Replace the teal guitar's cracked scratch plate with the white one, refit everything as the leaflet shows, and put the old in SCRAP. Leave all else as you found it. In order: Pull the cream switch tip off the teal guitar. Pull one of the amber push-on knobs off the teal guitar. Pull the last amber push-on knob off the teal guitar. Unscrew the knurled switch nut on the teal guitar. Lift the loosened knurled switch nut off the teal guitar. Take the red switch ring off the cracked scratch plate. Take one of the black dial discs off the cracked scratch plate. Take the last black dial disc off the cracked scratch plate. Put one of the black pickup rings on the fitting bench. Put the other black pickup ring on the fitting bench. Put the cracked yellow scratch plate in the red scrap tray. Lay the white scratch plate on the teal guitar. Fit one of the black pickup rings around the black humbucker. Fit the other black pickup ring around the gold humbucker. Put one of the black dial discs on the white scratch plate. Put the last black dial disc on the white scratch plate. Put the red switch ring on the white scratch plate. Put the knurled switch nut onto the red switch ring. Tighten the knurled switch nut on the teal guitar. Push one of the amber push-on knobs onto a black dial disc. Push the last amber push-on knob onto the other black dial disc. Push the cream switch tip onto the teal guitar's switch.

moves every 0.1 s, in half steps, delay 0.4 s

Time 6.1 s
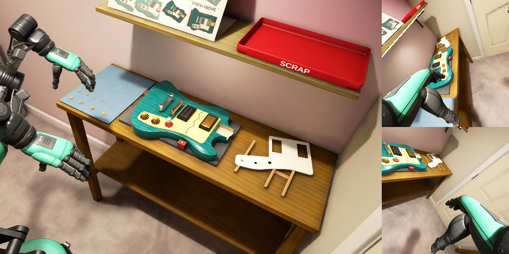C545 R431659362500600500600500502096t515488623i521606624m504606625r487607622l472604602e403628277 L413657444500600500400500498096t515512623i521394624m504394625r487393622l472396602e343674469

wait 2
R500502500 L500502500e492498501
Re498490498 Le484490499
Re497484495 Le474482498
Re497480495 Le470478499
Re497474495 Le466474499
R500502500e495470495 L500502500e460470498
Re495468495 Le458466497
Re495466495 Le458464495
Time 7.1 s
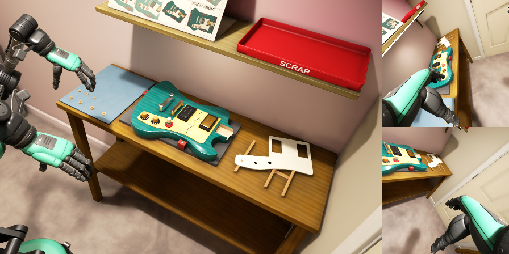C545 R431659362501600500600499502096t515488623i521606624m504606625r487607622l472604602e403625276 L413657444500600500400500498096t515512623i521394624m504394625r487393622l472396602e339671469

Re492462497 L500500498e458460495
Re492462497 Le460458496
Re494464499 Le460458496
Re494462499 Le462458496
Re494462499 L498500500e464456494
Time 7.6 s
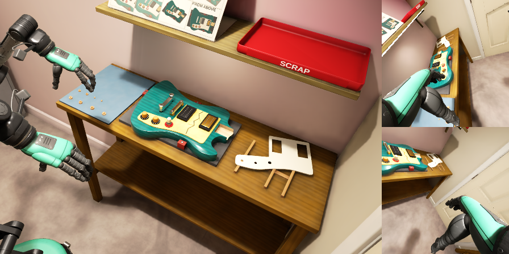C545 R431659362501600500600499502096t515488623i521606624m504606625r487607622l472604602e401618275 L413657444500600500400500498096t515512623i521394624m504394625r487393622l472396602e331665468

R498500498e494464501 Le468458495
Re494468501 Le472460496
Re496472501 L500500498e476466496
Re495474503 L500498500498500500500e480470497
Re497476504 L500496500e484474497
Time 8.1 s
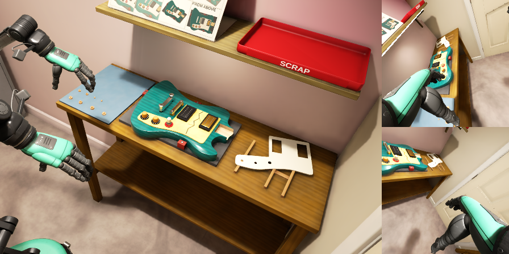C545 R431659362500600500600500502096t515488623i521606624m504606625r487607622l472604602e399607275 L413657444500600501400500498096t515512623i521394624m504394625r487393622l472396602e320652467

R498498500 Le488476496
hold
Re500494502 Le494492499
hold
hold
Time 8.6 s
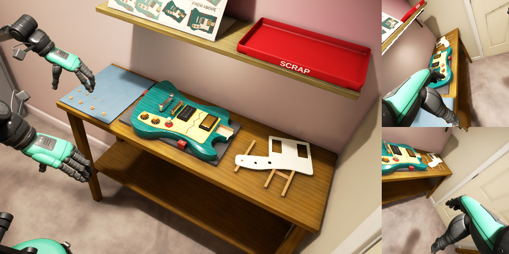C545 R431659362500600500600500502096t515488623i521606624m504606625r487607622l472604602e398601276 L413657444500600500400500498096t515512623i521394624m504394625r487393622l472396602e316644466

hold
hold
hold
hold
hold
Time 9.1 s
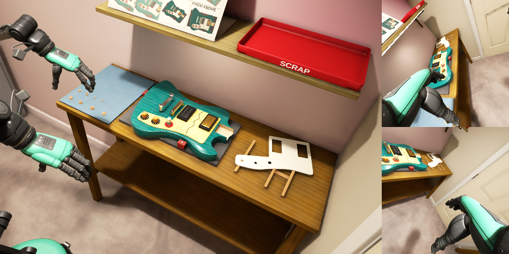C545 R431659362500600500600500502096t515488623i521606624m504606625r487607622l472604602e399600276 L413657444500600500400500498096t515512623i521394624m504394625r487393622l472396602e315643466

R500498500 Li501500500r500513502l500503502
Li502500500m501500500r501546492l502524507
Lm502500500r502562468l506556494
Li502500500r502551450l507562465
Lr501522456l504540454
Lr501505477l502511463
Ll501500487
Lr501500498l500499496
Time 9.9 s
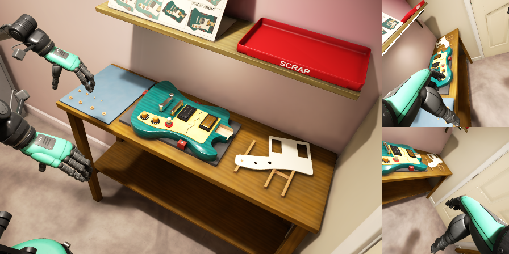C545 R431659362500600500600500502096t515488623i521606624m504606625r487607622l472604602e398600276 L413657444500600500400500498096t515512623i523394624m505394625r488449604l476437606e315643466

Lr500500498l500499497
R497498504504500503500 Lr500500498
R493496507509502508500 Lr500500498
R490494513516502513500 Lr500500498
R487492518521504518500e511524484 Lr500500498
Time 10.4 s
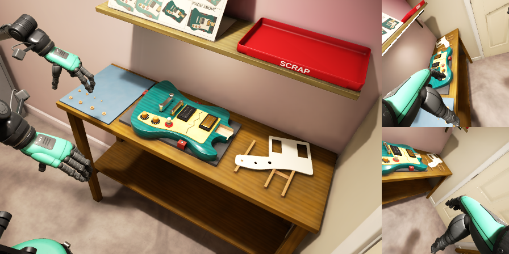C545 R431659362500600500600500502096t515488623i521606624m504606625r487607622l472604602e398600276 L413657444500600500400500498096t515512623i524395624m506394625r490460570l478461561e315643466

R482488521528506525500e515536480
R480484525533508532500e517542472
R475480526538508539500e517548470
R469476527543510546500e515552468
R461474526550516555500e514562462
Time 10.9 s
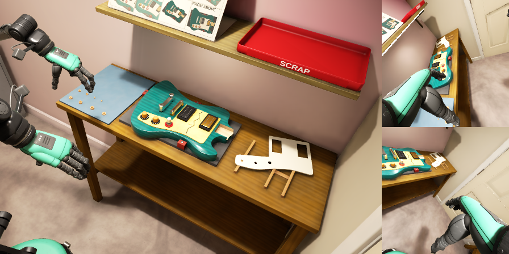C545 R428658365491599512600509500096t515488623i521606624m504606625r487607622l472604602e400603274 L413657444500600500400500498096t515512623i524395624m506394625r490460567l478461559e315643466

R455468527552520565500
R449460524554520578500
R446454522553522588500
R449446516549524595500
R456438511545524600500e497574467
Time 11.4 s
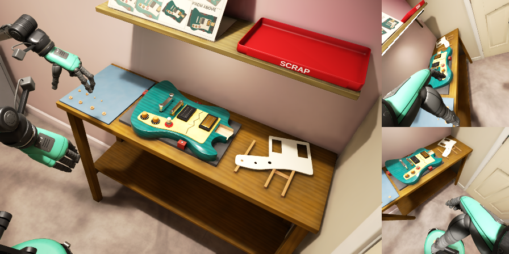C545 R418650374455573552586552502096t515488623i521606624m504606625r487607622l472604602e404618265 L413657444500600500400500498096t515512623i524395624m506394625r490460567l478461559e315644466

R467432501541524608500e491572466
R483426491538524614500e487574468
R503422480535522621500e483578469
R525424470532520627500e478578470
R547432459529516632500e473576469
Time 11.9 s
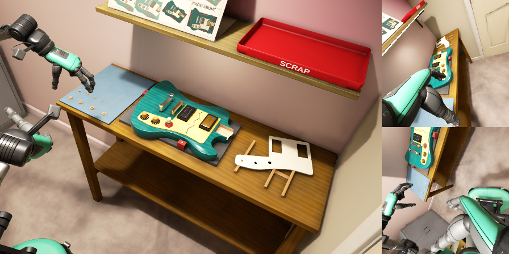C545 R406634379440498580524595521096t515488623i521606624m504606625r487607622l472604602e404636257 L413657444500600500400500498096t515512623i524395624m506394625r490460567l478461559e315644466

R567446446529512634500e467576468
R587462437526510638500e461574467
R603484428526506642500e454572468
R614508421527504644500e449568467
R626538413527504646500
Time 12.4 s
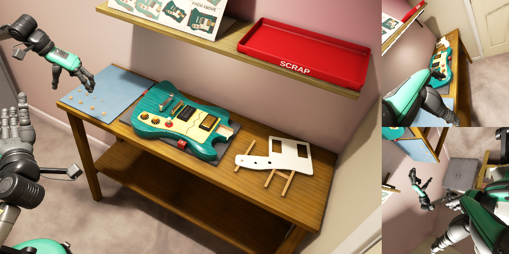C545 R415613370495436577436561546096t515488623i521606624m504606625r487607622l472604602e398654248 L413657444500600500400500498096t515512623i524395624m506394625r490460567l478461559e315644466

R631572406526506652500
R628602397522512651500
R612620399514518640500
R585620402505524620500
R562612407498528603500
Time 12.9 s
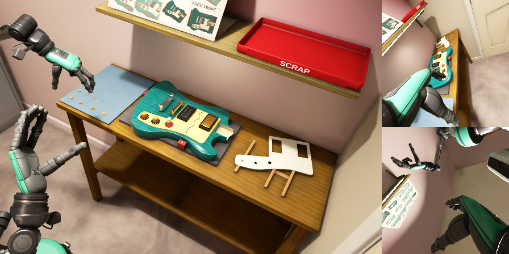C545 R444616352564459565423462552096t515488623i521606624m504606625r487607622l472604602e389667242 L413657444500600500400500498096t515512623i524395624m506394625r490460567l478461559e315644466

R539604407492532590500
R523594407489534581500
R509586406488534573500
R497578406489534567500
R487570407490536561500e473482477
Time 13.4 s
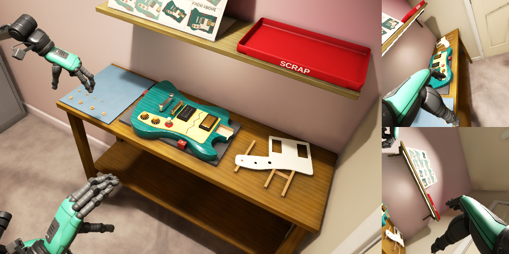C545 R469650325577543547514417554096t515488623i521606624m504606625r487607622l472604602e373671230 L413657444500600500400500498096t515512623i524395624m506394625r490460567l478461559e315644466

R476562409491536557500e475484480
R469554414489534553500e479484482
R462546419490534549500e481482483
R459538427491532545500e482484487
R458532432490530539500e484484487
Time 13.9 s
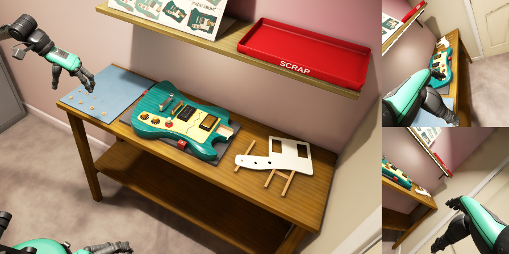C545 R468669303553581525566442548096t515488623i521606624m504606625r487607622l472604602e367668225 L413657444500600500400500498096t515512623i524395624m506394625r490460567l478461559e315644466

R459524439490526535500e487486490
R460520447491524531500e489488490
R465514456492522527500e491488492
R468510462493518521500e493490495
R475506470493516517500
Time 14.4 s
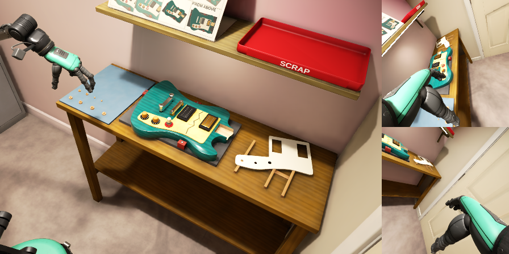C545 R456681282519598507594479526096t515488623i521606624m504606625r487607622l472604602e360663220 L413657444500600500400500498096t515512623i524395624m506394625r490460567l478461559e315644466

R480506476496512514500
R486502486496508510500
R491502492
R496500497
hold
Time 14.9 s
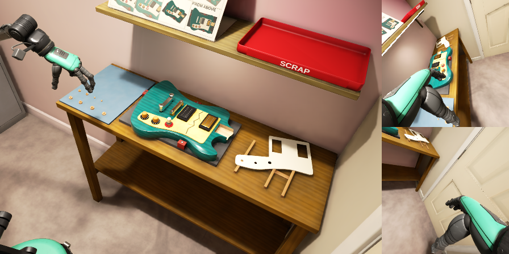C545 R448684273503600501599497513096t515488623i521606624m504606625r487607622l472604602e358661219 L413657444500600500400500498096t515512623i524395624m506394625r490460567l478461559e315644466

hold
Lt500496501i500507501m500504500
Lt500491501i500512501m500509500
Lt500489501i500514501m500512500
Lt500487500i500512500m500512500
Lt500488500i500511500m500512500
Lt500487500i500511500m500512500
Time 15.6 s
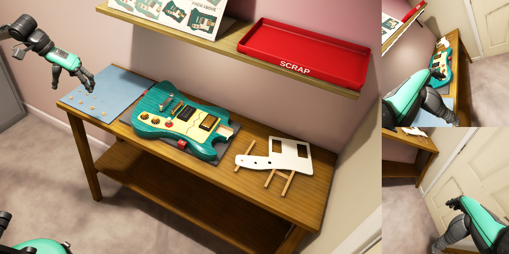C545 R447684272500600500599500510096t515488623i521606624m504606625r487607622l472604602e358660218 L413657444500600500400500498096t515510624i524399625m506396625r490460567l478461559e315644466

Lt500486500i500511500m500512500
Lt500487500i500512500m500512500
Lt500489500i500512500m500512500
Lt500491500i500506500m500511500
Lt500498500i500504500m500505500
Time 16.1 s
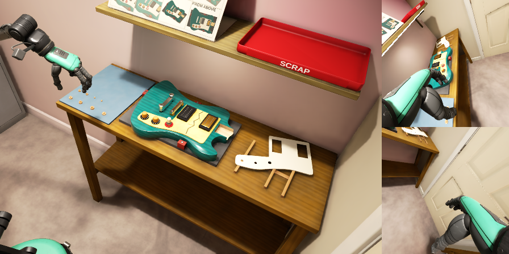C545 R447684272500600500599500510096t515488623i521606624m504606625r487607622l472604602e358660218 L413657444500600500400500498063t515493624i524416626m506413625r490460567l478461559e315644466

Lt500498500m500504500
Lt500501500i500502500m500501500
Lt500495499i500504499m500503499r500499499
Lt500497500i500501500m501501500
Lt500496499i500502499m500502499r500500499
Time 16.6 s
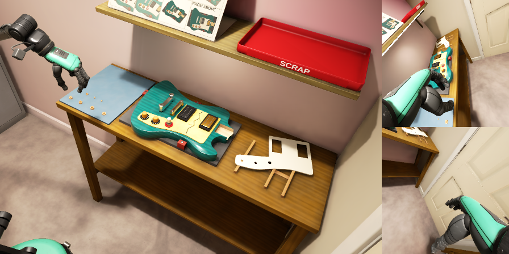C545 R447684272500600500599500510096t515488623i521606624m504606625r487607622l472604602e358660218 L413657444500600500400500498033t515478624i524431626m506430625r490460567l478461559e315644466

Lt500500501i500498500m500499500r500500501
hold
Lm500499501
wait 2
Lr500500499
hold
L500502502e502506502
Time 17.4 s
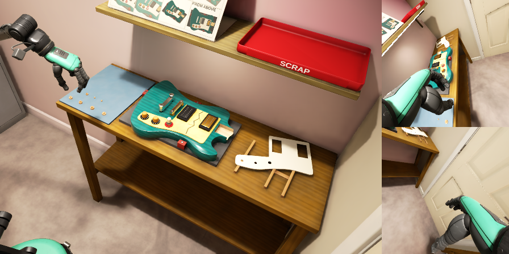C545 R447684272500600500599500510096t515488623i521606624m504606625r487607622l472604602e358660218 L413657444500600500400500498029t515475625i524432625m506431626r490460567l478461559e315644466

L499506506498498500500e500512498
Re502506502 L498512510498494502500e498516498
L498514514496492501500e494520497
L495518515496490501500e497522495
L495528517493490503500e493528495
L497532516491488503500e497534493
L499536516489486502500e499536492
L500542512489486504500e499542492
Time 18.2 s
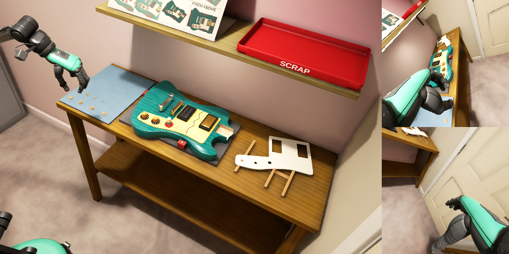C545 R447684272500600500599500510096t515488623i521606624m504606625r487607622l472604602e358661218 L413659446499600498400499494029t515475625i524432625m506431626r490460566l478461559e315648465

L503546509487488504500e502544490
L506550501485488504500e508552487
L511554494483490503500e515558484
L515556482483492505500e523560483
L521560469483494505500e530564480
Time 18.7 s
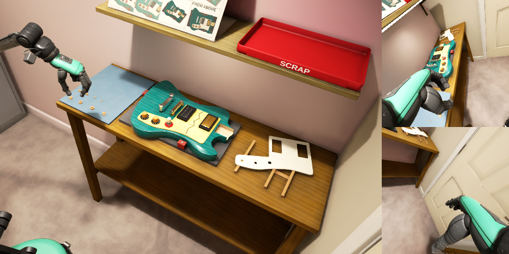C545 R447684272500600500599500510096t515488623i521606624m504606625r487607622l472604602e358661218 L412668450497599489401495484029t515475625i524432625m506431626r490460566l478461559e314657463

L527558456483496505500e536564479
L536554443483500503500e544562477
L542550430485504504500e553560474
L546542416485506504500e563558472
L548534404487510504500e570552469
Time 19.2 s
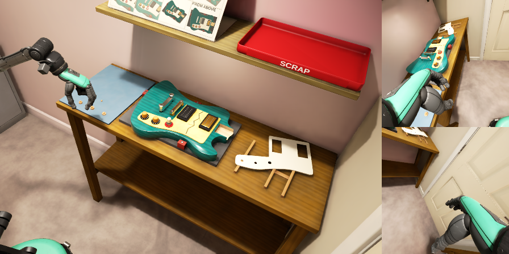C545 R447684272500600500599500510096t515488623i521606624m504606625r487607622l472604602e358661218 L415681446494597476403489478029t515475625i524432625m506431626r490460566l478461559e318669460

L550526393489514502500e576546466
L549514384494516499500e581538464
L548506378496518497500e585530463
L543496373501520496500e587522461
L539488373503522496500e589512462
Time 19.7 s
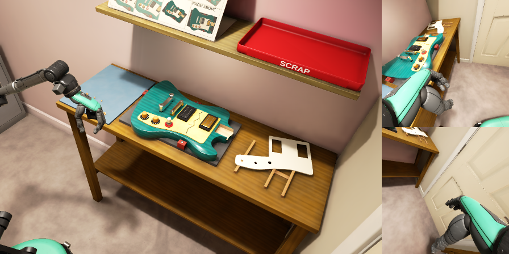C545 R447684272500600500599500510096t515488623i521606624m504606625r487607622l472604602e358661218 L425693428489593464403482483029t515475625i524432625m506431626r490460566l478461559e332683454

L530482375505522495500e587502461
L525480381509522491500e583494463
L519476385512520490500e579486464
L511476392514520488500e576480466
L506474402514520488500e570476469
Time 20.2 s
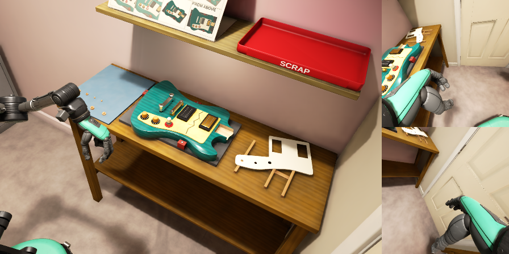C545 R447684272500600500599500510096t515488623i521606624m504606625r487607622l472604602e358661218 L438694394483592465401483502029t515475625i524432625m506431626r490460566l478461559e359690443

L502476413516518488500e564472470
L500478423516514486500e557470471
L499482433516512486500e551470474
L497486443516512488500e542472478
L497486453514510488500e535472481
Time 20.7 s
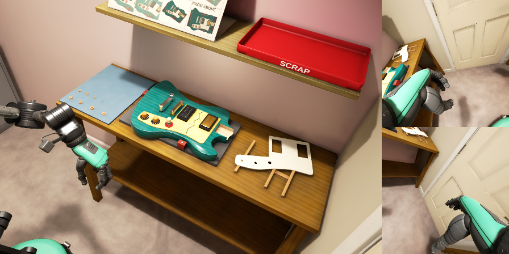C545 R447684272500600500599500510096t515488623i521606624m504606625r487607622l472604602e358661218 L442688368487597480402490517029t515475625i524432625m506431626r490460566l478461559e377684434

L498488463512508490500e529474484
L497492471509506491500e522480487
L497494479507506493500e518484491
L496496487505504495500e511490494
L497498493502502498500e507494497
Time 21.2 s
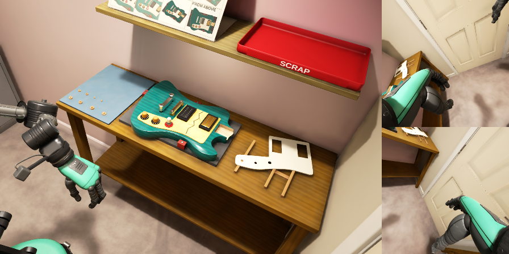C545 R447684272500600500599500510096t515488623i521606624m504606625r487607622l472604602e358661218 L442684353496600495404498526029t515475625i524432625m506431626r490460566l478461559e388677429

hold
hold
hold
hold
B503499503
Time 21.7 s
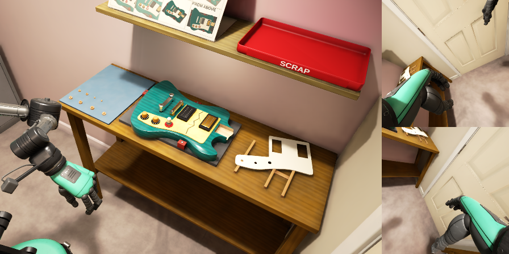C545 R447684272500600500599500510096t515488623i521606624m504606625r487607622l472604602e358661218 L442683349500600500404500530029t515475625i524432625m506431626r490460566l478461559e391675427

B506497508
B511495514
B514493519
B518492524
B522490529
B526489534
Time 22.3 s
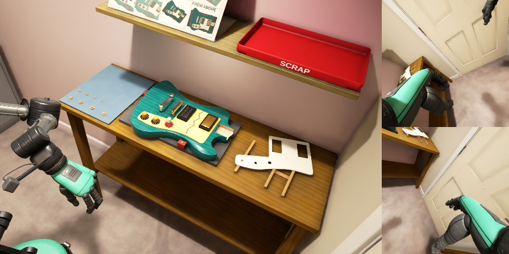C545 R449684273500600500599500512096t515488623i521606624m504606625r487607622l472604602e360661218 L443683350500600500404500528029t515475625i524432625m506431626r490460566l478461559e391675427

B529488538
B531487542
L502500500 B535485545
B538484549
B540483553
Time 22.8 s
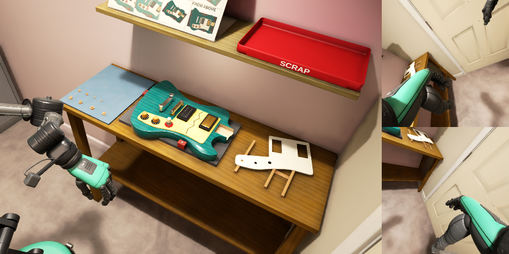C545 R468684282500600500597500523096t515488623i521606624m504606625r487607622l472604602e386661218 L453683358500600500402500518029t515475625i524432625m506431626r490460566l478461559e393675429

B542482556
B544482558
B546481560
B547481561
B548480563
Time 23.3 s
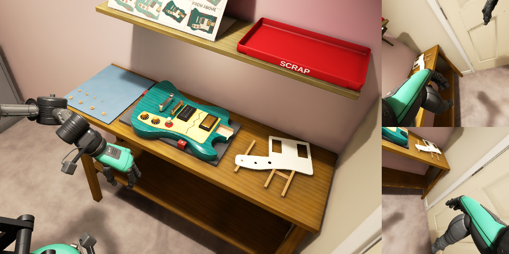C545 R492684298500600500593500537096t515488623i521606624m504606625r487607622l472604602e417661221 L466683371500600500400500502029t515475625i524432625m506431626r490460566l478461559e395675432

B549481563
B549480564
B549480563
B548480563
B548481562
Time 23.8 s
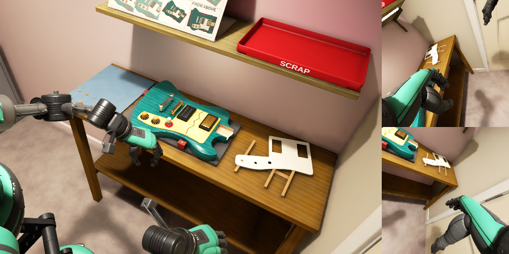C545 R524684329500600500582500558096t515488623i521606624m504606625r487607622l472604602e472661239 L481683394500600500402500479029t515475625i524432625m506431626r490460566l478461559e399675437

B547481561
B545482559
B543482557
B541483554
B539483551
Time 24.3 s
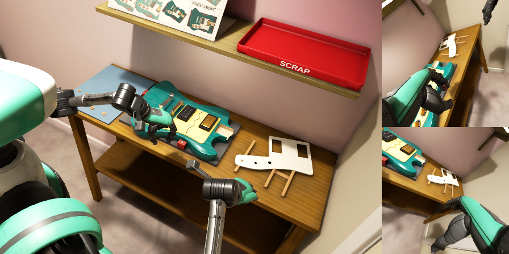C545 R546684364500600500567500574096t515488623i521606624m504606625r487607622l472604602e515661265 L491683418500600500409500459029t515475625i524432625m506431626r490460566l478461559e401675443

B536485547
B533486543
B530487539
B527488535
B523490531
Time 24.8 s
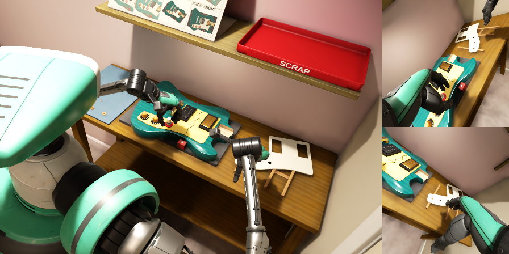C545 R559684397500600500553500585096t515488623i521606624m504606625r487607622l472604602e547661294 L494683440500600500418500442029t515475625i524432625m506431626r490460566l478461559e401675447

B519492526
B516493521
B512494516
B508496511
hold
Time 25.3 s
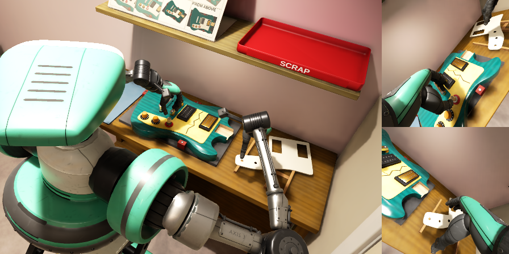C545 R563684419500600500542500591096t515488623i521606624m504606625r487607622l472604602e563661315 L494683454500600500426500433029t515475625i524432625m506431626r490460566l478461559e401675450

hold
hold
hold
hold
hold
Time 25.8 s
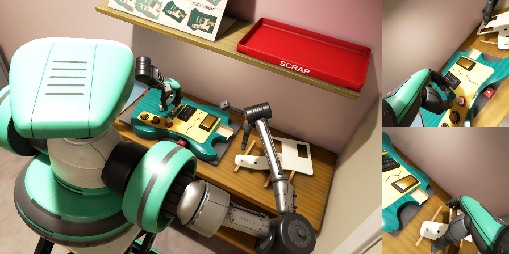C545 R564684425500600500539500592096t515488623i521606624m504606625r487607622l472604602e568661321 L494683458500600500428500431029t515475625i524432625m506431626r490460566l478461559e401675451

L498520498
L495538493
L493552491
L495548493
L499532496
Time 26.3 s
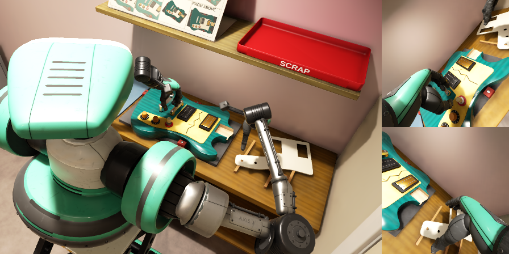C545 R564684425500600500539500592096t515488623i521606624m504606625r487607622l472604602e568661321 L494684458500600500428500431029t515475625i524432625m506431626r490460566l478461559e400675451

hold
hold
hold
hold
L498512500
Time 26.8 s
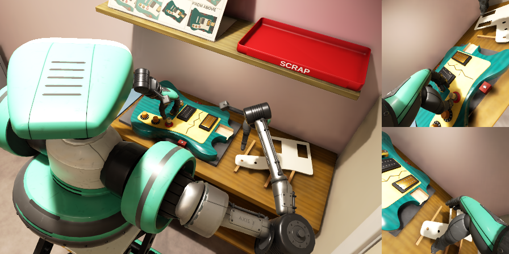C545 R564684425500600500539500592096t515488623i521606624m504606625r487607622l472604602e568661321 L493693457500600500428500431029t515475625i524432625m506431626r490460566l478461559e397679448

L498524502
L498530500
L498526500
hold
L500506500
hold
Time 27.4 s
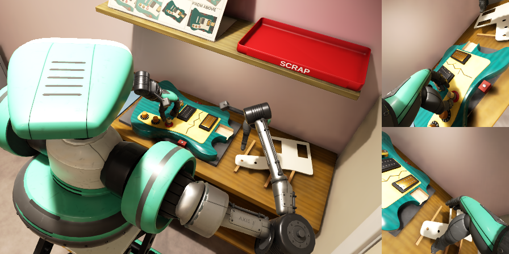C545 R564684425500600500539500592096t515488623i521606624m504606625r487607622l472604602e568661321 L493697457500600500428500431029t515475625i524432625m506431626r490460566l478461559e396680448

Lt500493499i500504500m500506499
hold
Lm500505500
Lt500496500i500504500m500504500
Li500504500m500504500
Lt500497500i500504500m500505500
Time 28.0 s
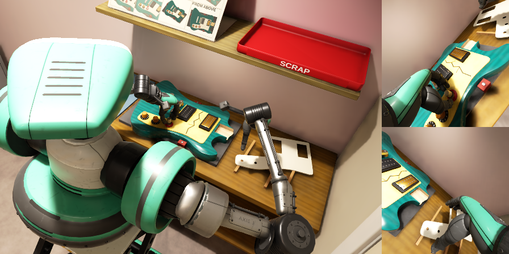C545 R564684425500600500539500592096t515488623i521606624m504606625r487607622l472604602e568661321 L493699457500600500428500431021t515471624i524434625m506436625r490460566l478461559e395681447

Lt500496500i500504500m500504500
Lt500496500i500504500m500504500
Lt500501500i500505500m500505500
Lt500499500i500501500m501500500
Lt501489496i499504498m500504497r500500499
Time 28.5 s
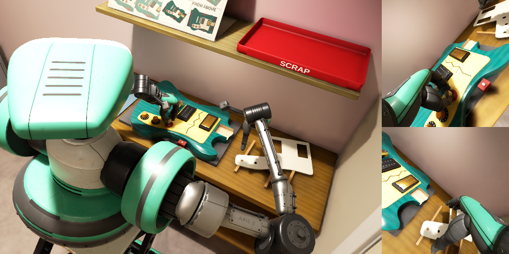C545 R564684425500600500539500592096t515488623i521606624m504606625r487607622l472604602e568661321 L493699457500600500428500431012t515467624i524439625m506441625r490460566l478461559e395681447

Lt502478492i498508496m499507495r500500497l501500497
Lt503473489i497511495m499511494
Lt503475490r500500497
Li498511496r500500497l501500498
Ll500500498
Lr500500497l500500498
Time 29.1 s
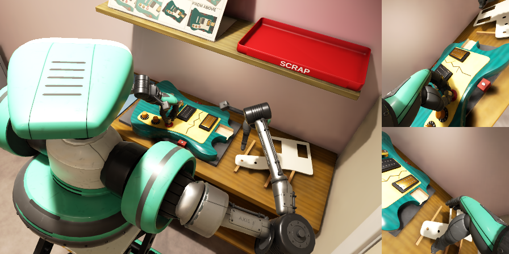C545 R564684425500600500539500592096t515488623i521606624m504606625r487607622l472604602e568661321 L493699457500600500428500431006t515464624i524442625m506444624r490460564l479461558e395681447

Lr500500497l500500498
hold
Lr500499497l500499498
L500496500
L500492500
L502488500t503477490r499499499l500499499
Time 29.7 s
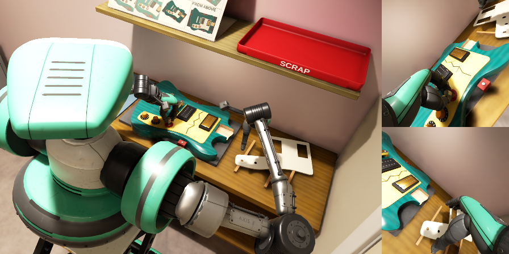C545 R564684425500600500539500592096t515488623i521606624m504606625r487607622l472604602e568661321 L492699457500600500428500431006t515464624i524442625m506444624r490460560l479461554e395681447

L502486500
L500484500
L500482500r500498499l500499499
L502482500
L500490500
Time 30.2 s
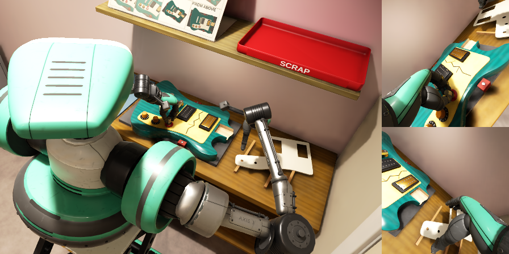C545 R564684425500600500539500592096t515488623i521606624m504606625r487607622l472604602e568661321 L492699457500600500428499431006t516463624i524442625m506444625r490459557l478459552e395681447

hold
hold
hold
hold
hold
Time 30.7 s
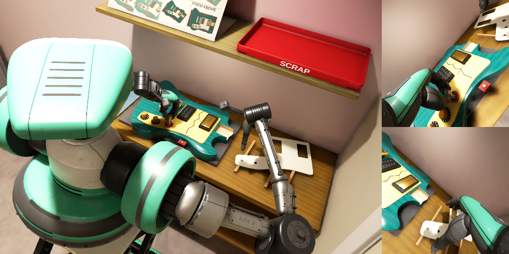C545 R564684425500600500539500592096t515488623i521606624m504606625r487607622l472604602e568661321 L493696457500600500428500431005t516463624i524441625m506444625r490457556l478458551e396680448

L500498500t501481492m499510495
L500496502t501482493i497511496m499509496
L501484518t501484494i497510496
L499476542m500508496
L500480577t500485494
L499492603m500507497
L501498620t500485495i499509497m500506497
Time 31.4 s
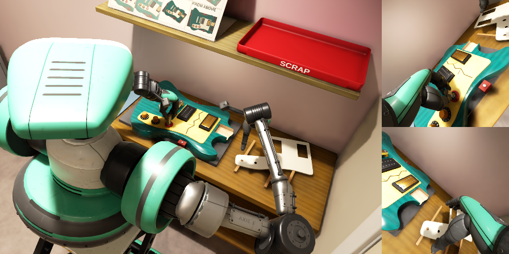C545 R564684425500600500539500592096t515488623i521606624m504606625r487607622l472604602e568661321 L493695457500600500428500431005t516463624i524441625m506444625r490457556l478458551e396679448

L500498624
L501498622502500500500e510474516
L499498619e518472517
L499498621e526472514
L499504617e533476511
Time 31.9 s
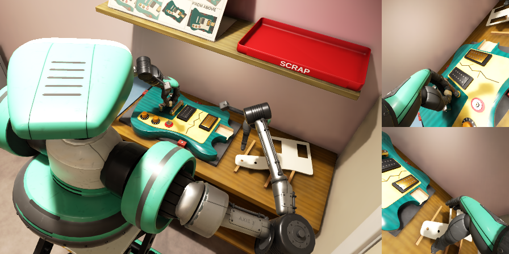C545 R564684425500600500539500592096t515488623i521606624m504606625r487607622l472604602e568661321 L492692479500600499428499431006t516464624i524441625m506444625r490457556l478458551e397675451

L500528589e526490504
L501558555e515508496
L502562525502500498500
L501548508
L500524500
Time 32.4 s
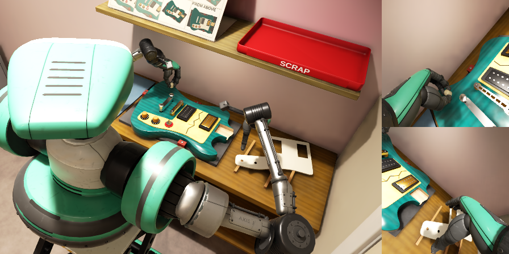C545 R564684425500600500539500592096t515488623i521606624m504606625r487607622l472604602e568661321 L492692506499600499427499431006t516463624i524441625m506444625r490457556l478458551e402669454

Lt500489497i498506498m500505498
Lt500496499i499502499m500502499
Lt500501500i500499500m500499500
hold
Lt500501500i500498500m500498500
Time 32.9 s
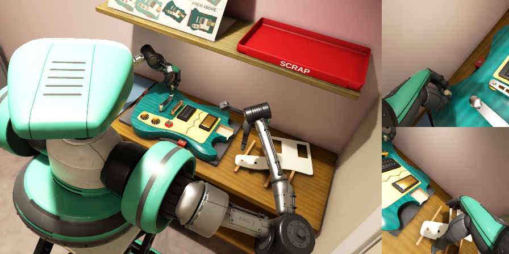C545 R564684425500600500539500592096t515488623i521606624m504606625r487607622l472604602e568661321 L492704513500600500427500431006t516463624i524441625m506444625r490457556l478458551e404671453

Lt500502500i500498500m500497500
Lt500506500i500494500m500493500r500501501l500501501
Lt500511500i500488500m500486500r500501502
Lt500510500i500491500m500489500r500502506l501502505
Lr500501504l501501503
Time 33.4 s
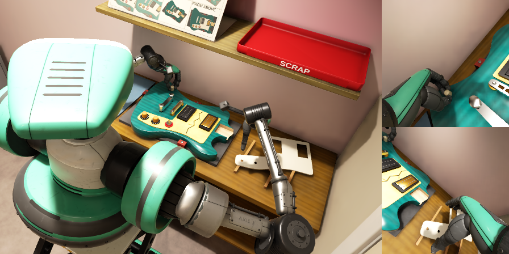C545 R564684425500600500539500592096t515488623i521606624m504606625r487607622l472604602e568661321 L492704513500600500427500431010t516466624i524439625m506442625r490457556l478458551e404671453

Lr500503504l501501506
Lr500501505
Ll500501504
Ll500500502
Lr500500502
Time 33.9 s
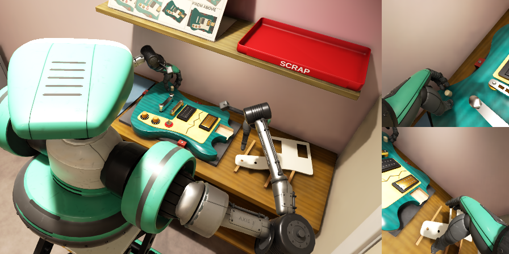C545 R564684425500600500539500592096t515488623i521606624m504606625r487607622l472604602e568661321 L492704513500600500427500431033t515476624i524429625m506429625r490459560l478460554e404671453

Lr500500501l501500501
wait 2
L498480500t500503500i499497500m500497500
L499462496t500499500i499500500m500499500
L494446477t500495499i499503500m500502500r500500499l500500499
L488450451t500498500i500502500m500502500r500499500l500501500
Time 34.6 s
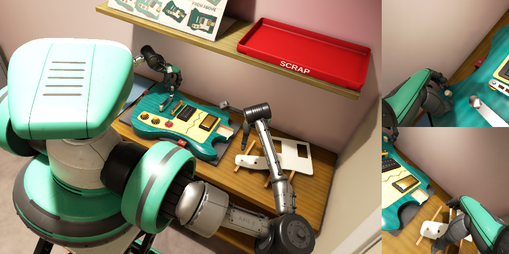C545 R564684425500600500539500592096t515488623i521606624m504606625r487607622l472604602e568661321 L492704513500600500427500431034t515477624i524429625m506429625r490460566l479461560e404671453

L480466422t500497500i500501500l500500499
L476486401t500502500m500501500r500500501l500500501
L473500390
L472502388
L472502388e452512484
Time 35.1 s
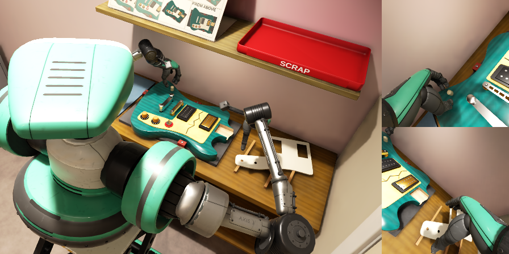C545 R564684425500600500539500592096t515488623i521606624m504606625r487607622l472604602e568661321 L491694507500600501428501431031t515475624i523430625m506429625r490460566l479461559e401670454

L472502388
L474500388
L475504393
L479512416
L485522443496500501500
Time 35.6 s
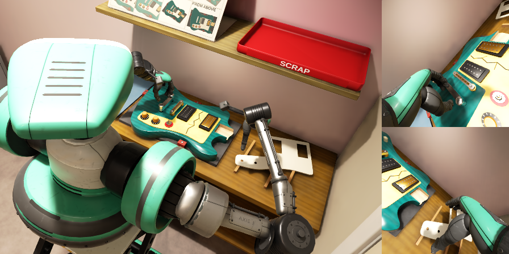C545 R564684425500600500539500592096t515488623i521606624m504606625r487607622l472604602e568661321 L484693478501600501428501431032t515477624i523429625m506430625r490460567l479461560e386675449

L493518470
hold
hold
L500500500
hold
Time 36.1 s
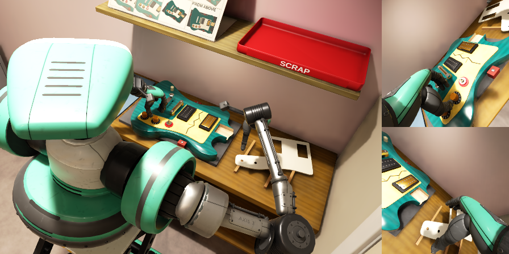C545 R564684425500600500539500592096t515488623i521606624m504606625r487607622l472604602e568661321 L479697460500600500428500431032t515477624i523429625m506430625r490460567l479461560e381678446

L500506500
L500518500
L498526500
L498528500
L500520500
hold
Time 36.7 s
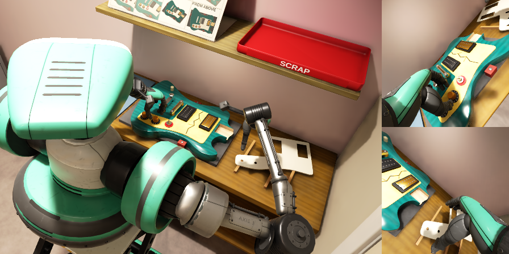C545 R564684425500600500539500592096t515488623i521606624m504606625r487607622l472604602e568661321 L479698460500600500428500431032t515477624i523429625m506430625r490460567l479461560e381678445

hold
hold
Lt500496500i500505500m500504500
hold
Li500505500m500504500
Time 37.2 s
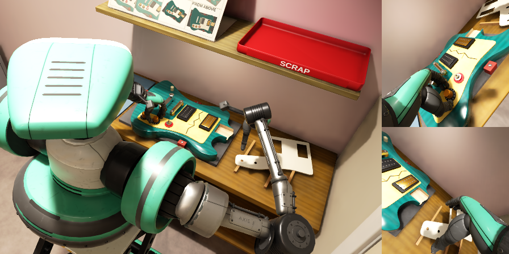C545 R564684425500600500539500592096t515488623i521606624m504606625r487607622l472604602e568661321 L479702460500600500428500431032t515477624i523429625m506430625r490460567l479461560e380680444

Lt500497500i500505500m500504500
Lt500497500i500505500m500504500
Li500505500m500504500
Lt500497500i500505500m500504500
Lt500497500i500501500m500504500
Lt499497500m500504500
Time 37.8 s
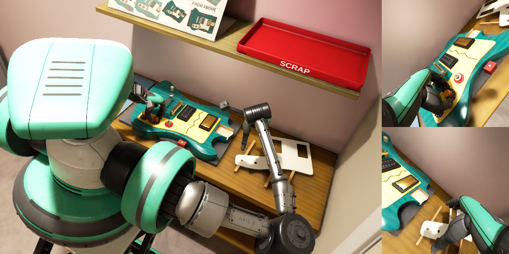C545 R564684425500600500539500592096t515488623i521606624m504606625r487607622l472604602e568661321 L479702460500600500428500431021t515472624i523437625m506436625r490460567l479461560e380680444

Lt499501500m500504500
Lt500496499i500504499m500502499r500500499l500500499
Lt501486496i499509497m500506497r500500497l500500497
Lt501483495i499510497m500507496l501500497
Lt502482494i498510497m500508496r500500497
Lt502481493i498510496m499509496r500500497l501499497
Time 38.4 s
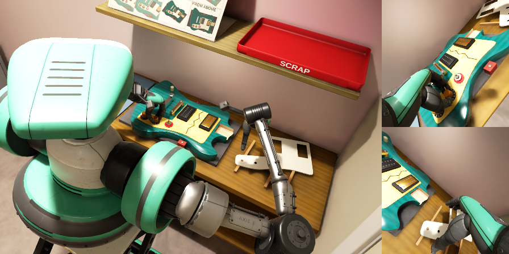C545 R564684425500600500539500592096t515488623i521606624m504606625r487607622l472604602e568661321 L479702460500600500428500431015t515470624i524439626m506441625r490460566l479461560e380680444

Lt502480493i498511496m499510496r500500497
Lr500500497
Lt502479492i497511496r500500497l500500498
Li497512496m500510495l500500498
Lt503478492r500499497l500500498
Ll500499498
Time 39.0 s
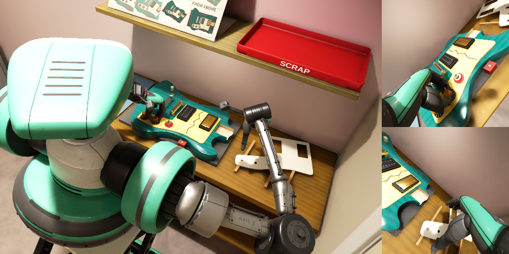C545 R564684425500600500539500592096t515488623i521606624m504606625r487607622l472604602e568661321 L479702460500600500428500431011t515468624i525441625m506442625r490460561l479460555e380680444

Lt503477491i497513495
Lt503476491m499511495r499499499
Lr499499499l500499499
L498498500t503475490m499511494
Lt503473489i497515494m500513494r500499499
Lr500498499
Lm500512494
L500494500
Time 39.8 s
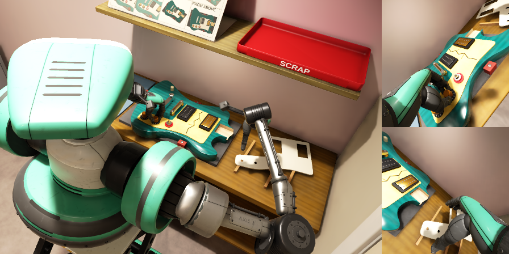C545 R564684425500600500539500592096t515488623i521606624m504606625r487607622l472604602e568661321 L479702460500600500428500431011t515467624i524441625m505442625r490458557l478458551e380680444

L500492500
L498488500
L498484500
L498486500
L500492500
L500492502
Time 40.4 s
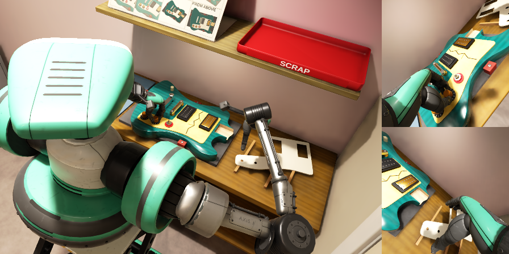C545 R564684425500600500539500592096t515488623i521606624m504606625r487607622l472604602e568661321 L479702460500600500428500431011t515467624i523441625m505443625r490457556l478458551e380680444

L498490500
hold
hold
hold
L502496500t502475490i498515494m501511494
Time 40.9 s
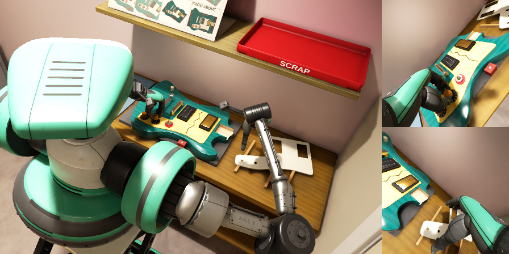C545 R564684425500600500539500592096t515488623i521606624m504606625r487607622l472604602e568661321 L479699460500600500428500431011t515467624i523441625m505442625r490457556l478458551e380679445

L502490502t501478492i498513495m501510495
L500472510t501480493m500509496
L502460523t501482494i498511496m499508497
L507466556t501482494m500508496
L512484589t501483494
L515496610502500500500i498510496e516480517
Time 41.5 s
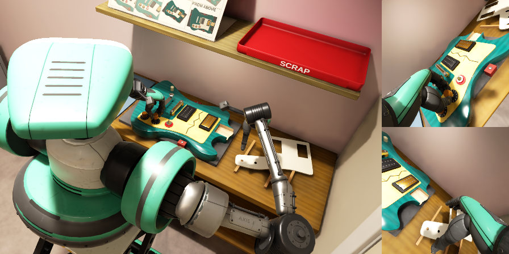C545 R564684425500600500539500592096t515488623i521606624m504606625r487607622l472604602e568661321 L479697460500600500428500431011t515467624i524441625m506442625r490457556l478458551e381678446

L514500612t501484495i498510497m499507497
L515500610
L515500610
L515498610
L514498612t502485495i498509496
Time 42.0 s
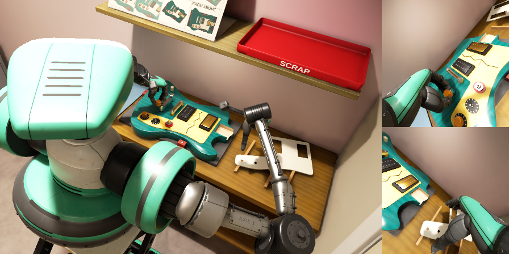C545 R564684425500600500539500592096t515488623i521606624m504606625r487607622l472604602e568661321 L482692478500600500428500431011t514468624i524441625m507442625r490457556l478458551e386674450

L514500612
L513508605
L508534574
L503560541
L502562514
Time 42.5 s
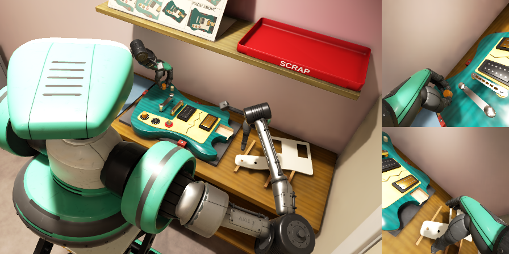C545 R564684425500600500539500592096t515488623i521606624m504606625r487607622l472604602e568661321 L485692506500600499427499431011t514468624i524441625m505442625r490457556l478458551e397669454

L499544504
L500520498
Lt501489497i499507498m500505498
Lt500496499i500502499m500502499
L500500500t500501500i500499500m500499500
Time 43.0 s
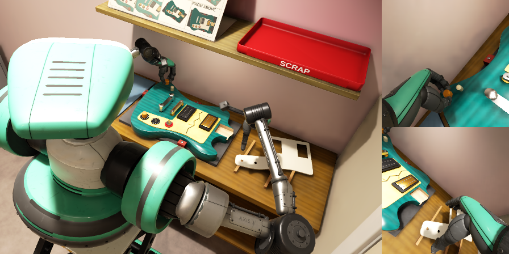C545 R564684425500600500539500592096t515488623i521606624m504606625r487607622l472604602e568661321 L487702519500600499427499431011t514467624i524441625m505442625r490457556l478458551e402670453

Lt500501500i500499500m500499500
Lt500502500i499498500m500498500
Lt500502500i500498500m500498500
Lt500506500i500493500m500492500r500501501l500501501
Lt501509500i500491500m500489500r500500503l500500503
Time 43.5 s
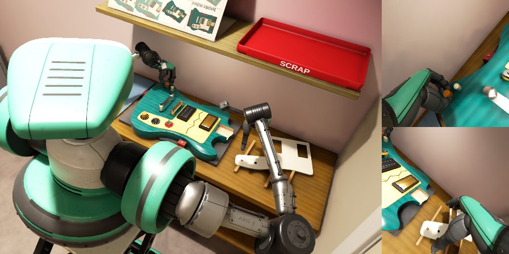C545 R564684425500600500539500592096t515488623i521606624m504606625r487607622l472604602e568661321 L487704519500600500428500431014t514469624i524439625m505441625r490457556l478458551e402671453

Lt501506500r500501505l501502505
Lm501495500r500503505l500501503
Lr500502506l501502505
Lr500500503
Lr500499503l501501503
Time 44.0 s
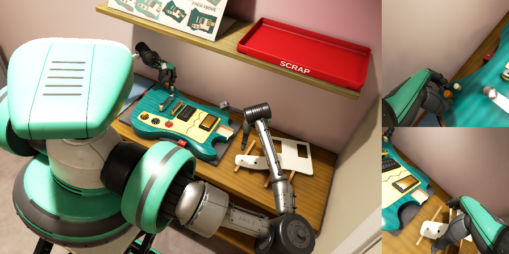C545 R564684425500600500539500592096t515488623i521606624m504606625r487607622l472604602e568661321 L487704519500600500428500431032t515477624i524430625m505430625r490457559l478459554e402671453

Lr500500502l500500502
hold
hold
L500482500t500503500i500497500m500497500
L499464496t500501500i500501500m500501500
L491448478t500496500i500503500m500503500l501500499
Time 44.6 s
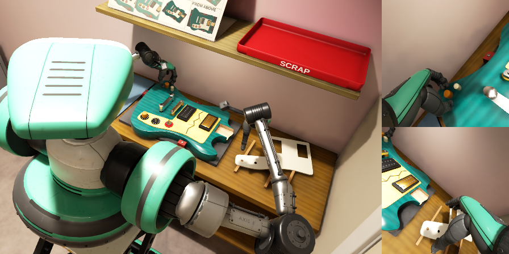C545 R564684425500600500539500592096t515488623i521606624m504606625r487607622l472604602e568661321 L487704519500600500428500431034t515478624i524429625m506429625r490459565l478461559e402671453

L483448455t500498500i500502500m500502500l501500500e463490502
L472464425t500496500i500502500m500502500
L463484403t500501500i500499500m500499500
L459500390
L459500388t500501500
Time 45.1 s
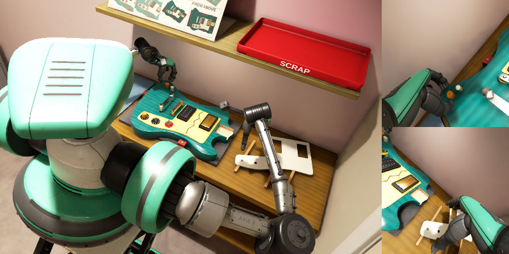C545 R564684425500600500539500592096t515488623i521606624m504606625r487607622l472604602e568661321 L485696515500600500428500431031t515476624i524430625m506430625r490459566l479461559e399669454

L459502388
L459502388
L459502388m500501500
L461502392
L469512416
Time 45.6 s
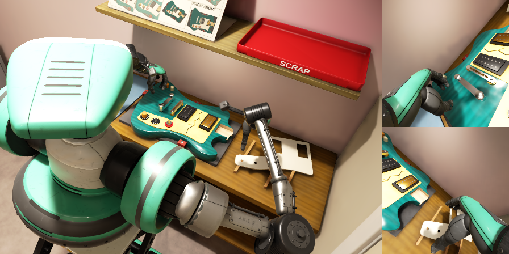C545 R564684425500600500539500592096t515488623i521606624m504606625r487607622l472604602e568661321 L476693490500600501428501431033t515477624i524430625m506429625r490459566l479461559e381673449

L479520442e468496487
L490518472496502501500
L496508489
L500500500498500500500
hold
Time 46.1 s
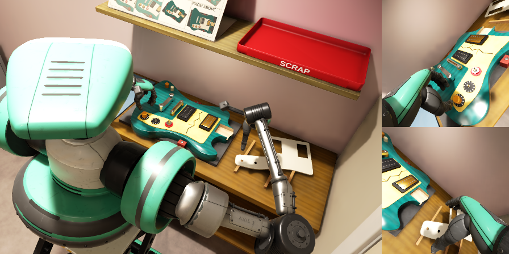C545 R564684425500600500539500592096t515488623i521606624m504606625r487607622l472604602e568661321 L468695467500600501428501431032t515477624i524430625m506430625r490459566l479461559e369673443

hold
L500512500
L502526500
L500532500
L500524500
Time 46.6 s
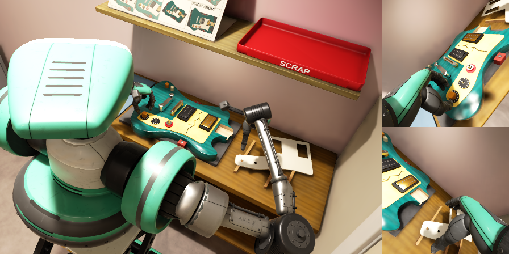C545 R564684425500600500539500592096t515488623i521606624m504606625r487607622l472604602e568661321 L467696466500600500428500431032t515477624i524430625m506430625r490459566l479461559e368673443

L500514500
hold
hold
Lt500498500i500503500m500503500
Lt500496500i500505500m500505500
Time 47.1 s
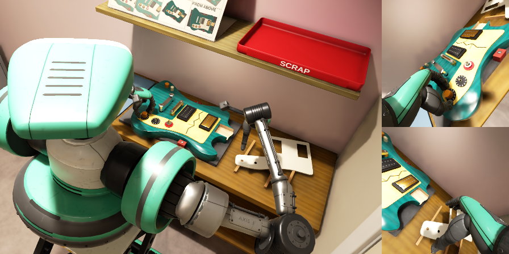C545 R564684425500600500539500592096t515488623i521606624m504606625r487607622l472604602e568661321 L468702466500600500428500431032t515477624i524430625m506430625r490459566l479461559e367674441

Li500505500m500505500
Lt500496500i500505500m500505500
Lt500497500i500505500m500505500
Lt500497500i500505500m500505500
Lt500497500i500505500m500505500
Lt500496500i500505500m500505500
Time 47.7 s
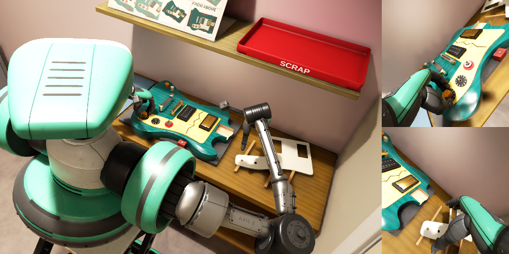C545 R564684425500600500539500592096t515488623i521606624m504606625r487607622l472604602e568661321 L468702466500600500428500431024t515473624i524434625m506435625r490459566l479461559e367674441

Lt500496500i500501500m500506500
Lt501491497i499505498m500505497r500500499l500500499
Lt502480493i498510496m499509495r500500497l500500497
Lt502476490i497513495m499511493
Lt502481493i498510496m499509495r500500497
Lt502480493i498511496m500510495r500500497l501499498
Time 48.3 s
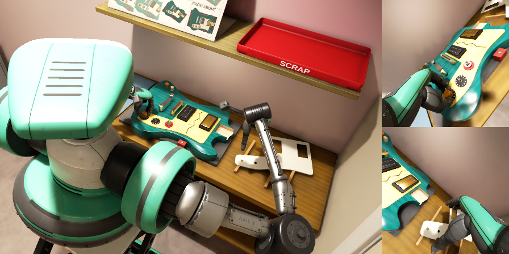C545 R564684425500600500539500592096t515488623i521606624m504606625r487607622l472604602e568661321 L468702466500600500428500431014t515470625i524440626m507442626r490459566l479461559e367674441

Ll501499498
Lt502479493m500511495r500500497l501499498
Li497511496m499511495l500500498
Lt502478492r500499497l500500498
Lt502477492i497512496l500500498
L500494500t503477491m499512494r500499498l500499498
L500490500t503476491i498513495r499499498
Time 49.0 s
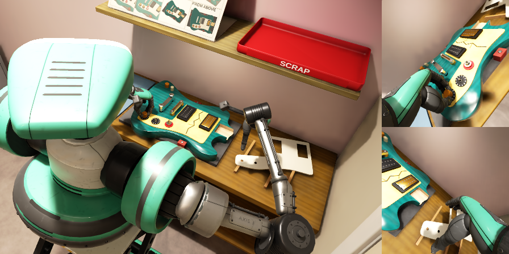C545 R564684425500600500539500592096t515488623i521606624m504606625r487607622l472604602e568661321 L468702466500600500428500431011t515468624i525441625m507442625r490459560l479460555e367674441

L500488500m499513494l500499499
L500486500t503473489i497515494m499514493r500499499l500499499
L500482500r500499499
L498488500
L500492500
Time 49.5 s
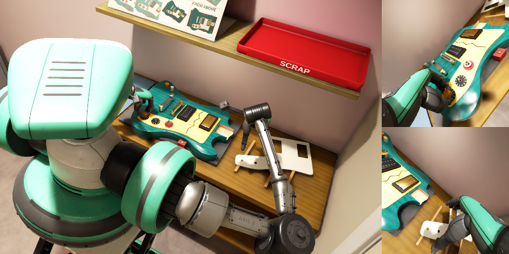C545 R564684425500600500539500592096t515488623i521606624m504606625r487607622l472604602e568661321 L468702466500600500428500431011t515468624i524442625m506442625r490458557l478459552e367674441

L500496500
hold
hold
hold
L500498500
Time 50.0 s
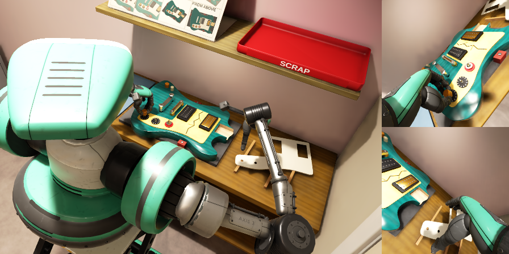C545 R564684425500600500539500592096t515488623i521606624m504606625r487607622l472604602e568661321 L468699466500600500428500431010t515467624i524442625m504443625r490457556l478458551e368674442

Lt502477491i497513495m501511494
L500494500t501479492i497512495m502510495
L502488512t501481493i497511496m501509496
L507480534t501482494m501509496
L516482565t501483494i498510496
L521490593m500509496
L526496612t500484495m499508496
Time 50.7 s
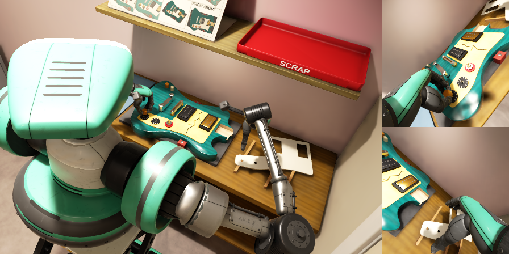C545 R564684425500600500539500592096t515488623i521606624m504606625r487607622l472604602e568661321 L468698466500600500428500431011t515467624i524442625m506442625r490457556l478458551e368673443

L528498618i497509497
L529498618
L528500616t501484495
L528500618504500499500
L528498618
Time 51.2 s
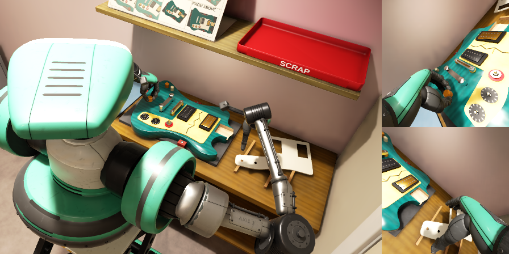C545 R564684425500600500539500592096t515488623i521606624m504606625r487607622l472604602e568661321 L473696489500600499428499431011t515468624i524442625m506442625r490457556l478458551e378673448

L525508607
L520526588
L513542559
L506542527
L501530506
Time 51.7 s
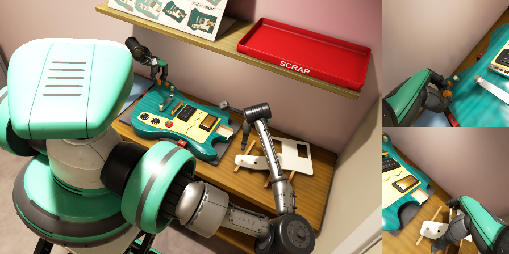C545 R564684425500600500539500592096t515488623i521606624m504606625r487607622l472604602e568661321 L480696517500600499427499432011t515468624i523441625m505442625r490457556l478458551e395669454

L498516500502498500500
Lt500492498i499505499m500504499
Lt500499500i500501500m500501500
Lt500501500i500499500m500499500
Lt500501500i500498500m500498500
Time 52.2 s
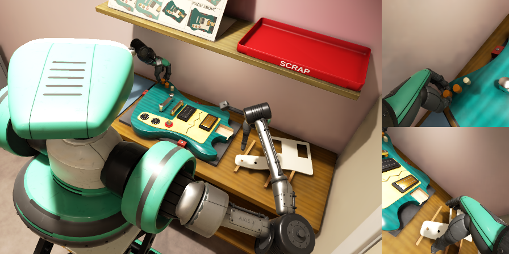C545 R564684425500600500539500592096t515488623i521606624m504606625r487607622l472604602e568661321 L481704524500600500427500431011t515468624i523441625m505442625r490457556l478458551e401670454

Lt500502499i500498499m500498499
Lt500502500i500497500m500497500
Lt500508500i500489500m500489500r500500503l500501503
Lt500508500m501489500r500501504
Lt500505501r500502507l501502506
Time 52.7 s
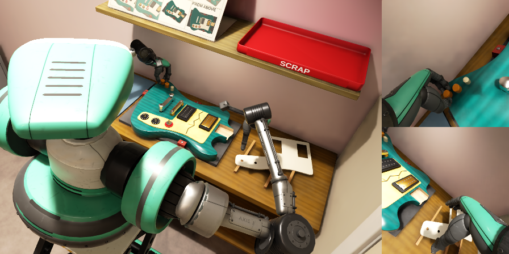C545 R564684425500600500539500592096t515488623i521606624m504606625r487607622l472604602e568661321 L481704524500600500428500431016t515470624i524439626m505440626r490457556l478458551e401670454

Li500498500l500501503
Lt501500500r500500504l500500503
Lr500500502l500500502
Lr500500502
hold
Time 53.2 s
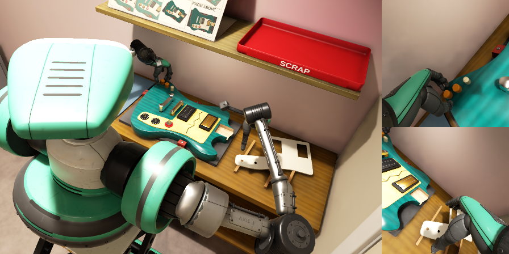C545 R564684425500600500539500592096t515488623i521606624m504606625r487607622l472604602e568661321 L481704524500600500428500431035t514478625i524428626m506429625r490459562l478460556e400670454

Lr500500502l501500501
Lr500501501
hold
L500496500t500503500i500497500m500497500l500501501
L500480500
L500462500m500498500e497480508
L500450500
L500450498
L500468498
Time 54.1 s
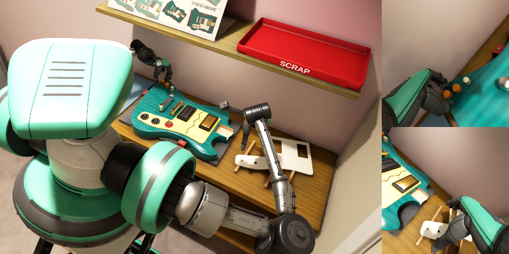C545 R564684425500600500539500592096t515488623i521606624m504606625r487607622l472604602e568661321 L481704524500600500428500431037t515479624i524428626m506427625r490460566l479461559e401670454

hold
hold
hold
hold
Li500498500m500501500
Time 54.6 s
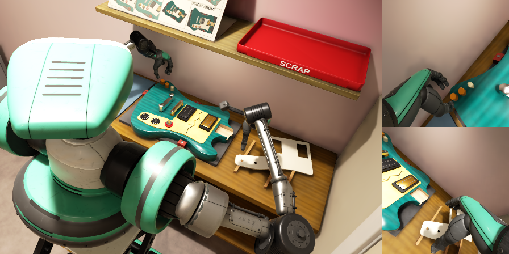C545 R564684425500600500539500592096t515488623i521606624m504606625r487607622l472604602e568661321 L481694524500600500428500431040t515481624i524426626m506426625r490460566l478461560e400666455

Lt500507501i499491501m499508497
Lt500519502i496479501m499522480
Lt500527500i493473499m500529460
Lt500525498i494478497m501521455
Li495488497m501508470
Lm501502490
Lm500500496
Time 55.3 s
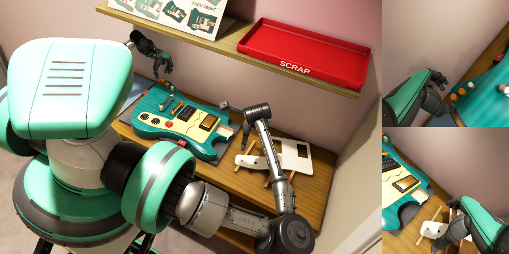C545 R564684425500600500539500592096t515488623i521606624m504606625r487607622l472604602e568661321 L481694524500600500428500431051t515492626i522411627m505442614r490460566l478461560e401666455

hold
L500498488500506500500t500490501i500505501
L503498466500516500500t500485501i500511501
L509500445500528500500t500485499i500512501
L512500429500536500500t500488493i500509499
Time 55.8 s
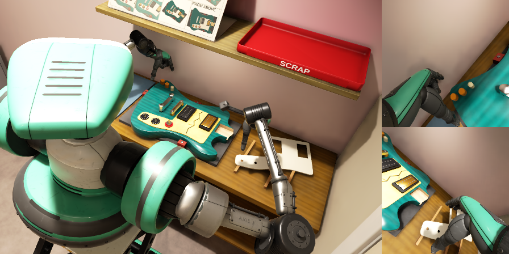C545 R564684425500600500539500592096t515488623i521606624m504606625r487607622l472604602e568661321 L481694524500600500428500431071t515512623i515395624m506457576r490460566l478461560e401666455

L513500419500540500500t500488486i499509491
L513498417500540500500t501489484i500511484
L513500417498540502500t501491488i501511483
L513500419498540502500t501489494i501510489
L513500419498540500500t501490498i502510496
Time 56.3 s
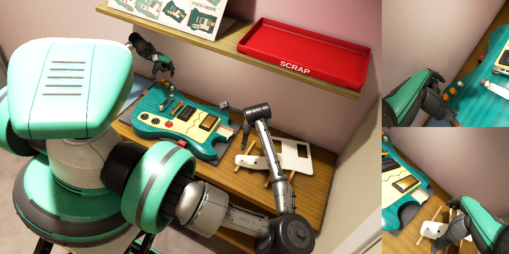C545 R564684425500600500539500592096t515488623i521606624m504606625r487607622l472604602e568661321 L483694513500600501415500447045t515493621i515410625m506456574r490460566l478461560e395669454

L513498417498540500500t501496500i501505500
L513498417498540500500t500499500i500505500
L513498417500542500500i500504500
L513500419500542500500
L513500419498540500500t500497500
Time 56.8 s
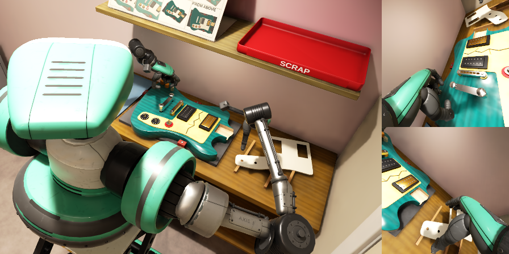C545 R564684425500600500539500592096t515488623i521606624m504606625r487607622l472604602e568661321 L486694495500600501403500475022t517478606i516426607m506456574r490460566l478461560e393671452

L513500419498540502500t500500499
L513500419498540502500t500497499i500503499m500500499r500499499l500500499
L512502425500538500500t500499500i500500501m500500501r500499500l501500500
L511508433500532500500t500498500i500502499m500500499
L506510452500524500500t501499501i500499501m500500501r500500501
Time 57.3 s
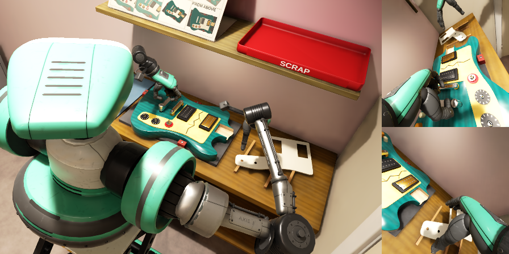C545 R564684425500600500539500592096t515488623i521606624m504606625r487607622l472604602e568661321 L490694475500600501400500510017t517476606i517432607m506456574r490460566l478461560e393674451

L502504476
L501500494
hold
hold
L502500500500538500500
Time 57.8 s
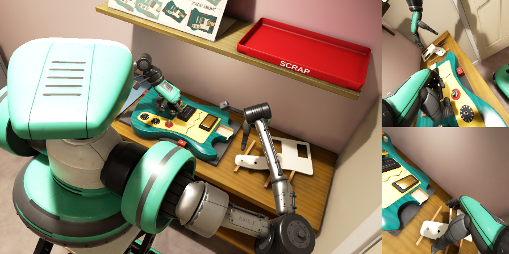C545 R564684425500600500539500592096t515488623i521606624m504606625r487607622l472604602e568661321 L493695457500600501408500538014t517474606i517434607m506457574r490459566l479461559e396676450

L502502500500576500500
L504502501500600500500
L504502501500602502500
L502502498500602500500e583454511
L500502498500602500500e574434516
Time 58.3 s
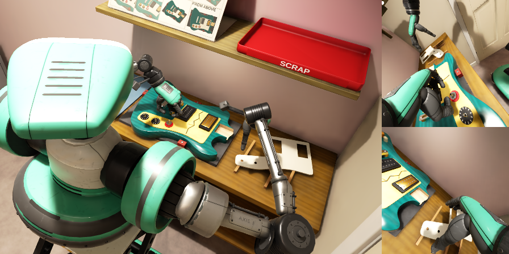C545 R564684425500600500539500592096t515488623i521606624m504606625r487607622l472604602e568661321 L493695457500600500416500554014t518473607i517433608m506457575r490460566l479461560e401675451

L498502498502602500500e568418517
L498502500502600500500e567412511
L500502500500600500500e567414499
L498502500500600500500e564418492
L496504499500602500500e559422487
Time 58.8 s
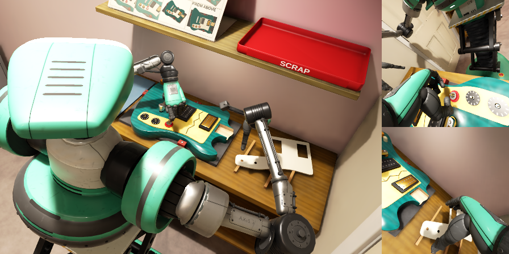C545 R564684425500600500539500592096t515488623i521606624m504606625r487607622l472604602e568661321 L494696456500600499479501598014t518473607i517433608m506457575r490460566l479461560e416666454

L496504499500596500500e551428484
L498502502500562502500
L498500500500526502500
L498502500500504500500
hold
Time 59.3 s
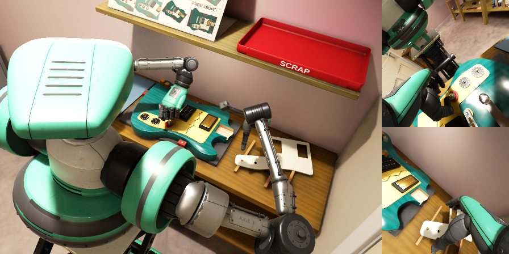C545 R564684425500600500539500592096t515488623i521606624m504606625r487607622l472604602e568661321 L493697456501600500567500574014t518473607i517433608m506457575r490460566l479461560e434642453

hold
L503516496
L503530494
L503538494e507512497
L503534496
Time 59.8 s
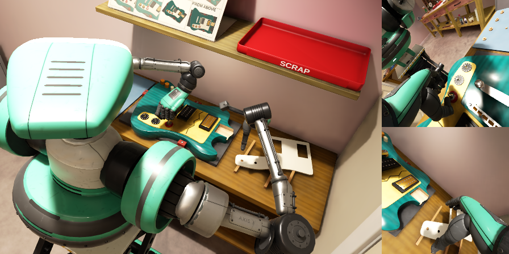C545 R564684425500600500539500592096t515488623i521606624m504606625r487607622l472604602e568661321 L493697456500600500580500560014t518473607i517433608m506457575r490460566l479461560e436640452

L502530498
L500524500
L498514500
hold
hold
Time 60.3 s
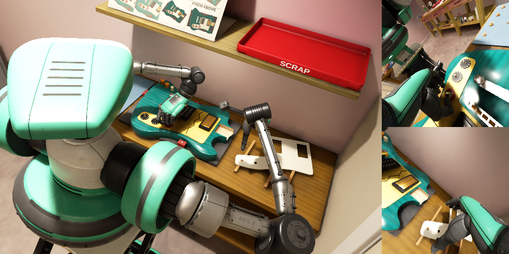C545 R564684425500600500539500592096t515488623i521606624m504606625r487607622l472604602e568661321 L494704455500600500580500560014t518473607i517433608m506457575r490460566l479461560e437643451

Lt500497500i500503500
Lt500495500i501505500
L500500500i501506500
Lt500501500i501506500
Li500501499
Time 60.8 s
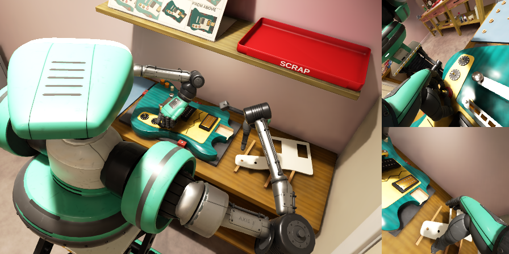C545 R564684425500600500539500592096t515488623i521606624m504606625r487607622l472604602e568661321 L494707455500600500580500560013t518473607i517433608m506457575r490460566l479461560e437644451

Lt500497498i500505497m500500498r500500499l500500499
Lt500490496i501509495m500500497r500500497l500500498
Lt501487494i502512493m500500497l500500497
Lm500500497r500500497
Lt502487494i503514493m500500497r500500497l501499497
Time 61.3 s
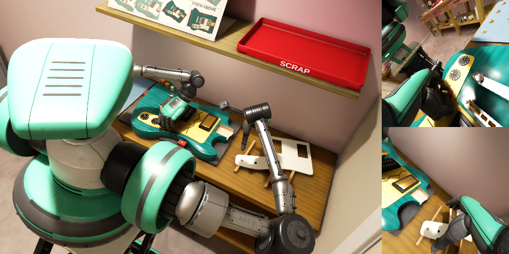C545 R564684425500600500539500592096t515488623i521606624m504606625r487607622l472604602e568661321 L494707455500600500580500560010t518472607i518438608m506457574r490460566l479461559e437644451

Lt501487494m500500497r500500497
Lm500500497r500500497l501499498
L500500502500492500500m500500497r500500497l500500498
L500500502500454500500
L499500504500412500500m500500497r500499497l500500498e456510521
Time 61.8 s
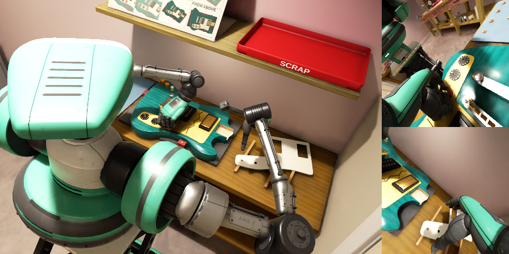C545 R564684425500600500539500592096t515488623i521606624m504606625r487607622l472604602e568661321 L494707455500600500580500560008t518470607i519438608m506456569r490460561l479460555e437644451

L499500504500384500500
L499500504500378500500
L497502504500376500500t502487493m500499498r499499499l500499499e394508531
L497502504498378500500
L495502503498378500500e379496519
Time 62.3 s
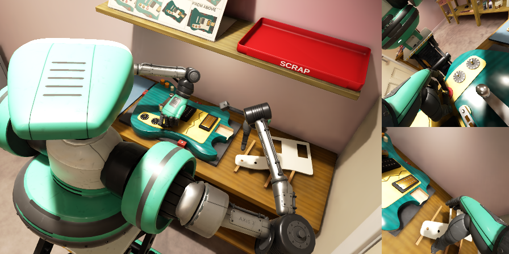C545 R564684425500600500539500592096t515488623i521606624m504606625r487607622l472604602e568661321 L494707455500600500552500585007t517470607i520438608m506456566r491459558l479460553e434645453

L493502503498378498500t503487493r500499499l500499499
L493502503500378500500e388480504
L492504501500382500500
L492504501498396500500e434450495
L492504499498412498500e456444495
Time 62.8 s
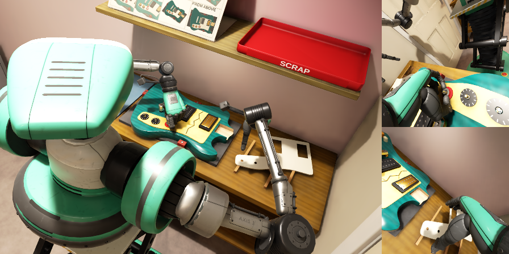C545 R564684425500600500539500592096t515488623i521606624m504606625r487607622l472604602e568661321 L494707456500600501444499583008t517469607i520438608m506455563r490458556l478459551e404646460

L492504497498422500500
L492504497498426502500e488454496
L493504495498428502500e503464496
L493504495500428502500
L493506495500420502500
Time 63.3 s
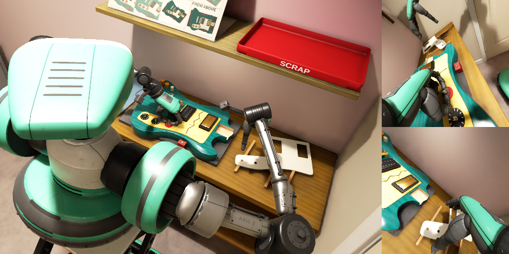C545 R564684425500600500539500592096t515488623i521606624m504606625r487607622l472604602e568661322 L494707457500600501401500513008t518469607i520438608m506455563r490458556l478458551e389635460

L493506495500406502500
L493506495500394502500e558518507
L495506495502384502500e582514507
L495506495502380502500
L496506497502378502500e608524495
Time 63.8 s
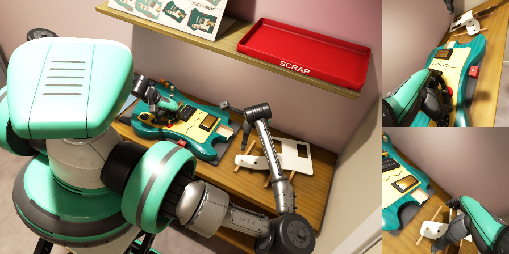C545 R564684425500600500539500592096t515488623i521606624m504606625r487607622l472604602e568661321 L493706457500600500415500448008t518469607i520438608m506455563r490458556l478458551e391633460

L496504497500390502500t501492496i500510495
L498504500500432502500t500498499i500502499
Lt500501500i500499500
Lt500502500i500498500
Lt500503500i500498500
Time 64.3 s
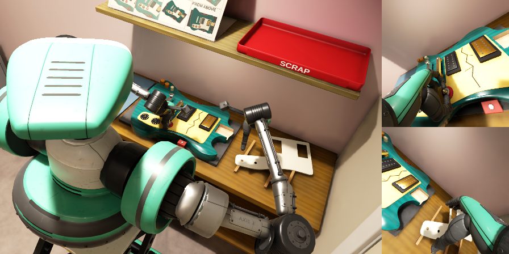C545 R564684424500600500539500592096t515488623i521606624m504606625r487607622l472604602e568661321 L493706456500600500496500400008t519469607i520438608m506455563r490458556l478458551e413637460

Lt500503500i500497500
Lt500503500
Lt500503500i501497500
Lt500501500
Li500498501
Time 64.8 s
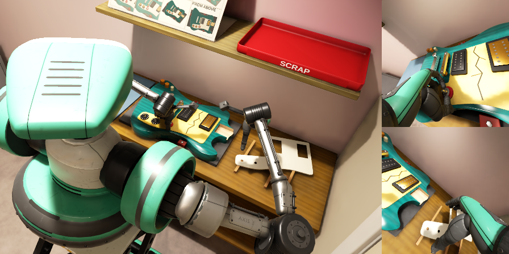C545 R564684425500600500539500592096t515488623i521606624m504606625r487607622l472604602e568661321 L492707456500600500507500400012t519472607i520436608m506455563r490458556l478458551e416639459

L500500500500512500500m500500501r500500501l500500501
L500500500500554500500t499499500m500501504r500501502l500502502e456484507
L500500500500596500500i499500500
L498500500498618498500i498500499m500501504r500501502l501501503e398476506
L498500498498620498500r500500502l501500502
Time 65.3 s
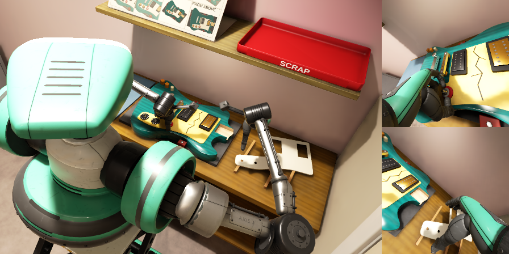C545 R564684425500600500539500592096t515488623i521606624m504606625r487607622l472604602e568661321 L493707456500600500507500400015t519474607i520433608m506455563r490458556l478458551e416639459

L500498498498620498500r500500502e412482494
L502498498498614498500i500501500r500500502l500500501e437476492
L502498498499598496500e463468492
L500498500499582496500
L500498500500574498500i501503499
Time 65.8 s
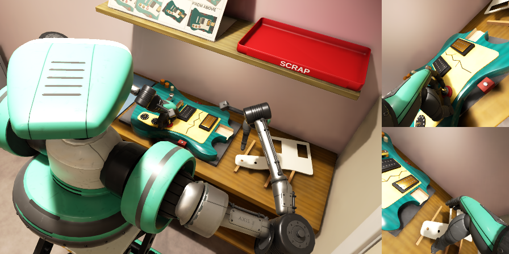C545 R564684425500600500539500592096t515488623i521606624m504606625r487607622l472604602e568661321 L493707457498600500424499435014t518473606i518431608m506457568r490459559l479460554e395634460

L502498502500570498500
L502498500500570498500e510520504
L502498500498570498500i500503499
L502498500498578498500i500503499
L500500498498592500500
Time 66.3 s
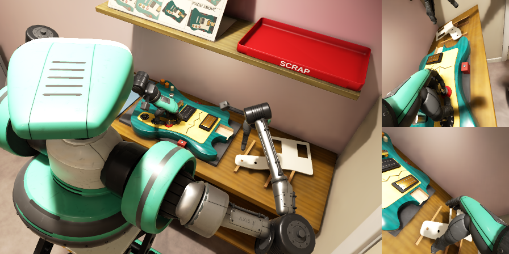C545 R564684425500600500539500592096t515488623i521606624m504606625r487607622l472604602e568661321 L493707457499600501400499502015t518474607i519431608m506457568r490459561l478460555e390629459

L500500498500604500500e566544505
L503498496500614500500
L502498498500620498500e608520495
L503500496500622500500m500500501r500500501l501500501
L503498496500622500500i499499500m500500503r500500502l500500502e617502478
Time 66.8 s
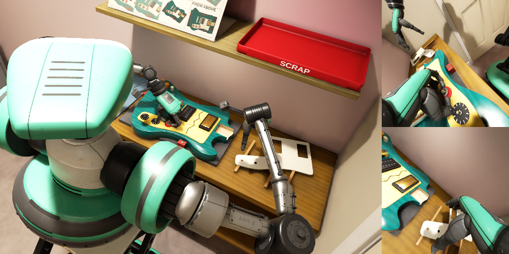C545 R564684425500600500539500592096t515488623i521606624m504606625r487607622l472604602e568661321 L493707456499600500426499568014t518473607i519433608m506457568r490459561l478460555e398640460

L503498496502622500500m500500504r500501503l501501503
L500498498502622500500m500500504r500501503e603492466
L498498498504622503500m500500503r500501503l501501502
L498498498504612503500l500500502
L500498498502572502500r500500502e536490479
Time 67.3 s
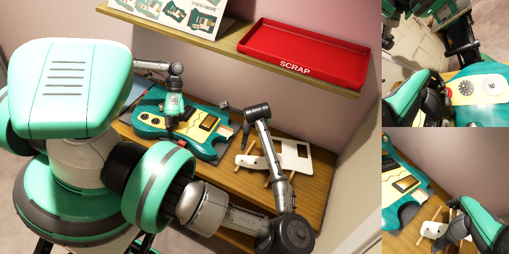C545 R564684425500600500539500592096t515488623i521606624m504606625r487607622l472604602e568661322 L494707455501600499520501598013t518473607i518434607m506457571r490459562l478460557e425644457

L500498502
L499500504502504500500
hold
hold
hold
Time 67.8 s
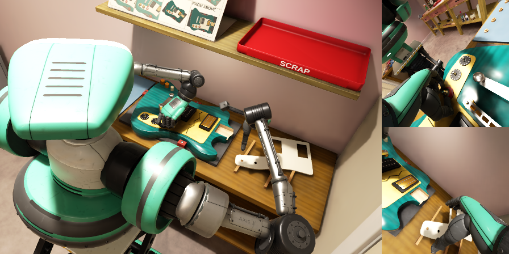C545 R564684425500600500539500592096t515488623i521606624m504606625r487607622l472604602e568661321 L494706455500600499580501560013t518473607i518433607m506457574r490460566l479461560e438642451

Lt500496500i500503501
Lt500495500i500505501
Li500505500
Lt500502500i501506500
Lt500500499i500502499
Lt500496498i501505497m500500498r500500498l500500498
Lt500492496i501507495m500500497r500500497l501500497
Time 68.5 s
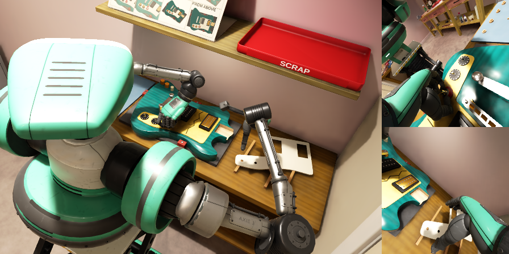C545 R564684425500600500539500592096t515488623i521606624m504606625r487607622l472604602e568661321 L494707455500600500580500560009t518471607i518436608m506457574r490460566l479461560e438642451

Lm500500497
Lt501492497i502508497m500500497r500500497l501499497
Lm500500497r500500497
Lm500500497l500500498
Li501509496m500500497r500500497l500500498
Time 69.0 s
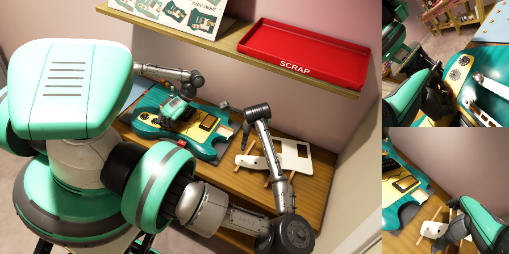C545 R564684425500600500539500592096t515488623i521606624m504606625r487607622l472604602e568661321 L494707455500600500580500560008t517470606i518438608m506457571r490460564l479461557e438642451

L498500500500492500500
L500500500500454500500m500500497r500500497l500499498
L500500500500416500500e458508520
L500500502500394500500
L498500502500390500500i501508496m500499498r499499499l500499498e420504532
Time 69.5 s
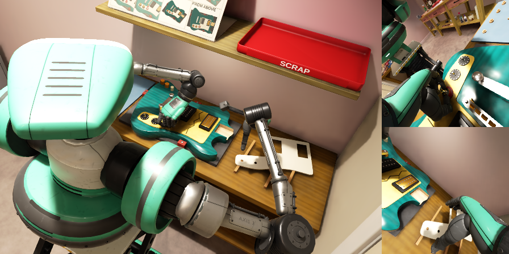C545 R564684425500600500539500592096t515488623i521606624m504606625r487607622l472604602e568661321 L494707455500600500580500560008t517470607i518438608m506457567r491460560l479460554e438642451

L498500502498388500500
L498500502498390500500e396498528
L496500501500390498500m500499499r500499499
L496502501500390500500e390486515
L494502501498388500500
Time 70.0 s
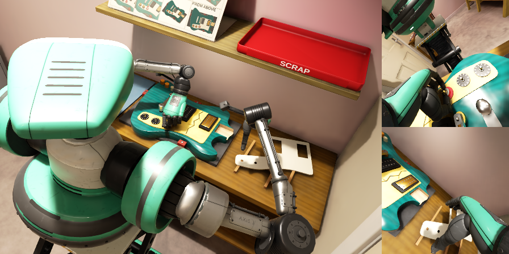C545 R564684425500600500539500592096t515488623i521606624m504606625r487607622l472604602e568661321 L494707455500600501518499598008t517470607i518438608m506456564r490460557l479459552e423643457

L494502501498390500500r500498499e407470501
L494502501500396498500
L494502499500404498500e451436492
L494502499500416500500
L494502497500426500500
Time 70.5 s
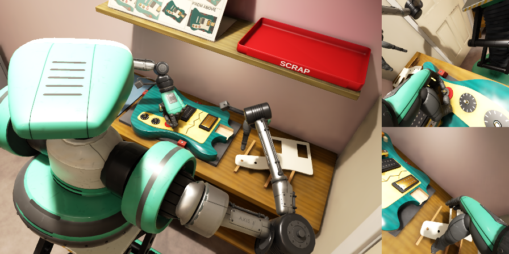C545 R564684425500600500539500592096t515488623i521606624m504606625r487607622l472604602e568661321 L494707456499600500438499578008t517470607i518438608m506455563r490459556l478458551e403641461

L494504497500434500500e495458493
L493504495498434502500e488498498
L495504493498428502500e481548505
L495504495500418502500e493558507
L495504495502408500500
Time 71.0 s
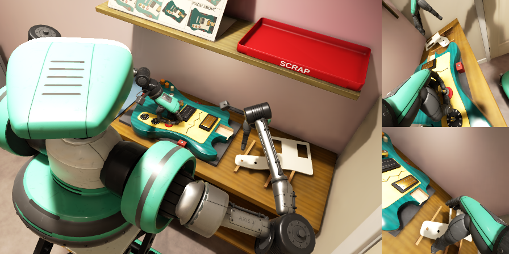C545 R564684425500600500539500592096t515488623i521606624m504606625r487607622l472604602e568661321 L494706457500600501401499511008t517469606i518437608m506455563r490457556l478458551e392627459

L496504497502398502500
L496504497502392502500e572518508
L496502499502390502500
L496502499502390502500e598514498
L496502499502390502500i501508497e603508490
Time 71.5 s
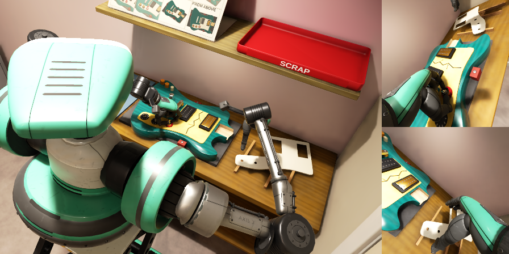C545 R564684425500600500539500592096t515488623i521606624m504606625r487607622l472604602e568661321 L493706457500600499419500441008t517469606i518437608m506455563r490457556l478458551e394635460

L498502500504418503500t500497499i500504499
L498502502502460502500t499500500i500499500
Lt500501500i500498500
Lt500502500i500498500
L498502502502500500500t500503500i500497500
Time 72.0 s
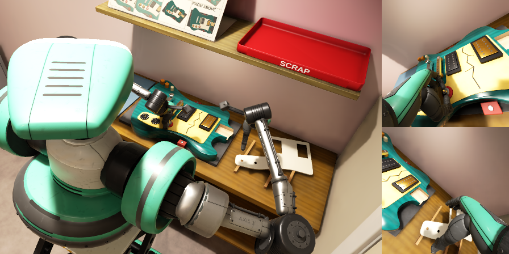C545 R564684425500600500539500592096t515488623i521606624m504606625r487607622l472604602e568661321 L493706456501600499499499400008t518469606i518438608m506455563r490457556l478458551e415637459

Lt499503500
hold
Lt500502500
Lt500500499i499499500m500501502r500501501l500501501
Lt500499500m500501506r500501502
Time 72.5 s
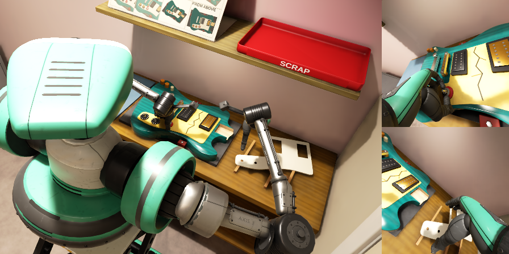C545 R564684425500600500539500592096t515488623i521606624m504606625r487607622l472604602e568661321 L492707456500600500508500400013t518472606i518435608m506455563r490457556l478458551e416638459

L500498500500532500500t500499500r500502506l500502505
L502500500498578500500m500500506r500501504e436478508
L500500500498610500500m500500506
L498500498498620500500r500500502e396480503
L498500498500620498500l501500502
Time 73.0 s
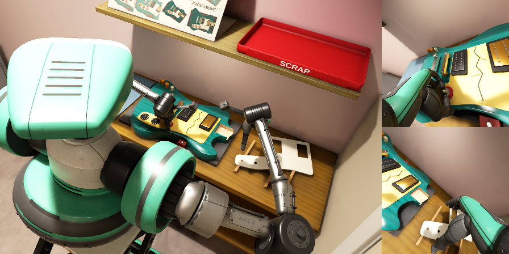C545 R564684425500600500539500592096t515488623i521606624m504606625r487607622l472604602e568661321 L493707456500600500502500400014t517473606i517433608m506456567r490458558l478460552e415637459

L500498498498616498500i500501499r500500502e420484493
L502498498498604498500m500500501r500500502e449470492
L502498500499588496500r500500502l500500502
L502498500499576496500i501503499r500500502
L500498502498572498500
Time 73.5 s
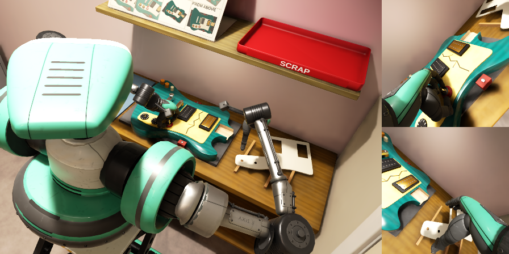C545 R564684425500600500539500592096t515488623i521606624m504606625r487607622l472604602e568661321 L493707457498600500418499442015t517473606i517431609m506456573r490459562l479461557e393633460

L502498502500570498500r500501501e508504501
L502498502500570498500
L502498500500572498500i500503498
L500500498500582500500i500501499
L503500496500598500500e554548507
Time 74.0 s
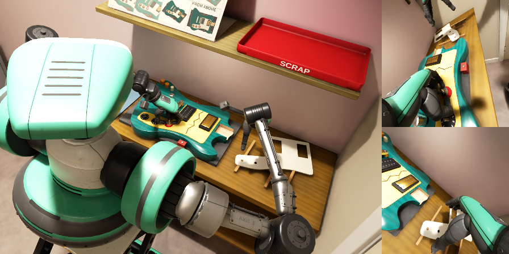C545 R564684425500600500539500592096t515488623i521606624m504606625r487607622l472604602e568661321 L493707457499600500400499507014t517473606i518432608m506456574r490459565l478461559e390629459

L503500496500610500500i500500501
L505498497500618500500i500499501e597528500
L503498496500620500500
L503498496500622500500r500500501e616508482
L501498496500622500500
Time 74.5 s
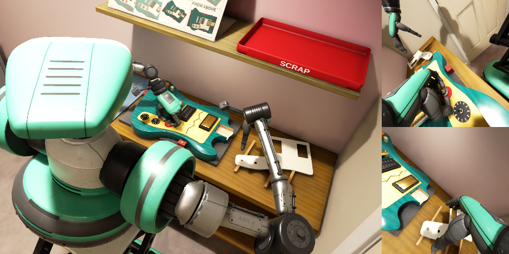C545 R564684425500600500539500592096t515488623i521606624m504606625r487607622l472604602e568661321 L494707456500600500432499573013t517473606i518434607m506456574r490460565l478461559e400640460

L500498498502622500500e609494467
L498500498502622500500l500500501
L498498500504622501500e578484466
L498500500504598503500
L500498502504554503500
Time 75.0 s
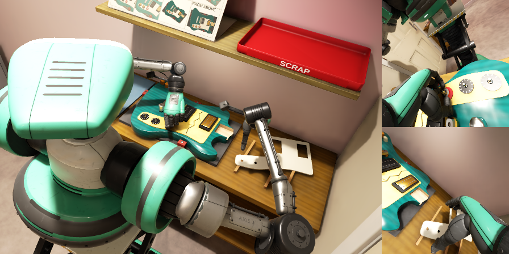C545 R564684425500600500539500592096t515488623i521606624m504606625r487607622l472604602e568661321 L494706455501600499528501596014t517473606i518433608m506456574r490460566l478461559e427643456

L500500502
hold
hold
hold
hold
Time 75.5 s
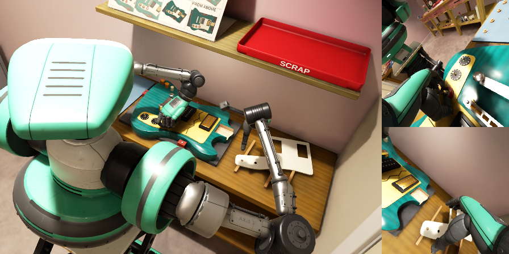C545 R564684425500600500539500592096t515488623i521606624m504606625r487607622l472604602e568661321 L494706455500600499580501559014t517473606i518433608m506456574r490460566l478461560e438641451

Lt500495500i500505500
hold
Li500505500
Lt500502500
Lt501499499i501503499r500500499l501500499
Lt501496498i501505497m500500497r500500497l501500497
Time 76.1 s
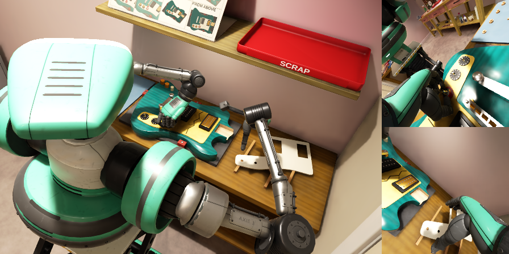C545 R564684425500600500539500592096t515488623i521606624m504606625r487607622l472604602e568661321 L494706455500600500580500560010t517471606i518436608m506456574r490460566l478461560e438641451

Lt501492497i502507496
Lt500494497i501505497m500500497r500500497
Lt500493497i501507497m500500497r500500497l500500498
Li501508497m500500497r500500497l500500498
Lt501493497m500500497r500500497l500500498
Lm500500497r500500497l501499498
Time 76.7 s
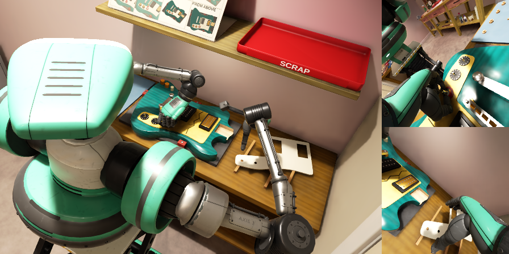C545 R564684425500600500539500592096t515488623i521606624m504606625r487607622l472604602e568661321 L494706455500600500580500560009t518470606i518437608m506456571r490460564l479461557e438641451

L500502500500478500500
L500502502500438500500m500500497r500499497l500499498e469506513
L500502502500404498500
L497502504500390500500i501508496m500500497l500500498
L497502504500388500500e414506533
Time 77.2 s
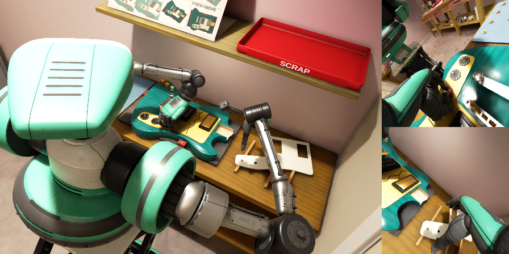C545 R564684425500600500539500592096t515488623i521606624m504606625r487607622l472604602e568661321 L494706455500600500580500560008t517470606i518437608m506456567r491460559l479460554e438642451

L497502504498388500500t502493497m500499498r499499499l500499499
L496502501500388498500e392494527
L496502501498388498500
L494502501498388500500r500498499l500499499e393484513
L494504501498388500500
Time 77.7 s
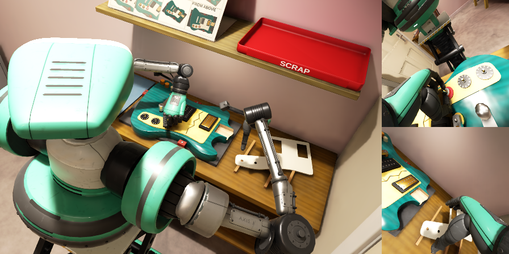C545 R564684425500600500539500592096t515488623i521606624m504606625r487607622l472604602e568661321 L495706456500600501511499599008t516470606i518438608m506456563r491459557l479460552e421643458

L494504501500392500500
L494504499500400498500e434454493
L494504499498408498500e459432491
L494504499498418500500
L494504497498428502500e495438491
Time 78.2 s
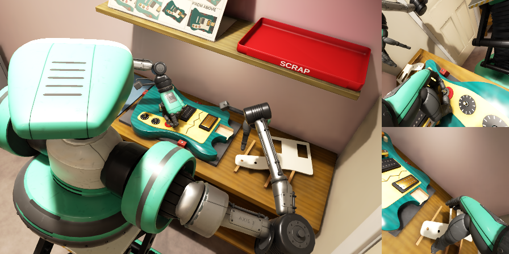C545 R564684425500600500539500592096t515488623i521606624m504606625r487607622l472604602e568661321 L494706457499600500432499573008t516469606i518437608m506455562r490457556l478458551e401640461

L495504495500436502500e497470493
L495506495500432502500e490512500
L495506495500426500500e485554506
L497504495500418500500
L496504497500406500500
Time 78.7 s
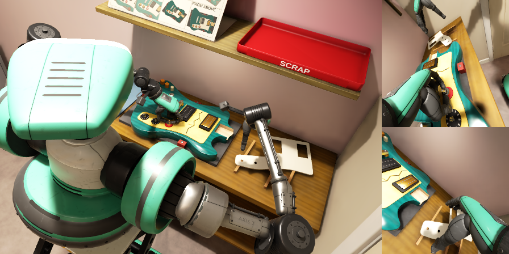C545 R564684425500600500539500592096t515488623i521606624m504606625r487607622l472604602e568661321 L494706457500600500400500507008t516469606i518437608m506455562r490457556l478458551e392626459

L496504497502396502500
L496504497502390502500e578518507
L498504500502388502500
L498504500502388502500e602512496
L498504500502396502500t502495498i501507497e599506490
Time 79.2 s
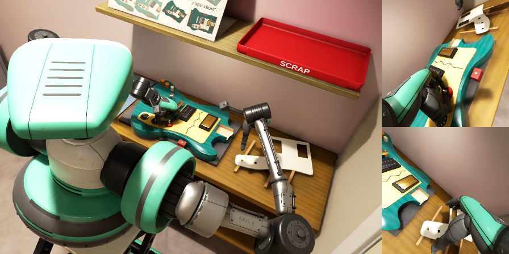C545 R564684425500600500539500592096t515488623i521606624m504606625r487607622l472604602e568661321 L493706457500600499423500437008t517469606i518437608m506455562r490457556l478458551e395634460

L498504502502430502500t500498499i500502499
Lt500501500i500499500
Li500498500
Lt500502500i500497500
Lt500503500i500497500
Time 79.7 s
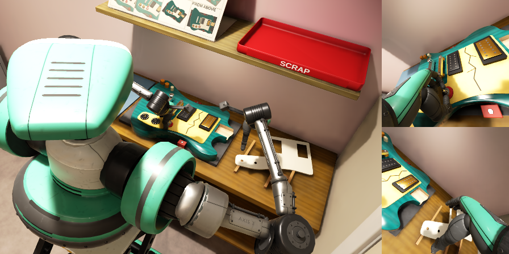C545 R564684424500600500539500592096t515488623i521606624m504606625r487607622l472604602e568661321 L493706456500600500502500400008t517469606i518437608m506455562r490457556l478458551e416636459

Lt499503500
hold
hold
hold
L500500500500508500500
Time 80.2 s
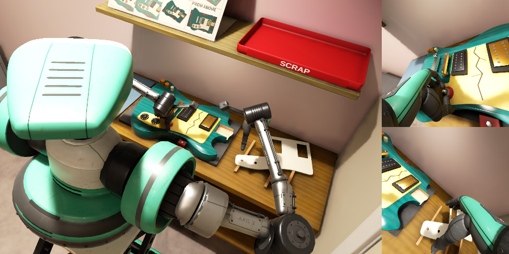C545 R564684425500600500539500592096t515488623i521606624m504606625r487607622l472604602e568661321 L493706456500600500508500400012t517472605i518434608m506455562r490457556l478458551e417637459

L502500500500546500500
L500500500498588498500e421478510
L498498500498614498500
L498498500498620498500m500501502r500501502l500501501
L500498498500618498500t501500501m500501506r500502504l500501503e410486495
L502498498498614498500r500503505l501502506
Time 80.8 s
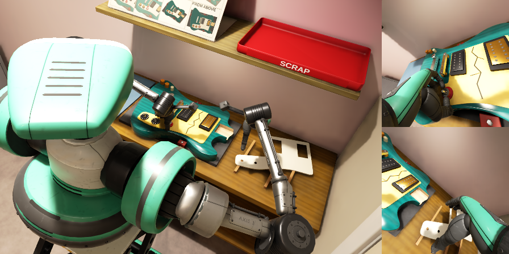C545 R564684425500600500539500592096t515488623i521606624m504606625r487607622l472604602e568661321 L493707457499600500489500401014t516473606i518433608m506455562r490457556l478458551e410635460

L502496500498600498500m500500506r500501506l501501504e459468491
L502496500499584496500m500500505
L502496502501572496500i499500500r500500503l500500502
L502500502500568498500
L504498503500568498500e508514503
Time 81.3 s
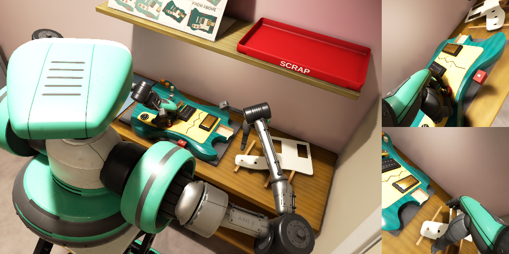C545 R564684425500600500539500592096t515488623i521606624m504606625r487607622l472604602e568661321 L493707457498600500411498454014t517473606i518433608m506456568r490459560l478460555e391630459

L504498501500570498500l500501501
L502498500500574498500
L502498498500586500500m500500501r500500501e533552507
L503500496500600500500m500500502r500500502l501500501
L503498496500612500500e583536503
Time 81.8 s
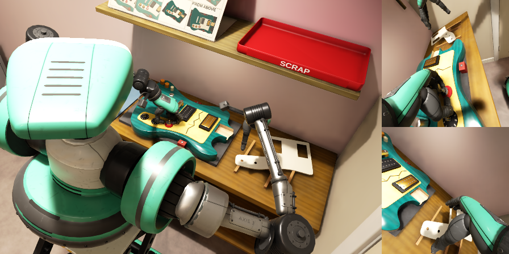C545 R564684425500600500539500592096t515488623i521606624m504606625r487607622l472604602e568661321 L493707457499600500401499515014t517473607i517433608m506456572r490460564l478460557e391631459

L503500496500618500500l501500501
L503498496500622500500e613514488
L501500496500622500500
L501498496500622500500e614500472
L500500498502622500500
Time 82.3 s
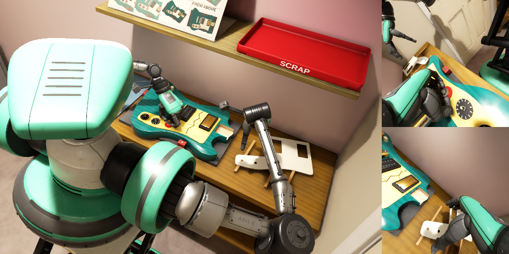C545 R564684425500600500539500592096t515488623i521606624m504606625r487607622l472604602e568661321 L494706457500600500443499582014t517473607i517433608m506456574r490460566l479461559e406642460

L500498500504622501500e593488464
L498498500504620501500
L498498500504590503500
L498500500504544503500
hold
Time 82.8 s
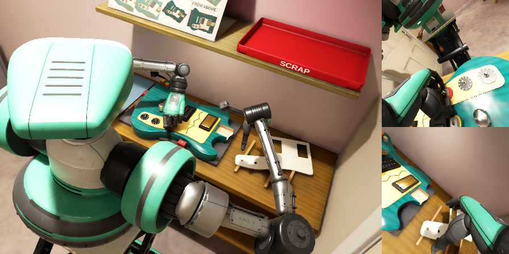C545 R564684425500600500539500592096t515488623i521606624m504606625r487607622l472604602e568661321 L494706455501600499532501595014t517473607i517433608m506456574r490460566l479461559e428643456

hold
L500500502502500500500
Lt500496500i500504500
Lt500495500i500505500
Li501505500
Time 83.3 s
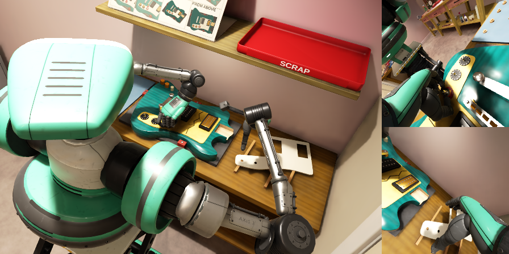C545 R564684425500600500539500592096t515488623i521606624m504606625r487607622l472604602e568661321 L494706455500600499580500560014t517473607i517433608m506456574r490460566l479461559e438642451

Lt500502500i501505500
Lt500501499i500502499
Lt500497498i500504498m500500498r500500498l500500499
L500500502t501493497i501505497m500500497r500500497l500500497
Lt501495498i501504498m500500497
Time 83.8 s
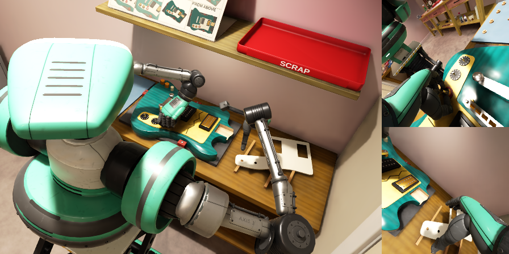C545 R564684425500600500539500592096t515488623i521606624m504606625r487607622l472604602e568661321 L494706455500600500580500560009t517471607i518436608m506456574r490460566l479461559e438642451

Lt501494498i501506498m500500497r500500497
Lm500500497r500500497l501499498
Lt501494498i501507497m500500497l501499498
Lt501493497i502508496m500500497r500500497l500499498
L500500502500488500500m500500497l500500498
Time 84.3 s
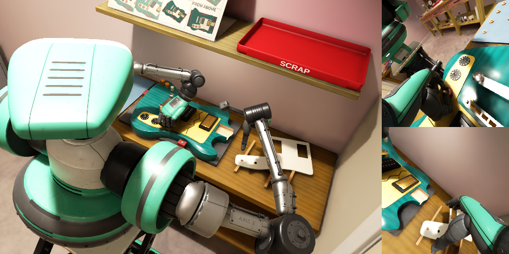C545 R564684425500600500539500592096t515488623i521606624m504606625r487607622l472604602e568661321 L494706455500600500580500560009t517470606i518437608m507456571r490460563l479461556e438642451

L500500502500450500500m500500497r500499497l500500498e480502511
L499500504500414500500m500500497l500499498
L497500506500394500500e434506530
L497502506498388498500m500499498r499499498l500499499
L497502504498388498500e403502533
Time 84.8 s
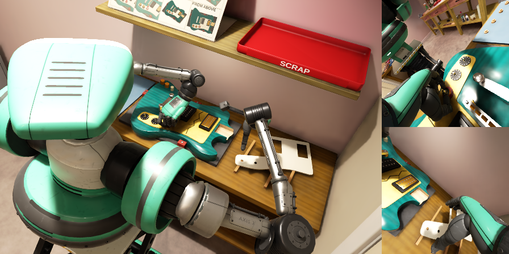C545 R564684425500600500539500592096t515488623i521606624m504606625r487607622l472604602e568661321 L494706455500600500577500564008t517470606i519437608m507456566r490460559l479460553e438642451

L497502504498388500500
L495502503498388500500
L495502503498388500500r500498499l500500499e391488513
L495502503500390498500
L493502503500392500500
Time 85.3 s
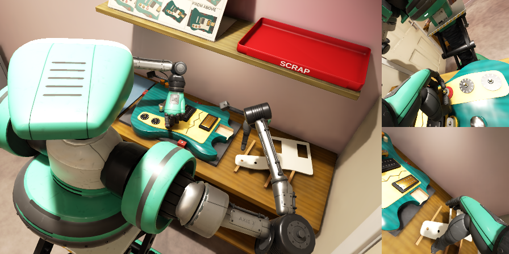C545 R564684425500600500539500592096t515488623i521606624m504606625r487607622l472604602e568661321 L494706456500600501488499599008t516469606i519437608m507455563r490458556l478458552e417643459

L494504501500398498500e426460496
L496504501498404498500e455432493
L496504501498414498500
L494504499498426500500t503494498
Re500502500 L494504499500434502500e497460493
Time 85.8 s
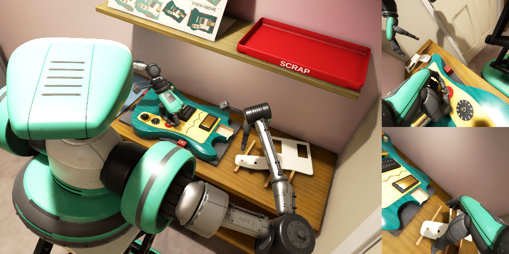C545 R564684425500600500539500592096t515488623i521606624m504606625r487607622l472604602e568661321 L494706457499600501414499550008t516469606i519437608m507455563r490457556l478458551e395637460

L494504497500434502500e490504498
L495504495500428502500e483548505
L496504497500420500500
L496504497500410500500
L496504499502400502500
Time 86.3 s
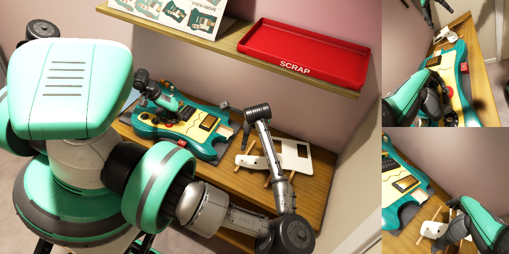C545 R564684425500600500539500592096t515488623i521606624m504606625r487607622l472604602e568661321 L494706457499600500400499494008t517469606i519437608m507455563r490457556l478458551e392624458

L498504500502392502500
L498504500502388502500e590522505
L498504502502388500500e600518498
L500504502502390502500t502495498e601508492
L500504502502418502500t501497499i500503498
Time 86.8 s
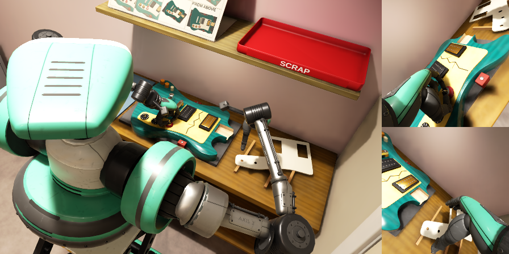C545 R564684425500600500539500592096t515488623i521606624m504606625r487607622l472604602e568661321 L493706457500600500438499421008t517469606i519437608m507455563r490457556l478458551e398633460

L499504504502458502500t499500500i500499500
Lt500501500i500498500
L499504506t500502500i500497500
Lt500503500i500497500
hold
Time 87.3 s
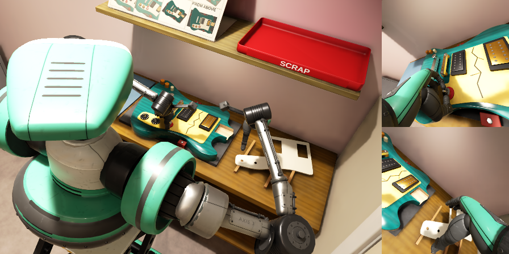C545 R564684424500600500539500592096t515488623i521606624m504606625r487607622l472604602e568661321 L493706456500600500508500400008t517469606i519437607m507455563r490457556l478458551e416636459

Lt500502500
Li500499500
hold
L500500500500502500500
L500502500500534500500
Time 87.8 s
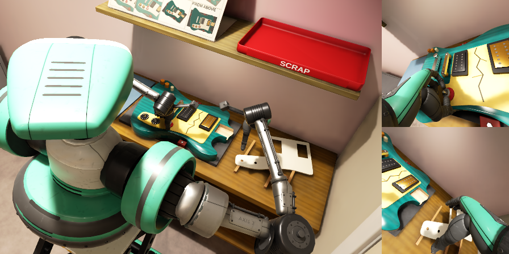C545 R564684425500600500539500592096t515488623i521606624m504606625r487607622l472604602e568661321 L493706457500600500508500400013t517473606i519434607m507455563r490457556l478458551e416636459

L500502500498578500500e436478508
L500500500498610500500
L500496500498620498500e394478503
L500498500500620498500t500499500m500500502r500501501l500501501
L500498498498616498500i499500500m500501505r500501502e420484493
L502498498498604498500m500500506r500502506l500501504e449474492
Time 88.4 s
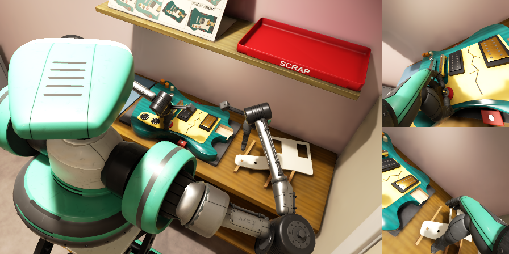C545 R564684425500600500539500592096t515488623i521606624m504606625r487607622l472604602e568661321 L493707457499600500476499403015t517474606i519433608m507455563r490457556l478458551e406633460

L502496500499588496500m500500506r500501504l501501504
L502496502499574496500t500500501m500501505e493474495
L502498502501570496500r500500502
L504496503500568498500l500500502
L502498500500570498500r500500502
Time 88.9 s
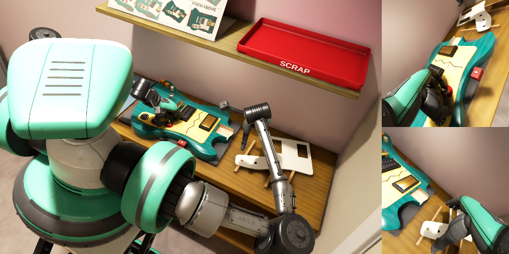C545 R564684425500600500539500592096t515488623i521606624m504606625r487607622l472604602e568661321 L493707457498600500407498464014t517473606i518433608m507456568r490458559l478460553e391628459

L502498500500572498500m500500501r500500502e511544506
L502500500500582498500r500500502l500500502
L503498496500596500500
L501500496500608500500r500501501e574546506
L503498496500616500500m500500501r500501501l501500501
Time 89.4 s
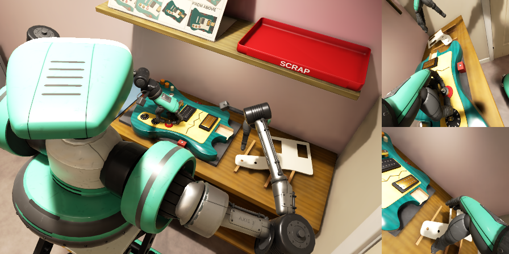C545 R564684425500600500539500592096t515488623i521606624m504606625r487607622l472604602e568661321 L493706457500600500403499523013t517473607i518433608m507457572r490459562l478460557e391633460

L503500496500620500500r500501501e610520494
L503498496500622500500r500501501
L501498496502622500500r500500501l500501501e618500474
L500498498502622500500
L500498498504622501500e599488463
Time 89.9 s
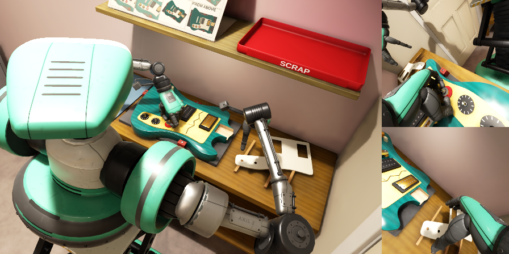C545 R564684425500600500539500592096t515488623i521606624m504606625r487607622l472604602e568661321 L494706456500600500455500589013t517473607i518433608m507457574r490459565l478460559e410642460

L498500498502622500500
L498498500504602503500
L498498502504558503500
hold
L499500504
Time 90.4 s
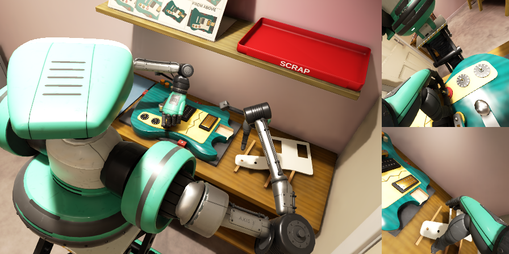C545 R564684425500600500539500592096t515488623i521606624m504606625r487607622l472604602e568661321 L494706455501600499554500584013t517473607i518433608m507457574r490460566l478461560e434642453

hold
hold
hold
hold
Lt500495500i500505500
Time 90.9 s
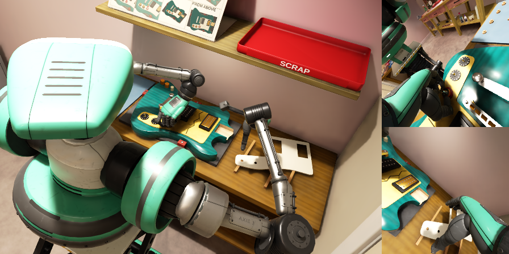C545 R564684425500600500539500592096t515488623i521606624m504606625r487607622l472604602e568661321 L494706455500600499580500560013t517473607i518433608m507457574r490460566l478461560e438641451

hold
Li500505500
Lt500502499i500501499
Lt501499498i501503498m500500499r500500499l501499499
Lt501495497i501506497m500500497r500500497l501500497
Lt501493497i502507497
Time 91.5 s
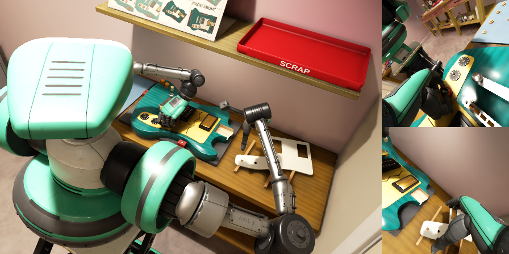C545 R564684425500600500539500592096t515488623i521606624m504606625r487607622l472604602e568661321 L494706455500600500580500560009t517470607i518436608m507457574r490460566l478461560e438641451

Lt500494498i501507497m500500497r500500497l501500497
Lt500493497i501508497m500500497r500500497l501499497
Lm500500497
L500500500500482500500t501493497m500500497r500500497l500500498e495496503
L500500498500442500500m500500497r500500497l500500498
L500500500500408500500
L500502502498392500500m500500497r500499498l500499498e430510529
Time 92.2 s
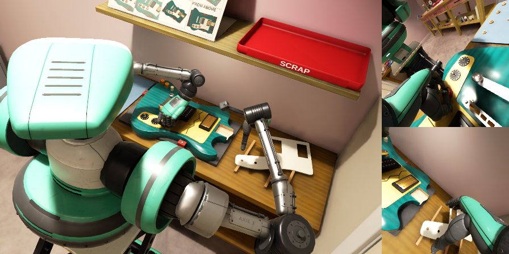C545 R564684425500600500539500592096t515488623i521606624m504606625r487607622l472604602e568661321 L494706455500600500580500560008t517469606i518437607m507457569r490460561l479460555e438641451

L498502502498390498500
L498502502500390498500
L498502502500390500500m500499498r499499499l500499499e397498526
L498502502498390500500
L496504501498390500500e393484511
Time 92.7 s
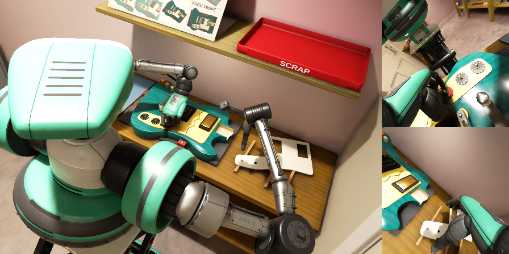C545 R564684425500600500539500592096t515488623i521606624m504606625r487607622l472604602e568661321 L494706456500600500530500595008t517469606i518437607m507457565r490459558l479460552e426642456

L496504501498390498500m500499499r500499499
L496504501500392500500e413468500
L496504501500398500500e432454495
L496504499500406500500e461430492
L494504499500420500500
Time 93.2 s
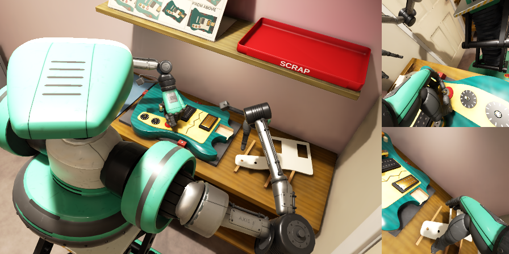C545 R564684425500600500539500592096t515488623i521606624m504606625r487607622l472604602e568661321 L494706457500600500441500581008t517469606i518437607m507456563r490458557l478459551e401640460

L494504499500430500500
Re502500500 L494506497500438502500e499462494
L495506495500436502500e488512500
L495506495500428502500e487548506
L494506497500420500500e495552507
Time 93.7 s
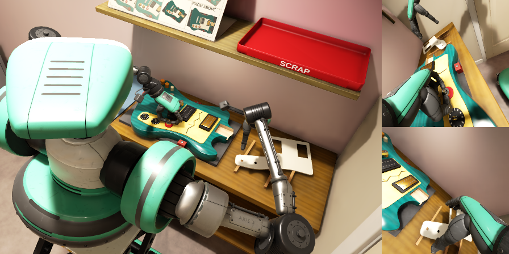C545 R564684425500600500539500592096t515488623i521606624m504606625r487607622l472604602e568661321 L494706457500600500401500514008t517469606i518437607m507455562r490458556l478459551e392625459

L496506497502410502500
L496506497502400502500
L496506499502392502500e578516507
L496506501502390502500
L498504502501388504500
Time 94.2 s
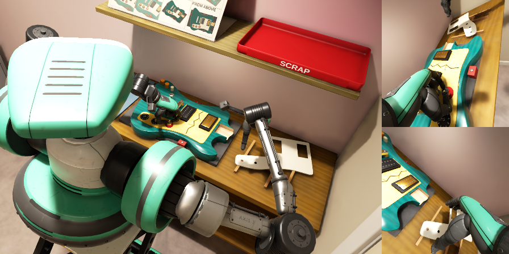C545 R564684425500600500539500592096t515488623i521606624m504606625r487607622l472604602e568661321 L493706457501600499411500454008t517469606i518437607m507455562r490458556l478459551e392631460

L498504500501392504500e603512490
L498502502501422504500
L498500502502464502500
hold
L497500504
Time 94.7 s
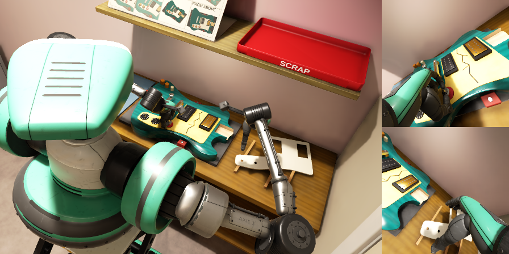C545 R564684424500600500539500592096t515488623i521606624m504606625r487607622l472604602e568661321 L493705456501600499483499401008t518469606i518437607m507455562r490458556l478459551e412635460

hold
hold
L498492502
L497482504
L499470504i501506498r500499499
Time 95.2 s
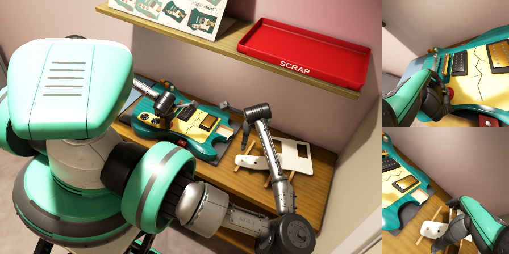C545 R564684425500600500539500592096t515488623i521606624m504606625r487607622l472604602e568661321 L493705456501600500508500400008t518469606i518438607m507455562r490458556l478459551e416635459

L499466504t500494497e496478499
L496462512500506500500
L492468523500516502500
L489478543500526500500
L486492559500534500500
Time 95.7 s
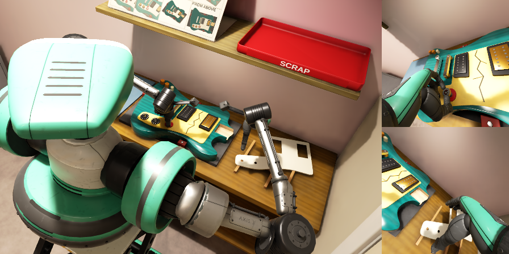C545 R564684425500600500539500592096t515488623i521606624m504606625r487607622l472604602e568661321 L493701457500600500508500400008t518469606i518437608m507455562r490457556l478459551e416633459

L486498565500538500500
L486500565500540500500
L486498565500540498500e438498498
L485500566500540498500e438498496
L486498565500540498500
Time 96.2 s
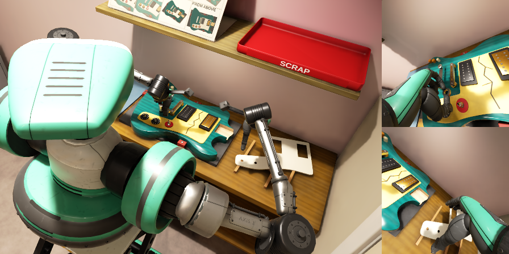C545 R564684425500600500539500592096t515488623i521606624m504606625r487607622l472604602e568661321 L490696468499600500486500401008t518469606i518437608m507455562r490457556l478459551e404630460

L486500565500540498500
L486498565500540498500
L486500565500538498500
L486502563500538500500
L487510557502538500500
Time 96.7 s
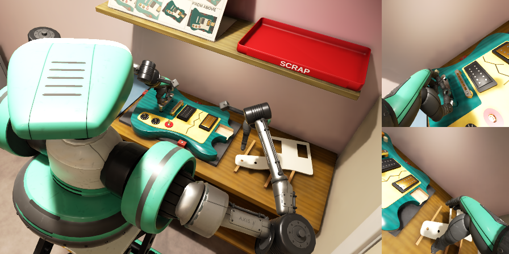C545 R564684425500600500539500592096t515488623i521606624m504606625r487607622l472604602e568661321 L487696482500600500456499410008t518469606i518437608m507455562r490457556l478459551e392630459

L490532539502526498500e492510499
L495556519
L499558506
L500546500
L500522500
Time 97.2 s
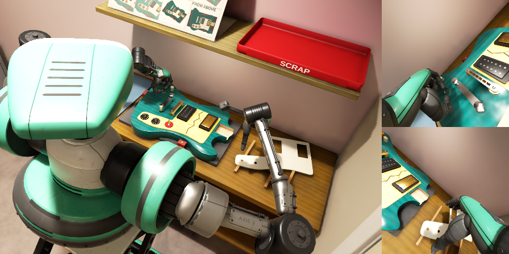C545 R564684425500600500539500592096t515488623i521606624m504606625r487607622l472604602e568661321 L483699498500600500428500430008t518469606i518437608m507455562r490457556l478459551e385633458

Lt500496498i501504498
Lt500498499i500501500
Lt500501500i500499501
Li500498501
Lt500502500i500497501
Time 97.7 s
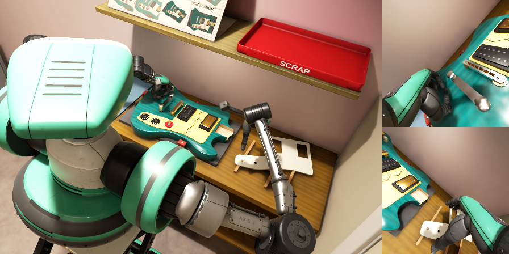C545 R564684425500600500539500592096t515488623i521606624m504606625r487607622l472604602e568661321 L483708499500600500428501431008t518469607i518438607m507455562r490457556l478459551e386637459

Lt500503500i500497500
Lt500504500i499497500
Lm500501503r500502502l500501502
Lt499501500m500502507r500501504l500501503
Lm500501509r500503505l501503504
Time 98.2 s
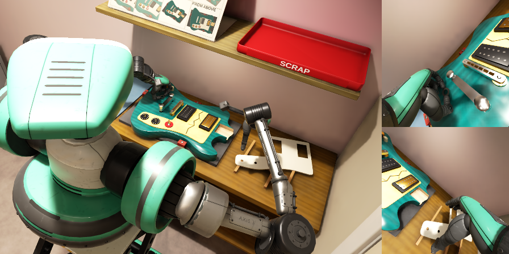C545 R564684425500600500539500592096t515488623i521606624m504606625r487607622l472604602e568661321 L483708499500600500428500431011t518471606i518435608m507455562r490457556l478459551e386637459

Lm500501507r500501506l501501505
Lm500500505
Lr500500504l500500503
Lm500499502
Lr500500502l500500502
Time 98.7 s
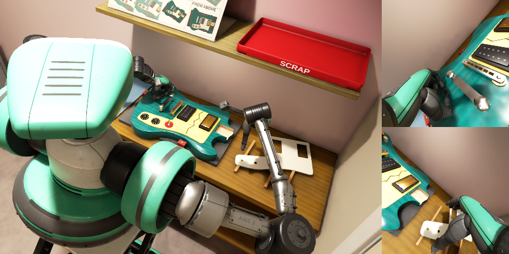C545 R564684425500600500539500592096t515488623i521606624m504606625r487607622l472604602e568661321 L483708499500600500428500431014t517474606i517433608m507457571r490460561l479461555e386637459

hold
Lr500500501
hold
L500486500
L500464500
L503446484t499505500i499495499
L510446453
L519462420t500504500e496476497
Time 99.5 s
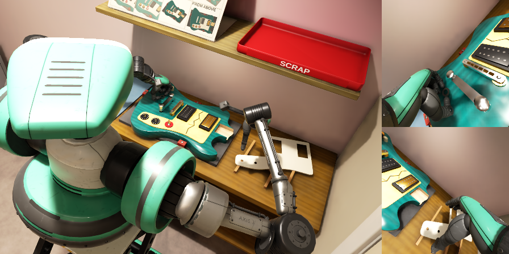C545 R564684425500600500539500592096t515488623i521606624m504606625r487607622l472604602e568661321 L483708499500600500428500431015t517474606i517433608m507456574r490460566l479461559e386637459

L525482399
L526494389
L526502387498500502500
L526502389
L526502391e539492506
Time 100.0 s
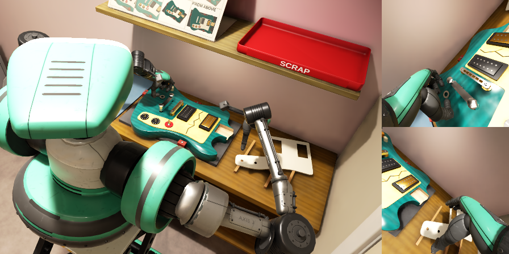C545 R564684425500600500539500592096t515488623i521606624m504606625r487607622l472604602e568660321 L485698489501600501428501431022t516478606i517428607m507456574r490460566l479461559e385632458

L521514410
L513534445
L506540477
L501526494
hold
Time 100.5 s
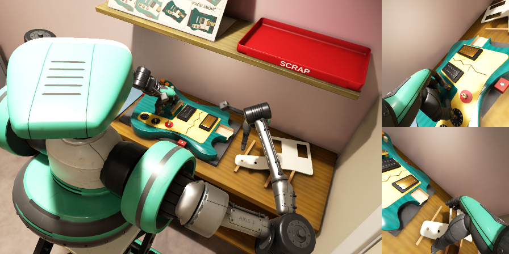C545 R564684425500600500539500592096t515488623i521606624m504606625r487607622l472604602e568661321 L492698461500600500428500431022t517479606i517428607m507456574r490460566l479461559e392631460

hold
hold
L500514502
L497528506
L497526504
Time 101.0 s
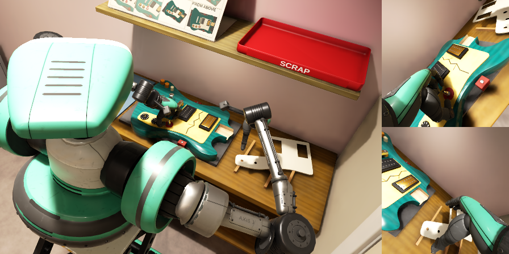C545 R564684425500600500539500592096t515488623i521606624m504606625r487607622l472604602e568661321 L493704456500600500428500431022t517479606i517428607m507456574r490460566l479461559e395634460

hold
hold
Lt500497500i500502501
Lt500495500i500504501
Li500505500
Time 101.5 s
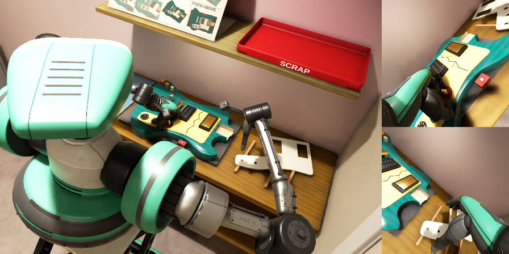C545 R564684425500600500539500592096t515488623i521606624m504606625r487607622l472604602e568661321 L493708457500600500428500431022t517479606i517428607m507456574r490460566l479461559e395636460

Li501505500
Li501505500
Lt500502499i500501499
Lt500499499i500503499m500500498r500500498l500500498
Li500503498m500500497r500500497l501500497
Lt501497500i501504499m500500497
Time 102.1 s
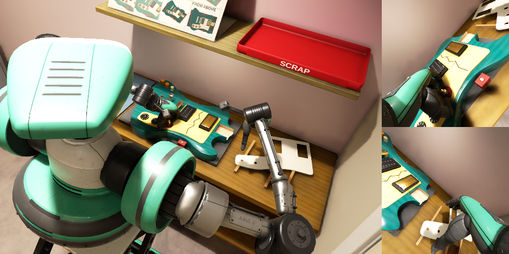C545 R564684425500600500539500592096t515488623i521606624m504606625r487607622l472604602e568661321 L493708457500600500428500431016t517474607i517432608m507456574r490460566l479461559e395636460

Li501505499m500500497r500500497l501499497
Lt500497499m500500497r500500497
Lm500500497l500500498
Lm500500497r500500497l500500498
hold
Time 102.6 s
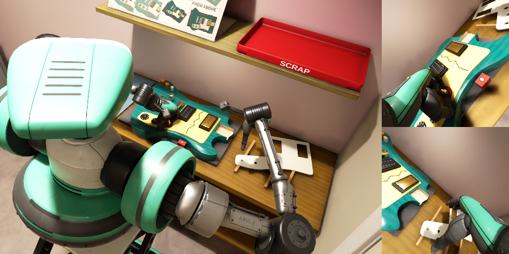C545 R564684425500600500539500592096t515488623i521606624m504606625r487607622l472604602e568661321 L493708457500600500428500431016t517475606i517432608m507456571r490460563l479461557e395636460

L500494498m500500497r500499498l500499498
L500482498
L500468500
L500456500r499499499e496474497
L496454510
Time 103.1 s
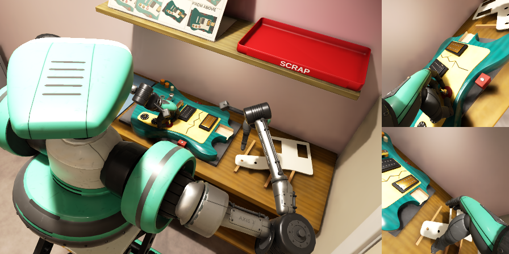C545 R564684425500600500539500592096t515488623i521606624m504606625r487607622l472604602e568661321 L493708457500600500428500431016t517475607i517432608m507456567r491460559l479460553e395636460

L490458525
L477472553
L467486580
L458496599
L455500604e455498489
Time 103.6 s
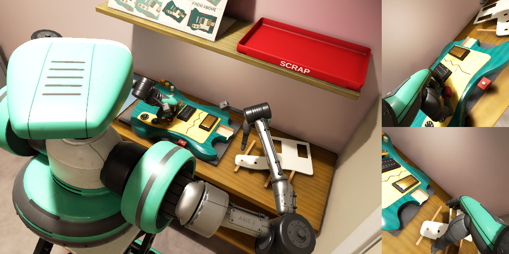C545 R564684425500600500539500592096t515488623i521606624m504606625r487607622l472604602e568660321 L493699458500600500428500431015t517474607i517432608m507456565r490458558l479459552e392631460

L455500604
L457498604
L457502602
L457502604
L464518585
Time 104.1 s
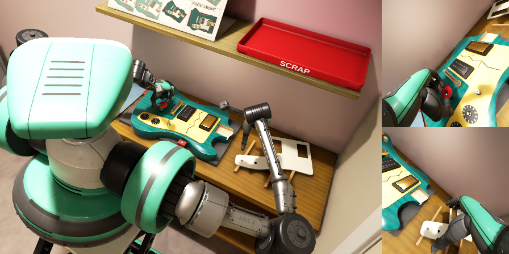C545 R564684425500600500539500592096t515488623i521606624m504606625r487607622l472604602e568660321 L484696479500600500428500431015t517474607i517432608m507456565r490458558l479459552e381631457

L477550553
L490564523
L497556506e506514503
L500530502502500498500
L500512498
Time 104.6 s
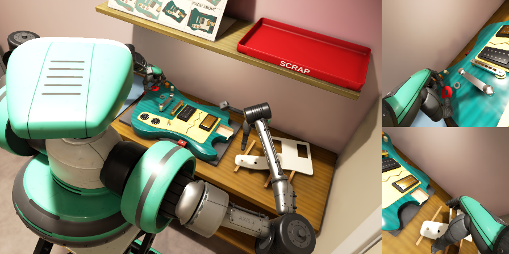C545 R564684425500600500539500592096t515488623i521606624m504606625r487607622l472604602e568660321 L473699503500600499428499431015t517474607i517432608m507456565r490458558l479459552e378634456

Lt500499499i501503499
Lt500499500i500500501
Lt500501500i500499500
L500500500t499502500i499498500
Lt499503500i499497500
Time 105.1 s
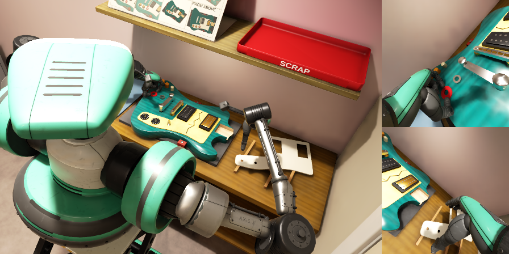C545 R564684425500600500539500592096t515488623i521606624m504606625r487607622l472604602e568661321 L473708505500600500428500431015t517474607i517433608m507456565r490458558l479459552e379637457

Lt499504500i499496500
Lt500503500i500495500
hold
Li500497500
hold
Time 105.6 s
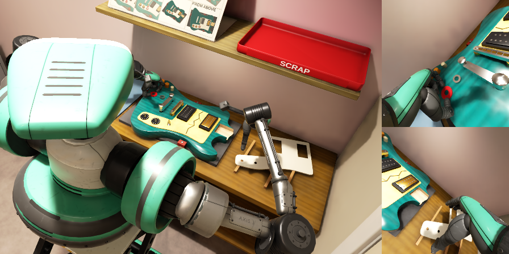C545 R564684425500600500539500592096t515488623i521606624m504606625r487607622l472604602e568661321 L473709505500600500428500431018t517476607i517431608m507456565r490458558l479459552e379637457

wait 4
L500474500i500501500
L501450494t500501500i500499500m500500502r500500502l500500502
L505440468i499500500m500501506r500502503l500501504
L509452433m500500506r500501506
L513470405i500501500m500500506l500500503
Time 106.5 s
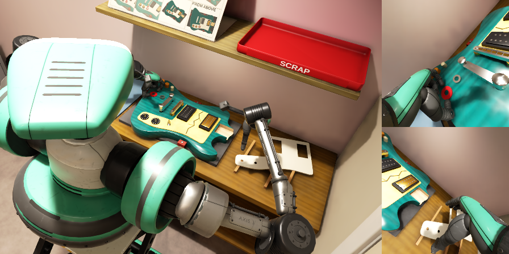C545 R564684425500600500539500592096t515488623i521606624m504606625r487607622l472604602e568661321 L473708504500600500428500431023t517479607i517426608m507456565r490458558l479459552e379636457

L518486391m500500504r500500504l500500502e494488497
L517500385e500488498
L517502385r500500502l500500501
L519498385l501500501
L514510389498502502500
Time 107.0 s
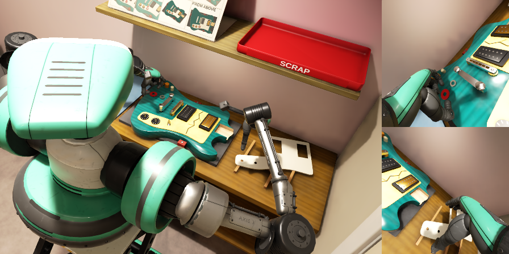C545 R564684425500600500539500592096t515488623i521606624m504606625r487607622l472604602e568661321 L474697494501600501428501431024t517480607i516426608m507456571r490460563l478460556e375633455

L512524423
L506542461l500501501
L502536488e511510506
hold
L500500500
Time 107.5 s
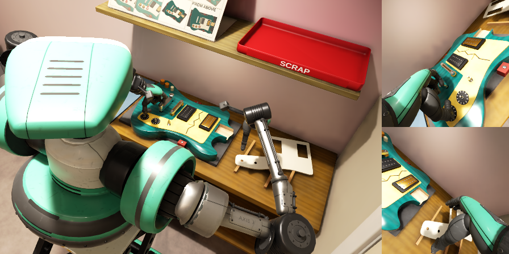C545 R564684425500600500539500592096t515488623i521606624m504606625r487607622l472604602e568660321 L479698463501600501428501431024t517480607i517427608m507457574r490460566l479460558e378633456

L500496500
hold
L498510500
L498524502
L498528502
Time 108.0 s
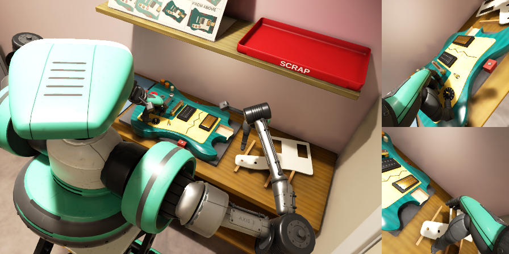C545 R564684425500600500539500592096t515488623i521606624m504606625r487607622l472604602e568661321 L480704460500600500428500431024t517480607i517427608m507457574r490460566l478461559e379634457

hold
L500506500
hold
Lt500495500i500505500
hold
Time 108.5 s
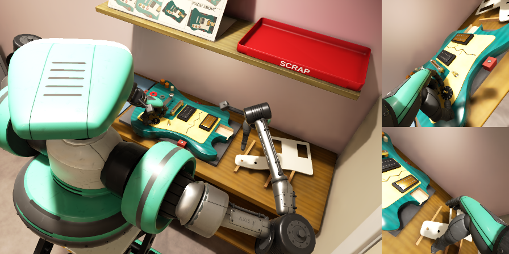C545 R564684425500600500539500592096t515488623i521606624m504606625r487607622l472604602e568661321 L480708461500600500427500431024t517480607i517427608m507457574r490460566l478461559e380636457

Lt500495500
Li500505500
Lt500502500i500500501
Lt500500499i500502499
Lt500498499i501503499m500500497r500500497l501500497
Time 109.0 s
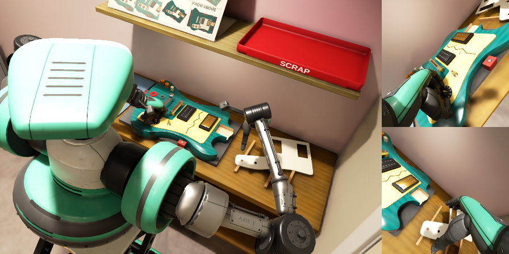C545 R564684425500600500539500592096t515488623i521606624m504606625r487607622l472604602e568661321 L480708461500600500427500431017t517476607i517432608m507457574r490460566l478461559e380636457

Lt500498499
Lt500497499i500505499m500500497r500500497
Li500505499m500500497r500500497l501499498
Lm500500497l501499498
Lm500500497r500500497l500499498
Lm500500497r500500497l500500498
hold
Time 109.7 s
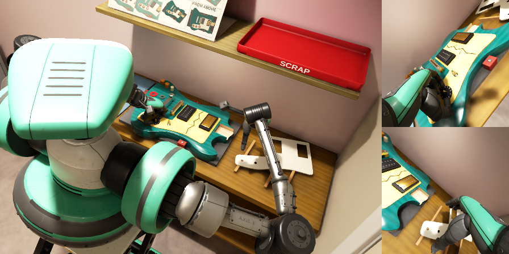C545 R564684425500600500539500592096t515488623i521606624m504606625r487607622l472604602e568661321 L480708461500600500427500431017t517476606i517432607m507457571r490460563l479461556e380636457

Lm500499498r500499498l500499498
L498498500
L498492500
L500484500m500500499r500499499
L500474500
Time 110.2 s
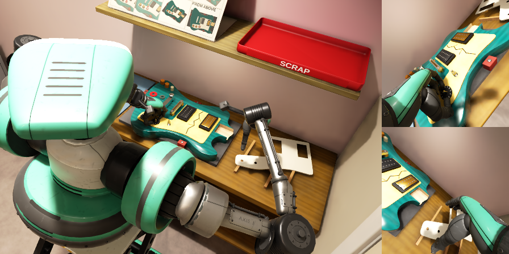C545 R564684425500600500539500592096t515488623i521606624m504606625r487607622l472604602e568661321 L480708461500600500427500431017t517476606i517432608m507457566r490460559l479460553e380636457

L500466502
L498456510
L496452524e491474492
L491464555
L486484589
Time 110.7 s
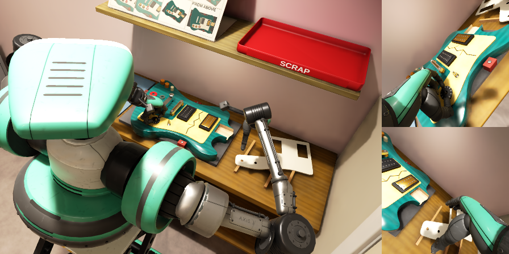C545 R564684425500600500539500592096t515488623i521606624m504606625r487607622l472604602e568661321 L480705461500600500427500431017t517475606i517432608m507456565r490459558l478459552e379635457

L481502606
L483510605
L488534575
L494560539
L498562510e509518506
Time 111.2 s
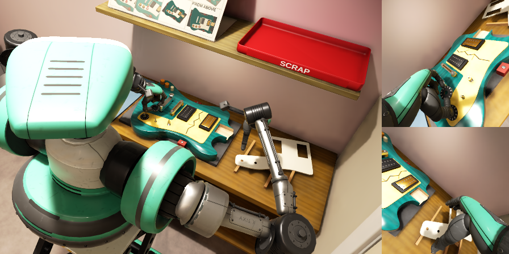C545 R564684424500600500539500592096t515488623i521606624m504606625r487607622l472604602e568660321 L477697473500600500427500431017t517475606i517432608m507456564r490458557l478459552e375632455

L500544500
L500520500
Lt500498499i501504498r500499500
Lt500499500i500501500r500499500
Lt500501500i500499500r500501500
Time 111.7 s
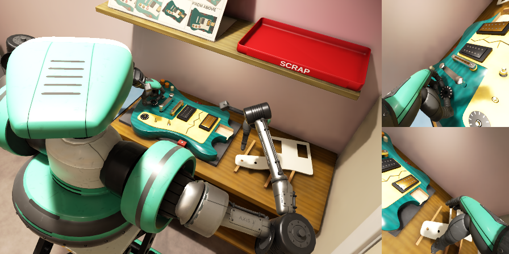C545 R564684425500600500539500592096t515488623i521606624m504606625r487607622l472604602e568660321 L475706486500600499427499431017t517475606i517432608m507456564r490458557l478459552e376636456

Li500498500r500501500
Lt500502500i500497501
Lt499503500i499496501
Lt499503500i499495501
Li499495501
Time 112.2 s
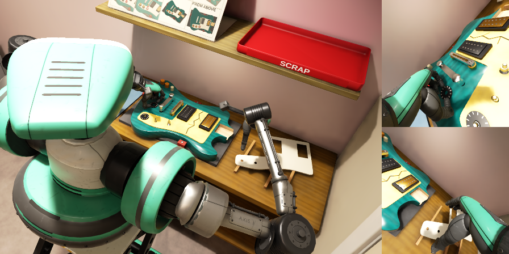C545 R564684425500600500539500592096t515488623i521606624m504606625r487607622l472604602e568661321 L475709486500600500427500431018t517476607i517431607m507456564r490459558l478459552e376636456

Lt500501500i499495501
hold
hold
hold
hold
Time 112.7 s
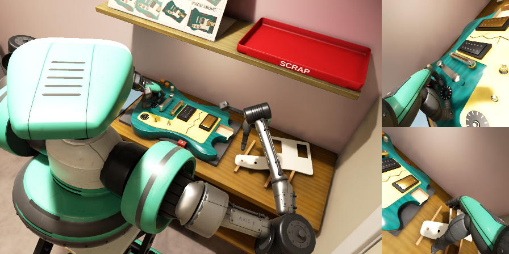C545 R564684425500600500539500592096t515488623i521606624m504606625r487607622l472604602e568661321 L475709486500600500427500431023t516479607i517428608m507456564r490459558l478459552e376636456

hold
L500476500
L499452496
L491440470i499500500m500500502r500500502l500500502
L478450438i500502499m500501506r500501504
L468470412m500501507l500502505e457492479
Re500504502 L465492403m500500506e461496479
L473522427i500501500m500500504r500500502l500500503
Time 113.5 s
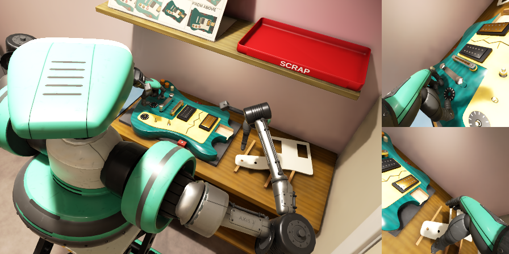C545 R564684425500600500539500592096t515488623i521606624m504606625r487607622l472604602e568661321 L475702484500600500427500431025t516480607i516424609m507456565r490459558l478459552e374634455

L486544461r500500502l500500502
L498534489
Lm500500501r500500502l501501502
Lr500500502
Lr500500502
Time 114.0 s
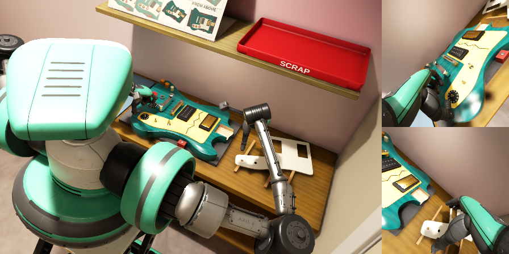C545 R564684424500600500539500592096t515488623i521606624m504606625r487607622l472604602e568661321 L468702467500600501428501431023t516480607i516427608m507457573r490460563l478460557e366635451

hold
L498510502
L498526502
L496530501
L498516500
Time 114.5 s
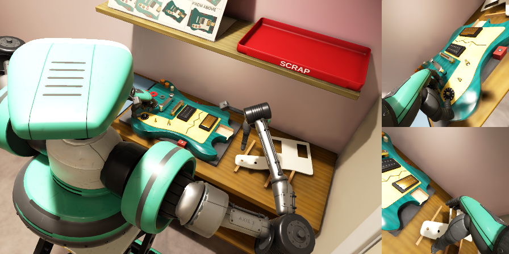C545 R564684425500600500539500592096t515488623i521606624m504606625r487607622l472604602e568661321 L468704466500600500427500431023t516480607i516427608m507457574r490460565l479461559e366635451

hold
hold
Lt500497500i500503500
Lt501495500i501505500
hold
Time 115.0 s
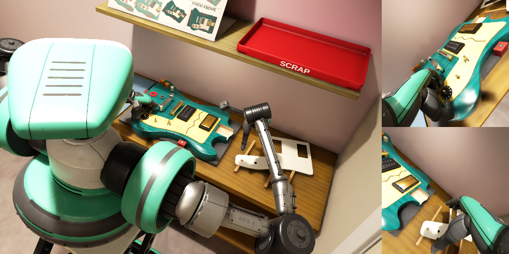C545 R564684425500600500539500592096t515488623i521606624m504606625r487607622l472604602e568661321 L468708466500600500427500431023t516480607i517427607m507457574r490460565l479461559e367637452

Li501505501
Lt500498500i500504501
Lt500502500i500501500
Lt500499499i500503499m500500498r500500498l500499498
Li500503498m500500497r500500497
Lt500496499i501505499m500500497l501500497
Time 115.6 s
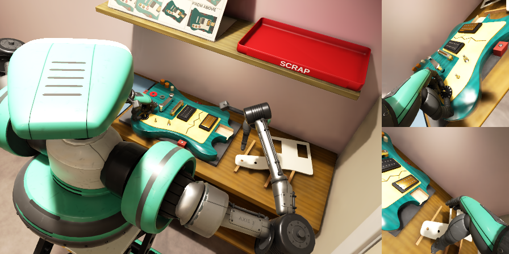C545 R564684425500600500539500592096t515488623i521606624m504606625r487607622l472604602e568661321 L468708467500600500427500431017t517475607i517431608m507457574r490460565l479461559e367637452

Lm500500497r500500497l501500498
Lm500500497r500500497l500500498
Lm500500497l500500498
Lm500500497r500500497l500500498
hold
L500498498m500500497r499499498l500499498
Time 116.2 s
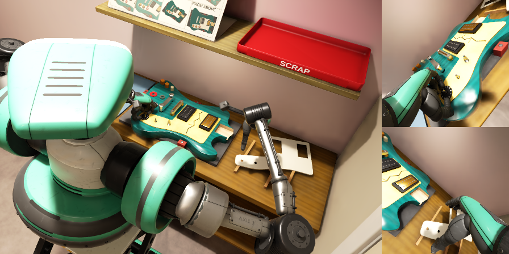C545 R564684425500600500539500592096t515488623i521606624m504606625r487607622l472604602e568661321 L468708467500600500427500431017t517476607i517432608m507457570r491460562l479461556e367637452

L500490498
L500480498
L500468500m500499499r500498499l500499499
L498466512
L498468536
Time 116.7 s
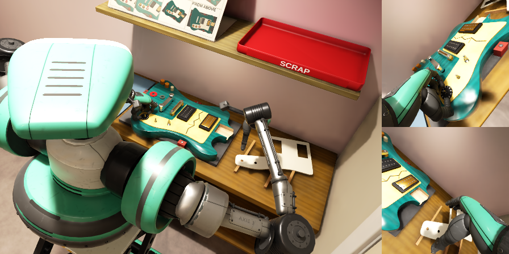C545 R564684425500600500539500592096t515488623i521606624m504606625r487607622l472604602e568661321 L468707467500600500428500431016t517475607i517431608m507457565r490459558l479460553e367637452

L495478568e498486498
L494488598e502488500
L493508606e511496506
L494530590
L494546560
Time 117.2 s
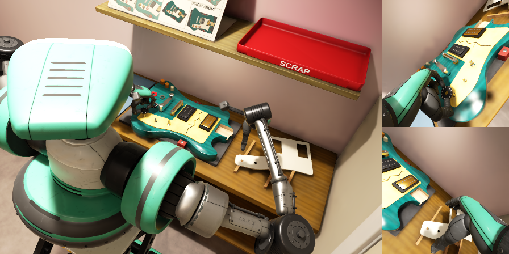C545 R564684425500600500539500592096t515488623i521606624m504606625r487607622l472604602e568661321 L467701471500600500427500431017t517475607i518432608m507456564r490458557l478459552e365635451

L498542528
L499532506
hold
Lt500498499i500502499
L500502500500498500500t500499500i500500501
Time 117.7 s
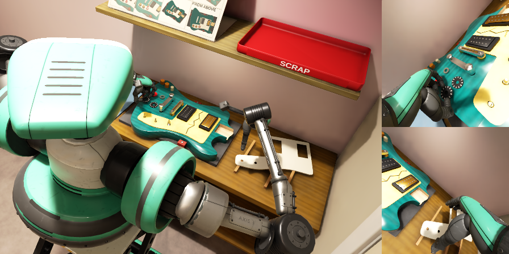C545 R564684425500600500539500592096t515488623i521606624m504606625r487607622l472604602e568661321 L466706491500600499427499431017t517475607i518432608m507456564r490458557l478459552e368635452

Lt500501500i500499500
Lt500502500i500498500
Lt500503500i500497500
Lt499504500i499496501
Lt499504500i499494501
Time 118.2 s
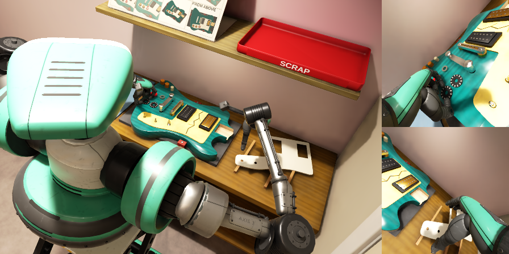C545 R564684425500600500539500592096t515488623i521606624m504606625r487607622l472604602e568661321 L466709491500600500428500431017t517476607i518432608m507456564r490458557l478459552e369636453

Li499494501
Lt500501500
Lt500499500i499496501
hold
Li500497501
hold
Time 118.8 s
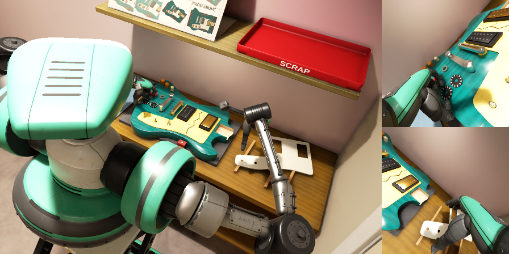C545 R564684425500600500539500592096t515488623i521606624m504606625r487607622l472604602e568661321 L466709491500600500428500431025t516481607i517427608m507456564r490458557l478459552e369636453

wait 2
Ri501500500r500492501l500499501 Li500499502
Ri502500500m501500500r500462496l502480507
Rm502500500r502437471l505448499
Ri502500500m502500500r502445450l507437472
Rr502471451l505457452
Rr501494471 Li499499501
Rl500500480
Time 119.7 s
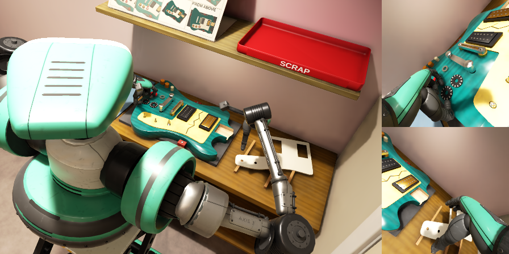C545 R564684425500600500539500592096t515488623i522605624m504606625r487583622l473593607e568661321 L466708491500600500428500431024t516480607i517426608m507456564r490458557l478459552e369636453

Rr501501497
R492504509t500502501i500498501m500499500r500501498l501500498 L498488498
R477510527500502500500t500507502i500495502m500496501r500501498l501500498 L495462495i500499501
R459518550500504500500t500502501i500498501m500499500r500500499l500500499 L483440477495494495500m500500502r500501501l500501501
R442524570500506500500i500501500m500499500 L462436447488486486500i500501499m500501505r500500502l500501504
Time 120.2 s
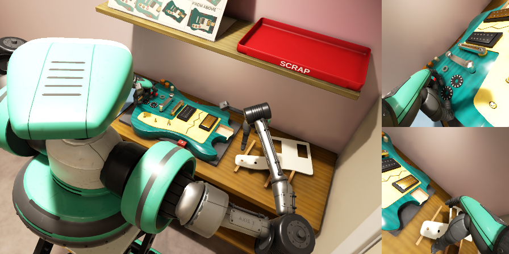C545 R564684425500600500539500592096t515488623i524605624m506606625r490540567l478539561e568661321 L466708491500600500428500431024t516480607i517426608m507456564r490458557l478459552e369636453

R430528582500506500500t500498499 L449448429483480481500m500500506r500503504
R423530589500506498500 L450460431482482483500m500500506r500501506
R423530589500506498500 L467474452488488488500i500501499m500500505l500500502
R425532589500506500500 L485488477493494495500r500500504
R434532583500506500500 L497496493l500500502
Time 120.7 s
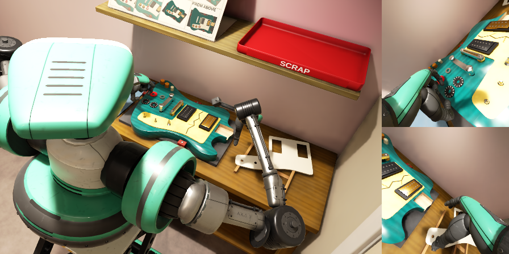C545 R557688433500600500541500591096t515491624i524603625m506604626r490540566l478539559e566669333 L463699486504600497431501428024t516480607i517425609m507456566r490458558l478459553e362635449

R444528572502506500500 Lr500500502
R460518548 Ll501501502
R478508521
hold
R502500498
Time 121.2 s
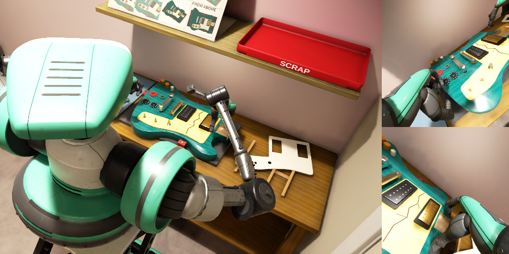C545 R537696457500600499547501589096t515490623i524604625m506604625r490540566l478539559e554679362 L456693476514599489438500421023t516480607i516427608m507457574r490460565l478460558e351636440

hold
hold
hold
R500510500
R500522498
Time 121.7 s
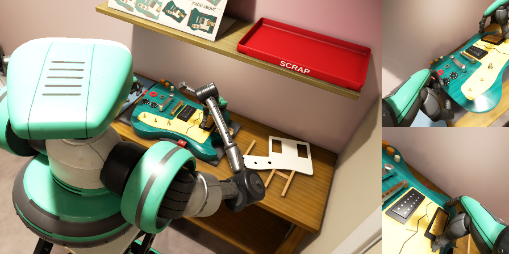C545 R534698461500600500548500588096t515490623i524604625m506604625r490540566l478539559e552679365 L456693476513599489438500422023t516480607i516427608m507457574r490460566l479461559e351636440

R500528498
R500524498
L500500500
R498504500
hold
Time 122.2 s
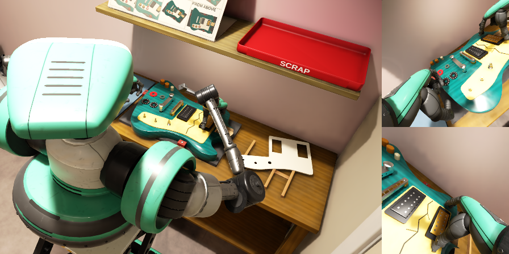C545 R534701461500600500548500588096t515490623i524604625m506604625r490540566l478539559e552681364 L456693476513598489438500422023t516480607i516427608m507457574r490460566l479461559e351636440

Rt500507501i500493501m500495500
Rt500512501i500487501m500489500
Rm500488500
R500500500t500502501i500501500m500501500
Rt500506502i499501501m500502500r500500498l501501498
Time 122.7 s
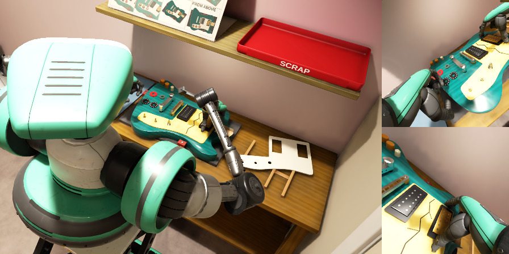C545 R533703461500600500548500588096t515491623i524603625m506603625r490540566l478539559e552681363 L456693476513598489438500422023t516480607i516427608m507457574r490460566l479461559e351636441

Rt500508501i499499501r500500497
Rt500510501i499493501m500495500l501501497
Rt500510501i500492501m500494500r500500497
Rr500500497l500500498
Rt500511501l500500498
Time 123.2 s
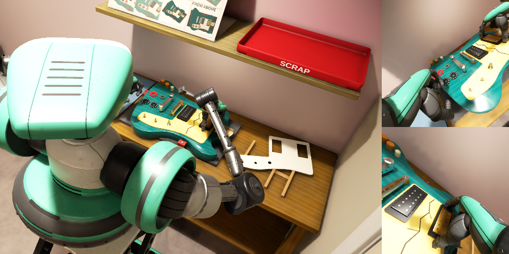C545 R533703461500600500548500588088t515496625i524599626m506599625r490540564l479540558e552681363 L456693476514598489438500422023t516480607i516427608m507457574r490460566l479461559e351636441

Rr500500497l500500498
Rl500501498
R500492500e506492503
R500486500r500501498l500501498
R500478500
R502478500
R512472500500506500500r499501499l500501499
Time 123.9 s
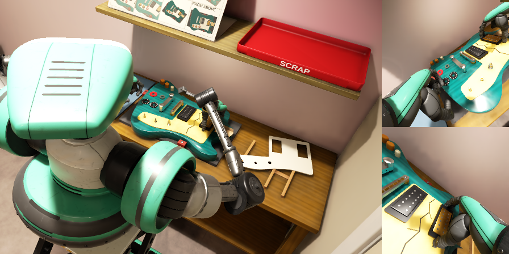C545 R533702461500600500548500588086t515497625i524598626m506598625r490540559l479541553e552681363 L456693476513598489438500422023t516480607i516427608m507457574r490460566l479461559e351637441

R526472502500514500500
R552478504500524500500
R572492506498534498500m500495501r500501499l500500499
R582498505500540498500
R582498505500542498500
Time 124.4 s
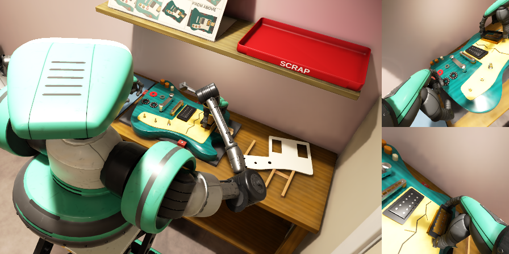C545 R536696462500600500551500586086t515497625i524598626m506598625r490542557l478542552e553678365 L456693476514598489438500422023t516480607i516427608m507457574r490460566l479461559e351637440

R584498506500542500500
R584498507500540500500
R582500507500540498500t501510501r500501500
R582500505500540498500
R584498506500542498500e500476524
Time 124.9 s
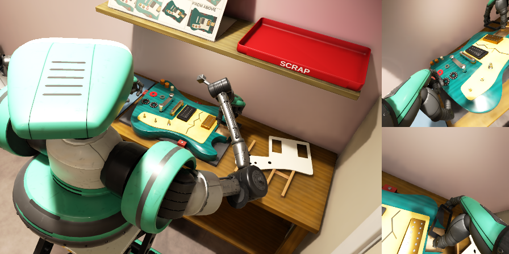C545 R555695463500600500576501565086t515497625i524597626m506598626r490542556l478542551e553676367 L456693476513599489438500422023t516480607i516427608m507457574r490460566l479461559e351637440

R584498506500542498500e498472528 Le500494500
R584498507500540498500
R580502507500538498500
R564520504500532498500
R544544501500522498500
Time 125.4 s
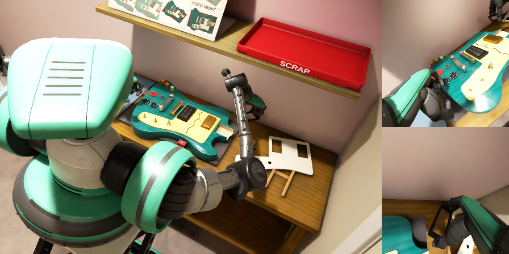C545 R574695465499600500593501538086t515497624i524597626m506598626r490543556l478542551e553673372 L456694476513599489438500422023t516480607i516427608m507457574r490460566l479461559e351637441

R522576502500512498500
R508596499
R500588498
R500562498
R500530502
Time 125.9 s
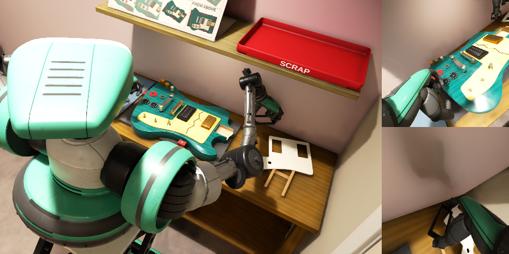C545 R590701466500600499599501512086t515497624i524597626m506598626r490543556l478542551e550667379 L456693476514598489438500422023t516480607i516427608m507457574r490460566l479461559e351636441

R498512500t501508501i500495501m500497500
Rt500503500i500498500m500499500
Rt500499500i500501500m500501500
Rt500499500i500502500
R500498500t500498500i500502500m500502500
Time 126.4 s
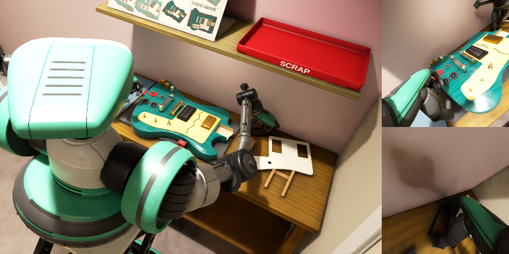C545 R590717466500600500599500511086t515497624i524597626m506598626r490543556l478542551e547673379 L456693476513599489438500422023t516480607i516427608m507457574r490460566l479461559e351636441

Rt500498500i500502500m500503500
Rt500496500i500503500m500504500
Rr500498503l501499503
Ri500502500m500502500r500499503l500499503
Rt500499500r500498507l501498506
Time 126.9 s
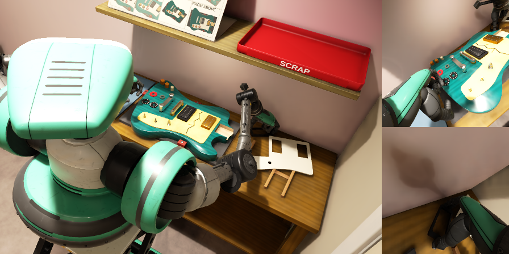C545 R590717466500600500599500511091t515494624i524600626m506600626r490543556l478542551e547673379 L456693476513598489438500422023t516480607i516427608m507457574r490460566l479461559e351636441

Rl500499504
R500498500r500500504l500500503
R500496500r500500502l500500502
Rr500500502
hold
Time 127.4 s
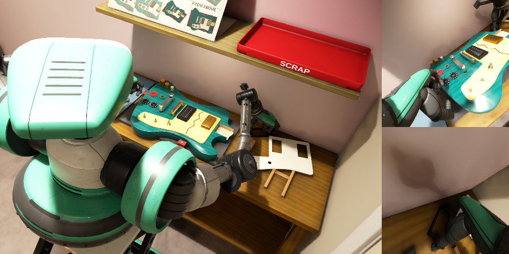C545 R590717466500600500599500511096t515490624i524602626m506603626r490541562l478540556e547673379 L456693476513598489438500422023t516480607i516427608m507457574r490460566l479461559e351636441

Rl501500501
Rr500499501
hold
R500484500t500498499i500504498m500503499l500499501
R500460500
R500428500
R500402500m500501500e518464503
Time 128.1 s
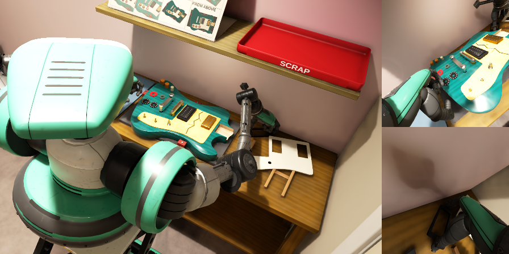C545 R590717466500600500599500511096t515490624i524602626m506603626r490540566l479540559e547673379 L456693476513598489438500422023t516480607i516427608m507457574r490460566l479461559e351636441

R486400502500494500500t500501500i500503499m500499500
R459422503500486500500t500501501
R426458506500476502500
R405482509500466502500
R391498511500462502500
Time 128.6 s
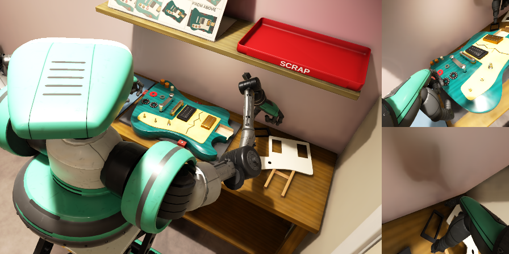C545 R590699466501600500599499512096t515488623i524602626m506606625r490540566l478539559e550667379 L456693476513598489438500422023t516480607i516427608m507457574r490460566l479461559e351636441

R387502512500460500500
R385500512500460502500e492518497
R387500510498460502500e492514501
R389500510500460502500e487512504
R387500512500460502500e482514509
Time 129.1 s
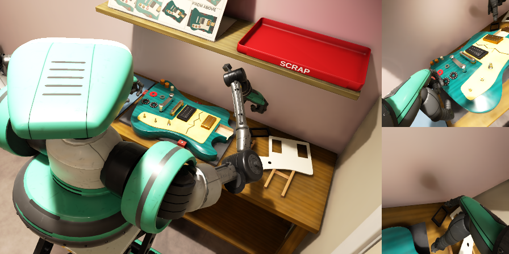C545 R567694468501600500592499539096t515489623i524602625m506605625r490540566l478539559e550672376 L456693476513598489438500422023t516480607i516427608m507457574r490460566l479461559e351636441

R387500512500460502500e480512513
R387500512500460500500e477510517
R387498512500462500500e477508519
R387498510500462502500e474506520
R401508508500466502500
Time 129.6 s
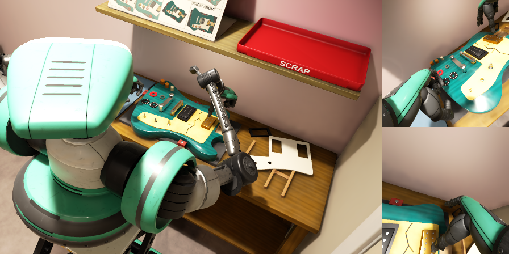C545 R538694471500600500574500568096t515489623i524602625m506605625r490540566l478539559e546675378 L456694476513599489438500422023t516480607i516427608m507457574r490460566l479461559e351636441

R428520509500474502500
R459526503500484500500
R482514501
hold
hold
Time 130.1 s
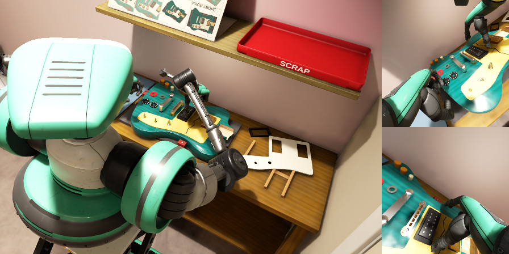C545 R513695473500600500550500586096t515489623i524602625m506605625r490540566l478539559e540677382 L456693476514598489438500422023t516480607i516427608m507457574r490460566l479461559e351636441

hold
R502512498
R500524498
R500530498
R500524500
hold
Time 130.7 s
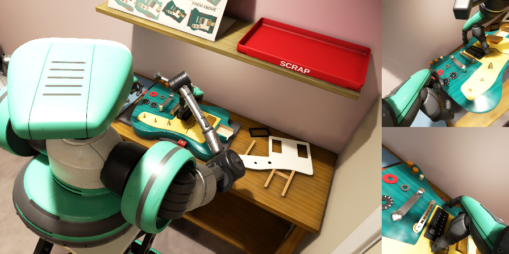C545 R511698474500600500548500588096t515489623i524602625m506605625r490540566l478539559e540678381 L456693476514598489438500422023t516480607i516427608m507457574r490460566l479461559e351636441

R500504500
hold
Rt500508501i500496500m500494500
Ri500491500m500488500
Ri500494500m500488500
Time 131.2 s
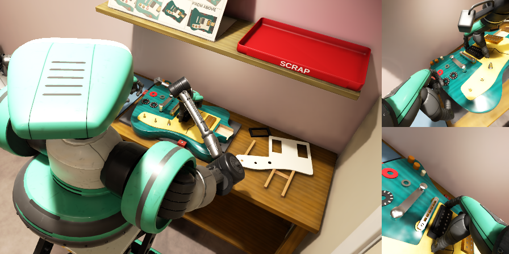C545 R511703473500600500548500588096t515489623i524602625m506605625r490540566l478539559e539680380 L456693476513598489438500422023t516480607i516427608m507457574r490460566l479461559e351636441

Rt499500500i500504498m500494500
Rt500505501i500504500m500499501
Rt500510502i500501501m500497501r500500498l500500499
Rt501515502i500494502m500495501r500500497l501500497
Rm500493500
Rt500511501m500492500r500500497l501501497
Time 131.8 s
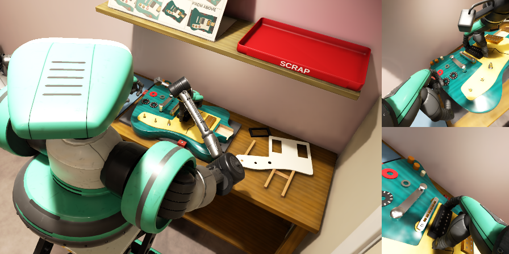C545 R511703474500600500548500588090t515494624i524602625m506597625r490540566l478539559e539680380 L456693476513598489438500422023t516480607i516427608m507457574r490460566l479461559e351636441

Rt500511501i500497501r500500497l501501497
hold
Rr500500497l500500498
Rl500500498
R500500500r500501497l500500498
R500494500
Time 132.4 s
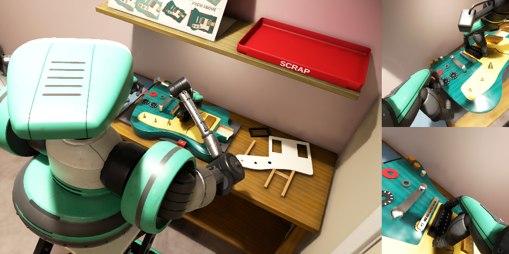C545 R511703473500600500548500588086t515497625i524599626m506598625r490540561l479540555e540680380 L456693476513598489438500422023t516480607i516427608m507457574r490460566l479461559e351636441

R500486500
R500480500r499501499l500501499
R502476500
R509472495
R522470487r500501499l500501499
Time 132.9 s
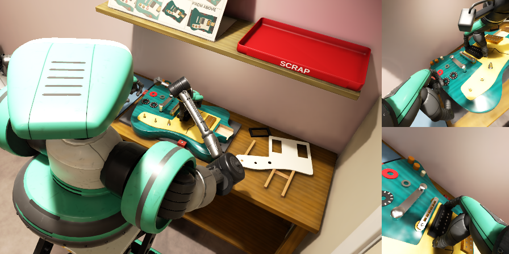C545 R511702473500600500548500588086t515497625i524599627m506598625r490541558l479540552e540680380 L456693476513598489438500422023t516480607i516427608m507457574r490460566l479461559e351636441

R551480474
R579490460e551496449
R597500451
R602500448
R600500447
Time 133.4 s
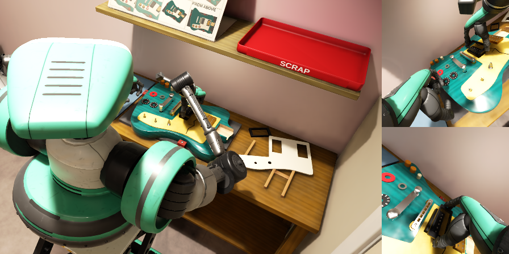C545 R514696472500600500548500588086t515497625i524599627m506598625r490542557l478541551e541679380 L456693476514598489438500422023t516480607i516427608m507457574r490460566l479461559e351636441

R599500449498502502500
R599500451
R599500451
R599500449
R595504451e530478428
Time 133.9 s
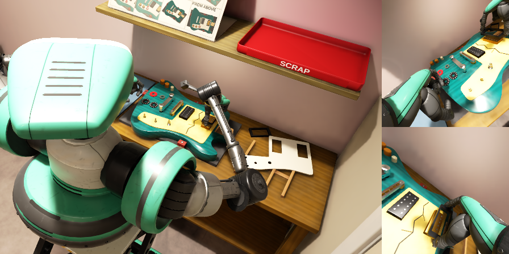C545 R540695459500600500548500588086t515497625i524599627m506598625r490542556l478542551e555678361 L456693476514598489438500422023t516480607i516427608m507457574r490460566l479461559e351636441

R575530460
R551560474
R525586486
R509590495
R498576498
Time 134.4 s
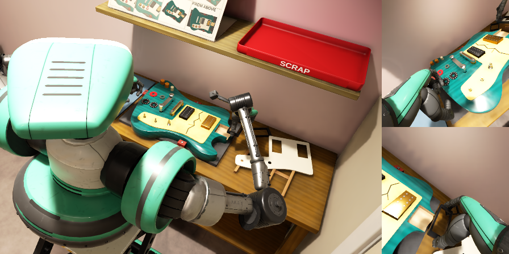C545 R564697447500600500548500587086t515497625i524599627m506598625r490542556l478542551e563674344 L456693476514598489438500422023t516480607i516427608m507457574r490460566l479461559e351636441

R498552500
R500524500
Rt500508501i500498500m500494500r500501500
Rt500503500i500499500m500498500
Rt500499500i500501500m500501500r500499500
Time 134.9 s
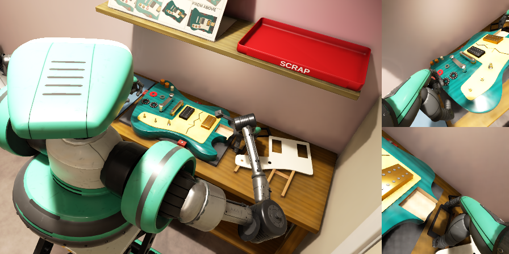C545 R567716445500600499548501587086t515497625i524599627m506598625r490542556l478542551e561678339 L456693476513598489438500422023t516480607i516427608m507457574r490460566l479461559e351636441

Rt500499500i500502499m500502500r500499500
Rt500499500i500503499m500503500
Rt500499500m500503500
Rt500498500m500504500
Ri500503499
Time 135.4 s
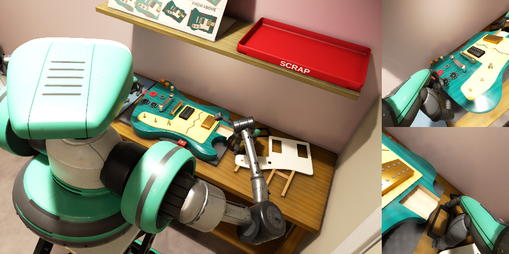C545 R567717445500600500549500587088t515495624i524598627m506598625r490542556l478542551e560679339 L456693476513598489438500422023t516480607i516427608m507457574r490460566l479461559e351636441

Ri501504499m500503500
Ri501505499
Rt500501500
Ri500501499
hold
R500498500i499500500
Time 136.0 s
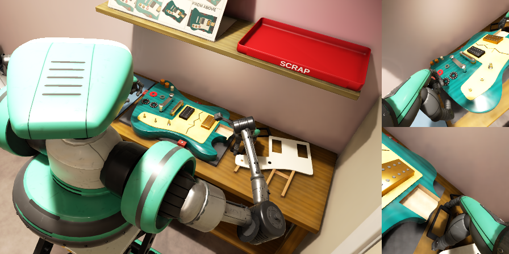C545 R567717445500600500549500587093t515492624i523598627m506602625r490542556l478542551e560679339 L456693476513598489438500422023t516480607i516427608m507457574r490460566l479461559e351636441

R500496500
Ri500502499
Rt500498500i501502499r500500502l500499501
Ri501502499r500500504l500499503
Rt500498500i500505499r500499503l500499503
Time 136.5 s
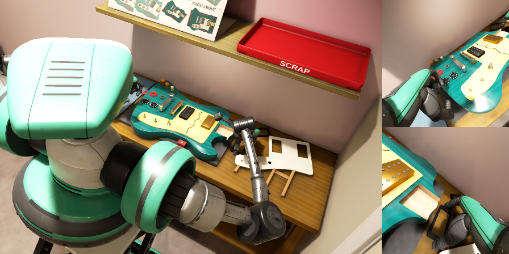C545 R567717445500600500549500587093t515493624i523598627m506603625r490542556l478542551e560679339 L456693476513598489438500422023t516480607i516427608m507457574r490460566l479461559e351636441

Ri500506498r500499506l501499506
R500488500t500497499i500508497m500503500 L507500495497496495500t500505501i499495501
R500466500r500500504l500500503 L517502484490490486500t499510507i499490507
R500436500r500500502l500500502 L526506476485484477500
R500412500i500506498r500500502 L531508473484482473500
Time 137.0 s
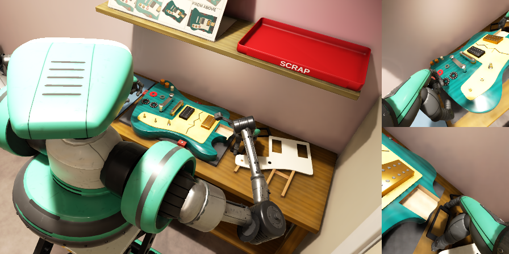C545 R567717445500600499549501587095t515490624i523598627m506603625r490541560l478540554e560679339 L456693476513599489438500422023t516480607i516427608m507457574r490460566l479461559e351636441

R491400503t500507501i500499499m500495500l501499502 L533506471484482473500
R481400505500500502500i500498500 L533506471482482475500
R454424509499498504500i500498500m500495500e505482533 L528514476485484477500
R423460514499496506500i501502499m500496500e496498536 L519524485490488484500
R398490518499496508500e485512542 L508526491495494491500
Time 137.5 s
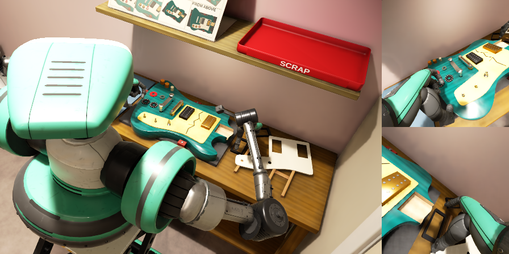C545 R567703445500600500549500587096t515488623i523602626m506606625r490540565l478540559e563675342 L462695471530594482447501415038t515490614i515417614m507457574r490460566l479461559e351637441

R391500521498496510500i501505498 L503516496
R391500521498496510500t500505501i500506498m500499500l500500499
R392500519498496510500t500500501i500507498l500501500
R392500519501496508500i500503498l500501500
R392500519501494508500t500498500i500502499l500500501
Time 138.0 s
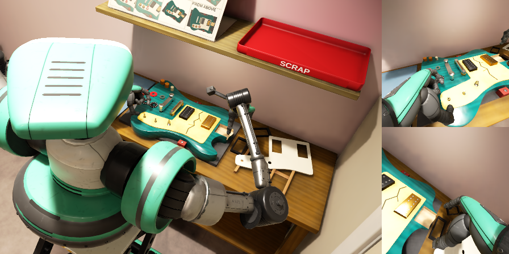C545 R550691448496600499547503588087t515495624i523595627m506599625r490540566l479539560e561675351 L467699467545587478456500410038t515490614i515416615m507457574r490460566l479461559e352640441

R392500519501494508500i500501499
R396500520498496510500i501503498
R408500518499496508500i501504498
R429500513499496506500i501508498m500499500e474502536
R456498507499498504500t500505501i500506498m500497500r500500499l500500499
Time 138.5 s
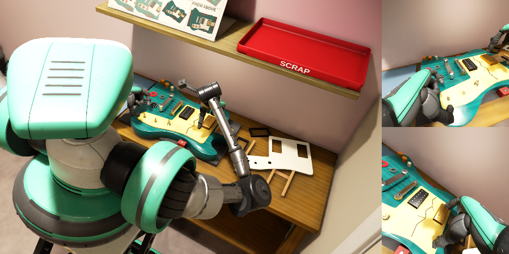C545 R523691453488599499543506590086t515495625i523595627m506598625r490540566l479539560e552679364 L467699467545587478456500410038t515490614i515416615m507457574r490460566l479461559e352640441

R479498503t500510501i500503499m500495500r500500497l501500497
Rt500511501i500498500m500495500
Rt500509500i500496501r500500497
Rt500492498i500500499m500505500r500500502l500500502
Ri500500499r500500502l500500502 L500502500
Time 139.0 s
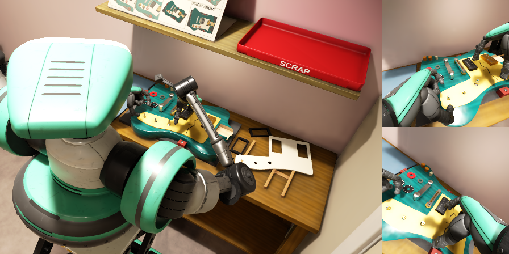C545 R505691456483599497540509591087t515496625i524600626m506597625r490540566l479539560e547680372 L467699467545587478456500410038t515490614i515416615m507457574r490460566l479461559e352640441

Rm500505500 L500510498
Rt500496500r500500502l500500501 L501522496498500500500
L503528496
L502530498
L502530498
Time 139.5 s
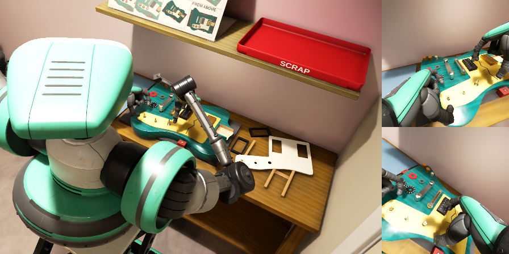C545 R504691456483598497540510591085t515498624i524598626m506598625r490540565l479539559e546681372 L467699467545587478456500410038t515490614i515416615m507457574r490460566l479461559e352640442

L502526498
L500516498
L500508498
Li499500501
Lt499500501
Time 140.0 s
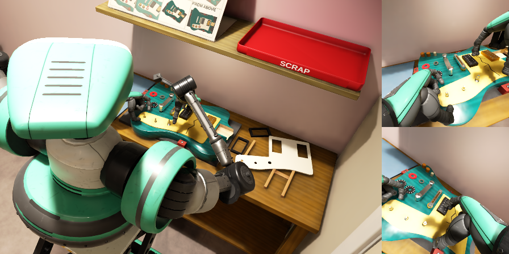C545 R504691456483598497540510591087t515496625i524598625m506598625r490540566l479539560e546681372 L468706466545587477456500410038t515490614i515416615m507457574r490460566l479461559e354642443

hold
L500508498t500495494i500505494
L503512496i500505493
L503512496t500495494
L502506498t500496497i500499500
L502504498t499497500i500502500
R500500500 Lt500496500i501505500m500500499r500500498l500500499
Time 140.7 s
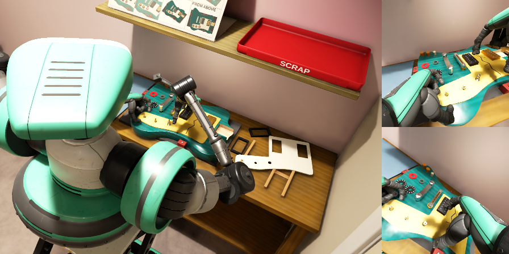C545 R504691456483598497540510591087t515496625i524598625m506598625r490540566l479539560e546681372 L468708466545587478456500410034t516487611i516420611m507457574r490460566l479461559e354642443

Lm500500498r500500497l500500498
L500504500m500500497
Li500505499r500500498l500500498
L500502498
L502492498499500506500e505486507
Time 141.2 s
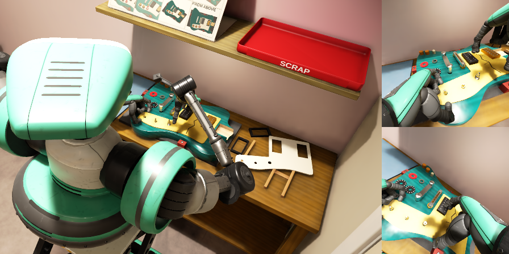C545 R504691456483598497540509591087t515496625i524598625m506598625r490540566l479539560e546681372 L469708466545587478456500410031t516484608i516421608m507457574r490460566l479461559e355643444

L502480500498500510500
L504468501498500510500
L502466500496500510500t501495499i501505499m500500498r500499499l501499499
L502466500498500512500t501494498i501506499r500499498
L504466501498500512500
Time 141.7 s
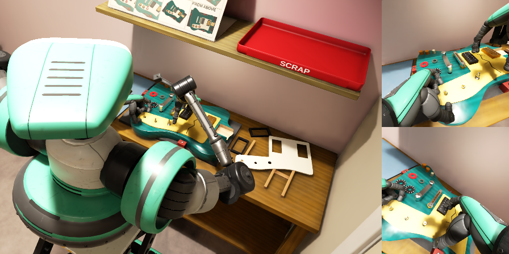C545 R504691456483598497540510591087t515496625i524598625m506598625r490540566l479539560e546681372 L469707466542588477456498410031t516485608i516422608m507457571r490460563l478461557e356641444

L504466501498500512500t501492498i501507498m500500498r500499498l500500498
L502470502496500512500
L502480502t500491498i501509498m500499498r499499498
L500492500
Lt500490497i501510497m500499498r500500498l500499499
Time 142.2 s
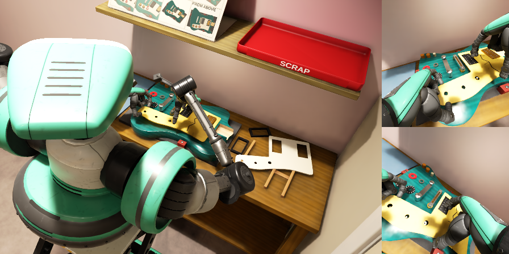C545 R504691456483598497540510591087t515496625i524598625m506598625r490540566l479539560e546681372 L469699466534591476456492410031t516484608i516421608m507456569r490459561l479460555e358637446

hold
Lt501489497i502512497m500500498l500499498
Lt501488497r500499498
Li502513496m500500498
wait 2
R500510498502500500500
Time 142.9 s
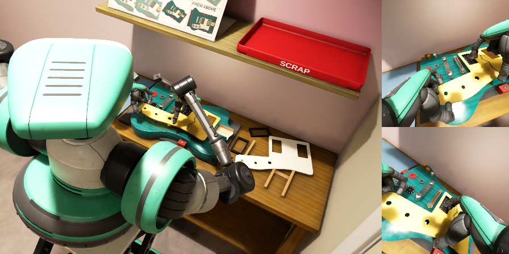C545 R504691456483598497540510591087t515496625i524598625m506598625r490540566l479539560e546681372 L469696466531592475456490411031t517484608i516421608m507455565r490458558l478459552e359636447

R500520498 L500500500
R500526498
R500524500
R500524500502500498500
R500524500
R500516500
hold
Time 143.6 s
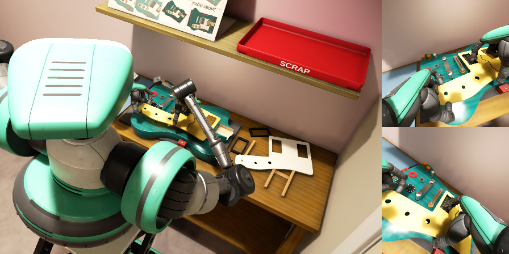C545 R504695456483598498540509591087t515496625i524598625m506598625r490540566l479539560e546683370 L469697466531592475456490411031t516484608i516421608m507455563r490457557l478459552e359636447

hold
hold
R500504500m500499500
R500506500t500508501i500496500m500495500r500500499l500500499
Rt500520501i499490501m500490500r500500497l500500497
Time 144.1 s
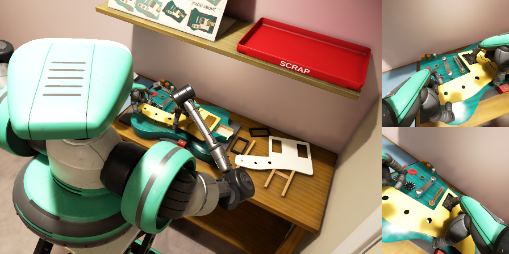C545 R504698457484599500540507591087t515496625i524598625m506598625r490540566l479539560e546684369 L469697466531592475456490411031t516484608i516421608m507455563r490457557l478459552e359636447

Rt501533500i499483502m499483500
Rt502536498i499483501m499482499r500500497l501500497
Rt502536496i499482500m499485499r500500497l501501497
Rt502536496i499482499
Rr500500497l500500498
Rr500500497l500500498
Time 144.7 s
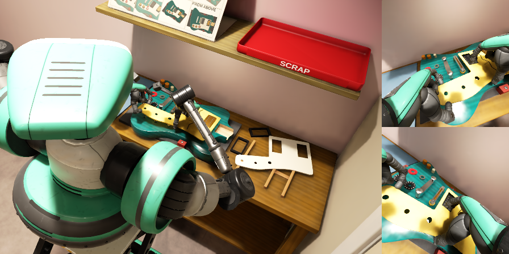C545 R504698456484599500540507591073t515503625i523591626m506590625r490540563l479539557e546684369 L469697466531592475456490411031t516484608i516421608m507455563r490457557l478459552e359636447

Rl500500498
Rr499501497l500501498
hold
hold
R500500500498498500500t503536496r500501499l500501499
R500496502497498495500
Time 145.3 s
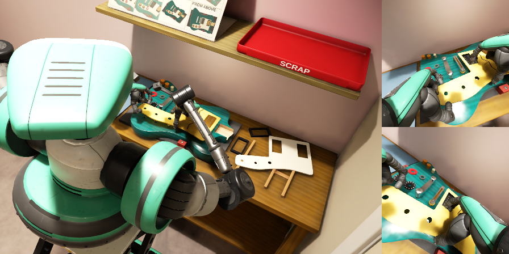C545 R504698457484599500540507591072t514503625i523591626m506590625r491540559l479540553e546684369 L469697466531592475456490411031t516484608i516421608m507455563r490457557l478459552e359636447

R502492502495500493500
R502488502497500493500r500501499
R502486502497500495500
R502486502497500493500
R502486502497500493500
R500488502499500494500
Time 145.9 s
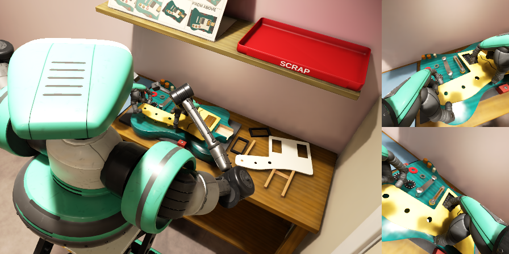C545 R504698456487599497539508592072t515503625i523591626m506590625r490542557l478541551e546683370 L469697466531591474456490411031t517484608i516421608m507455563r490457557l478459552e359636447

hold
hold
hold
Lt500490498i501510498l500500499
Lt500497499i500504499l500500499
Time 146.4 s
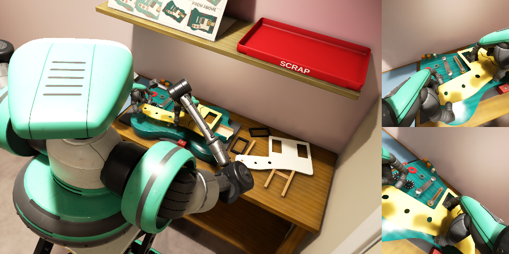C545 R504695457492600496539507592072t514504625i523591626m506590625r490542556l478541551e545681373 L469697466531591474456490411031t517484608i516421608m507455563r490457557l478459552e359636447

Lt500501501i500500501l500500501
Lt500502502i500499502l500500501
Lt500503504i500497504
Li500497505
Lt500505508i500494509m500500502r500501501l501501501
Lt499505508i499494509m500501505r500502504l501501503
Lm500502507r500501503
Lt499502503m500501507r500503504l500501503
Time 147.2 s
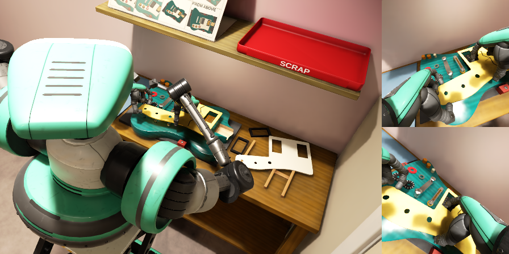C545 R505695457492600496540507592072t515504625i523591626m506590625r490542556l478541551e545681373 L469697466531592474456490411035t517487611i516418612m507455563r490457557l478459552e359636447

L496498501t499502501m499500506r500501505
L471494514503500492500l500500502
L445488528506500487500r500499503
L425486537507500483500m500500501r500500502l501500502
L427486535507500483500l500500502
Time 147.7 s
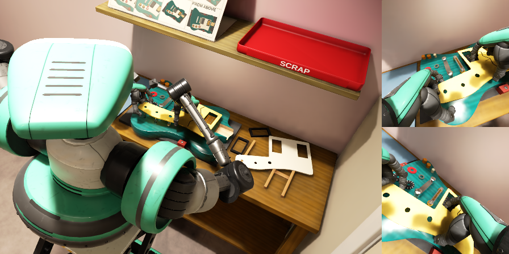C545 R505695457492600496540507592072t515504625i523592626m506590625r490542556l478541551e545681373 L469697466531592474456490411043t516492620i515412621m507457572r490460562l478460556e359636447

L454490523506500489500
L482496509l500500501
Ll501501501
Ll501501501
hold
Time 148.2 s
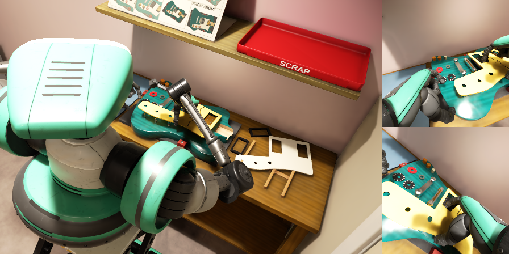C545 R504695457492600496540507592072t515504625i523592626m506591625r490542556l478541551e545681373 L454694474542588479456500410044t515494620i515412621m506457574r490460566l478460558e344640433

R500490498
R500478498
R509466493
R523464483498500498500
R543462471501500496500
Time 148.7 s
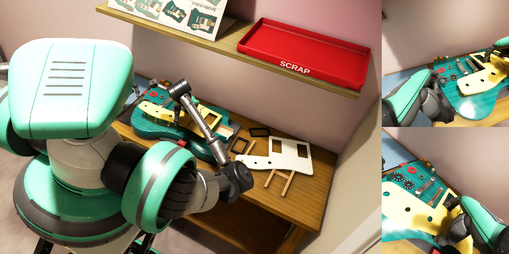C545 R505695457492600496540507592072t515504625i523592626m506591625r490542556l478541551e545681373 L454694474542589479456500410044t515494620i515412621m506457574r490460566l479461559e344640432

R558460457501500496500
R571454447501500496500t501535496i499481500m501485498r500501499
R581448440501500494500e550474443
R585444439501500494500e551470437
R587444437501500494500e556456430
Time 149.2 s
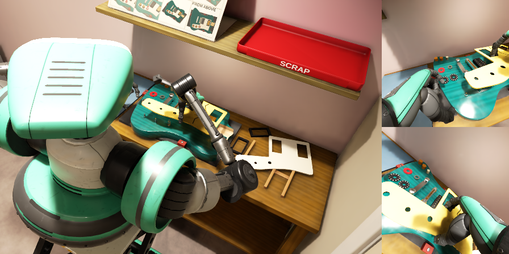C545 R512686452494600496540506592072t515504625i523592626m506591625r490542556l478541551e550678370 L454694474542589479456500410044t515494620i515412621m506457574r490460566l479461559e344640432

R585446437501500494500e555448422
R587444437501500494500e548448419
R585442437501500494500
R585444437501500494500
R580440434501500494500
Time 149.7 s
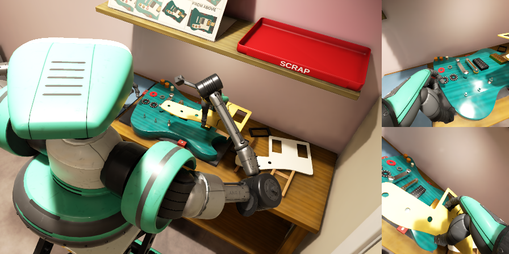C545 R533674436499600497540503592072t514504625i523592626m507591625r490543556l478541551e563669353 L454694474542589479456500410044t515494620i515412621m506457574r490460566l479461559e344640432

R572436429501500494500
R559430424t503535496m499485498
R548426419e506438414
R536424415e498422402
R529422411e487422403
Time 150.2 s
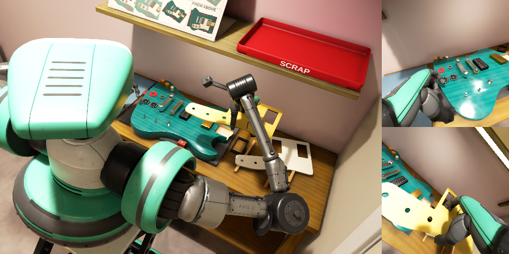C545 R553659420504600499540499592072t514504625i523592626m507591625r490543556l478541551e570659333 L454694474542589479456500410044t515494620i515412621m506457574r490460566l479461559e344640432

R520418412e486456435
R518420414e492494474
R519416420e495490481
R519408430e491448466
R515396448e471392439
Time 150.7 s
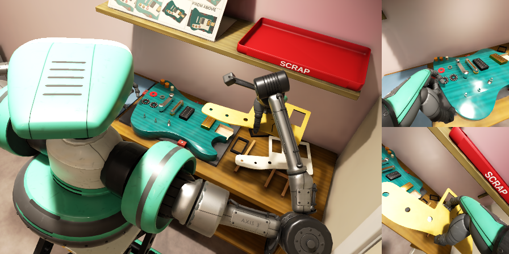C545 R562642401505600499540499592072t514504625i523592626m507591625r490543556l478541551e569645314 L455694474542589479456500410044t515494620i515412621m506457574r490460566l479461559e344639432

R507388467
R502380488
R502378500t504535496
R510392524
R525418549
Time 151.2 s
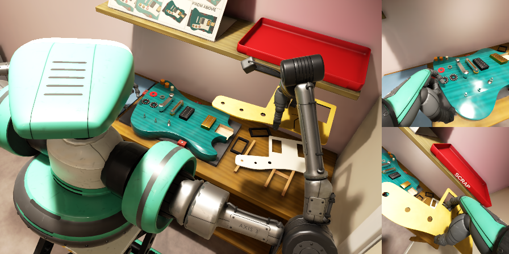C545 R566617384505600499540499592072t514504625i523592626m507591625r490543556l478541551e563626301 L455694474542589479456500410044t515494620i515412621m506457574r490460566l479461559e344639432

R539452571
R547480583
R549498587
R549506587
R549506587
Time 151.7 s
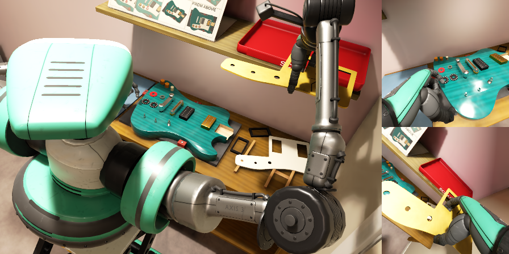C545 R570593391504600498539500592072t516504625i523592626m507590625r490543556l478541551e550596304 L454694474542589480456500410044t515494620i515412621m506457574r490460566l479461559e344639432

R548506589
R548506589
R550506589t501535496i499480500
R549506585502500498500e511508595
R544506578e513518595
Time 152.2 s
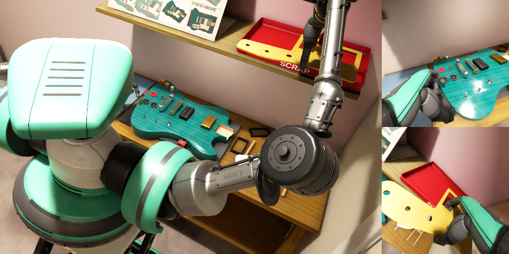C545 R582594413504600498539500592072t516504625i523592626m507590625r490543556l478541551e549587323 L454694474542589480456500410044t515494620i515412621m506457574r490460566l479461559e344639432

R538506565e507520584
R530502551e500516573
R519500533e500514551
hold
hold
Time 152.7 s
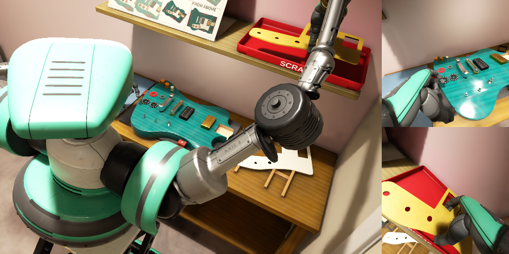C545 R593595434504600499539500592072t515504625i523592626m507590625r490543556l478541551e551588347 L455694474542589479456500410044t515494620i515412621m506457574r490460566l479461559e344640432

R501496496
hold
R500500500
R504514499502500502500
R507530497
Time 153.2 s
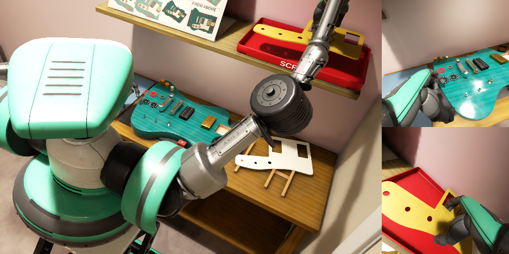C545 R596595438505600499540499592072t515504625i523592626m507590625r490543556l478541551e551590353 L454694474542589479456500410044t515494620i515412621m506457574r490460566l479461559e344639432

R509542495503500505500
R507542495503500505500
R505540497501500504500
R500536498
R498530500
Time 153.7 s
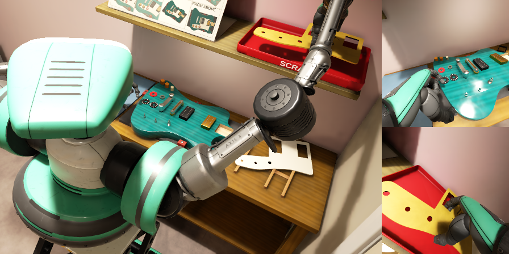C545 R596599438504600500540499592072t515504625i523592626m507590625r490543556l478541551e552591351 L454694474542589479456500410044t515494620i515412621m506457574r490460566l479461559e344639432

R500520500
R500510500
hold
hold
hold
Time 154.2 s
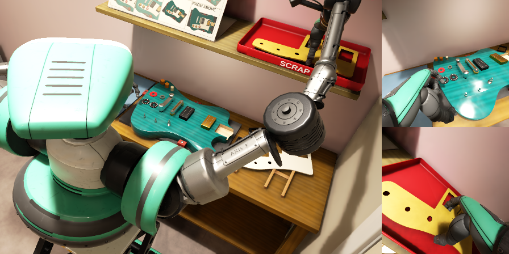C545 R597609438501600501540499592072t515504625i523592626m507590625r490543556l478541551e556594345 L454694474542589479456500410044t515494620i515412621m506457574r490460566l479461559e344639432

hold
R498502500
R498504500
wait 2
R500502498t501526498i499485500m500488498
R500500498t500509500i500495500m500496499
Rt500499500i500501500m500501500
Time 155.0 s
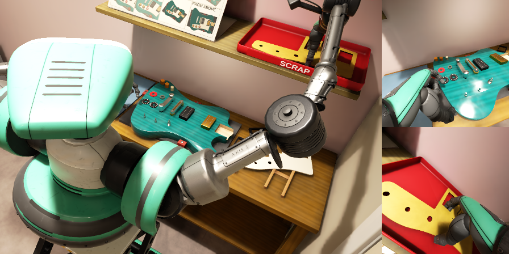C545 R597610438501600501540499592072t515504625i523592626m507591625r490543556l478541551e557595344 L454694474542589479456500410044t515494620i515412621m506457574r490460566l479461559e344639432

R500498500t500499500
Rt500499500i500502500m500502500
Rt500499500i500502500m500503500
Rt500497500i500503500m500505500r500499502l500499502
R500500500t500496500i500503500m500505500r500498504l500499503
Rt500496500i500503500r500498507
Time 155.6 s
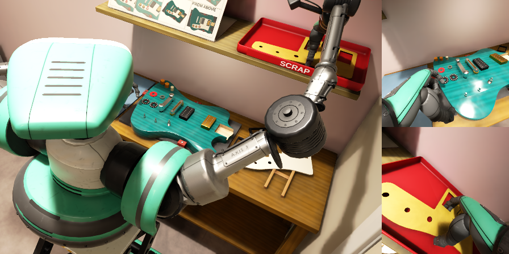C545 R597610438501600501540499592076t515501625i524593626m507592625r490543556l478541551e557595344 L454694474542589479456500410044t515494620i515412621m506457574r490460566l479461559e344639432

Rl501499505
hold
R500484500t501499500r500500502l500500503
R500458500r500500502l500500502
R491442482r500500502l500500502
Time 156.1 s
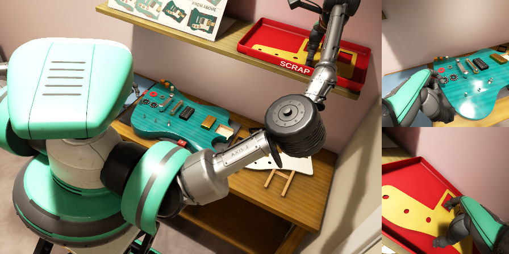C545 R597610438501600501540499592086t514496625i524598626m507598625r490541562l478540555e557595345 L454694474542589479456500410044t515494620i515412621m506457574r490460566l479461559e344639432

R475446451r500500502
R461462417500502500500
R454482395l500499501
R449496388
R447500388498500502500
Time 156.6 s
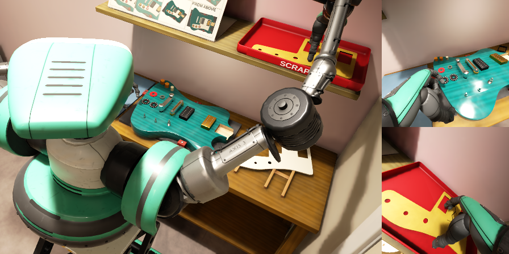C545 R595601434501600501539499592087t515495625i524598626m507598625r490541565l478540559e555592344 L454694474542589479456500410044t515494620i515412621m506457574r490460566l479461559e344639432

R447502390497500504500
R447502392497502504500
R452518399498500502500
R461546413498498502500
R480580438498494502500
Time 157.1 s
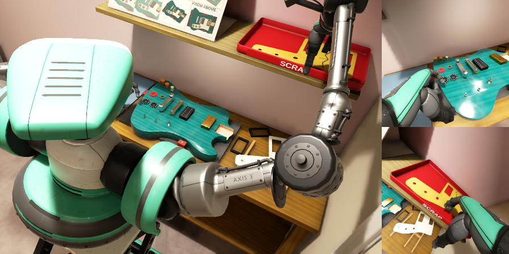C545 R583599408501600501540499591087t515495625i524598626m507598625r490541566l478539560e558598318 L454694474542589479456500410044t515494620i515412621m506457574r490460566l479461559e344639432

R499606471498492502500
R509620493498490502500
R512622500498490502500
R510622500498490502500
R510620500498490500500e499622508
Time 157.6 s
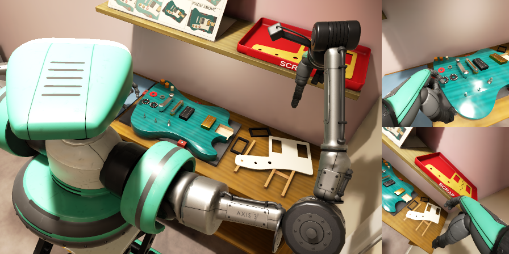C545 R575612389501600501538499592087t515495625i524598626m507598625r490541566l478539560e564621305 L454694474542589479456500410044t515494620i515412621m506457574r490460566l479461559e344639432

R512620502498488500500e487614504
R515618508500490500500e478600498
R517618521500490500500
R519614533500490500500
R523610544500488500500
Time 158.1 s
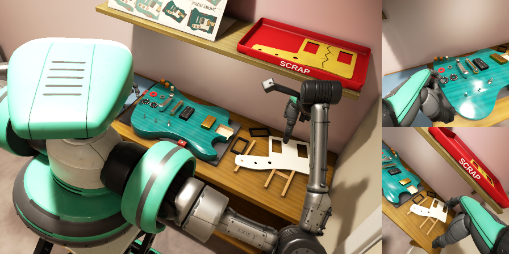C545 R578643390500600500530500595087t515495625i524598626m507598625r490541566l478539560e565652306 L454694474542589479456500410044t515494620i515412621m506457574r490460566l479461559e344639432

R526604553500490500500
R529602557500490500500
R531598562500490498500
R534596562502490500500
R540594563502492500500
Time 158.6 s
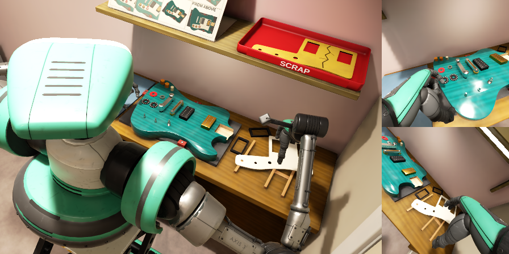C545 R583671399500600500521500598087t515495625i524598626m507598625r490541566l478539560e561665306 L454694474542589480456500410044t515494620i515412621m506457574r490460566l479461559e344639432

R548590565502494502500
R554586566504496503500
R551574563504496503500
R542560551502496500500
R529536535
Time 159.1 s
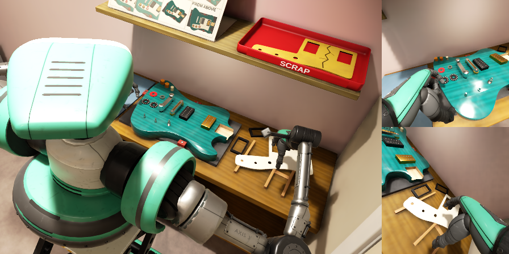C545 R592695414499600499513501599087t515495625i524598626m507598625r490541566l478539560e564664313 L454694474542589480456500410044t515494620i515412621m506457574r490460566l479461559e344639432

R514516514
hold
R502498498502500500500
hold
hold
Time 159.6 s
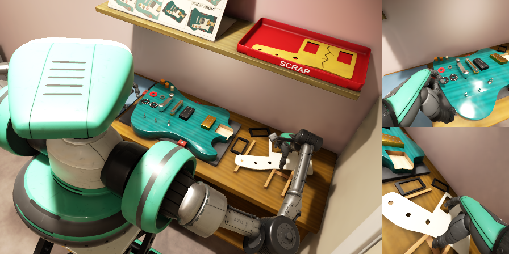C545 R601709425497600500510501599087t515495625i524598626m507598625r490541566l478539560e564672327 L455694474542589479456500410044t515494620i515412621m506457574r490460566l479461559e344639432

hold
hold
R500496498
hold
hold
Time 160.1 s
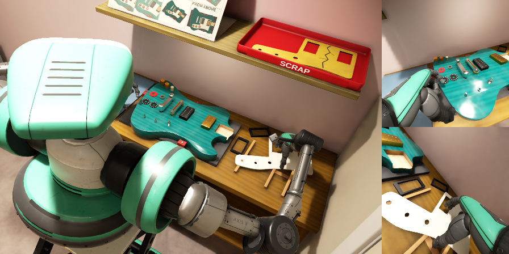C545 R601709425497600501510500600087t515495625i524598626m507598625r490541566l478539560e564672327 L454694474542589479456500410044t515494620i515412621m506457574r490460566l479461559e344639432

hold
R502512500
R502522500500500498500
R500528500
R500524500
R500522500
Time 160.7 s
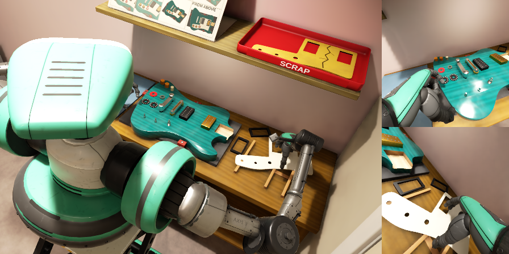C545 R601709425497600501510500599087t515495625i524598626m507598625r490541566l478539560e564672327 L454694474542589479456500410044t515494620i515412621m506457574r490460566l479461559e344639432

R500518500
R500512500
hold
hold
hold
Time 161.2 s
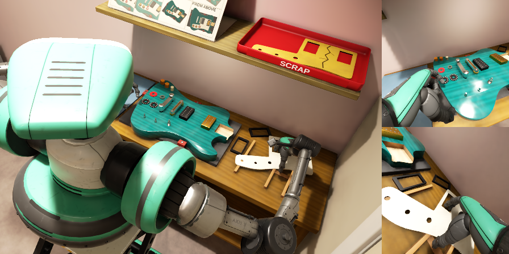C545 R601715425498600501510499599087t515495625i524598626m507598625r490541566l478539560e563674327 L454694474542589479456500410044t515494620i515412621m506457574r490460566l479461559e344639432

Rt500503500i500497500m499497501
hold
R500500500m500497500
Rt500506501i500497501m500496500l501500499
Rt500499500i500499500m500500499l501500500
Rt500506500i500497500m500496500l500500499
Rt500516500i499492500m500492499r500500497l500500498
Rt501532499i499485501m500484499
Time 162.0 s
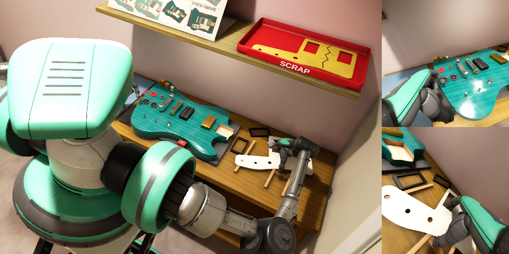C545 R601716425498600501510500599080t515499625i524595626m506594625r490541566l478539560e563675327 L454694474542589479456500410044t515494620i515412621m506457574r490460566l479461559e344639432

Rt502534497i499482500m500484498l501501497
Rt502535496i499480500m500482498r500500497
Rl501501497
Rr500500497
Rr500500497l500500498
Rl500500498
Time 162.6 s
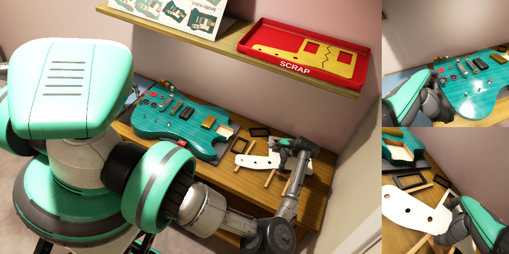C545 R601716425498600501510500599073t515504625i523592626m507591625r490541563l479539557e563675327 L454694474542589479456500410044t515494620i515412621m506457574r490460566l479461559e344639432

Rr499501497l500500498
R500498500
R500488500
R500476500m499483498r500501499l500501499
R500466500
R500466498
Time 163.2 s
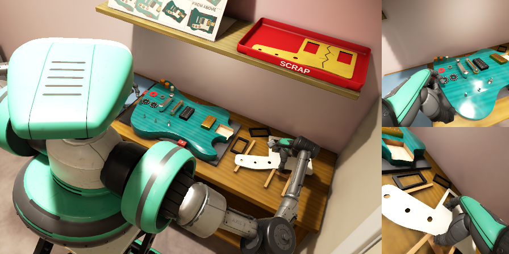C545 R601716425498600501510499599072t515504625i524592626m507591625r490541558l479540553e563675327 L454694474542589479456500410044t515494620i515412621m506457574r490460566l479461559e344639432

R500476500r500501499l500501499
hold
hold
hold
hold
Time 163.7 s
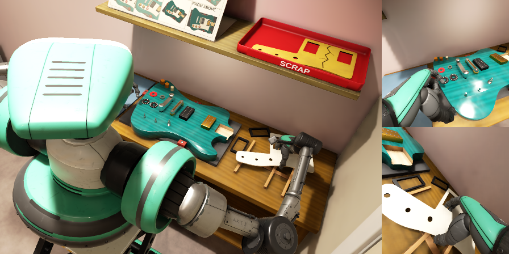C545 R602710425498600501510500599072t515504625i523592626m506591625r490542557l478541552e564673327 L454694474542589479456500410044t515494620i515412621m506457574r490460566l479461559e344639432

hold
R498498500
hold
hold
R500500500
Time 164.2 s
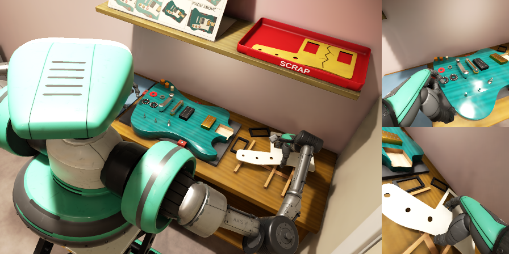C545 R601709425498600501510500599072t515504625i523592626m506591625r490543556l478542551e564673327 L454694474542589479456500410044t515494620i515412621m506457574r490460566l479461559e344639432

hold
hold
Lt500501501i500499501
Lt501504503i500495503
Lt502510504i500488504
Lt501514503i500488503
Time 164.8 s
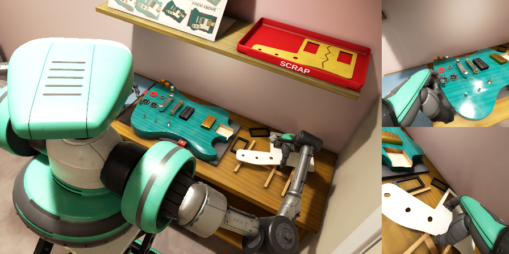C545 R601710425498600501510500599072t515504625i523592626m506591625r490543556l478542551e564673327 L454694474542589479456500410044t515494620i515412621m506457574r490460566l479461559e344639432

Lt501514501i500488500
Lt500509499
Lt499504499
hold
hold
R490482496 Lt499493501i500505501
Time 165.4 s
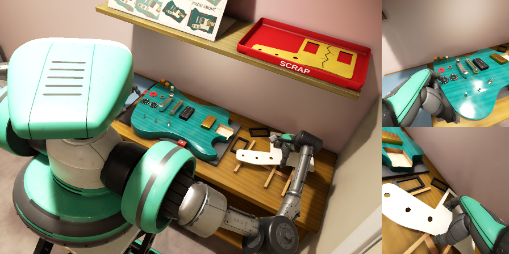C545 R601710425498600501510500599072t515504625i523592626m506591625r490543556l478542551e564673327 L454694474542589479456500410069t517510624i515396624m506457574r490460566l479461559e344639432

R481466491 Lt499488501i500511501
R476452488 Li500512501
R474450488 Lt500489500
R469452489 Lt500495500i500501499
R464456494 Lt500498500
R451464502500506502500 Lt500493500i500506500m500500499
R438470510499510504500 Lt500498500i500502500m500499500
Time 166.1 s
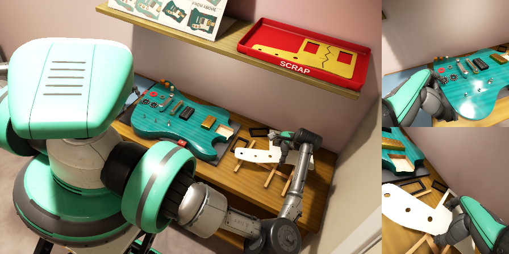C545 R598703424498600501510499599072t515504625i523592626m506591625r490543556l478542551e564670323 L454694474542589479456500410053t515501624i515408626m506457574r490460566l479461559e344639432

R420478517499514506500 Lt500494500i500506500m500499500
R407480523499516508500t500535496 Lt500501500i500499500m500500501
R392480529499518508500
R385480532499520508500
R383478534499520508500
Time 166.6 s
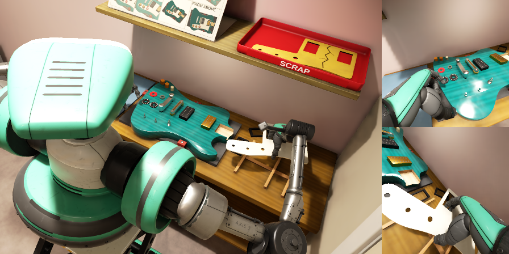C545 R588695423497600501514500599072t515504625i523592626m506591625r490543556l478542551e565668321 L455694474542589479456500410044t515493624i515412626m506457574r490460566l479461559e344639432

R383480534499520508500 Lt500501500
R383482536501518508500
R384484540501516508500
R385490546499510506500t503535496
R388494551
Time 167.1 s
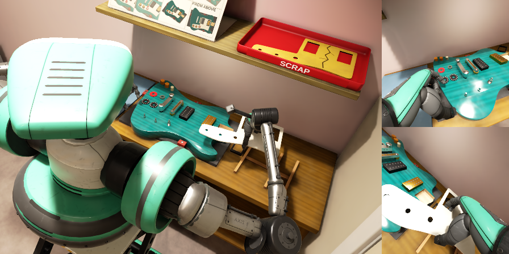C545 R558689431490600500530503595072t514504625i523592626m506591625r490543556l478542551e564673331 L454694474542589479456500410045t515494624i515412626m506456575r490460566l479461559e344639432

R392498555500500500500
R396500556
R403502551
R416502545
R429502537
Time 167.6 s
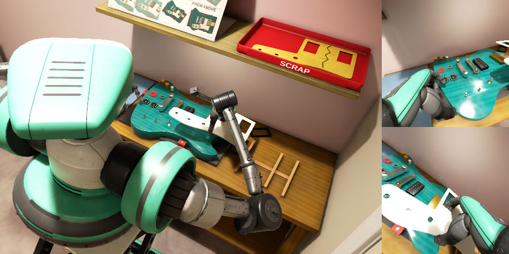C545 R530687442486599501539505592072t514504625i523592626m506591625r490543556l478542551e557680353 L454694474542589480456500410046t515494624i515412626m506456575r490460566l479461559e344639432

R445504530
R462512520
R478522511
R491528505
R498528500
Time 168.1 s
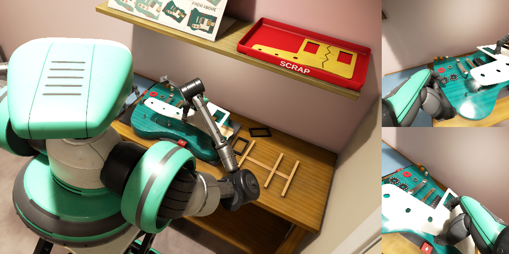C545 R508687454486599501539505592072t514504625i523592626m506591625r490543556l478542551e547682370 L454694474542589479456500410046t515494624i515412626m506456575r490460566l479461559e344639432

R502520498
hold
Rt504535496
hold
hold
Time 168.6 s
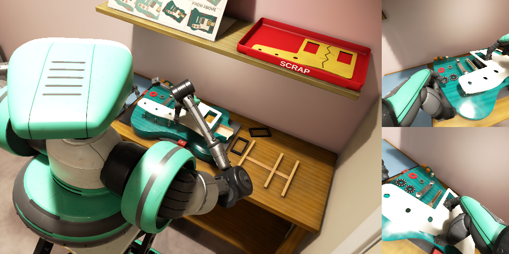C545 R504693456486599501539505592072t514504625i523592626m506591625r490543556l478542551e545684370 L454694474542589479456500410046t515494624i515412626m506456575r490460566l479461559e344639432

R500506500500502498500
R500512500
R498514500500502500500
R498510498
R492504497t501535496
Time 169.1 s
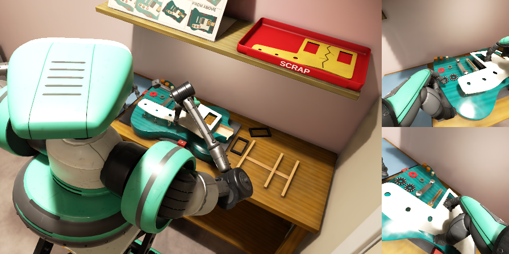C545 R504694456486599501539505592072t516504625i523592626m506590625r490543556l478542551e545684369 L454694474542589479456500410046t515494624i515412626m506456575r490460566l479461559e344639432

R488500496
R488500496
R494504497
R500506500
R502506500
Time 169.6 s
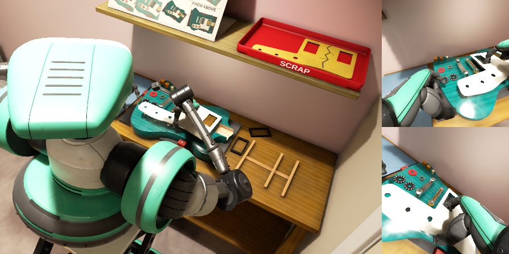C545 R503697456486599501540505592072t516504625i523592626m506590625r490543556l478542551e544685369 L454694474542589479456500410046t515494624i515412626m506456575r490460566l479461559e344639432

R502506500t500535496
R502506500
R504504501
R504502501
hold
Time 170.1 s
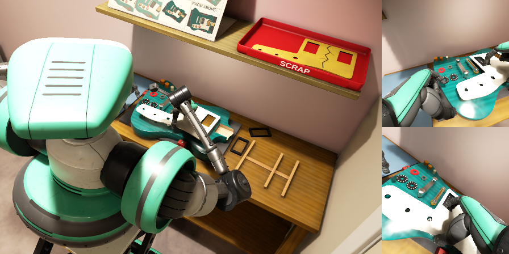C545 R503698456486599501540504592072t516504625i523592626m506590625r490543556l478542551e544686368 L454694474542589479456500410046t515494624i515412626m506456575r490460566l479461559e344639432

R502500500
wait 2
R502492500
R500484500
R500478500
R498480500
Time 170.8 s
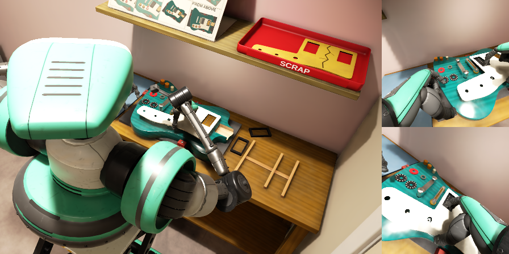C545 R503699456486599501540504592072t515504625i523592626m506590625r490543556l478542551e544686368 L454694474542589479456500410046t515494624i515412626m506456575r490460566l479461559e344639432

R500486500
hold
hold
hold
R504502501e506494499
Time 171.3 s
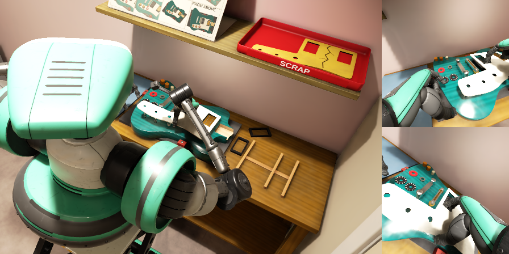C545 R503695456486599501540504592072t515504625i523592626m506591625r490543556l478542551e544685369 L454694474542589479456500410046t515494624i515412626m506456575r490460566l479461559e344639432

R508506501
R506508501
R502506500
R492504497
R486502496
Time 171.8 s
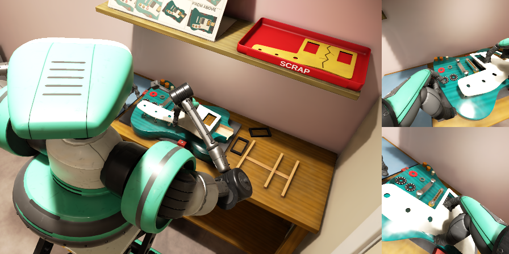C545 R504695456486599501540504592072t515504625i523592626m506591625r490543556l478542551e545685369 L454694474542589479456500410046t515494624i515412626m506456575r490460566l479461559e344639432

R488502496
R494502499
R498504500
R500506500
R500506498
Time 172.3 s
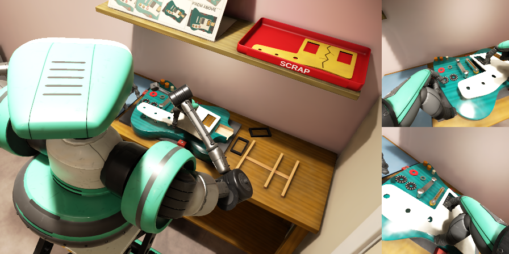C545 R503697456486599501540504592072t514504625i523592626m506591625r490543556l478542551e545685369 L454694474542589479456500410046t515494624i515412626m506456575r490460566l479461559e344639432

R502506498
R504504501
R506502503
hold
hold
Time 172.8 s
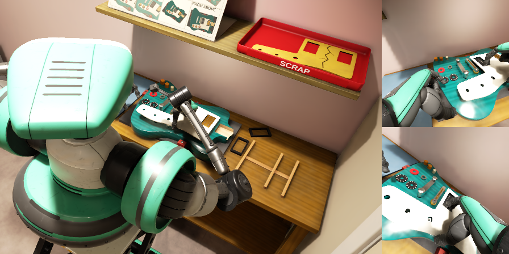C545 R503698456486599501540504592072t514504625i523592626m506591625r490543556l478542551e545686368 L454694474542589479456500410046t515494624i515412626m506456575r490460566l479461559e344639432

Rt503535496i499482500
hold
hold
L527500484502498502500
L552502468503496507500
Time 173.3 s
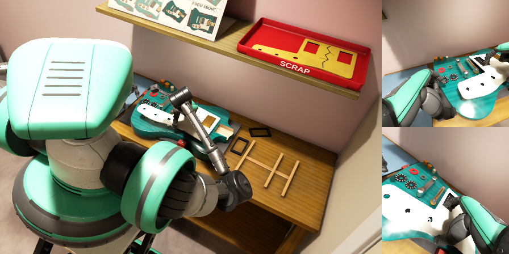C545 R503699456486599501540504592072t514503625i523592626m506590625r490543556l478542551e545686368 L454694474542589480456500410046t515494624i515412626m506456575r490460566l479461559e344639432

L568506456503496509500
L563508460503496509500e560486556
L545518471503496507500
L527522484
L509518493
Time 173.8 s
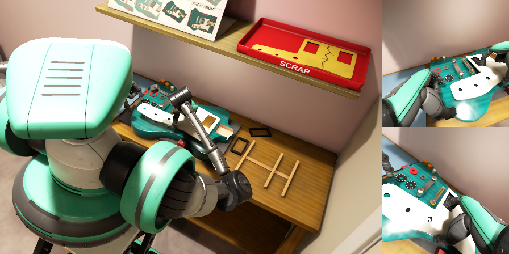C545 R503699456486599502540504592072t515503625i523592626m506590625r490543556l478542551e545686368 L461694470540590481457500410046t515494624i515412626m506456575r490460566l479461559e347639436

L502506498
hold
hold
Lt500495500i500504500
hold
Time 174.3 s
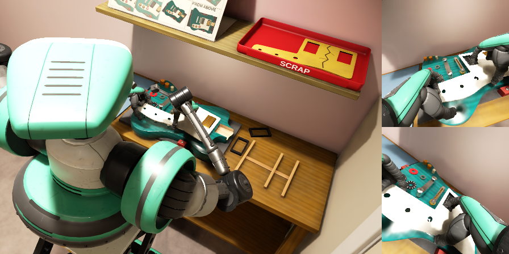C545 R503699456486599502540504592072t515503625i523592626m506590625r490543556l478542551e545685368 L469698465537591484459500409046t515494624i515412626m506456575r490460566l479461559e357638445

Li500504500
Lt500496500i500505500
Lt500496500
Lt500499500i500501500
Lt500496500i500504500m500500498r500499499l500500499
Lt501492499i501509499m500500497r500500497l500500497
Lt501490499i501510499m500500497l501500497
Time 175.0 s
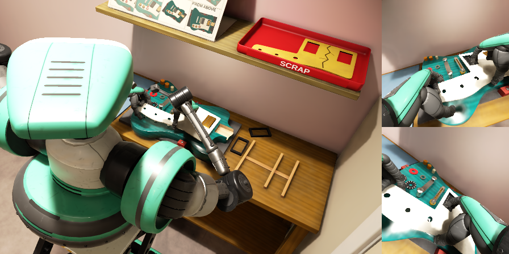C545 R503699456486599502540504592072t515503625i523592626m506590625r490543556l478542551e545685368 L469698465537591484459500409037t515489624i515417626m506456575r490460566l479461559e357638445

Lt500501500i501500500m500500501r500500501l500500501
Lt500505501i500497501r500500502l500500502
Lt499507501i499496501m500500503
L500500500t500503500i499498500m500500501r500500501l500500501
hold
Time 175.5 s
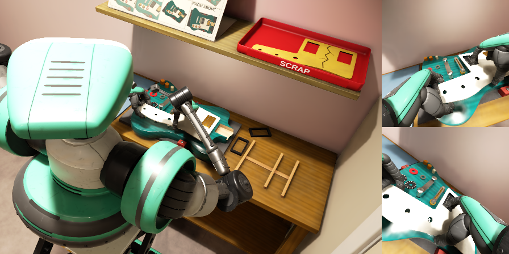C545 R503699456486599502540504592072t514503625i524591626m506590625r490543556l478542551e545685368 L469698465537591484459500409026t515481624i515423625m506456572r490460563l479461557e357638445

Li500501500
Rt502527498i499486500m500487499 Li500501500
Rt501509500i500495500m500496500
Rt500499500i500501500m500501500
Rt500499500i500502500m500502500
Rt500499500i500502500m500503500
Rt500499500i500503500m500503500
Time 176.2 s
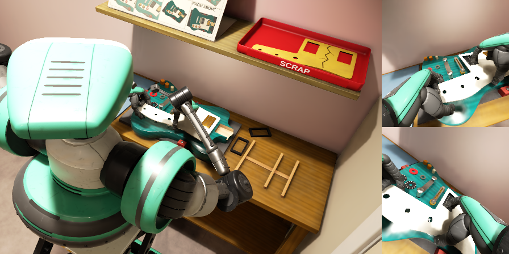C545 R503699456486599502540504592073t515502625i523591626m506590625r490543556l478542551e545685368 L469698465537591484459500409034t515486624i515419626m506456574r490460566l479461559e357638445

Ri500501500m500503500
Ri500501500m500503500
Rt500501500 Lt500499500i500501500
Rt500501501m500503501
hold
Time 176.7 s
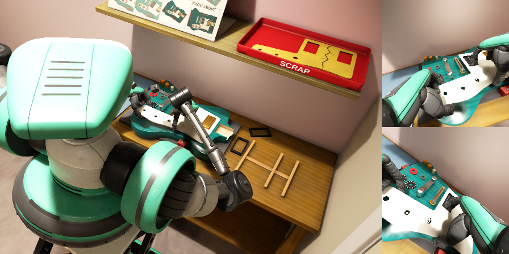C545 R503699456486599502540504592078t515500625i524595626m506592625r490543556l478542551e545685368 L469698465537591484459500409034t515487624i515419626m506456574r490460566l479461559e357638445

Rm500503501
R500498500t500501500 Li501501499
R507480497
R513462494 Li501501500
R533456483t500498500i500501500m500503500r500499502l500499502 Lt500498500i500501500
R547466475t500497500m500502500r500499504l500499503
R538482478t500497499i500502500r500497505l501497504 Lt500498501
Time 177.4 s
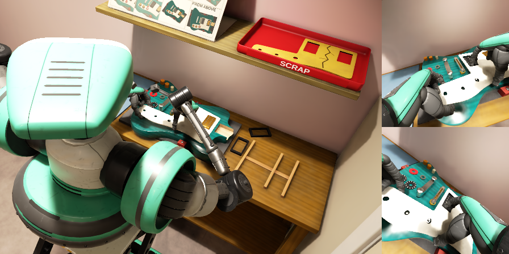C545 R503698456486599501540504592079t514501626i524595626m506595626r490543556l478542551e545685368 L469698465537591484459500409034t515487624i515420625m506456574r490460566l479461559e357638445

Rt501498499r500499506l501499505
hold
Rr500500504l500500503
Rt500499500 Li500502501
Rr500500502l500500502 Lt500499499
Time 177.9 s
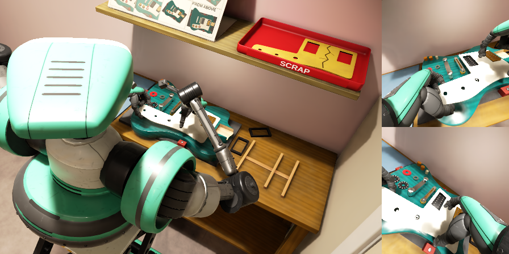C545 R511691452486599501540504592084t514498625i524596626m506598626r490540560l478539554e549683365 L469698465537591484459500409033t515486625i515420625m506456574r490460566l479461559e357638445

L502500500
L502506502
L501512504
L499516504
L498516502
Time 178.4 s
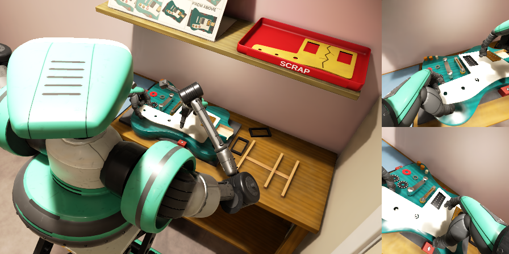C545 R511691452486599501540504592086t515497625i524597626m506598626r490540565l478539558e549683365 L469698465537591484459500409033t515486625i515420626m506456574r490460566l479461559e357638445

L498516498i500501499
L498514498
L498514500
L498514500
hold
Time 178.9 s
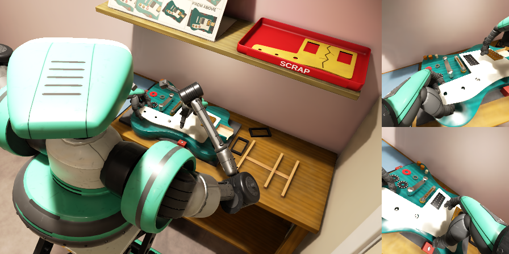C545 R511691452486599501540504592086t515496625i524597626m506598626r490540566l478540559e549683365 L469702466537591484459500409033t515486624i515421626m506456574r490460566l479461559e357639446

Lt501499500
hold
Li500501500
Lt500501500i499499500
Lt500502500i499497500
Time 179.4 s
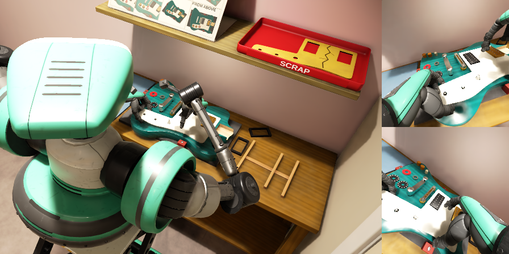C545 R511691452486599501540504592086t515496625i524597626m506598626r490540566l478540559e549683365 L469704466537591484459500409033t515486624i515420625m506456574r490460566l479461559e358640446

Li500497500
Lt500502500i500497500
Li500497500
Lt500506500i500493500
Lt500506500i500492500
Li500493500
Lt500501500i500495500
Li500498500
hold
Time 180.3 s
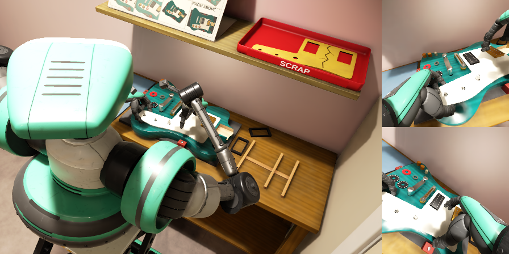C545 R511691452486599501540504592086t515496625i524597626m506598626r490540566l478540559e549683365 L469704466537591484459500409040t515491624i515415625m506456574r490460566l479461559e357640446

Lt500497500i500503500
Lt500492500i500508500m500500498r500500499l500500499
Lt500488500i500513501m500500497r500500497l501500497
Li500512500m500500497
Lt500497500i500506500m500500497r500500497
Lt500509500i500493500m500500503r500500502l500500502
L500500500t500512500i500490500
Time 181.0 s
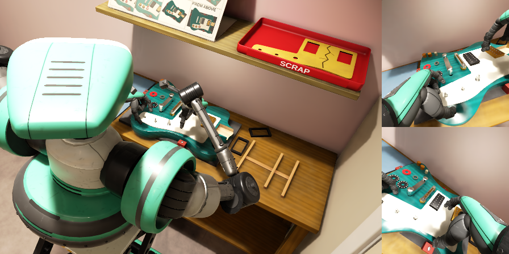C545 R511691452486599501540504592086t515496625i524597626m506598626r490540566l478540559e549683365 L469704466537591484459500409039t516489624i515414625m506456573r490460565l479461559e358640446

L491478505t499510500i499490500
L480452513t499503500i499493499m500500501r499500502l500500501
L458446524i500499500l500500501
L440460531i500502500
L449480526t500499500i500503500
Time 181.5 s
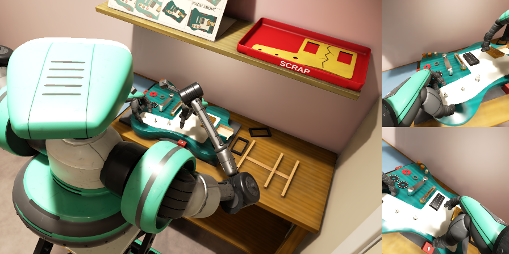C545 R511691452486599501540504592086t515496625i524597626m506598626r490540566l478540559e549683365 L469704466537591484459500409042t515492624i515414626m506457574r491460565l479461559e357639445

hold
R502500500 L497498504i500501500
hold
hold
R521502497t500495500i500506500m500505500
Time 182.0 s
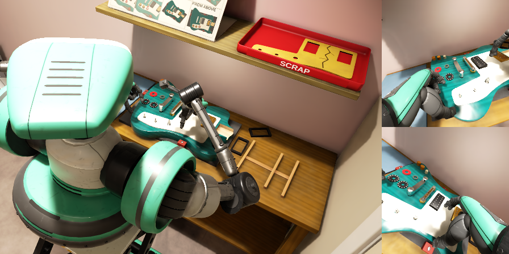C545 R511691452486599501540504592086t515496625i524597626m506598626r490540566l478540559e549683365 L458695471537591484459500409043t515493624i515413625m506457574r490460566l479461560e347639437

R546504493500502498500t500493499i500507499m500507500
R579508490499504496500
R597510487499504492500
R612512486499506492500
R614512484499506492500
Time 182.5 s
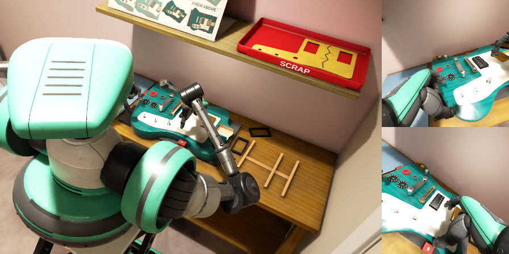C545 R514691452486599501540504592092t515493625i524601626m506600626r490540566l478540559e551683363 L458695472537591483459500409043t515493624i515413625m506457574r490460566l479461560e348638437

R614512484497506491500
R614512486498506489500e530476454
R616512486499506492500
R612516486499504492500
R587542488499504494500
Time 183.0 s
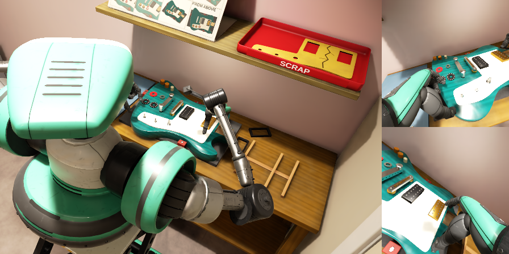C545 R539694448492600501544502590096t515489624i524604625m506604626r490540566l478540559e558679350 L458695471537592483459500409043t515493624i515413625m506457574r490460566l479461560e348639437

R556570491499502494500
R527580496
R508568499
R500540500
R498516500
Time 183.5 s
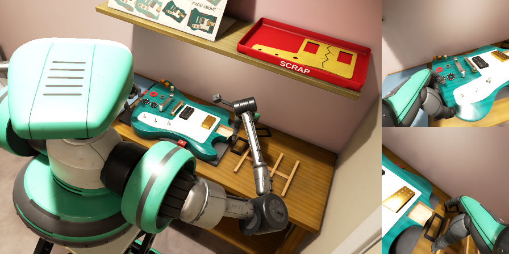C545 R565701445499600500548501588096t515489624i524604625m506605626r490540566l478540559e562676341 L458695471537592483459500409043t515493624i515413625m506457574r490460566l479461560e348639437

hold
hold
R496512499
R494524497
R496528497
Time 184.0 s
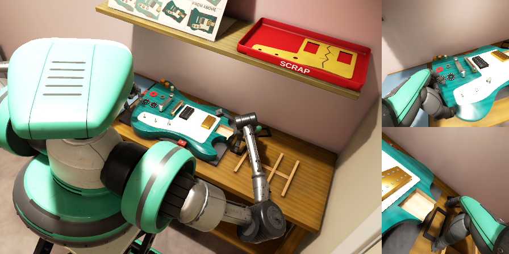C545 R567712445500600500548500588096t515489624i524604625m506605626r490540566l478540559e561679339 L458695471537592483459500409043t515493624i515413625m506457574r490460566l479461560e348639437

R498522500
R500512500
R500506500
hold
hold
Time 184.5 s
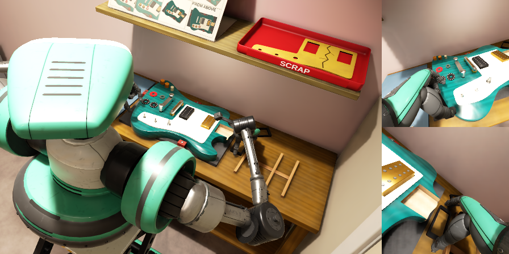C545 R566717445500600500548500588096t515489624i524604625m506605626r490540566l478540559e560680338 L458695471537592483459500409043t515493624i515413625m506457574r490460566l479461560e348639437

Rt500505501i500495501m500498500
Rt500511501i500490501m500492500
Rt500507501i500489501m500489500
Rt500504500i500497500m500488500
Rt500503501i500501500m500502500
Rt500510502i499499501m500504501r500500498l501500498
Rt500514502i499496501m500502500r500500497
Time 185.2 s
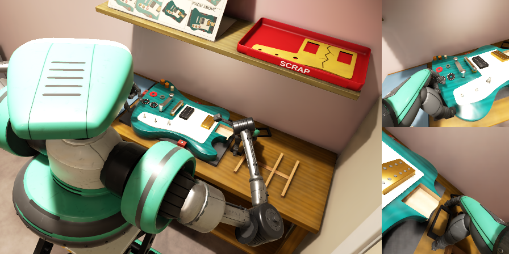C545 R566717445500600500548499588089t515496625i524598626m506602625r490540566l478540559e560680338 L458695471537592483459500409043t515493624i515413625m506457574r490460566l479461560e348639437

Rt501511502i499493502m500499501l501500497
R500502500i500491501m500496500r500500497
Rt501509501r500500497l500500498
Rl500500498
Rt501510501r500500497l500500498
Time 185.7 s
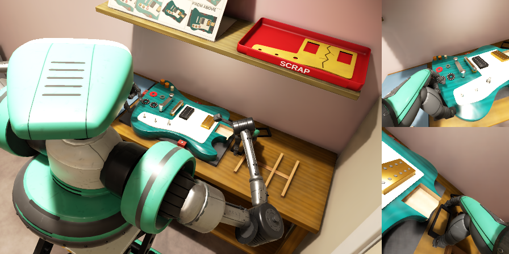C545 R566717445500600500548500588086t515498625i523599626m506600625r490540564l479540558e560680338 L458695471537592484459500409043t515493624i515413625m506457574r490460566l479461560e348639437

R500496500
R500488500r500501497l500501498
R500468500
R500446500
R498420502r499501498l500501498
R495402503
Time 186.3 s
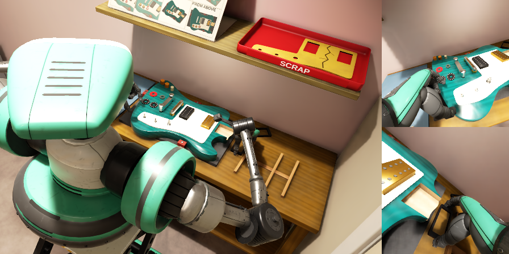C545 R566717445500600500548500588086t515498625i524598625m506599625r490540559l479540554e560680338 L458695471537592483459500409043t515493624i515413625m506457574r490460566l479461560e348639437

R475410514500500502500
R440444533499500504500
R409480548499500506500e481508568
R398496554499500508500
R396500554499500508500
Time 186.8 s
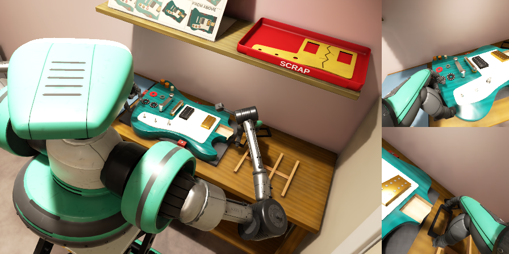C545 R566703445500600500548500588086t515498625i524598625m506599625r490542556l478541551e562677341 L458695471537592483459500409043t515493624i515413625m506457574r490460566l479461560e348639437

R396500554499500508500
R396498554501500506500
R398500554501500506500
R398502554501498506500
R402500553501498506500
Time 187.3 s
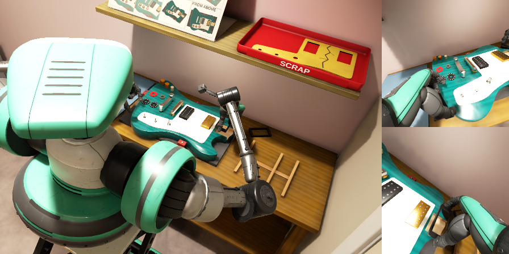C545 R543695457494600499548504588086t515498625i524598625m506599625r490542556l478541551e555679361 L458695471537592483459500409043t515493624i515413625m506457574r490460566l479461560e348639437

R418502543499500506500
R445506528e472496534
R471508514
R491504505502500500500
hold
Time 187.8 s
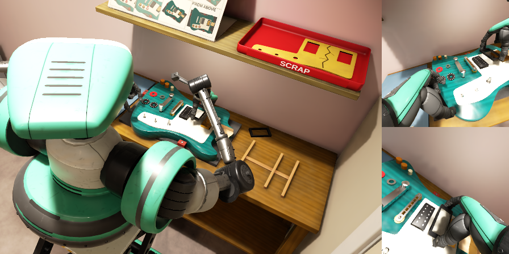C545 R518695471489599499547506588086t515498625i524598625m506599625r490542556l478541551e542680378 L458695471537592483459500409043t515493624i515413625m506457574r490460566l479461560e348639437

hold
hold
R498506500
R498512500
R500514498
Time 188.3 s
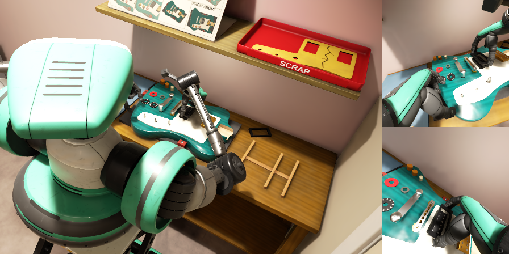C545 R512697473488599499547507588086t515498625i524598625m506599625r490542556l478541551e540680380 L458695471537592483459500409043t515493624i515413625m506457574r490460566l479461560e348639437

R500510498
R494506497
R490504498500500498500
R490504498501500494500
R494506499502500488500
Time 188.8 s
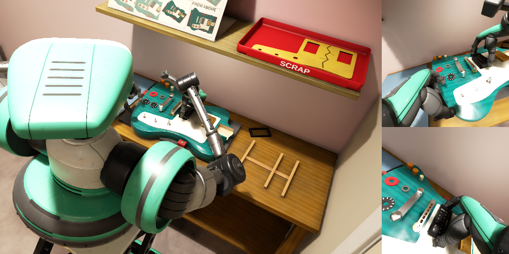C545 R512699473488599499547507588086t515498625i524598625m506599625r490542556l478541551e540681379 L458695471537592483459500409043t515493624i515413625m506457574r490460566l479461560e348639437

R496508499501500484500
R498508500501500482500
R498508500500500486500
R500508500
Rt502510501i498492501r500501500
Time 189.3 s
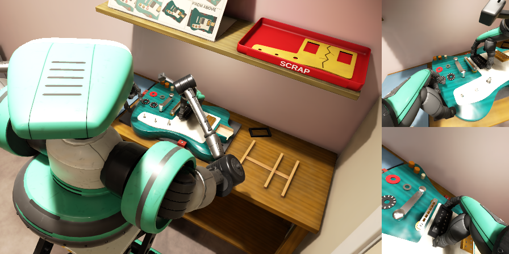C545 R510700473493600500547503588086t515498625i524598625m506599625r490542556l478541551e540681379 L458695471537592483459500409043t515493624i515413625m506457574r490460566l479461560e348639437

hold
hold
Rt501508501i500494501m500498500
Rt500503500i500498500m500499500
Rt499500500i500501500m500501500
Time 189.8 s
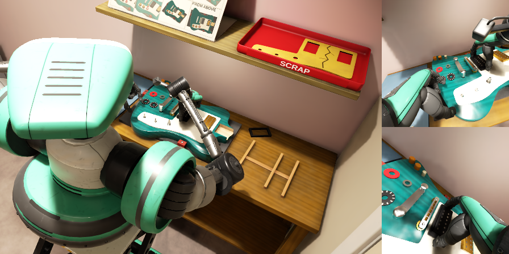C545 R510702473501600500547500588086t516497625i523598625m506599625r490542556l478541551e539681380 L458695471537592483459500409043t515493624i515413625m506457574r490460566l479461560e348639437

Rt499499500i500502500m500502500
Rt500498500i500502500m500503500
Rt500498500i500502500m500503500
Rt500497500i500504500m500504500r500499500
Rt500497500r500500503l501498503
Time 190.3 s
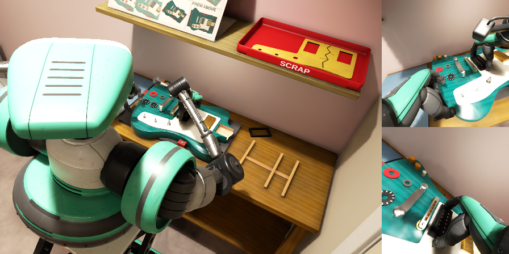C545 R510702473501600500547500588088t516496624i523599625m506599625r490542556l478541551e539681380 L458695471537592483459500409043t515493624i515413625m506457574r490460566l479461560e348639437

Rt500497499r500499504l501498505
Rr500498508l500499504
Rr500499506l500499502
Rr500499505l500500502
R500496500t499499500
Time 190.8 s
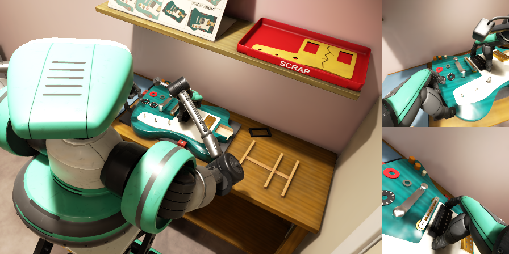C545 R511702473501600500547500588096t516492624i523604625m506604625r490542558l479540552e539681380 L458695471537592483459500409043t515493624i515413625m506457574r490460566l479461560e348639437

hold
Rr500500501l500500502
hold
hold
R502474498t500498499i500502499m500502500l501500501
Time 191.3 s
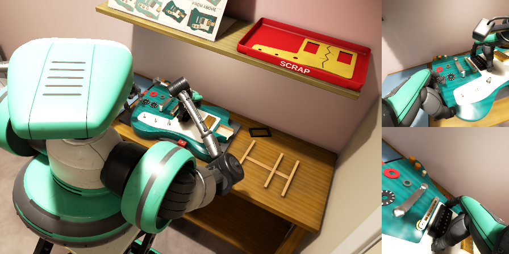C545 R511702473501600500547500588096t516490624i523604625m506604625r490540565l478539557e539681380 L458695471537592483459500409043t515493624i515413625m506457574r490460566l479461560e348639437

R511450498500504500500t501500500i501500500m500501500l501500501
R543448497502514500500t501500500m499500500
R578472492500528500500t500501500i500499500m500499500
R605490491500538500500
R613496490500540500500e529486482
R615500488500540500500
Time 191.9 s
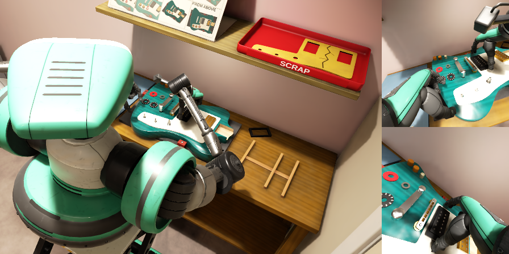C545 R512696473501600500549500587096t515489623i524605625m506605625r490540566l479539559e540678381 L458695471537592483459500409043t515493624i515413625m506457574r490460566l479461560e348639437

R615498488500540500500i500499501
R613500488500540500500
R613498490500540498500i500500501
R615498490500540498500
R615498490500540498500i500501500
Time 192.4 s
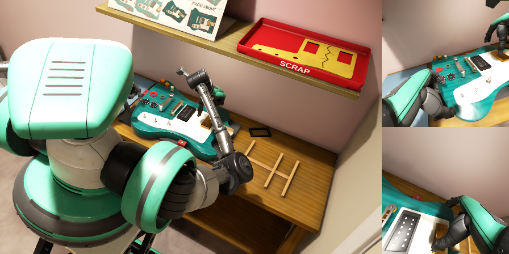C545 R538694470500600500574500568096t515490623i524604625m506605625r490540566l479539559e547676377 L458695471537592483459500409043t515493624i515413625m506457574r490460566l479461560e348639437

R615498488500540498500
R613500488500540500500e511470510
R611502490500540500500e508466513
R601512490500538498500
R568546493500526498500
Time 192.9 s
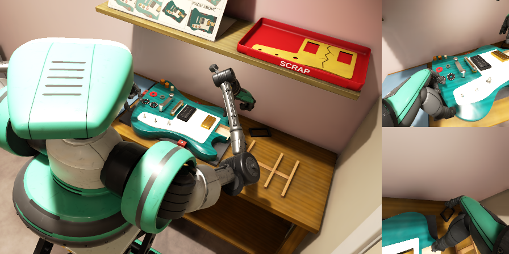C545 R564693468500600500591500542096t515490623i523603625m506605625r490540566l479539559e549673376 L458695471537592483459500409043t515493624i515413625m506457574r490460566l479461560e348639437

R535578498
R511590498
R502576498
R498544500
hold
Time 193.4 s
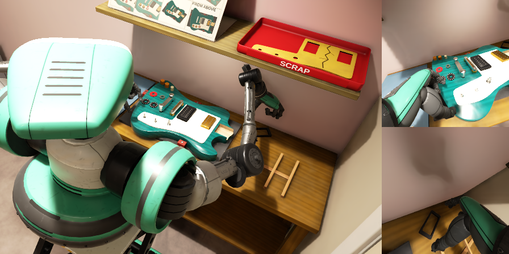C545 R589697466499600500599501511096t515490623i524604625m506605625r490540566l479539559e550666380 L458695471537592483459500409043t515493624i515413625m506457574r490460566l479461560e348639437

hold
hold
hold
R500512500
R500526500
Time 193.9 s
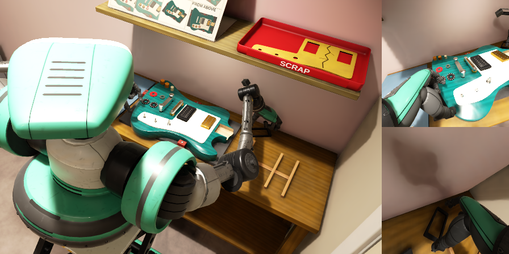C545 R590712466500600500599500511096t515490623i524604625m506605625r490540566l479539559e548671379 L458695471537592483459500409043t515493624i515413625m506457574r490460566l479461560e348639437

R500530500
R500524500
R500512500
hold
R500500500
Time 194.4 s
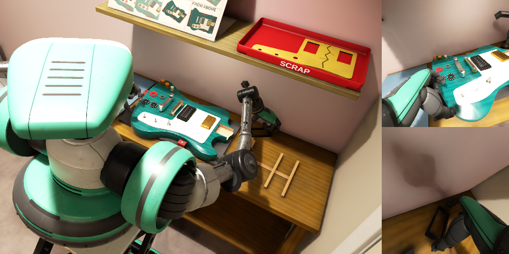C545 R590716466500600500599500511096t515490623i524604625m506605625r490540566l479539559e547673379 L458695471537592483459500409043t515493624i515413625m506457574r490460566l479461560e348639437

Rt500509501i500494500m500494500
Ri500488500m500489500
Rt500508501i500489500m500488500
Rt500501500i500501500m500494500
Rt500506501i500498501m500500501
Rt500511501i500495501m500499500r500500499l500500499
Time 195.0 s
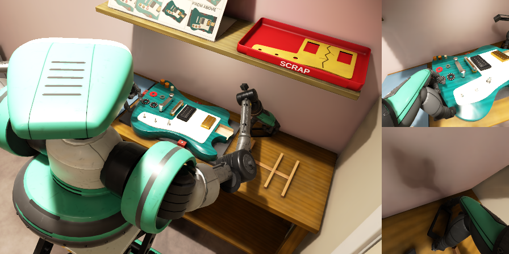C545 R590718466500600500599500511088t515496624i523598625m506600625r490540566l479539559e547673379 L458695471537592483459500409043t515493624i515413625m506457574r490460566l479461560e348639437

Rt500516502i500492501m500496501r500500497l500500497
Ri500492501m500494500
Rm500493500r500500497
Rr500500497l501501498
Ri499492501l501501498
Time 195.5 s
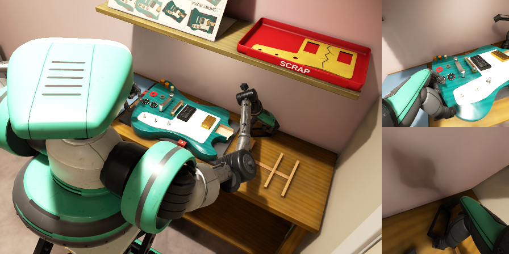C545 R590718466500600500599500511086t515496624i524597625m506598625r490540565l479539558e547673379 L458695471537592483459500409043t515493624i515413625m506457574r490460566l479461560e348639437

Rr500500497l501501498
Rr500500497l500500498
hold
R500490500r500501497l500500498
R500474500
R500444500
R498420500t501514501r500501499l500501499
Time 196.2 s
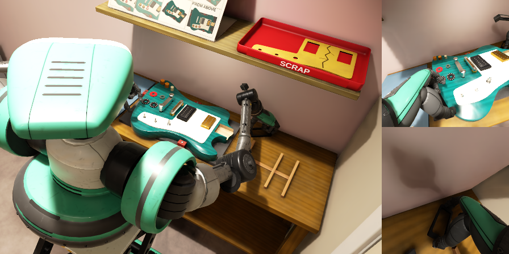C545 R590718466500600500599500511085t515497624i524597625m506597625r490540559l479540553e547673379 L458695471537592483459500409043t515493624i515413625m506457574r490460566l479461560e348639437

R494404499500498500500e518468503
R486408500500494500500e518470501
R462440498500480502500r499501499l500501499
R436474496501466506500
R420496493501460506500
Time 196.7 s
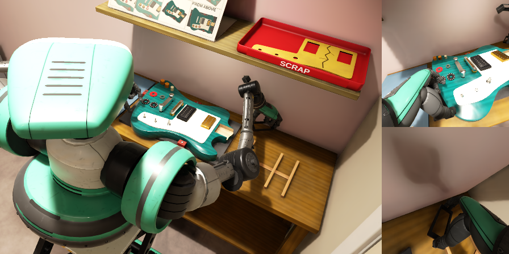C545 R590703466500600500599500511085t515497624i524597625m506597625r490541557l478541552e549669379 L458695471537592483459500409043t515493624i515413625m506457574r490460566l479461560e348639437

R416498493503458507500
R414502492501458506500
R414500494501456506500
R416500494501456506500
R416500494503458509500
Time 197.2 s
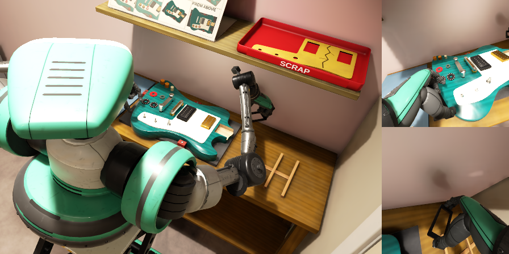C545 R575695465497600501593502537085t515497624i524597625m506597625r490542556l478542551e552672373 L458695471537592483459500409043t515493624i515413625m506457574r490460566l479461560e348639437

R416502493503458509500e503512480
R416500494501458506500
R416500494501458506500
R418500495503458509500
R432506495501466506500
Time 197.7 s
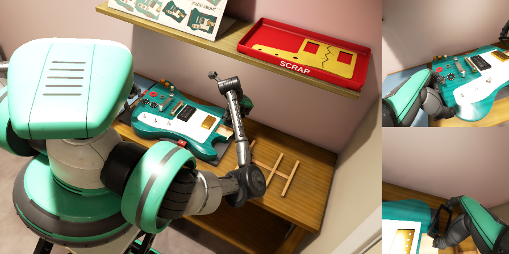C545 R554695463492600501573505568085t515497624i524597625m506597625r490542556l478542551e553677367 L458695471537592483459500409043t515493624i515413625m506457574r490460566l479461560e348639437

R452508496501476504500
R474508498500488502500
hold
hold
hold
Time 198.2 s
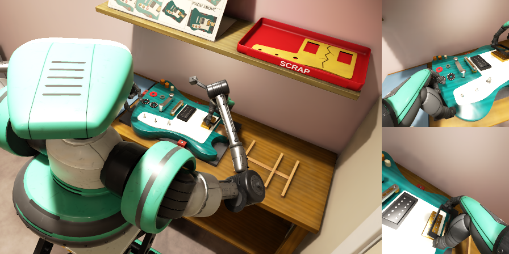C545 R537696462488599499550507586085t515497624i524597625m506597625r490542556l478542551e552680365 L458695471537592483459500409043t515493624i515413625m506457574r490460566l479461560e348639437

R502506500
R502514498
R502516498
R500512498
R494506499
R490504498
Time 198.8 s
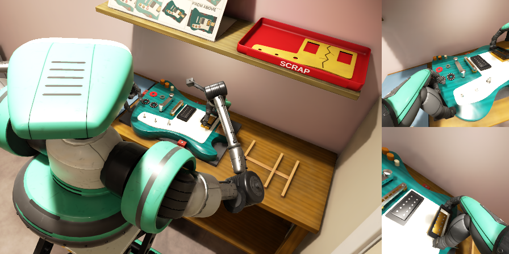C545 R535698462488599499547507588085t515497624i524597625m506597625r490542556l478542551e552681364 L458695471537592483459500409043t515493624i515413625m506457574r490460566l479461560e348639437

R490504498501498496500
R494506497500500490500
R498508498501500482500
R498508500501500480500
R498510500
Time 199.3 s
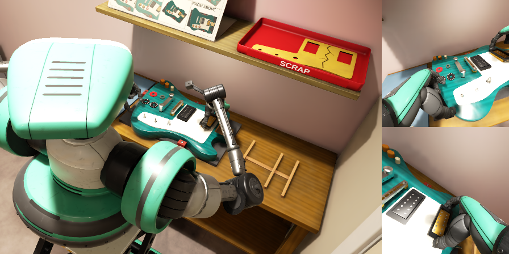C545 R533700461488599499547507588085t515497624i524597625m506597625r490542556l478542551e551682364 L458695471537592483459500409043t515493624i515413625m506457574r490460566l479461560e348639437

R500508500501500494500
R500506500
hold
hold
Rt500507501i500496500m500497500
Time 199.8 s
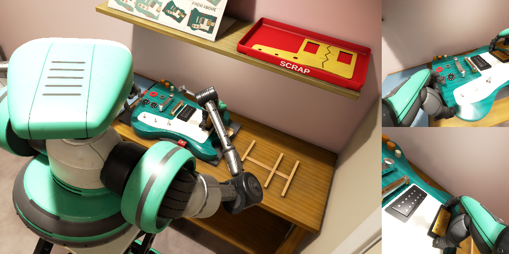C545 R533702461500600499547501588085t515497624i524597625m506597625r490542556l478542551e551682364 L458695471537592483459500409043t515493624i515413625m506457574r490460566l479461560e348639437

Rt501500500i500500501m501500500
Rt500499500i500501500m500501500
Rt500499500i500502500m500502500
Rt500498500i500502499m500503500
Rt500498500i500503500m500504500
Rt500495500i500506500m500508501r500500503l500498503
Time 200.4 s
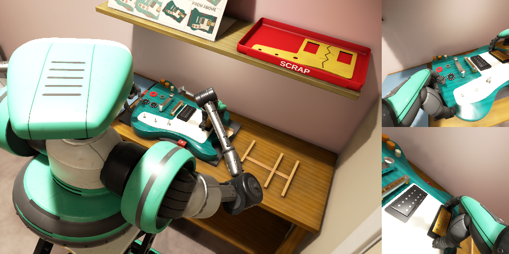C545 R533702461501600500547500588087t516495624i524597625m507597625r490542556l478542551e551682364 L458695471537592483459500409043t515493624i515413625m506457574r490460566l479461560e348639437

Rt500497500i500504500m500509501r500499504l500499503
Rm500504500r501497505l501498506
R500498500m500499500r500499506l501499503
R500496500
R500496500r500501503l500500502
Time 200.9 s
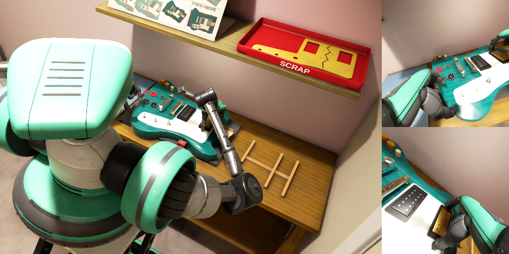C545 R533703461500600500547500588096t515490624i524603625m507603625r490542557l478541552e551682364 L458695471537592483459500409043t515493624i515413625m506457574r490460566l479461560e348639437

R500496500r500500502
Rr500500502
Rl500500502
hold
hold
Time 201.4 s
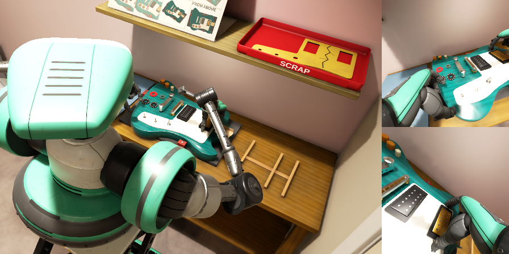C545 R533702461500600499547500588096t515490624i524604625m507604625r490540564l478540556e551682364 L458695471537592483459500409043t515493624i515413625m506457574r490460566l479461560e348639437

Rl501499501 Li500499500
Lt500505501i500495501
Lt500511500i500491500
Lt500516499i500485499
Lt501513499i501489499
Lt501509498
Lt500504499i500496499
Li500497499
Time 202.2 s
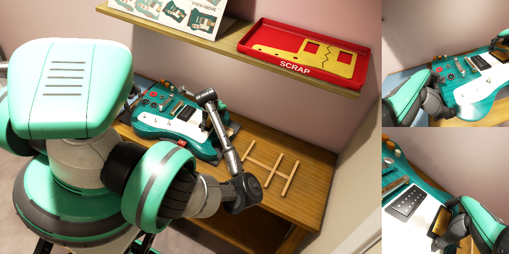C545 R533702461500600499547500588096t515490624i524604625m507604625r490540566l479539560e551682364 L458695471537592483459500409054t515500625i515407626m506457574r490460566l479461560e348639437

hold
hold
R500474500t500498500i500502500m500502500 L508500515507510507500t500497501i500504501
R505452495 L515502533512520516500t500492501i500509501e531484531
R523446471500498500500 L521504546517526523500t500489501i500511501
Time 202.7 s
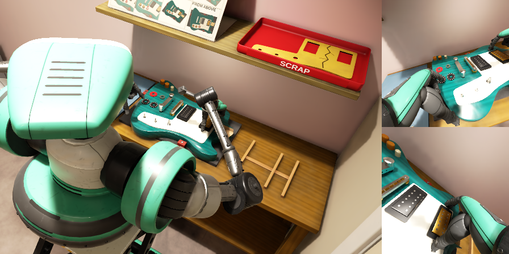C545 R533702461500600499547500588096t515490624i524604625m507604625r490540566l479539560e551682364 L458695471537592483459500409071t515512623i515395624m506457574r490460566l479461560e348639437

R546460441500496502500 L521506546517526523500t500488500i500513497
R562476419500494502500 L521508544519526523500t501490498i500513490
R569488410500494500500i500502499e547482400 L519504544519524523500t500490492i500514484
R570496408500494500500e542474389 L519504544519524523500t501487483i501511486
R570496408500494500500 L519508544517524523500t500490485i501509492
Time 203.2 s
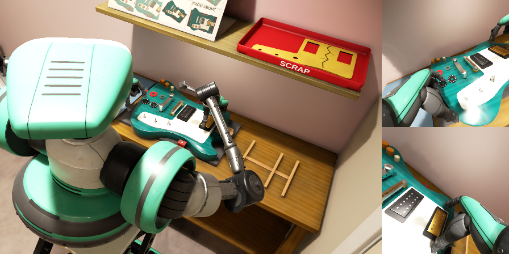C545 R535695459500600500547500588096t516488623i524604625m507606625r490540566l479539560e553680364 L460695477527595486449501414060t515505624i515403625m506457574r490460566l479461560e353636442

R569496410500494502500 L515520533512518516500t500491489i500503497
R567498414 L507530519509512509500t500496496i500503499
R554496430498496500500 L501524506t500497499
R539496448498496500500 L500508502502502502500
R521498473 Lt500496499i500504499m500500498r500499498l500500499
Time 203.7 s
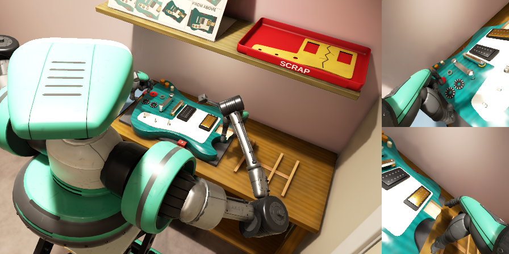C545 R551692438500600500543499590096t516488623i524602626m507606625r490540566l479539560e563675339 L465697488505600497432501427031t516486610i516424608m506457574r490460566l479461560e364633450

R508500489 Lt500500499i500501500m500500499r500499500l501500500
R502500500500500500500 Lt501497499i501503499m500500499r500500499l500500499
Lt501500500i500498500m500500501r500500501l500500501
hold
L500508500i499498501
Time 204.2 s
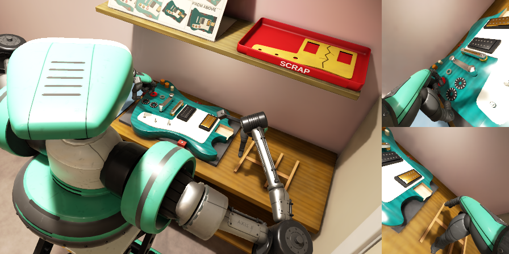C545 R563691422500600500539500592096t516488623i524601626m507606625r490540566l479539560e566663317 L465701491499600500428500431023t516480606i517428607m506457574r490460566l478461559e367634452

L502526500l501500500e506502503
L502538500e509506506
L502534500e509504506
L500526500
R500496500 L502508500
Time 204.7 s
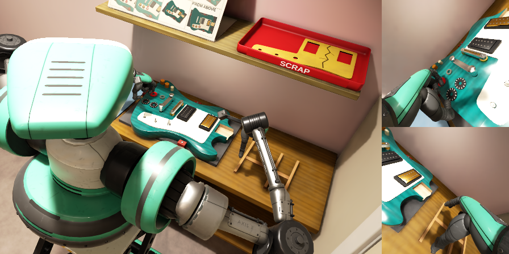C545 R564691422500600500539500592096t516488623i524601626m507606625r490540566l479539560e566662317 L465702491500600500428500431023t517479606i517427607m506457574r490460566l478461560e368634452

hold
Li500499500
hold
Lt500495500i500505500
hold
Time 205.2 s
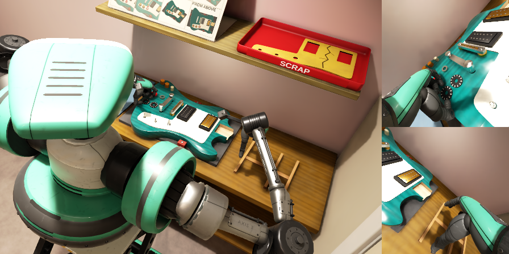C545 R564691422500600500539500592096t516488623i524601626m507606625r490540566l479539560e566663318 L466709491500600500428500431023t517479606i517427607m506457574r490460566l479461560e369635453

hold
Lt500498500i500504500
Lt500502500i500501500
Lt500500499i500503499m500500498r500500498l500500498
Lt500498499m500500497r500500497l500500497
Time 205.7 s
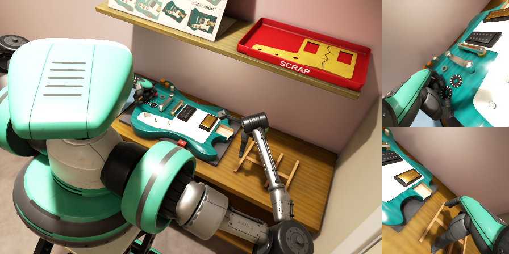C545 R564691422500600500539500592096t516488623i524601626m507606625r490540566l479539560e566663318 L466709491500600500428500431017t517475606i517431607m506457574r490460566l479461560e369635453

Lt500497499i500504499m500500497l501500497
Lm500500497r500500497l501500497
Li501504499m500500497r500500497
Lm500500497l500500498
Lm500500497r500500497l500500498
hold
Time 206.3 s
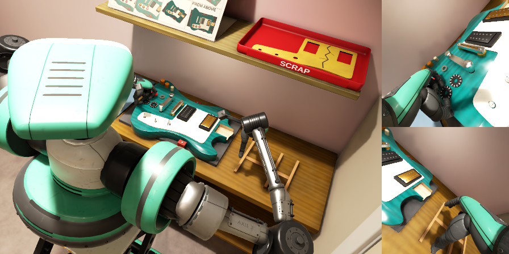C545 R563691422500600500539500592096t516488623i524602626m507606625r490540566l479539560e566663318 L466709491500600500428500431017t517476606i517432607m506456571r490460563l479461557e369635453

L500500500m500500497r500499498l500499498
L500492500
L500480500
L501462494m500499499r500499499l500499499
L501452480
L503464444
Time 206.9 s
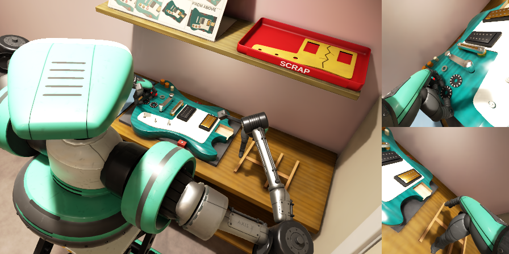C545 R563691422500600500539500592096t516488623i524602626m507606625r490540566l479539560e566663318 L466709491500600500428500431017t517476606i518432607m506456567r490460559l479461554e369635453

L504482412
L505496393
L506498402e496500497
L505504430e504498501
L502508460e504496503
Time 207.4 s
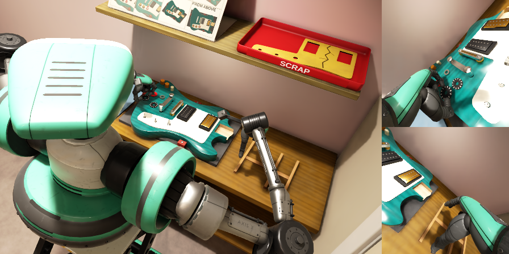C545 R564691422500600500539500592096t516488623i524602626m507606625r490540566l479539560e566663318 L466701487500600500428500431017t517475606i518431608m506456564r490459558l478459552e367633452

L500508486
hold
L502496502
hold
hold
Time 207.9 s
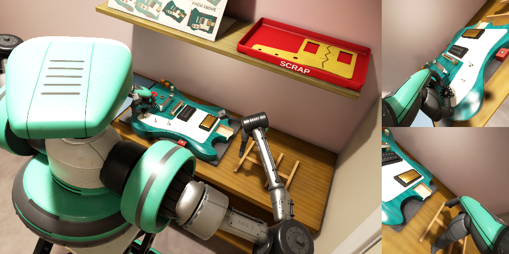C545 R563692422500600500539500592096t516488623i524602626m507606625r490540566l479539560e566663318 L467701466500600501428500431017t517475606i518431608m506455564r490459558l478459552e366633451

hold
L502506502
L503514505
L502522502
L500526500
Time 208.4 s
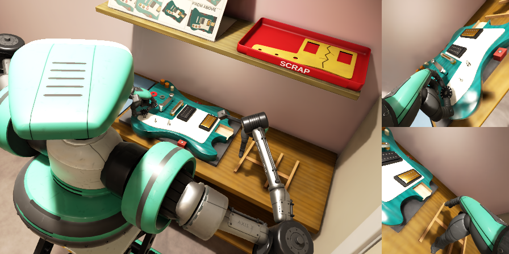C545 R564691422500600500539500592096t516488623i524602626m507606625r490540566l479539560e566663318 L467702466500600500428500431017t517475606i518431608m506455564r490459558l478459552e366633451

L500524498
L500520500
hold
Lt500498499r500499499
Lt500499500i500501500r500499500
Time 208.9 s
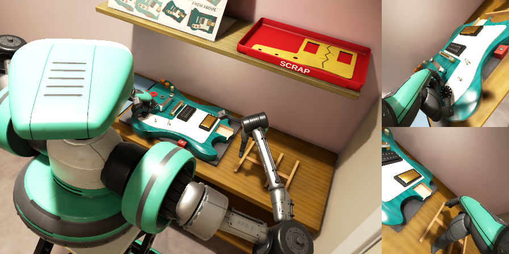C545 R564691422500600500539500592096t515488623i524602625m507606625r490540566l479539560e566663318 L468706467500600500428500431017t517475606i518431608m506455564r490459558l478459552e367635452

Lt500501500i500499500r500501500
Lt500502500i500498500r500501500
Lt500503500i500497500
Lt500503500i500497500
Li499496501
hold
Li499497501
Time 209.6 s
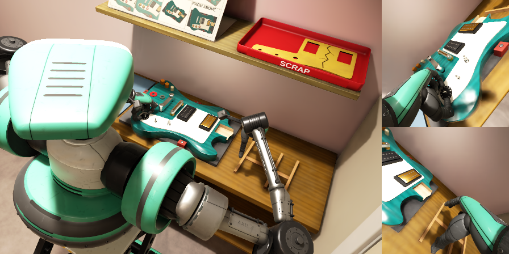C545 R564691422500600500539500592096t515488623i524602625m507606625r490540566l479539560e566663318 L468708467500600500428500431020t517477606i518430607m506455564r490459558l478459552e367636452

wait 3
L500476500
L501454506
L513444534t499501500m500501502r500500502l500500502
L524458565i500501500m500501505r500501504e519480509
L534478591m500500506l501502505e538480516
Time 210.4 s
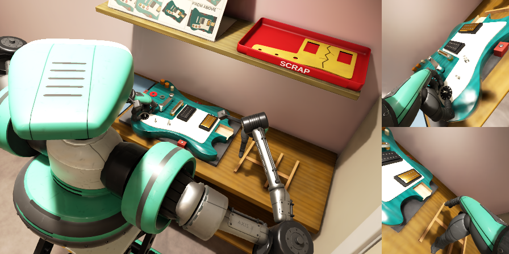C545 R564692422500600500539500592096t515488623i524602625m507606625r490540566l479539560e566663318 L468707467500600500428500431024t517479606i517426608m506455564r490459558l478459552e367635452

L535502595m500500506
L526526567m500500505r500500502l500500503
L509550530r500500502l500500502
L501538508m500500502r500500502l500500502
Lr500500502
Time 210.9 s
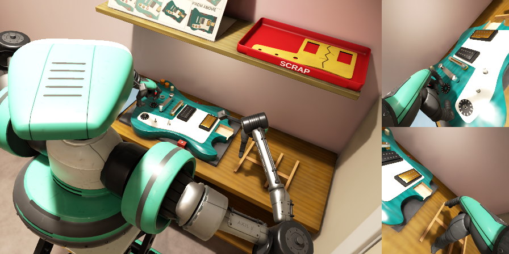C545 R564691423500600500539500592096t515488623i524603625m507606625r490540566l479539560e566662317 L474698482500600500428500431024t516480606i517427608m506456570r490460562l479461556e373631454

Lr500500502
Lr500500502
L500500498l500500501
L500508498
L500522498
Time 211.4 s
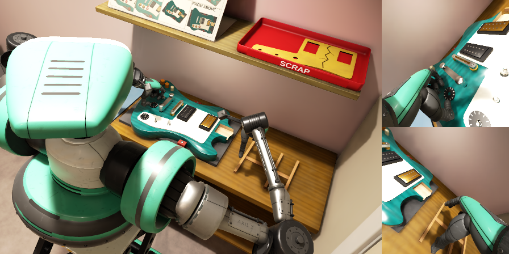C545 R563691422500600500539500592096t515488623i524603625m507606625r490540566l479539560e566662317 L475705487500600500428499431024t516480606i517427608m506456574r490460564l479461559e376634456

L500526500
L500516500
hold
hold
Lt500497500i500503500
Lt501495500i501505500
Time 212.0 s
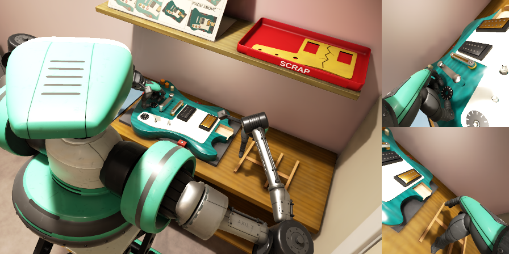C545 R564691422500600500539500592096t515488623i524603625m507606625r490540566l479539560e566662317 L475708486500600500428500431024t516480606i517427608m506456574r490460566l478461560e376635456

hold
Lt501496500i501505500
Li500504501
Lt500502500i500501500
Lt499499499i500503499m500500498r500500498l501500498
Lt499498498m500500497r500500497
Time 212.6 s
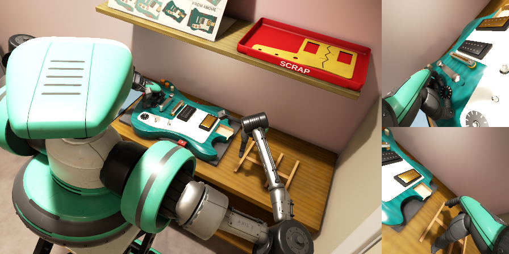C545 R564691422500600500539500592096t515488623i524603625m507606625r490540566l479539560e566662317 L475709486500600500428500431018t517476606i517431607m506456574r490460566l478461560e376635456

Lt500495499i500504499m500500497l501500497
Lt500496499m500500497r500500497l501500497
Lm500500497r500500497
Lm500500497l500500498
Lm500500497r500500497l500500498
hold
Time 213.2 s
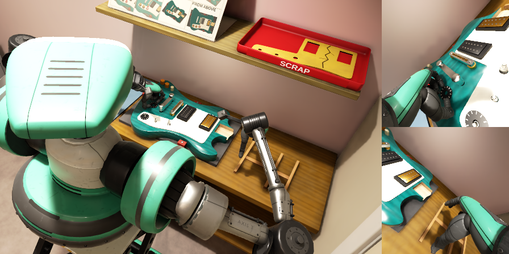C545 R563691422500600500539500592096t515488623i524603625m507606625r490540566l479539560e566662317 L475709486500600500428500431017t517476607i517432607m506456571r490460563l479461557e376635456

L500496502m500500497r500499498l500499498
L500488502
L500474502
L500456500i501505498m500499499r499499499l500499499e494478497
L503448484
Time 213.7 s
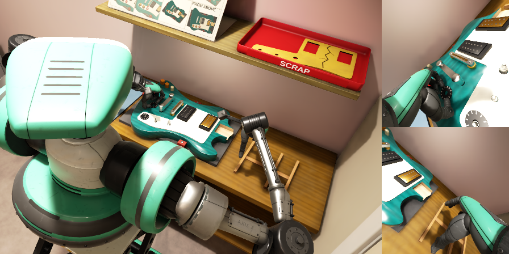C545 R563691422500600500539500592096t515488623i524604625m507606625r490540566l479539560e566662317 L475709486500600500428500431017t517476607i517432608m506456567r491460559l479461554e376635456

L507450455
L512462425
L515482405
L516500401
L515512409e525498508
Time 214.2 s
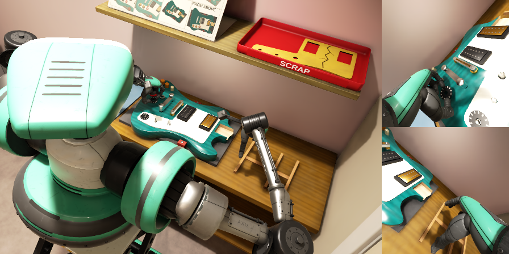C545 R564691422500600500539500592096t515488623i524604625m507606625r490540566l479539560e566663317 L476699483500600500428500431017t517476607i517432608m506455564r490459558l478459552e375631455

L511520435
L505526466
L502524490
hold
hold
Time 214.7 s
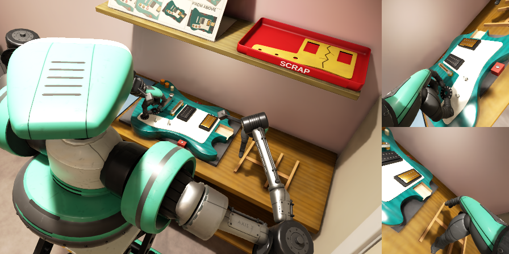C545 R564692422500600500539500592096t515488623i524604625m507606625r490540566l479539560e566663318 L479699462500600500428500431017t517476607i517432608m506455564r490459558l478459552e378631456

hold
L500506502
L501512504
L502520502
L502524500
L500522500
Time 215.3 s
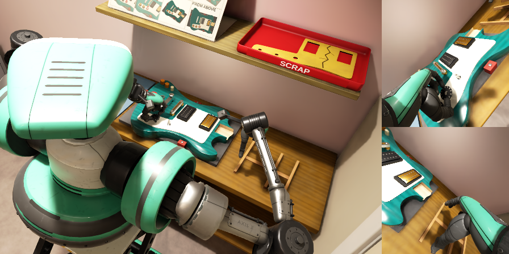C545 R564691422500600500539500592096t515488623i524604625m507606625r490540566l479539560e566663318 L480702460500600500428500431017t517476607i517432608m506455564r490459558l478459552e379632457

L500518500
L500510500
Lt500498499i501504499r500499499
Lt500499500i500501500r500499500
Lt500501500i500499500r500501500
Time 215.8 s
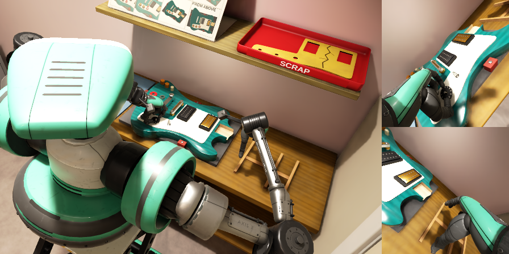C545 R564691422500600500539500592096t515488623i524604625m507606625r490540566l479539560e566663317 L480707461500600500428500431017t517476607i517432608m506455564r490459558l478459552e380635457

L500500500t500502500i500498500r500501500
Lt500503500i500497500
Lt499503500i499497500
Lt499503500i499496500
Li499496500
Lt500501500
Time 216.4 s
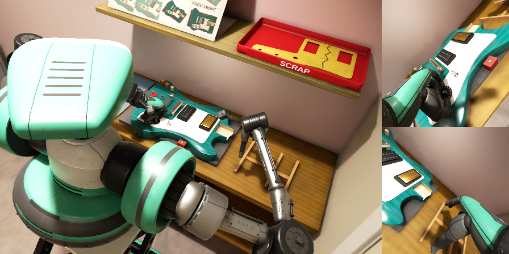C545 R564691422500600500539500592096t515488623i524604625m507606625r490540566l479539560e566663318 L480708461500600500428500431020t517478607i518431608m506455564r490459558l478459552e380635457

Li499497501
Li500498501
Li500499501
hold
hold
L500476500
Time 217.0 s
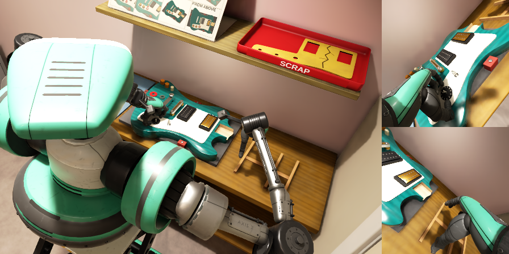C545 R563691422500600500539500592096t515488623i524604625m507606625r490540566l479539560e566663318 L480708461500600500428500431025t516480607i517426608m506455564r490459558l478459552e380635457

L499452506t500499500m500501510r500501509l500502507e495474495
L494444536t500496499i500503499m500501509r500501508
L489458569t501494499i501506498m500501505r500500504l500501504
L484476599t500498499i500502499m500500503r500499502l501500502
L482490611t500501500i500499500
L481498616r500500502e490496496
L481500615
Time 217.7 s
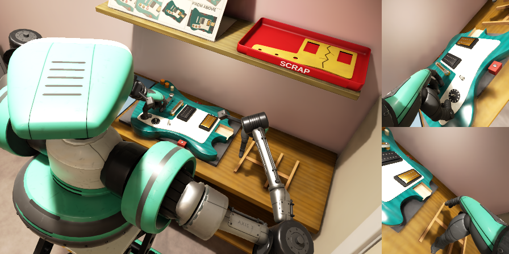C545 R564691422500600500539500592096t515488623i524604625m507606625r490540566l479539560e566663317 L479699467500600500428500431020t517477606i517428607m506457573r490460565l478461559e377631456

L484502613
L483510605
L488530571
L493544533
L499538506
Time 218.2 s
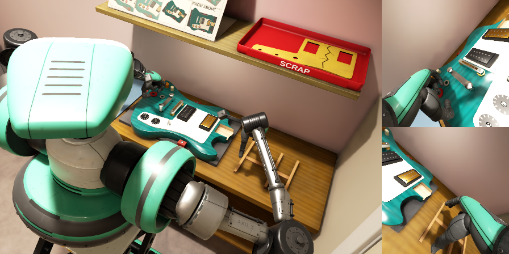C545 R564691422500600500539500592096t515488623i524604625m507606625r490540566l479539560e566662317 L474698495500600499428499431021t517478606i517427607m506457574r490460566l479461559e376631456

hold
hold
hold
hold
L500516498
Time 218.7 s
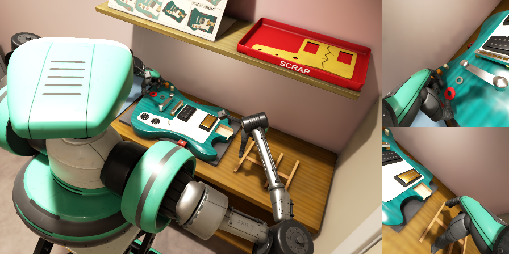C545 R564691422500600500539500592096t515488623i524604625m507606625r490540566l479539560e566662317 L473705505500600499428499431021t517478606i517427607m506457574r490460566l479461559e379634457

L500528498
L500526498e508506503
Le502494500
hold
L500500498
Li500500501
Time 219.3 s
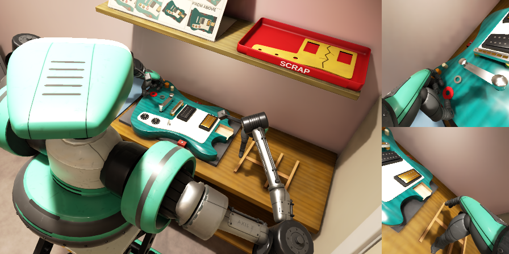C545 R564691422500600500539500592096t515488623i524604625m507606625r490540566l479539560e566663317 L473708504500600499428499431021t517478606i517427607m506457574r490460566l479461559e379636457

Lt500495500i500504501
hold
Lt501496500i501505500
Lt501498500i501505500
Li501505500
Lt500501499i500501499m500500499
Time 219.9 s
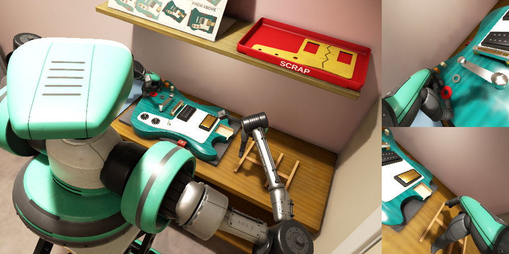C545 R564691422500600500539500592096t515488623i524604625m507606625r490540566l479539560e566663317 L473709504500600500428500431019t517476606i517429608m506457574r490460566l479461559e380635457

Lt499498499i500503499m500500497r500500497l500500498
hold
Lt500496499i500504499m500500497r500500497l501500497
Lm500500497r500500497l501500497
Lm500500497r500500497
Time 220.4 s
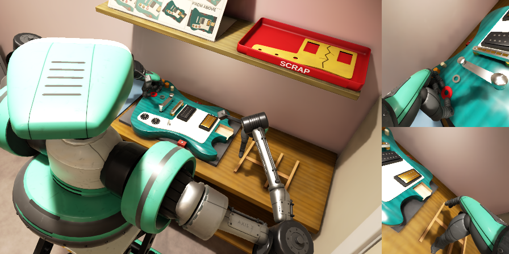C545 R564691422500600500539500592096t515488623i524604625m507606625r490540566l479539560e566663317 L473709504500600500428500431016t517475606i518433607m506457574r490460566l479461559e380635457

Lm500500497r500500497l500500498
hold
Lm500500497r500499498l500499498
L500492502
L500482502
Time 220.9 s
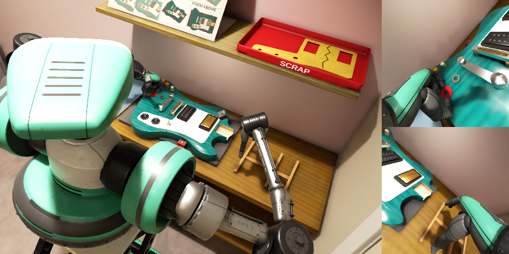C545 R564691422500600500539500592096t515488623i524604625m507606625r490540566l479539560e566663317 L473709504500600500428500431015t517475607i517433608m506457569r490460561l479461555e380635457

L502462500m500499498r499499498l500499499
L503448494
L511446471
L521456443
L534474416
L540490403e512484502
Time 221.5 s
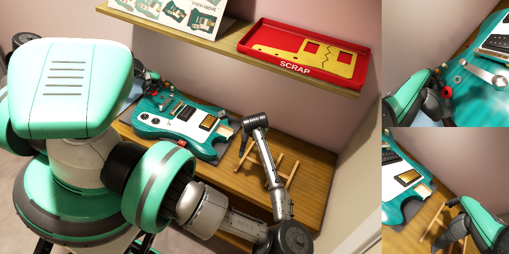C545 R564692423500600500539500592096t515488623i524604625m507606625r490540566l479539560e566663317 L473706504500600499428499431015t517475607i517433608m506456565r490459559l479460553e379634457

L543498398
L543498398
L541504395
L541500397e543496511
L538500403e547490510
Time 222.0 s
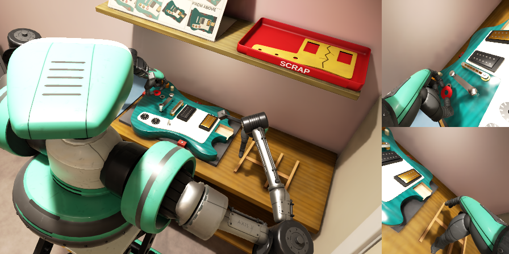C545 R563692422500600500539500592096t515488623i524604625m507606625r490540566l479539560e566662317 L479697490500600500428500431016t517475607i517432608m506456564r490459558l478459552e379630456

L534502416
L525506445
L511518471
L501516492
hold
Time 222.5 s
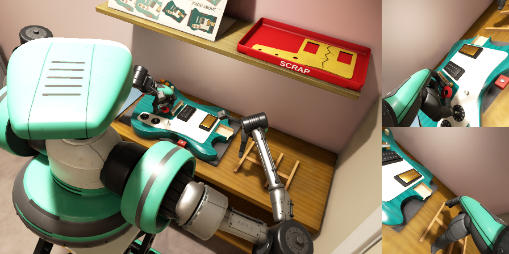C545 R563692422500600500539500592096t515488623i524604625m507606625r490540566l479539560e566663318 L489697464500600500428500431016t517475607i517432608m506456564r490459557l478459552e388629459

hold
hold
L502504500
L506510501
L506518501
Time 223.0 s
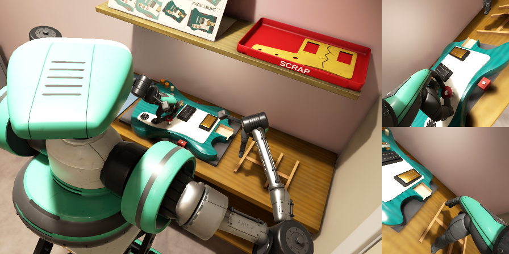C545 R564691422500600500539500592096t515488623i524604625m507606625r490540566l479539560e566663317 L493699457500600500428500431016t517475607i517432608m506456564r490459557l478459552e393629460

L502524500
L498526500
L498526500
L500522500
L500518500
hold
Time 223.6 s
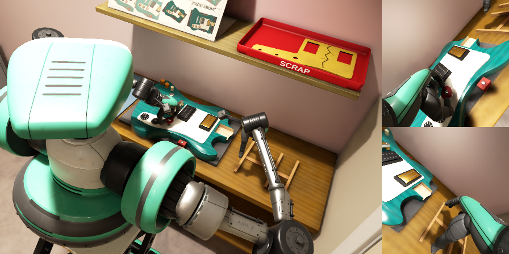C545 R564692422500600500539500592096t515488623i524604625m507606625r490540566l479539560e566663317 L493703457500600500428500431016t517475607i517432608m506456564r490459557l478459552e395632460

Li501503499r500499500
Lt500499500i500501500
Lt500501500i500499500r500501500
Lt500502500r500501500
Lt500503500i500497500
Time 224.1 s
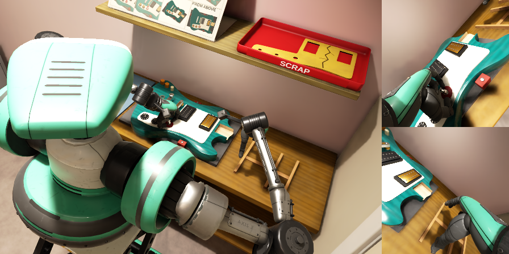C545 R564691422500600500539500592096t515488623i524604625m507606625r490540566l479539560e566663317 L493708457500600500428500431016t517474606i517432608m506456564r490459557l478459552e395634460

Lt499504500i499496500m500501504r500500502l500501502
Lm500500506r500501504l501502503
Lm500501507l500502505
Lm500500506
Lr500500502l500500503
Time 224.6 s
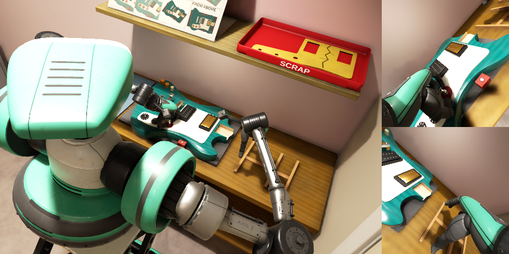C545 R564691422500600500539500592096t515488623i524604625m507606625r490540566l479539560e566663317 L493707457500600500428500431019t517477607i517431608m506456564r490459558l478459552e395634460

Lr500500502
Lm500500501r500500502l501500502
Lm500500501r500500502
Lr500500502
Lr500500502
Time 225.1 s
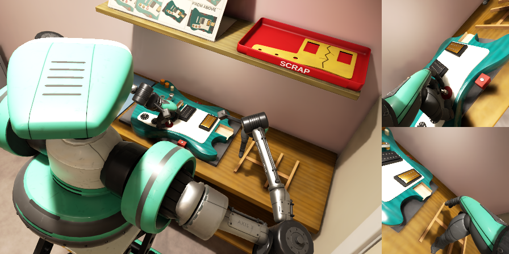C545 R564691422500600500539500592096t515488623i524604625m507606625r490540566l479539560e566663317 L493707457500600500428500431022t516479606i517428608m506456573r490460563l478461558e395634460

hold
L500486500e502486498
L500464500
L497448518t501495500i501505500
L488452549
L481466582
L475484601t500499499i500502499
L474494609t500501500i499500500e468500495
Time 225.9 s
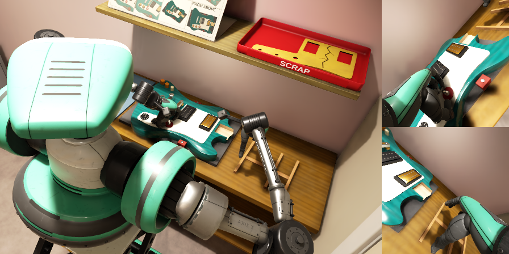C545 R564691422500600500539500592096t515488623i524604625m507606625r490540566l479539560e566662317 L493703457500600500428500431022t516479606i517428608m506456574r490460566l479461559e394631460

L474498609i500501500e476502496
L474500609t500498500i501504499m500500498r500500499l500499499e486504498
L475500607t500499500i500501500m500500501r500499500l500499500e494506499
L477512590t500499500i500499500m500500501e498506500
L485534552m500500501r500500501l500500501
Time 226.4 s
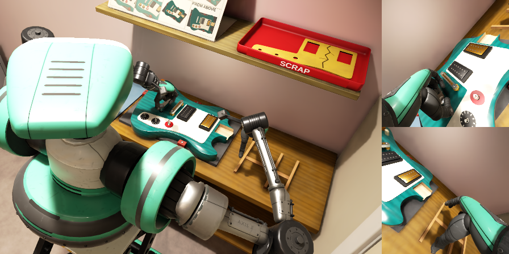C545 R563691422500600500539500592096t515488623i524604625m507606625r490540566l479539560e566663317 L489697476500600499428500431015t517475606i517433607m506456574r490460566l479461559e387629459

L493540521
L497526504502500500500
hold
hold
hold
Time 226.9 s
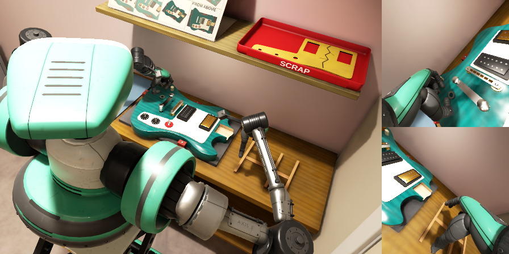C545 R563691422500600500539500592096t515488623i524604625m507606625r490540566l479539560e566663317 L483700499500600499428499431014t517474606i517433608m506457575r490459566l479460559e386631458

L503510496
L503520494
L503526494
L500522498
L500514500
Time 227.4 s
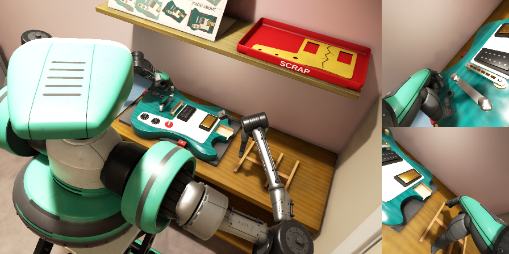C545 R564691422500600500539500592096t515488623i524604625m507606625r490540566l479539560e566663317 L483703499500600500428500431015t517474606i517433608m506456574r490460566l478461560e386633459

hold
hold
Lt500497500i500503500
Lt500495500i500505500
hold
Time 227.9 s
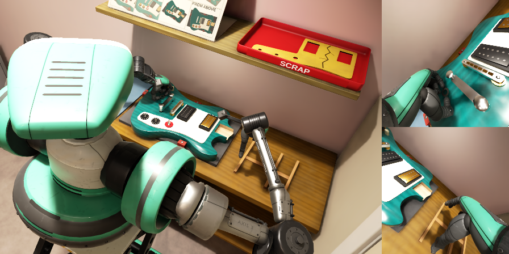C545 R564691422500600500539500592096t515488623i524604625m507606625r490540566l479539560e566663318 L483709499500600500428500431015t517474606i517433608m506456574r490460566l478461560e387635459

Li501505500
Lt500502500i500501500
Lt501500499i501503499m500500499r500500499l501500499
Lt501496497i501504497m500500497r500500497l501500497
Lt501494497i501505497
Lt500494498i500506498m500500497r500500497
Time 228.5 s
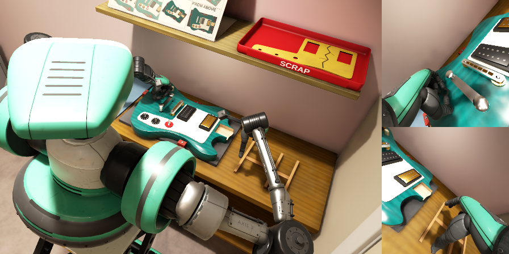C545 R564691422500600500539500592096t515488623i524604625m507606625r490540566l479539560e566663317 L483708499500600500428500431009t517470607i518437608m506457574r490460566l478461560e387635459

Lm500500497r500500497l500500498
Li501507498m500500497l500500498
Lm500500497r500500497l501500498
Li501507497m500500497r500500497l501499498
hold
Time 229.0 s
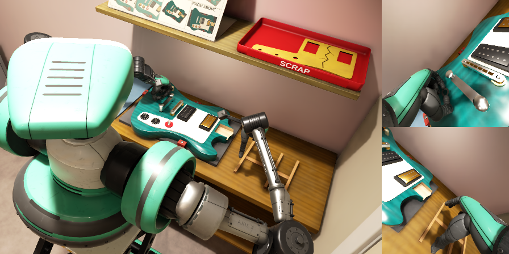C545 R564691422500600500539500592096t515488623i524604625m507606625r490540566l479539560e566663317 L483709499500600500428500431008t518470606i518438608m506457571r490460563l479461557e387635459

L500494500m500500497r500499497l500500498
L500484500m500500497l500500498
L500464500
L500442498
L502440486500492500500m500499499r499499499l500499499e491468494
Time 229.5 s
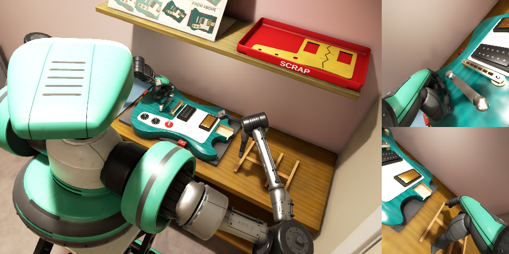C545 R564691422500600500539500592096t515488623i524604625m507606625r490540566l479539560e566663317 L483708499500600500428500431008t518470606i518438608m506456566r490460559l479460554e387635459

L505456466500480500500
L511478447500468500500
L514494435500462502500r500498499l500499499
L517498432500458502500
L517500430500458502500
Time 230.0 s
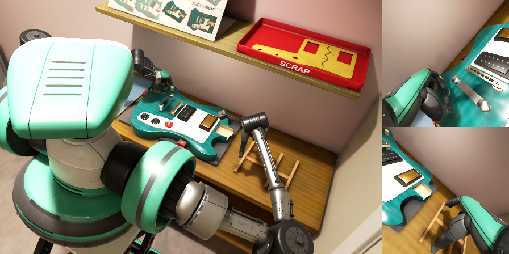C545 R563691422500600500539500592096t515488623i524604625m507606625r490540566l479539560e566662317 L483698497500600500430500429008t518470607i518438608m506456563r490459557l479459552e386630458

L515500430500458500500e548492506
L513502429500458500500e558488503
L515502432500458502500
L517496432500458502500
L515500432500458502500
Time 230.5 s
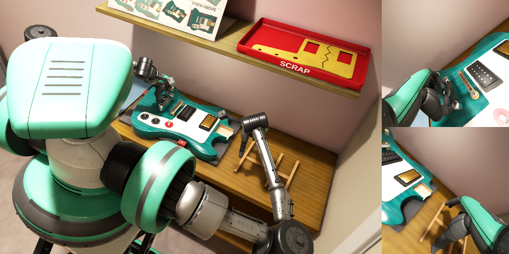C545 R564692422500600500539500592096t515488623i524604625m507606625r490540566l479539560e566662317 L487696481500600500458500409008t518470607i518438608m506456563r490457556l478458551e394628459

L515500430500456500500
L514506441500464500500
L508514461500476500500
L503516480498488502500
hold
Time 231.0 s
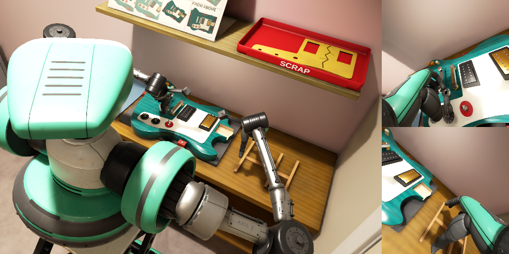C545 R564691422500600500539500592096t515488623i524604625m507606625r490540566l479539560e566663317 L491696464500600501493501400008t518470607i518438608m506456563r490457556l478458551e410627459

hold
L500500500500500500500
hold
hold
L502508498
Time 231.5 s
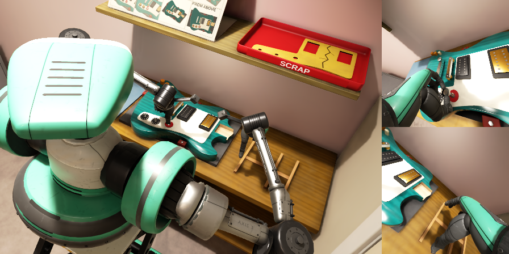C545 R564691422500600500539500592096t515488623i524604625m507606625r490540566l479539560e566663317 L493699456499600500508500400008t518470607i518438608m506456563r490457556l478458551e416629458

L502516498e506502499
L502524498e504504501
L500524500
L498526500
L500520500
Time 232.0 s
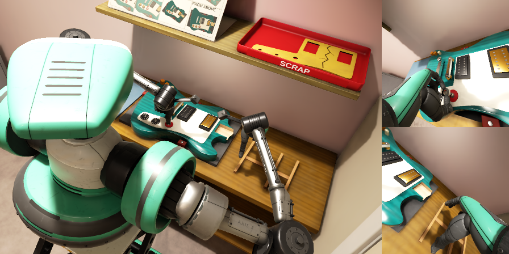C545 R564691422500600500539500592096t515488623i524604625m507606625r490540566l479539560e566663317 L493700456499600500508500400008t518470607i518438608m506456563r490457556l478458551e417630458

L500512500
hold
hold
hold
L500500500500542498500t500494497i502508496
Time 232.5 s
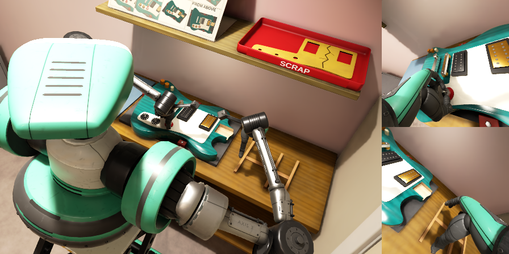C545 R564691422500600500539500592096t515488623i524604625m507606625r490540566l479539560e566663318 L493706456499600500508500400008t517470607i518438608m506456563r490457556l478458551e418632458

L502500500500584498500e432480509
L502500500498608498500i502509495
L502500498498610500500e408484503
L503500496498610500500
L503500494500608498500e428486494
L503500494500598498500
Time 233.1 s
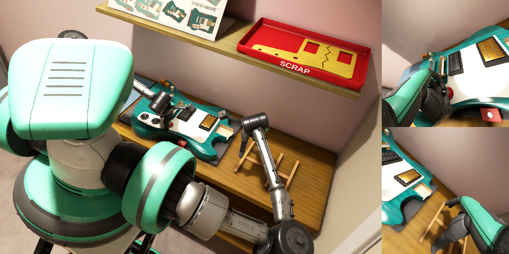C545 R563691422500600500539500592096t515488623i524604625m507606625r490540566l479539560e566663318 L493706457500600500473500404008t517469606i518438608m506456563r490457556l478458551e407629460

L501500494498586498500e479470493
L501500494498576498500
L503500494500570498500
L503500494500566498500e495534505
L505500495500566500500e494564509
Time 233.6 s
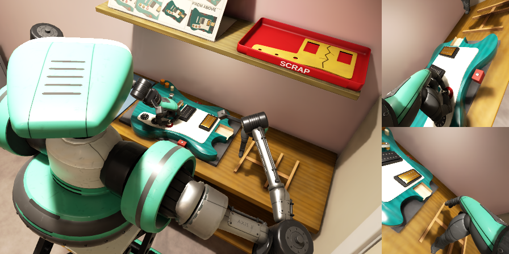C545 R563691423500600500539500592096t515488623i524604625m507606625r490540566l479539560e566662317 L494706457499600501408499460008t516469606i518437608m506456563r490457556l478458551e393625459

L505500495498574500500e498590510
L505500495500586500500
L503500494498596500500
L503500492498604500500
L503500492498608500500
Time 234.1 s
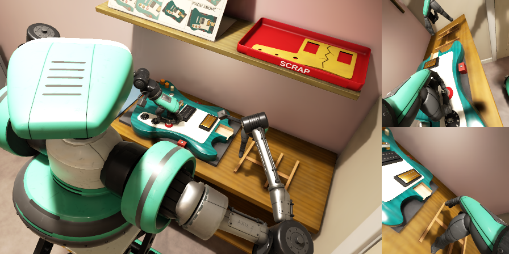C545 R563691423500600500539500592096t515488623i524604625m507606625r490540566l479539560e566663317 L494706457500600501402499519008t516470607i518438608m506456563r490457556l478458551e391633460

L503500492498612500500e602518494
L501500494500612502500e611506488
L501500494500612502500
L501500494500612502500e608494473
L499500494500612502500
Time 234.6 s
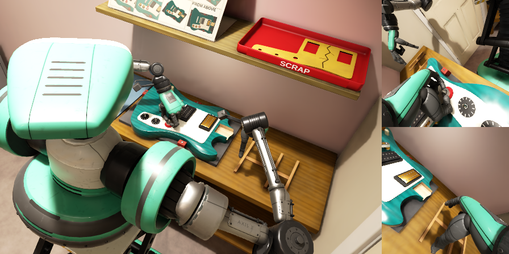C545 R563691422500600500539500592096t515488623i524604625m507606625r490540566l479539560e566663317 L494706456501600501441500581008t517470607i518438608m506456563r490457556l478458551e402644460

L499500496499612504500e591486466
L499502496499612504500
L498500498499592504500t500496499i501505498
L500500498500552502500t500499500i500501500
L500500498t500501500i500499500
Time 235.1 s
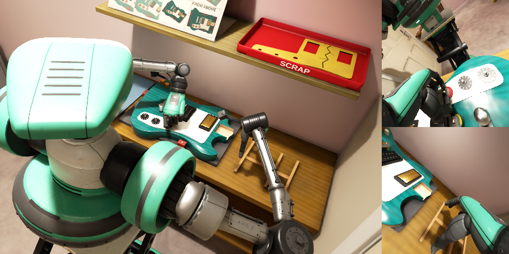C545 R563691422500600500539500592096t515488623i524604625m507606625r490540566l479539560e566662317 L494706455502600501532499595008t518470607i518438608m506456563r490457556l478458551e427644456

Lt500502500i500498500
Lt500503500
Lt500504501i500498500
Lt500503500i500498500
Lt500501500
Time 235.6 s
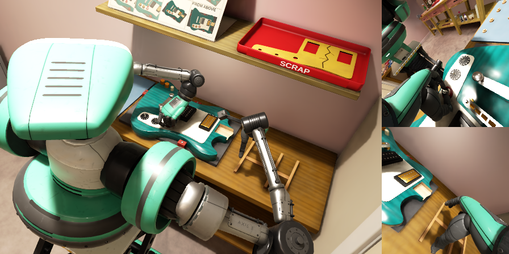C545 R563691422500600500539500592096t515488623i524604625m507606625r490540566l479539560e566663317 L494706455501600500580499560009t518470607i518436608m506456563r490457556l478458551e438642451

Li499499500m500501505r500501502l500501501
Lt499499500m500502507r500502506l501502505
L500498500500482500500m500502507r500502504l500502504e495496503
L500498500500442500500m500500506r500503504l501502506
L500496502500408500500m500499504r500502504
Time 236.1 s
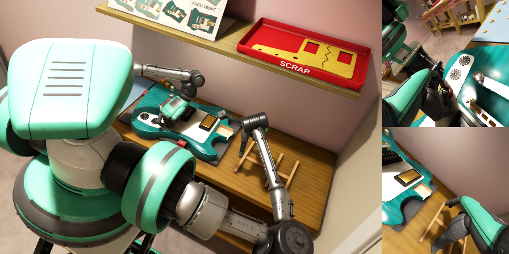C545 R564691422500600500539500592096t515488623i524604625m507606625r490540566l479539560e566663317 L494706455500600500580500560014t518474607i518434608m506456564r490457556l478458551e438642451

L500498502500392500500m500499503l501501504e432508530
L500498502500390500500
L500498502500388500500m500500501r500500502e406500531
L500500500498388500500r500499501
L500500502498388498500r500499501e391494521
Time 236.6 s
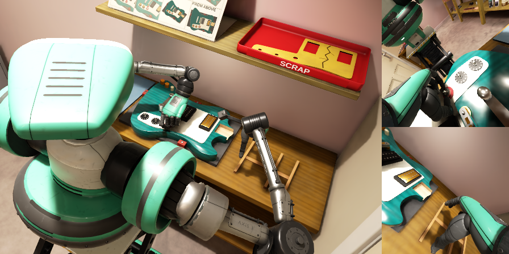C545 R564691422500600500539500592096t515488623i524604625m507606625r490540566l479539560e566663317 L495706455500600500540500592013t517473607i517433608m506457573r490461564l479461558e430644455

L500498502498390498500r500499501
L498498502500390498500e400476504
L496498499500392498500
L498496498500400498500e432452495
L498500498498408498500e461434494
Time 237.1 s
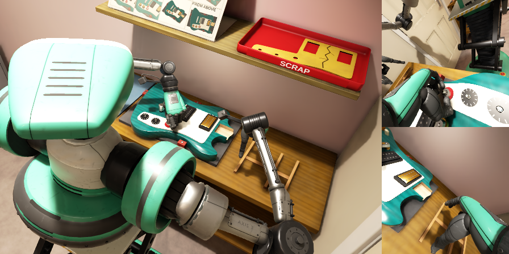C545 R564691423500600500539500592096t515488623i524604625m507606625r490540566l479539560e566663318 L495706456499600500449499586013t517473607i517433608m506457574r490460565l479461559e406643460

L498500500500418498500
L496500499498426500500e485454493
L498498498498430500500e484496497
L498500498498426502500
L500498500500422502500
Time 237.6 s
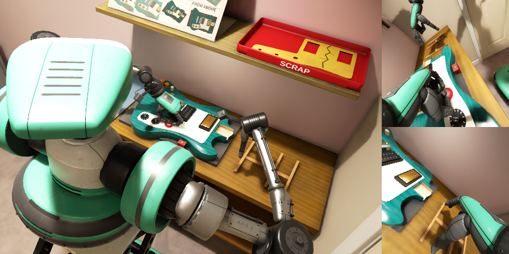C545 R563692422500600500539500592096t515488623i524604625m507606625r490540566l479539560e566663317 L494706456500600501402499520013t517473607i517433608m506457574r490460566l479461559e392630459

L498500500502416500500
L500500502502406500500
L500500502502396500500
L500500502502390502500e582514505
L500500502502388502500
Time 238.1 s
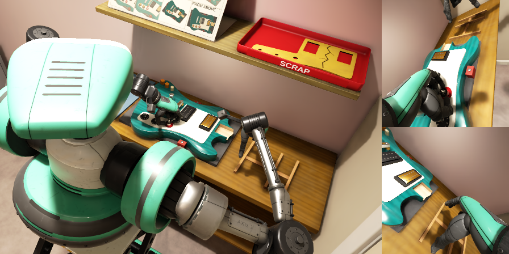C545 R563691422500600500539500592096t515488623i524604625m507606625r490540566l479539560e566663318 L493706456499600499410499457013t517473607i517433608m506457574r490460566l479461559e392630459

L500498502502388502500e605512493
L498502500502398502500
L500500498502436502500
L498500498500474502500
hold
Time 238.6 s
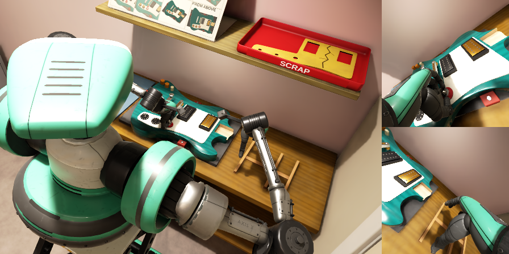C545 R564691422500600500539500592096t515488623i524604625m507606625r490540566l479539560e566662317 L493706456501600500470500404013t517473607i517433608m506457574r490460566l479461559e405634460

L498500500
Lt500499500i500501500
Lt501495500i501506500
hold
L500500500i500506500
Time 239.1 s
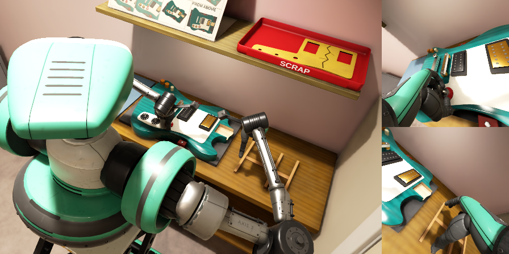C545 R563691422500600500539500592096t515488623i524604625m507606625r490540566l479539560e566663317 L493706456500600500508500400013t517473607i517433608m506457574r490460566l479461559e417636459

Lt500501499i500502499
Lt500498498i501504497m500500499r500500499l500499499
Lt500494497i501507496m500500497r500500497l500500497
Lt500493497i501507496l501500497
Lt501492497i502509496m500500497r500500497l501500497
Lm500500497r500500497l501499497
Lm500500497
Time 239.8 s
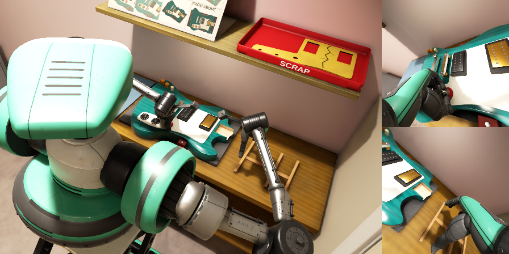C545 R564691422500600500539500592096t515488623i524604625m507606625r490540566l479539560e566663317 L493706456500600500508500400009t518471606i518438608m506457574r490460566l479461559e417637459

L500500500500528500500i501509496m500500497r500500497l500500498
L502500500498572500500m500500497r500500497l500500498e440480509
L500500500498608500500
L500500498498620498500m500500497r500499498l500499498e398480504
L500500498500620498500
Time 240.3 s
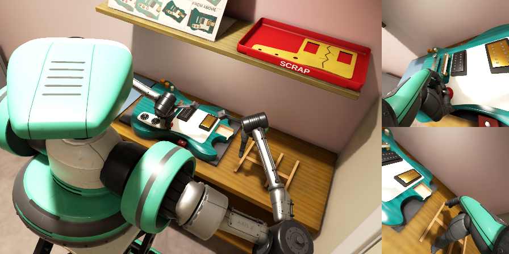C545 R563691422500600500539500592096t515488623i524604625m507606625r490540566l479539560e566663317 L493706456500600500508500400008t518470606i519438608m506457569r490460561l479460554e417637459

L501500496500618498500
L501500496500606498500m500499498r499499499l500499499e449474492
L501500496498588498500
L501500496498576500500
L501500496500570500500t500493497m500499500r500499499l500499500
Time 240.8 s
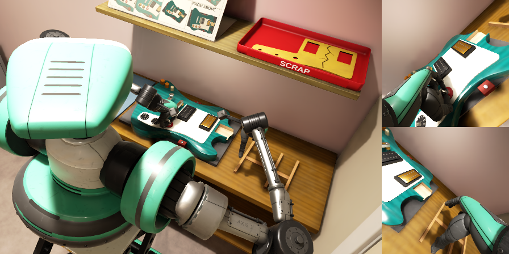C545 R563692423500600500539500592096t515488623i524604625m507606625r490540566l479539560e566663317 L494706457499600500425500433007t518469606i518437608m506457564r491459558l479460552e394632460

L502500498500568498500e504510503
L502500498500568498500
L502500498500572500500e515542507
L503500496500582500500
L503500496500600500500
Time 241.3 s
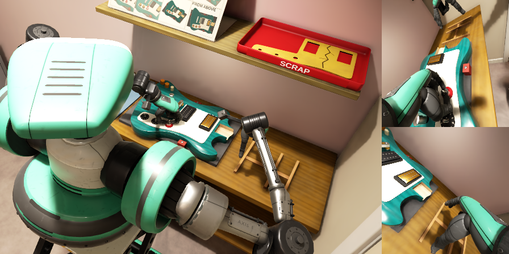C545 R564692423500600500539500592096t515488623i524604625m507606625r490540566l479539560e566663317 L494706457499600501400499500008t518469606i518437609m506455563r490458556l478458551e391628459

L503500496500612498500e576546504
L503500496500620500500
L503500496500622500500e613518490
L503500496500622500500
L501500496502622500500e616502474
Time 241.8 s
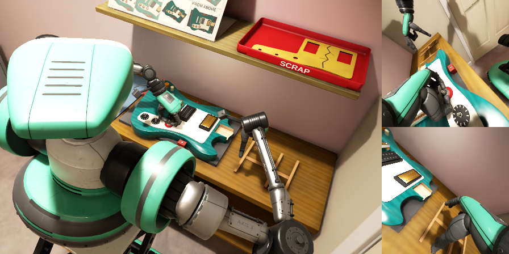C545 R563691422500600500539500592096t515488623i524604625m507606625r490540566l479539560e566663317 L494706456500600500424500566008t518470607i518438609m506455563r490458556l478458551e400640461

L501502496502622500500
L499502496502624502500e597492463
L498502498502622502500
L498500498504598503500t499496499i501505498
L500500498504554503500t499500500i500501500
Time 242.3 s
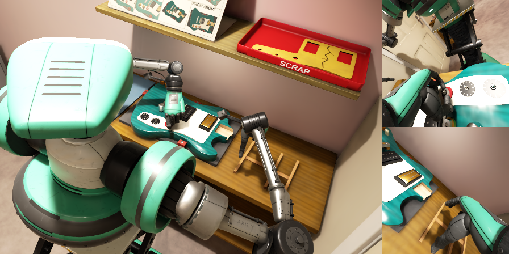C545 R563692423500600500539500592096t515488623i524604625m507606625r490540566l479539560e566663318 L494706455501600499517500599008t519470607i518438609m506455563r490458556l478458551e427643456

Lt500501500i500499500
Lt500502500i500498500
L500500502502500500500t500503500i500497500
Lt499503500i499497500
Lt499503500i499497500
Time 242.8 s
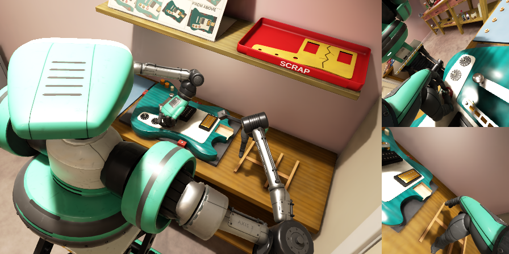C545 R564691422500600500539500592096t515488623i524604625m507606625r490540566l479539560e566663318 L494706455500600499580500560009t519470607i518438609m506455563r490458556l478458551e438642451

Lt499501500m500501504r500502503l500500502
Lt499500500i500499499m500502507r500502506l501502505
Lm500502508r500500505l501503505
Lm500500506r500500503l501502505
Lm500500504r500500502l500500503
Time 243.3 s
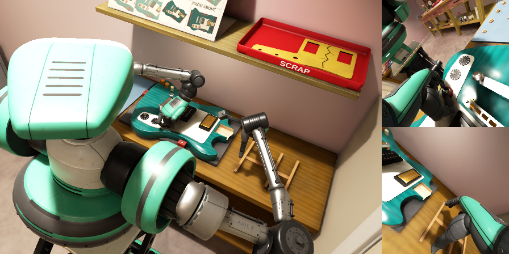C545 R564691422500600500539500592096t515488623i524604625m507606625r490540566l479539560e566663317 L494706455500600499580500560014t519474607i517434609m506455563r490458556l478458551e438642451

L500500500500478500500t499499500m500499503r500500502l500500502e493498503
L500500500500438500500m500500502r500500502l500500502
L500500502500404500500r500500502e449508524
L500500502500390500500r500500502
L500500502498388500500e416504533
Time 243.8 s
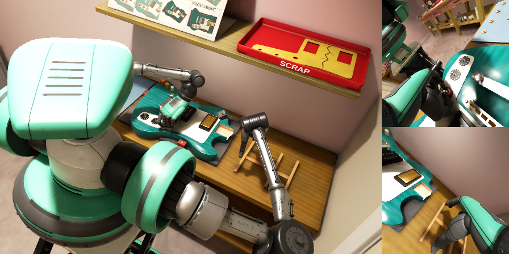C545 R564691422500600500539500592096t515488623i524604625m507606625r490540566l479539560e566663317 L494706455500600500580500560014t518474607i517433608m506457573r490459563l479460558e438642451

L500500500498390498500r500500501
L500498500500390498500
L500498500500390498500e392492519
L498498502498388498500
L498498502498388498500e402472504
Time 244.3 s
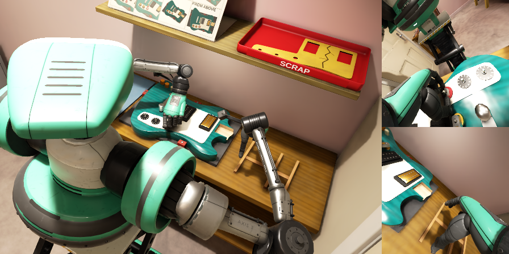C545 R564692423500600500539500592096t515488623i524604625m507606625r490540566l479539560e566663317 L494707456499600500510500599013t517473607i517433608m506457574r490459565l478460559e421643458

L498498500498392498500
L498498500498400498500e436450496
L498500498498408498500e465430492
L498500500500420500500
L498496500500430500500e500434490
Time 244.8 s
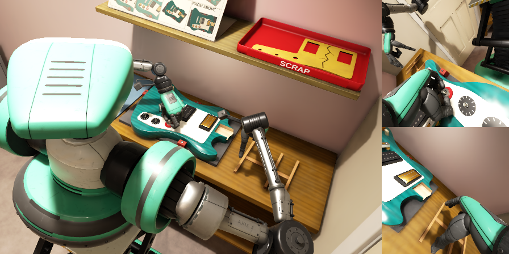C545 R564691422500600500539500592096t515488623i524604625m507606625r490540566l479539560e566662317 L494707456499600501432499573013t517473607i517433608m506457574r490459566l479460559e401641461

L497500495498436502500e495478495
L499500496498432502500e488520502
L500500500500422500500e489552506
L498500502502414500500
L498500502502402500500
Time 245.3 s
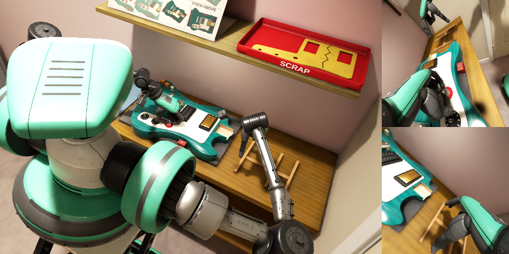C545 R564692422500600500539500592096t515488623i524604625m507606625r490540566l479539560e566663317 L494707457500600500400500502013t517473607i517433608m506457574r490459566l479460559e392624459

L500498502502394502500
L500500502502390502500
L500500502502388502500e593516501
L498502502502388502500e602510494
L498500500502398502500e595504489
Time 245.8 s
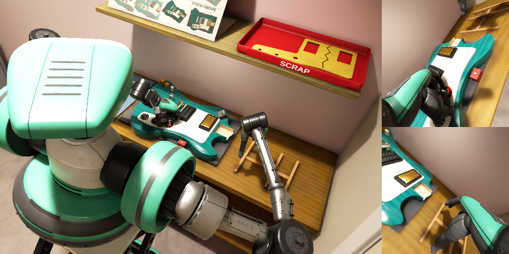C545 R563691422500600500539500592096t515488623i524604625m507606625r490540566l479539560e566663318 L493707457500600500418500443013t517473607i517433608m506457574r490459566l479460559e393632460

L498500500502434502500
hold
L498500500
L498500500500500502500
Li500501500
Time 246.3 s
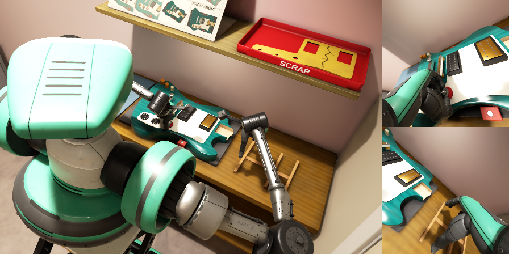C545 R564692422500600500539500592096t515488623i524604625m507606625r490540566l479539560e566663318 L493707456501600500496500400013t517473607i517433608m506457574r490459566l479460559e414636460

Lt501495500i501505500
hold
Lt500497500i500505500
Lt500502499i500505500
Lt500499498i500502498
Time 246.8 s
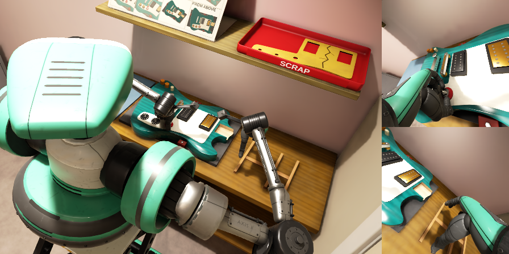C545 R563691422500600500539500592096t515488623i524604625m507606625r490540566l479539560e566663317 L493706456500600500508500400013t517473607i517433608m506457574r490459566l479460559e417636459

Lt501495497i501504497m500500497r500500498l500500498
Lt501493497i501505497r500500497
Lt501495498i501504498m500500497l501500497
Lt500495498i501506498m500500497r500500497
Lm500500497r500500497l501499498
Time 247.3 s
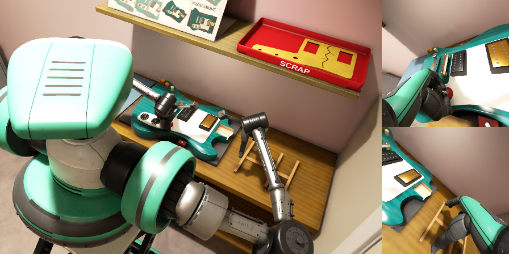C545 R564691422500600500539500592096t515488623i524604625m507606625r490540566l479539560e566663317 L493706456500600500508500400010t517472607i518438608m506457574r490459566l479460559e417636459

Lm500500497l501500498
Lt500495498m500500497r500500497l500500498
L500500500500526500500i501507497m500500497l500500498
L500498500498566500500m500500497r500499497l500500498e442482509
L500498500498598500500t500494497m500500497l500499498
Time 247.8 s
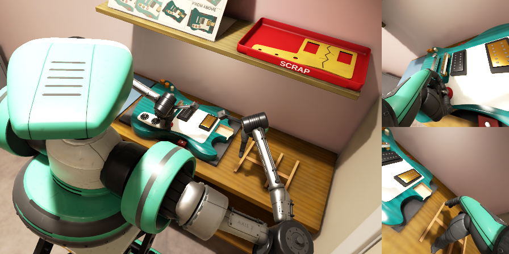C545 R564691422500600500539500592096t515488623i524604625m507606625r490540566l479539560e566663317 L493706456500600500508500400008t518470606i518438608m506457569r490459561l479460556e417636459

L500498498498608500500i501508496l500499498e408480505
L501498496500610498500m500499498r499499498
L501498496498610498500i502509495l500499499e418486495
L501498494498604498500m500499499r499499499
L501498494498592498500r500499499e465472492
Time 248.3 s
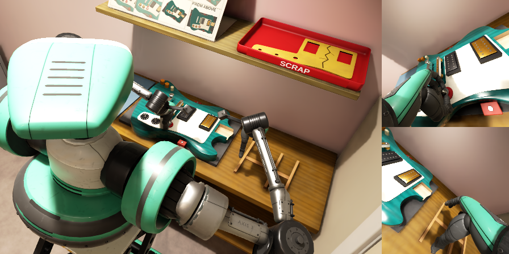C545 R564691423500600500539500592096t515488623i524604625m507606625r490540566l479539560e566663317 L493706457499600500462500407008t518470606i518437608m507456564r490459557l479460552e404633460

L501500494498582498500
L501498494498574498500
L501498496500570498500e502500500
L503498496500568498500
L503498494500574500500e513540506
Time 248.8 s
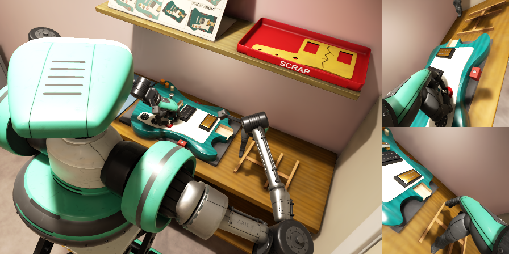C545 R564692423500600500539500592096t515488623i524604625m507606625r490540566l479539560e566663317 L494706457499600500405499469008t517469606i518437608m506455563r490458556l478458551e391628459

L503498494500582500500
L503498494500588500500
L503500496500598498500e558546505
L503500496500606500500
L503500496500610500500
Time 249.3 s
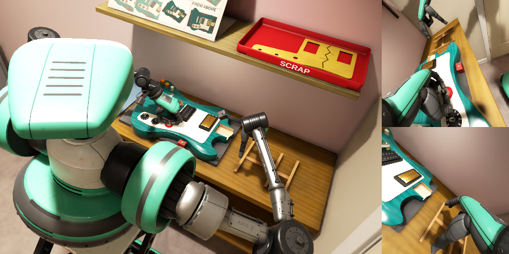C545 R563691423500600500539500592096t515488623i524604625m507606625r490540566l479539560e566662317 L494706457499600500405499530008t517469606i518437608m506455563r490457556l478458551e393634460

L501500494500612500500e603516490
L501500494500612500500
L501500496502612502500
L501500496502610502500e600498470
L499500496502612502500
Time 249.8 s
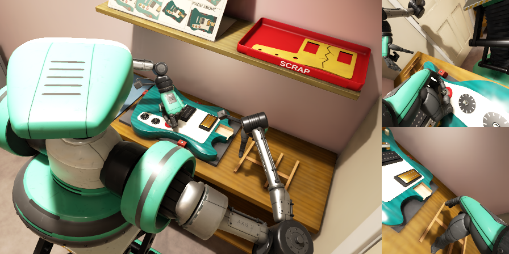C545 R563691422500600500539500592096t515488623i524604625m507606625r490540566l479539560e566663317 L494706456500600500453500588008t518470606i518438608m506455563r490457556l478458551e407642460

L499500496502612502500e578488466
L499500496502602502500t499496499i501506497
L498500498502564502500t499499499i500502499
L500500498502528502500t500501500i500499500
Li500498500
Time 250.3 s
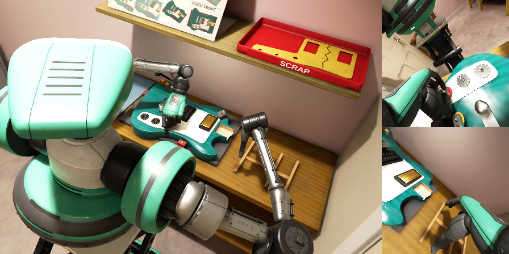C545 R564692423500600500539500592096t515488623i524604625m507606625r490540566l479539560e566663318 L494707455501600499552500585008t519470606i518438608m506455563r490457556l478458551e434643453

L500500500502500500500t499502500i500497500
Lt499503500i500497500
Lt499504500
Lt500502500i500498500m500500501r500500501
Lt499500500i499499500m500501505r500503503l500500503
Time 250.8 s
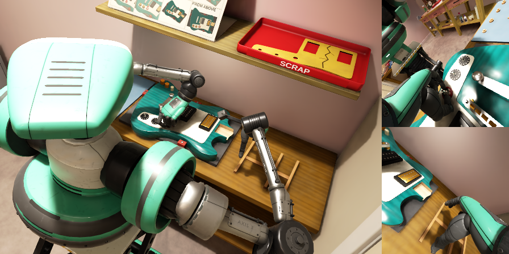C545 R564692422500600500539500592096t515488623i524604625m507606625r490540566l479539560e566663317 L494707455500600499580501559010t519471607i518436608m507455563r490457556l478458551e438642451

Lm500501506r500502506l500501504
L500498500500490500500m500500506r500501504l501502506
L500500500500454500500m500500506r500500506l500501503e482502509
L500500500500416500500m500500505
L499500504500394500500m500500504r500500504l500500502
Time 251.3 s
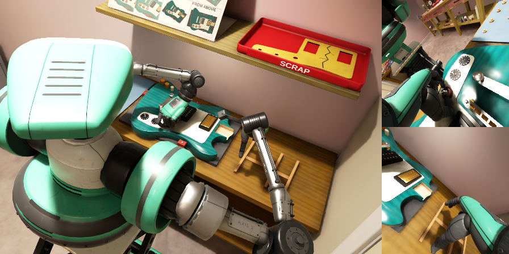C545 R564691422500600500539500592096t515488623i524604625m507606625r490540566l479539560e566663317 L494707455500600499580500560014t518474607i518433608m507456565r490459558l478458552e438642451

L500500502500390500500r500500502e420506534
L500500502500390500500
L500498502500390500500r500500501e398496528
L500498502498388498500l501501501
L498498502498388498500e390486515
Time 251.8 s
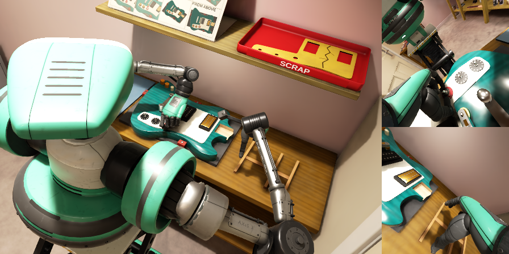C545 R564692422500600500539500592096t515488623i524604625m507606625r490540566l479539560e566663317 L494707455500600500536500593014t517474607i517433608m507456573r490460565l478460557e427643456

L498500500498388498500
L498498500500390498500e409466499
L498498500500398498500
L498496500500404498500e455434493
L496502497498416500500
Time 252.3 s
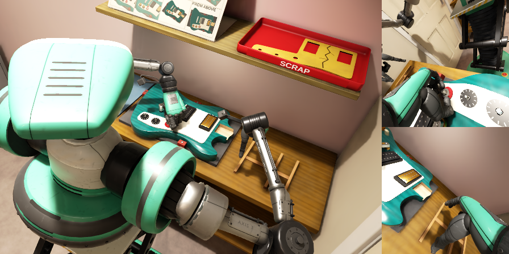C545 R564691422500600500539500592096t515488623i524604625m507606625r490540566l479539560e566663318 L494707456499600500445499584014t517474607i517433608m507456574r490460566l479461559e403641461

L498498500498426500500
L498500500498436500500e499452492
Re500500498 L498500498500436500500e494488497
L497502495500428502500e489536504
L498500500500418500500e495558507
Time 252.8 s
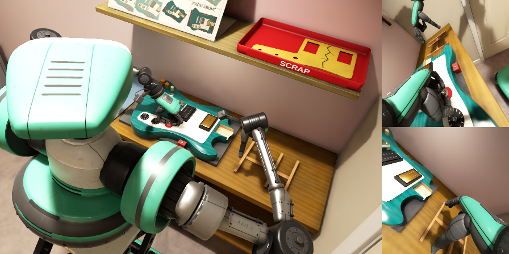C545 R563692422500600500539500592096t515488623i524604625m507606625r490540566l479539560e566663317 L494707456499600501403499523014t517474607i517433608m507456574r490460566l479461559e392630459

L498500500500408500500m500501500
L500500500502398500500
L500498502502392502500
L500500502502390502500e591514503
L498500502502388502500
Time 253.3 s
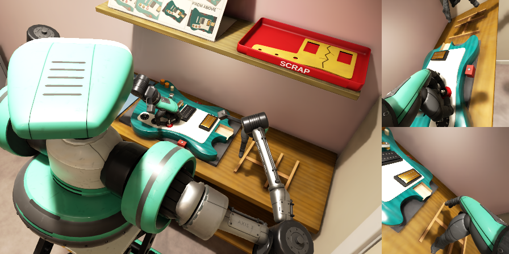C545 R563692423500600500539500592096t515488623i524604625m507606625r490540566l479539560e566663318 L493707456500600499410499457014t517474607i517433608m506456574r490460566l479461559e392632460

L498500502502388502500e607508489
L498500500501414504500
L500498500501456504500
L498500500500486502500
hold
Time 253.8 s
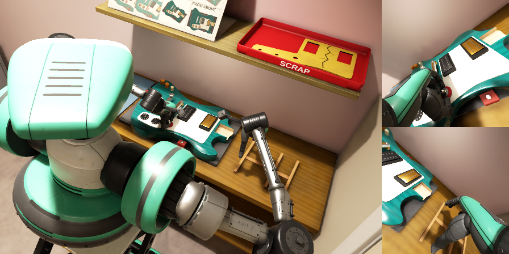C545 R564691422500600500539500592096t515488623i524604625m507606625r490540566l479539560e566663318 L493707456501600500479500402014t517474607i517433608m506457574r490460566l479461559e412636460

hold
Lt500496500i500504500
Lt500495500i501505500
Li501505500
Lt500501500i501505500
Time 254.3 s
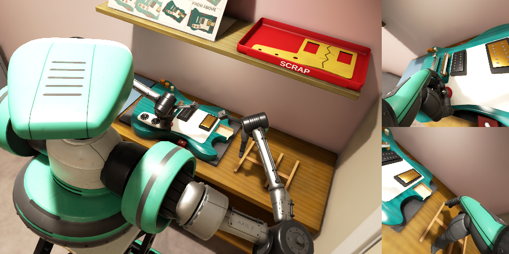C545 R563691422500600500539500592096t515488623i524604625m507606625r490540566l479539560e566663317 L493707456500600500509500400014t517474607i517433608m506457574r490460566l479461559e417637459

Lt500500499i500502499
Lt501496497i501505497m500500498r500500497l500500498
Lt501492497i501506496m500500497
Lm500500497r500500497l501500497
Lt501492497i501508496m500500497r500500497
Lm500500497r500500497l501499498
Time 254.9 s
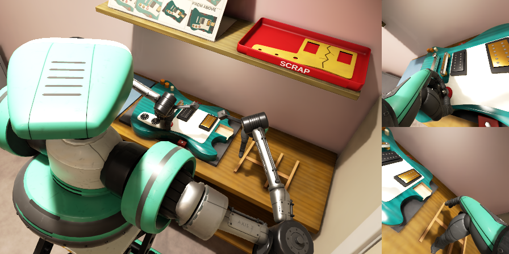C545 R564691422500600500539500592096t515488623i524604625m507606625r490540566l479539560e566663317 L493707456500600500508500400010t517472607i518438608m507457574r490460566l479461559e417637459

Lm500500497r500500497l500500498
hold
L500500500500510500500t500493497i502509496m500500497r500500497l500500498
L500498500500546500500e467484505
L500498500500584500500
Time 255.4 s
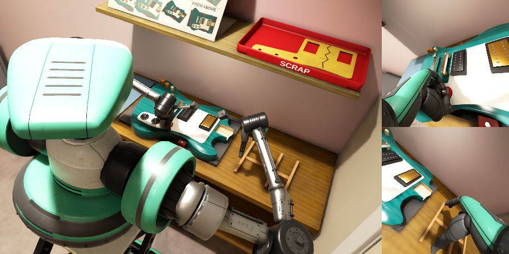C545 R564691422500600500539500592096t515488623i524604625m507606625r490540566l479539560e566663317 L493707456500600500508500400008t518470606i518438608m507457569r490460561l479460555e417637459

L500498498498606500500m500500497r500499498l500499498e408476507
L500498498498610498500
L503498496498610498500e415486496
L503498494500608498500m500499499r499499499l500499499
L501498492498598498500
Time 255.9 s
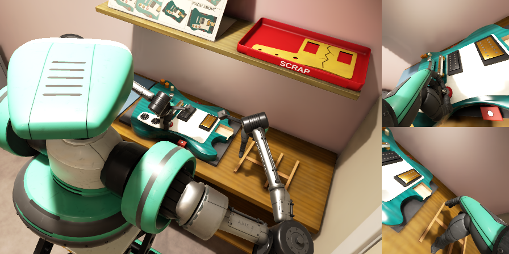C545 R564691422500600500539500592096t515488623i524604625m507606625r490540566l479539560e566663318 L493707457500600500480500402008t518470606i518437608m507457566r490460559l479460553e410634460

L501500492498586498500e475474494
L501500494498578498500m500499500r500498499e495468495
L501498494500572498500
L501498496500568500500
L503498496500570500500e509532506
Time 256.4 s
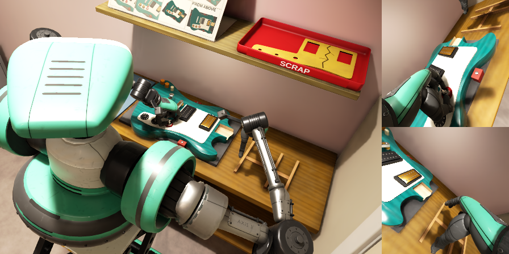C545 R564692423500600500539500592096t515488623i524604625m507606625r490540566l479539560e566663317 L493707457499600500407500462008t517469606i518437609m507456563r490459557l478459551e391629459

L503498496498578500500
L503498494500584498500
L501500494500594498500e545552507
L501500494500602500500
L501500494500608500500e589530500
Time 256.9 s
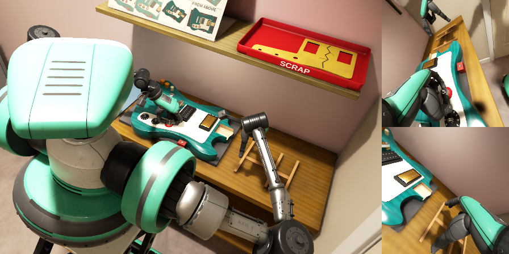C545 R564692422500600500539500592096t515488623i524604625m507606625r490540566l479539560e566662317 L494707457499600501403499523008t517469606i518437609m507455563r490457556l478459551e392633460

L501500494500612500500
L501500494502612500500e608510485
L501500494502612500500
L499500496502612502500e604498472
L499502496502612502500
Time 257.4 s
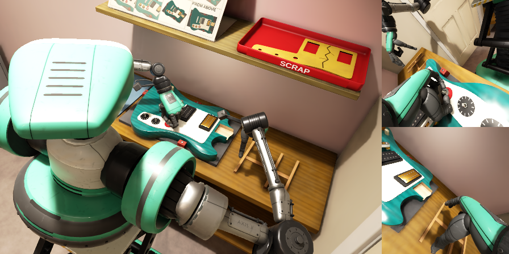C545 R564691423500600500539500592096t515488623i524604625m507606625r490540566l479539560e566662317 L494707456501600500452500588008t518469606i518438609m507455563r490457556l478459551e409642460

L499502496502612502500
L497502495502610502500t500494497e568488468
L498500498502584502500t499497499i500504498
L498500498504544503500t499500500i500500501
Lt499501500i500499500
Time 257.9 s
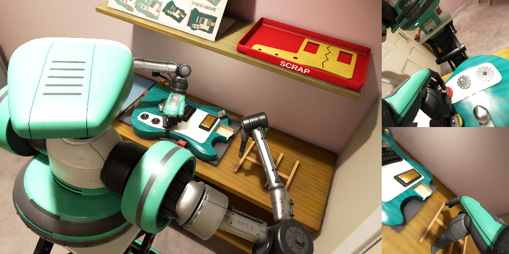C545 R564692423500600500539500592096t515488623i524604625m507606625r490540566l479539560e566663318 L494707455501600499544500590008t519470607i518438609m507455563r490457556l478459551e432643454

Lt499502500i500498500
L498500500502500500500t499503500i500497500
Lt499504500i500496500
L500500502
hold
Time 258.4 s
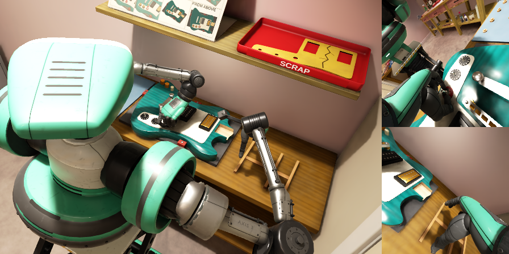C545 R564691422500600500539500592096t515488623i524604625m507606625r490540566l479539560e566663317 L494707455500600499580500560010t519471607i518437609m507455563r490457556l478459551e438641451

Lt499499499i499499499m500501504r500502504l500500502
Lm500500506r500501504l500501503
Lm500500506r500502507l501502506
Lt500499500m500500506
L500498500500474500500m500501505r500500504l500500503
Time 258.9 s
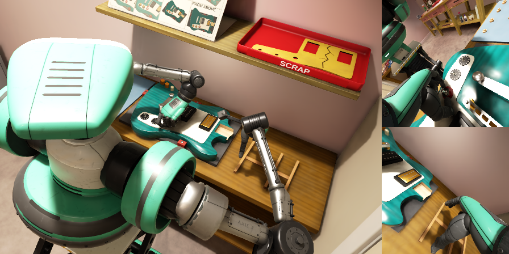C545 R564691422500600500539500592096t515488623i524604625m507606625r490540566l479539560e566663317 L494707455500600500580500560016t518475607i518433609m507455563r490457556l478459551e438641451

L500500500500434500500m500501504r500500502l500500502
L500500502500402500500r500500502l500500502e447510526
L500500502500392500500
L500498502500388500500m500500501e414500533
L500500500498388498500r500501501l500500501
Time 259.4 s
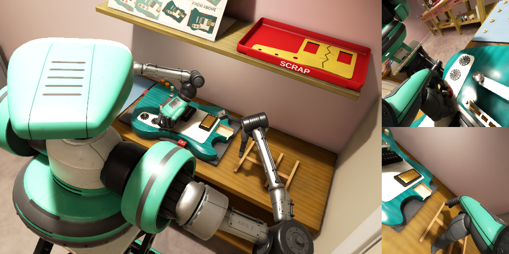C545 R564691422500600500539500592096t515488623i524604625m507606625r490540566l479539560e566663317 L494707455500600500573500568014t517473606i517433608m507456572r490459564l478460557e436642452

L500498502498388498500e395494525
L500498502498390498500
L500498502500390500500
L498500500500390498500e402474502
L498498500500394498500
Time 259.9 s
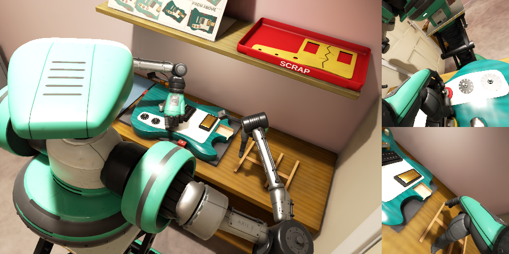C545 R564692422500600500539500592096t515488623i524604625m507606625r490540566l479539560e566663317 L494707455500600500489500599014t517473606i517433608m507456574r490460566l478461559e415643459

L498496500498400498500e440442494
L498500498498408498500
L498498500500422498500e489420490
L498498498500432500500e502434490
Re500502498 L496500497498436502500e501468494
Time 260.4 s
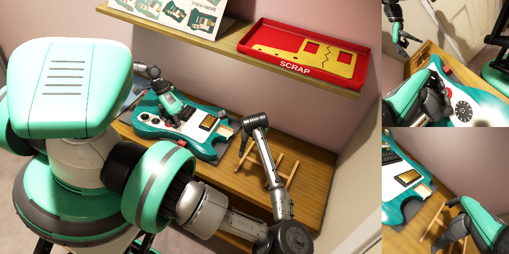C545 R563691422500600500539500592096t515488623i524604625m507606625r490540566l479539560e566662317 L494707456499600501414499551014t517473606i517433608m507456574r490460566l478461560e394635460

L497502495498432502500e488522502
L498500498500424500500e483558507
L498500500502414500500
L498500502502402500500
L500500502502394502500m499501500
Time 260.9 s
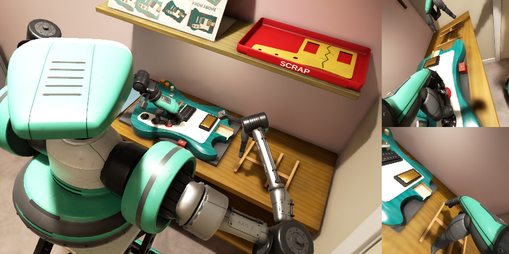C545 R564692422500600500539500592096t515488623i524604625m507606625r490540566l479539560e566663317 L494707456499600500400499490014t517473606i517433608m507456574r490460566l478461560e392625459

L500500502502390502500e582516505
L500500502502388502500
L498500502502388502500e605510493
L498500500502398502500m501499500e595508489
L498500500501434504500
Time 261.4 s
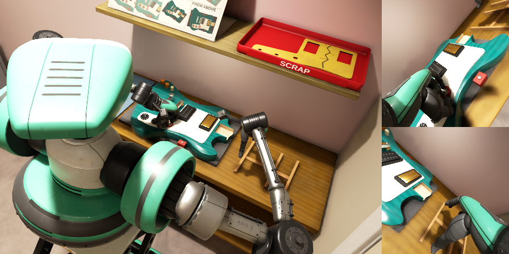C545 R563691422500600500539500592096t515488623i524604625m507606625r490540566l479539560e566663318 L493707456500600499437500422014t517473606i517433608m506457574r490460566l478461560e400634460

hold
L498498500500494502500
R498498500
L498500500i500501500
Lt500495500i500505500
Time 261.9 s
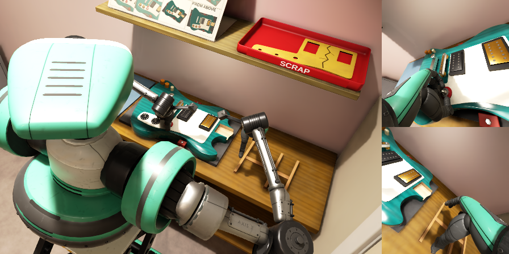C545 R564692422500600500539500592096t515488623i524604625m507606625r490540566l479539560e566663318 L493707456501600500506500400014t517473606i517433608m506456574r490460566l478461560e417636459

hold
Li501505500
Lt500500499i500502499
Lt501497498i501503498m500500498r500499498l501500499
Li501503498m500500497r500500497l501500498
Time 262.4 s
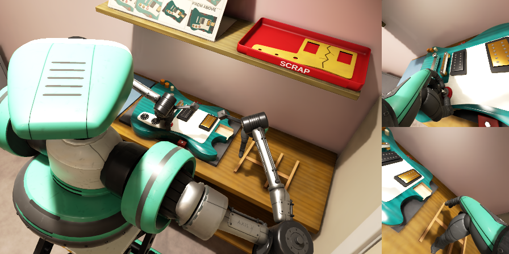C545 R564691422500600500539500592096t515488623i524604625m507606625r490540566l479539560e566663317 L493707456500600500508500400011t517471606i517435608m507456574r490460566l478461560e418636459

Lt501494498i501505498m500500497l501500497
Lt500494498i500506498m500500497r500500497
Lt500493498i501507498m500500497l500500498
Li501508497m500500497r500499498l500500498
L500500500500526500500t501492497m500500497r500499498l500500498
L500498500498566500500t501491496i502509496m500500497r500499498l500499498e442482509
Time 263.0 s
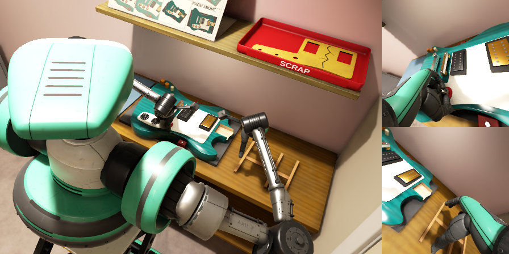C545 R564691422500600500539500592096t515488623i524604625m507606625r490540566l479539560e566663317 L493707456500600500508500400009t518470606i518437607m507456572r490460563l479460557e418636459

L500498500498598500500
L500498498498610498500t500489496i502511495m500500498r500499498l500499498e404478505
L503498496498610498500
L503498496498610498500t500489495i502513494m500500498r499499498
L501500494500602498500e436486494
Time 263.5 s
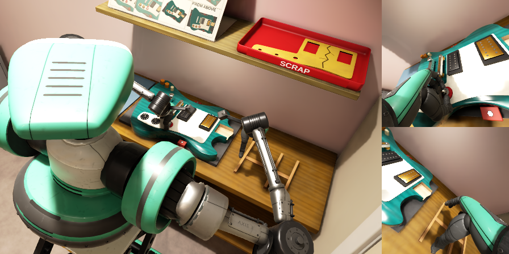C545 R564691422500600500539500592096t515488623i524604625m507606625r490540566l479539560e566663317 L493707457499600500471500404008t518469606i518437608m507456567r490459560l479460554e408634460

L501500494500592498500t501488494i503514492m500499499r500499498l500499499e467472493
L501500494498582500500
L501500494498576500500
L501498494500570498500i503515492m500500499l500500499
L503498494500568498500
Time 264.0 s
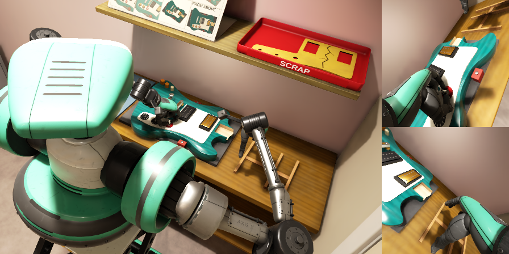C545 R563692423500600500539500592096t515488623i524604625m507606625r490540566l479539560e566663317 L493707457500600501407500462007t517468606i518437609m507456564r490458558l478459552e391629459

L503498492500574500500e505566507
L501498492498584500500e517578507
L501500492498592500500e538566506
L501500492498600502500e564544504
L499500492500608502500e585532502
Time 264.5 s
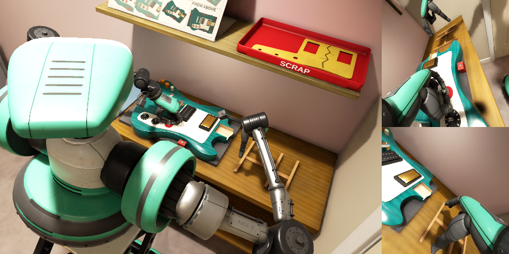C545 R564691423500600500539500592096t515488623i524604625m507606625r490540566l479539560e566663317 L494707457500600501403500524008t518469607i519437609m507455563r490457556l478458551e391633460

L499500492500612502500e598522496
L499500492500612500500e605514489
L497500493500612502500e606506481
L497500493500612502500e605494475
L495500495500612502500
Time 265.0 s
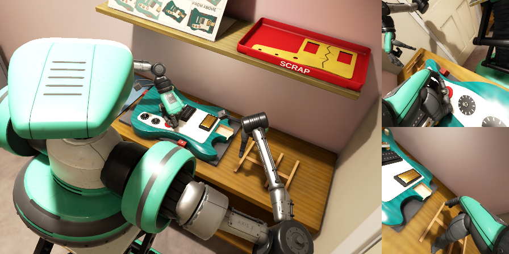C545 R564691422500600500539500592096t515488623i524604625m507606625r490540566l479539560e566663317 L494707456500600501454499589008t518469607i519437609m507455563r490457556l478458551e407644460

L495500495500610502500e588488470
L496500497502610502500
L496500497502608502500
L496500499502594502500e540484480
L496500499500572502500
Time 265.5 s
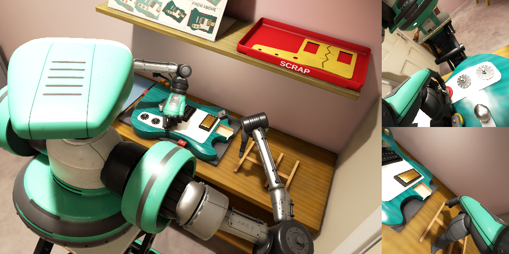C545 R564692422500600500539500592096t515488623i524604625m507606625r490540566l479539560e566663317 L494707455501600500545500589008t519470607i519438609m507455563r490457556l478458551e430644454

L496500499500540502500
L498500500500516502500
hold
hold
L498500502500524500500t497484492i502515490
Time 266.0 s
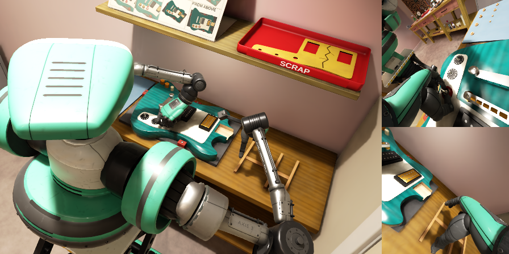C545 R564691422500600500539500592096t515488623i524604625m507606625r490540566l479539560e566663317 L494707455501600500592500540008t521470607i519438609m507455563r490457556l478458551e439641450

L496502501500542500500t498483491i503516489r499500499
L496500499500538500500i504517489
L498500500m500500499
Lt497482491
hold
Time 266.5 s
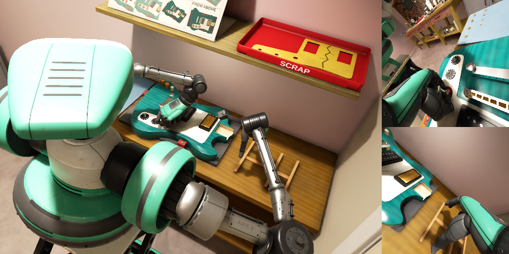C545 R564691422500600500539500592096t515488623i524604625m507606625r490540566l479539560e566663317 L494707455500600500595500530008t520470607i518438609m507455563r490457556l478458551e440640450

hold
Lt498491496i502509495
Lt500501500i500501500
Li500499500
Lt500502500i500498500
Lt500502500i500497500
Lt500503500i500497500
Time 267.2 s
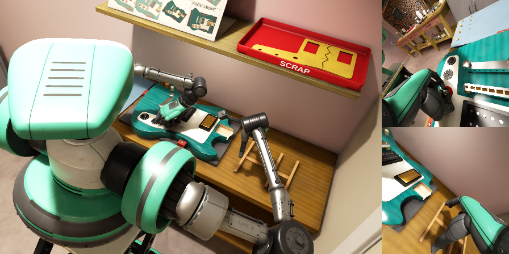C545 R564691422500600500539500592096t515488623i524604625m507606625r490540566l479539560e566663317 L494707455500600500598500519009t522470607i518438609m507455562r490457556l478458551e440640450

L500500500t499504500i499495500
Lt500502500
Li499496500
Li500499500
Lt498499500m500501504r500500503l501501503
Lt497499500m500501506r500501504l500501503
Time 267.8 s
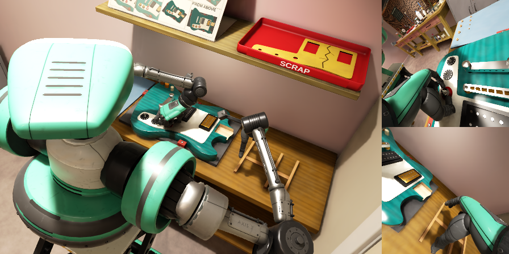C545 R564691422500600500539500592096t515488623i524604625m507606625r490540566l479539560e566663317 L494707455500600500598500519015t521475607i517433608m507455562r490457556l478458551e440640450

Li500501500r500502507l501502506
Lt497500499i500501499m499500506l500501504
Lm499500506r500499504l500500503
Lt499500500r500500502l500500502
Lm500500503r500500502
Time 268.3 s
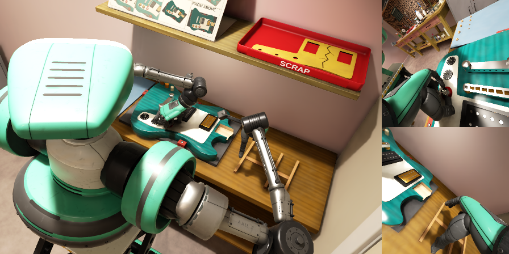C545 R564691422500600500539500592096t515488623i524604625m507606625r490540566l479539560e566663317 L494707455500600500598500519015t519474607i517431608m507456567r490458559l478459553e440640450

Lr500501502l501501502
Lt500498499i500503499
Lt500499500i500501500
hold
L500498500500494500500
L500498500500460500500e500502500
L502500500500420500500
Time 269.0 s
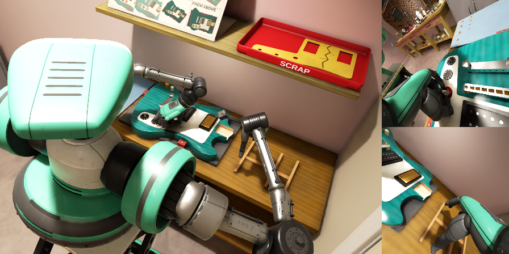C545 R564691422500600500539500592096t515488623i524604625m507606625r490540566l479539560e566663317 L494707455500600500598500519013t517473606i517434607m506457574r490459565l478461559e440640450

L502500500500396500500
L500502500500392500500e460520522
L500500502500392498500
L502498502500392498500e430508531
L502498500498392498500
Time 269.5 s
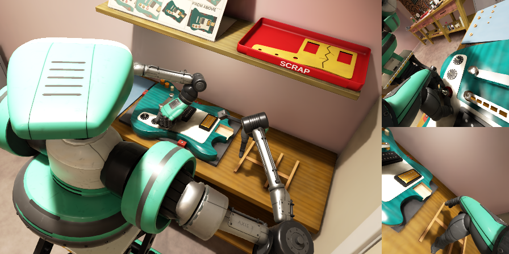C545 R564691422500600500539500592096t515488623i524604625m507606625r490540566l479539560e566663317 L494707455500600500586500551013t517473607i517433608m506457574r490459566l478461559e439640450

L500498500498392500500e408500528
L498500500498392500500
L500498502500400498500
L498500500500434498500
L498498498498472498500
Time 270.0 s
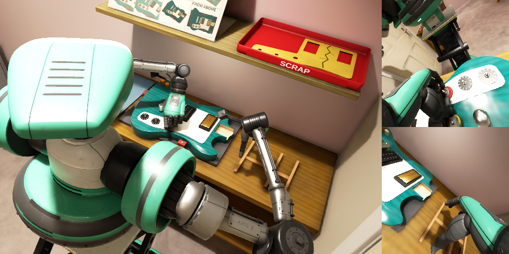C545 R564691422500600500539500592096t515488623i524604625m507606625r490540566l479539560e566663317 L494707455500600500501500600013t517473607i517433608m506457574r490459566l478461559e421644458

L500500498
Le500494500
hold
hold
hold
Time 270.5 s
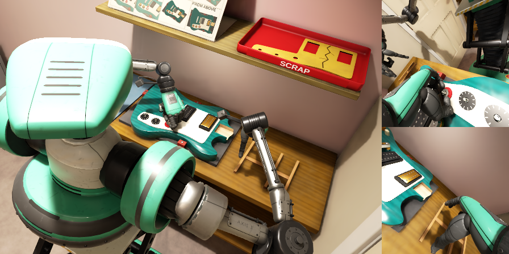C545 R563691422500600500539500592096t515488623i524604625m507606625r490540566l479539560e566663317 L494707456500600500455500589013t517473607i517433608m506457574r490459566l478461559e407644460

Lt500496500i500505500
hold
Li501505500
Lt500502499i501505500
Li501505500
Lt500497498i500503498
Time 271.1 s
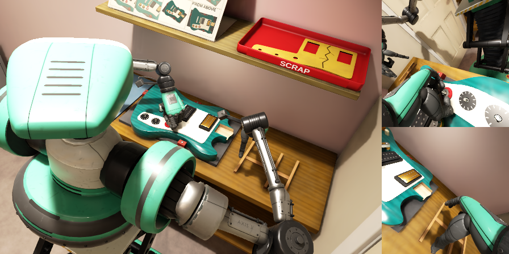C545 R563691422500600500539500592096t515488623i524604625m507606625r490540566l479539560e566662317 L494707456500600500455500589011t517472607i517435608m506457574r490459566l478461559e407643460

Lt501489496i501509494m500500498r500500498l501499498
Lt502482493i503514491m500500497r500500497
Lt502482492i504516490m500500497l501500497
Lt502481491i503518489m500500497r500500497l501500498
Li502519489m500500497r500500497l500500498
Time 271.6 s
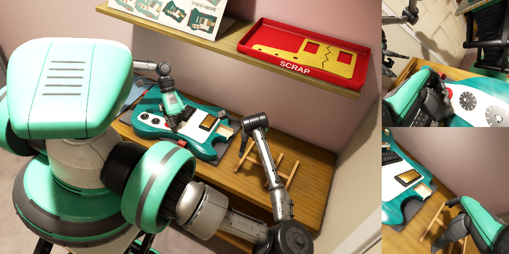C545 R564691422500600500539500592096t515488623i524604625m507606625r490540566l479539560e566662317 L494707456500600500455500589010t517473606i518440608m506457574r490459566l478461559e407643460

Lm500500497l500500498
L500502498500518500500m500500497r500500497l500500498
L500500500502550500500
L500500500502578500500t501481490i503519488m500500497r500499497l501499498
L498502498500590500500e586500483
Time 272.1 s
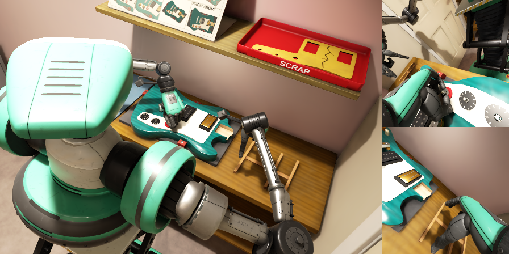C545 R563691422500600500539500592096t515488623i524604625m507606625r490540566l479539560e566662317 L494707456500600500455500589008t517470607i519438608m506456569r490459562l479460556e407643460

L498502498500572500500m500500497r500499498l500499498
L498502500500540500500
hold
Lt494482489i504519487m500499499r500499499l500499499
hold
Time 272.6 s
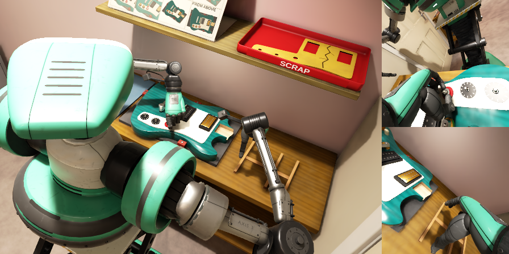C545 R564692422500600500539500592096t515488623i524604625m507606625r490540566l479539560e566663317 L495707456500600500497500600008t523470607i518438609m506456565r490459558l479460553e419644458

Lt495486492i503515491
Lt498495498i501506498
Lt500501500i500499500m500501501r500501501l500501501
Lt500502500
Lt500503500i500497500
Lt500503500i500497500
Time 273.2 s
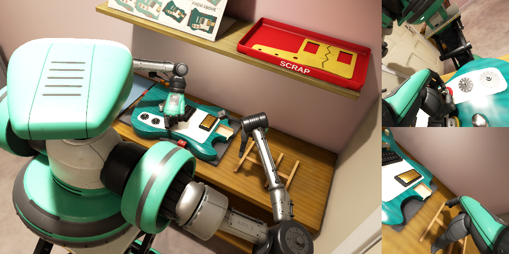C545 R563691422500600500539500592096t515488623i524604625m507606625r490540566l479539560e566663317 L494706455501600500514500599008t524470607i518439609m506455563r490458556l478458551e424644457

Lt498504500i499494500m500500501r500500501l501500501
Lt496502500i499494499m500500506r500502503
Lt495501500r500501506l501501505
Lt496500499i500499499m500500506
Lt497500499i500501499m500500505r500500503l500501503
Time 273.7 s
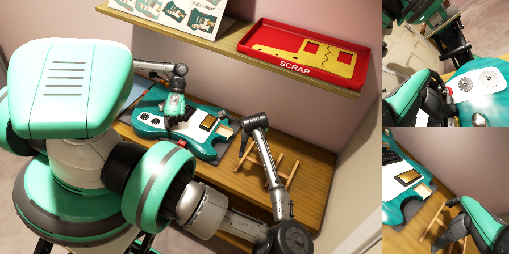C545 R564691422500600500539500592096t515488623i524604625m507606625r490540566l479539560e566663317 L494707455500600500514500599013t524473607i518435609m506456564r490459557l478459552e424644457

Li500502500m500500504r500500502l500500502
Lm500500503r500500502l500500502
hold
Lr500500502l500500502
hold
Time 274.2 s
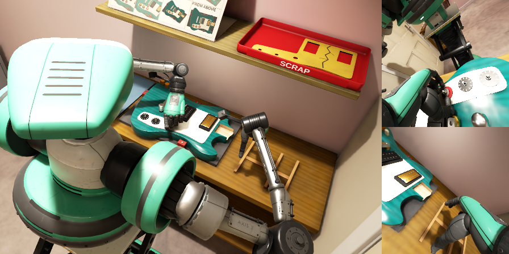C545 R564691422500600500539500592096t515488623i524604625m507606625r490540566l479539560e566663317 L494707455500600500514500599015t518474606i517431607m506457573r490460563l479461557e424644457

hold
L498474500
L498448500
L500432500
L500438500500494502500
L500460500500458502500e462478510
L500484500500420500500e424486516
L498500500500396500500e400492516
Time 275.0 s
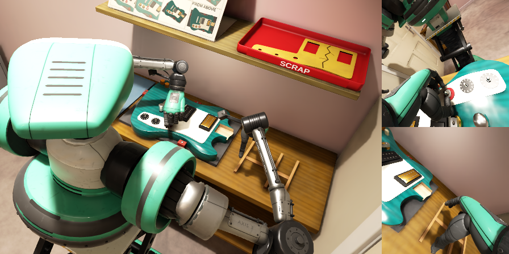C545 R564691422500600500539500592096t515488623i524604625m507606625r490540566l479539560e566663317 L494700455501600500514500599015t518474606i517432608m506457574r490460566l478460560e423641457

L498500498498392498500
L498500498498392498500e398482504
L498500498498392498500
L500500498500392500500
L501500496498398498500e447442487
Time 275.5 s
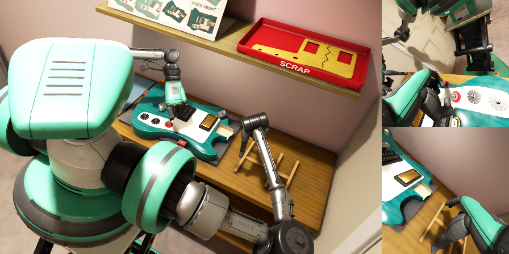C545 R564691422500600500539500592096t515488623i524604625m507606625r490540566l479539560e566662317 L494694456500600501471499596015t518474606i517432608m506457574r490460566l478460560e411638460

L501498496498432498500
L498496498498470498500
hold
hold
hold
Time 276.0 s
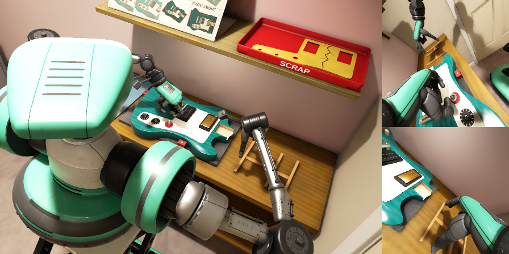C545 R564691422500600500539500592096t515488623i524604625m507606625r490540566l479539560e566662317 L494694456500600500404500529015t518474606i517432608m506457574r490460566l478460560e390627459

Lt499500501i500499501m500500501
Lt500505508i500493510m500499510
Lt501518517i501479517m499490531
Lt501530516i502468514m499462546
Lt499531509i505471506m500446541
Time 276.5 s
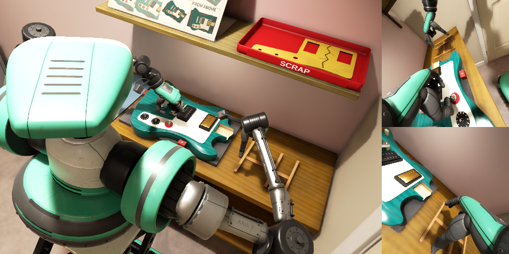C545 R564692422500600500539500592096t515488623i524604625m507606625r490540566l479539560e566662317 L494694456500600500403500523015t518474606i517432608m506457574r490460566l478460560e389626458

L500500500t497522501i504486500
Li505494499m501471504
Lm501485499
hold
hold
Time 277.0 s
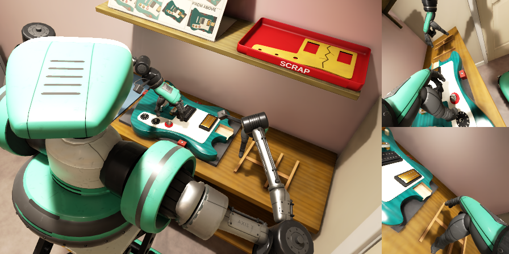C545 R564691422500600500539500592096t515488623i524604625m507606625r490540566l479539560e566662317 L494694455500600500403500523085t518506624i520397625m505416625r490460566l478460560e389626458

L496500524500490500500t499493501i500506501m500504499
L492500549500480500500t499487501i500512501m500510500
L488498577500468500500t500485501i500514501m500512500
L485498591500462500500t500487500i500512500m500513500e488488496
L484498599500458500500t500488500i500512500m500512500
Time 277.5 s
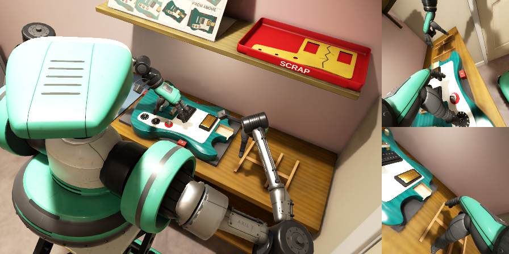C545 R564691422500600500539500592096t515488623i524604625m507606625r490540566l479539560e566662317 L494694456500600500403500523096t516512623i524394624m506394625r490460566l478460560e389626458

L484498599502458500500t500486500i500512500m500512500
L484498599502460500500t500486500i500512500m500512500
L482498598502460500500t500488500i500512500m500512500
L482500598500458500500t500492500i500507500m500512500e514492502
L484500599500458500500t500498500i500502500m500502500r500500499
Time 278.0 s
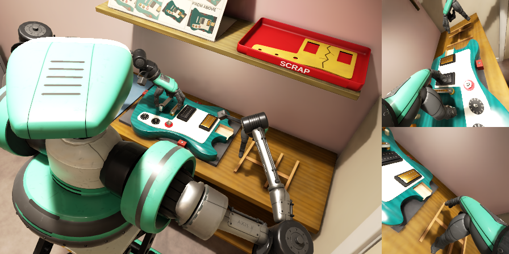C545 R563692422500600500539500592096t515488623i524604625m507606625r490540566l479539560e566662317 L491694476500600499400500493063t515492624i524414625m506412625r490460566l478460560e387625458

L484498599502458500500t500501500i500502500m500501500r499500500
L484498599502460502500t500501500m500501500
L484498599502458502500t500495499i500504499m500505499r500500499l501500499
L485502595502460500500t500498500i500502500m500502500r500499500l500501500e538500504
L488516573502470500500t500497500i500502500m500501500
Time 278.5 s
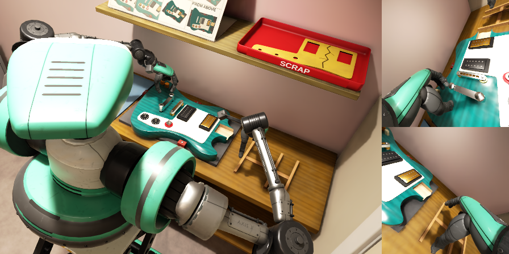C545 R563691422500600500539500592096t515488623i524604625m507606625r490540566l479539560e566663317 L487694501500600499409500459037t515478624i524426626m506426625r490460566l478460560e390624458

L493530545502482500500t500493499i500504500m500503500r500499499l500500499
L497528520502492500500t500501500i500499500m500501500r500500501l501500500
Lt500502500i500499500
hold
L500498498500500500500
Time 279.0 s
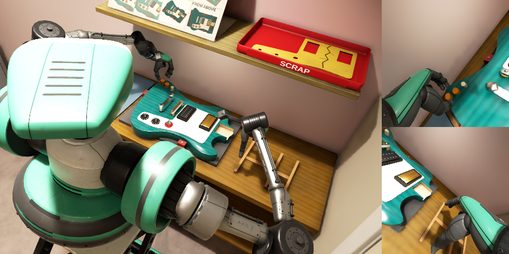C545 R564691422500600500539500592096t515488623i524604625m507606625r490540566l479539560e566663317 L483695522500600499426499433032t515476624i524430625m506429625r490459566l478461560e398626459

hold
L500500500
L498508502
L495518505
L495526507
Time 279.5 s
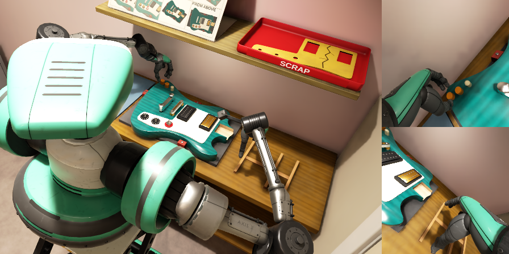C545 R564691422500600500539500592096t515488623i524604625m507606625r490540566l479539560e566663317 L483698524500600500428500431032t515477624i524430625m506430625r490460566l479461559e398627460

L497526504
L500520502
L500510500
hold
hold
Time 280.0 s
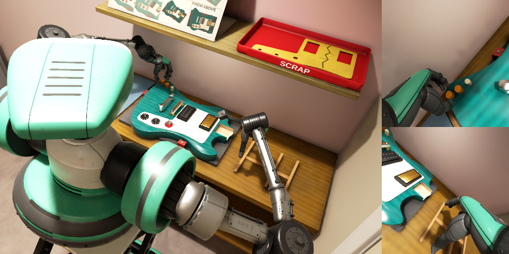C545 R563691422500600500539500592096t515488623i524604625m507606625r490540566l479539560e566663317 L482701525500600500428500431032t515477624i524430625m506430625r490460566l479461559e399629460

Lt500496500i500505500m500505500
hold
Lt500496500i500505500
Lt500496500i500505500m500505500
Li500505500m500505500
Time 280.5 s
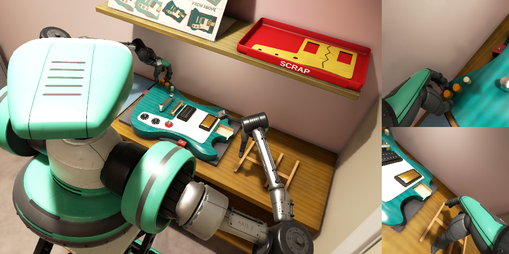C545 R564691422500600500539500592096t515488623i524604625m507606625r490540566l479539560e566663317 L482704525500600500428500431031t515476624i524431625m506431625r490460566l479461559e399630460

Lt500497500i500505500
Lt500497500i500505500m500505500
Lt500496500i500503500m500505500
Lt500501500i500500499m500505500
Lt500497499i499503499m500501499
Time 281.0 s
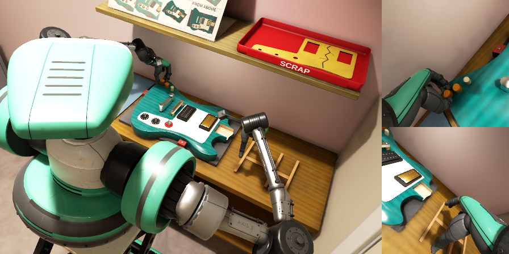C545 R564691422500600500539500592096t515488623i524604625m507606625r490540566l479539560e566663317 L482704525500600500428500431017t515471624i524439626m506439625r490460566l479461559e399630460

Lt501490497i499506498m500503498r500500498l500500499
Lt501485496i499507498m500503497r500500497l500500497
Lt501489497i499506498m500503498l501500497
Lt501488497m499504498r500500497
Li498507498m499505498r500500497l501499497
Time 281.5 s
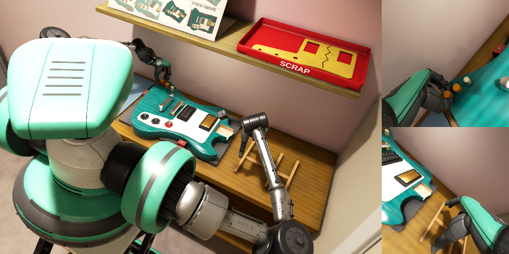C545 R564691422500600500539500592096t515488623i524604625m507606625r490540566l479539560e566663317 L482703525500600500428500431014t515470624i524441625m506442625r490460566l479461559e399630460

hold
Lt501488497r500500497
Lr500500497l500500498
L500492500t501487496i499508497m500505498l500500498
L498480498r500499497l500500498
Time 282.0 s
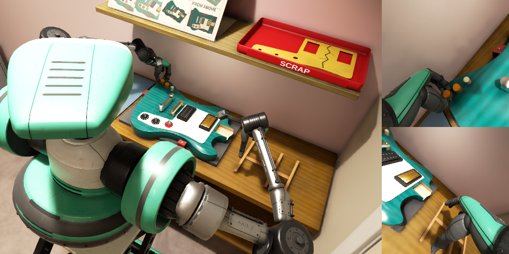C545 R564691422500600500539500592096t515488623i524604625m507606625r490540566l479539560e566663317 L482704525500600500428500431012t515469624i524441625m506442625r490460562l479461555e399630460

L497462491l500499498
L493454479m500506498e479464493
L487466443t502486496r500499499e455462489
L479482407i498508497l500499499e433472487
L472498386498500500500t502485495i498509497m500507497r499499499e421494485
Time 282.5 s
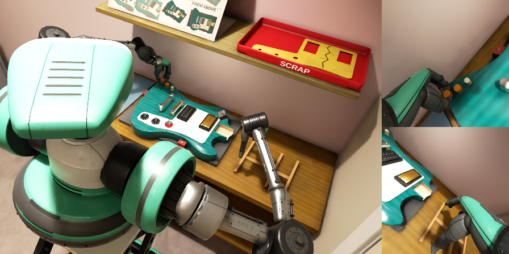C545 R564691422500600500539500592096t515488623i524604625m507606625r490540566l479539560e566663317 L482700524500600500428500431012t515468624i524441625m506442625r490459557l479460552e398628460

L472498384r499499499e426502484
L472500384r499499499
L474496384
L472500384
L472500384498500502500e457498481
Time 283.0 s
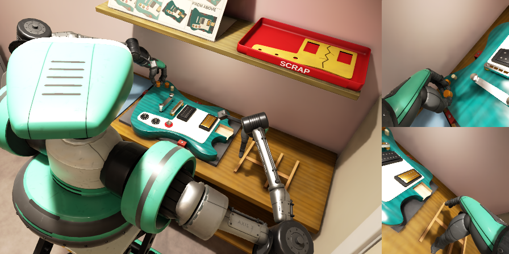C545 R563692422500600500539500592096t515488623i524604625m507606625r490540566l479539560e566662317 L477695506500600501428501431012t515468624i524441625m506442625r490458556l478458551e386623457

L473500390
L476500399
L483506428
L491510458
L497510483
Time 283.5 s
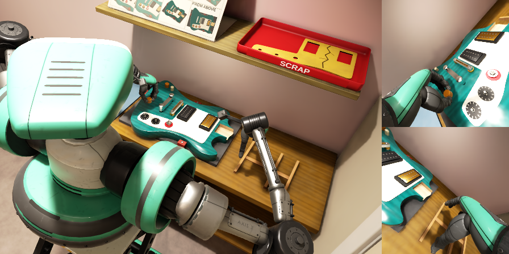C545 R563691422500600500539500592096t515488623i524604625m507606625r490540566l479539560e566663317 L471695478500600501428501431012t515468624i524441625m506442625r490458556l478458550e372624452

hold
hold
hold
L501504504t502482494i498511496m500508496r500499500
L503508507t502480493i497512495m500509495
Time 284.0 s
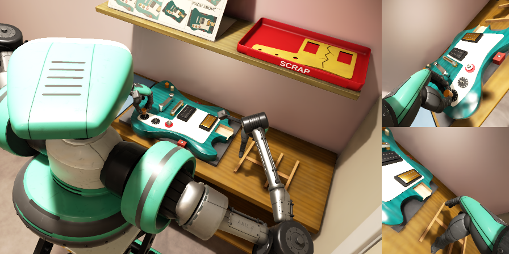C545 R564691422500600500539500592096t515488623i524604625m507606625r490540566l479539560e566663317 L468696465500600501428500431012t515468624i524441625m506442625r490458556l478458550e367625450

L503512505
L502512502m499509496
L500512500
L500510500
L500506500
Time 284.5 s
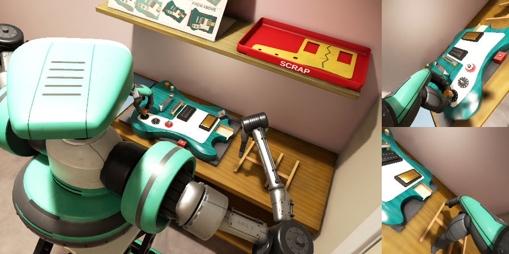C545 R564691422500600500539500592096t515488623i524604625m507606625r490540566l479539560e566663317 L468698466500600500428500431012t515468624i524442625m507442625r490457556l478458550e368625451

hold
hold
L500506500t502476491i498514495m500510495
L500514500t503473489i498516494m500512494
L500518500t503472489
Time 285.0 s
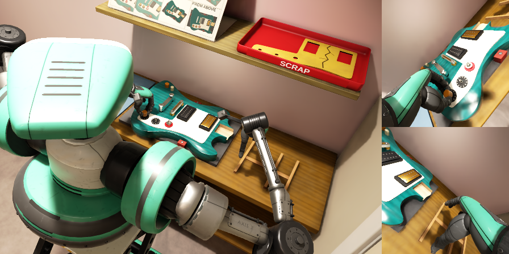C545 R564691422500600500539500592096t515488623i524604625m507606625r490540566l479539560e566663317 L468700466500600500428500431011t515468624i523441625m506442625r490457556l478458550e368626451

L500518500t503472488
L498522500
L498526500e497518504
Re500498500 L498526500e499520506
hold
L498520500t505470488i496512495m498512494
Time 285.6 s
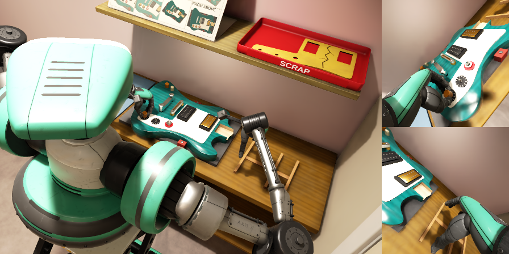C545 R563691422500600500539500592096t515488623i524604625m507606625r490540566l479539560e566663317 L468702466500600501428501431011t514468624i525444625m507443624r490457556l478458550e369627452

hold
hold
L498514502t505473490i497510496m500510496
L498506502t505475491i497509496m500509496
L498498502t505477492i497509497m500508497
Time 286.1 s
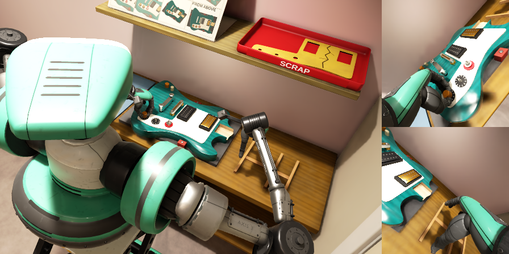C545 R563691422500600500539500592096t515488623i524604625m507606625r490540566l479539560e566662317 L469703466501600501428501431010t513469624i525445624m507444624r490457556l478458550e369629452

L498494500t504481494i498508497m500507497
L498494502
L500494502
Lt503482494
hold
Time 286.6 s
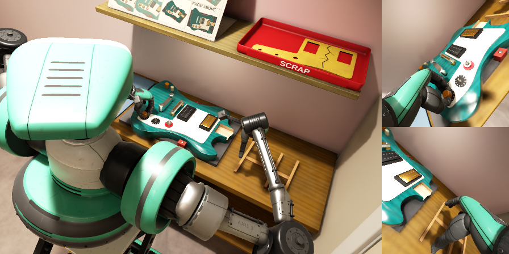C545 R564691422500600500539500592096t515488623i524604625m507606625r490540566l479539560e566662317 L469702466500600500428500431011t513469624i524443625m505443624r490457556l478458550e368629452

hold
Lt501490497i499505498m500504498
Lt500499500i500500501m500500501
Lt500501500i500499500m500499500
Lt500501500i500498500m500498500
Lt500501499i500498499m500498499
Lt500502500i500497500m500497500
Lt501508500i499489500m500490500r500502503l500501503
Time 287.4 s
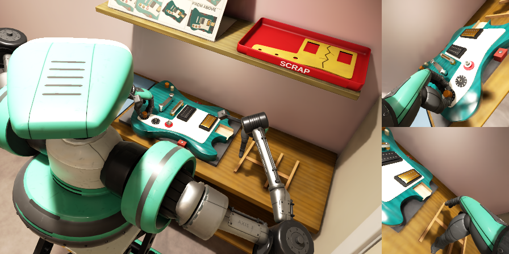C545 R564691422500600500539500592096t515488623i524604625m507606625r490540566l479539560e566662317 L468702466500600500428500431013t514470624i525442626m506442625r490457556l478458550e368629452

Lt501508500i499490500m500490500r500503504
Lt501504500m500492500r500502507l501502506
Lt501500500l501501503
Lr500501503
Lr500500502l500500502
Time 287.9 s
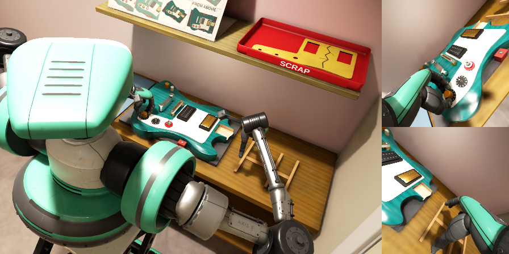C545 R564691422500600500539500592096t515488623i524604625m507606625r490540566l479539560e566662317 L468702466500600500428500431026t514476624i524434625m506435625r490458557l478459552e368629452

Lt500499500r500500502
Lr500500502
Lr500500502l500500502
L498498500t500503500i500497500m500496500
L500484500
L501468504t500499500i500499500m501500500
L510458528t500494500i500503500m500504500r500500499l501500500
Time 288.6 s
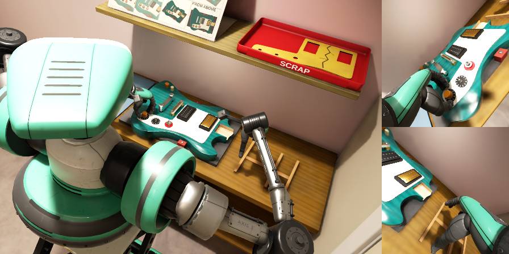C545 R564691422500600500539500592096t515488623i524604625m507606625r490540566l479539560e566662317 L468702466500600500428500431032t515477624i524430625m506430625r490460565l478460558e368629452

L519460556t500498500i500501500m500501500r501500500l501500501
L531472584t500497500i500501500m500501500r501500500e535478512
L539490599t500502500r500500501
L541500610i500501500
L541498610
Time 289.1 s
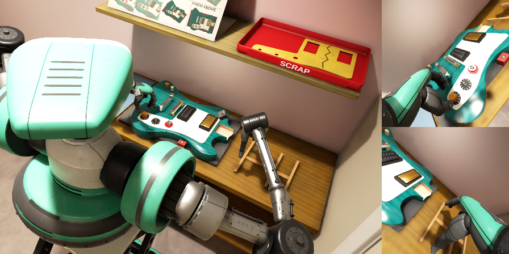C545 R563691422500600500539500592096t515488623i524604625m507606625r490540566l479539560e566662317 L470695471500600500428500431031t515475624i524429625m506430625r490460566l479461559e369626452

L539498610e564500520
L539500610
L539500610
L538504605
L530520578
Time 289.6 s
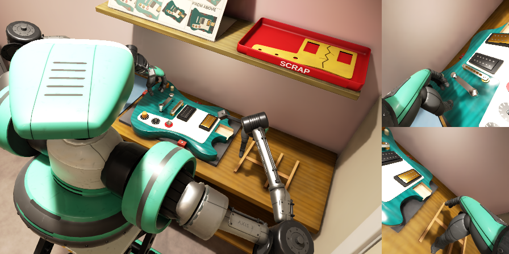C545 R564691422500600500539500592096t515488623i524604625m507606625r490540566l479539560e566663318 L480693497499600499428499431032t515477624i524430625m506430625r490460566l479461560e383625457

L517536545
L505532517
L499512504504500499500
hold
hold
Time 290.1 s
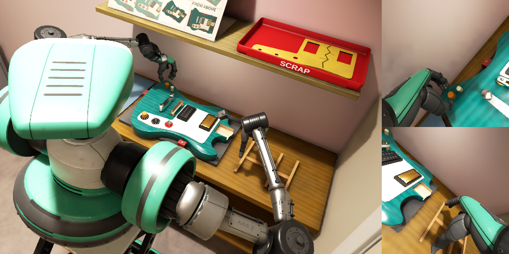C545 R564692422500600500539500592096t515488623i524604625m507606625r490540566l479539560e566663317 L488697518500600499428499431032t515477624i524430625m506430625r490460566l479461560e398631460

L500500500
L498506500
L496518499e504500501
L496526499
L498526500
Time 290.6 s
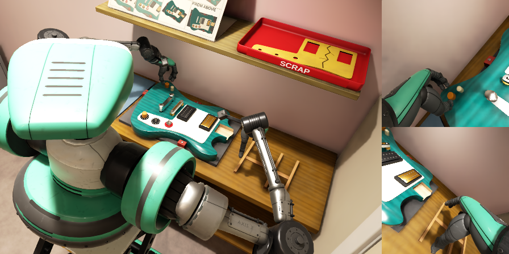C545 R564691422500600500539500592096t515488623i524604625m507606625r490540566l479539560e566663317 L488698519500600500428500431032t515477624i524430625m506430625r490460566l479461560e398631460

L498520500
hold
hold
L500498500t500498500i500502500m500502500
Lt500496500i500504500m500504500
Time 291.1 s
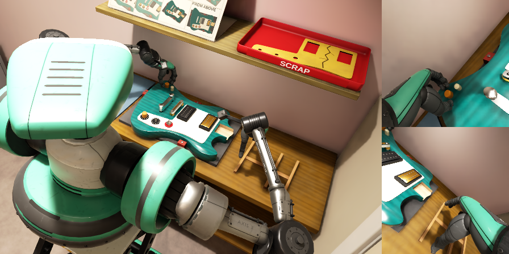C545 R563691422500600500539500592096t515488623i524604625m507606625r490540566l479539560e566662317 L487703519500600500428500431032t515477624i524430625m506430625r490460566l479461560e399632460

Lt500496500m500504500
L500500500t500496500i500504500m500504500
Lt500496500i500504500m500504500
Li500504500m500504500
Lt500496500i500504500m500504500
Lt500496500i500504500m500504500
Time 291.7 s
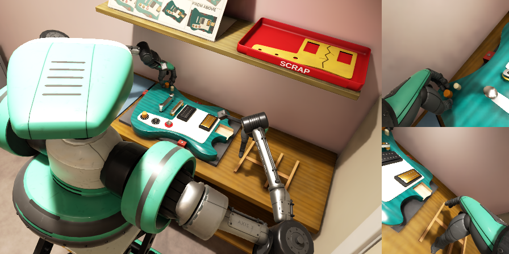C545 R564691422500600500539500592096t515488623i524604625m507606625r490540566l479539560e566662317 L487704519500600501428500431025t515473624i524433625m506433625r490460566l479461560e399633460

Li500504500m500504500
Lt500501500i500499500m500505500
Lt500497499i499501499m500501499
Lt501490497i499504498m500503498r500500498l500500498
Lt501485496i499507498m500503498r500500497
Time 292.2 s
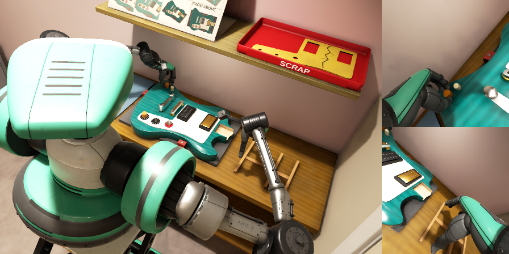C545 R564691422500600500539500592096t515488623i524604625m507606625r490540566l479539560e566662317 L487704519500600501428500431015t515469625i524439626m506439625r490460566l479461560e399633460

Lt501489497i499505499l501500497
Lt501489497i499506499m499505498r500500497
Lr500500497l501500497
Lr500500497
Lr500500497l500500498
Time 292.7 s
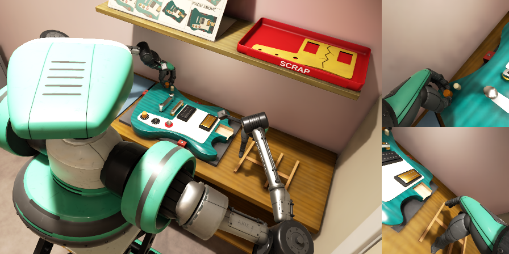C545 R564691422500600500539500592096t515488623i524604625m507606625r490540566l479539560e566662317 L487704519500600501428500431013t515467624i524439625m507440625r490460564l479460558e399633460

Li499506498r500500497l500500498
hold
L500494500t501488497i499507498r500499497l500499498
L500484500t501488496l500499498
L500464500
L500442498t501488496m500505498r499499499l500499499
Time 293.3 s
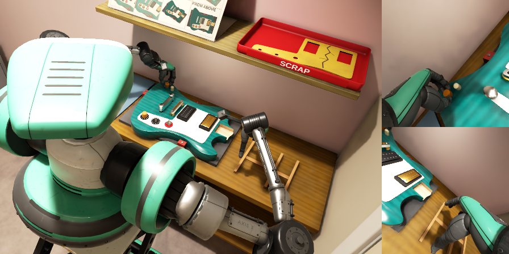C545 R564691422500600500539500592096t515488623i524604625m507606625r490540566l479539560e566662317 L487704519500600501428500431013t515467624i524439625m506440625r490460559l479460554e399633460

L496440473i498507497l500499499
L491458430r500499499e461460492
L485482392498500502500r500498499
L482494375t501486495i498508497m500506497
L482498373t501485495m500507497
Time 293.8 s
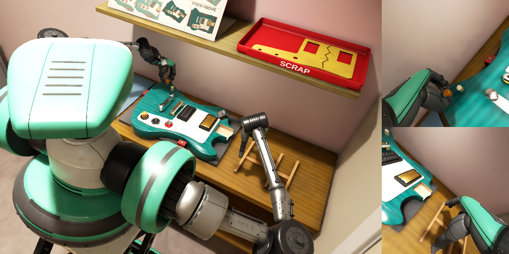C545 R564691422500600500539500592096t515488623i524604625m507606625r490540566l479539560e566662317 L487695519500600501428501431012t515467624i524440625m506440625r490459557l478459552e396629460

L482500373i499509497e456486487
L482502373e463488488
L482502373e471488489
L483504378e481494493
L486508386e490494496
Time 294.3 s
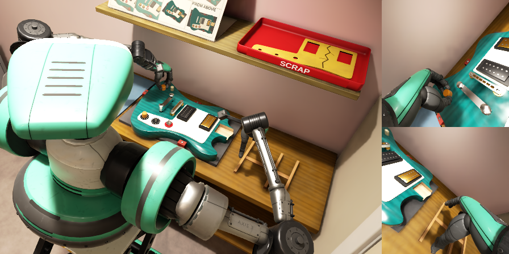C545 R564691422500600500539500592096t515488623i524604625m507606625r490540566l479539560e566662317 L484691492500600501428501431012t515467624i523439625m506441625r490457556l478458551e384623457

L490516413
L493528454
L496530485
hold
hold
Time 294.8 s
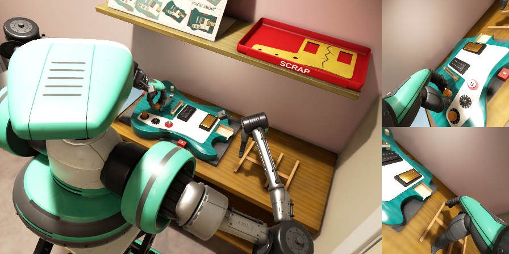C545 R564691422500600500539500592096t515488623i524604625m507606625r490540566l479539560e566662317 L480692463500600501428501431012t515467624i524440625m506441625r490457556l478458551e380621455

hold
hold
hold
L504504503t500483495i497510497m500508497
L506510503t501481493i497511496m500509496
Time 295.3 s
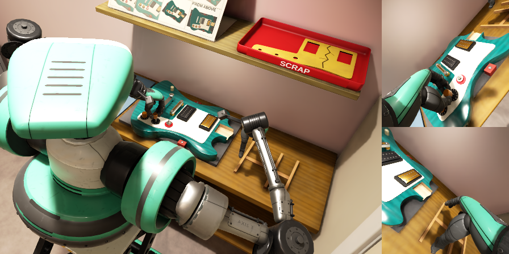C545 R564691422500600500539500592096t515488623i524604625m507606625r490540566l479539560e566662317 L479697460500600500428500431012t515467624i524440625m506441625r490457556l478458551e380623456

L504512503t501480493i498512496
L502510500i498512496
L500510500
L500510498
hold
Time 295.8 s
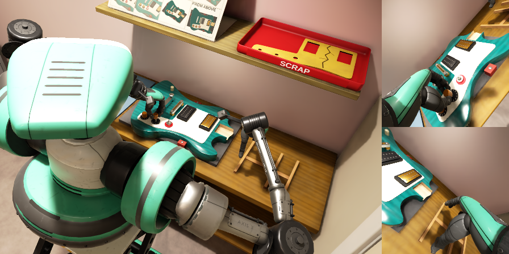C545 R563691422500600500539500592096t515488623i524604625m507606625r490540566l479539560e566662317 L480698460500600500428500431012t515467624i523440625m506440625r490457556l478458551e381623456

L500502500
hold
hold
L500506500t503474489i497514494m499512494
L500512500t503472489i497515494m499513494
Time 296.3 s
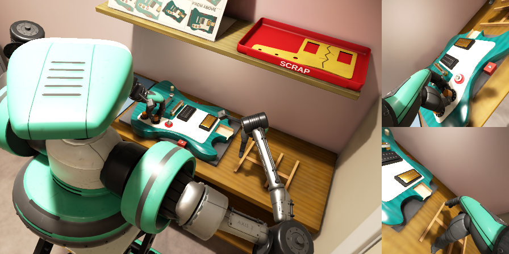C545 R563691422500600500539500592096t515488623i524604625m507606625r490540566l479539560e566662317 L480700460500600500428500431011t514466624i524440625m506441625r490457556l478458551e382625456

L500518500t503472488
L500518502
L498522502
L498526502
L498526502t504471487i498513495
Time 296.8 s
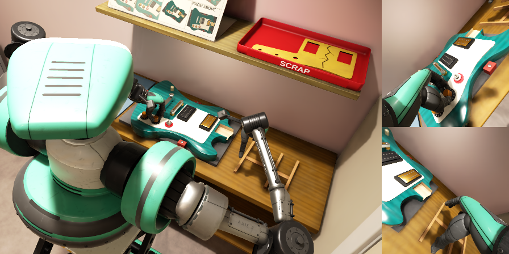C545 R563691422500600500539500592096t515488623i524604625m507606625r490540566l479539560e566662317 L480702460500600501428500431011t514467624i523441625m505441624r490457556l478458551e382625457

hold
hold
hold
L498514502t504472489e506496501
L498506502t504475490i498511496m501509496
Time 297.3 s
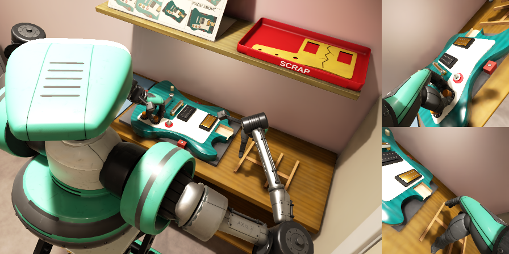C545 R563691422500600500539500592096t515488623i524604625m507606625r490540566l479539560e566662317 L480702460501600502428502431010t514467624i523441624m505442624r490457556l478458551e382626457

L500500502t503479493i499509497m501508497
L500494502t503481493i499508497m501507497
L500494500t502481494
hold
hold
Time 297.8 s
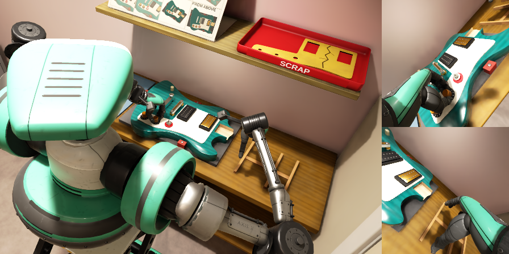C545 R564691422500600500539500592096t515488623i524604625m507606625r490540566l479539560e566663317 L480702460500600501428501431011t515467624i523441625m506442624r490457556l478458551e382625457

Lt501491497i499505499m500504498
Lt500500499i500501500m500501500
Lt500501500i500499500m500499500
Lt500501500i500498500m500498500
Lt500501500i500497500m500497500
Lt500502500i500497500m500497500
Lt500508500i500492500m500490500r500501504l500502502
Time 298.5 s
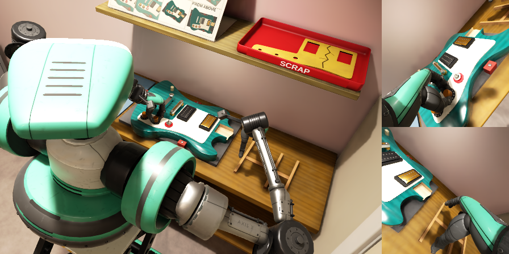C545 R563691422500600500539500592096t515488623i524604625m507606625r490540566l479539560e566663317 L480702460500600501428500431013t515469624i524440625m506441625r490457556l478458551e382625457

Lt500507500l501503503
Lt500505500m500494500r500502507l501502505
Li499498500m500498500
Lr500499503l500500503
Lr500500502
Lr500500502l500500502
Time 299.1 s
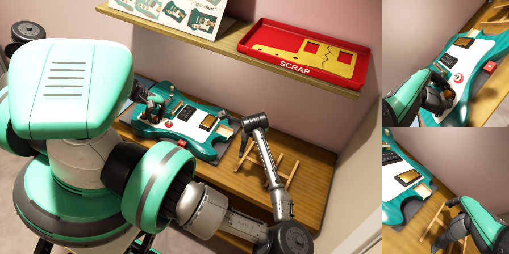C545 R564691422500600500539500592096t515488623i524604625m507606625r490540566l479539560e566663317 L480702460500600501428500431031t515476624i524431625m506430625r490458559l479461553e382625457

hold
Ll500500502
Lr500501501
hold
L500496500t500502500i500497500m500497500
L500482500
L501466504t500497500i500502500m500502500
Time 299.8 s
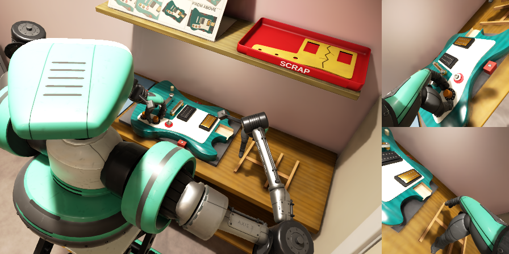C545 R564691422500600500539500592096t515488623i524604625m507606625r490540566l479539560e566663317 L480702460500600500428500431032t515477624i523430625m506430625r490460566l478461559e382625457

L506458527t501495500i500502500m500503500
L513458555t500498500i500501500m500502500
L521474584t500498500i500501500m500501500e512486500
L526490601t500494498i500503499m500503499r500500499l501500499
L529498610t500499500i501500500m500501500r500500501l501500500
L527500610t500495499i500502500m500503499r500500499l501500499
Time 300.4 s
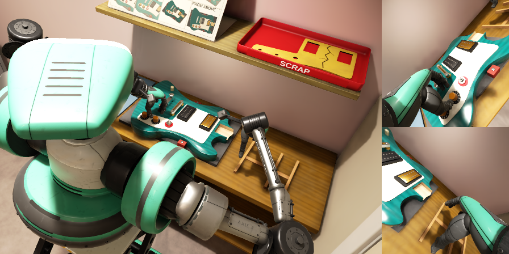C545 R563691422500600500539500592096t515488623i524604625m507606625r490540566l479539560e566663317 L481694465500600500428500431030t515475624i523430625m506430625r490460566l478461559e381622456

L526500612t501491499i499504500m500504499r500500497l500500498e541510511
L526500612t500503501i500501501m500500501r500500501l500500501e547508510
L529500610m500498501r500500501
L528502604l500500502
L520518578i500499500
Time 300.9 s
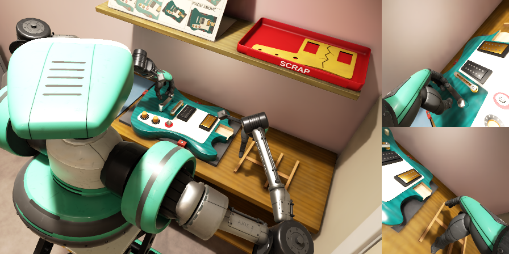C545 R564691422500600500539500592096t515488623i524604625m507606625r490540566l479539560e566662317 L488693491499600499428499431021t515469623i524433625m506433624r490460565l479461558e389623458

L511532546t500501500
L503528519
L499512504502500498500
hold
hold
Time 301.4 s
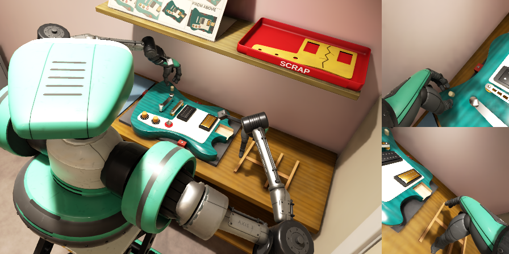C545 R564691422500600500539500592096t515488623i524604625m507606625r490540566l479539560e566663317 L493696513499600499428499431028t515475625i524432626m506432625r490460566l479461560e401629460

L500498500
hold
hold
L500498500
hold
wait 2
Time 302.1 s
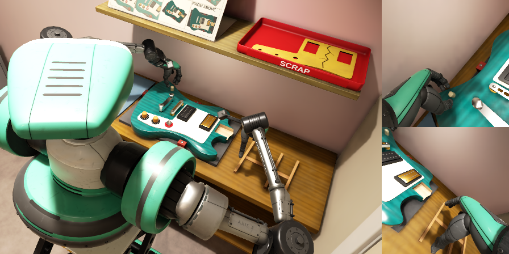C545 R564691422500600500539500592096t515488623i524604625m507606625r490540566l479539560e566663317 L493697513500600500428500431028t515475625i524432626m506432625r490460566l479461560e401630460

L502512498
L502524498
L502530498
L500526500e508506501
L500516500
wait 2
Lt500497500i500504500m500503500
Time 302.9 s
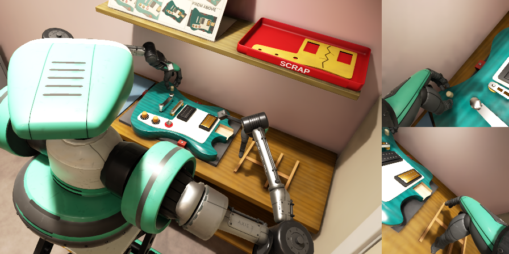C545 R564691422500600500539500592096t515488623i524604625m507606625r490540566l479539560e566663317 L494702513500600500428500431028t515475625i524432626m506432625r490460566l479461560e402632460

Lt500494500i500506500m500505500
Li500506500m500505500
Lt500495500i500506500m500505500
Lt500495500i500506500m500505500
Lt500495500i500506500m500505500
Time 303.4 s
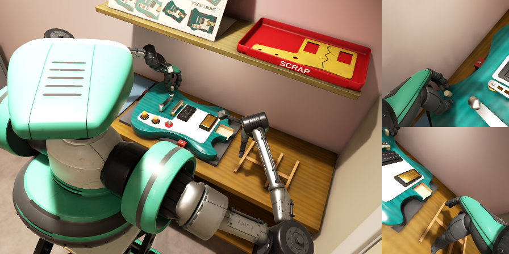C545 R564691422500600500539500592096t515488623i524604625m507606625r490540566l479539560e566663317 L494703513500600500428500431023t515472625i524435626m506434625r490460566l479461560e402631460

Lt500495500i500507500m500505500
Lt500500499i500502499m500505500
Lt500496499i499504499m500502499
Lt501488496i499505497m500503497r500500498l500500498
Lt502481494i498508497m500505496r500500497l501500497
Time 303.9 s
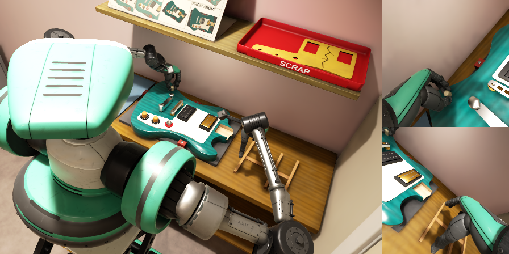C545 R564691422500600500539500592096t515488623i524604625m507606625r490540566l479539560e566663317 L494703513500600500428500431010t515466625i524443626m506441626r490460566l479461560e402631460

Lt502481493i498509496m500507496
Lt502483494i498509497r500500497l501499497
Lm499508497r500500497
Ll500500498
Lr500500497l500500498
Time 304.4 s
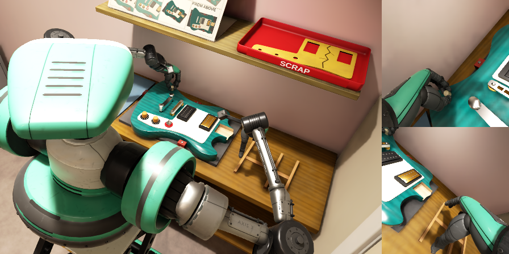C545 R564691422500600500539500592096t515488623i524604625m507606625r490540566l479539560e566663317 L494703513500600500428500431006t515464624i524444625m507441625r490460563l479461557e402631460

hold
Lt503484495r500499497l500499498
L500494498
L500486500
L500468500t503484494r499499499l500499498
L500448500
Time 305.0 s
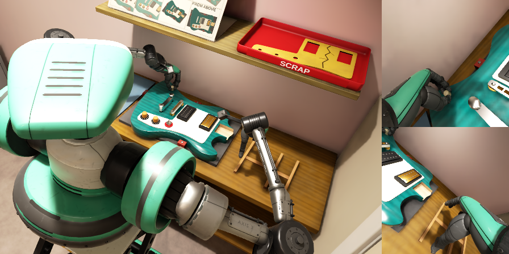C545 R564691422500600500539500592096t515488623i524604625m507606625r490540566l479539560e566663317 L494703513500600500428500431006t514464624i524445626m506442625r491460559l479460554e402631460

L500442478
L497454441r500499499e475462494
L497472406e465458490
L498488388
L499496382
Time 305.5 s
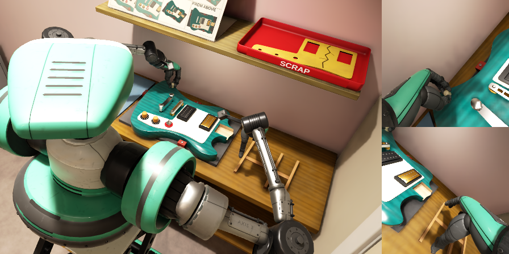C545 R564691422500600500539500592096t515488623i524604625m507606625r490540566l479539560e566663317 L494696513500600500428500431006t515464624i524444626m506442625r490459557l478459551e400628460

L497504380498500502500
L497500380e487482494
L497500380e501480494
L498500384e507480495
L499500391
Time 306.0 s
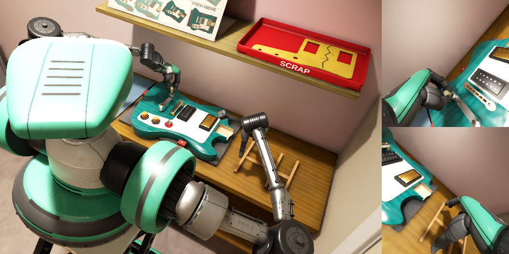C545 R563691422500600500539500592096t515488623i524604625m507606625r490540566l479539560e566662317 L493691489500600501428501431006t515464624i524444626m506442625r490458556l478459551e393621458

L498506415
L498514449
L500518478
hold
hold
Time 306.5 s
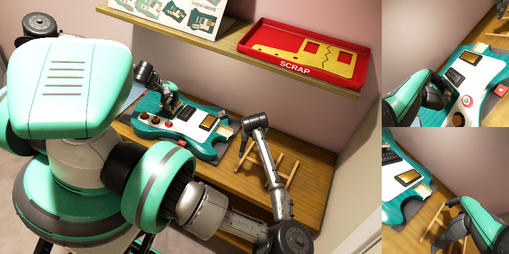C545 R563692422500600500539500592096t515488623i524604625m507606625r490540566l479539560e566662317 L493691461501600501428501431006t515464624i524444626m506442625r490458556l478459551e394617457

hold
L502504500t502482493i497511495m500509496r500499499
L506508501t503480492i497512495m500510495
L506512501t503479492l500499500
L502512500
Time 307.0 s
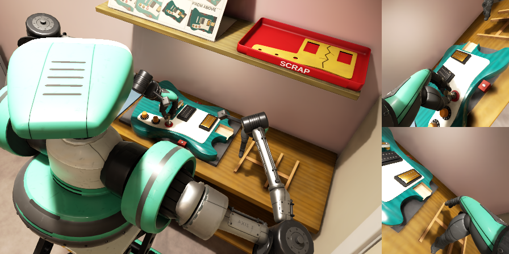C545 R564691422500600500539500592096t515488623i524604625m507606625r490540566l479539560e566662317 L493694456500600500428500431006t515464624i524444626m506442625r490458556l478459551e395618457

L500512500
L500510500
L500506500
hold
hold
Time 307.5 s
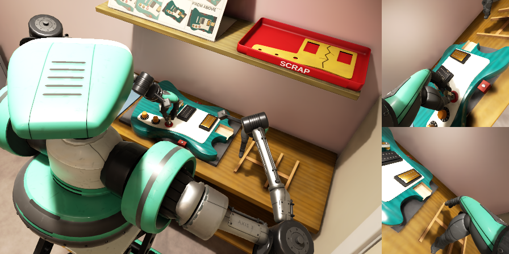C545 R564691422500600500539500592096t515488623i524604625m507606625r490540566l479539560e566662317 L494696456500600500428500431005t515464624i525445625m507442625r490457556l478458551e397620458

L500510500t504476490i496513495m499511495
L500514500t504475489i496514494
L500518500m499512494
L500520500
L500524500
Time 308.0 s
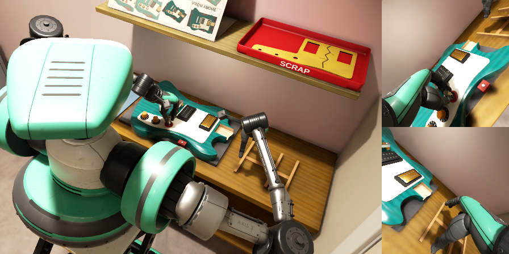C545 R563691422500600500539500592096t515488623i524604625m507606625r490540566l479539560e566662317 L494697456500600500428501431005t515464624i524445625m506442625r490457556l478458551e397620458

L500526500
L500520500e508504503
Le504500501
hold
hold
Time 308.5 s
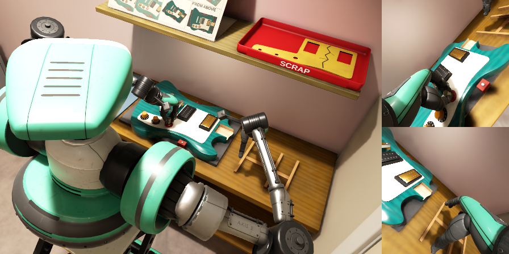C545 R563691422500600500539500592096t515488623i524604625m507606625r490540566l479539560e566662317 L494699456501600501428501431005t515465624i524446625m506443624r490457556l478458551e397622458

L498512500t503474489i497511495m500510496
L498504500t503476491i498511496m500509497
L500498500
L500494500t503479492i498511496
L500494500
Lt502483494i497508496m499508496
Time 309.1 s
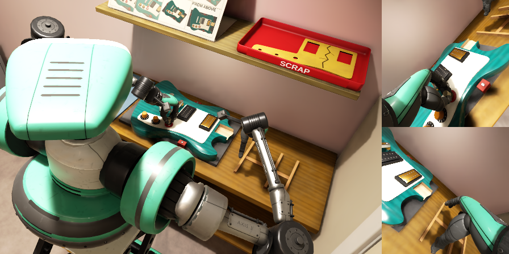C545 R563691422500600500539500592096t515488623i524604625m507606625r490540566l479539560e566662317 L494699456501600501428501431006t515464624i523445625m506443624r490457556l478458551e397621458

Lt501485495i497508497m499507497
Lt502483494m499508496
L500496500t502481493i497510496
Lt501490497i499505498m500504498
Lt501500500i501500500m501500500
Lt500501500i501499500m500499500
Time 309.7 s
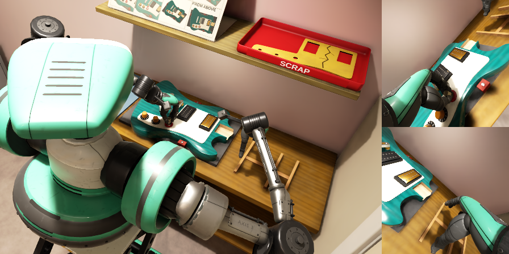C545 R564691422500600500539500592096t515488623i524604625m507606625r490540566l479539560e566662317 L494698456500600500428500431007t515465624i524445626m506442625r490457556l478458551e397620458

Lt500501500i500498500m500498500
Lt500502500i499498500m500498500
Lt500502500i499497500m500497500
Lt500508499i500489499m500492500r500501504l500502503
Lt500507500i500489499m500492500l500501503
Li500492500r500502507l501503504
Ll501501505
Lr500500504l500500503
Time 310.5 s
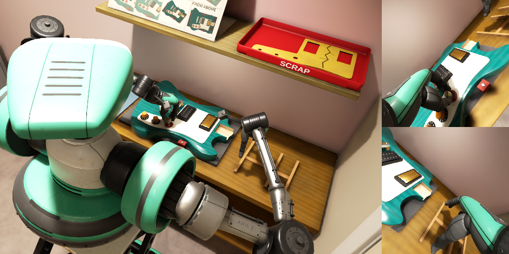C545 R564691422500600500539500592096t515488623i524604625m507606625r490540566l479539560e566662317 L494698456500600500428500431013t515468625i524441626m506439625r490457556l478458551e397620458

Lr500500502l500500503
Lr500500502l501501502
Ll501501502
Lr500500502
Lr500501501l500500501
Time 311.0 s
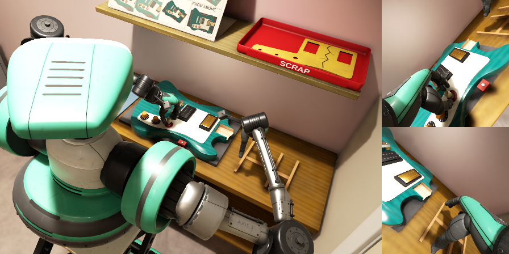C545 R564691422500600500539500592096t515488623i524604625m507606625r490540566l479539560e566662317 L494698456500600500428500431029t515475625i524431626m506432625r490459564l478461558e397620458

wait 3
L498478500t500505500i500495500m500495500
L493458495t500511500i500489500m500489500
L473442481t500515500i500485500m500485500
L449444467e446472483
L434444459e435472477
L432450457
L444458460
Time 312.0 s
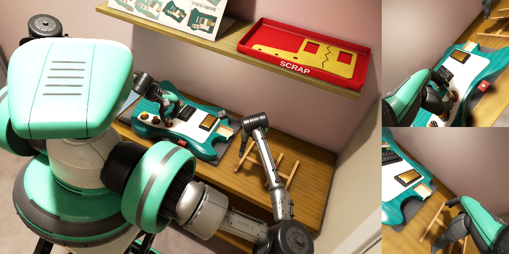C545 R564691422500600500539500592096t515488623i524604625m507606625r490540566l479539560e566662317 L494694456500600500428501431037t515479625i524427626m506427625r490460566l479461559e396619458

L456470471
L476484484
L491494494
hold
hold
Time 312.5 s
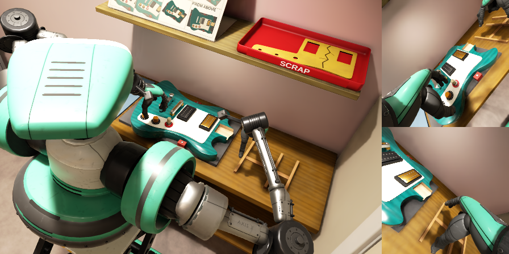C545 R563691422500600500539500592096t515488623i524604625m507606625r490540566l479539560e566663317 L478681446501600501428501431060t515490625i524416626m506416625r490460566l479461559e378613452

hold
hold
hold
hold
hold
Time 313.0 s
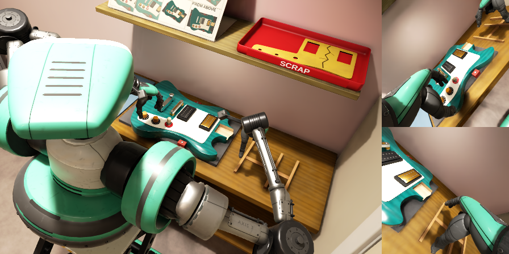C545 R564691422500600500539500592096t515488623i524604625m507606625r490540566l479539560e566663317 L476679445500600500428500431060t515490625i524416626m506416625r490460566l479461559e377613452

hold
hold
hold
hold
hold
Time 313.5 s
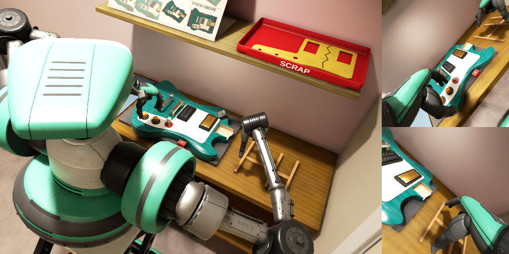C545 R564691422500600500539500592096t515488623i524604625m507606625r490540566l479539560e566663317 L476679445500600500428500431060t515490625i524416626m506416625r490460566l479461559e377613452

hold
hold
hold
hold
hold
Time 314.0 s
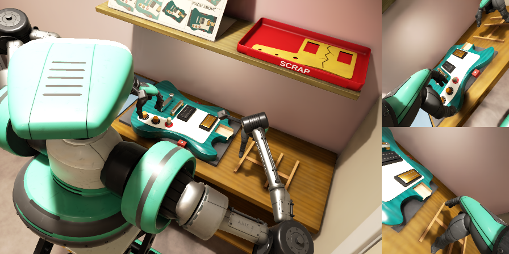C545 R564691422500600500539500592096t515488623i524604625m507606625r490540566l479539560e566663317 L476679445500600500428500431060t515490625i524416626m506416625r490460566l479461559e377613452

done
